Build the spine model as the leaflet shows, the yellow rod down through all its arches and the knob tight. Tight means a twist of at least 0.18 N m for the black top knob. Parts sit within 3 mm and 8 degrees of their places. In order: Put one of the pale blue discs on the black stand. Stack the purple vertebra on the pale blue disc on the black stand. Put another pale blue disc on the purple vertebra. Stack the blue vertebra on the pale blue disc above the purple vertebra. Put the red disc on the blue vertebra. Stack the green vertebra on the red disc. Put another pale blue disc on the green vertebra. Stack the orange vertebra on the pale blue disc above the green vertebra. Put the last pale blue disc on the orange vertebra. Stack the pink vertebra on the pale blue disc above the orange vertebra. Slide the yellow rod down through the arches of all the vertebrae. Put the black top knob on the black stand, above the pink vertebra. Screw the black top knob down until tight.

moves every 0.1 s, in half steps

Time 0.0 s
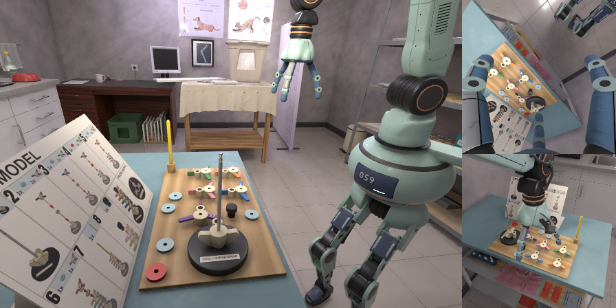C524 R551528432501600500552500414142t500418647i571541647m429541647e632434437

hold
B502502498
B508506492
B516512484
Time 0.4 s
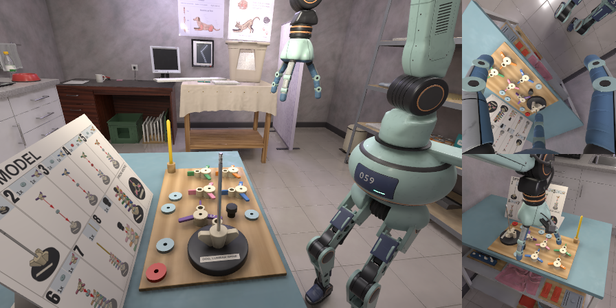C524 R551528432501600500550499414142t500418647i571541647m429541647e631434436

B524518477
B531524470
B537527465
B541530460
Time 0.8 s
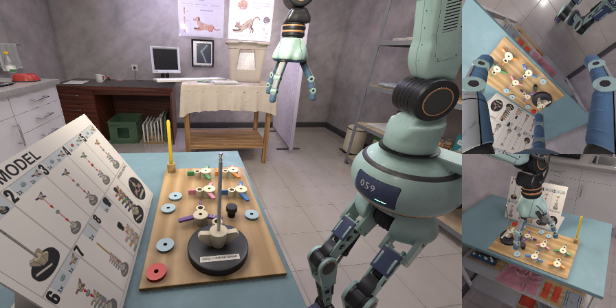C524 R543528424501600500542499409142t500418647i571541647m429541647e625434423

B544532457
B546533456
B546533456
B543532458
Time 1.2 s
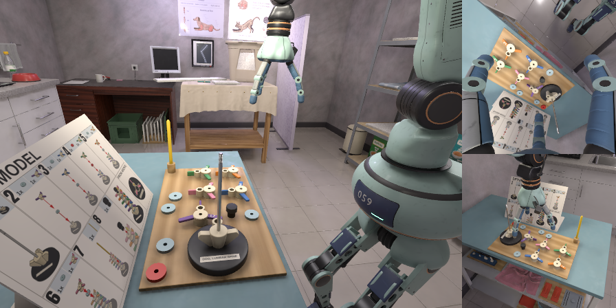C524 R531528416501600500529499404142t500418647i571541647m429541647e612434404

B540530461
B536526465
B531522470
B524518476
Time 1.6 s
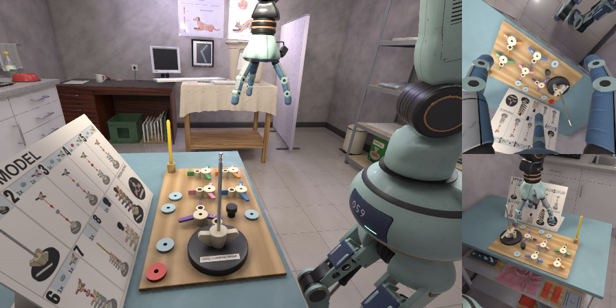C524 R521528411501600500520500402142t500418647i571541647m429541647e600434390

B516512484
B508506492
hold
hold
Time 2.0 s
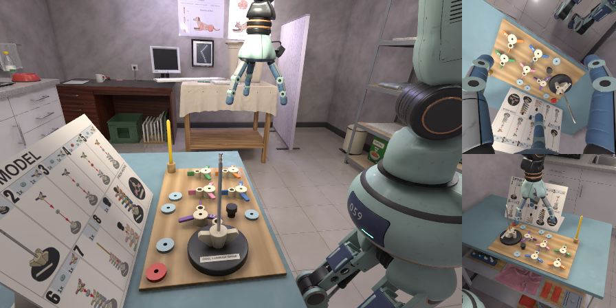C524 R520528410501600500517500402142t500418647i571541647m429541647e596434386

hold
hold
hold
hold
hold
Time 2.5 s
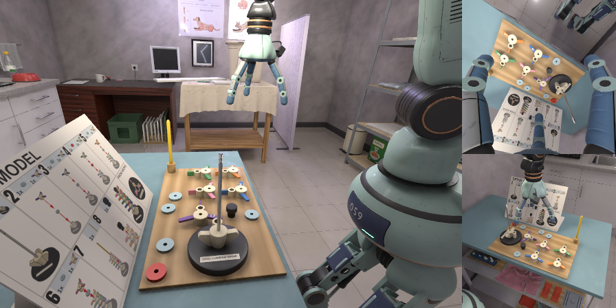C524 R520528410501600500518500402142t500418647i571541647m429541647e597434386

hold
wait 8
R485490492500496500500t500507500i494497500m506497500
R466486484500490500500t500512500i490494500m510494500
R442512473500484500500t500511500i490494500m510494500
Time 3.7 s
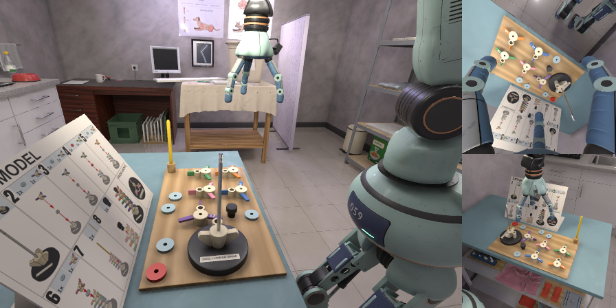C524 R516527409501600500521500402134t500425647i565538647m435538647e594435386

R427544465500482500500t500509499i491495499m509495499
R425568466500484500500t500506500i491495500m509495500
R432582471500486502500t500505500i490495500m510495500
R440590474500488502500t500505500i490494500m510494500
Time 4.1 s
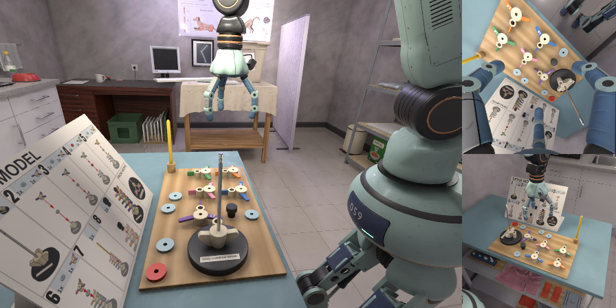C524 R501540402501600500533500406110t500435647i553531647m447531647e578441388

R442590473500488502500t500507500i490494500m510494500
R440590474498488502500t500508500i490494500m510494500
R440590474498490502500t500508500i490494499m510494499
R440590474500490502500t500508500i490494495m510494495
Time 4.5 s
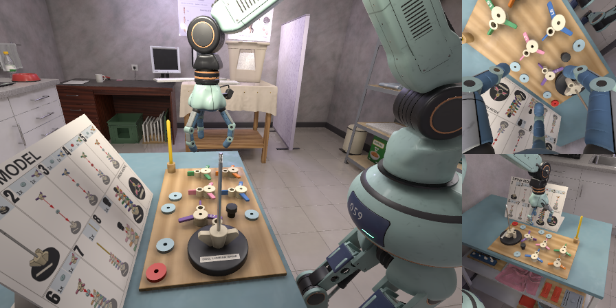C524 R488559396501600500541499409085t500444647i542524647m458524647e562452388

R440590474500488502500t500508500i490494491m510494491
R440590474498484502500t500509500i495497494m505497494
R442592475498478502500t500511495i496498494m504498494
R445592477500474502500t500512491
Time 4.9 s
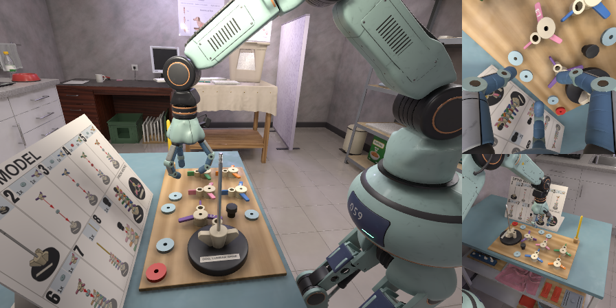C524 R476579390501600499552499414063t500455646i532518639m468518639e546467387

R451590478500472502500t500509495i496498497m504498497
R464574487501478504500t500508501i490494496m510494496
R479556493501486504500t500501499i501500500m499500500
R492530497t500502498i499499500m501499500
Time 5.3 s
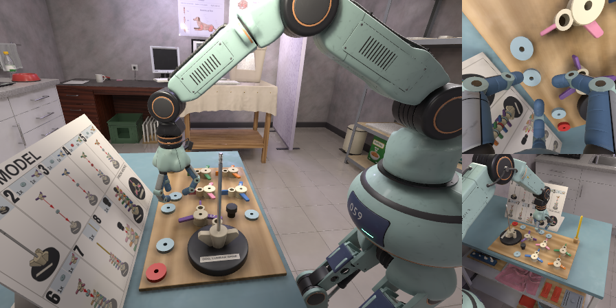C524 R468595387500600500565500424046t500466642i525515635m475515635e537481385

Rt500498497i505503502m495503502
R500500500t500499497i503502501m497502501
hold
R500502500
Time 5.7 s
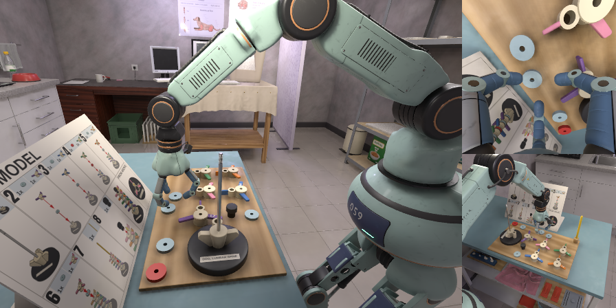C524 R467596387500600500565500424054t500464637i530517636m470517636e537481385

R500516502
R500532502
R500540502500498498500
R500540500
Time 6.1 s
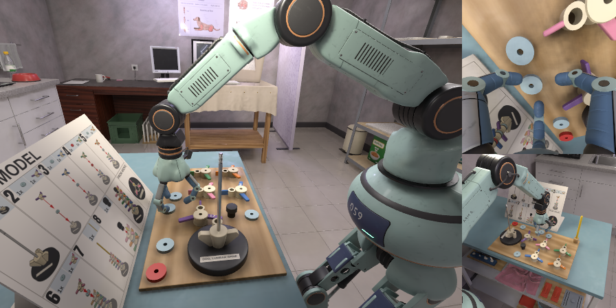C524 R467602387501600500566500425054t500464637i530517636m470517636e535485385

R500530500500500500500
R500520500
Rt500501499
R500508500
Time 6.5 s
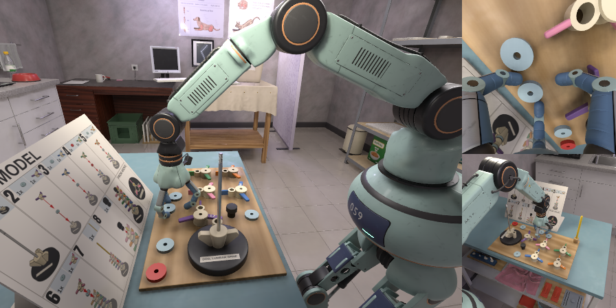C524 R467606387500600500566500425054t500465636i530518636m470518636e534488385

hold
Rt500500501m499500501
Rt500502499i495497497m505497497
Rt500505500i498499500m501499500
R500510500t500504499i495497498m505497498
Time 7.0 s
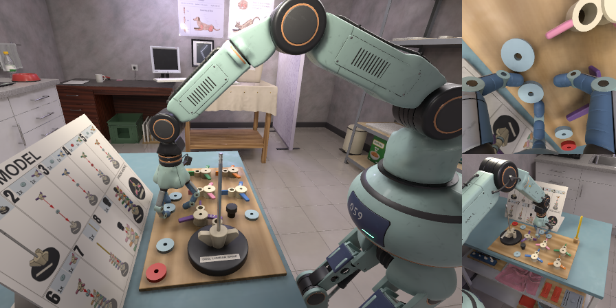C524 R467606387500600500566500425049t500467635i528516635m472516635e534488386

hold
R504510497
hold
Rt500505497i497498497m503498497
hold
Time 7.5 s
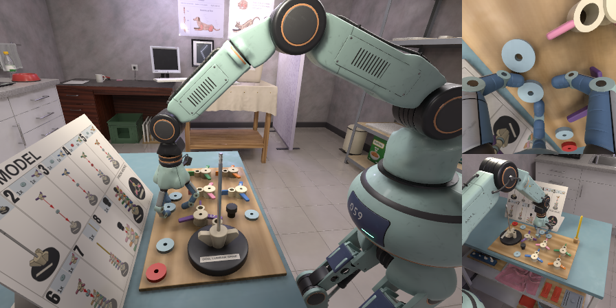C524 R467606388500600500566500425044t500468634i525514633m475515633e534488385

R504504497498502498500
R503484496500508498500
R507462493500518500500t500502500
R513442488500536500500m502497499
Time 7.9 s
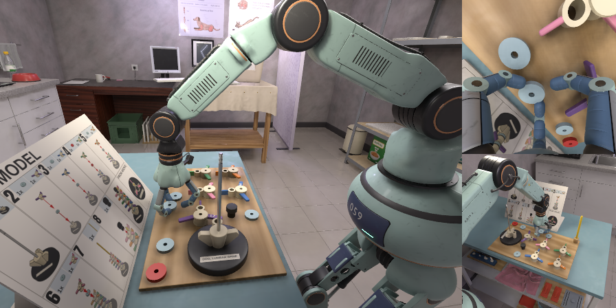C524 R468603386500600500560500420041t500470632i523513631m476515632e535485385

R518432485500550500500
R520428481500558498500
R519430479500558498500
R521430479500560498500
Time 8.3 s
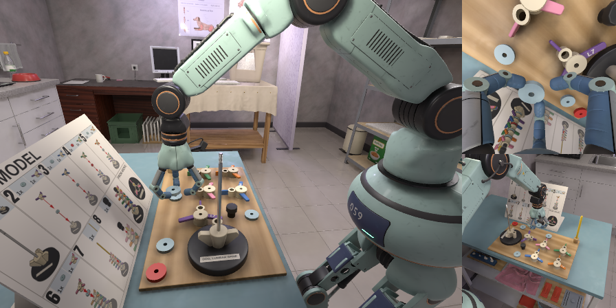C524 R471590383501600500529500404041t500470633i523513631m476515632e542474383

R523430479500560500500
R523428477500560500500
R523430475500558498500
R527428472498560498500
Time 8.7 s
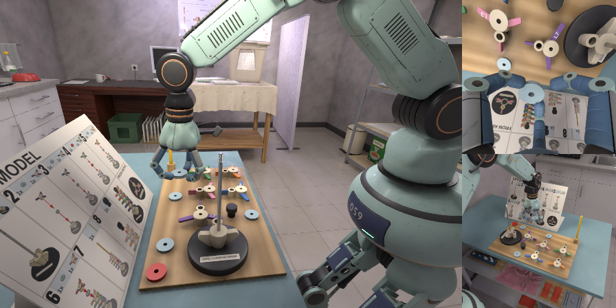C524 R477572378501600500479500402041t500470633i523513631m476515632e550463381

R527426472498560498500
R530424470500560498500
R532420466500560500500
R535418461500560500500
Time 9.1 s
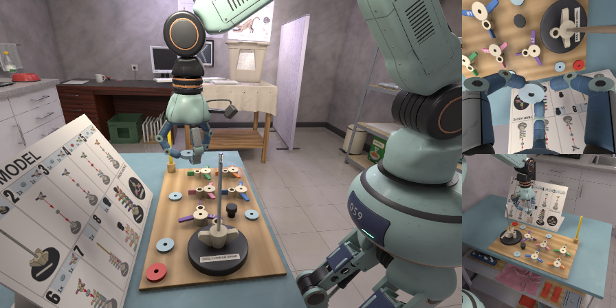C524 R483556371500600500439500421041t500470633i523513631m476515632e560453379

R537418457498560500500
R536426451498560500500
R538436449500560498500
R534454449500560498500
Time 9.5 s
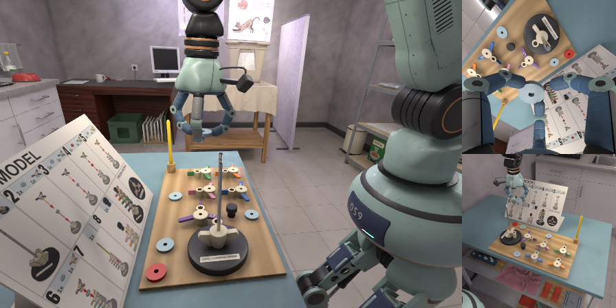C524 R491540361500600500410500456041t500470633i523513631m476515632e571446376

R530474454500562498500
R525494460500560498500
R522508467500558500500
R517520478498548500500
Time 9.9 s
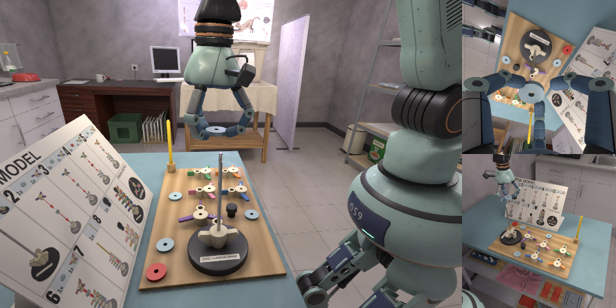C524 R497537352500600501400500499041t500470633i523513631m476515632e575444374

R512528484498534498500
R505524493500518498500
R500512498
R500504500
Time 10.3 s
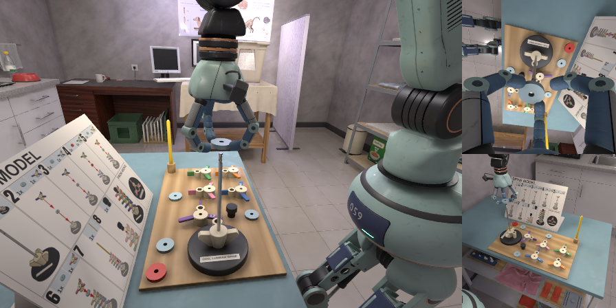C524 R499542350501600500401501516041t500470633i523513631m476515632e574444373

hold
hold
hold
R500508498
R499516496
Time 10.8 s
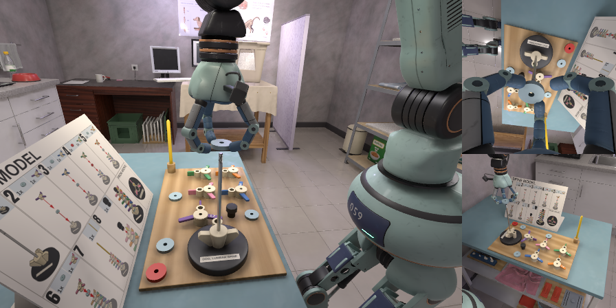C524 R499542350501600500401501515041t500470633i523513631m476515632e574444373

R498518498
R498514502
R499510506
R501508506
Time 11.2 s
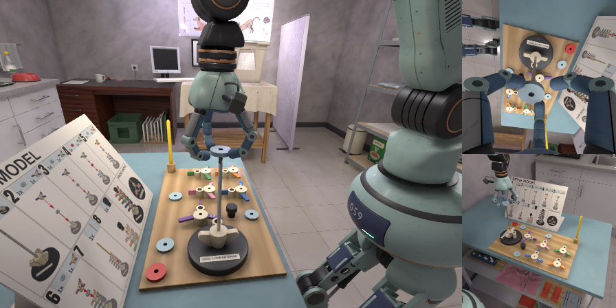C524 R499545350501600500401501515041t500470633i523513631m476515632e573445373

R500510502
R500512498
R500524498505500495500
R500536500513500490500
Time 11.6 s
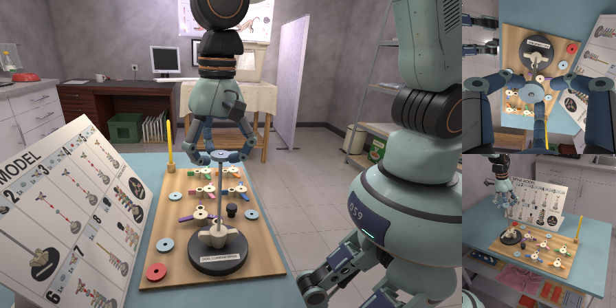C524 R499549350502600502401502515041t500470633i523513631m476515632e571446372

R498544498522502483500
R500546498527500478500
R500548500529500476500t500503498m501498500
R500548500529500476500
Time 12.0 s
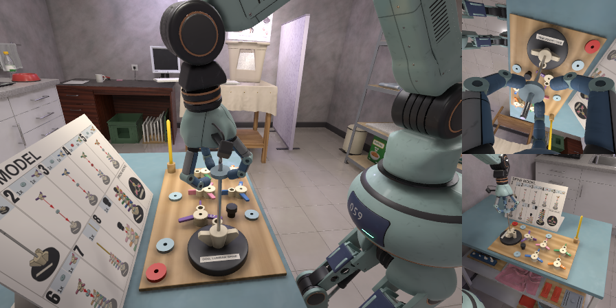C524 R499558351517597520402514517041t500470633i523513631m476515632e560456365

R500554500527500478500
R500558500522500483500
R500566500
R500570500504500497500
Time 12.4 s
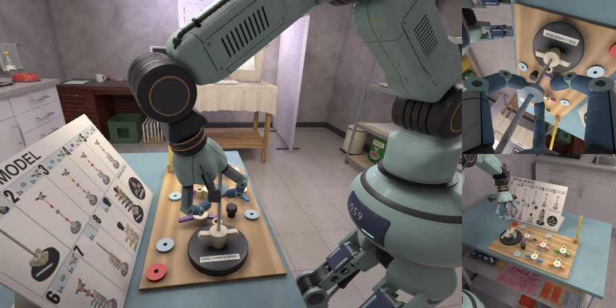C524 R499569351529590534405523520041t500470632i523513631m475515633e550469359

R500572502
R500572500
R500568500
R500564500t500502500m503498499
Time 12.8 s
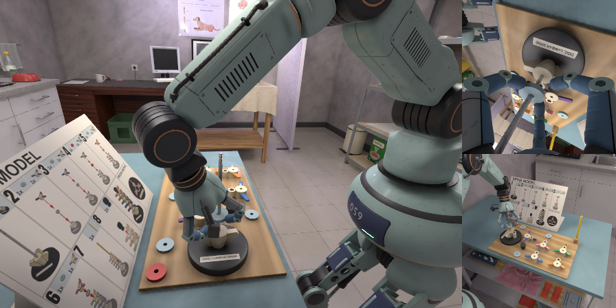C524 R499586351529589535405523520041t500470632i523513631m475515633e544477357

R500546500
R500530500
R500514500t500504500i498499500m504496499
hold
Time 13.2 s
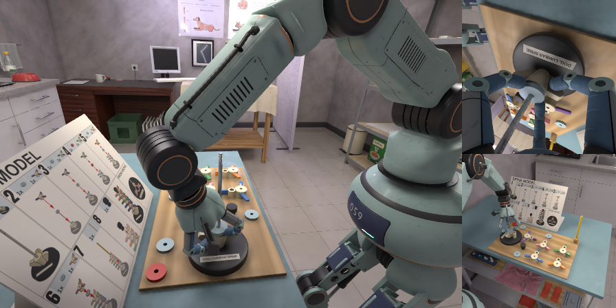C524 R499593351529589535405523520040t500470632i522513631m476516633e542481356

hold
hold
Rt500502499m502497499
Rt500501500m501499500
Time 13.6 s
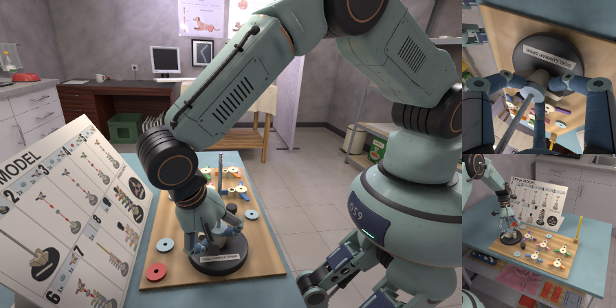C524 R499593351529589535405523520039t500471633i521512631m476516633e542481356

Rt500499500i501501500m499500500
Rt500497500i503502500m497502500
Rt500495502i505503501m495502502
Rt500495502i506504503m495502502
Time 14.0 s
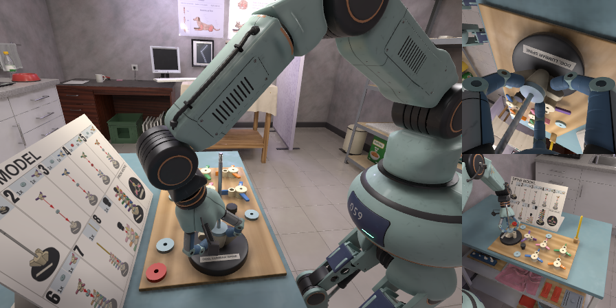C524 R499593351529589535405523520047t500467634i524514631m472518634e542481356

Rt500498501i505503504m497500502
Ri504502503m499499500
hold
hold
R494482499499512504500t500498502i503501502m498501502
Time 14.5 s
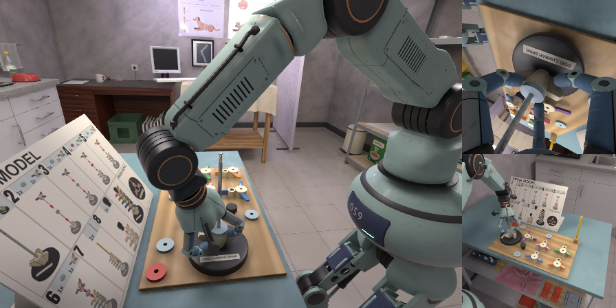C524 R499593351529589534405523521052t500466635i529517635m471517635e542481356

R485464496497526508500
R479462493498542512500i502501502
R473470493498552516500
R471478498498558518500
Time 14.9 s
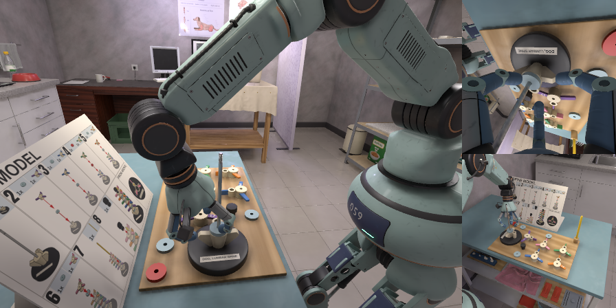C524 R495586349529592525412515546056t500464637i531518637m469518637e543478359

R474482503500558518500
R475484511503558520500
R476486519505558522500
R480490531507556521500
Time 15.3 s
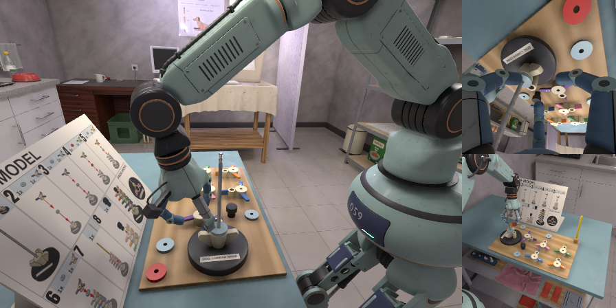C524 R489583352523596515444501583056t500464637i531518637m469518637e544475364

R481492541511554523500
R484496547513554522500
R488502548517554520500
R492506545518556518500
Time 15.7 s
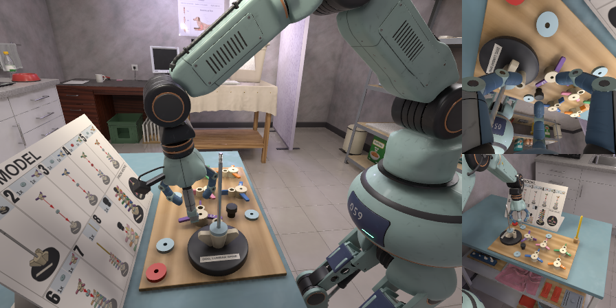C524 R486582362514597518483484597056t500464637i531518637m469518637e545471368

R497512537520554515500
R500516530522556513500
R499518524521556509500
R499520520519558508500
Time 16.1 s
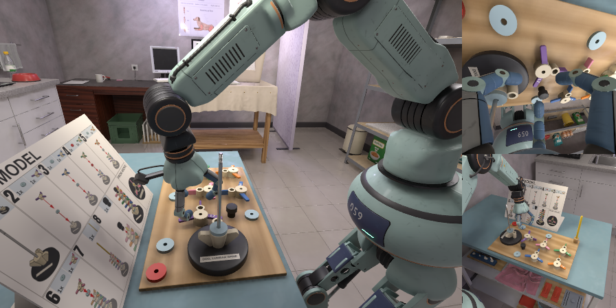C524 R485586369515595527525470592056t500464637i531518637m469518637e544473368

R499522520519556504500
R500526516516548502500
R500526512512536500500
R501516506508520501500
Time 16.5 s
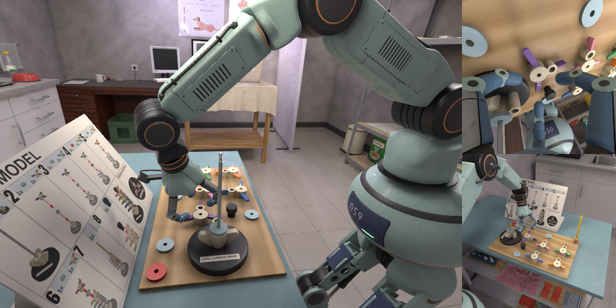C524 R485591372523592531553461575056t500464637i531518637m469518637e539481368

R500506502
R502500500500500500500
R500500500
Rt500507502i495497503m506497503
Rt500511504
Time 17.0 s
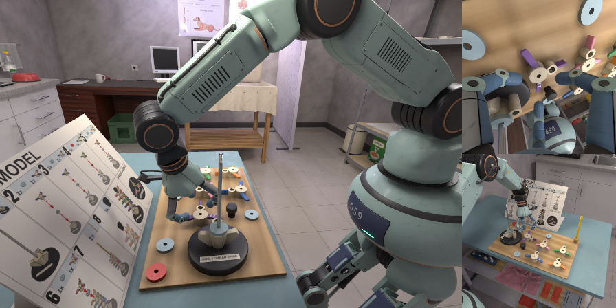C524 R485591372523592532554461575054t500465637i531517638m469518637e539482368

Rt500510504i496498503m504497503
Rt500510504i500500503m500500503
Rt500510503i502502504m497501504
Rt500512501i503502503m497502503
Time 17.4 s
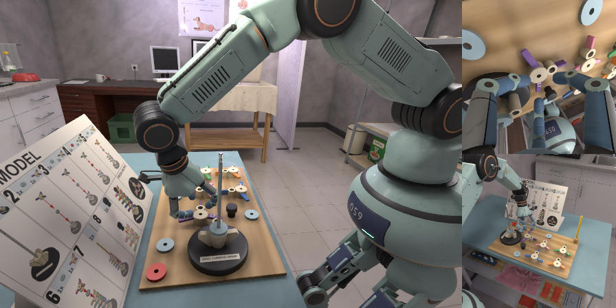C524 R485591372523592532554461575042t500479643i529516642m472516642e539482368

Rt500508501i504502503m496502503
Rt500502502i505503503m496503503
Rt500497504m496502503
Rt500497503
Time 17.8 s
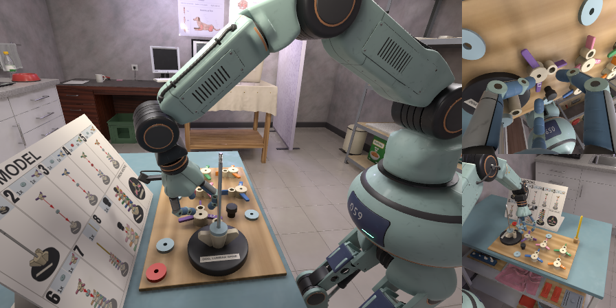C524 R485591372523592532554461575046t500484645i534519646m467519646e539482368

hold
hold
R500514500
R500528500500498500500
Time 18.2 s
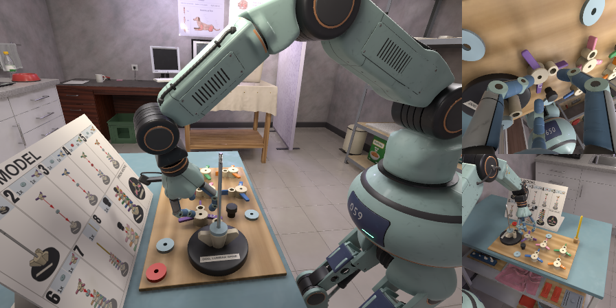C524 R486593372523592532553461575048t500483647i534520646m466520647e538482368

R500534500
R500532498500498500500
R500530500
R500526500
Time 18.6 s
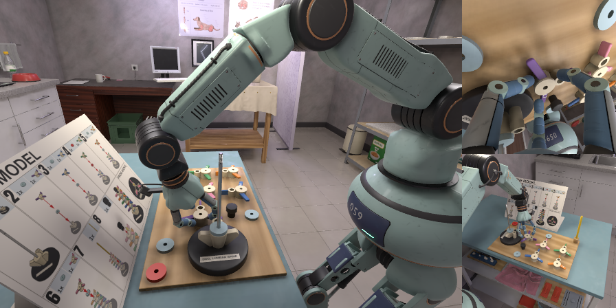C524 R485599372523592532552461575048t500483647i534520646m466520647e536486367

R500516500
hold
hold
Ri492495500m508496500
Ri492495502m508495502
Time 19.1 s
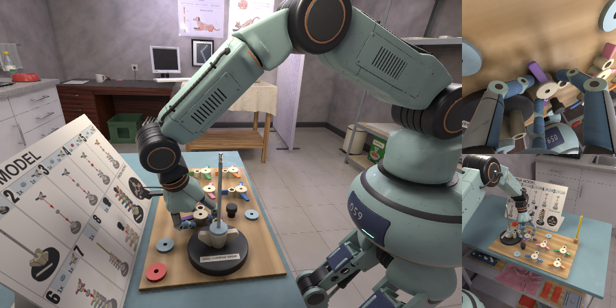C524 R485601372523592532553461575043t500483647i531518647m469518647e536488367

Ri492495501m508495501
Ri491495500m509495500
Ri489494499m511494499
Ri489494499m511494499
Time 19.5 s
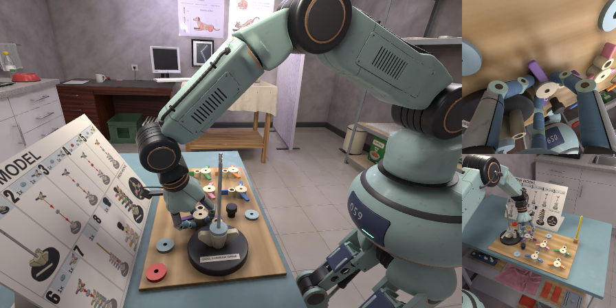C524 R486601372523592532553461575033t500483647i525513648m475513649e536488367

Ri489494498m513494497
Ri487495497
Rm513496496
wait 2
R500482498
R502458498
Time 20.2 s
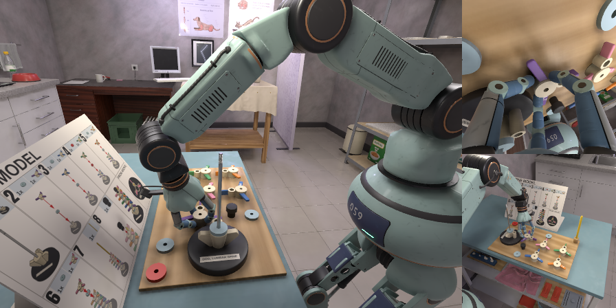C524 R486599372523592532553461575031t500483647i524511649m475511649e536487367

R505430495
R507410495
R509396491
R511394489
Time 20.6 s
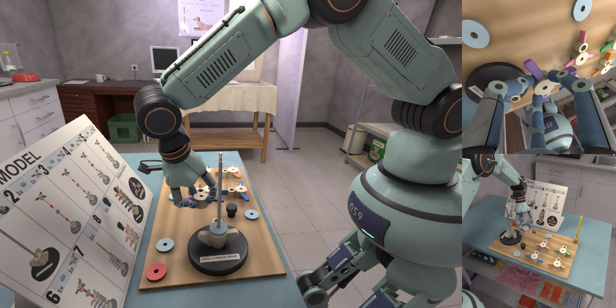C524 R487581371523592532553461576031t500483647i524510649m475511649e543475368

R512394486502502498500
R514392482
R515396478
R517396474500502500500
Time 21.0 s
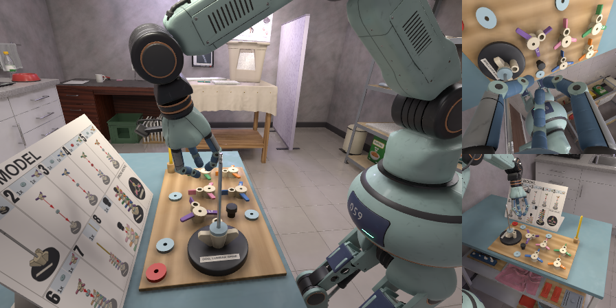C524 R489561368523592532553460575015t500483647i512508646m488509646e551464368

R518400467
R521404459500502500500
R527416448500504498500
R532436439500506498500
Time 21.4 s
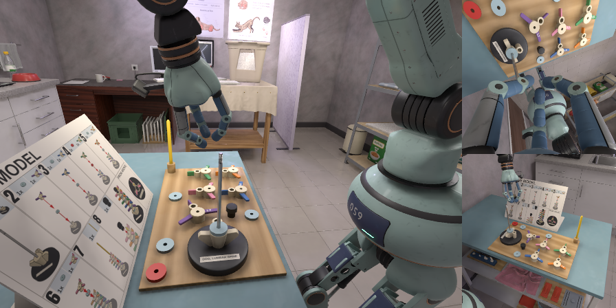C524 R494539360523592532554461574015t500483647i512508646m488508645e559457366

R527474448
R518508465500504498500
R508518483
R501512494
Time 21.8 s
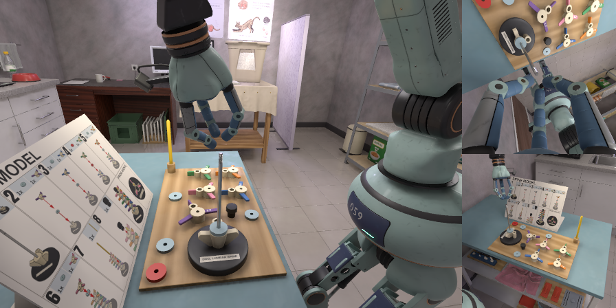C524 R499536350525592531556460572015t500483647i512508646m488508645e561456363

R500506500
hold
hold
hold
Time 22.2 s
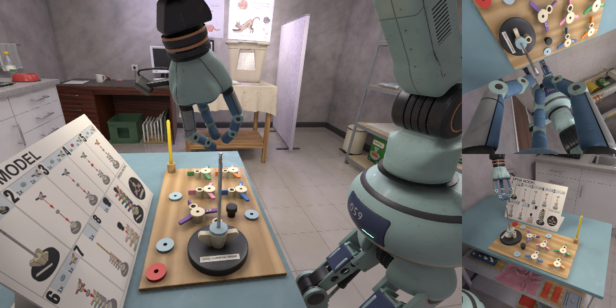C524 R499536350525592531556460573015t500483647i512508646m488508645e560456363

R492490513500494500500t500494494i517509491m482509491
R484486528500488500500t500483492i519510492m481510492
R474518544500480502500t500483492i517509493
R467558553500472502500t500486496
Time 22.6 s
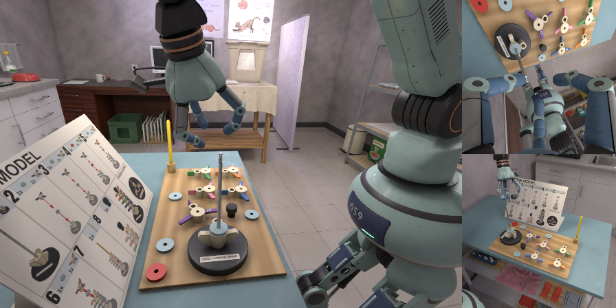C524 R495539357521592533548461579050t500467639i529517638m471517638e560456365

R470584548500472500500
R477594541500478500500
R481600537502482500500m499500500
R482600535500486502500t500501499
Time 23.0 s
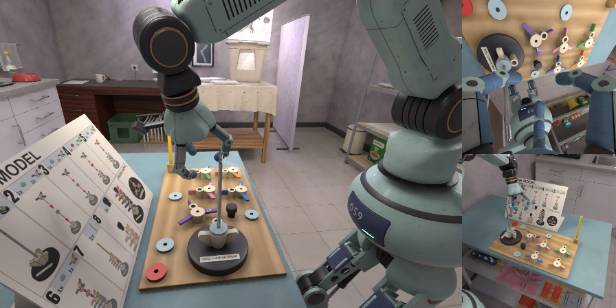C524 R490556365517592536536460584057t500463638i531518637m469518637e554461366

R482600533500488502500
R484600530500486502500t500501499
R484602528500478502500
R487598524500474502500
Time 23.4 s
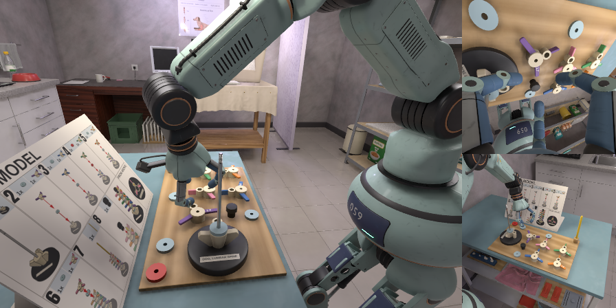C524 R486581373511592538523460589056t500464637i531518637m469518638e547470367

R492578515500480502500
R495556509498488500500
R498528502498494500500
R500508500
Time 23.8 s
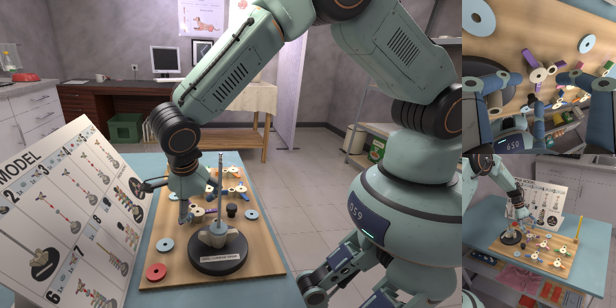C524 R485591374508592538516461591056t500464637i531518637m469518638e543476367

hold
hold
Rt500499506i495497503m505497503
Rt500505507
Rt500505507i497498503m504498503
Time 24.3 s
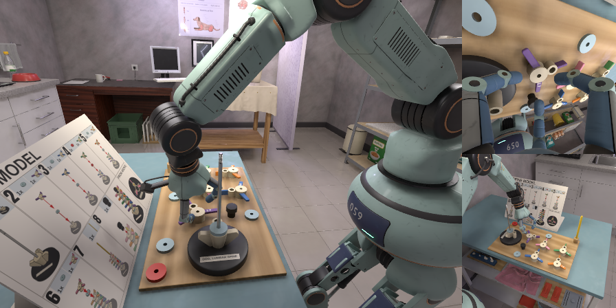C524 R485591374508592538516461591052t500464642i528517640m472517640e543475367

Rt500510503i501500503m499500503
Rt500513501i503501504m497501504
Rt500514500i503502504m496502504
Rt500510500i504502503m496502503
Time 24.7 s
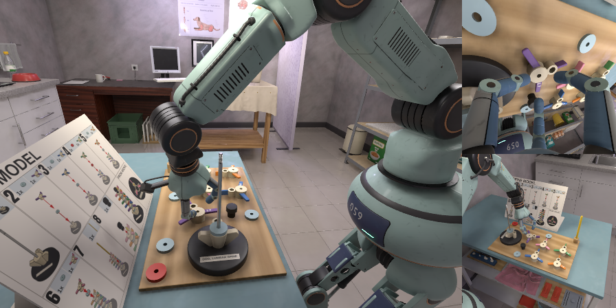C524 R485591374507592538516461591045t500478645i530517644m470517644e543475367

Rt500504501i504502503m496502503
Rt500501501
Ri502501501
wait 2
R500514500
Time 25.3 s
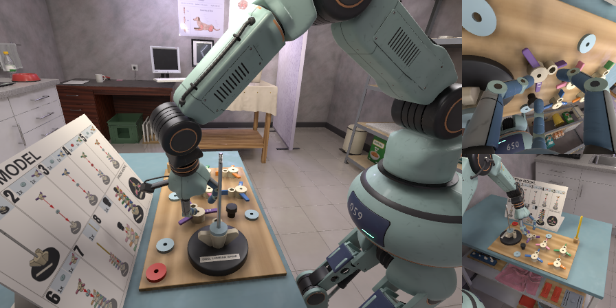C524 R485591374507592538516461591048t500483646i534520647m466519647e543475367

R498528500500502500500
R498534500
R500532500
R502530500
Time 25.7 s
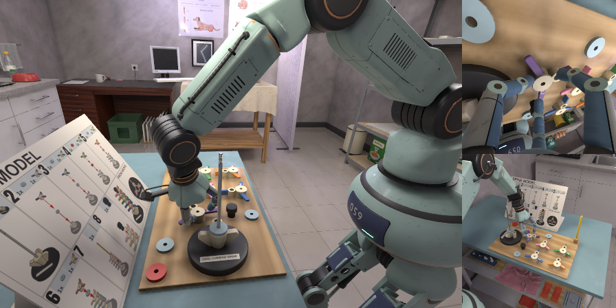C524 R485597374508592538517461590048t500483646i534520647m466519647e540479366

R500526500
R500516500
hold
hold
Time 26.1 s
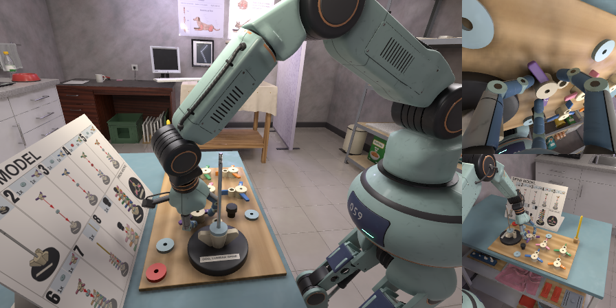C524 R485601374508592538517461590048t500483646i534520647m466519647e539482366

hold
Ri492495501m509495501
hold
Ri491495501m510495500
Ri490495500m511494499
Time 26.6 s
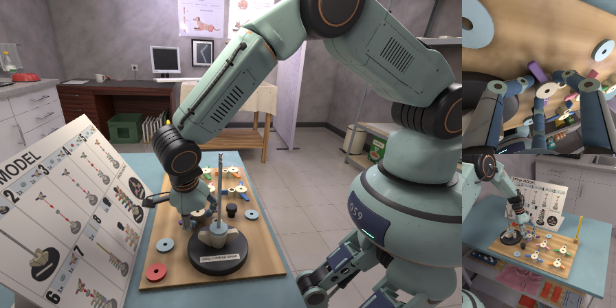C524 R485601374508592538517461591037t500483646i527515648m473515648e539482366

Ri490494499m510495499
Ri489494498m511494498
Ri487495497m513495497
hold
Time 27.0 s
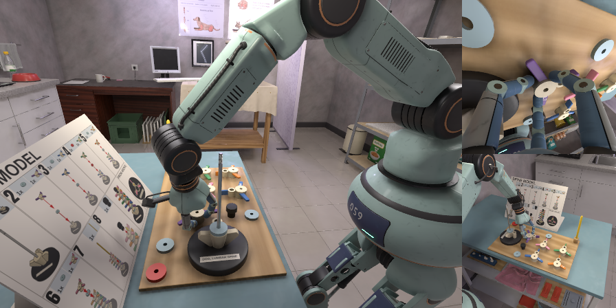C524 R485601374508592538517461590032t500482646i525512649m476511649e539482366

Rm513497497
Rt500501500i488498497
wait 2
R500482498
R501460496500502500500
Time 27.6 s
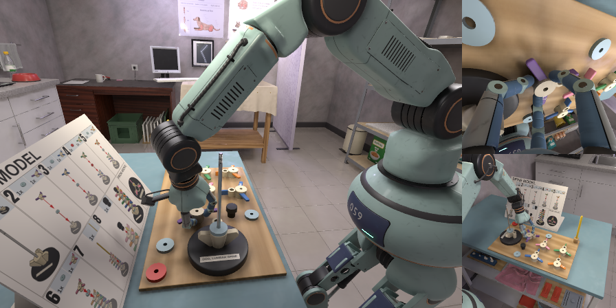C524 R485598374508592538517461590032t500482647i525512649m476511649e540481366

R505432489500506500500
R508410485500510500500
R510400481500514500500
R511396476500516500500
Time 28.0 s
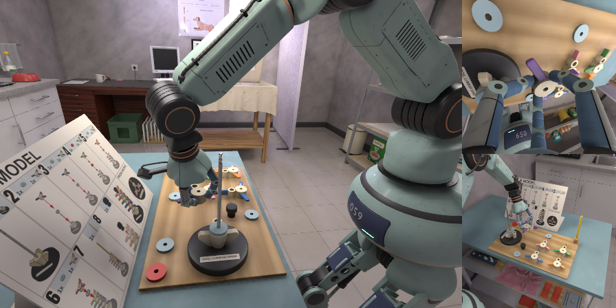C524 R486582371510592538523461589032t500482647i525512649m476511649e546471366

R513394474500514500500
R515396474500514498500
R515396474500516498500
R514396472500516498500
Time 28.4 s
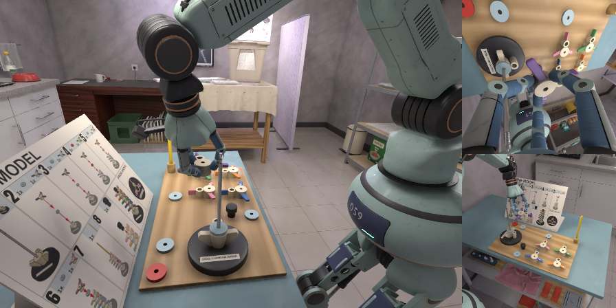C524 R490556364515592536534462586032t500482647i525512649m476511649e554461366

R518400469500516500500
R522400465502518500500
R528412456502524498500
R531432447500530498500
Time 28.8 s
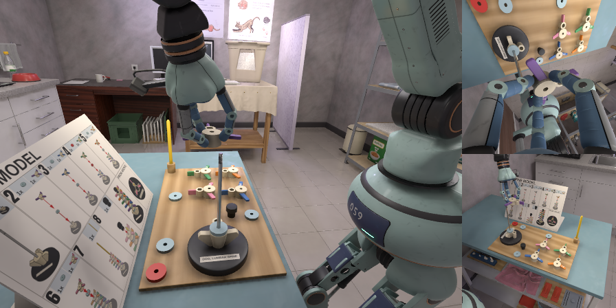C524 R495536356520592533547461579032t500482647i525512649m476511649e560456365

R526472454500526498500
R520508469500518500500
R510520485500510500500
R503512496
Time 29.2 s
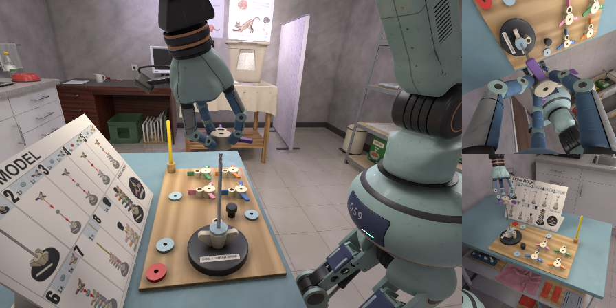C524 R499536350524592531556461573032t500482647i525512649m476511649e561455364

hold
hold
hold
R496506499500500498500
R496510499501500496500
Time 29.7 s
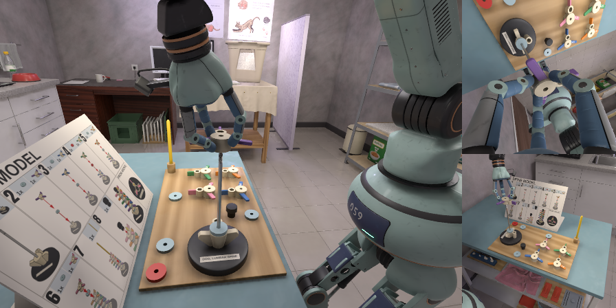C524 R499537350525592531556461573032t500482647i525512649m476511649e561456363

R498512498
R502510500
R504508501
R504508501
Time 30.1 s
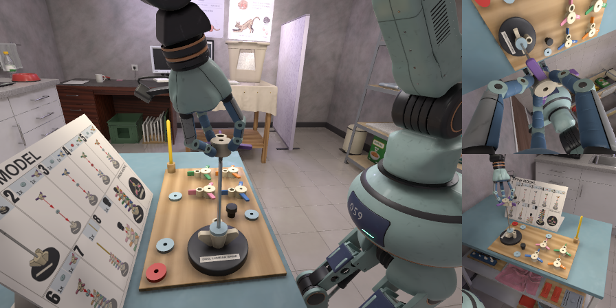C524 R499539350526591531555460573032t500482647i525512649m476511649e559457363

R502510502
R500510500
hold
hold
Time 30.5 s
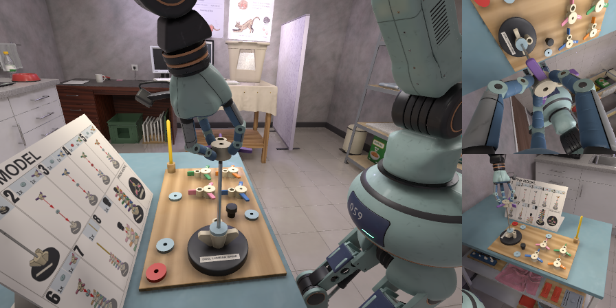C524 R499541350526591531556460573032t500482647i525512649m476511649e559457363

hold
R500514500
R500532500
R498552500
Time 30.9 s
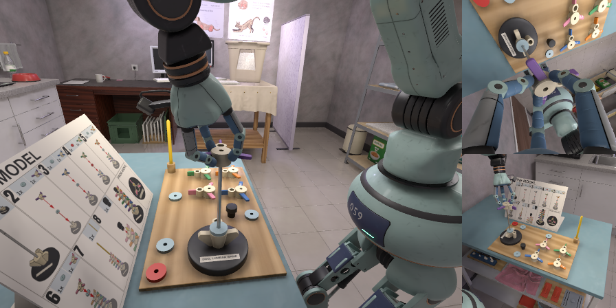C524 R499545350526591531555460573032t500482647i525512649m476511649e558458362

R498564500
R500570500
R500572500
R500572500
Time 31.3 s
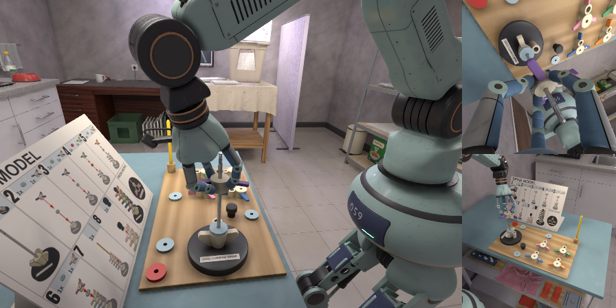C524 R499561350526591531555459573032t500482647i525512649m476511649e554463361

R500572500
R500570500
R500570500
R500564500
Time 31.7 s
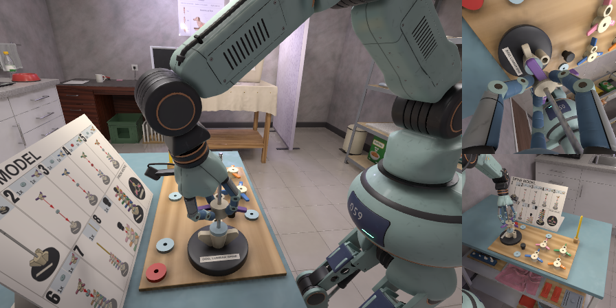C524 R499575350526591531555459573032t500482647i525512649m476511649e549469359

R500554500
R500538500
R500524500
hold
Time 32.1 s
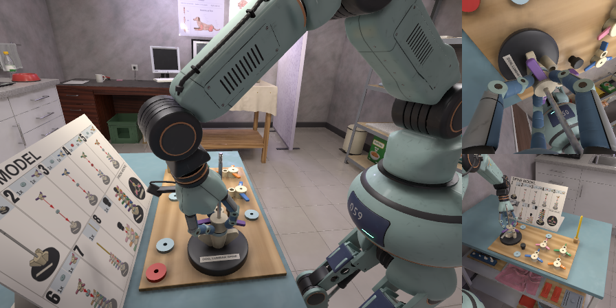C524 R499584350526591531555459573032t500482647i525512649m476511649e547474358

R500502500
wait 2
Rt500488499i511507500m489506500
Rt500491497
Rt500490497i512506500m489506500
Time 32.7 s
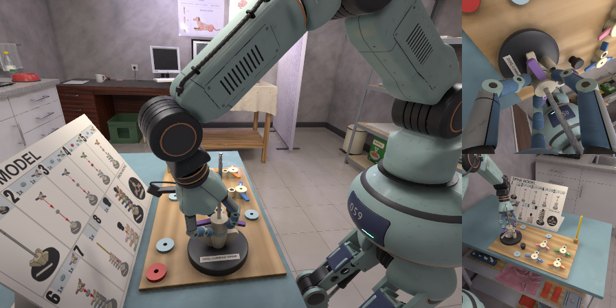C524 R499584350525591531556460573040t500477646i528514649m473513649e547474358

Rt500486500i510506499m490507499
Rt500488502i506505498m493506498
Rt500493502i502504498
Rm498503498
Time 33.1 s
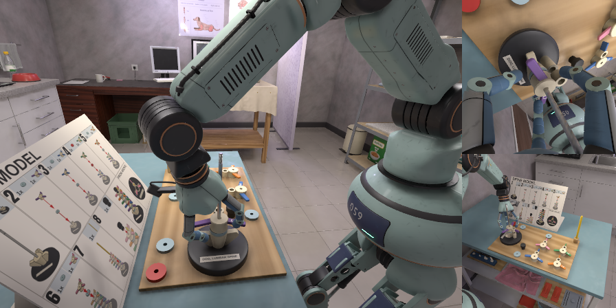C524 R499584350525591531556460573069t500462646i540522648m461521648e547474358

hold
hold
R500478498t500499495i495497495m505498495
R499454494i495497494
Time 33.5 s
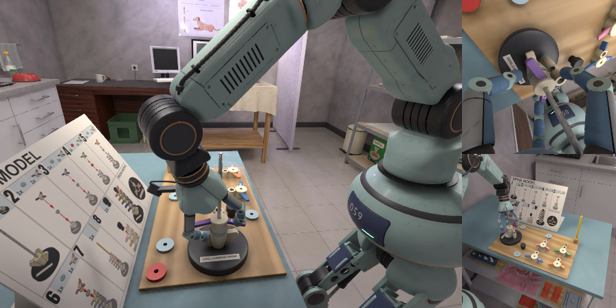C524 R499582350526591531555460573067t500462645i538522646m462522646e547473358

R499426492500500502500t500499494i496498494m505497494
R500408498501500504500t500502494i497498494m504498494
R501412526495506507500t500504498i498499500m502499500
R504426558489512508500t500508498i490494498m510494498
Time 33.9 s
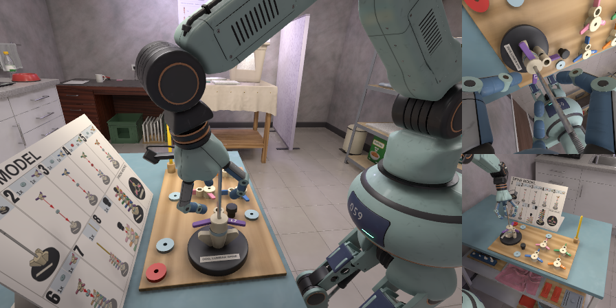C524 R499565351523593530558463572057t500464638i532518639m468519639e554463361

R509452586485518508500t500501499i499499498m501499498
R513478599483518510500t500501501i495497497m505497497
R519506600481510513500t500506499i490494494m510494494
R526528591481498513500t500498499i503502499m497502499
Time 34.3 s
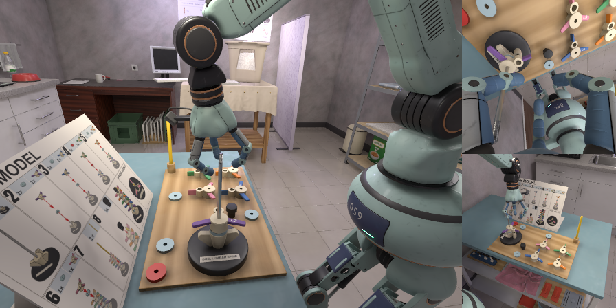C524 R501559368519597517568475569048t500467638i527516637m473516637e562452375

R537554566484478514500t500500498i500500499m500500499
R546576542488460516500t500494500i508505502m492505502
R550586526490450513500t500497500m495503501
R547588520491446509500
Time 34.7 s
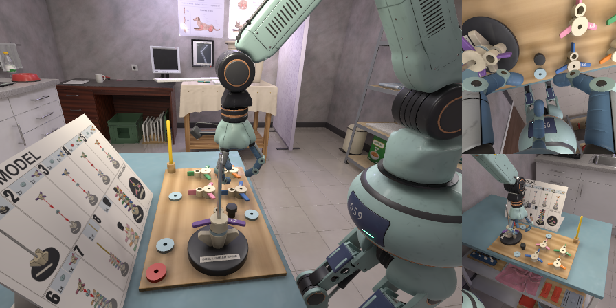C524 R511574381505600507550492586052t500465637i529517637m471517637e566448380

R545592522491448505500i502501500
R540588525490454503500
R529570518492466503500
R518550512496480503500
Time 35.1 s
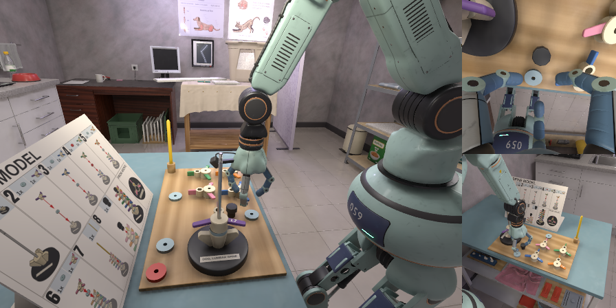C524 R519592385501600501519499598055t500465637i531518637m469518637e560453383

R509526505498492500500
R502510502
hold
hold
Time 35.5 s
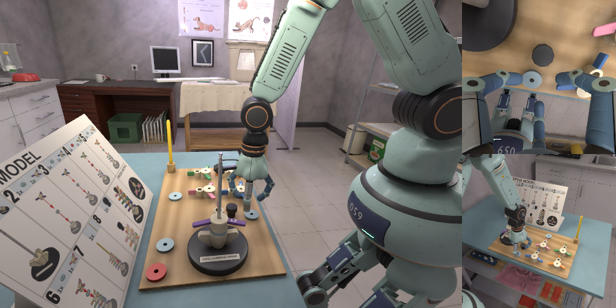C524 R520596386500600500516500599055t500465637i531518637m469518637e558455384

R500516498
R500534498
R500542500
R498540500
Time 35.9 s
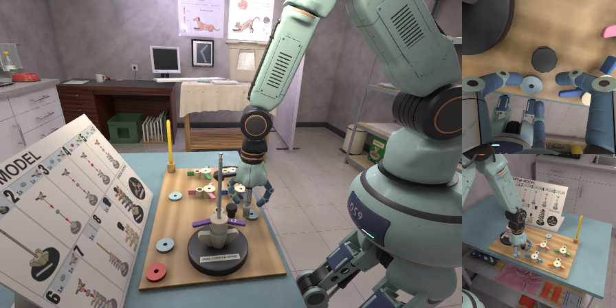C524 R520602386501600500516500599055t500465637i531518637m469518637e553459384

R500530500
R500520500
hold
hold
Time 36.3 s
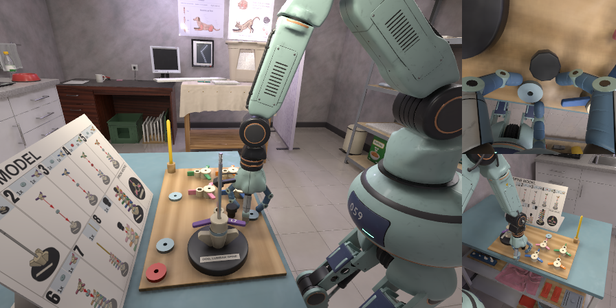C524 R520605386500600500516500599055t500465636i531518636m469518636e551462384

Rt500503499i494497497m506497497
R500510500i498499500m502499500
Rt500504499i495497499m505497499
Rt500504499i497498499m503498499
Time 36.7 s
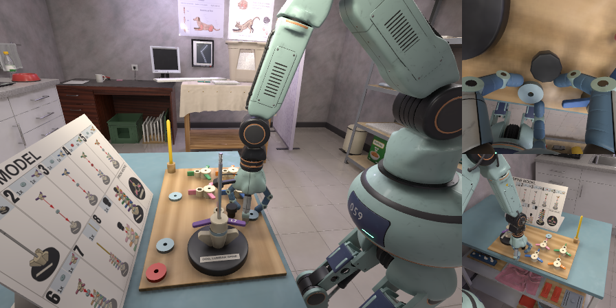C524 R520606385500600500516500599049t500467635i528516635m472516635e551462384

hold
hold
R500506500i498499499
Rt500502499i497499498m503498498
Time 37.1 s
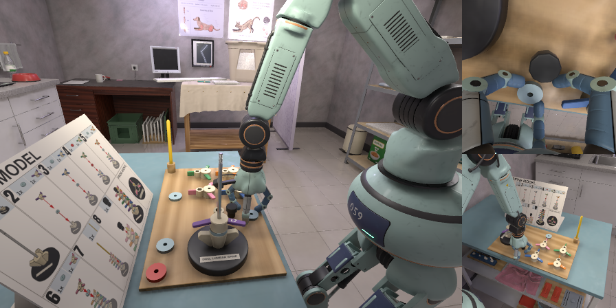C524 R520606386501600500516500599045t500469634i526515633m473515633e550462384

R500506500t500502498
Rt500503498i497499498m504498498
R500500500500498500500
R500484500500492500500
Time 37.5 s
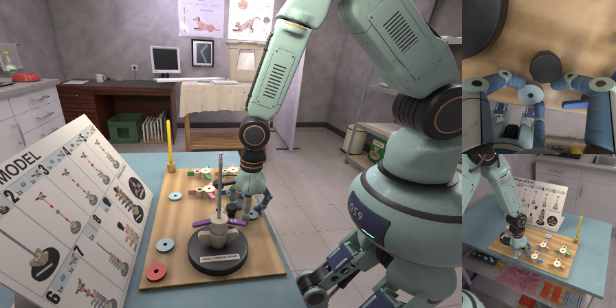C524 R520606385501600500514500599041t500470632i523514631m475516632e550463384

R500462498500482500500
R501440496500466500500
R501428492500450500500
R499424490500442500500
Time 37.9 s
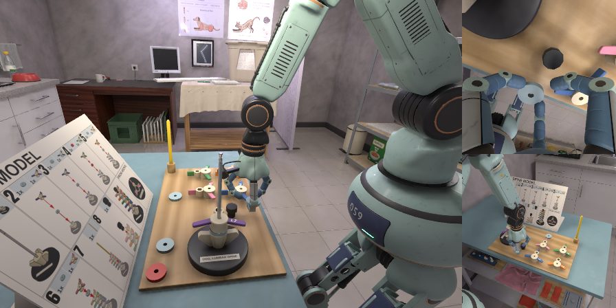C524 R520593384500600500485500599041t500470632i523514631m475516632e558455383

R497426490500440500500m501497499
R496428488500442500500
R496428486500440500500
R494428483500440500500
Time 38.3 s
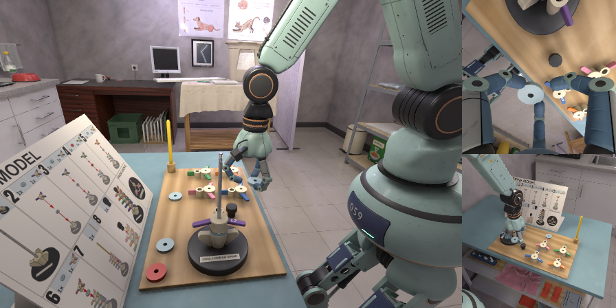C524 R519577382500600500443500582041t500470632i523514631m475515632e570446382

R491426481500440498500
R489426477502440498500
R484426474502442500500
R481422466500442500500
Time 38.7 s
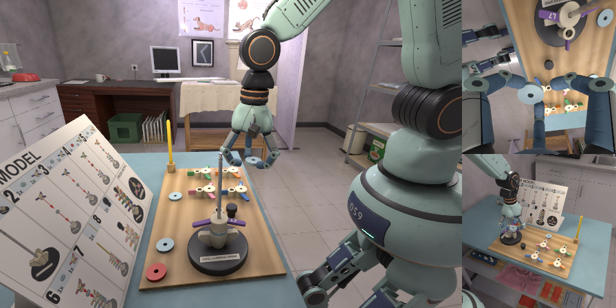C524 R516561376500600500413500549041t500470632i523514631m475515632e580441381

R479420462500440498500
R474422455500440498500
R471426449500440500500
R469434446500440500500
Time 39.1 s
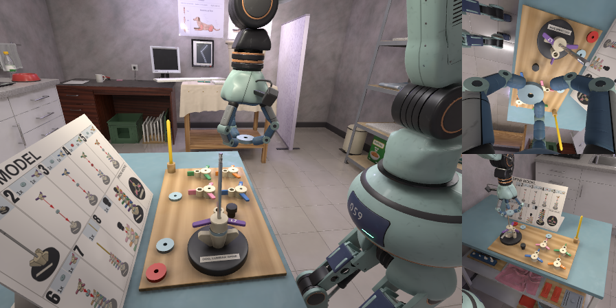C524 R510544366500600501400500506041t500470632i523514631m475515632e585438379

R468444444500440498500
R473464447498442498500
R475480451498440500500
R478496455500440500500
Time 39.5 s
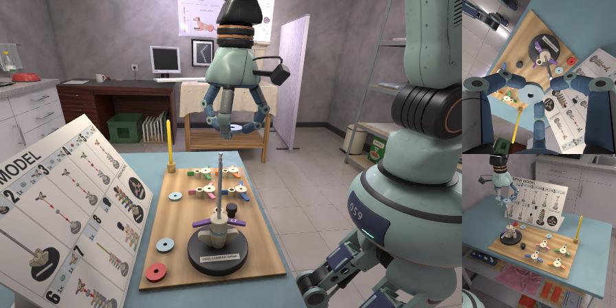C524 R505537356501600500406501467041t500470632i523514631m475515632e582440377

R480508458500442500500
R484522468500454500500t500503499m501496499
R489528479500466500500
R497522490498482500500
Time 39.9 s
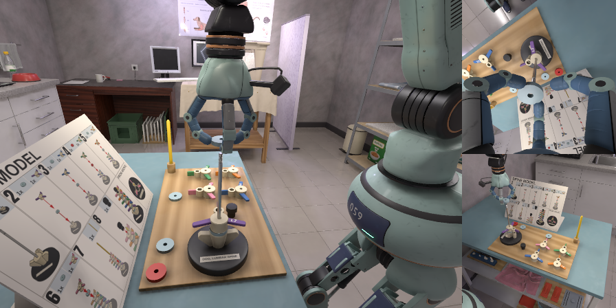C524 R502541349501600501423501436042t500470632i523514631m474515632e577443373

R499512496
hold
hold
hold
R504508499
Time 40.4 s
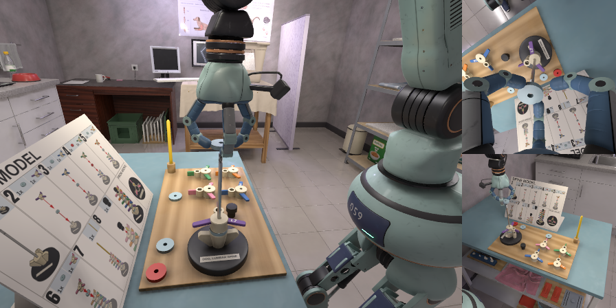C524 R502542349501600500425500434042t500470632i523514631m474515632e576443373

R506516497
R502516500
R498510500
R496508503
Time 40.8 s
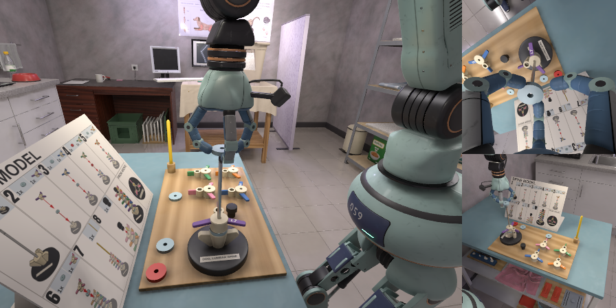C524 R502545348501600500425500434042t500470632i523514631m474515632e575444373

R496510503
R498510500
R500512500502500502500
R500522500508500503500
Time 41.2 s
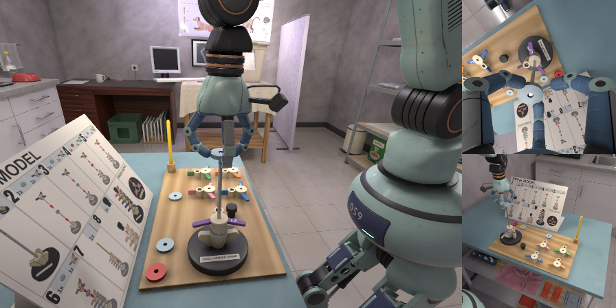C524 R502547349501600500424501434042t500470632i523514631m474515632e574444373

R500536498515500504500
R500544498525500505500
R500548498533500506500
R500548500537500507500
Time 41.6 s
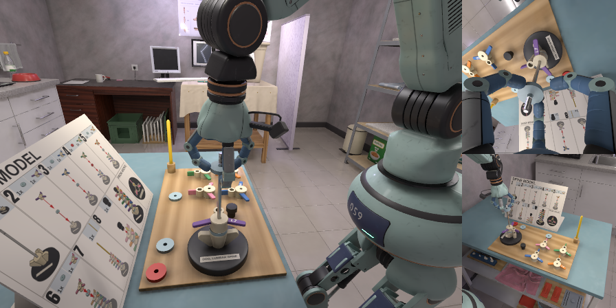C524 R502556349497598518424510435042t500470632i523514631m474515632e570448368

R500550500535500507500
R500554500531500506500
R500558502527500505500
R500564500515500504500
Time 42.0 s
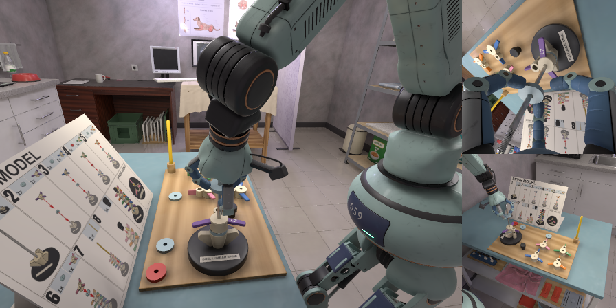C524 R501566350493592538424520438042t500470632i523514631m474515632e564455359

R500566500
R500564502
R500558500500500500500
R500546500
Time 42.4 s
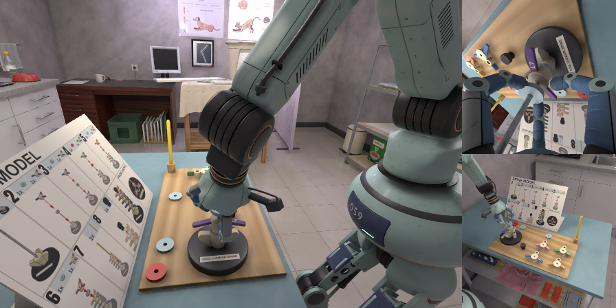C524 R501581350492590542424522439042t500470632i523514631m473514632e558462355

R500528500
R500512500
R500504500m503498499
hold
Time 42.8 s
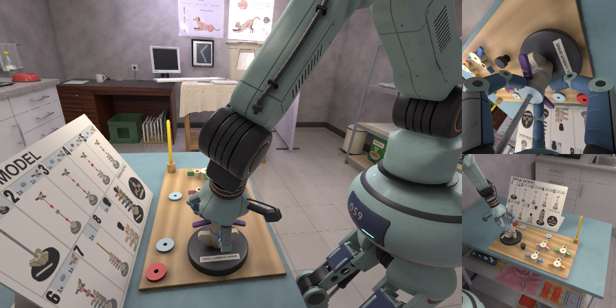C524 R501585350492590542424522439042t500470632i523514631m473514632e556464354

hold
Rt500501500m501498500
Rt500499500m500499500
Rt500498500i502501500m498501501
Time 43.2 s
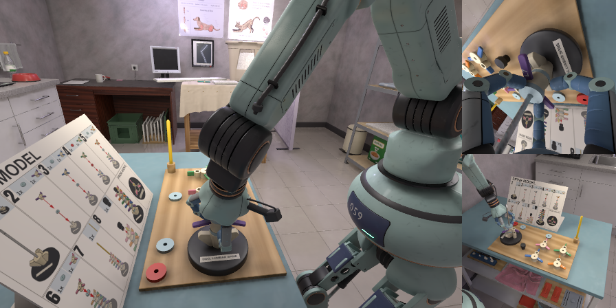C524 R501585350492590542424522439042t500470632i523514631m474515633e556464354

Rt500496502i504502502m496502504
Rt500495503i506503504m495503505
Rt500496503i505503504m497502503
Rt500498502i504502503
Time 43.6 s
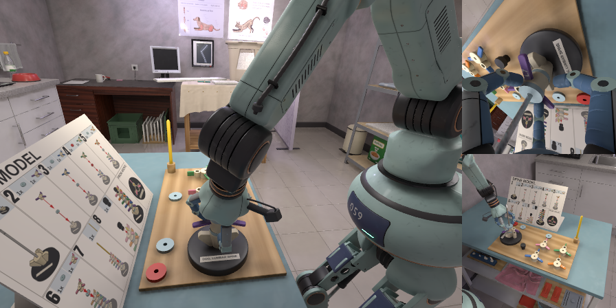C524 R501585350492590542424522439052t500465635i528516635m469518637e556464354

hold
hold
hold
R501476496500498500500t500500501i501501501
R503448490498496502500
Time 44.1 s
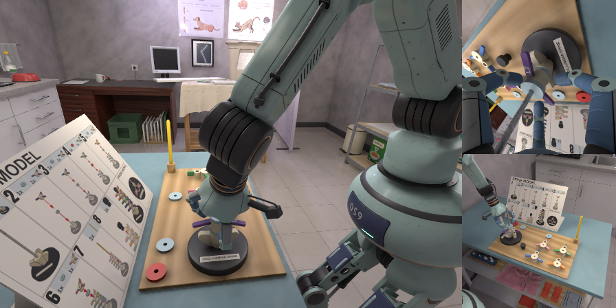C524 R501583350492590542424522439054t500465636i530517636m469518637e557463355

R506422483497494504500i501501501
R507406479497492504500t500499500
R509396477495488505500
R510392483491486505500
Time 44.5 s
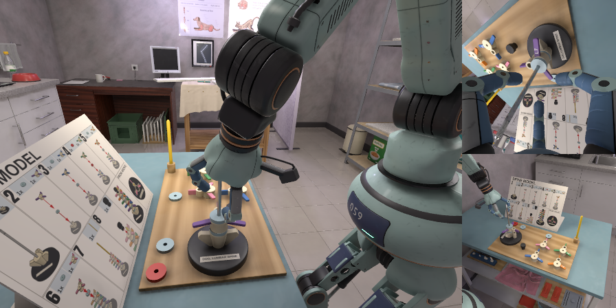C524 R503561345485592537428516432055t500464637i531518637m469518637e568452359

R510392499486484504500
R511398519482482502500
R512428557478480501500
R510464589475480497500
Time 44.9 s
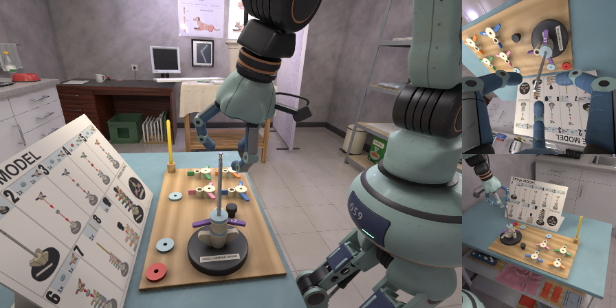C524 R505543352479596521439504421056t500464637i531518637m469518637e583440371

R508498606475484495500
R508522608477486495500
R512540605479488495500
R515550597479492495500
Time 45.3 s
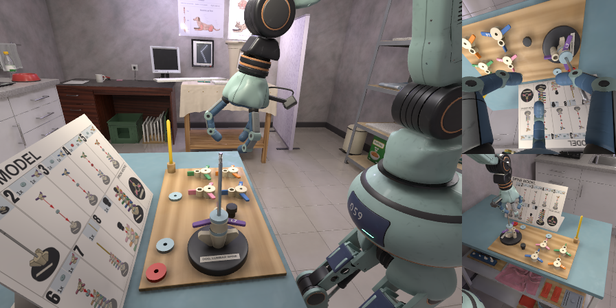C524 R508549374482598501446491416056t500464637i531518637m469518637e590437380

R518560590479494495500
R521568586481496496500
R524574577482500498500
R526580573482502500500
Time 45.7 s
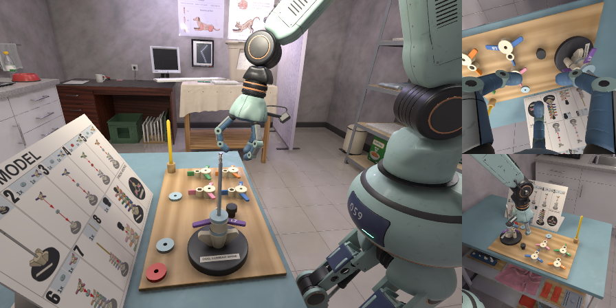C524 R512563391484598485447479418056t500464637i531518637m469518637e583439387

R523582570482504502500
R521584570482506504500
R519586566483506506500
R516584560483506508500
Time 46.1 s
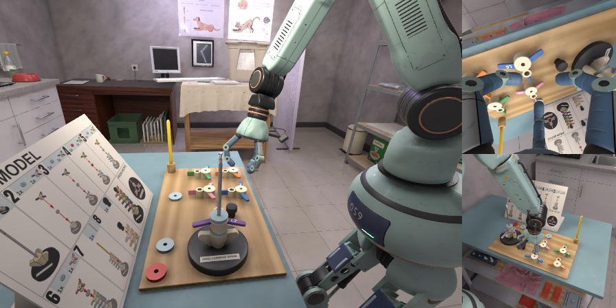C524 R517582406480594473444466424056t500464637i531518637m469518637e570447399

R512570545489504508500
R506552529495502505500
R504528512
R500508502
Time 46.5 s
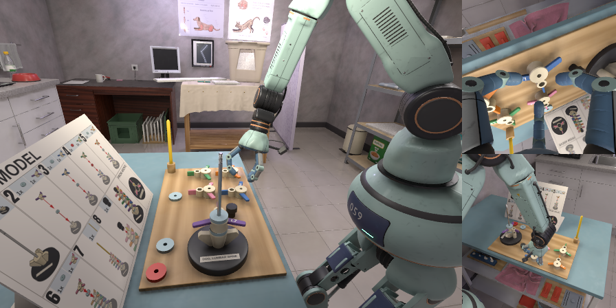C524 R518591411477592469444461427056t500464637i531518637m469518637e562455408

R500500500500500500500
hold
hold
Rt500503505i495497503m505497503
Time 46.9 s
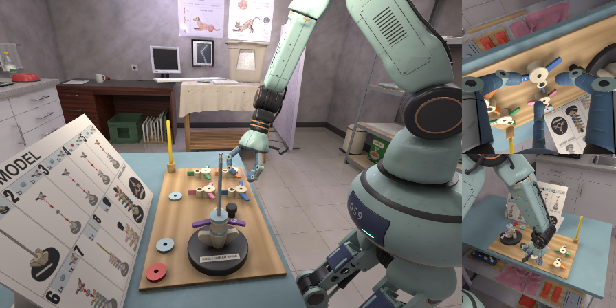C524 R518591411477592469444461427055t500464637i531518637m469518637e562455408

Rt500507507
Ri496498503m504498503
Rt500511503i501500503m500500503
Rt500513501i503501504m498501504
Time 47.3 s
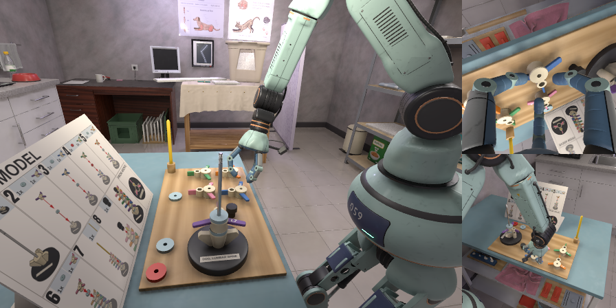C524 R518591411477592469444461427044t500474644i528516641m472516641e562455408

Rt500514500i503502504m497502504
Rt500509500i504502503m496502503
Rt500502502i504503503m495503503
hold
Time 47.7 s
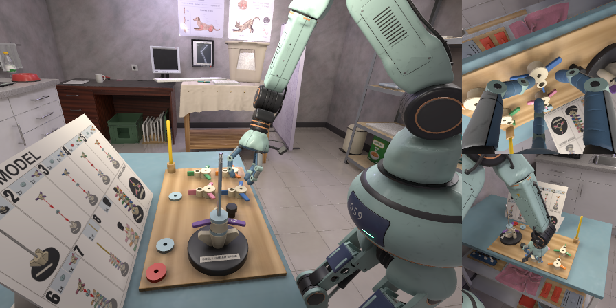C524 R518591411477592469444461427045t500484646i533519646m468519646e562455408

hold
hold
R500514500500502500500
R500528500
R500534498
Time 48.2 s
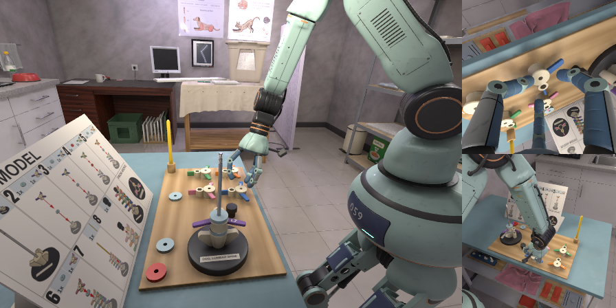C524 R518594411477592469443461427048t500483646i534520647m466520646e560457409

R500532500
R500530500
R500526500
R500516500
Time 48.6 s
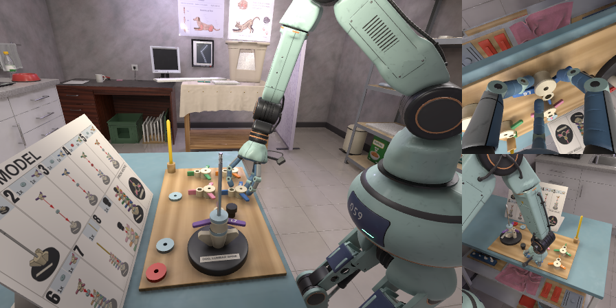C524 R518600411477592469443461427048t500483646i534520647m466520646e556461411

R500504500
hold
hold
Ri491494500m509495500
Ri492495502m508496502
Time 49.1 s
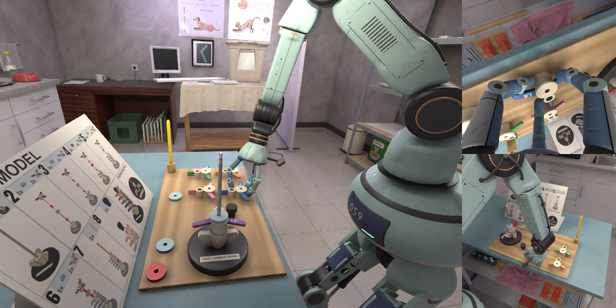C524 R518601411476592469443461427042t500483646i530518647m470518647e556462411

Ri492495501m508495501
Ri491494500m509495500
Ri490494499m510494499
Ri489494498m510494499
Ri487494497m512494498
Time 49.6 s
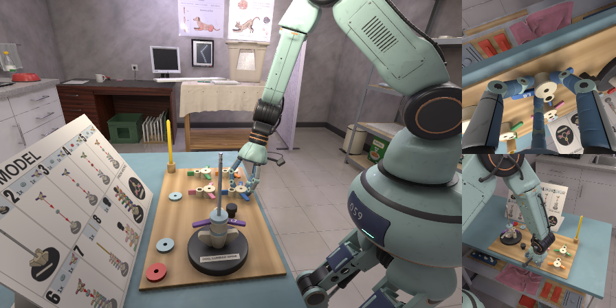C524 R518601410476592469444461427033t500483646i525513649m475513649e556462411

Rm512495497
Ri488495497
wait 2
R497484496500506498500
R495462491500512498500
R487436478501520496500
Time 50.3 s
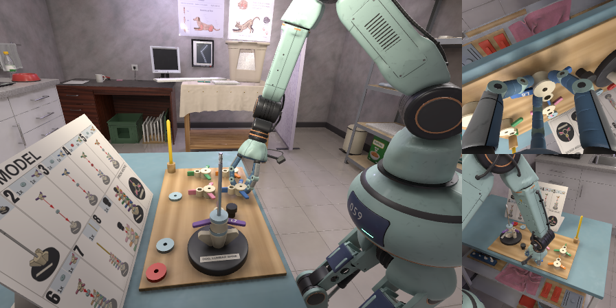C524 R517597410476592470440461430032t500482647i524511649m475511649e559458409

R481420466501530494500
R480412456499538492500
R477408451499542494500
R479410448499542496500
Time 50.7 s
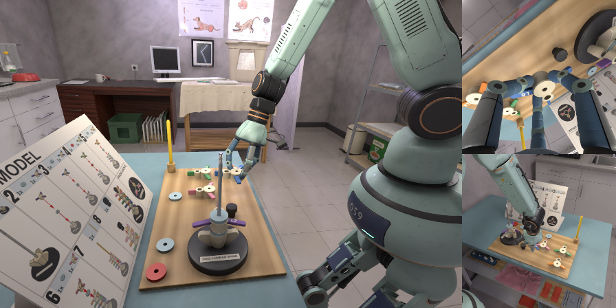C524 R514581403474593476424465445032t500482647i524510649m475511649e571446396

R480410444498540498500
R482414440498538500500
R484416440500536502500
R485416435503534506500
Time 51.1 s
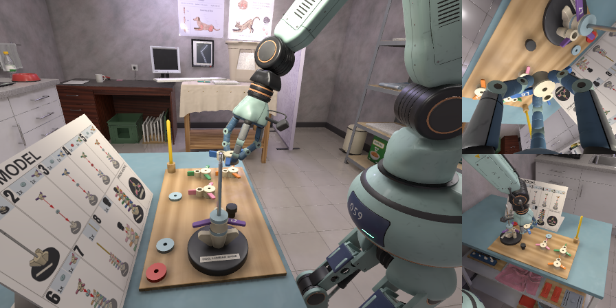C524 R509562390469594485412465469032t500482647i524510649m475511649e587437386

R487418433503532508500
R489420429503532506500
R490424427501534504500
R488428423500540502500
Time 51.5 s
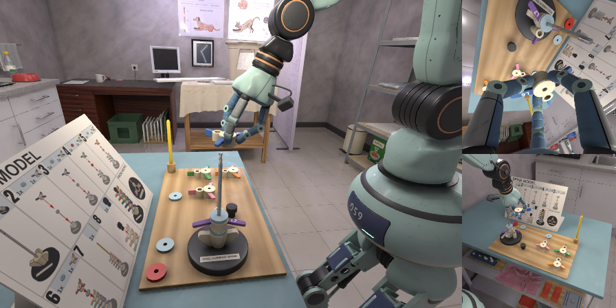C524 R506544376462592496408462489032t500482647i524510649m475511649e600433382

R488434423498546500500
R489452429496552499500
R490474437496558497500
R490494443498562498500
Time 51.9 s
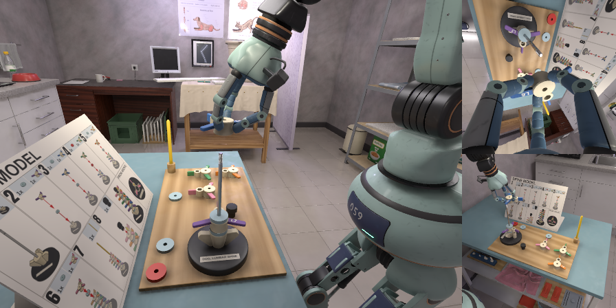C524 R504531359464593511411463527031t500482647i524510649m475511649e599434380

R493508450500562502500
R497520464500550502500
R499528476500536502500
R498524488500518500500
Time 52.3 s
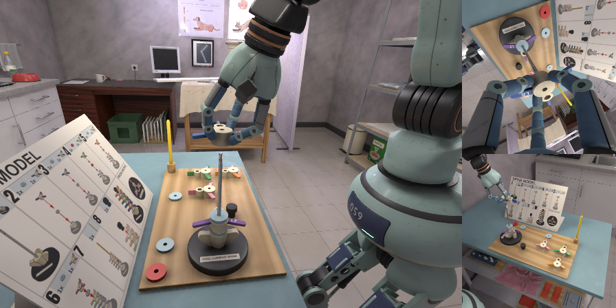C524 R503534351470592524426462556031t500482647i524510649m475511649e589437373

R499512496500506500500
hold
R502502502
hold
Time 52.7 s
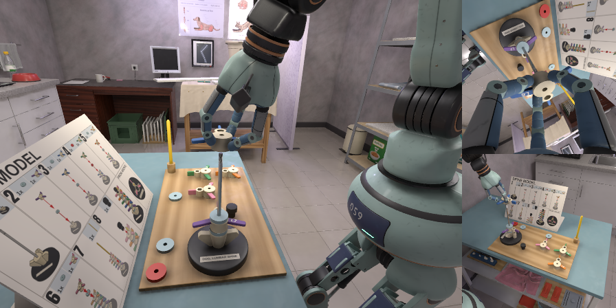C524 R503536351471592525430461559031t500482647i524510649m475511649e588438373

hold
R500504498
R499508496498498498500
R497510496
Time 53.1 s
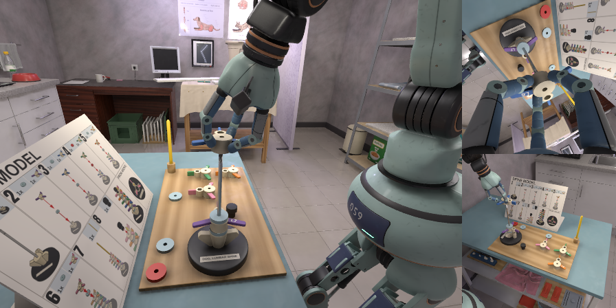C524 R503538350471592525429462559031t500482647i524510649m475511649e588438372

R498508500500500500500
R499508504
R501508506
R500510502
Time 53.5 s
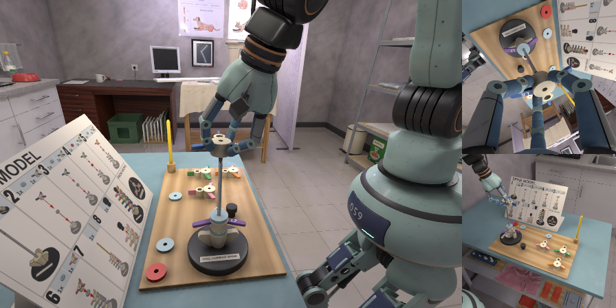C524 R503539351471592525429462559031t500482647i524510649m475511649e587438372

R500512498
R500520498
R500532500
R500548500
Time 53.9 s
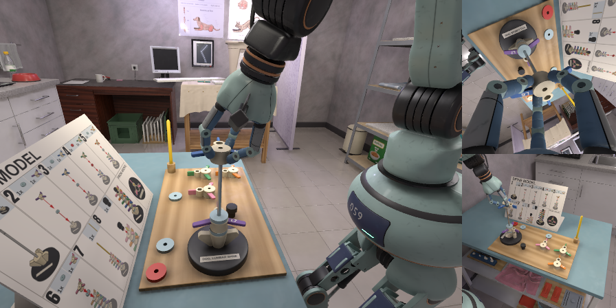C524 R503544351471592525429462559031t500482647i524510649m475511649e585439371

R500562500
R500568500
R500572500
R500570500t500502500
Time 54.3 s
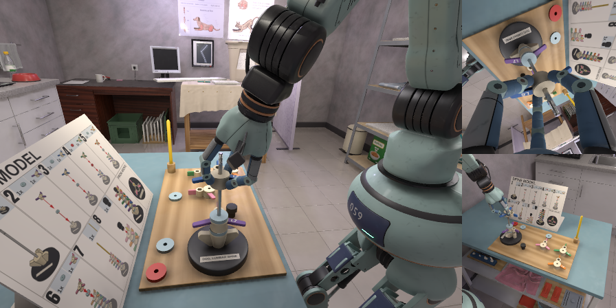C524 R503558351471592525429462559031t500482647i524510649m475511649e578443367

R500570500
R500562500t500503499
R500552500
R500536500t500504498
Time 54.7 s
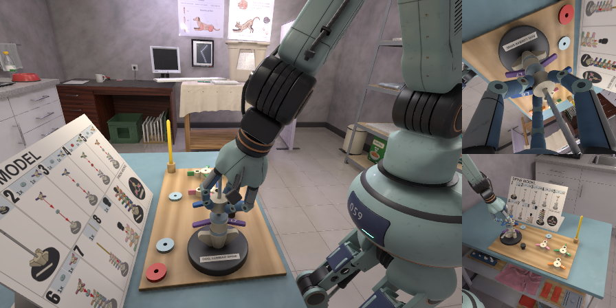C524 R503572351471592525429462559031t500483647i524510649m475511649e570449364

R500524500
R500512500
hold
hold
Rt500489500i509505500m491505500
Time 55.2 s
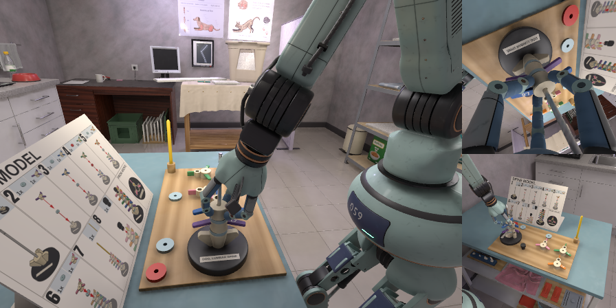C524 R503575351471592525429462559031t500483647i524511649m475511649e569450363

R500500500t500490498i511506500m489506500
Rt500491497i511506500m489506500
Rt500485499i510507499m490507499
Rt500488501i508507498m493507498
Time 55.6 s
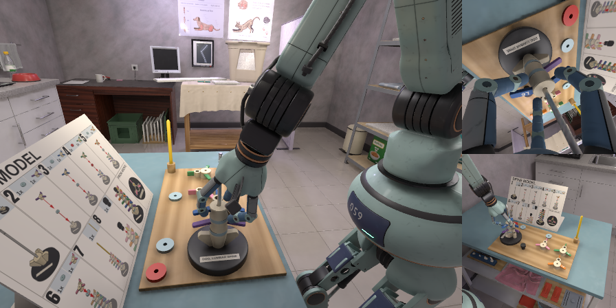C524 R503575351471592525429462559056t500471644i535517649m464517649e569450363

Rt500491502i504505498m496505498
Rm499503499
Rt500500501
hold
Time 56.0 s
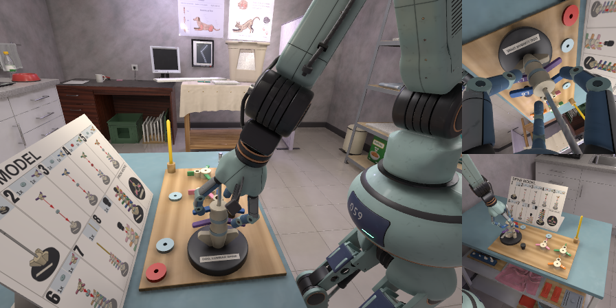C524 R503575351471592525429462559069t500462646i539522647m461522647e569450363

hold
R508484487498500498500t500499494i495498494m505497494
R514468470497498494500
R518466441494494489500i496498494m504498494
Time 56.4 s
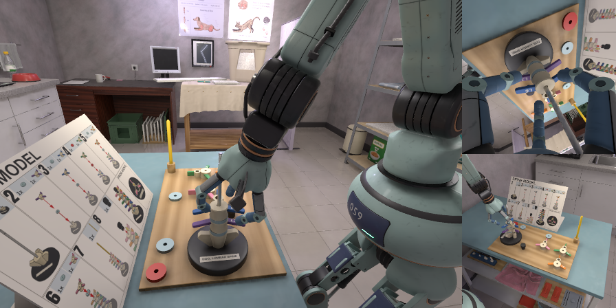C524 R504572348472593523428464559063t500462642i535520643m465520643e571448363

R513478416491488481500t500502495i496498494m503498494
R480496412489474477500t500503499i497498500m503498500
R444516427489462477500t500509498i489494498m511494498
R417532454489454479500t500501498i499500498m501500498
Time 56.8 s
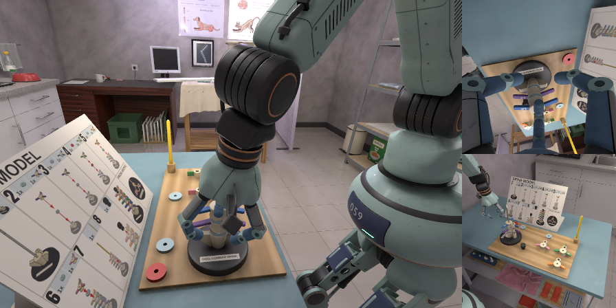C524 R501571330484598513414479547053t500466639i530517640m470517640e566453358

R405544482491452481500t500502500i495497497m505497497
R406554504494450485500t500505499i491495494m509495494
R409562516494448487500t500498499i503502499m497502499
R414568519494446487500t500500498i500500499m500500499
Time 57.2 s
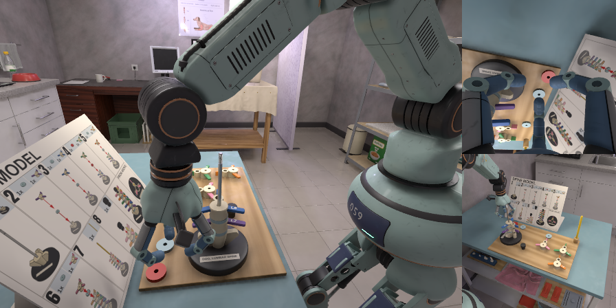C524 R479583329496600503400495508043t500468637i525514635m475514635e550470357

R422570518494446489500t500495500i508505502m492505502
R445562511497458492500t500497500
R469548506497474496500t500498499m496502501
R486526504498488500500i502501500
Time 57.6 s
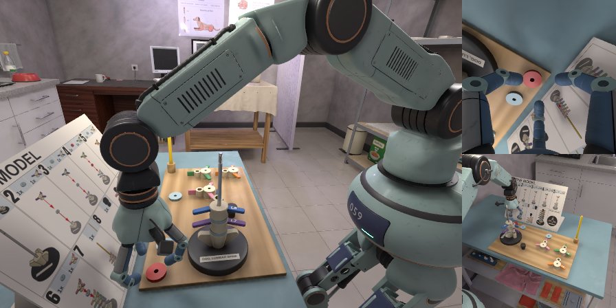C524 R469595331501600500402501483054t500465637i530518637m470518637e539488357

R496508503500496502500
hold
Rt500499501
R500504500
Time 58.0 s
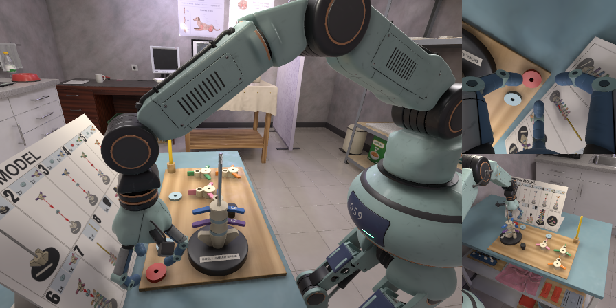C524 R469596331500600500402500481054t500465636i531518637m470517637e538488357

R500518500
R500532500
R500540500
R500540500
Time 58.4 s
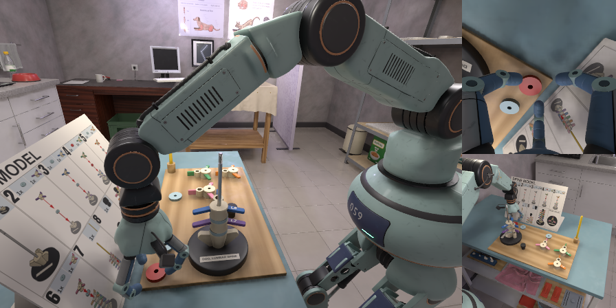C524 R469603331501600500402501481055t500464637i531518637m470517637e537492357

R500532500
R500520500
R500510500
hold
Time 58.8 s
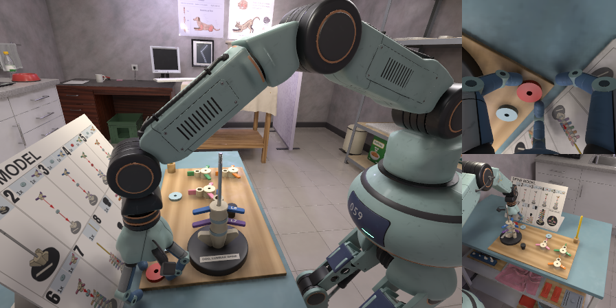C524 R469606331500600500402500481055t500464636i531518637m470518636e536495357

Rt500500501m499500500
hold
Rt500503499i495497496m505497496
R500508500t500505499i499499499m501499499
Rt500504499i496497499m504497499
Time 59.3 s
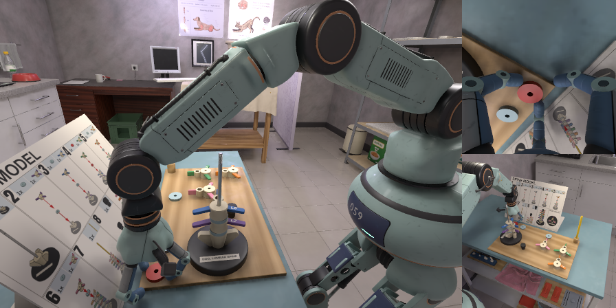C524 R469606331501600501402501481050t500466635i528516635m472516634e536495357

R498508498t500504499i497498500m503498500
hold
Rm502499499
Ri499500499m502500499
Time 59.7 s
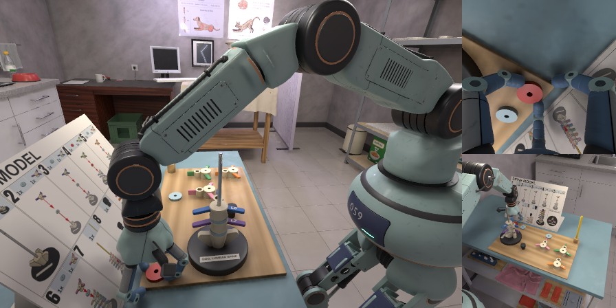C524 R469606331500600501402501481045t500468634i525515635m473515634e536495357

Rt500504498i498499496m504499497
R500502500i497498496m504498497
R500486500500498500500t500504498
R504464499500496500500m502497499
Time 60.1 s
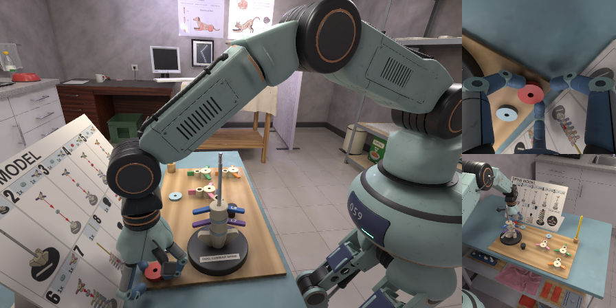C524 R469606331501600500402501480041t500470633i523513631m475515632e536494357

R514438500500492500500
R523420503500488500500
R529408506500486500500
R533406506500484498500
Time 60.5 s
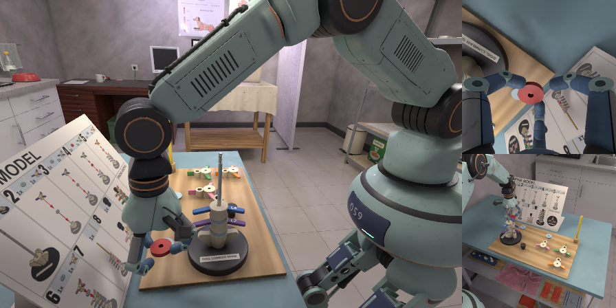C524 R474587332500600500404500471041t500470632i522513631m475516632e542481358

R537404507500484498500
R541408509500486498500
R541408509502484498500
R542406511502484498500
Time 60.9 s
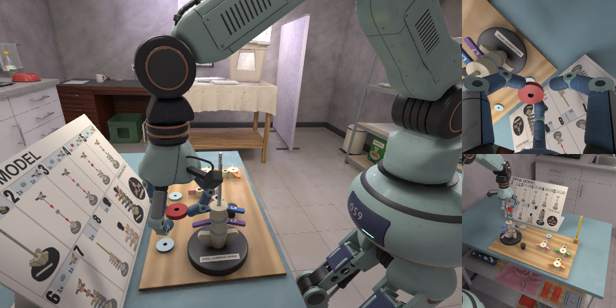C524 R482569334500600500408500461041t500470632i522513631m475516632e552465362

R540408513500482498500
R540408515500480498500
R543410523500474498500
R544418530502468500500
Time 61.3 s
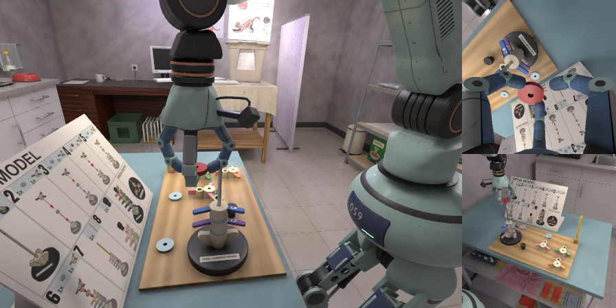C524 R492547338500600500417500444041t500470632i522513631m475516632e564452367

R548436544502462500500
R550456554500458498500
R539486547500466498500
R524510531500476500500
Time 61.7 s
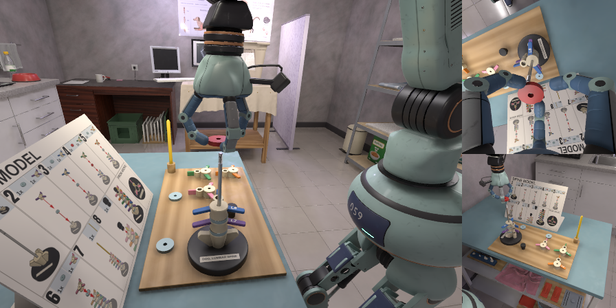C524 R501540348500600500435500424041t500470632i522513631m475516632e576443373

R510516515t500503499m502495499
R501510504
hold
R500502500
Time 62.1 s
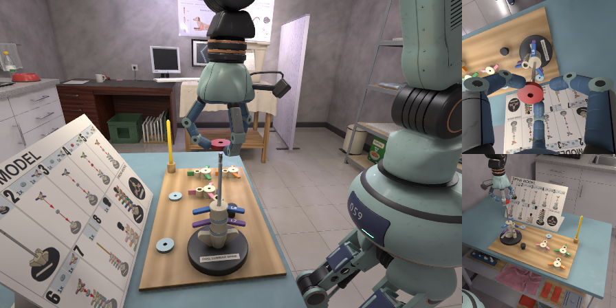C524 R502542349500600500437500422041t500470632i522513631m474515633e577443374

hold
hold
R502508498
R504514497
R502514498
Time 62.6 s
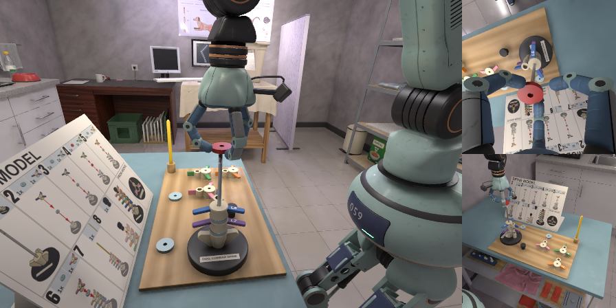C524 R503544349500600500437500422041t500470632i522513631m474515633e576443373

R498510498
R496510501
R496510503
R498510502
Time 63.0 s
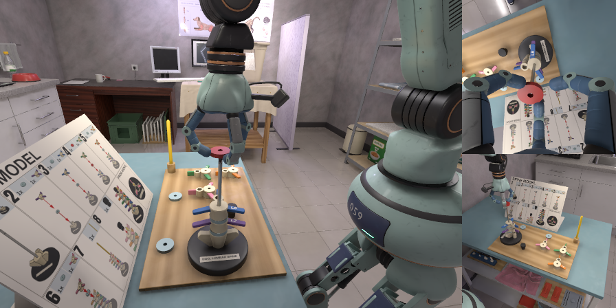C524 R502546349500600500437500423041t500470632i522513631m474515633e575444373

R500512500502500500500
R502522498506500503500
R500536498515500506500
R500544500523500509500
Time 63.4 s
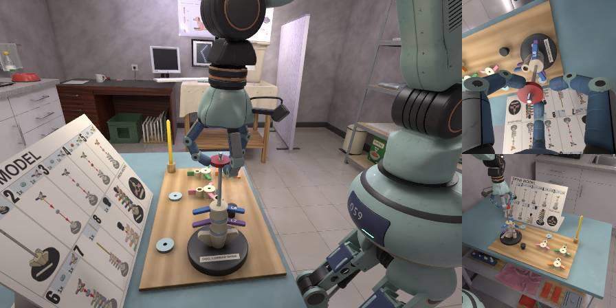C524 R502551349499600505437503423041t500470632i522513631m474515633e574445371

R500548500530500512500
R500546500534500512500
R500548500534500512500
R500550500530500512500
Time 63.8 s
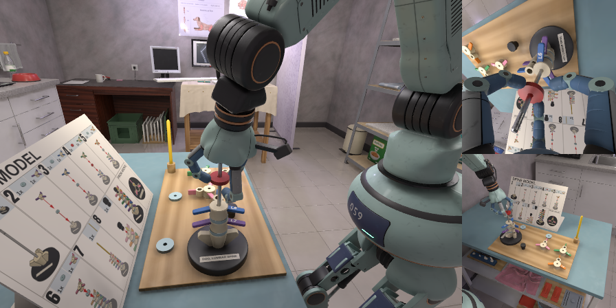C524 R502562350489594531436518425041t500470632i522513631m474515633e569449364

R500554500526500511500
R500558500515500506500
R500556500506498503500
R500542502
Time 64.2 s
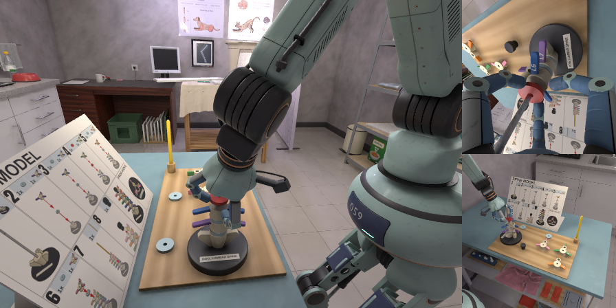C524 R501574350485590541436522427041t500470632i522513631m474514633e564455358

R500526502500500500500
R500512500
hold
hold
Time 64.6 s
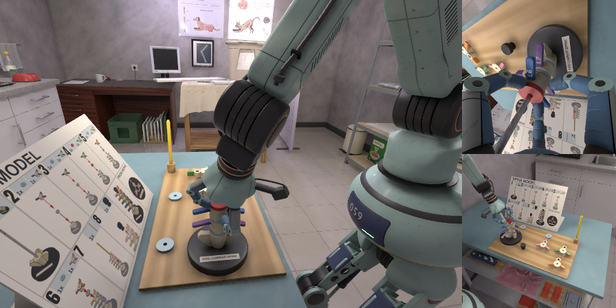C524 R501576350485590541436522427041t500470632i522513631m474514633e562457357

hold
Rt500501499m501498499
Rt500499500m501500500
Rt500498500i502501500m498501500
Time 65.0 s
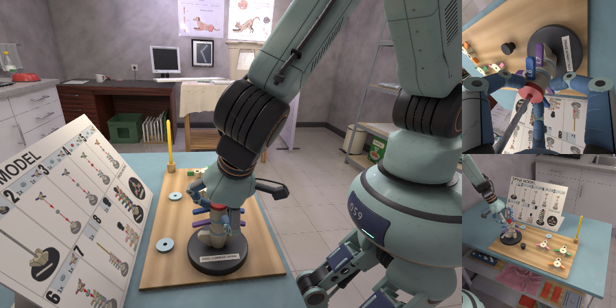C524 R501576350485590541436522427042t500469632i522513631m474515633e562457357

Rt500496502i504502501m496502502
Rt500496502i506503504m495503504
Ri505503504m497502503
Rt500499501i504503503
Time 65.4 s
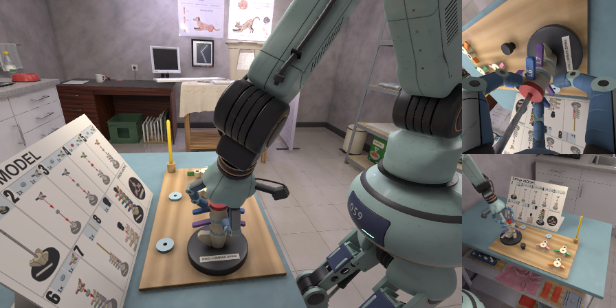C524 R501576350485590541436522427051t500465634i527515634m470517636e562457357

Ri502502502
Rt500501501
hold
Rt500500501
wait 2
R500478502t500499501i502501502m499501501
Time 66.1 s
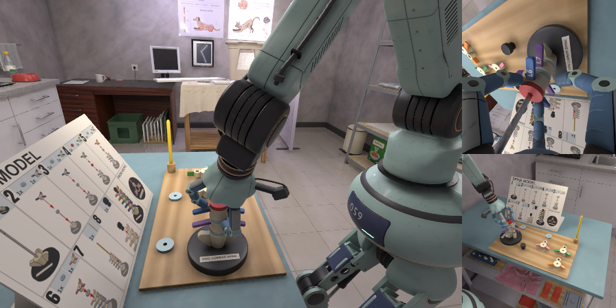C524 R502576350485590541436522427053t500466636i530517636m470517636e562457357

R501454508498498500500
R507430523494492501500
R512422543490486499500
R515436569486482498500
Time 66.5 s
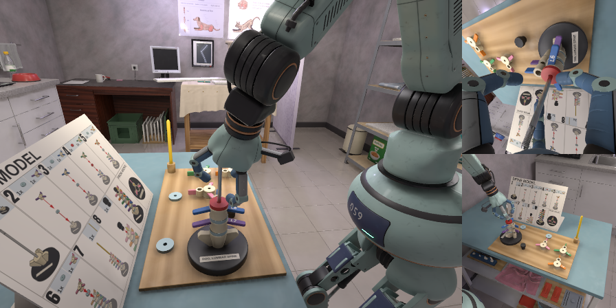C524 R503563355483592536440519422056t500465637i532518638m469518637e571448364

R518462590481478496500t500499500
R513488601479480497500
R506504606480486499500
R496518605480496501500
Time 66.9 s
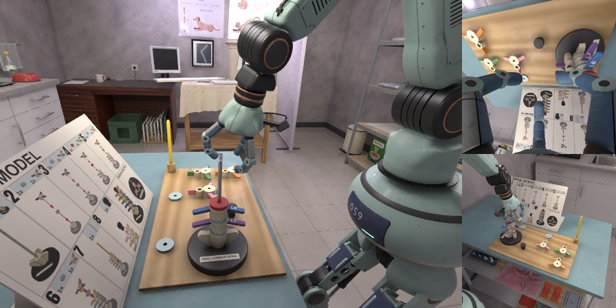C524 R505560378480597516452505413056t500464637i532518638m469518637e580441377

R485526603482504500500
R477532598484510502500
R470536595484512502500
R468538591482510502500
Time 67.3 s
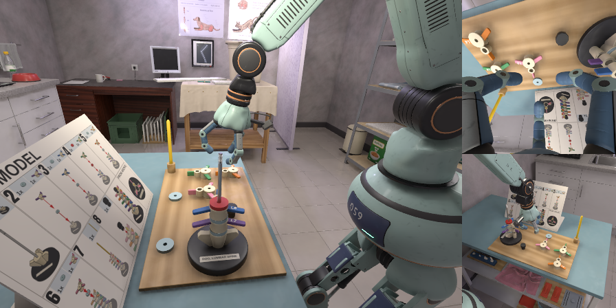C524 R500567399480598504445493417056t500464637i532518638m469518637e575443386

R464540594482508502500
R464542592482504502500
R466544591478500503500
R470544591476498503500
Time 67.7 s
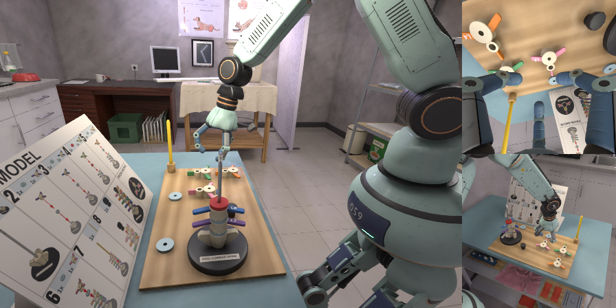C524 R492576418479597489443479420056t500464637i532518638m469518637e563452399

R472546592476496501500
R475550588474498503500
R480554581476502503500
R486550560482504502500
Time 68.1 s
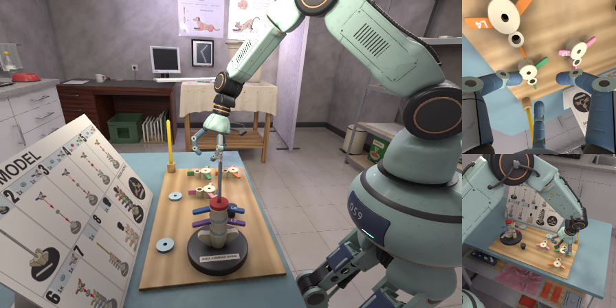C524 R488586434478594473444465425056t500464637i532518638m469518637e554466416

R493540537490502503500
R498522516496502503500
hold
R500500498500500500500
hold
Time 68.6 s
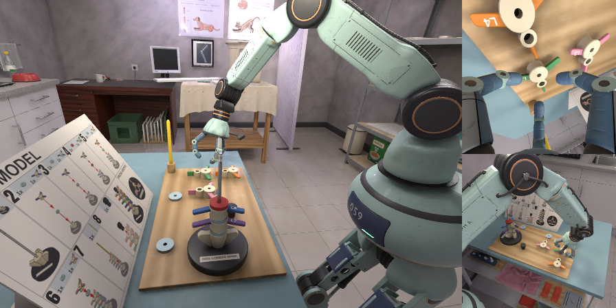C524 R487591439476592469443461427057t500464637i532518638m469518637e551472422

Rt500500506i495497503m505497503
Rt500506507
Rt500506507i496498503m504497503
Rt500510503i500500503m500500503
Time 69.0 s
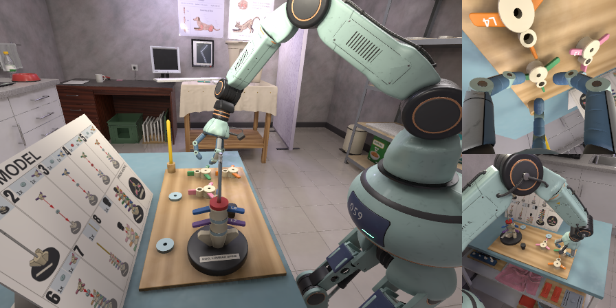C524 R487591439476592469444461427047t500469644i528516641m473516640e551472422

Rt500513501i502501503m498501503
Rt500514500i503502503m497502503
Rt500510501i504502503m496502503
Rt500504502i504502503m496502503
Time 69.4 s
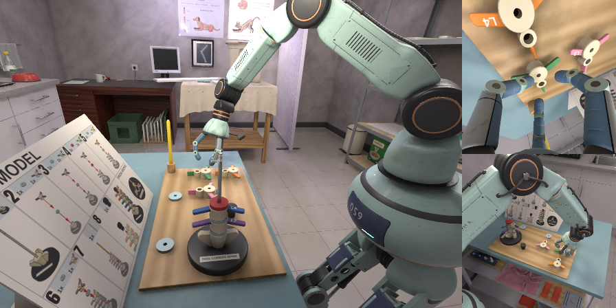C524 R487591439476592469443461427044t500483646i532518645m469518644e551472421

Rm496502503
hold
hold
R500514500
R500528500
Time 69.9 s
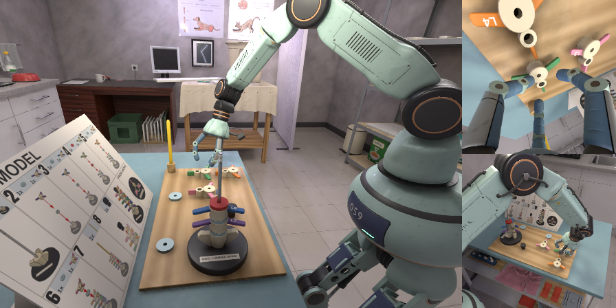C524 R487591439476592469444461427048t500483647i534520646m465520647e551473422

R500534500
R500534500
R500530500
R500526500
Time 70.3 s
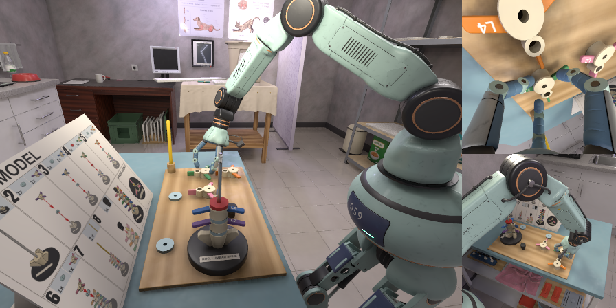C524 R487599439477592469443461427048t500483647i534520646m465520647e549478423

R500514500
R500506500
hold
hold
Ri491495501m509495500
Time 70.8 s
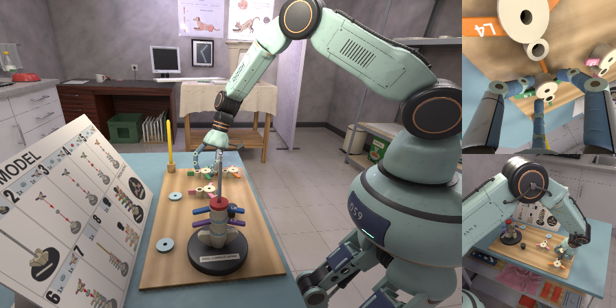C524 R487601439477592469444461427048t500483647i534519646m466520647e548479424

Ri492496502m508495502
Ri492495501m509495501
Ri490494500m510495500
Ri490494499m511494499
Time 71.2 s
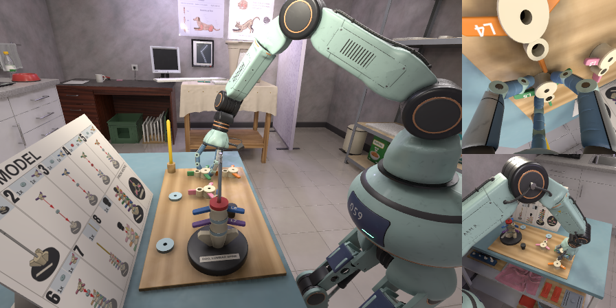C524 R487601439476592469444461427034t500483647i525514648m475514648e548479424

Ri489494498m512494498
Ri487494497m513494497
hold
hold
R501484494502508498500
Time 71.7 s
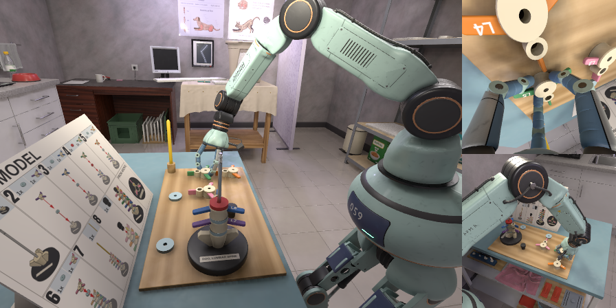C524 R487601438476592469443461428032t500483647i524512649m476512649e548479424

R498466484501516496500m512496496
R496446466503530496500
R493434450503544494500
R494426436503554492500
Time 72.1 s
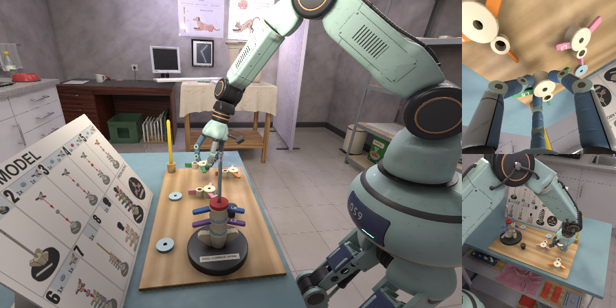C524 R486590432474593476428464441032t500482647i524511649m476511649e552468415

R495426430503556492500
R498424428501554496500
R504424425502550498500
R508424424502544502500
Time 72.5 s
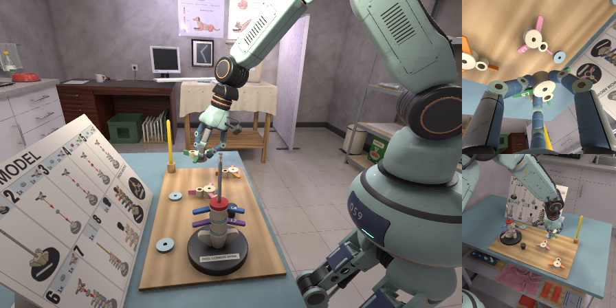C524 R486572415470595491408469476032t500482647i524511649m476511649e561454400

R510426426501538506500
R515426427501534506500
R519428427501530506500
R521430429501526506500
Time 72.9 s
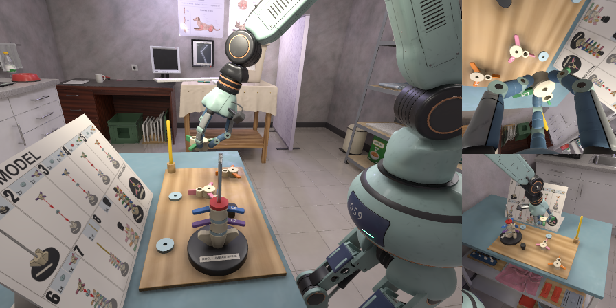C524 R488558402464593500407465496032t500482647i524511649m476511649e575443389

R523428426501524504500
R522430424498526502500
R522436422496526503500
R523444418496528503500
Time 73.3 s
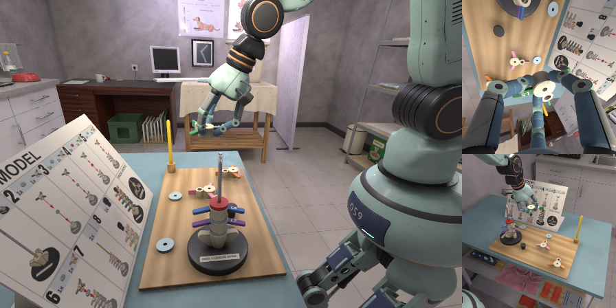C524 R494542383462592508409461516032t500482647i524511649m476511649e589437383

R525452414496532501500
R524462408496538501500
R526472404498542500500
R525484402500544498500
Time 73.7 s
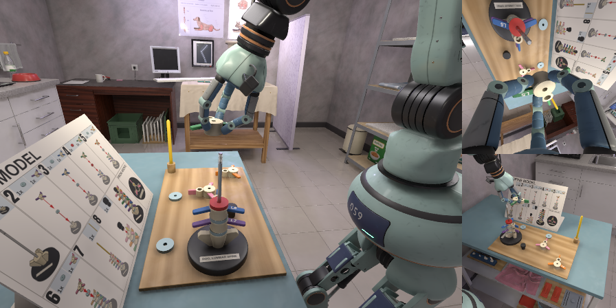C524 R500534364465592518417461541032t500482647i524511649m476511649e594435379

R522494410500542498500
R517508431500532500500
R512518456500522500500
R505516479498512500500
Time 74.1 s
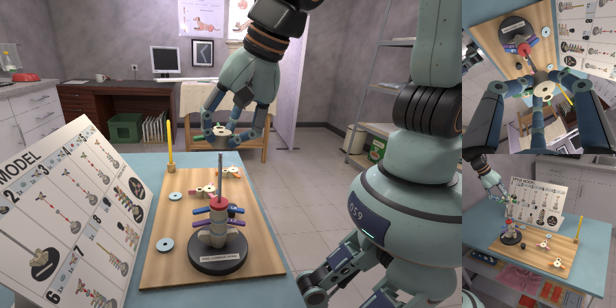C524 R503536351470592525428461557032t500482647i524511649m476511649e589437373

R501510494
hold
hold
hold
R500504498
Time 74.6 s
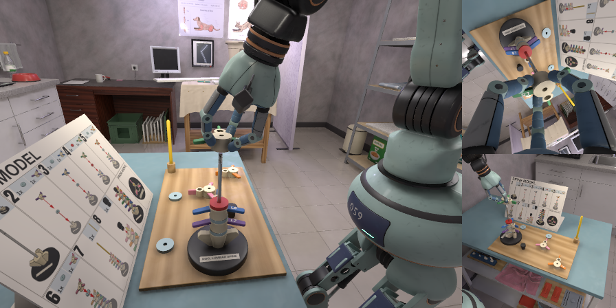C524 R503537351470592525428461558032t500482647i524511649m476511649e588438373

R499506496498500498500
R498508498
R498510502
R501510506
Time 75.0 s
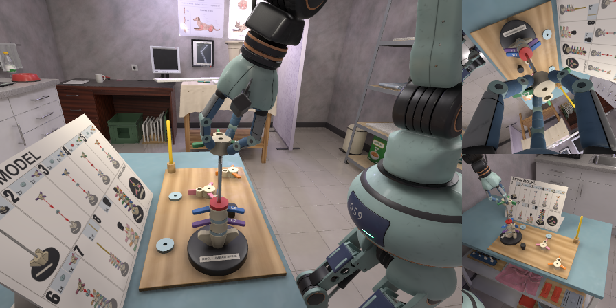C524 R503538350471593524428462558032t500482647i524511649m476511649e587438372

R501510506
R498508502
R500512498
R500520498
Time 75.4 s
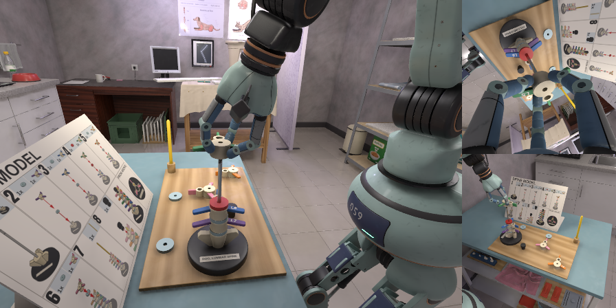C524 R503541351471593524428462558032t500482647i524511649m476511649e587439372

R500530500
R500546500
R500562500
R500568500
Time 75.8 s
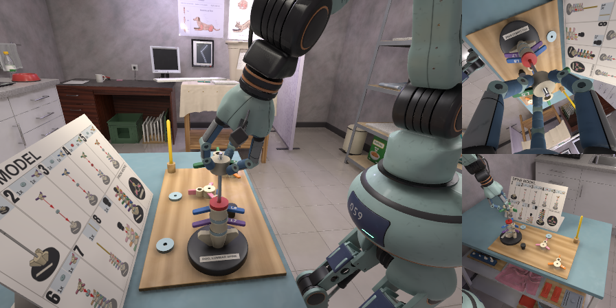C524 R503550351471593524428462558032t500482647i524511649m476511649e582441370

R500568500
R500560500
R500552500
R500538500
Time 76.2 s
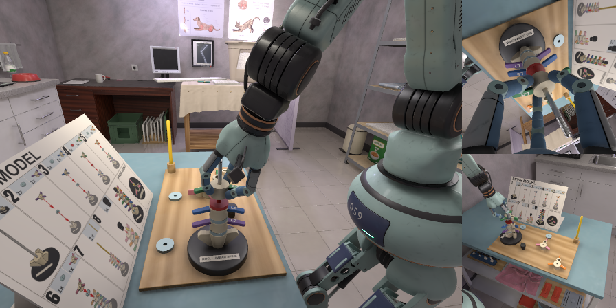C524 R503564351471593524428462558032t500482647i524511649m476511649e575445366

R502524500
hold
R500502500
hold
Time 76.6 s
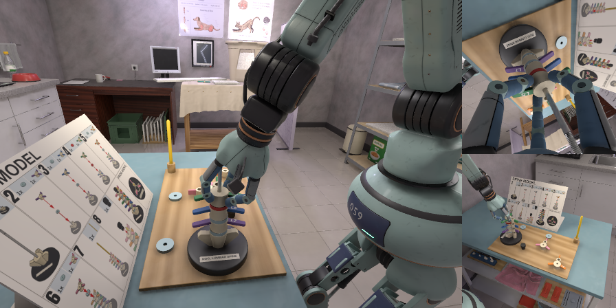C524 R503567351471593524428462558032t500482647i524511649m476511649e574446366

hold
Rt500489499i508505500m490506500
Rt500491497i511506500m489506500
Rt500491497i511506500m489506500
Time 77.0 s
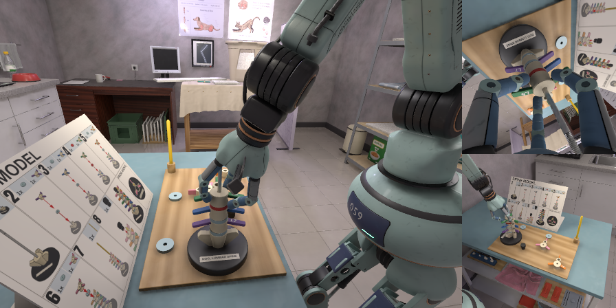C524 R503567351471593524428462558048t500474646i531515649m468515649e574446366

Rt500485499i510507499m490507499
Rt500487501i508507498m493506498
Rt500492502i504505498m496505498
hold
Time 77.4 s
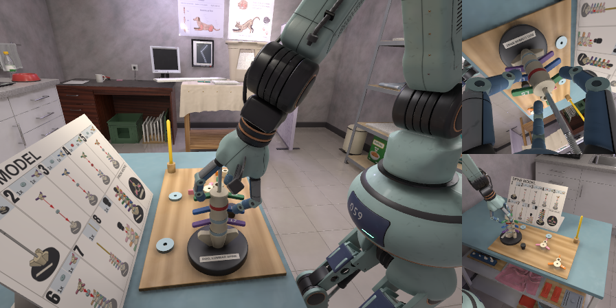C524 R503567351471593524428462558070t500461647i539522647m460522647e574446366

Rt500501501m500501499
Rt500501500
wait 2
R499480506t500501493i489495486m511495487
R498456516499498496500t500504488
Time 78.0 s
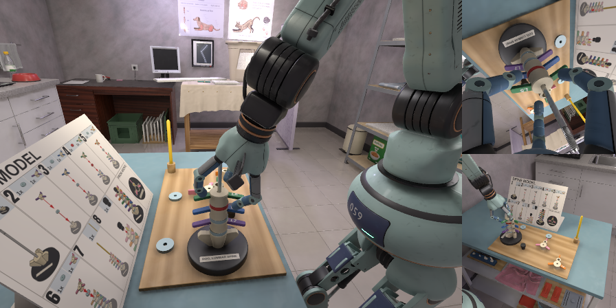C524 R503564352471593524428463558058t500463643i532519641m468519641e574445366

R492444543496496488500t500505494i497498500m503499501
R483450571496494482500t500509495i491494498m509494498
R471470589495490478500t500499499i499499497m501499497
R462492594495488478500t500497498i500500495m500500495
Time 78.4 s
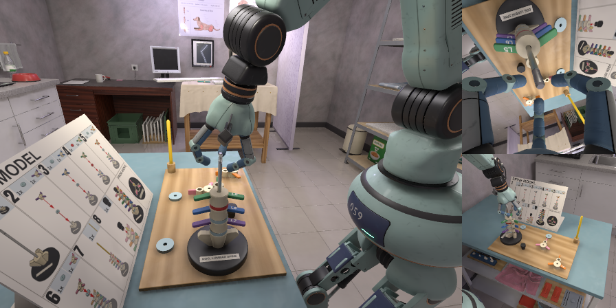C524 R500555364481596520421473556043t500470636i525514637m475515638e577442374

R452516591494486483500t500496498i503502496m497502496
R445534584492484489500t500503499i497499498m503498498
R441548574489482493500t500509498i487493494m513493494
R440558568487482494500t500500499i501501500m499500500
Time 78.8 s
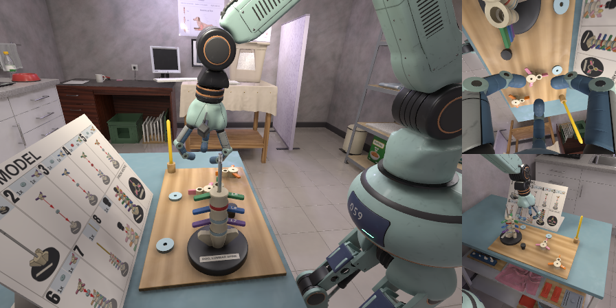C524 R487563384490599509413486547036t500472634i521512632m478513632e566449380

R441566560489484493500
R440570552491486493500
R440574546493488493500
R443578542495488493500m499501500
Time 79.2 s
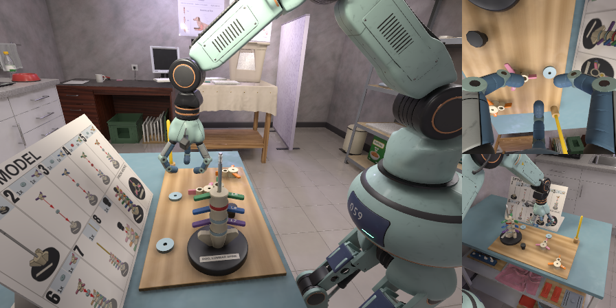C524 R474579395496600502408495538049t500467634i528516634m472516634e549464387

R446580537497490492500
R452580533499492492500
R467570525499494496500
R482552515500496498500
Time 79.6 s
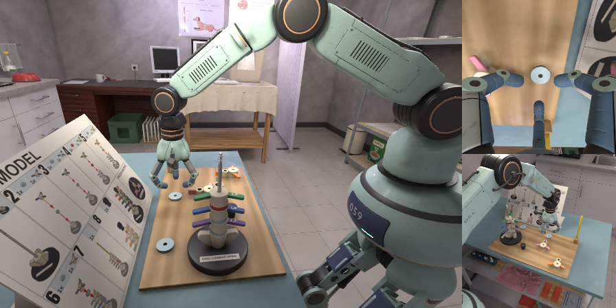C524 R465595401501600500406501533050t500467634i528517634m472516634e537482392

R493524505
R498508500
R500500498
hold
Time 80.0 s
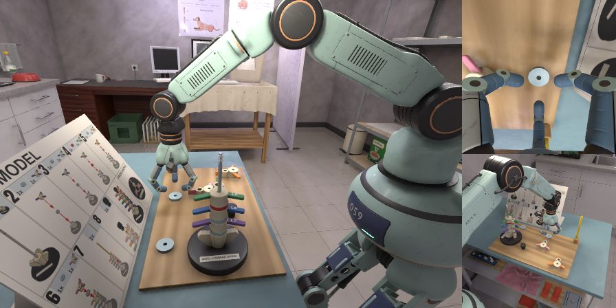C524 R465597401501600500405501533050t500467634i528517634m472516634e535485393

hold
hold
R500516500
R500532500
R500542500
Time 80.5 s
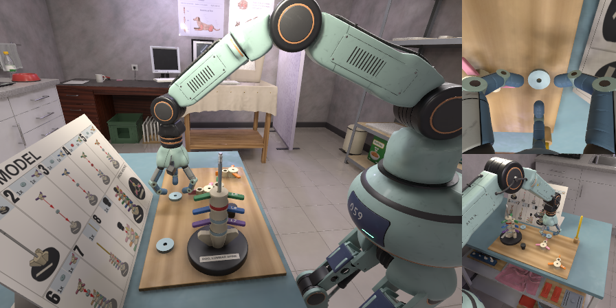C524 R465599401501600500405501533050t500467634i528517634m472516634e534487393

R500538500
R502532500
R500518500
R500510500
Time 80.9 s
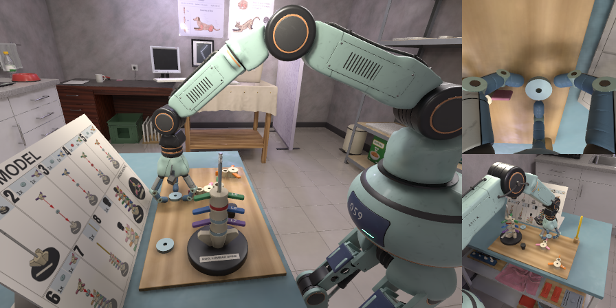C524 R465606401501600500405501533050t500467634i528516633m472516634e533491393

hold
hold
Rt500512499i490494499m510495499
Rt500503499i497498499m503499499
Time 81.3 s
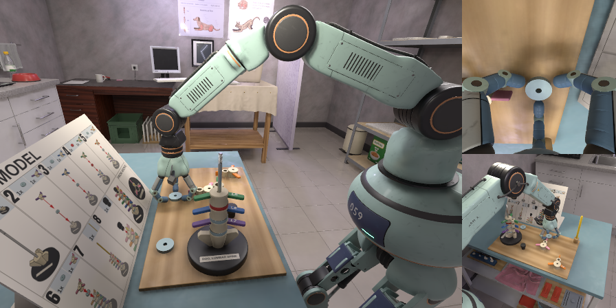C524 R465607401501600500405501533041t500472633i525515633m475514633e533491393

Rt500503499i495497498m505497498
Rt500505498i493496497m507496497
hold
hold
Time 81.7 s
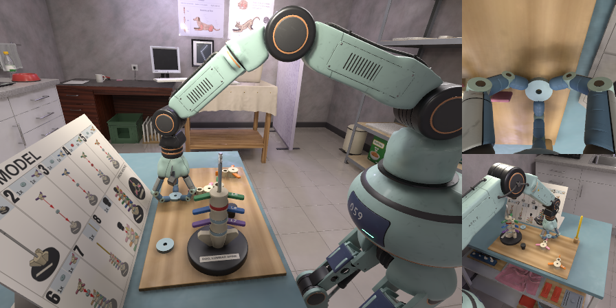C524 R465607401501600500405501533036t500474632i522513632m478513632e533491393

hold
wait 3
R500492500500498500500
R503476496500496500500
R510454485500492500500
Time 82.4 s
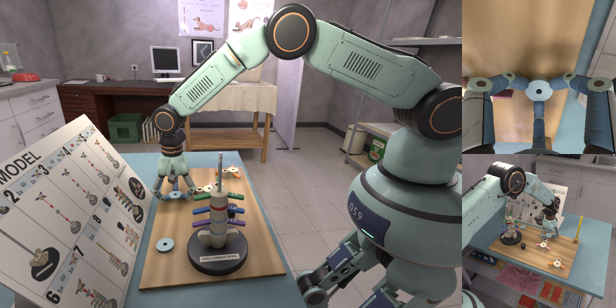C524 R465605401501600500405501531035t500474632i522513632m478513632e533490393

R516434472500486502500
R525424462500482500500
R530420456500480500500
R534420451500478500500
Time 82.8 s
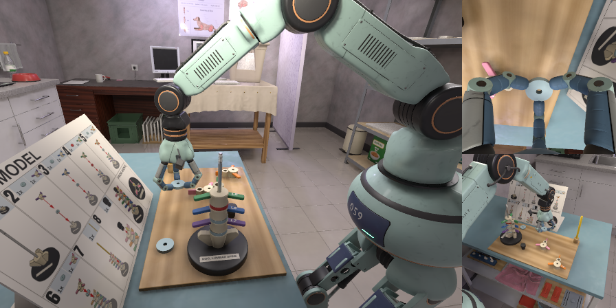C524 R470589393500600500402500519035t500474632i522513632m478513632e540476388

R538418449500480498500
R538420449500482498500
R538420449500482498500
R540422448500484498500
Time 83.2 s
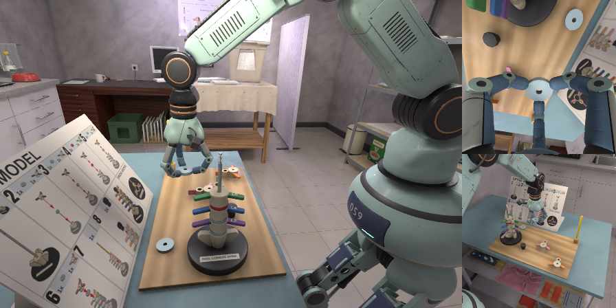C524 R478572382500600500400500504035t500474632i522513632m478513632e551462383

R540422448500484498500
R538422451500484500500
R538420449500484500500
R541422446500482498500
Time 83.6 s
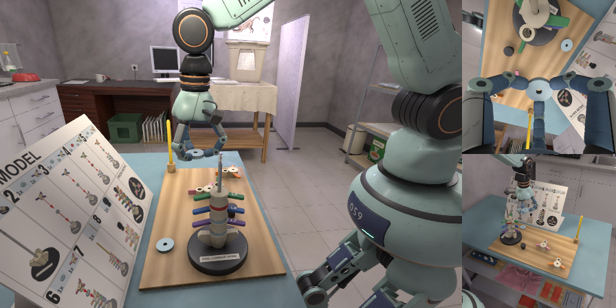C524 R487554371499600501400499492035t500474632i522513632m478513632e563451379

R541428444500480498500
R544436440500476498500
R548450437500470498500
R541472446500472498500
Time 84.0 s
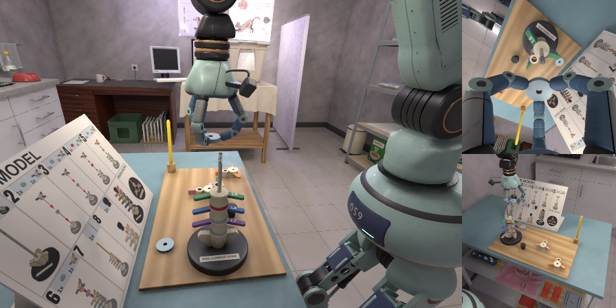C524 R495542360500600501403500477035t500474632i522513632m478513632e574444376

R529500460498480498500
R517516478498488498500
R505514491
hold
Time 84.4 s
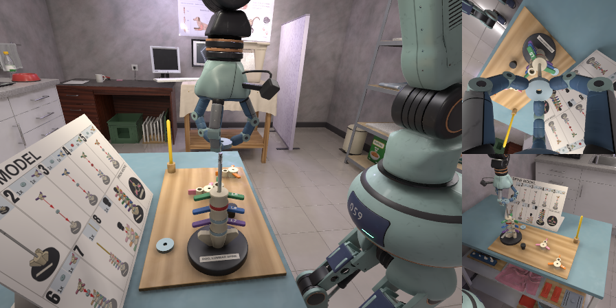C524 R501542353501600500407501464035t500474632i522513632m478513632e576443374

hold
Rt500504498i494498498
R500502500
hold
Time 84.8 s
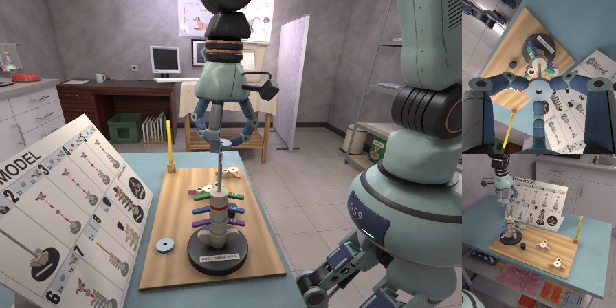C524 R501542353501600500407501464035t500475632i522513632m478513632e576443374

R502504500
R504510497
R501514496
R498512498
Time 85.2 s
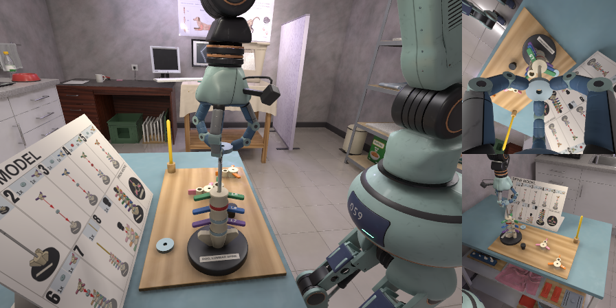C524 R501544352501600500407501464035t500475632i522513632m478513632e576443374

R496510503
R497510504
R498510502
R500510500
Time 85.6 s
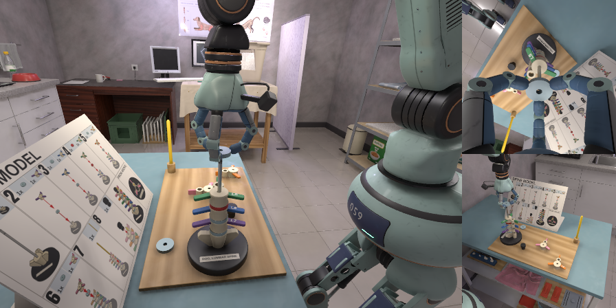C524 R501546353501600500407501464035t500475632i522513632m478513632e575444374

R502516500
R500526500
R500540500
R500556500
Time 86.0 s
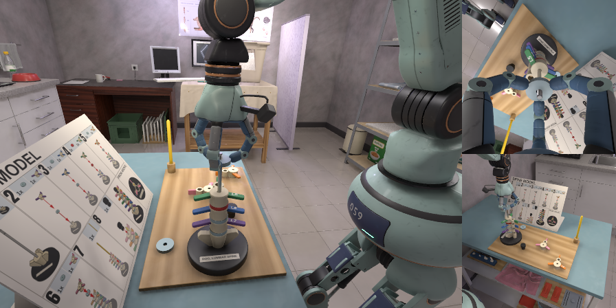C524 R501552353501600500407501464035t500475632i522513632m478513632e572445373

R500562500
R500560500
R500548500
R500532500
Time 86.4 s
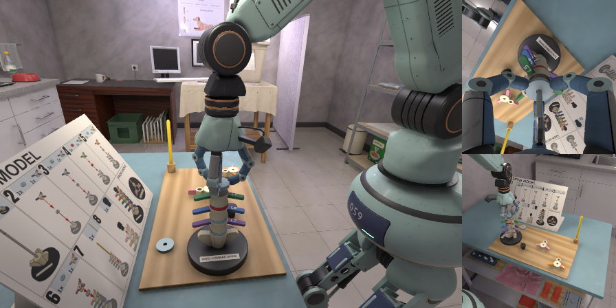C524 R501564353501600500407501464035t500475632i522513632m478513632e567449372

R500516500
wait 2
R500500500
hold
Rt500502499i497498499m503498499
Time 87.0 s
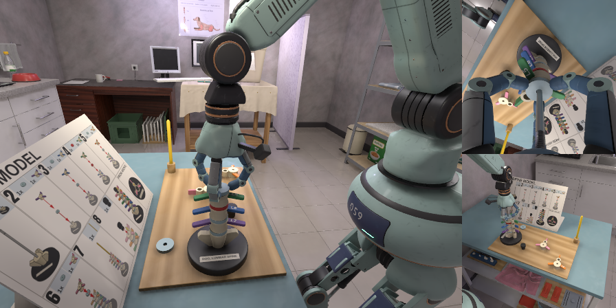C524 R501566353501600500407501464035t500475632i522513632m478513632e566450372

Rt500499500i499500500m501500500
Rt500498500i502501500m498501500
Rt500496500i504502500m496502500
Rt500495501i504503500m496502500
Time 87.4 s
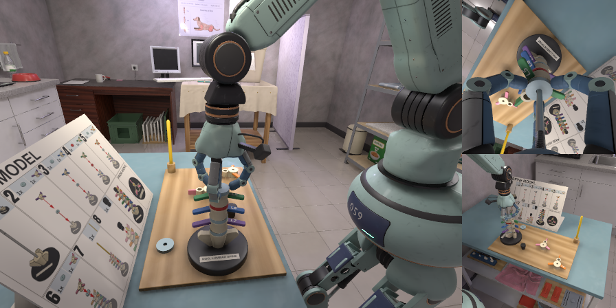C524 R501566353501600500407501464040t500472632i524514633m476514633e566450372

Rt500496500i503502500
hold
Ri501500500
hold
hold
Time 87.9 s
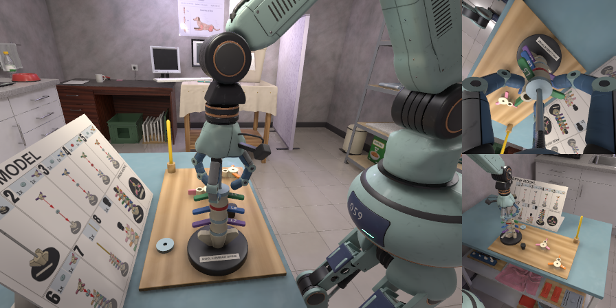C524 R501566353501600500407501464047t500468632i527516633m473516633e566450372

R513482504500494500500t500498501i502501502m498501502
R526464513500486500500
R545464538500470502500m498501502
R557476567500452502500t500499501
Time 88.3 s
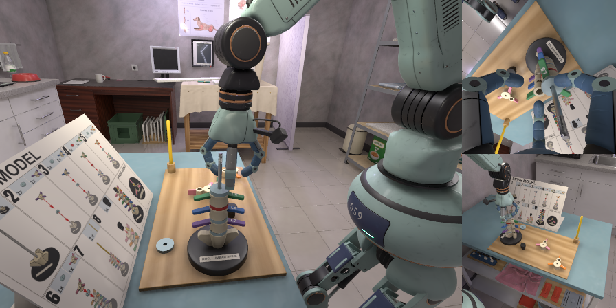C524 R508560358500600500414499449051t500467633i529517635m471517635e573445374

R546496589500444500500
R527514599502442500500t500500501
R509526602504444499500t500500501
R502530605504444499500
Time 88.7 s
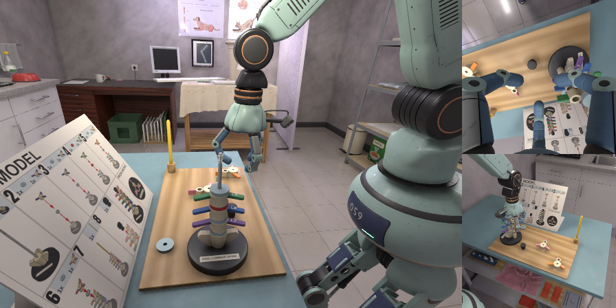C524 R513564380499600500443499418051t500466635i529517635m471517635e578442381

R498534603504446497500
R495538601504446497500
R493540602502446498500
R493544600502448498500
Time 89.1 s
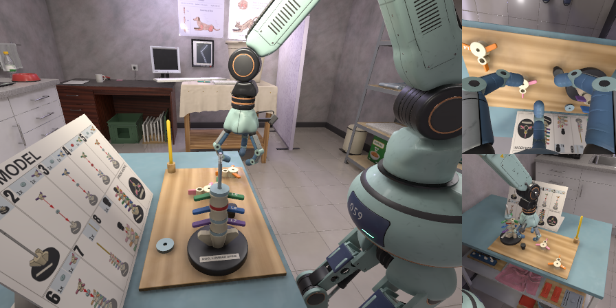C524 R512572401501600500479500402051t500466635i529517635m471517635e571445388

R495548598500444498500
R494552596500440498500
R493554596502438500500
R492554594502438500500
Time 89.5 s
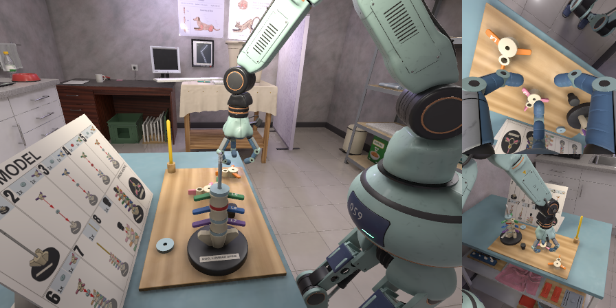C524 R511583422502600500524499403051t500466635i529517635m471517635e562453399

R492556592500438502500
R491556586500442502500
R494550563500456502500
R497540539500472502500
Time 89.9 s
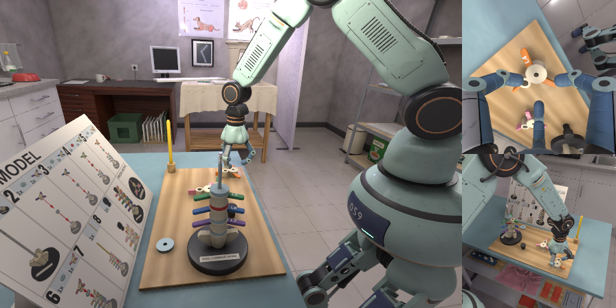C524 R510594438501600499558498418051t500466635i529517635m471517635e555462410

R498524518
R499508506502496502500
hold
hold
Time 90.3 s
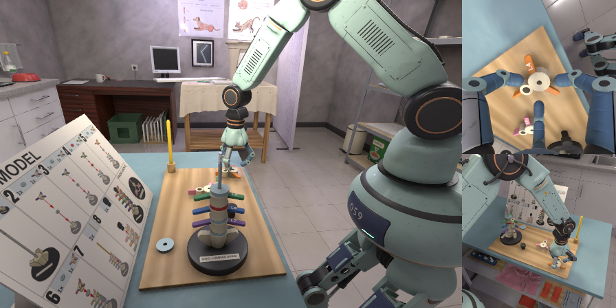C524 R510596440501600500560499420051t500466635i529517635m471517635e554464412

R500514498
R500530498
R498536498
R498530500
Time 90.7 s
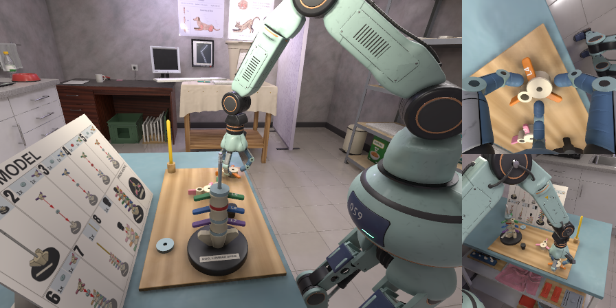C524 R509602439501600500560499420051t500466635i529517635m471517635e551467413

R500518500
hold
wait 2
Rt500506498i495497498m505497498
Rt500502499i498499499m501499499
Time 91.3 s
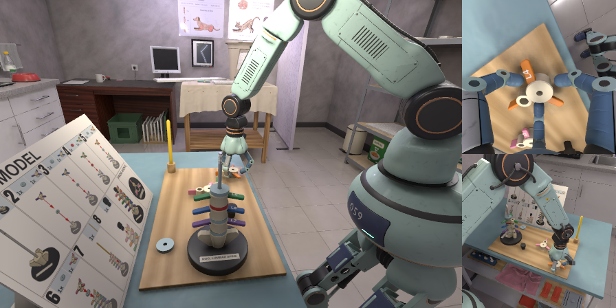C524 R509603439501600500560499420051t500466635i529517635m471517635e550469413

Rt500506497i493496497m507496497
Rt500507499i495497499m507496499
Rt500507499i495497499m506497499
Rt500497500i497498498m503499498
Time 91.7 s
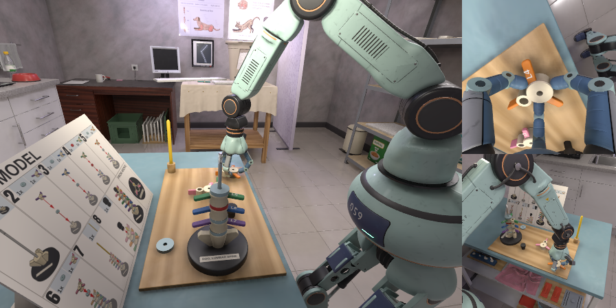C524 R509603439501600500560499420036t500474633i523514633m478513633e551469413

Rt500501498i490494494m508496494
Rt500503497i489493493m509495493
R500498498t500505497m509496495
R501482492500506500500t500505498
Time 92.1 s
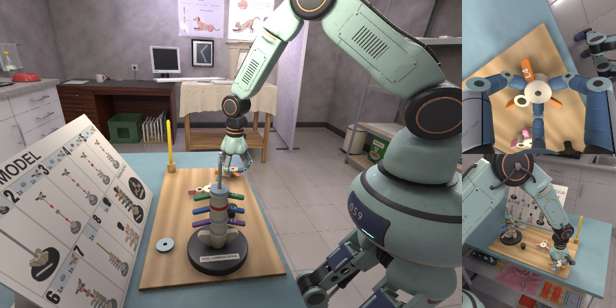C524 R509603439501600500560499420034t500472632i522512631m479511630e551469413

R500462482500514500500i491495495m508497497
R497444462500528500500
R495432444500540500500
R495426430500548500500
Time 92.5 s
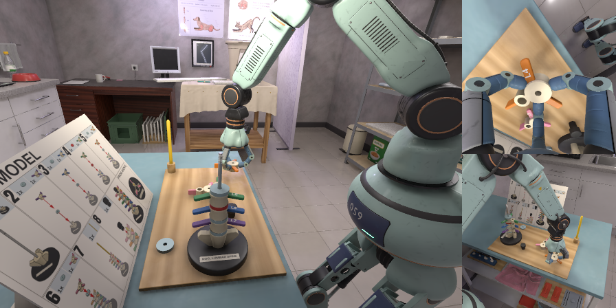C524 R509592432500600500544500410034t500473632i522512631m479510631e555461407

R494424424500554500500t500506497i490494494m509497495
R494424422498558500500t500507497i488494494m510496495
R492426422498558500500t500507496i488493493
R490426423498558498500
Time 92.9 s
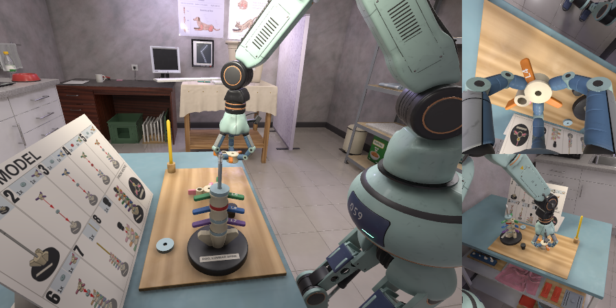C524 R508576415500600500504500400034t500473632i522512631m479510631e564450396

R490424421498560498500
R488426423500558500500t500506497
R488424423500558500500
R490428421498554498500
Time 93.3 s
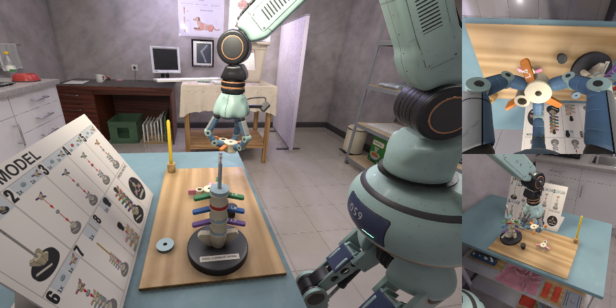C524 R505562400500600501466501406034t500473631i522512631m480510631e573444388

R489434417498548498500
R488442411498540498500
R489446405498536498500
R491454404498534500500i489493494
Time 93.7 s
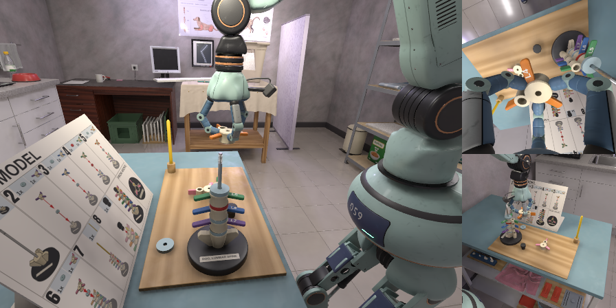C524 R503546379501600500434501425034t500473631i522512631m480510631e578441382

R491456404500532500500
R492460406500530500500
R492466410498530500500
R495482428498524500500
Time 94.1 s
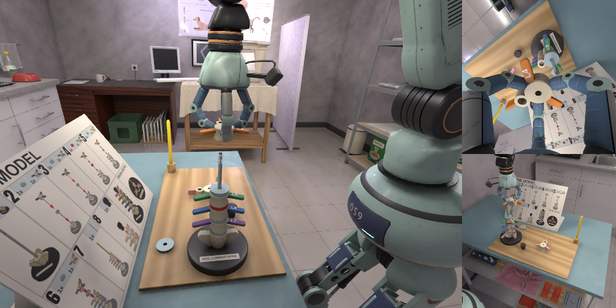C524 R501538361501600501420501440033t500473631i522511631m480510631e579442377

R495496450498516500500m509496496
R497504474
R499506492
hold
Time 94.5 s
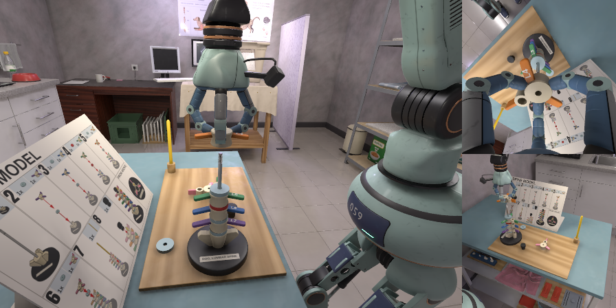C524 R500538352501600500414501448033t500473631i522511631m480510631e577442374

R500502502
hold
hold
R502512500500496500500i490494494m508497496
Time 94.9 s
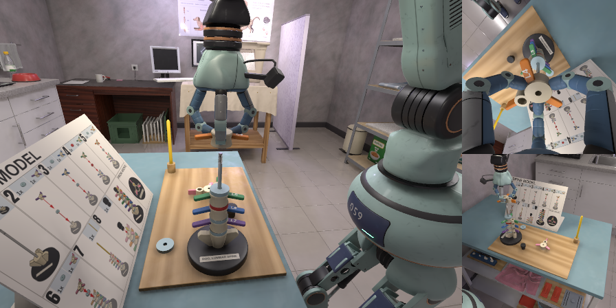C524 R500538352501600500415501448033t500473631i522511631m480510631e577442375

R504522501498492500500
R500520502
R498512502
R496510501
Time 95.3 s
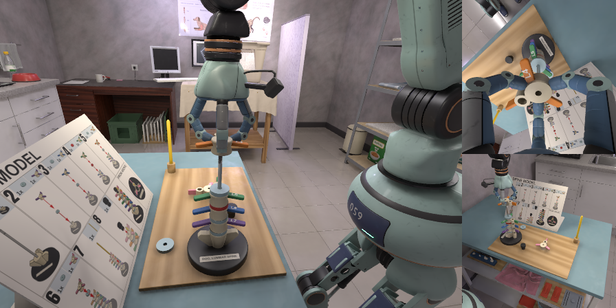C524 R501542352501600499416500445034t500473631i522511631m480510631e576443374

R496510501
R498510500
R502510500
R502518500
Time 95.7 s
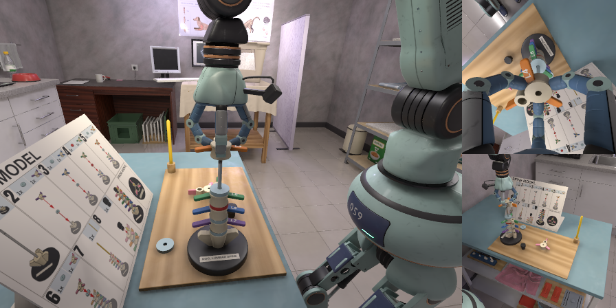C524 R500544352501600499416500445034t500473631i522511631m480510631e575444374

R500530500
R500546500
R500556500
R500558500t500504498i491494495m506498498
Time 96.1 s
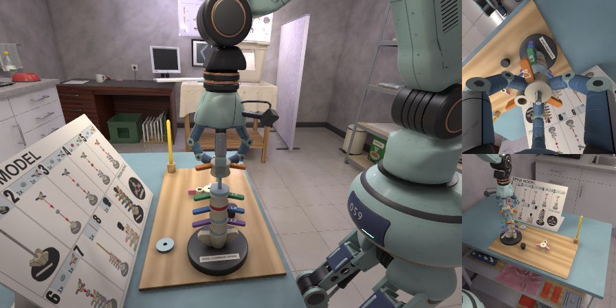C524 R500553352501600499416500445034t500473631i522511631m480511631e571446373

R500548500t500505498i490493494m507497497
R502534500t500506497m508496496
R500522500
Rm508497496
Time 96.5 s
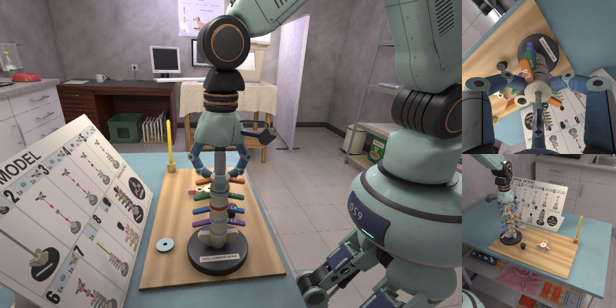C524 R500561352501600499416500445034t500473631i522511631m480510631e568448372

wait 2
R500500500
Rt500504498i492495495m506498497
Rt500502499i497498498m502499499
Rt500499500i501500500m499500500
Rt500497500i503502500m497502500
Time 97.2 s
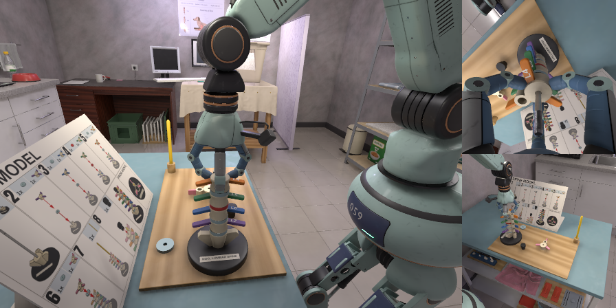C524 R500562352501600499416500445035t500472632i523512632m479511632e568448372

Rt500495500i504502500m496503500
Rt500494502i506504502m492506502
Rt500497502i504504502m494505502
Rt500499502m496503502
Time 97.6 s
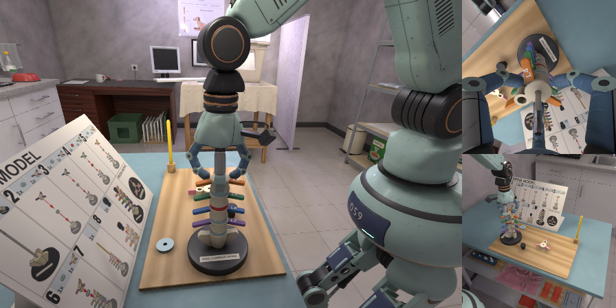C524 R500562352501600499416500445047t500467633i527514633m474514633e568448372

Ri501501501
hold
hold
R500478500500498500500
R500452500500494500500
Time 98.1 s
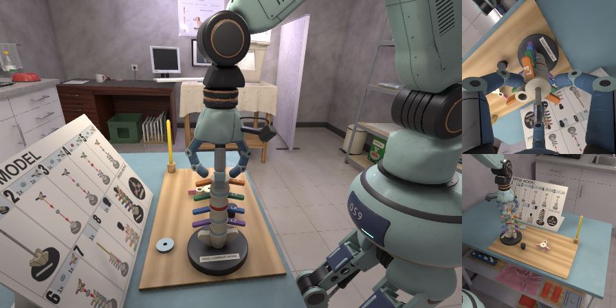C524 R500558352501600499417500444050t500467634i529516634m471516634e569448373

R500430502500480500500
R498418502500462500500
R490430503502450502500
R480454505502444502500
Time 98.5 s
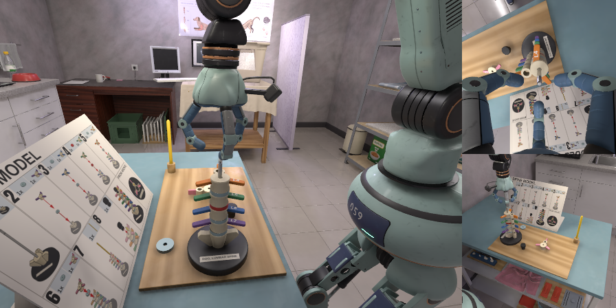C524 R499543353500600500437500422050t500467634i529516634m471516634e574444374

R461474507502440502500
R441490510504438501500
R425512512504440501500
R415532513502442500500
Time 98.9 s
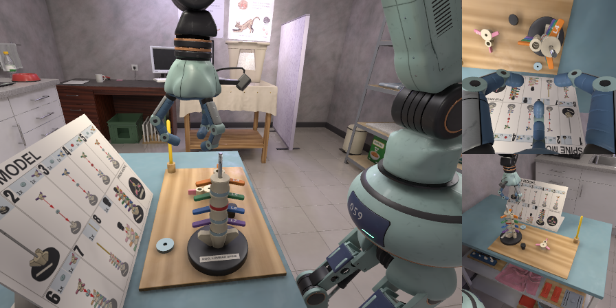C524 R488542355499600501472501404050t500467634i529516634m471516634e567449373

R417552513498440498500
R429570511495440495500
R446582507497440494500
R462588501497440494500
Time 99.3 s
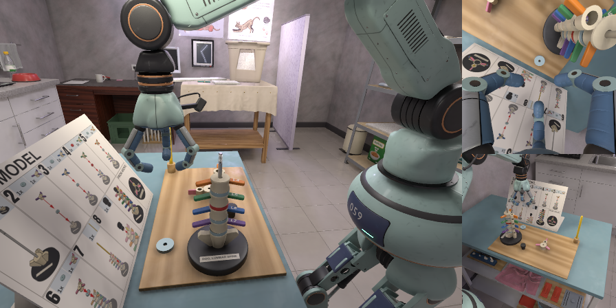C524 R472556357504600499517499401050t500467634i529516634m471516634e551463373

R477588497499440496500
R489588493500440500500
R496586488499440504500
R498588486499440504500
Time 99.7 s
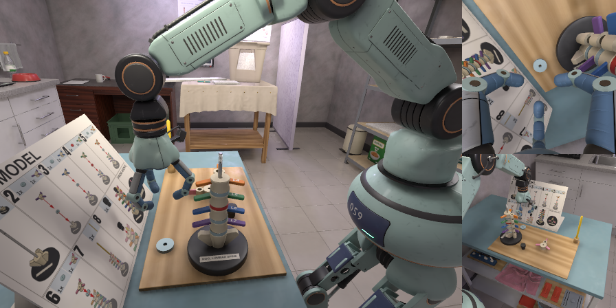C524 R469577355505600501563497423050t500467634i529516634m471516634e543474371

R502590488499442506500
R504588487499446506500
R505572489499460504500
R503554494499474504500
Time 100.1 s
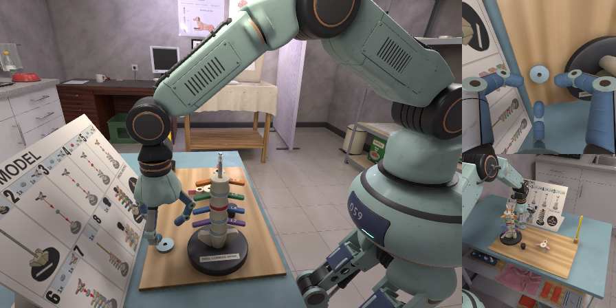C524 R470595353501600501586499449050t500467634i529516634m471516634e539482368

R502528498
hold
R500500500500500500500
hold
R500504500
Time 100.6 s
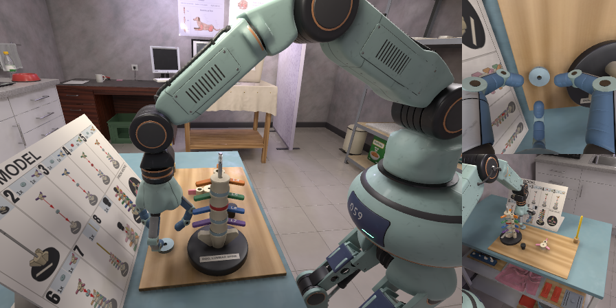C524 R470597353501600500588500452050t500467634i529516634m471516634e538483368

R500516500
R500532500
R498540500
R498538500
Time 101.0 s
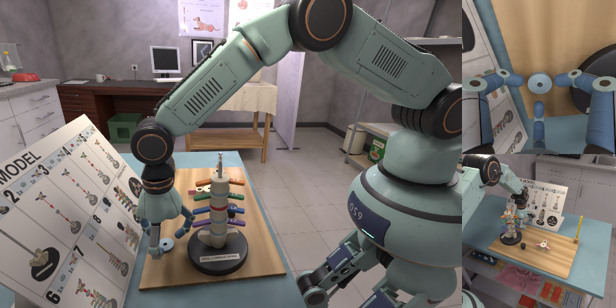C524 R470604353501600500588499452050t500467634i529516634m471516634e536487368

R500530500
R500518500
R500510500
hold
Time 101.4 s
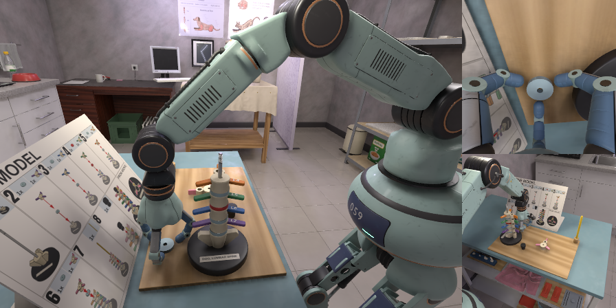C524 R470606353501600500587500452051t500467634i529516633m471516633e535489368

hold
Rt500512499i489494499m511494499
Rt500503499i496498499m503498499
Rt500503499i494497498m505497498
Rt500505498i492496497m508496497
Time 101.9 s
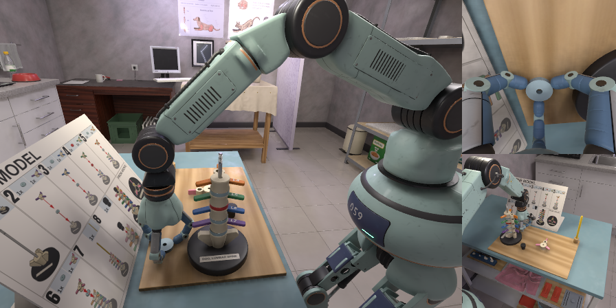C524 R470607353501600500587500452039t500473632i524513632m476513632e535489368

Rt500506498
hold
R502502500
Rt500504499
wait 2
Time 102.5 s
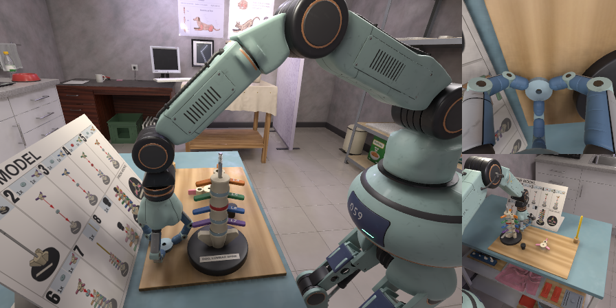C524 R470607353500600500587500452034t500474632i522512632m478512632e535489368

R502492500
R502472500
R504442501
R508416503
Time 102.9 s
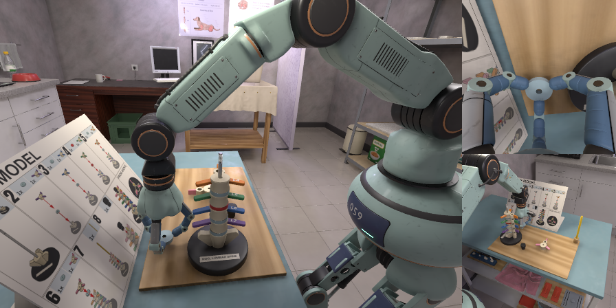C524 R470598353500600500587500452035t500475632i522512632m478513632e537485368

R513398506
R515392506
R519392508500502498500
R525392507
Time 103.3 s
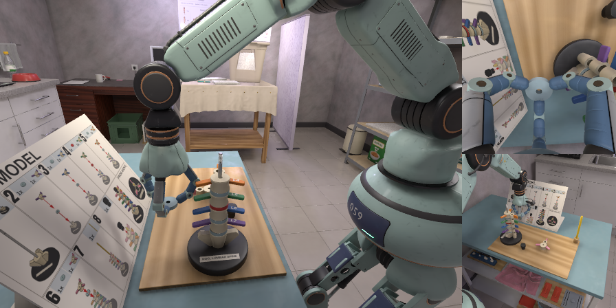C524 R474575355500600500587500451035t500475632i522512632m478513632e546470370

R533394506500502498500
R541394505500504498500
R547400504
R553404501502502500500
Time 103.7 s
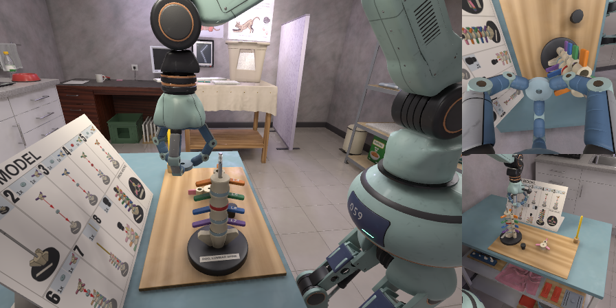C524 R483553356500600500586500449035t500475632i522512632m478513632e558456373

R564412496502506500500
R575426488500512500500
R571456487500516498500
R553492489500518498500
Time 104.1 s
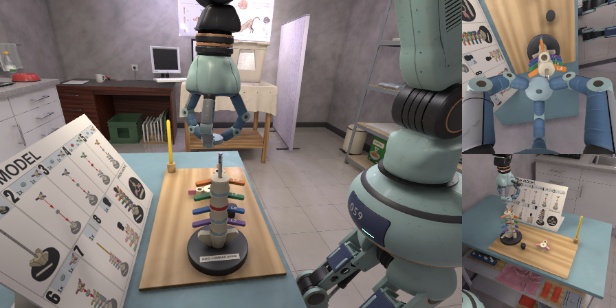C524 R498540353500600500581500441035t500475632i522512632m478513632e574444374

R529514492500516498500
R512514496
R502508498
hold
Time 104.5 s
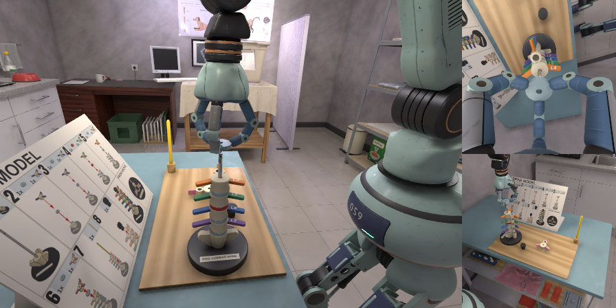C524 R501542353500600500578500437035t500475632i522512632m478513632e576443374

hold
hold
R501506504
R503512506
R502514502
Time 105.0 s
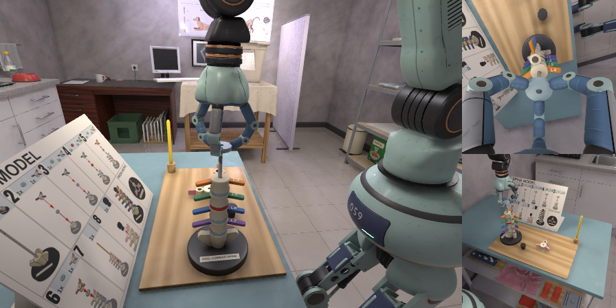C524 R501544353501600500578500437035t500475632i522512632m478513632e576443374

R500510498
R497510494
R499510494
R500510498
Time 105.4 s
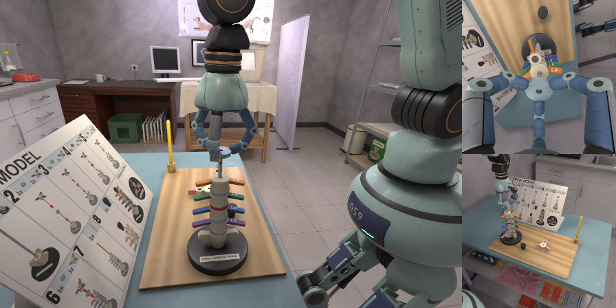C524 R501546352501600500578500437034t500475632i522512632m478513632e575444374

R500510502i493498497m505496497
R500520502
R500530500
R500540500
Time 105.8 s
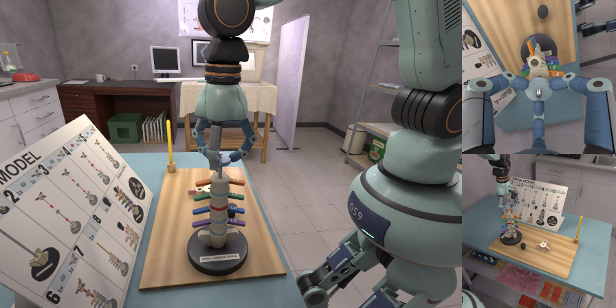C524 R501551352501600500578500437034t500475632i521513632m478512632e573445373

R500542500
R500534500
R500522500
R500512500
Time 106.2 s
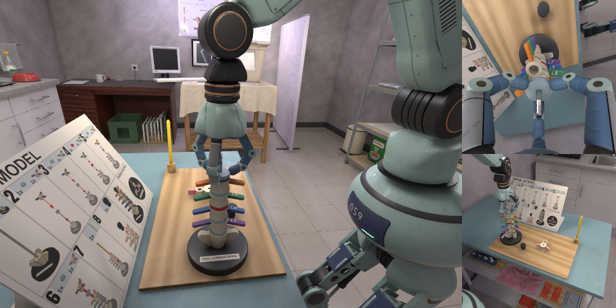C524 R501558353501600500578500437034t500475632i521513632m478512632e570447373

hold
Ri495496497m506497497
hold
Rt500503499i496497498m505498498
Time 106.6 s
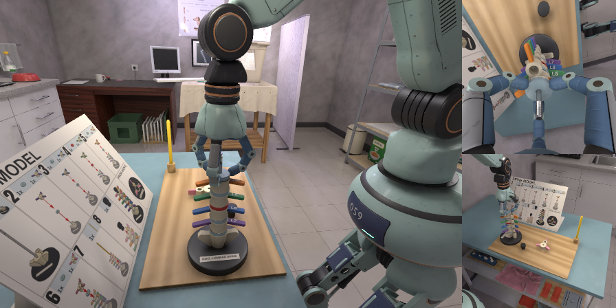C524 R501558353501600500578500437034t500475632i522512632m478512632e570447373

Rt500501500i498500500m502499500
Rt500499500i500501500m499500500
Rt500497500i502502500m497501500
Rt500495500i504503499m495502499
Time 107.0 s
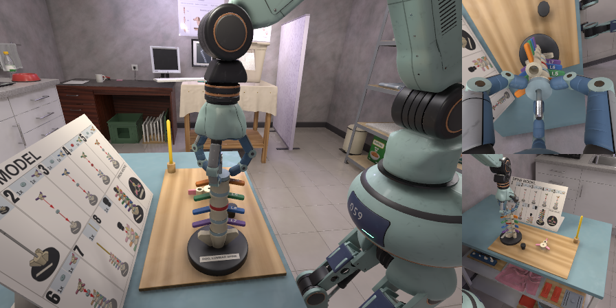C524 R501558352501600500578500437039t500472633i523514632m476513633e570447373

hold
Ri503502500
hold
Ri501500501m500501501
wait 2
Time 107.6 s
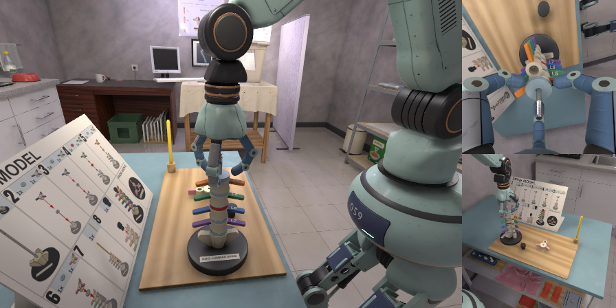C524 R501558352501600500578500437046t500469633i527516633m473516633e570447373

R491482509500502500500t500498501i503501502m498502502
R481466523500506500500
R466470549500512500500i502501502
R455484574500514500500m499500501
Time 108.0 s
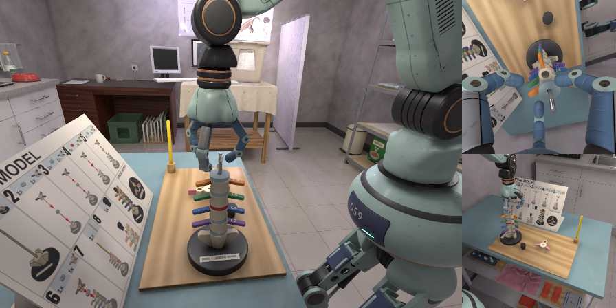C524 R495552360501600500574500432051t500467634i529517635m471517634e570447375

R467512589500514498500
R486538593498512500500t500499501
R495560585500510500500
R496570575502510498500
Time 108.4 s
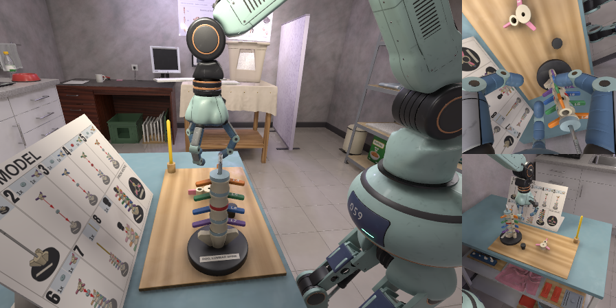C524 R492562379502600499568498426052t500466635i529517635m470517635e564450381

R493578571502512498500
R494580573502514500500
R496578575502514502500
R496574577502514502500
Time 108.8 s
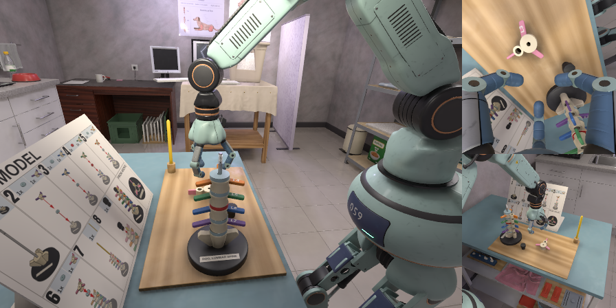C524 R491579395502600499560498420052t500466635i529517635m470517635e555457387

R497574571502514502500
R498576563500514502500
R500568542
R501552520500504502500
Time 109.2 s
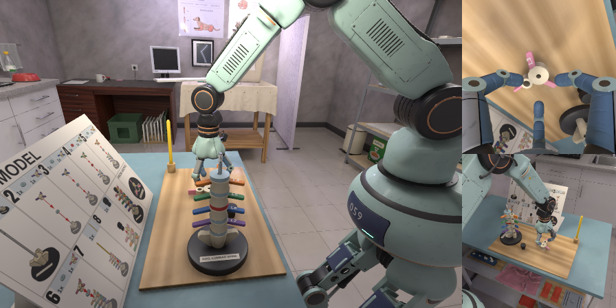C524 R490594406502600499553498416052t500466635i529517635m470517635e548466394

R501528506
R502508500
hold
hold
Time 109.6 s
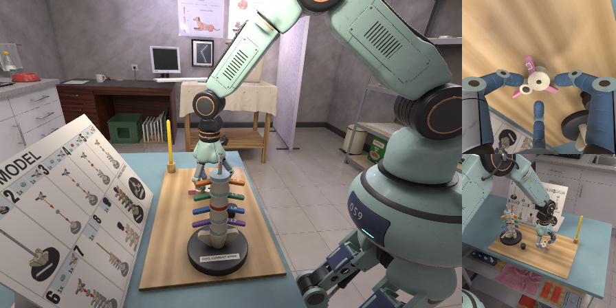C524 R491596406501600499553499415052t500466635i529517635m470517635e546468395

R500516500
R498530500
R498534500
R500530500
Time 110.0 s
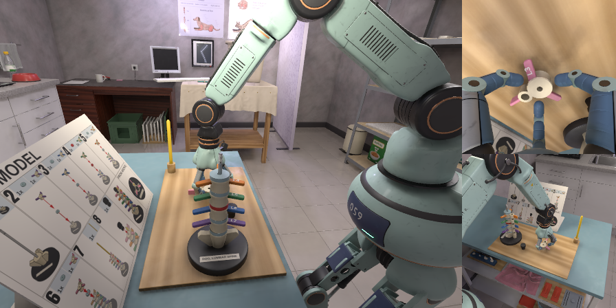C524 R491602407501600499553499415052t500466635i529517635m470517635e544471395

R502520500
hold
hold
hold
Rt500511498i491494498m510495498
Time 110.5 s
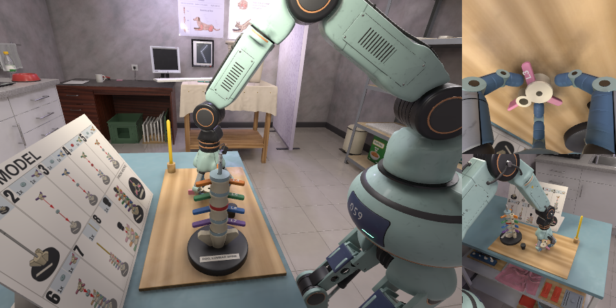C524 R491603406501600499553499415052t500466635i529517635m471517635e543473395

Rt500504498i495497498m505497498
Rt500503498i497499498m503499498
Rt500498500i496498498m503498498
Rt500502498i489494494m510494494
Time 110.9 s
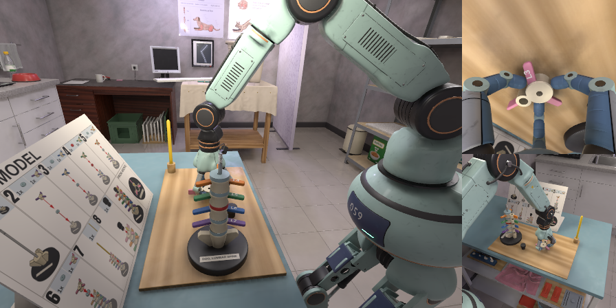C524 R491603406501600499553499415040t500471633i524514633m476514633e543473395

Rt500508496i483490490m517490490
Rt500511495i483490489m517490489
Rt500510496i485492491m515493492
R499490496500502500500m514494492
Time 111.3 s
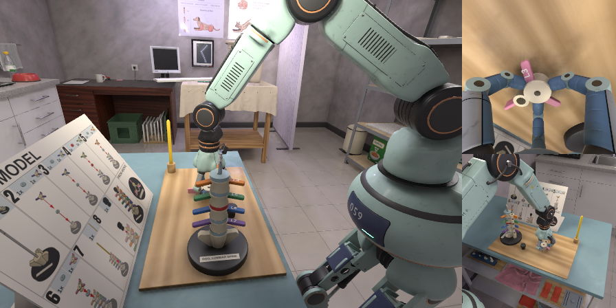C524 R491603406501600499553499415033t500472632i521511631m480510631e543473395

R501470492500508500500t500509496i485493491
R504446481500522502500t500508497m513495493
R506426467500538502500t500507497i486494492m512495493
R508414455500548500500t500506497i487494492m511495494
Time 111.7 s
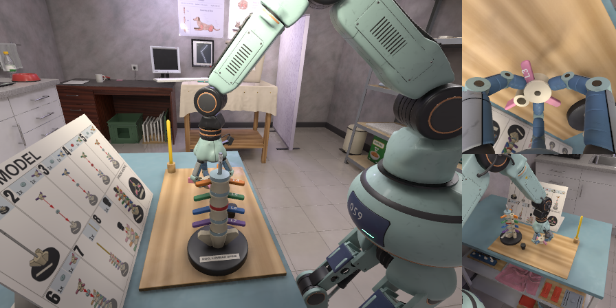C524 R492591401500600500534500406033t500472632i521511632m480510631e548465392

R511408446500554498500i488495493m511496495
R513406444500556498500t500505498m510496495
R514408442500554498500
R514408440498552498500i489495494
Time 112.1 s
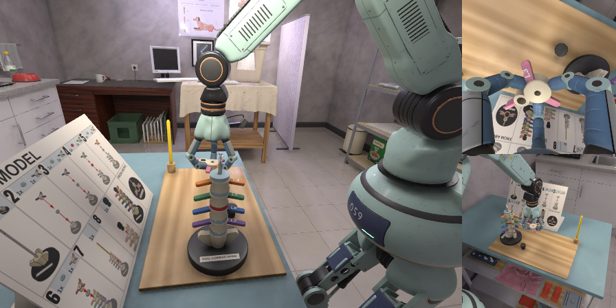C524 R494570389500600500494500400034t500472632i521511632m480510631e560453386

R514410440498550498500m510497495
R512412440498552498500
R510412436498556498500
R509414432498560500500
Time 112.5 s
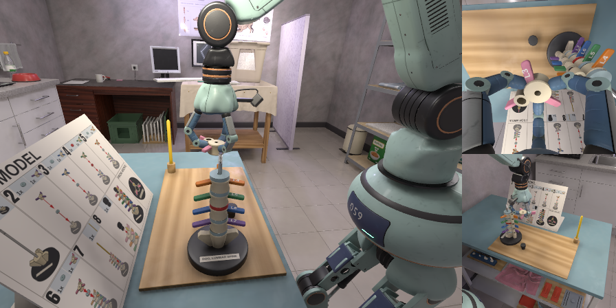C524 R497551375500600499455500411034t500472632i521511632m480511631e571446381

R511420428500562500500
R512428422500562500500t500504498m509497496
R511440416500558498500
R510462424500546498500
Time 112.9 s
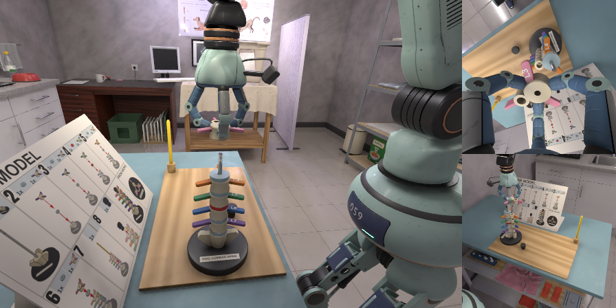C524 R499538360500600500424500435034t500472632i521511632m480511631e578442377

R509492444500532498500
R506510467498520500500
R500512486498508500500
R500506498
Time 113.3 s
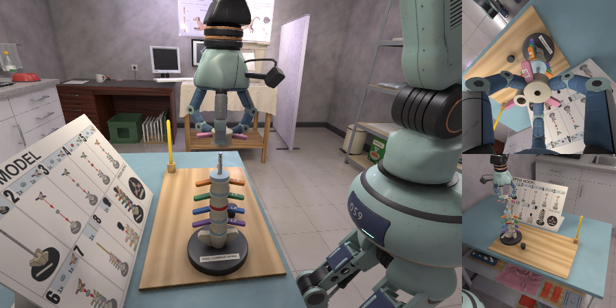C524 R500538352501600500414500448034t500472632i521511632m480511631e577442375

hold
R500500500
hold
hold
R502512500502494498500
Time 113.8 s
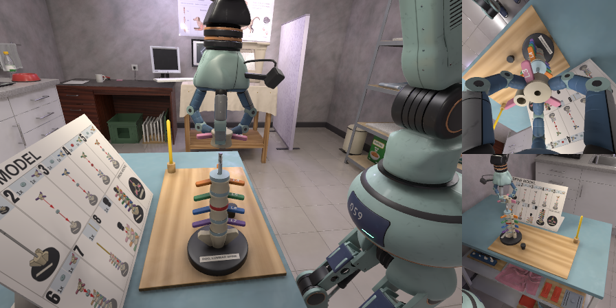C524 R500538352500600500414500448034t500472632i521511632m480511631e577442375

R502524500501490496500
R500522500
R498512500
R496508503
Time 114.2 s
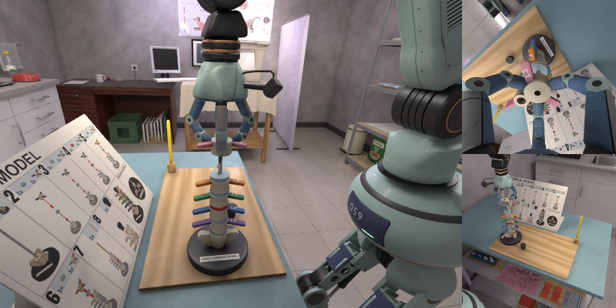C524 R500542352502600500417502445034t500472632i521511632m480511631e575444374

R496508503
R498510500
R500512500
R502518500
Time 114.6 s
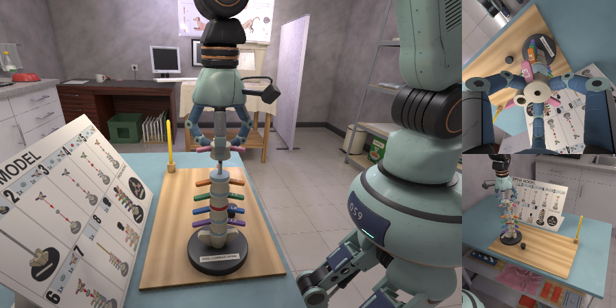C524 R500544352502600500417502445034t500472632i521511632m480511631e574444374

R500524500
R500532500
R500536500
R500530500
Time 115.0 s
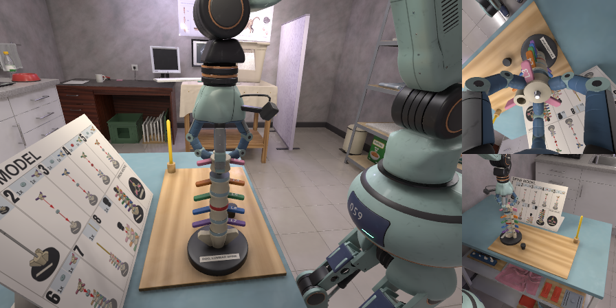C524 R500552352502600501417502445034t500472632i521511632m480511631e572446373

R500518500
R502508500
hold
R500500500
hold
Rt500504499i492496496m507499497
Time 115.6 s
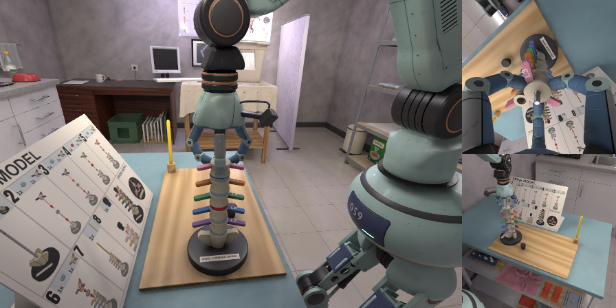C524 R500553352502600500417502445034t500472632i521511632m480511631e571446373

Rt500501500i497499499m503499499
Rt500499500i501500500m499500500
Rt500497500i503502500m497501500
Rt500495500i504502500m496503500
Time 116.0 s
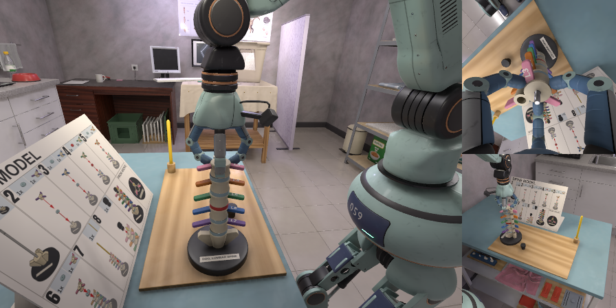C524 R500553352502600500417502445039t500470633i523512632m478511632e571446373

Rt500494501i506504501m493505501
Rt500498501m494505502
hold
hold
Rt500501500
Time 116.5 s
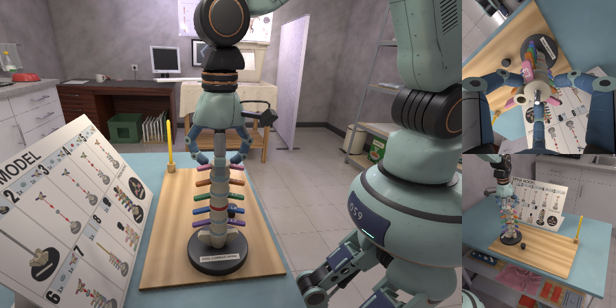C524 R500553352502600500417502445050t500467634i529516633m471516634e571446373

hold
hold
R496478503t500500499i499500500m501500499
R491456509
R476442529500498502500
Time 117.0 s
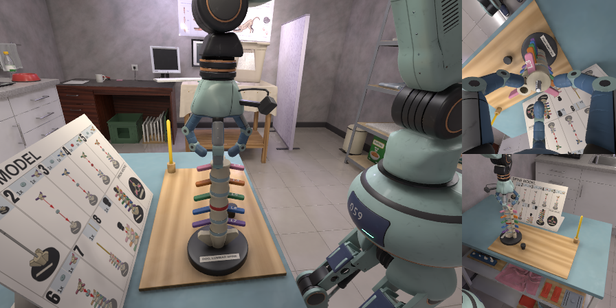C524 R499547354502600500417502444049t500467633i528516633m472516633e572446373

R458440550
R446456568503496504500
R440478579503496506500
R443494586503496506500
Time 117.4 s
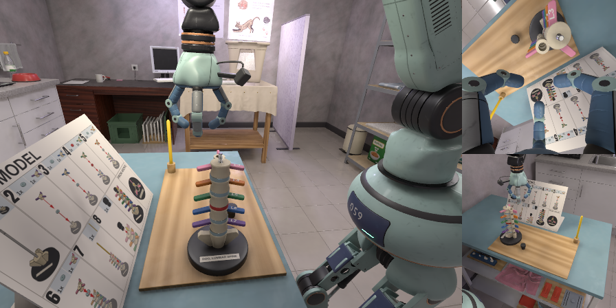C524 R487539369499600501418500442049t500467633i528516633m472516633e569447378

R448502592503496506500
R452506595503496506500
R458510596503498506500
R460514596503498506500
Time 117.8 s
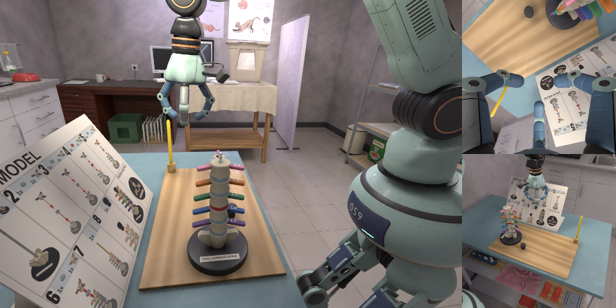C524 R478540387496600502420498440049t500467633i528516633m472516633e563451384

R458514596
R458514594503498504500
R456514597
R456514597501498504500
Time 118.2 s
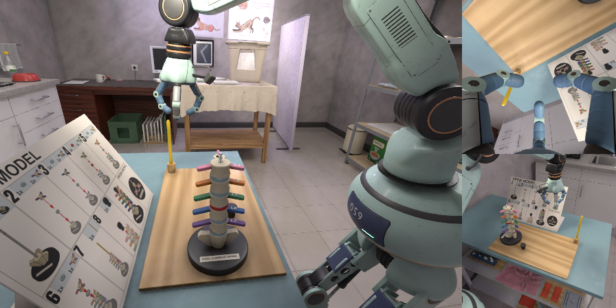C524 R469543408494600503421497439049t500467633i528516633m472516633e555458392

R454516595501496504500
R454518593503496504500
R454522593503496504500
R455526591503496506500
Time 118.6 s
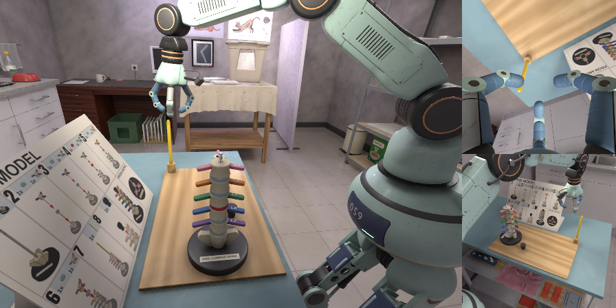C524 R459547428492600503423495437049t500467633i528516633m472516633e546470403

R459530584503494508500
R468532563
R481532539503498504500
R490520517
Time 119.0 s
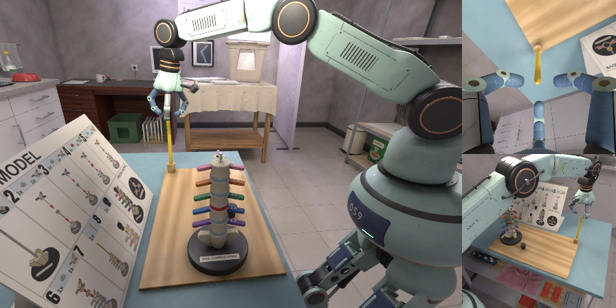C524 R451555443488599504425494434049t500467633i528516633m472516633e540482411

hold
hold
hold
R500516500t500510500i496498500m504497500
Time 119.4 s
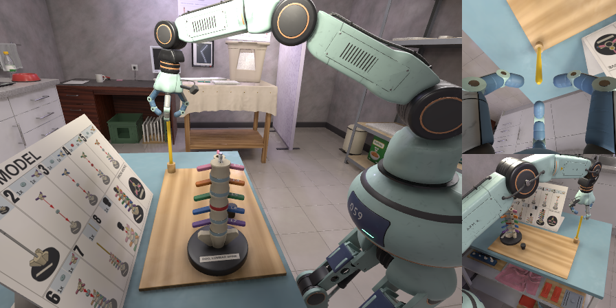C524 R451555443488599504425493434048t500467633i528516633m472516633e540483411

R500530500
R500536500t500505500i496498500m504497500
R500530500t500503500i495497500m504497500
R500518500t500500499i499499499m501500499
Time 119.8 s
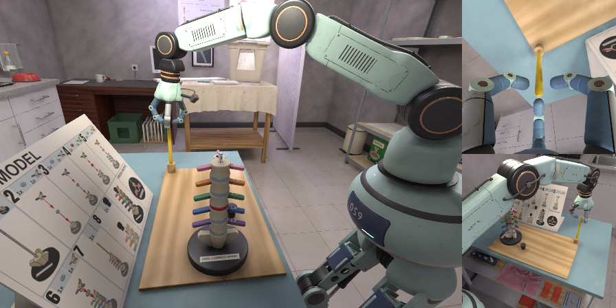C524 R451562443488599504425494434035t500476633i522513633m477513633e540484411

Rt500504498i496498497m504498498
Rt500501500i498499500m503499500
Rt500501499i495497498m504497498
Rt500502501i497499501m502499501
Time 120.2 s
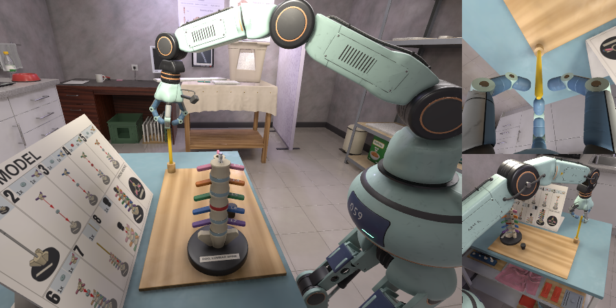C524 R451562443488599504425494434028t500478632i519511631m481511631e539485411

Rt500503501i496498501m503498501
Rt500503501
Rt500504500i496498500m504498500
Rt500504500i496497500m504498500
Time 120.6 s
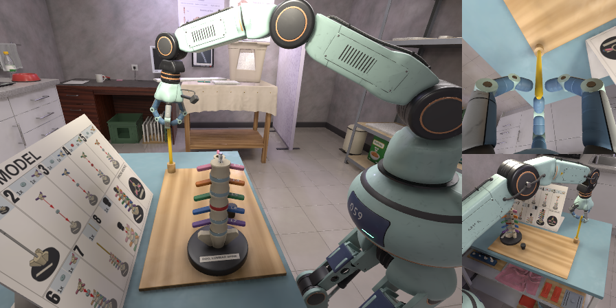C524 R451562443488599504425494434020t500482633i515509633m484509632e539485411

R500502500t500504500i496497500m504498500
Rt500504500i496497500m504498500
Rt500504500i495498500m504498500
Rt500504500i495498500m504498500
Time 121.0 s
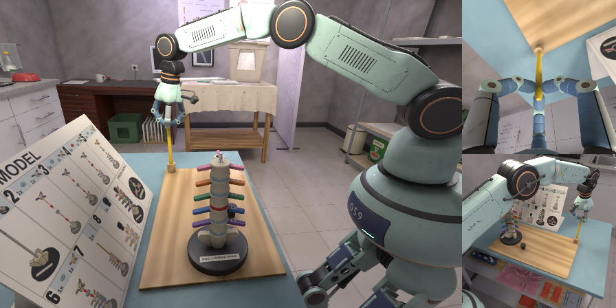C524 R451562443488599504425494434010t500487633i511506633m488507633e539485411

Rt500505500i495498500m504497500
Rt500501499i498498498m502498498
Rt500503497i495496495m506497495
Rt500505494i492495492m509495492
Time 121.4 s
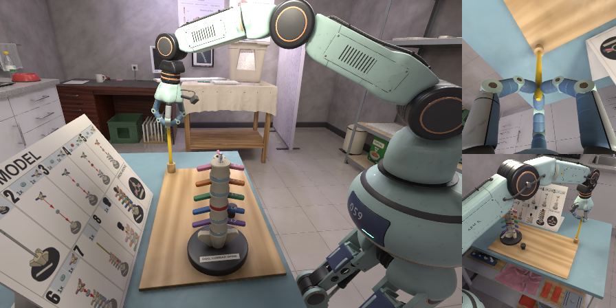C524 R451562443488599504425494434008t500488633i510505632m489506632e539485411

Rt500506495
R500496500m508496494
R500480500m508496495
R502462498
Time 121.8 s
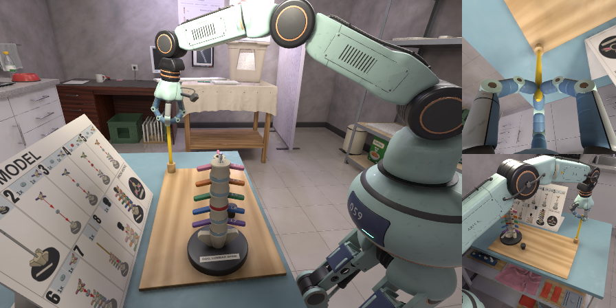C524 R451560443488599504425494434007t500488632i509505632m489506632e540484411

R507452489500496500500
R513448478500492500500
R524444456500484500500
R536438439500476500500
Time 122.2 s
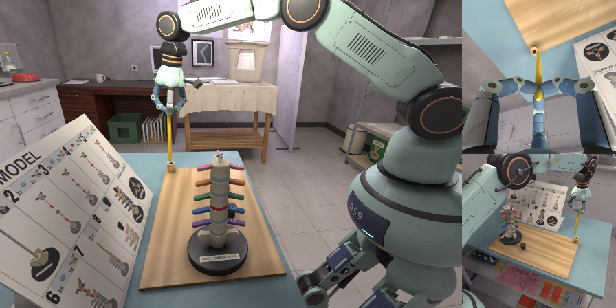C524 R454550438487599504429493430007t500488632i509505632m490506632e544475408

R543436426500468498500
R544438424500464498500
R544440424498458498500
R546440423498454498500
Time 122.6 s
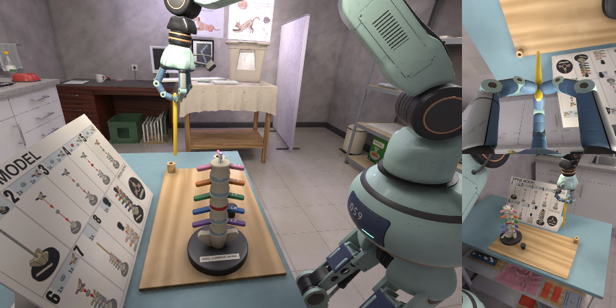C524 R465535419487599499455493411007t500488632i509505632m490506631e555459399

R548442421500450498500
R546444423500448498500
R544442422500448498500
R544440422500450498500
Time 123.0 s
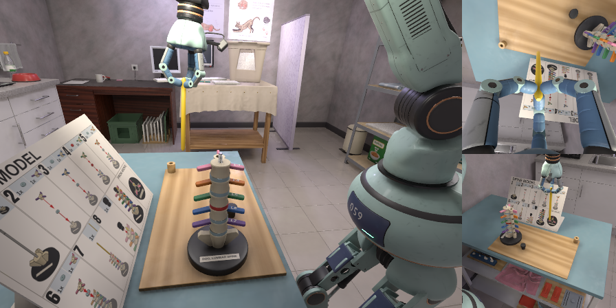C524 R474523404488599495487494401007t500488632i509505632m490506631e566449391

R542440424500456498500
R540438424500462498500
R542440422500468498500
R542444422500472498500
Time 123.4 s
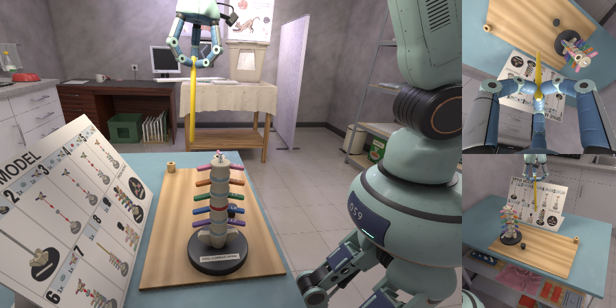C524 R484509385491599493519494402007t500488632i509505632m490506631e576443386

R546452419500472498500
R549460415500470498500
R551474413500466498500
R548490417500466498500
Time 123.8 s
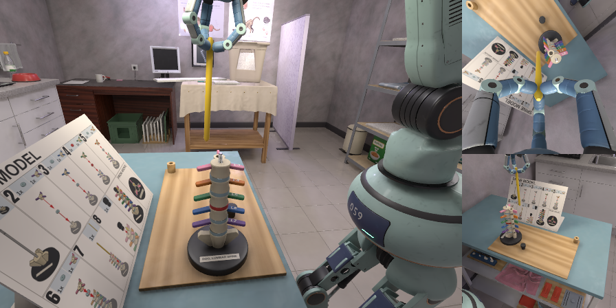C524 R494502369493599492539495408007t500488632i509505632m490506631e584438381

R536506439500474498500
R525516460500482498500
R512512482500490498500
R503506496
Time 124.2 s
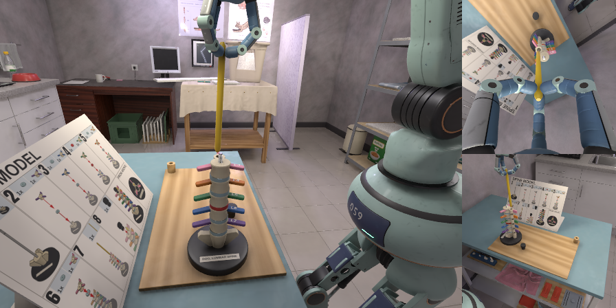C524 R500504359496600491552495415007t500488632i509505632m490506631e588437380

R498502500498500500500
R498500500
hold
hold
R500502500502500498500
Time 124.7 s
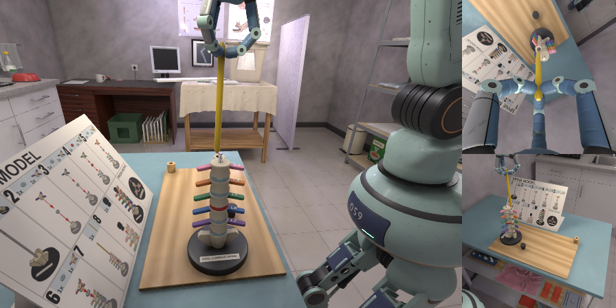C524 R500504359495599490552494415007t500488632i509505632m490506631e588437380

R500504500503500496500
R500506500
R500508500
R500508500
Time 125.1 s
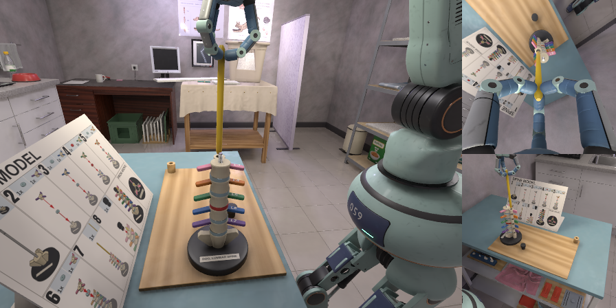C524 R500505359497600492551494414007t500488632i509505632m490506631e587438379

R500510500
R500516500
R500524500
R500536500
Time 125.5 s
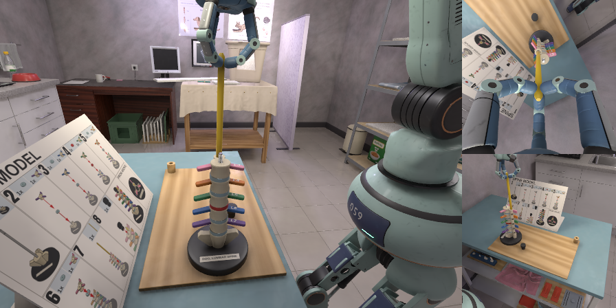C524 R500509359497600492552494414007t500488632i509505632m490506631e586438379

R500544500
R500550500
R500552500
R500552500
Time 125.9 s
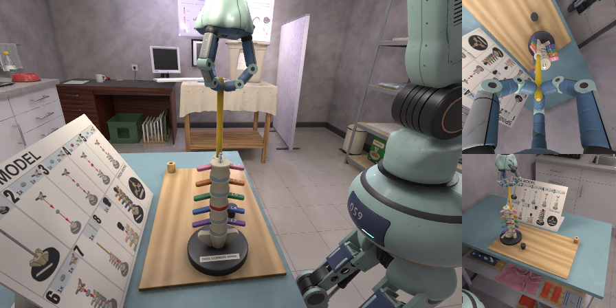C524 R500519359497600492551494414007t500488632i509505632m490506631e585438379

R500552500
R500554500
R500552500
R500552500
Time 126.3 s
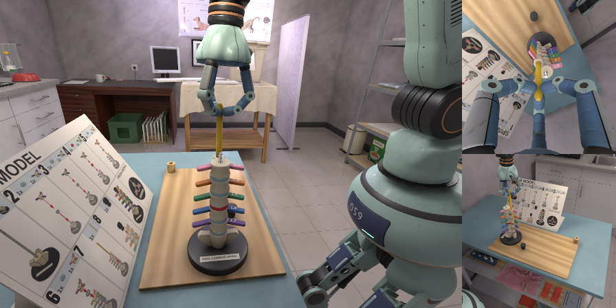C524 R500529359498600492551494414007t500488632i509505632m490506631e582440379

R502552500
R502552500
R500552500
R500548500
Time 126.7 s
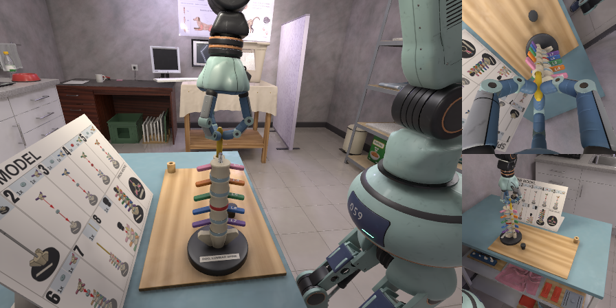C524 R500542359498600492552494414007t500488632i509505632m490506631e578442378

R500542500
R500534500
R500524500
R500512500
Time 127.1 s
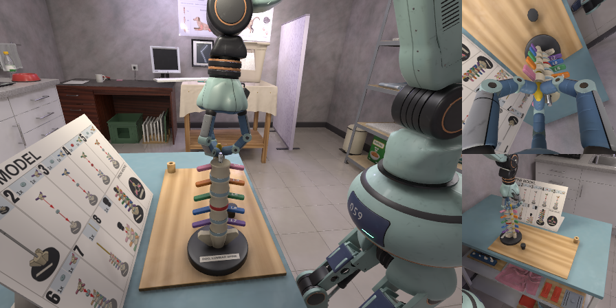C524 R500549359497600492551494414007t500488632i509505632m490506631e575443378

hold
hold
Rt500504498i494496496m505496497
R500500500t500501499i498499499m502499499
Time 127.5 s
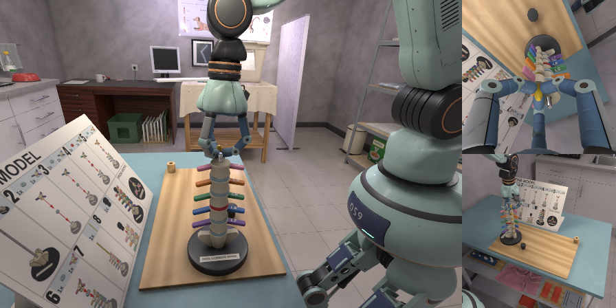C524 R500550359497600492551494414007t500488632i510505632m489506632e575443377

Rt500499500i501501500m499501500
Rt500497500i503502500m497502500
Rt500495500i504503500m496503500
Rt500490500i509506500m491505500
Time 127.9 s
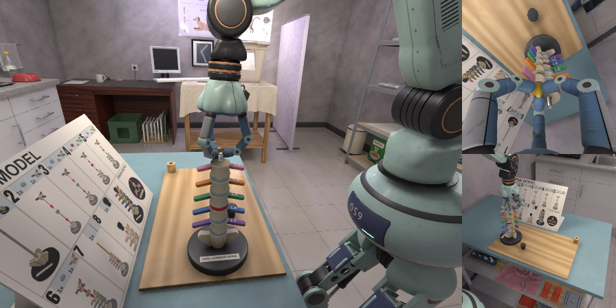C524 R500550359497600492551494414016t500484632i513507632m486508632e575443377

Rt500493500i508505500m494504500
Ri505503500
hold
hold
Rm499500501
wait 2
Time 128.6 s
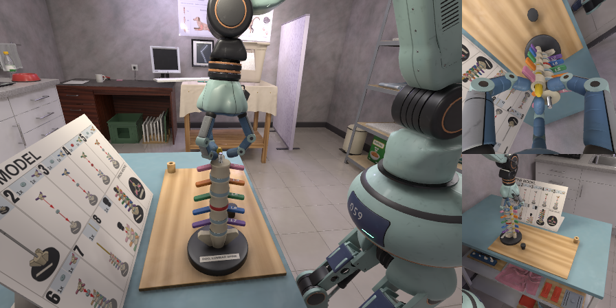C524 R500550359497600492551494414029t500478632i519511632m481512632e575443377

R504480503500498500500t500491501i508504500m493504500
R513460510500494500500
R536458530500484500500t500493500
R557474547502474498500
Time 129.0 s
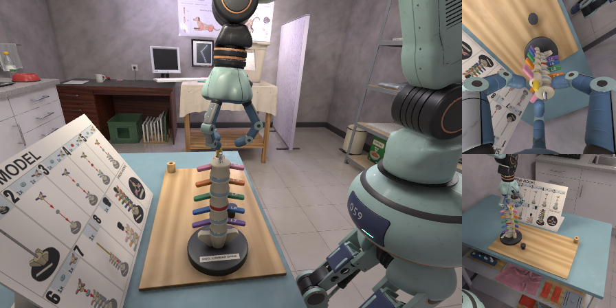C524 R503544362498600492556494418044t500470633i526515632m474515633e581440379

R559512553506472497500
R553554549508472499500
R540580545508474501500
R530586540508480501500
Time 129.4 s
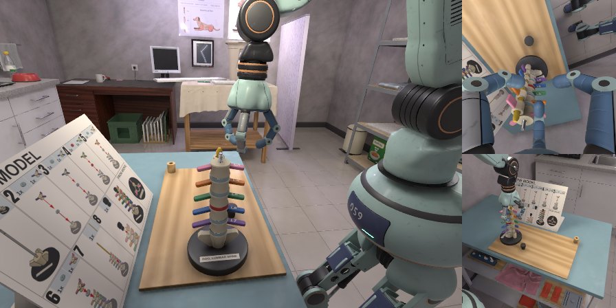C524 R515553373499600496572497431046t500469632i527515632m474515633e585438381

R519590536506486499500
R506592531504488499500
R490596528504492499500
R477596521
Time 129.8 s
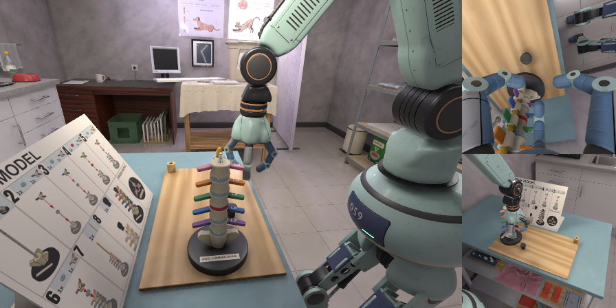C524 R517573380500600499578499438046t500469632i527515632m474515633e573444382

R466594515502500500500
R461588509
R470570504
R482548502500502502500
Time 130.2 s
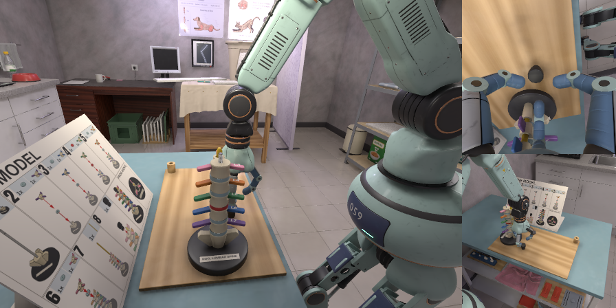C524 R509591383501600500578499438046t500469632i527515632m474515633e557456383

R492524501
hold
hold
hold
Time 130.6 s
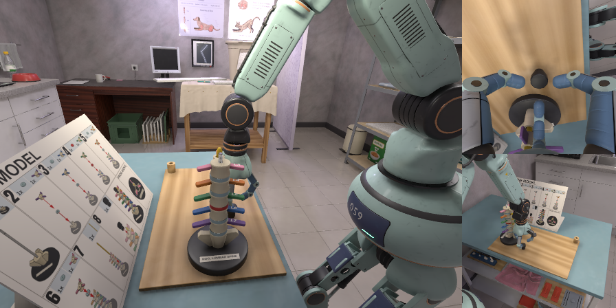C524 R508594383500600500578500437046t500469632i527515632m474515633e554458383

R500514500
R500530500
R500536500
R500530500
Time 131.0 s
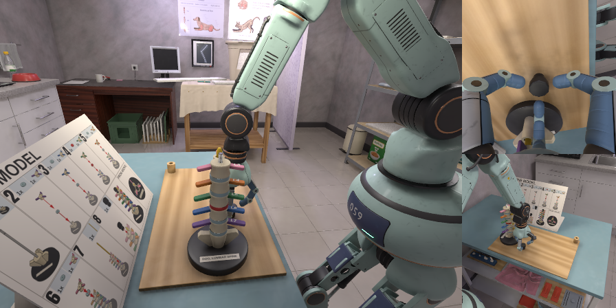C524 R508600383500600500578499437046t500469632i527515632m474515633e551461383

R500518500
hold
hold
hold
Rt500510500i490495500m510494500
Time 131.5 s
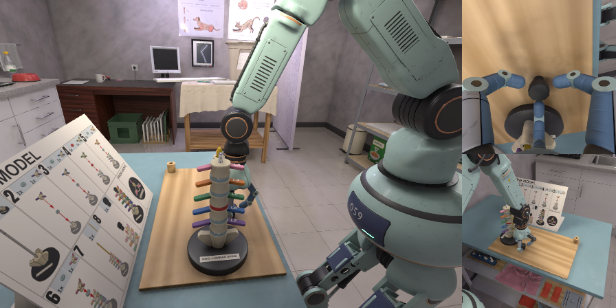C524 R509602383500600500578500437045t500469632i527515632m474515633e550463383

hold
Rt500512500i490494500m510494500
Rt500501499i498499498m502499498
Rt500505496i492495494m508495493
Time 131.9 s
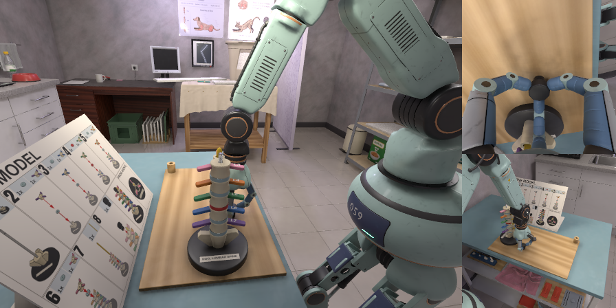C524 R509602383500600500578500437028t500478633i519511633m481511633e550463383

Rt500510492i485491488m515491487
Rt500513492i483490487m517490487
Rm516491489
R500490498
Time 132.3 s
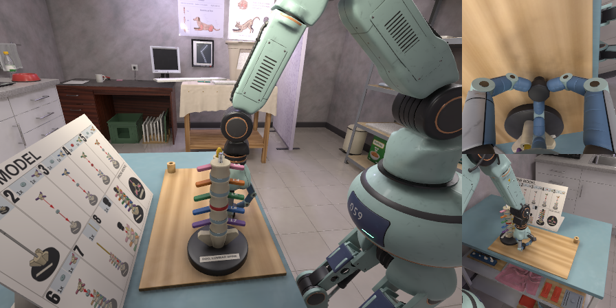C524 R509602383500600500578500437026t500479631i518511631m482510631e550463383

R500472498500498500500
R504450497500494500500
R508430497500490500500
R509412493500486500500
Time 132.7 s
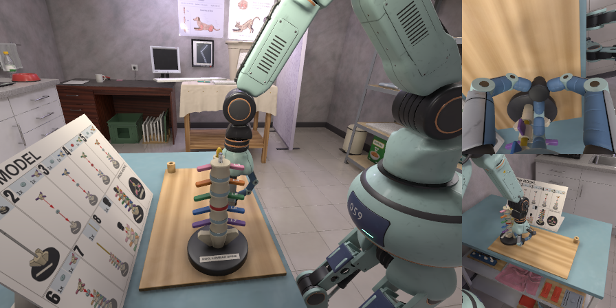C524 R509589382500600500581500442026t500479631i518511631m482510631e557456382

R509404489500482500500
R506402487500480500500
R506404483500478498500
R503402477500478498500
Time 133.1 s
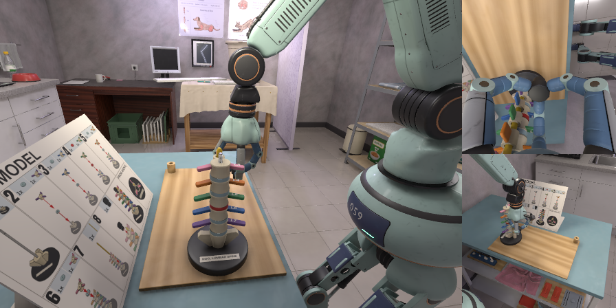C524 R511568379500600499589500455026t500479631i518511631m482510631e571445382

R498404470500478498500
R493408465500478498500
R489410459500478498500
R486414451500480498500
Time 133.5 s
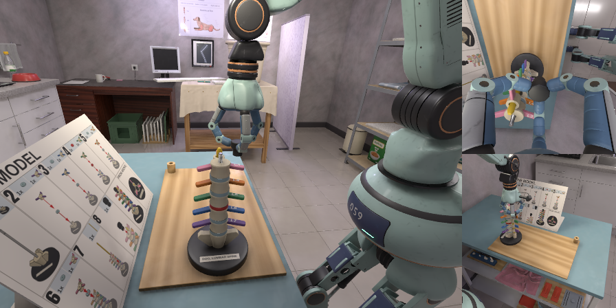C524 R510550372500600500595500468026t500479631i518511631m482510631e581440380

R480418444502480498500
R474432437502478500500
R467454430500474500500
R467482436498476500500
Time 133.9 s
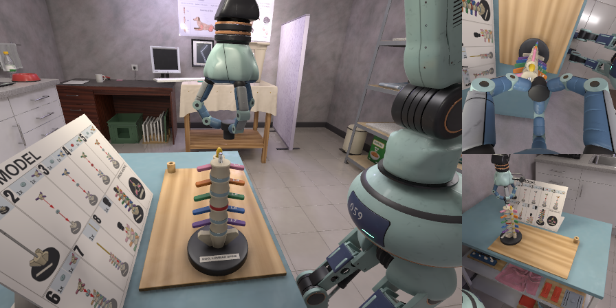C524 R503535357501600501599499487026t500479631i518511631m482510631e582440377

R476508457498484500500
R487520480500492500500
R495514493
R500508498
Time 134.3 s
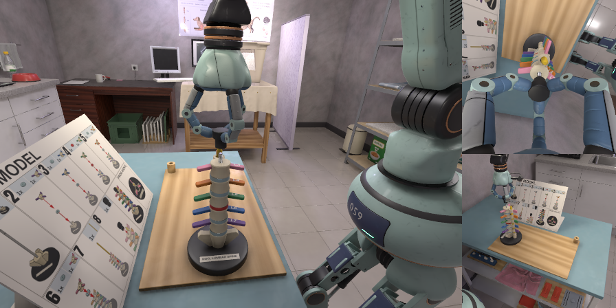C524 R501538352501600501600499493026t500479631i518511631m482510631e577442374

R500504500498500500500
hold
hold
hold
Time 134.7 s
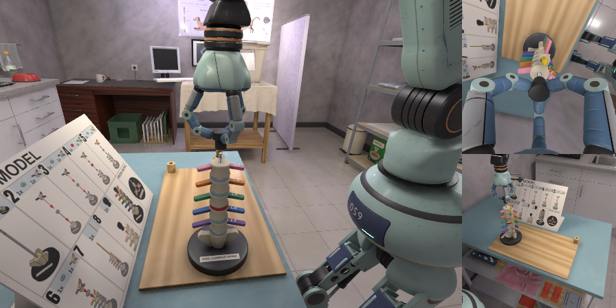C524 R501538352501600500600499493026t500479631i518511631m482510631e577442375

R500504502498500502500
R501508504
R500510502498500502500
R500510498
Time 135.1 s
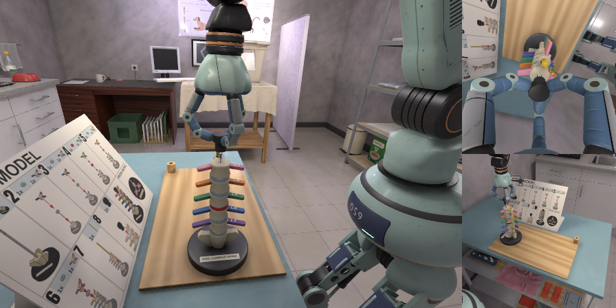C524 R500540353499600499600501493026t500479631i518511631m482510631e578442375

R501510496
R503510496
R502510498
R500510500
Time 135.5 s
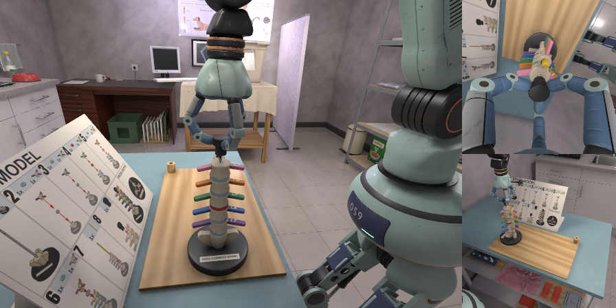C524 R501541352499600499600501493026t500479631i519511631m482511631e577442375

hold
hold
R500500500
hold
hold
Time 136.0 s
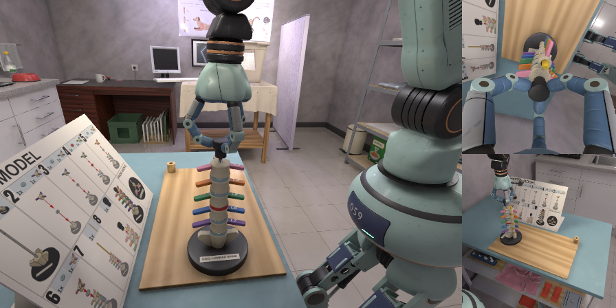C524 R501542352499600499600501493026t500479631i518511631m482510631e577443375

R500504500
R500510500
R500512500
R500508500
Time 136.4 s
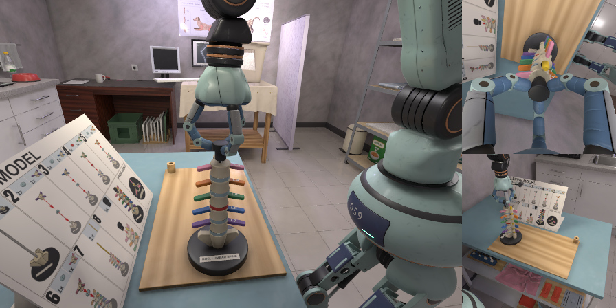C524 R501544352499600499600501493026t500479631i518511631m482510631e576443374

R500504498
hold
hold
R500504498500548500500
R500504498500596500500
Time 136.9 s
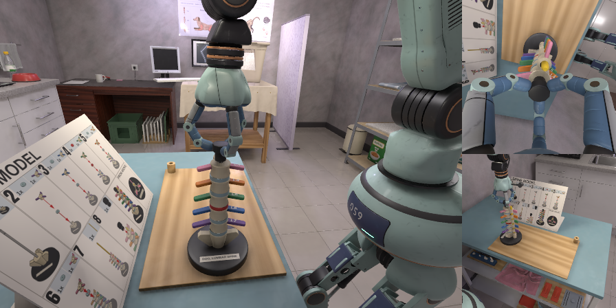C524 R501544352499600499599501489026t500479631i519511631m482511631e576443374

R500504498500616500500
R500504498500618500500
R500504498500620500500
R500504498500618498500
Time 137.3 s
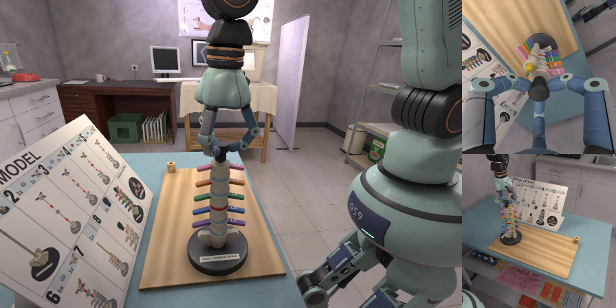C524 R501544352498600501549502413026t500479631i519511631m483510631e576443374

R500504500498618498500
R500504500500618500500
R500502498500618500500
R500502498500618500500
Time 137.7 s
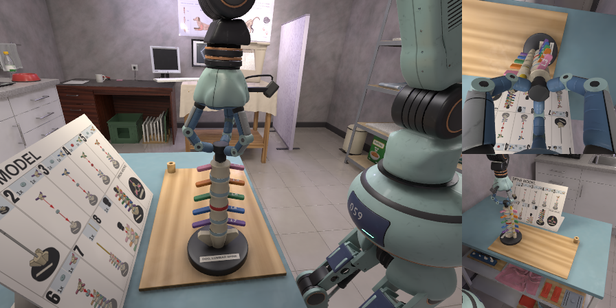C524 R501544352500600502475502403026t500479631i518511631m482510631e575444374

R500502500500620500500
R500502500500618500500
R500502500500618500500
R500502498500618500500
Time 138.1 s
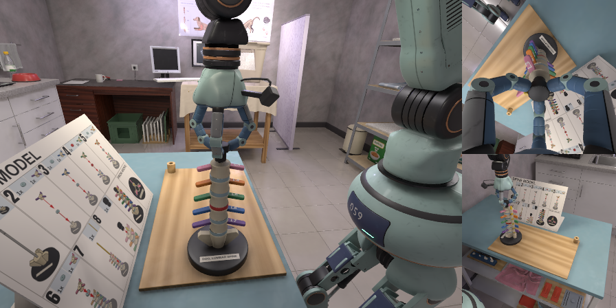C524 R501544353502600502406503467026t500479631i519511631m482510631e574444374

R500502498500618500500t500513492i484491489m515491490
R500502498500618502500
R500502498500618502500
R500502498500616500500
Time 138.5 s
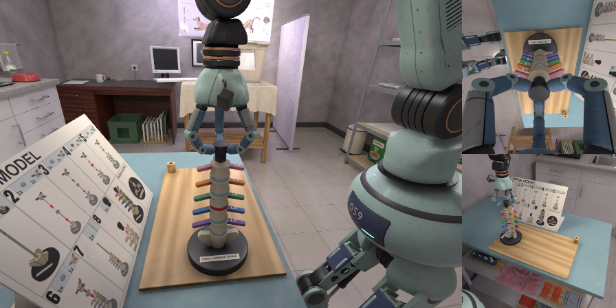C524 R501544353503600500414502551026t500479631i518511631m482510631e574444374

R500502500500618500500
R500502500500616500500
R500502498500618500500
R500502498500618500500
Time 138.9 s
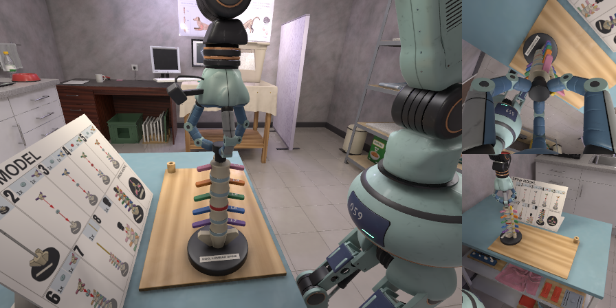C524 R501544352502600499484502599026t500479631i518511631m482511631e575444374

R500502498500618500500
R500502498500618500500
R500502498500618500500
R500502498500608500500
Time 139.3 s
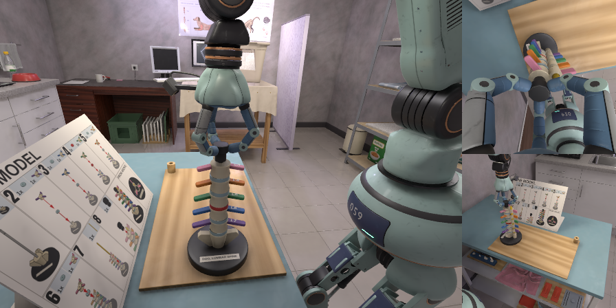C524 R501544352501600498565501576026t500479631i519511631m482511631e575443374

R500502500500568500500
R500502500500524500500
hold
hold
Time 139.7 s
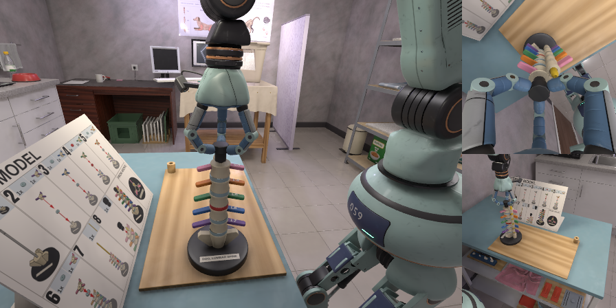C524 R501544352500600498585501552026t500479631i519511631m482511631e576443374

R500502498500494500500t500510494i487492492m512493493
R500502498500488500500t500503498i495497498m504497498
R500502500500482500500t500499500i501500500m499500500
R500502500500470500500t500497500i503501500m497502500
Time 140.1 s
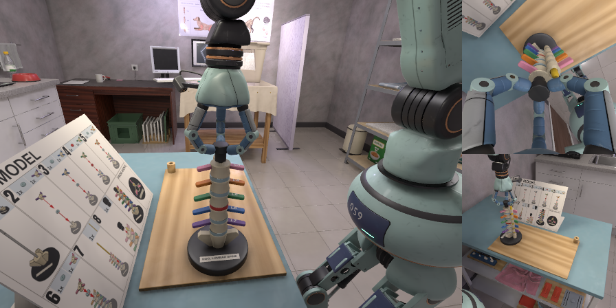C524 R501544352500600498581501558027t500478631i518511631m482510632e576443374

R500502498500436500500t500496500i504502500m497503500
R500502498500404500500
R500500500502388500500t500498500
R500498500502388500500m498501500
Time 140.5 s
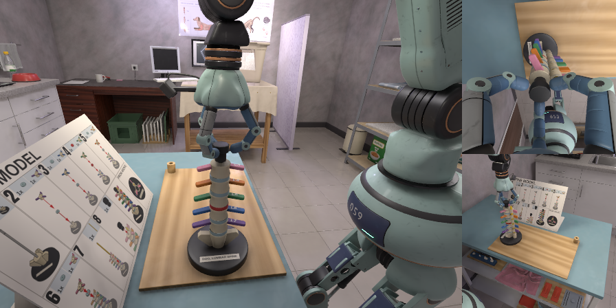C524 R501545352501600499531501595035t500475631i522513631m479513632e575444374

R498498500500386500500t500499501i501500501
R498498500500384500500t500499501m498500501
R500498500500386502500t500499501
R502498500500384502500
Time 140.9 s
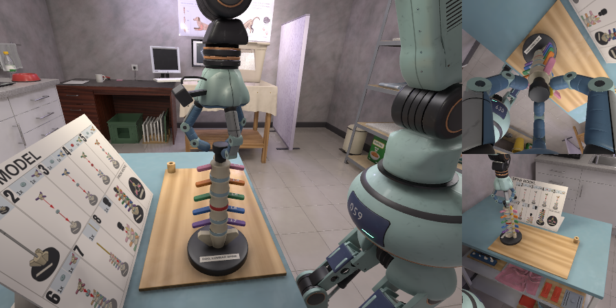C524 R501544352501600500449501586037t500473632i523513632m477513633e575444374

R502498500500386502500
R500498500500386500500
R498500500500384500500
R498500500500384500500
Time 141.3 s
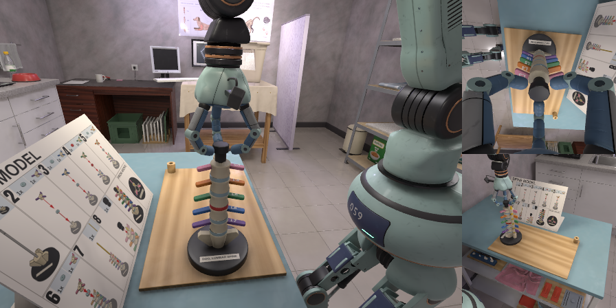C524 R501544352501600500402501518038t500473633i523513632m477513633e575443374

R500500500500386500500
R500500500500386500500
R500500500500384500500
R500500500500386500500
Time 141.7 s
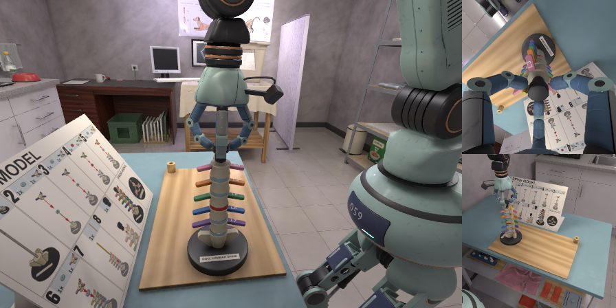C524 R501544352501600500422501437038t500473633i523513632m477513633e575443374

R500500500500384500500
R500500500500384500500
R500500500500386500500
R500500500500386500500
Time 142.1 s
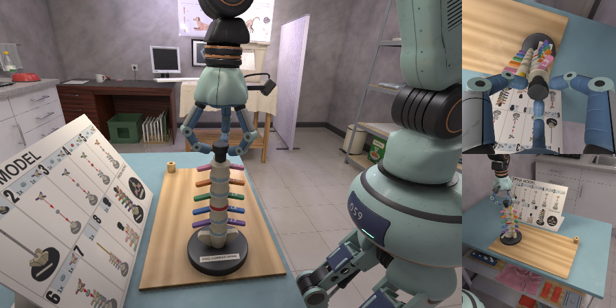C524 R501544352501600500497500400038t500473633i523513632m477513633e575443374

R500500500500386500500
R500500500500384500500
R500500500500386500500
R500500500500386500500
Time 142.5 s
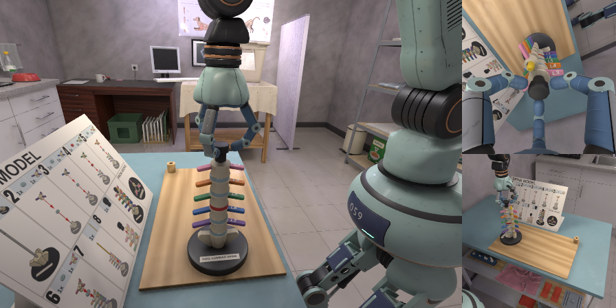C524 R501544352501600500574499433038t500473633i523513632m477513633e575444374

R500500500500386500500
R500500500500394502500
R500500500500434502500
R502500500500474500500
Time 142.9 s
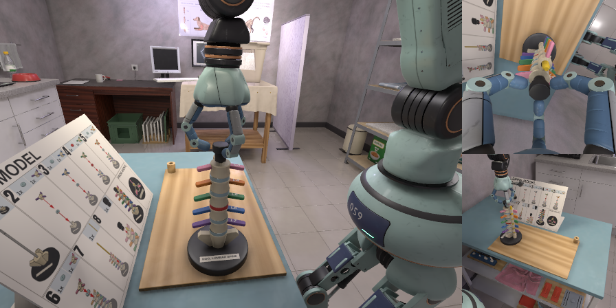C524 R501544352501600500600500497038t500473633i523513632m477513633e575443374

hold
hold
R498500502500506500500t500506500i496498500m505498500
R498500502500512500500
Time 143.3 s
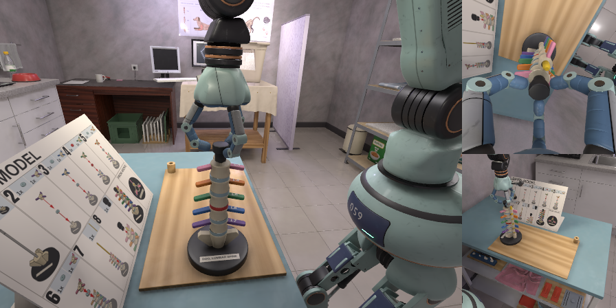C524 R501544352501600500600499498036t500474633i523513632m477513633e575443374

R500500500500518500500i496498500m505497500
R500500498500528500500t500503500i496498500m504497500
R500500500500562500500t500498500i499500500m501499500
R500502500500596500500t500504497i492496495m507496495
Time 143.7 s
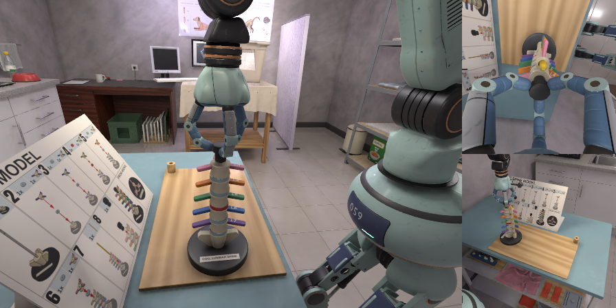C524 R501544352501600500596499470028t500478633i520511633m482511633e575444374

R500502500500610500500t500509494i486492490m513492490
R500500500500616500500t500513491i481490486m518489486
R500498500500616500500t500512492m517490487
R500498500500616500500i483491488m516490488
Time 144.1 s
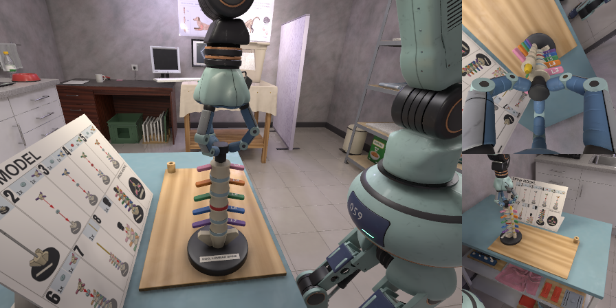C524 R501544352501600500542500409026t500479632i519510632m483511632e575444374

R500498500500616500500t500512493
R500498500500614500500
R500498500500616500500t500511493i484491489
R500498500500616500500
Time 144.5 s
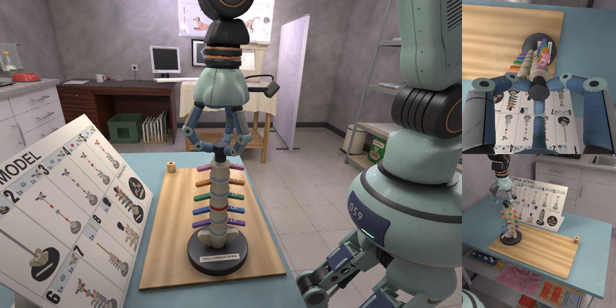C524 R501544352501600500469500405026t500479632i519510632m483511632e575444374

R502498500500616500500i484492489m515490489
R502498500500614500500
R502498500500614500500
R502498500500614500500i485492490
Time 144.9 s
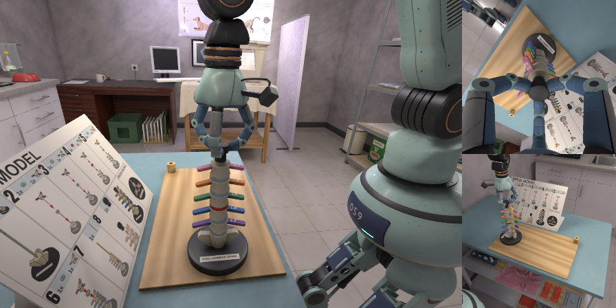C524 R501544353501600501404501472026t500479632i518510632m482510632e575444374

R500498500500614500500
R500498500500614500500
R502498498500616502500
R502498498500616502500t500510494m514490490
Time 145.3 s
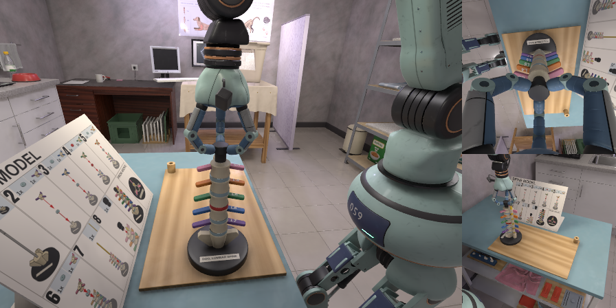C524 R501544353501600501416500554026t500479632i518510632m482511632e575444374

R502498498500616500500
R500498498500616500500
R500498498500614500500
R500498498500614502500
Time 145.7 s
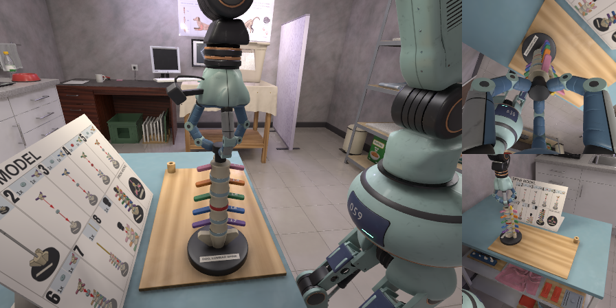C524 R501544353501600500486500599026t500479632i518510632m482510632e575444374

R500498498500614502500
R500498498500616500500
R500498498500616500500
R500498498500608500500
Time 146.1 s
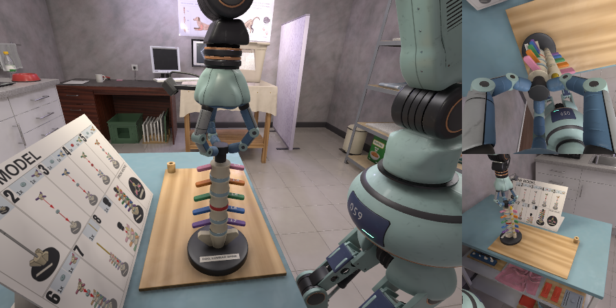C524 R501544352501600500566499576026t500479632i518510632m482510632e575444374

R500498498500568502500
hold
Ri486492490m513490490
hold
Rt500507496i489494493m510493493
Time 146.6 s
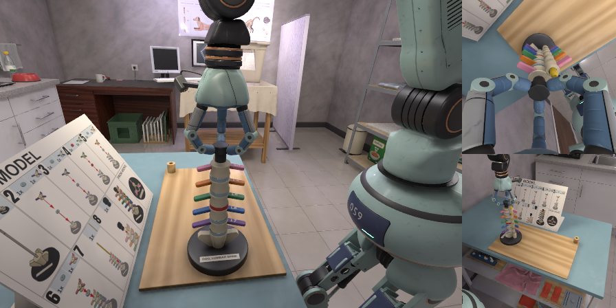C524 R501544352501600500585499553026t500479632i518510632m482510632e575443374

R500498498500494500500t500502499i496498498m504497498
R500498498500488500500t500499500i501500500m499500500
R500498498500482500500t500497500i503501500m497502500
R500498500500470500500t500495500i504502500m496503500
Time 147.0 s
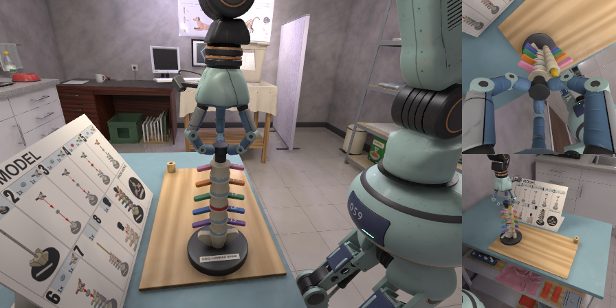C524 R501544352501600500581499559029t500477632i520511632m481511633e575443374

R500500500500438500500
R500500500500404500500m497502500
R500500500500388500500
R500500500500386500500
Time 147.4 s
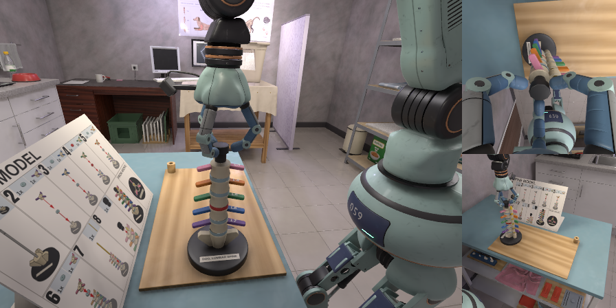C524 R501544352501600500531500595037t500473632i523513632m478513632e575443374

R500502500500386500500i500501500
R500502500500384500500
R498500502500382500500
R498500502500384500500
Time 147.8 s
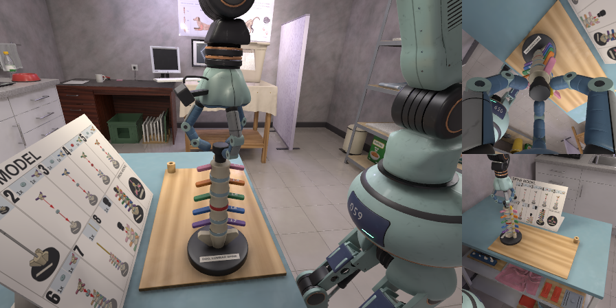C524 R501544352500600500448500585037t500473632i523513632m477514632e575443374

R500502500500386500500
R500502500500384500500
R500500500500386500500
R500500500500386500500
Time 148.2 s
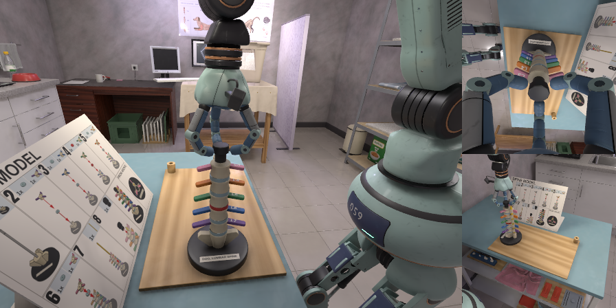C524 R501544352501600500401501516037t500473632i523514632m477514632e575443374

R500500500502386500500
R500500500502384500500
R500500500500384500500
R500500500500384500500
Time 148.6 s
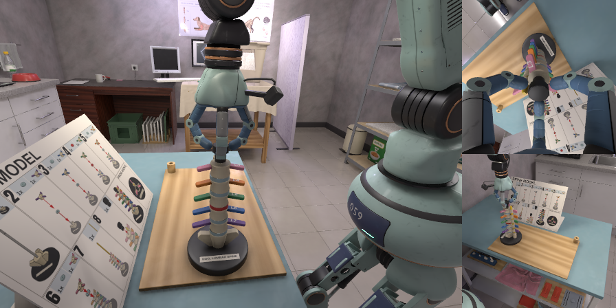C524 R501544352500600500423500436037t500473632i523514632m477514632e575444374

R500500500500384500500
R500500500500386500500
R500500500500386500500
R500500500500384500500
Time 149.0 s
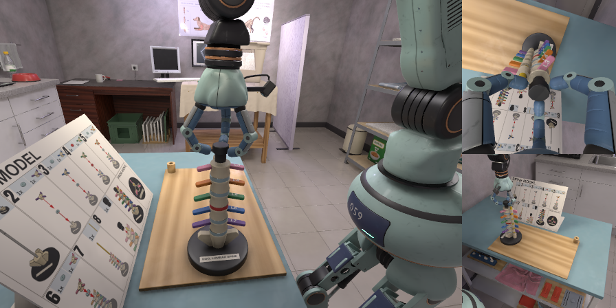C524 R501544352500600500498500400037t500473632i523514632m477514632e575443374

R500500500502384500500
R500500500502386500500
R500500498500384500500
R500500500500384500500
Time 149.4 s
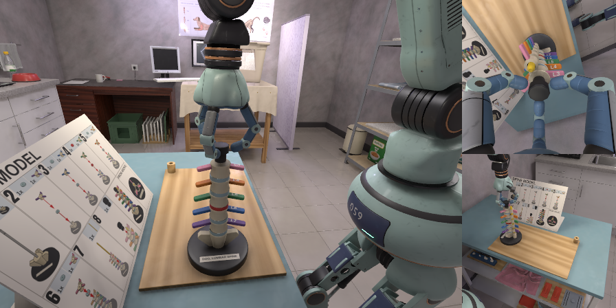C524 R501544352501600500575500434037t500473632i523514632m477514632e575444374

R500500500500386500500
R500500500500394500500
R500500500500432500500
R500500500500474500500
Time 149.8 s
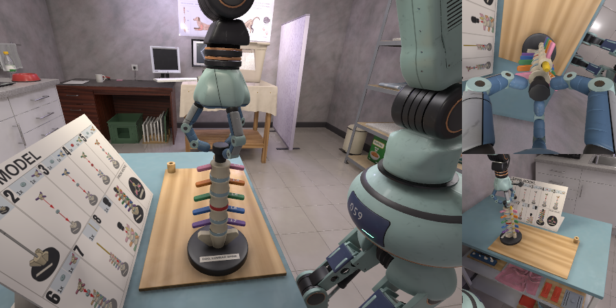C524 R501544352501600500600499496037t500473632i523514632m477514632e575444374

hold
hold
R500500500500506500500t500505500i496497500m504497500
R500500500500512500500
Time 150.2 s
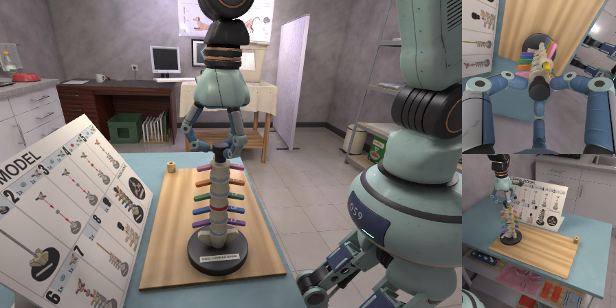C524 R501544352501600500600499500036t500474632i522513632m478513632e575444374

R500500500500518500500m504497500
R500500500500528500500t500503500i496498500m504498500
R500500500500562500500t500498500i499500500m501500500
R500500500500596500500t500503498i493497496m506496496
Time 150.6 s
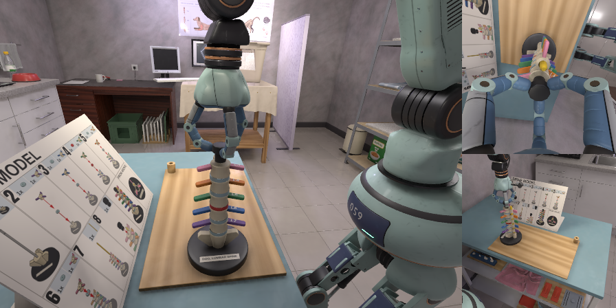C524 R501544352501600500596499473028t500478633i520511633m481511633e575444374

R500500500500612500500t500508495i487493491m512492491
R500500500500616500500t500513492i481490486m518489486
R498498500500616500500
R500498500500614500500
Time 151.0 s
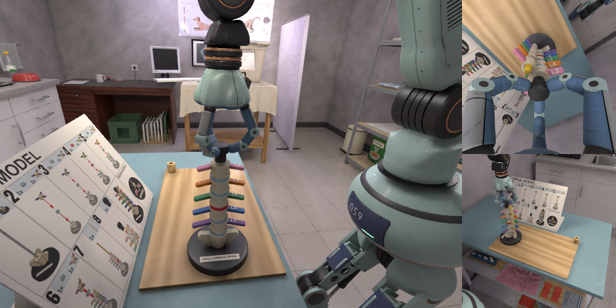C524 R501545352501600500553500415026t500478632i519510632m483511632e575444374

R500498500500616500500
R500498500500614500500i482491488m516490488
R500498500500616500500i483491488
R500498500500614500500
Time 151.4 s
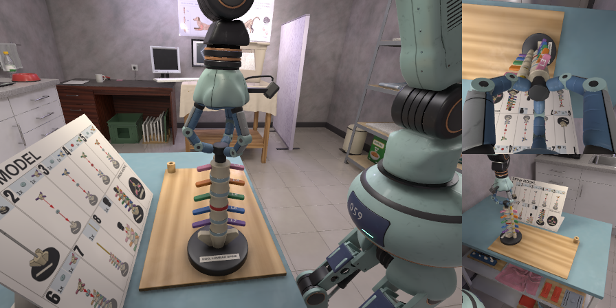C524 R501545352501600500460501408026t500478632i518510632m483511632e575444374

R500498500500614500500
R500498500500616500500t500511494i484492489m515491489
R500498500500616500500
R502498500500614502500
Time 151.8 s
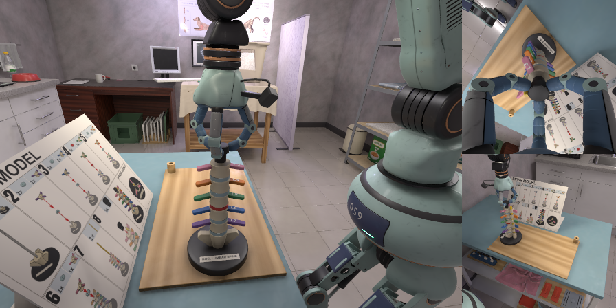C524 R501545352501600500404501471026t500478632i518510632m483511632e575444374

R502498500500614502500
R502498500500616500500
R500498500500616500500
R500498500500614500500
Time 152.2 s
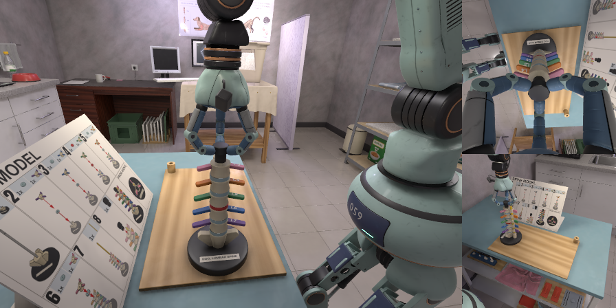C524 R501545353501600500416501554026t500479632i518510632m483511632e575444374

R500498500500614502500
R500498500500614502500
R500498498500616500500t500509494i485492490m514491490
R500498498500616500500
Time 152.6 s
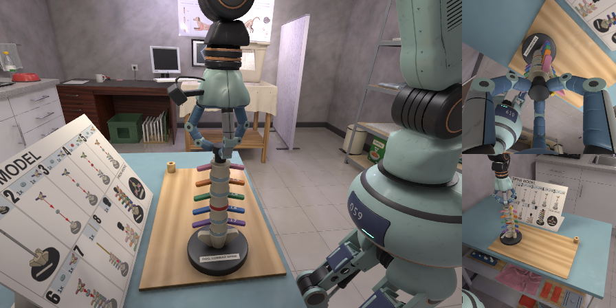C524 R501545353501600500485500599026t500479632i518510632m483511632e575444374

R500498498500614500500
R500498498500616500500
R500498498500616500500
R500498498500608500500
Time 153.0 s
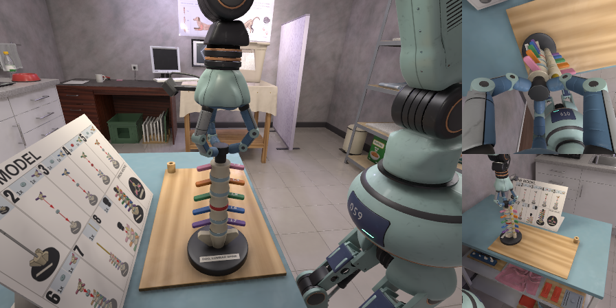C524 R501545352501600500565500576026t500479632i518510632m483511632e575444374

R500498498502568500500
R500496498502524500500
hold
hold
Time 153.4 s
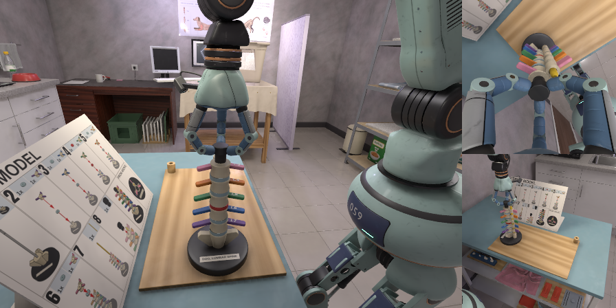C524 R501545352501600500585499552026t500479632i518510632m483511632e575444374

R500498500500494500500t500507496i488494493m511493493
R500498500500488500500t500502499i496498498m504498498
R500498500500482500500t500499500i501500500m499501500
R500498500500470500500t500497500i503501500m497502500
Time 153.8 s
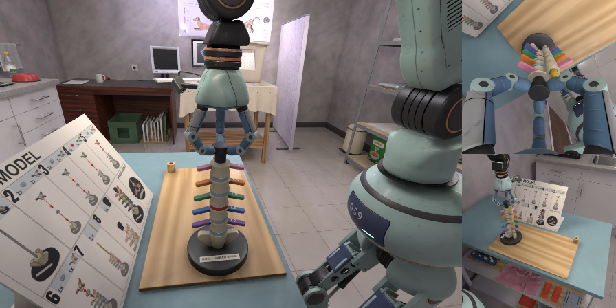C524 R501545352501600500582499557026t500478632i518511632m482511632e575444374

R500498500500436500500t500495500i504502500m496503500
R500500500500404500500
R500500500500388500500t500498500
R500500500500386500500t500499500m498500500
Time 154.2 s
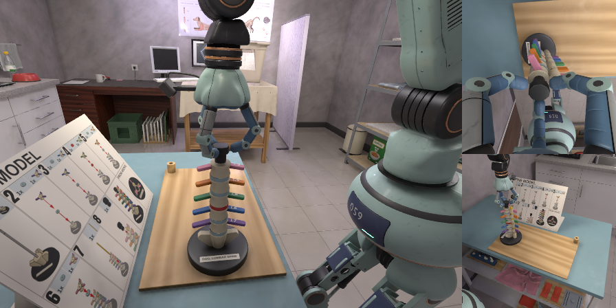C524 R501544352501600501531499595036t500473632i522513633m478514632e575444374

R500500500500384500500i501501500
R500502500500384500500
R500502500500386498500t500500501
R500500500500384498500
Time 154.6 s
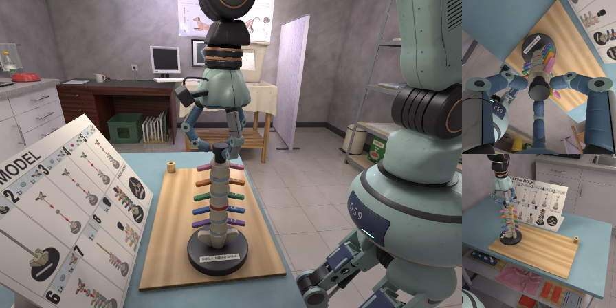C524 R501545352501600500448500585038t500473632i523513633m477513632e575444374

R500500500500384500500
R500500500500384500500
R500500500500386500500
R500500500500386500500
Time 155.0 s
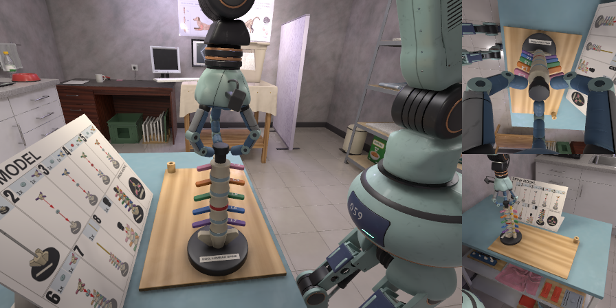C524 R501545352501600500401500516038t500473633i523513633m477513632e575444374

R500500500500386500500
R500500500500384498500
R500500500500384498500
R500500500500384500500
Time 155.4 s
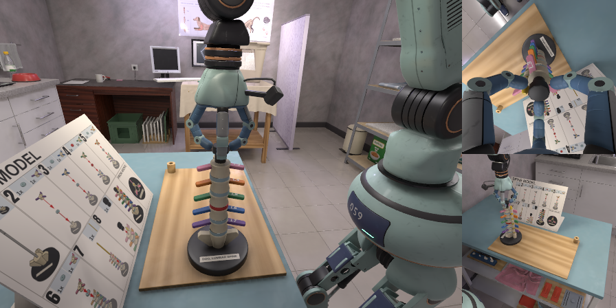C524 R501545352501600500423501436038t500473633i523513633m477513632e575444374

R500500500500384500500
R500500500500384500500
R500500500500384500500
R500500500500384500500
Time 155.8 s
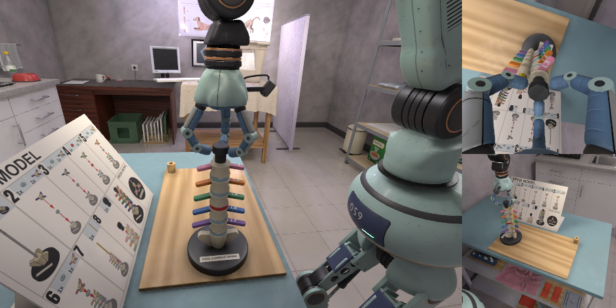C524 R501545352501600500499500400038t500473633i523513633m477513632e575444374

R500500500500386500500
R500500500500384500500
R500500500500384500500
R500500500500384500500
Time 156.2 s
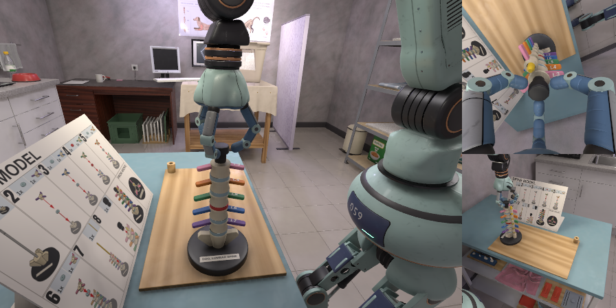C524 R501545352501600500567499426038t500473633i523513633m477513632e575444374

R500500500500384500500
R500500500500392500500
R500500500500432500500
R500500500500476500500
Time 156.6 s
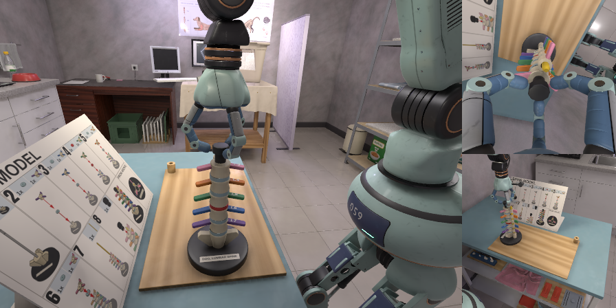C524 R501545352501600500600499499038t500473633i523513633m477513632e575444374

hold
hold
R500500500500506500500t500505500i495497500m504498500
R500500500500512500500
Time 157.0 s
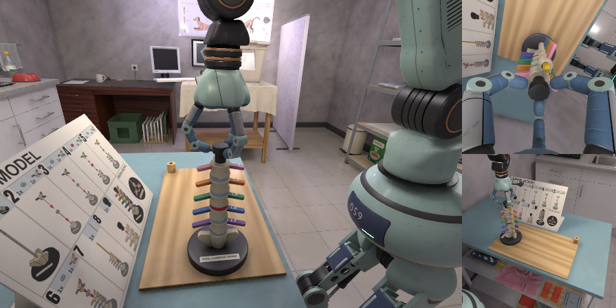C524 R501545352501600500600499500036t500474633i523513633m477513632e575444374

R500500500500518500500t500505500m504498500
R500500500500528500500t500503500i495497500m504497500
R500500500500562500500t500498500i499500500m504497500
R500500500500596500500t500503497i492496495m506496496
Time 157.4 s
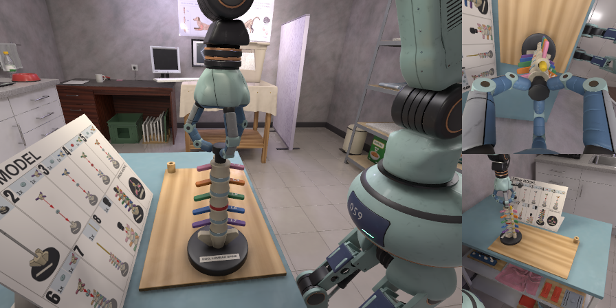C524 R501544352501600500596499474028t500477633i519510634m481511633e575444374

R500500500500612500500t500509493i485493489m513492490
R498500500500616500500t500514491i481490485m517490486
R498500500500618500500t500512493i483491488m516490488
R498498500500616500500
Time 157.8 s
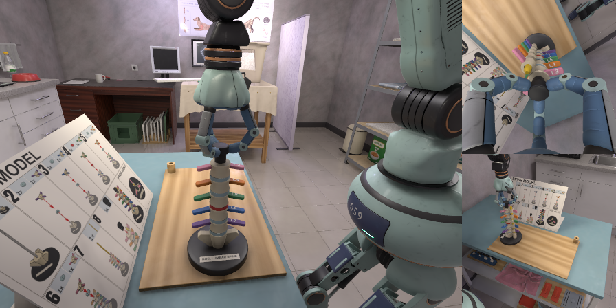C524 R501545352501600500553499415026t500478632i518510632m482511632e575444374

R500498500500616500500
R500498500500616500500m515490488
R500498502500616500500t500511494i484491489m515490489
R500498502500616500500m514490489
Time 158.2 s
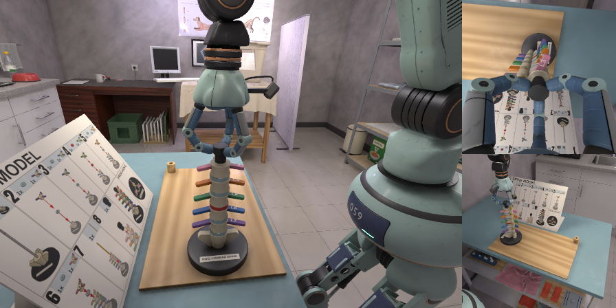C524 R501545352501600500460500408026t500478632i518510632m482511632e575444374

R500498502500614500500t500510494
R500498502500616500500i485492489
R500498502500614500500
R502498500500616500500
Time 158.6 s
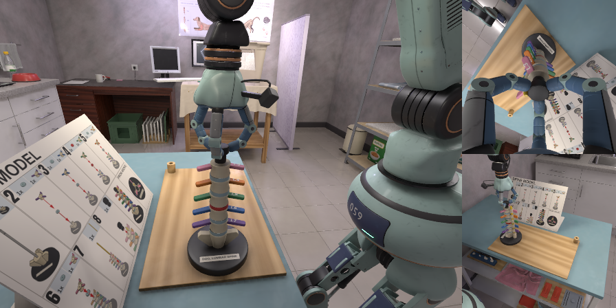C524 R500545352501600500404501471026t500478632i518510632m482511632e575444374

R502498500500614500500
R502498500500616500500
R502498500500616500500
R502498500500616500500
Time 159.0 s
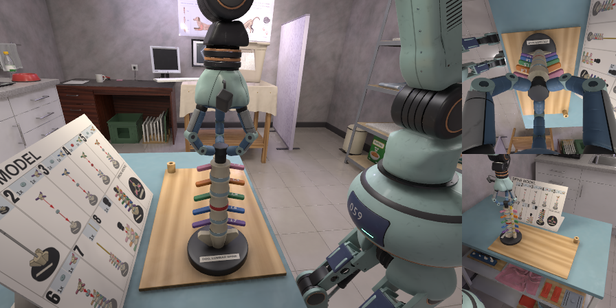C524 R500545353501600500415501553026t500478632i518510632m482511632e575444374

R502498500500616500500
R502498500500614500500
R502498498500616502500
R502498498500616502500
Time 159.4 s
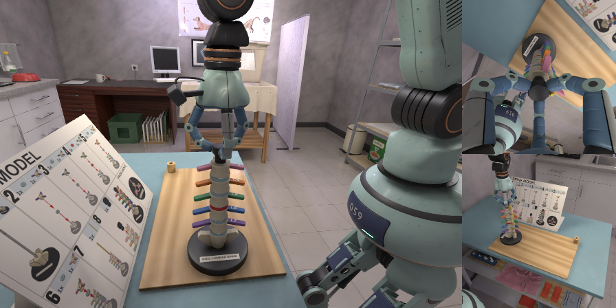C524 R501545353501600500485500599026t500478632i518510632m482511632e575444374

R502498498500614500500
R502498498500616500500
R500498498500616500500
R500498498500608500500
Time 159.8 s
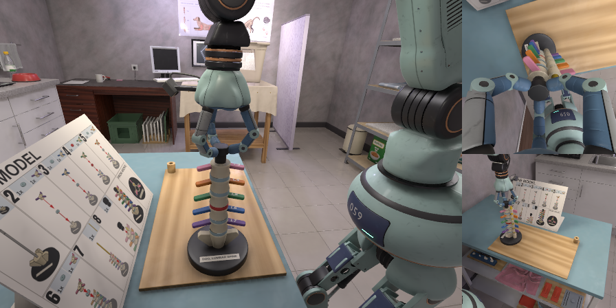C524 R501545353501600500557500582026t500478632i518510632m482511632e575444374

R500498498500568500500
R500498498500524500500t500509495i486492490m513490489
hold
hold
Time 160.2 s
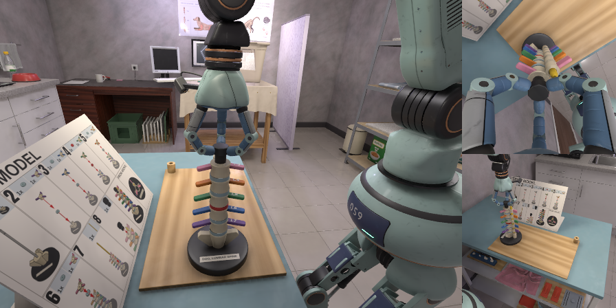C524 R501545353501600500585499553026t500478632i518510632m482511632e575444374

R500498498500494500500t500507496i489494493m510492492
R500498498500488500500t500502499i496498498m504497498
R500498498500482500500t500499500i501500500m499501500
R500498498500470500500t500497500i503501500m497502500
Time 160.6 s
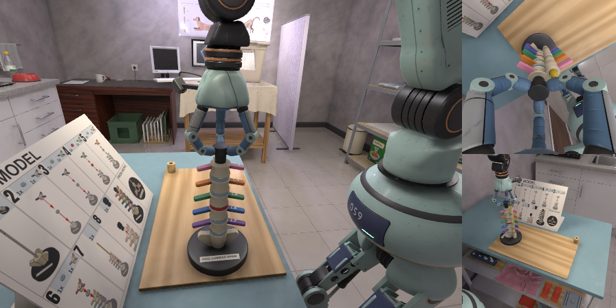C524 R501545353501600500581499559027t500478632i518511633m482511632e575444374

R500498498500436500500t500495500i504502500m496503500
R500500498500404500500
R500500500500388500500t500498500
R500500500500386500500i502501500
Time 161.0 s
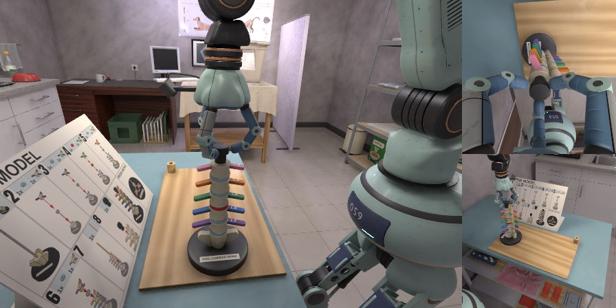C524 R501545352501600500541500591035t500473632i522512633m478513632e575444374

R500500502500386500500m499500500
R500502500500386500500
R500502500500386500500
R500502500500384500500
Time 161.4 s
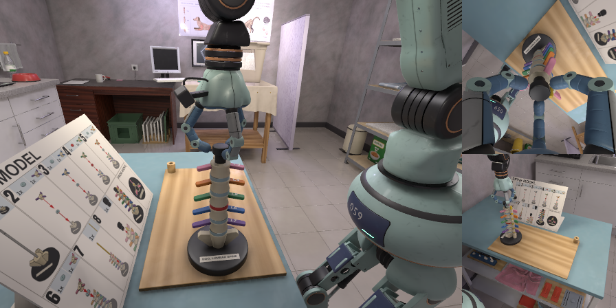C524 R501545352501600500448500586037t500473632i523513633m477513633e575444374

R500500500500384500500
R500500500500384500500
R500500500500386500500
R500500500500386500500
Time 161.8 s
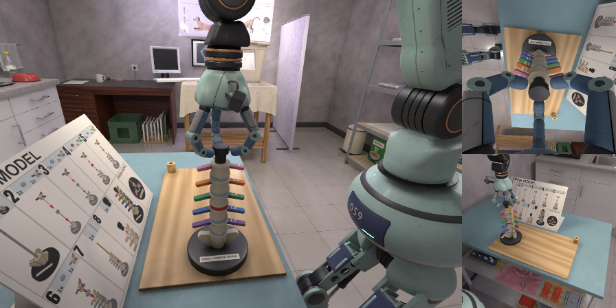C524 R501545352500600500401500517037t500473632i523513633m477513633e575444374

R500500500500384500500
R500500500500386500500
R500500500502386500500
R500500500502384500500
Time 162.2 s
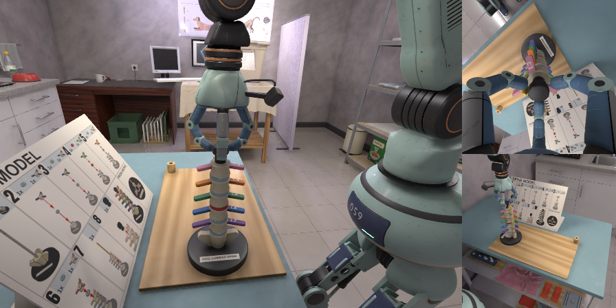C524 R501545352501600500423500436037t500473632i523513633m477513633e575444374

R500500500500386500500
R500500500500384500500
R500500500500384500500
R500500500500386500500
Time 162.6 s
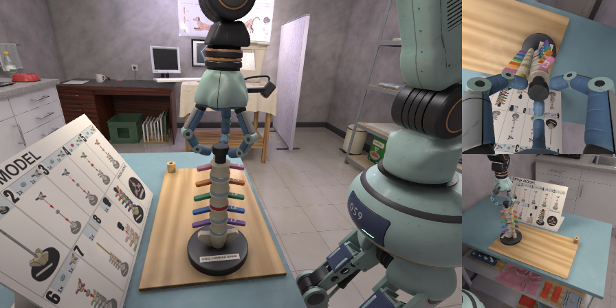C524 R501545352501600500498500400037t500473632i523513633m477513633e575444374

R500500500500384500500
R500500500500386500500
R500500500500386500500
R500500500500384500500
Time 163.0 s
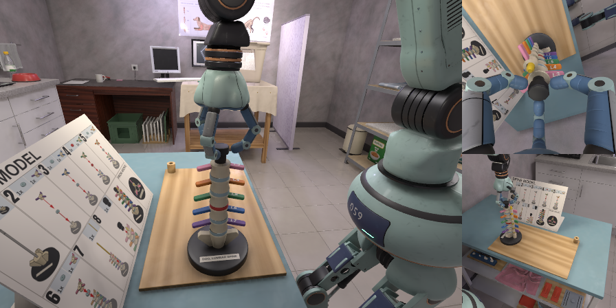C524 R501545352501600500575499434037t500473632i523513633m477513633e575444374

R500500500500384500500
R500500500500392500500
R500500500500434500500
hold
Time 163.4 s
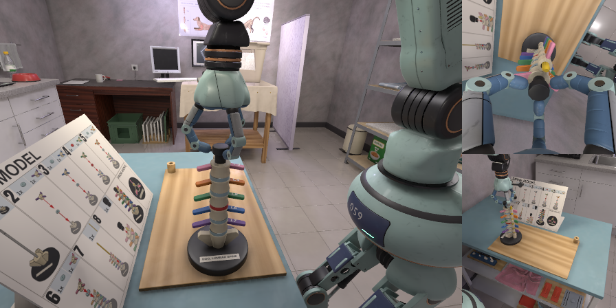C524 R501545352501600500600499499037t500473632i523513633m477513633e575444374

hold
R500500500500500502500
hold
R500500500500500500500
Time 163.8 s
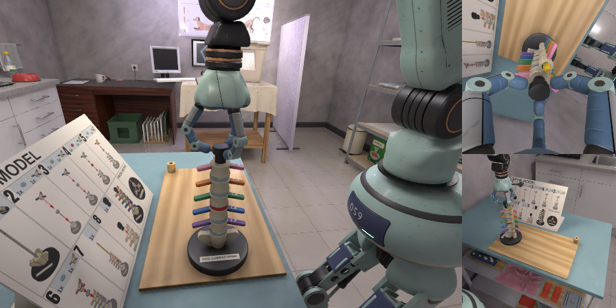C524 R501545352500600500600500501037t500473632i523513633m477513633e575444374

Rt500505500i496498500m504498500
R500500500500506500500
R500500500500512500500i496498500m504498500
R500500500500516500500t500503500i496498500m504497500
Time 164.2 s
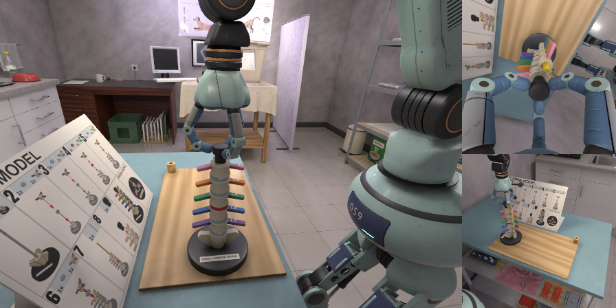C524 R501545352500600500600500498030t500477632i521512633m480512633e575444374

R500500500500526500500t500498500i499500500m502499500
R500500500500558500500t500502498i494497496m506497496
R500500500500588500500t500507495i488493492m511493492
R498500500500600500500t500510494i485492490m513491490
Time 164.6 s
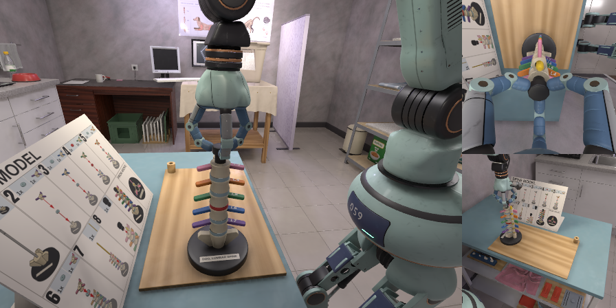C524 R501545352501600500590500457026t500478631i519510632m483511632e575444374

R498498500500604500500t500511494i485492490m514491490
R500498500500606500500t500512493i483491488m515490488
R500498500500606500500i482491487m516489487
R500498500500604500500t500512493
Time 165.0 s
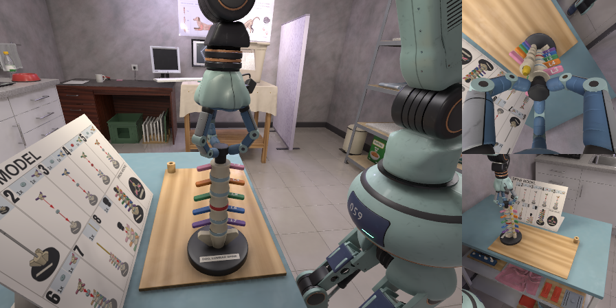C524 R501545352501600500534500406026t500478631i518510632m483511632e575444374

R500498500500602500500i483491488m516489488
R500498500500602500500
R500498500498606500500
R500498500498604500500
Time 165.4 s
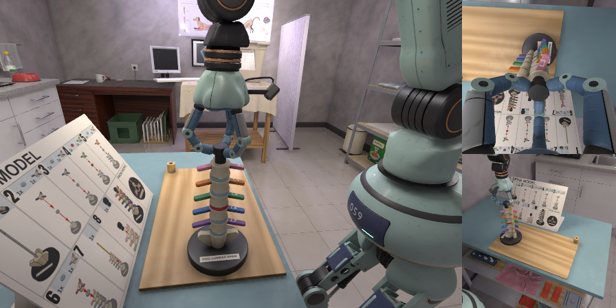C524 R501545352501600500458501409026t500478631i518510632m483511632e575444374

R500498502500604500500t500511493i484491488m515489488
R502498500500604500500
R502498500500604500500
R502498500500604500500t500511494i485491489m514490489
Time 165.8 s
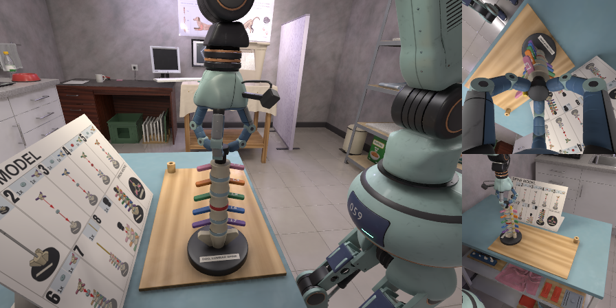C524 R500545352501600500406501465026t500478631i518510632m482510632e575444374

R502498500500596500500
R502498500498560500500
R502498500498522500500
hold
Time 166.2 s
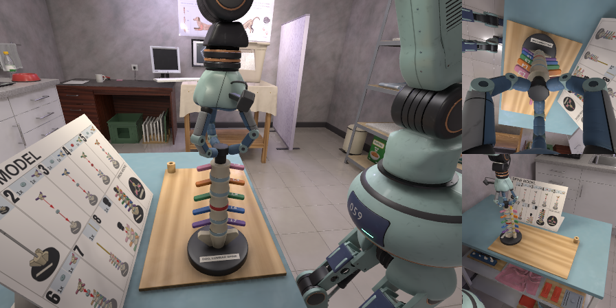C524 R500545353501600500401501510026t500478632i518510632m483511632e575444374

hold
R502498500500532500500t500510494i486491490
R502498500500566500500
R502498498500580502500m513489490
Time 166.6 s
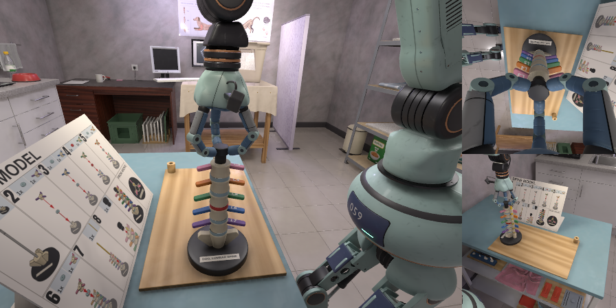C524 R501545353501600500404501527026t500478632i518510632m483511632e575444374

R502498498500576502500
R502498498500546500500
R502498498500518500500
hold
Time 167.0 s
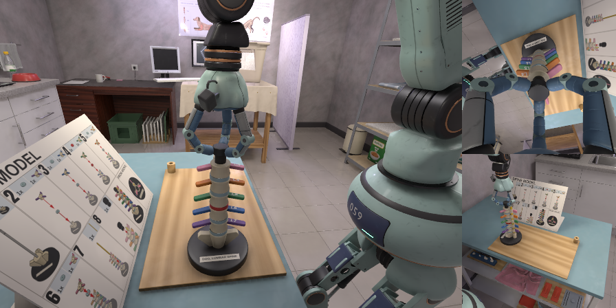C524 R501545353501600500424501565026t500478632i518510632m483511632e575444374

hold
R502498498500530500500
R502498498500562500500
R502498498500574500500
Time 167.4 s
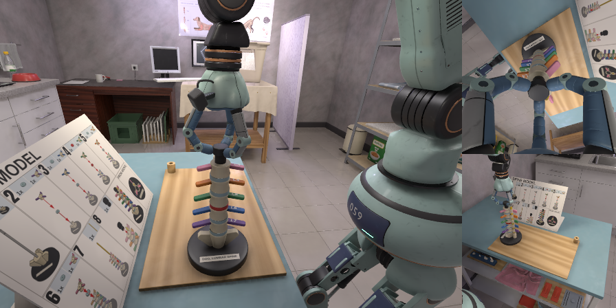C524 R501545353501600500441501581026t500478632i518510632m483511632e575444374

R502498498500570500500
R500498498500546500500
Ri485493490m511488490
hold
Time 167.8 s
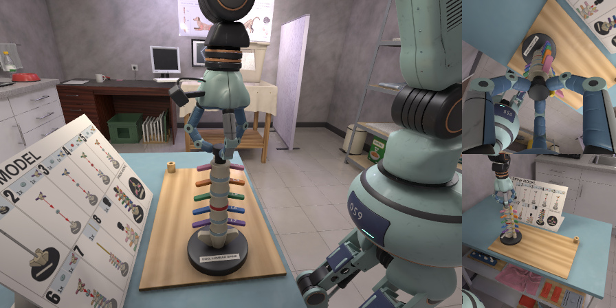C524 R501545353501600500471500596026t500478632i519509632m484511632e575444374

hold
R500498498500528500500
R500498498500554500500m510487490
R500498498500540500500
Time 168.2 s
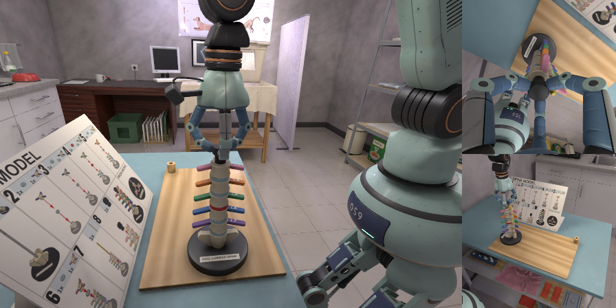C524 R501545353501600500490500600026t500478632i519508632m484511632e575444374

R500498498500516500500
hold
Ri484495490m510486490
Rt500508496i487496493m509492493
Rt500503499i495499498m503496498
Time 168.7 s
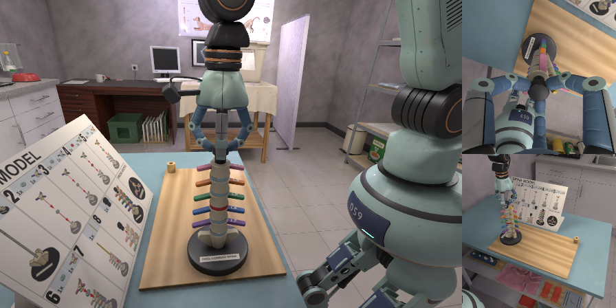C524 R501545353501600500497500600026t500478632i520508632m484511632e575444374

Rt500499500i501500500m499500500
Rt500496500i503502500m497501500
Rt500494501i504502500m495502500
Rt500493500i506505500m492503500
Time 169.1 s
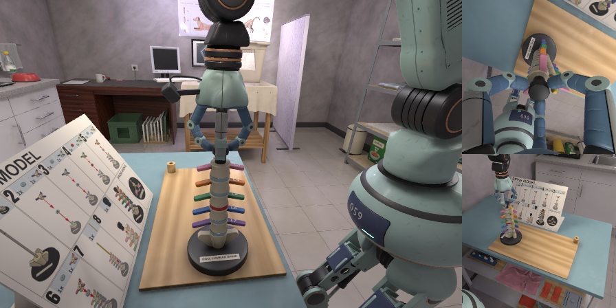C524 R501545352501600500497500600032t500475632i522509633m481513632e575444374

Rt500496500i504505500
Rt500498500i502504500m496501500
hold
hold
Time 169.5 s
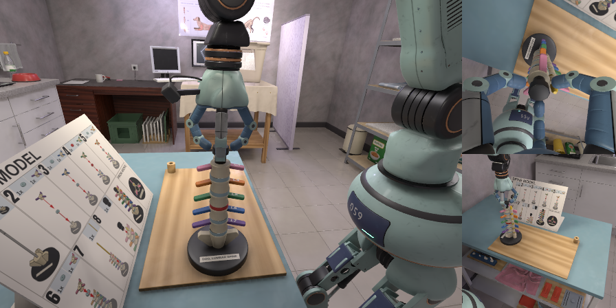C524 R501545352501600500497500600043t500470632i526514633m475515632e575444374

R500480500t500495505i507505507m492504507
R504458499t500493506
R517444504
R531440508t500496503
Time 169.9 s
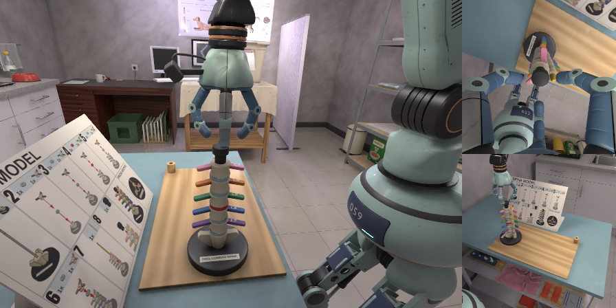C524 R503536353501600500497500600058t500464638i532519639m468519639e579441375

R546442514t500497502
R554448515t500499500
R550456514t500501499
R538468511t500501499
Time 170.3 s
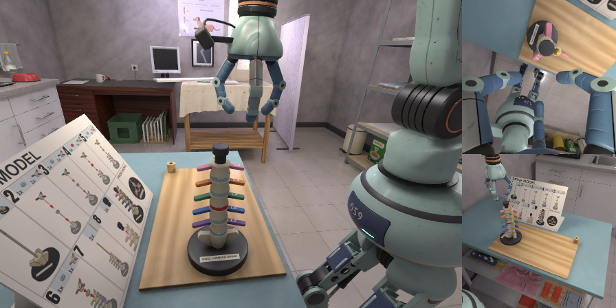C524 R514525356500600500497500600059t500463639i532519640m467519639e592436379

R519482506t500499501
Rt500499501
R500500500
hold
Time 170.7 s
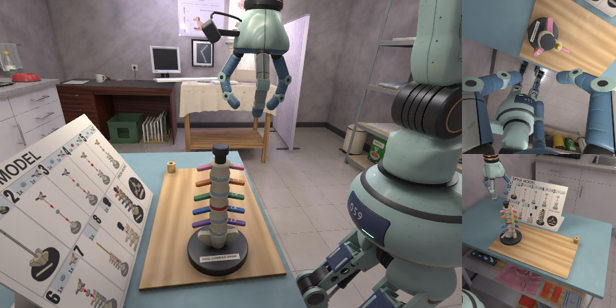C524 R515524356501600500497500600059t500462640i532519640m467519639e594435379

hold
hold
hold
hold
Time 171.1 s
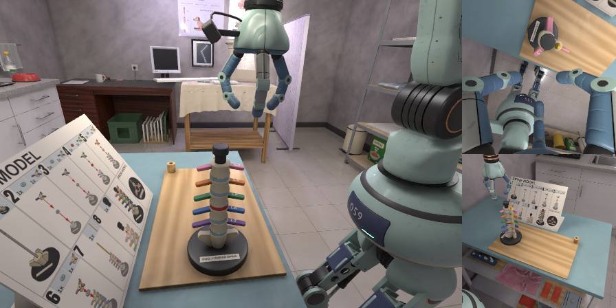C524 R515524356501600500497500600059t500462640i532519640m467519639e594435379

hold
hold
hold
hold
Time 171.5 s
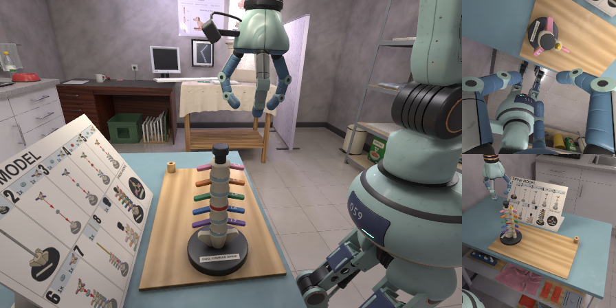C524 R515524356501600500497500600059t500462640i532519640m467519639e594435379

done
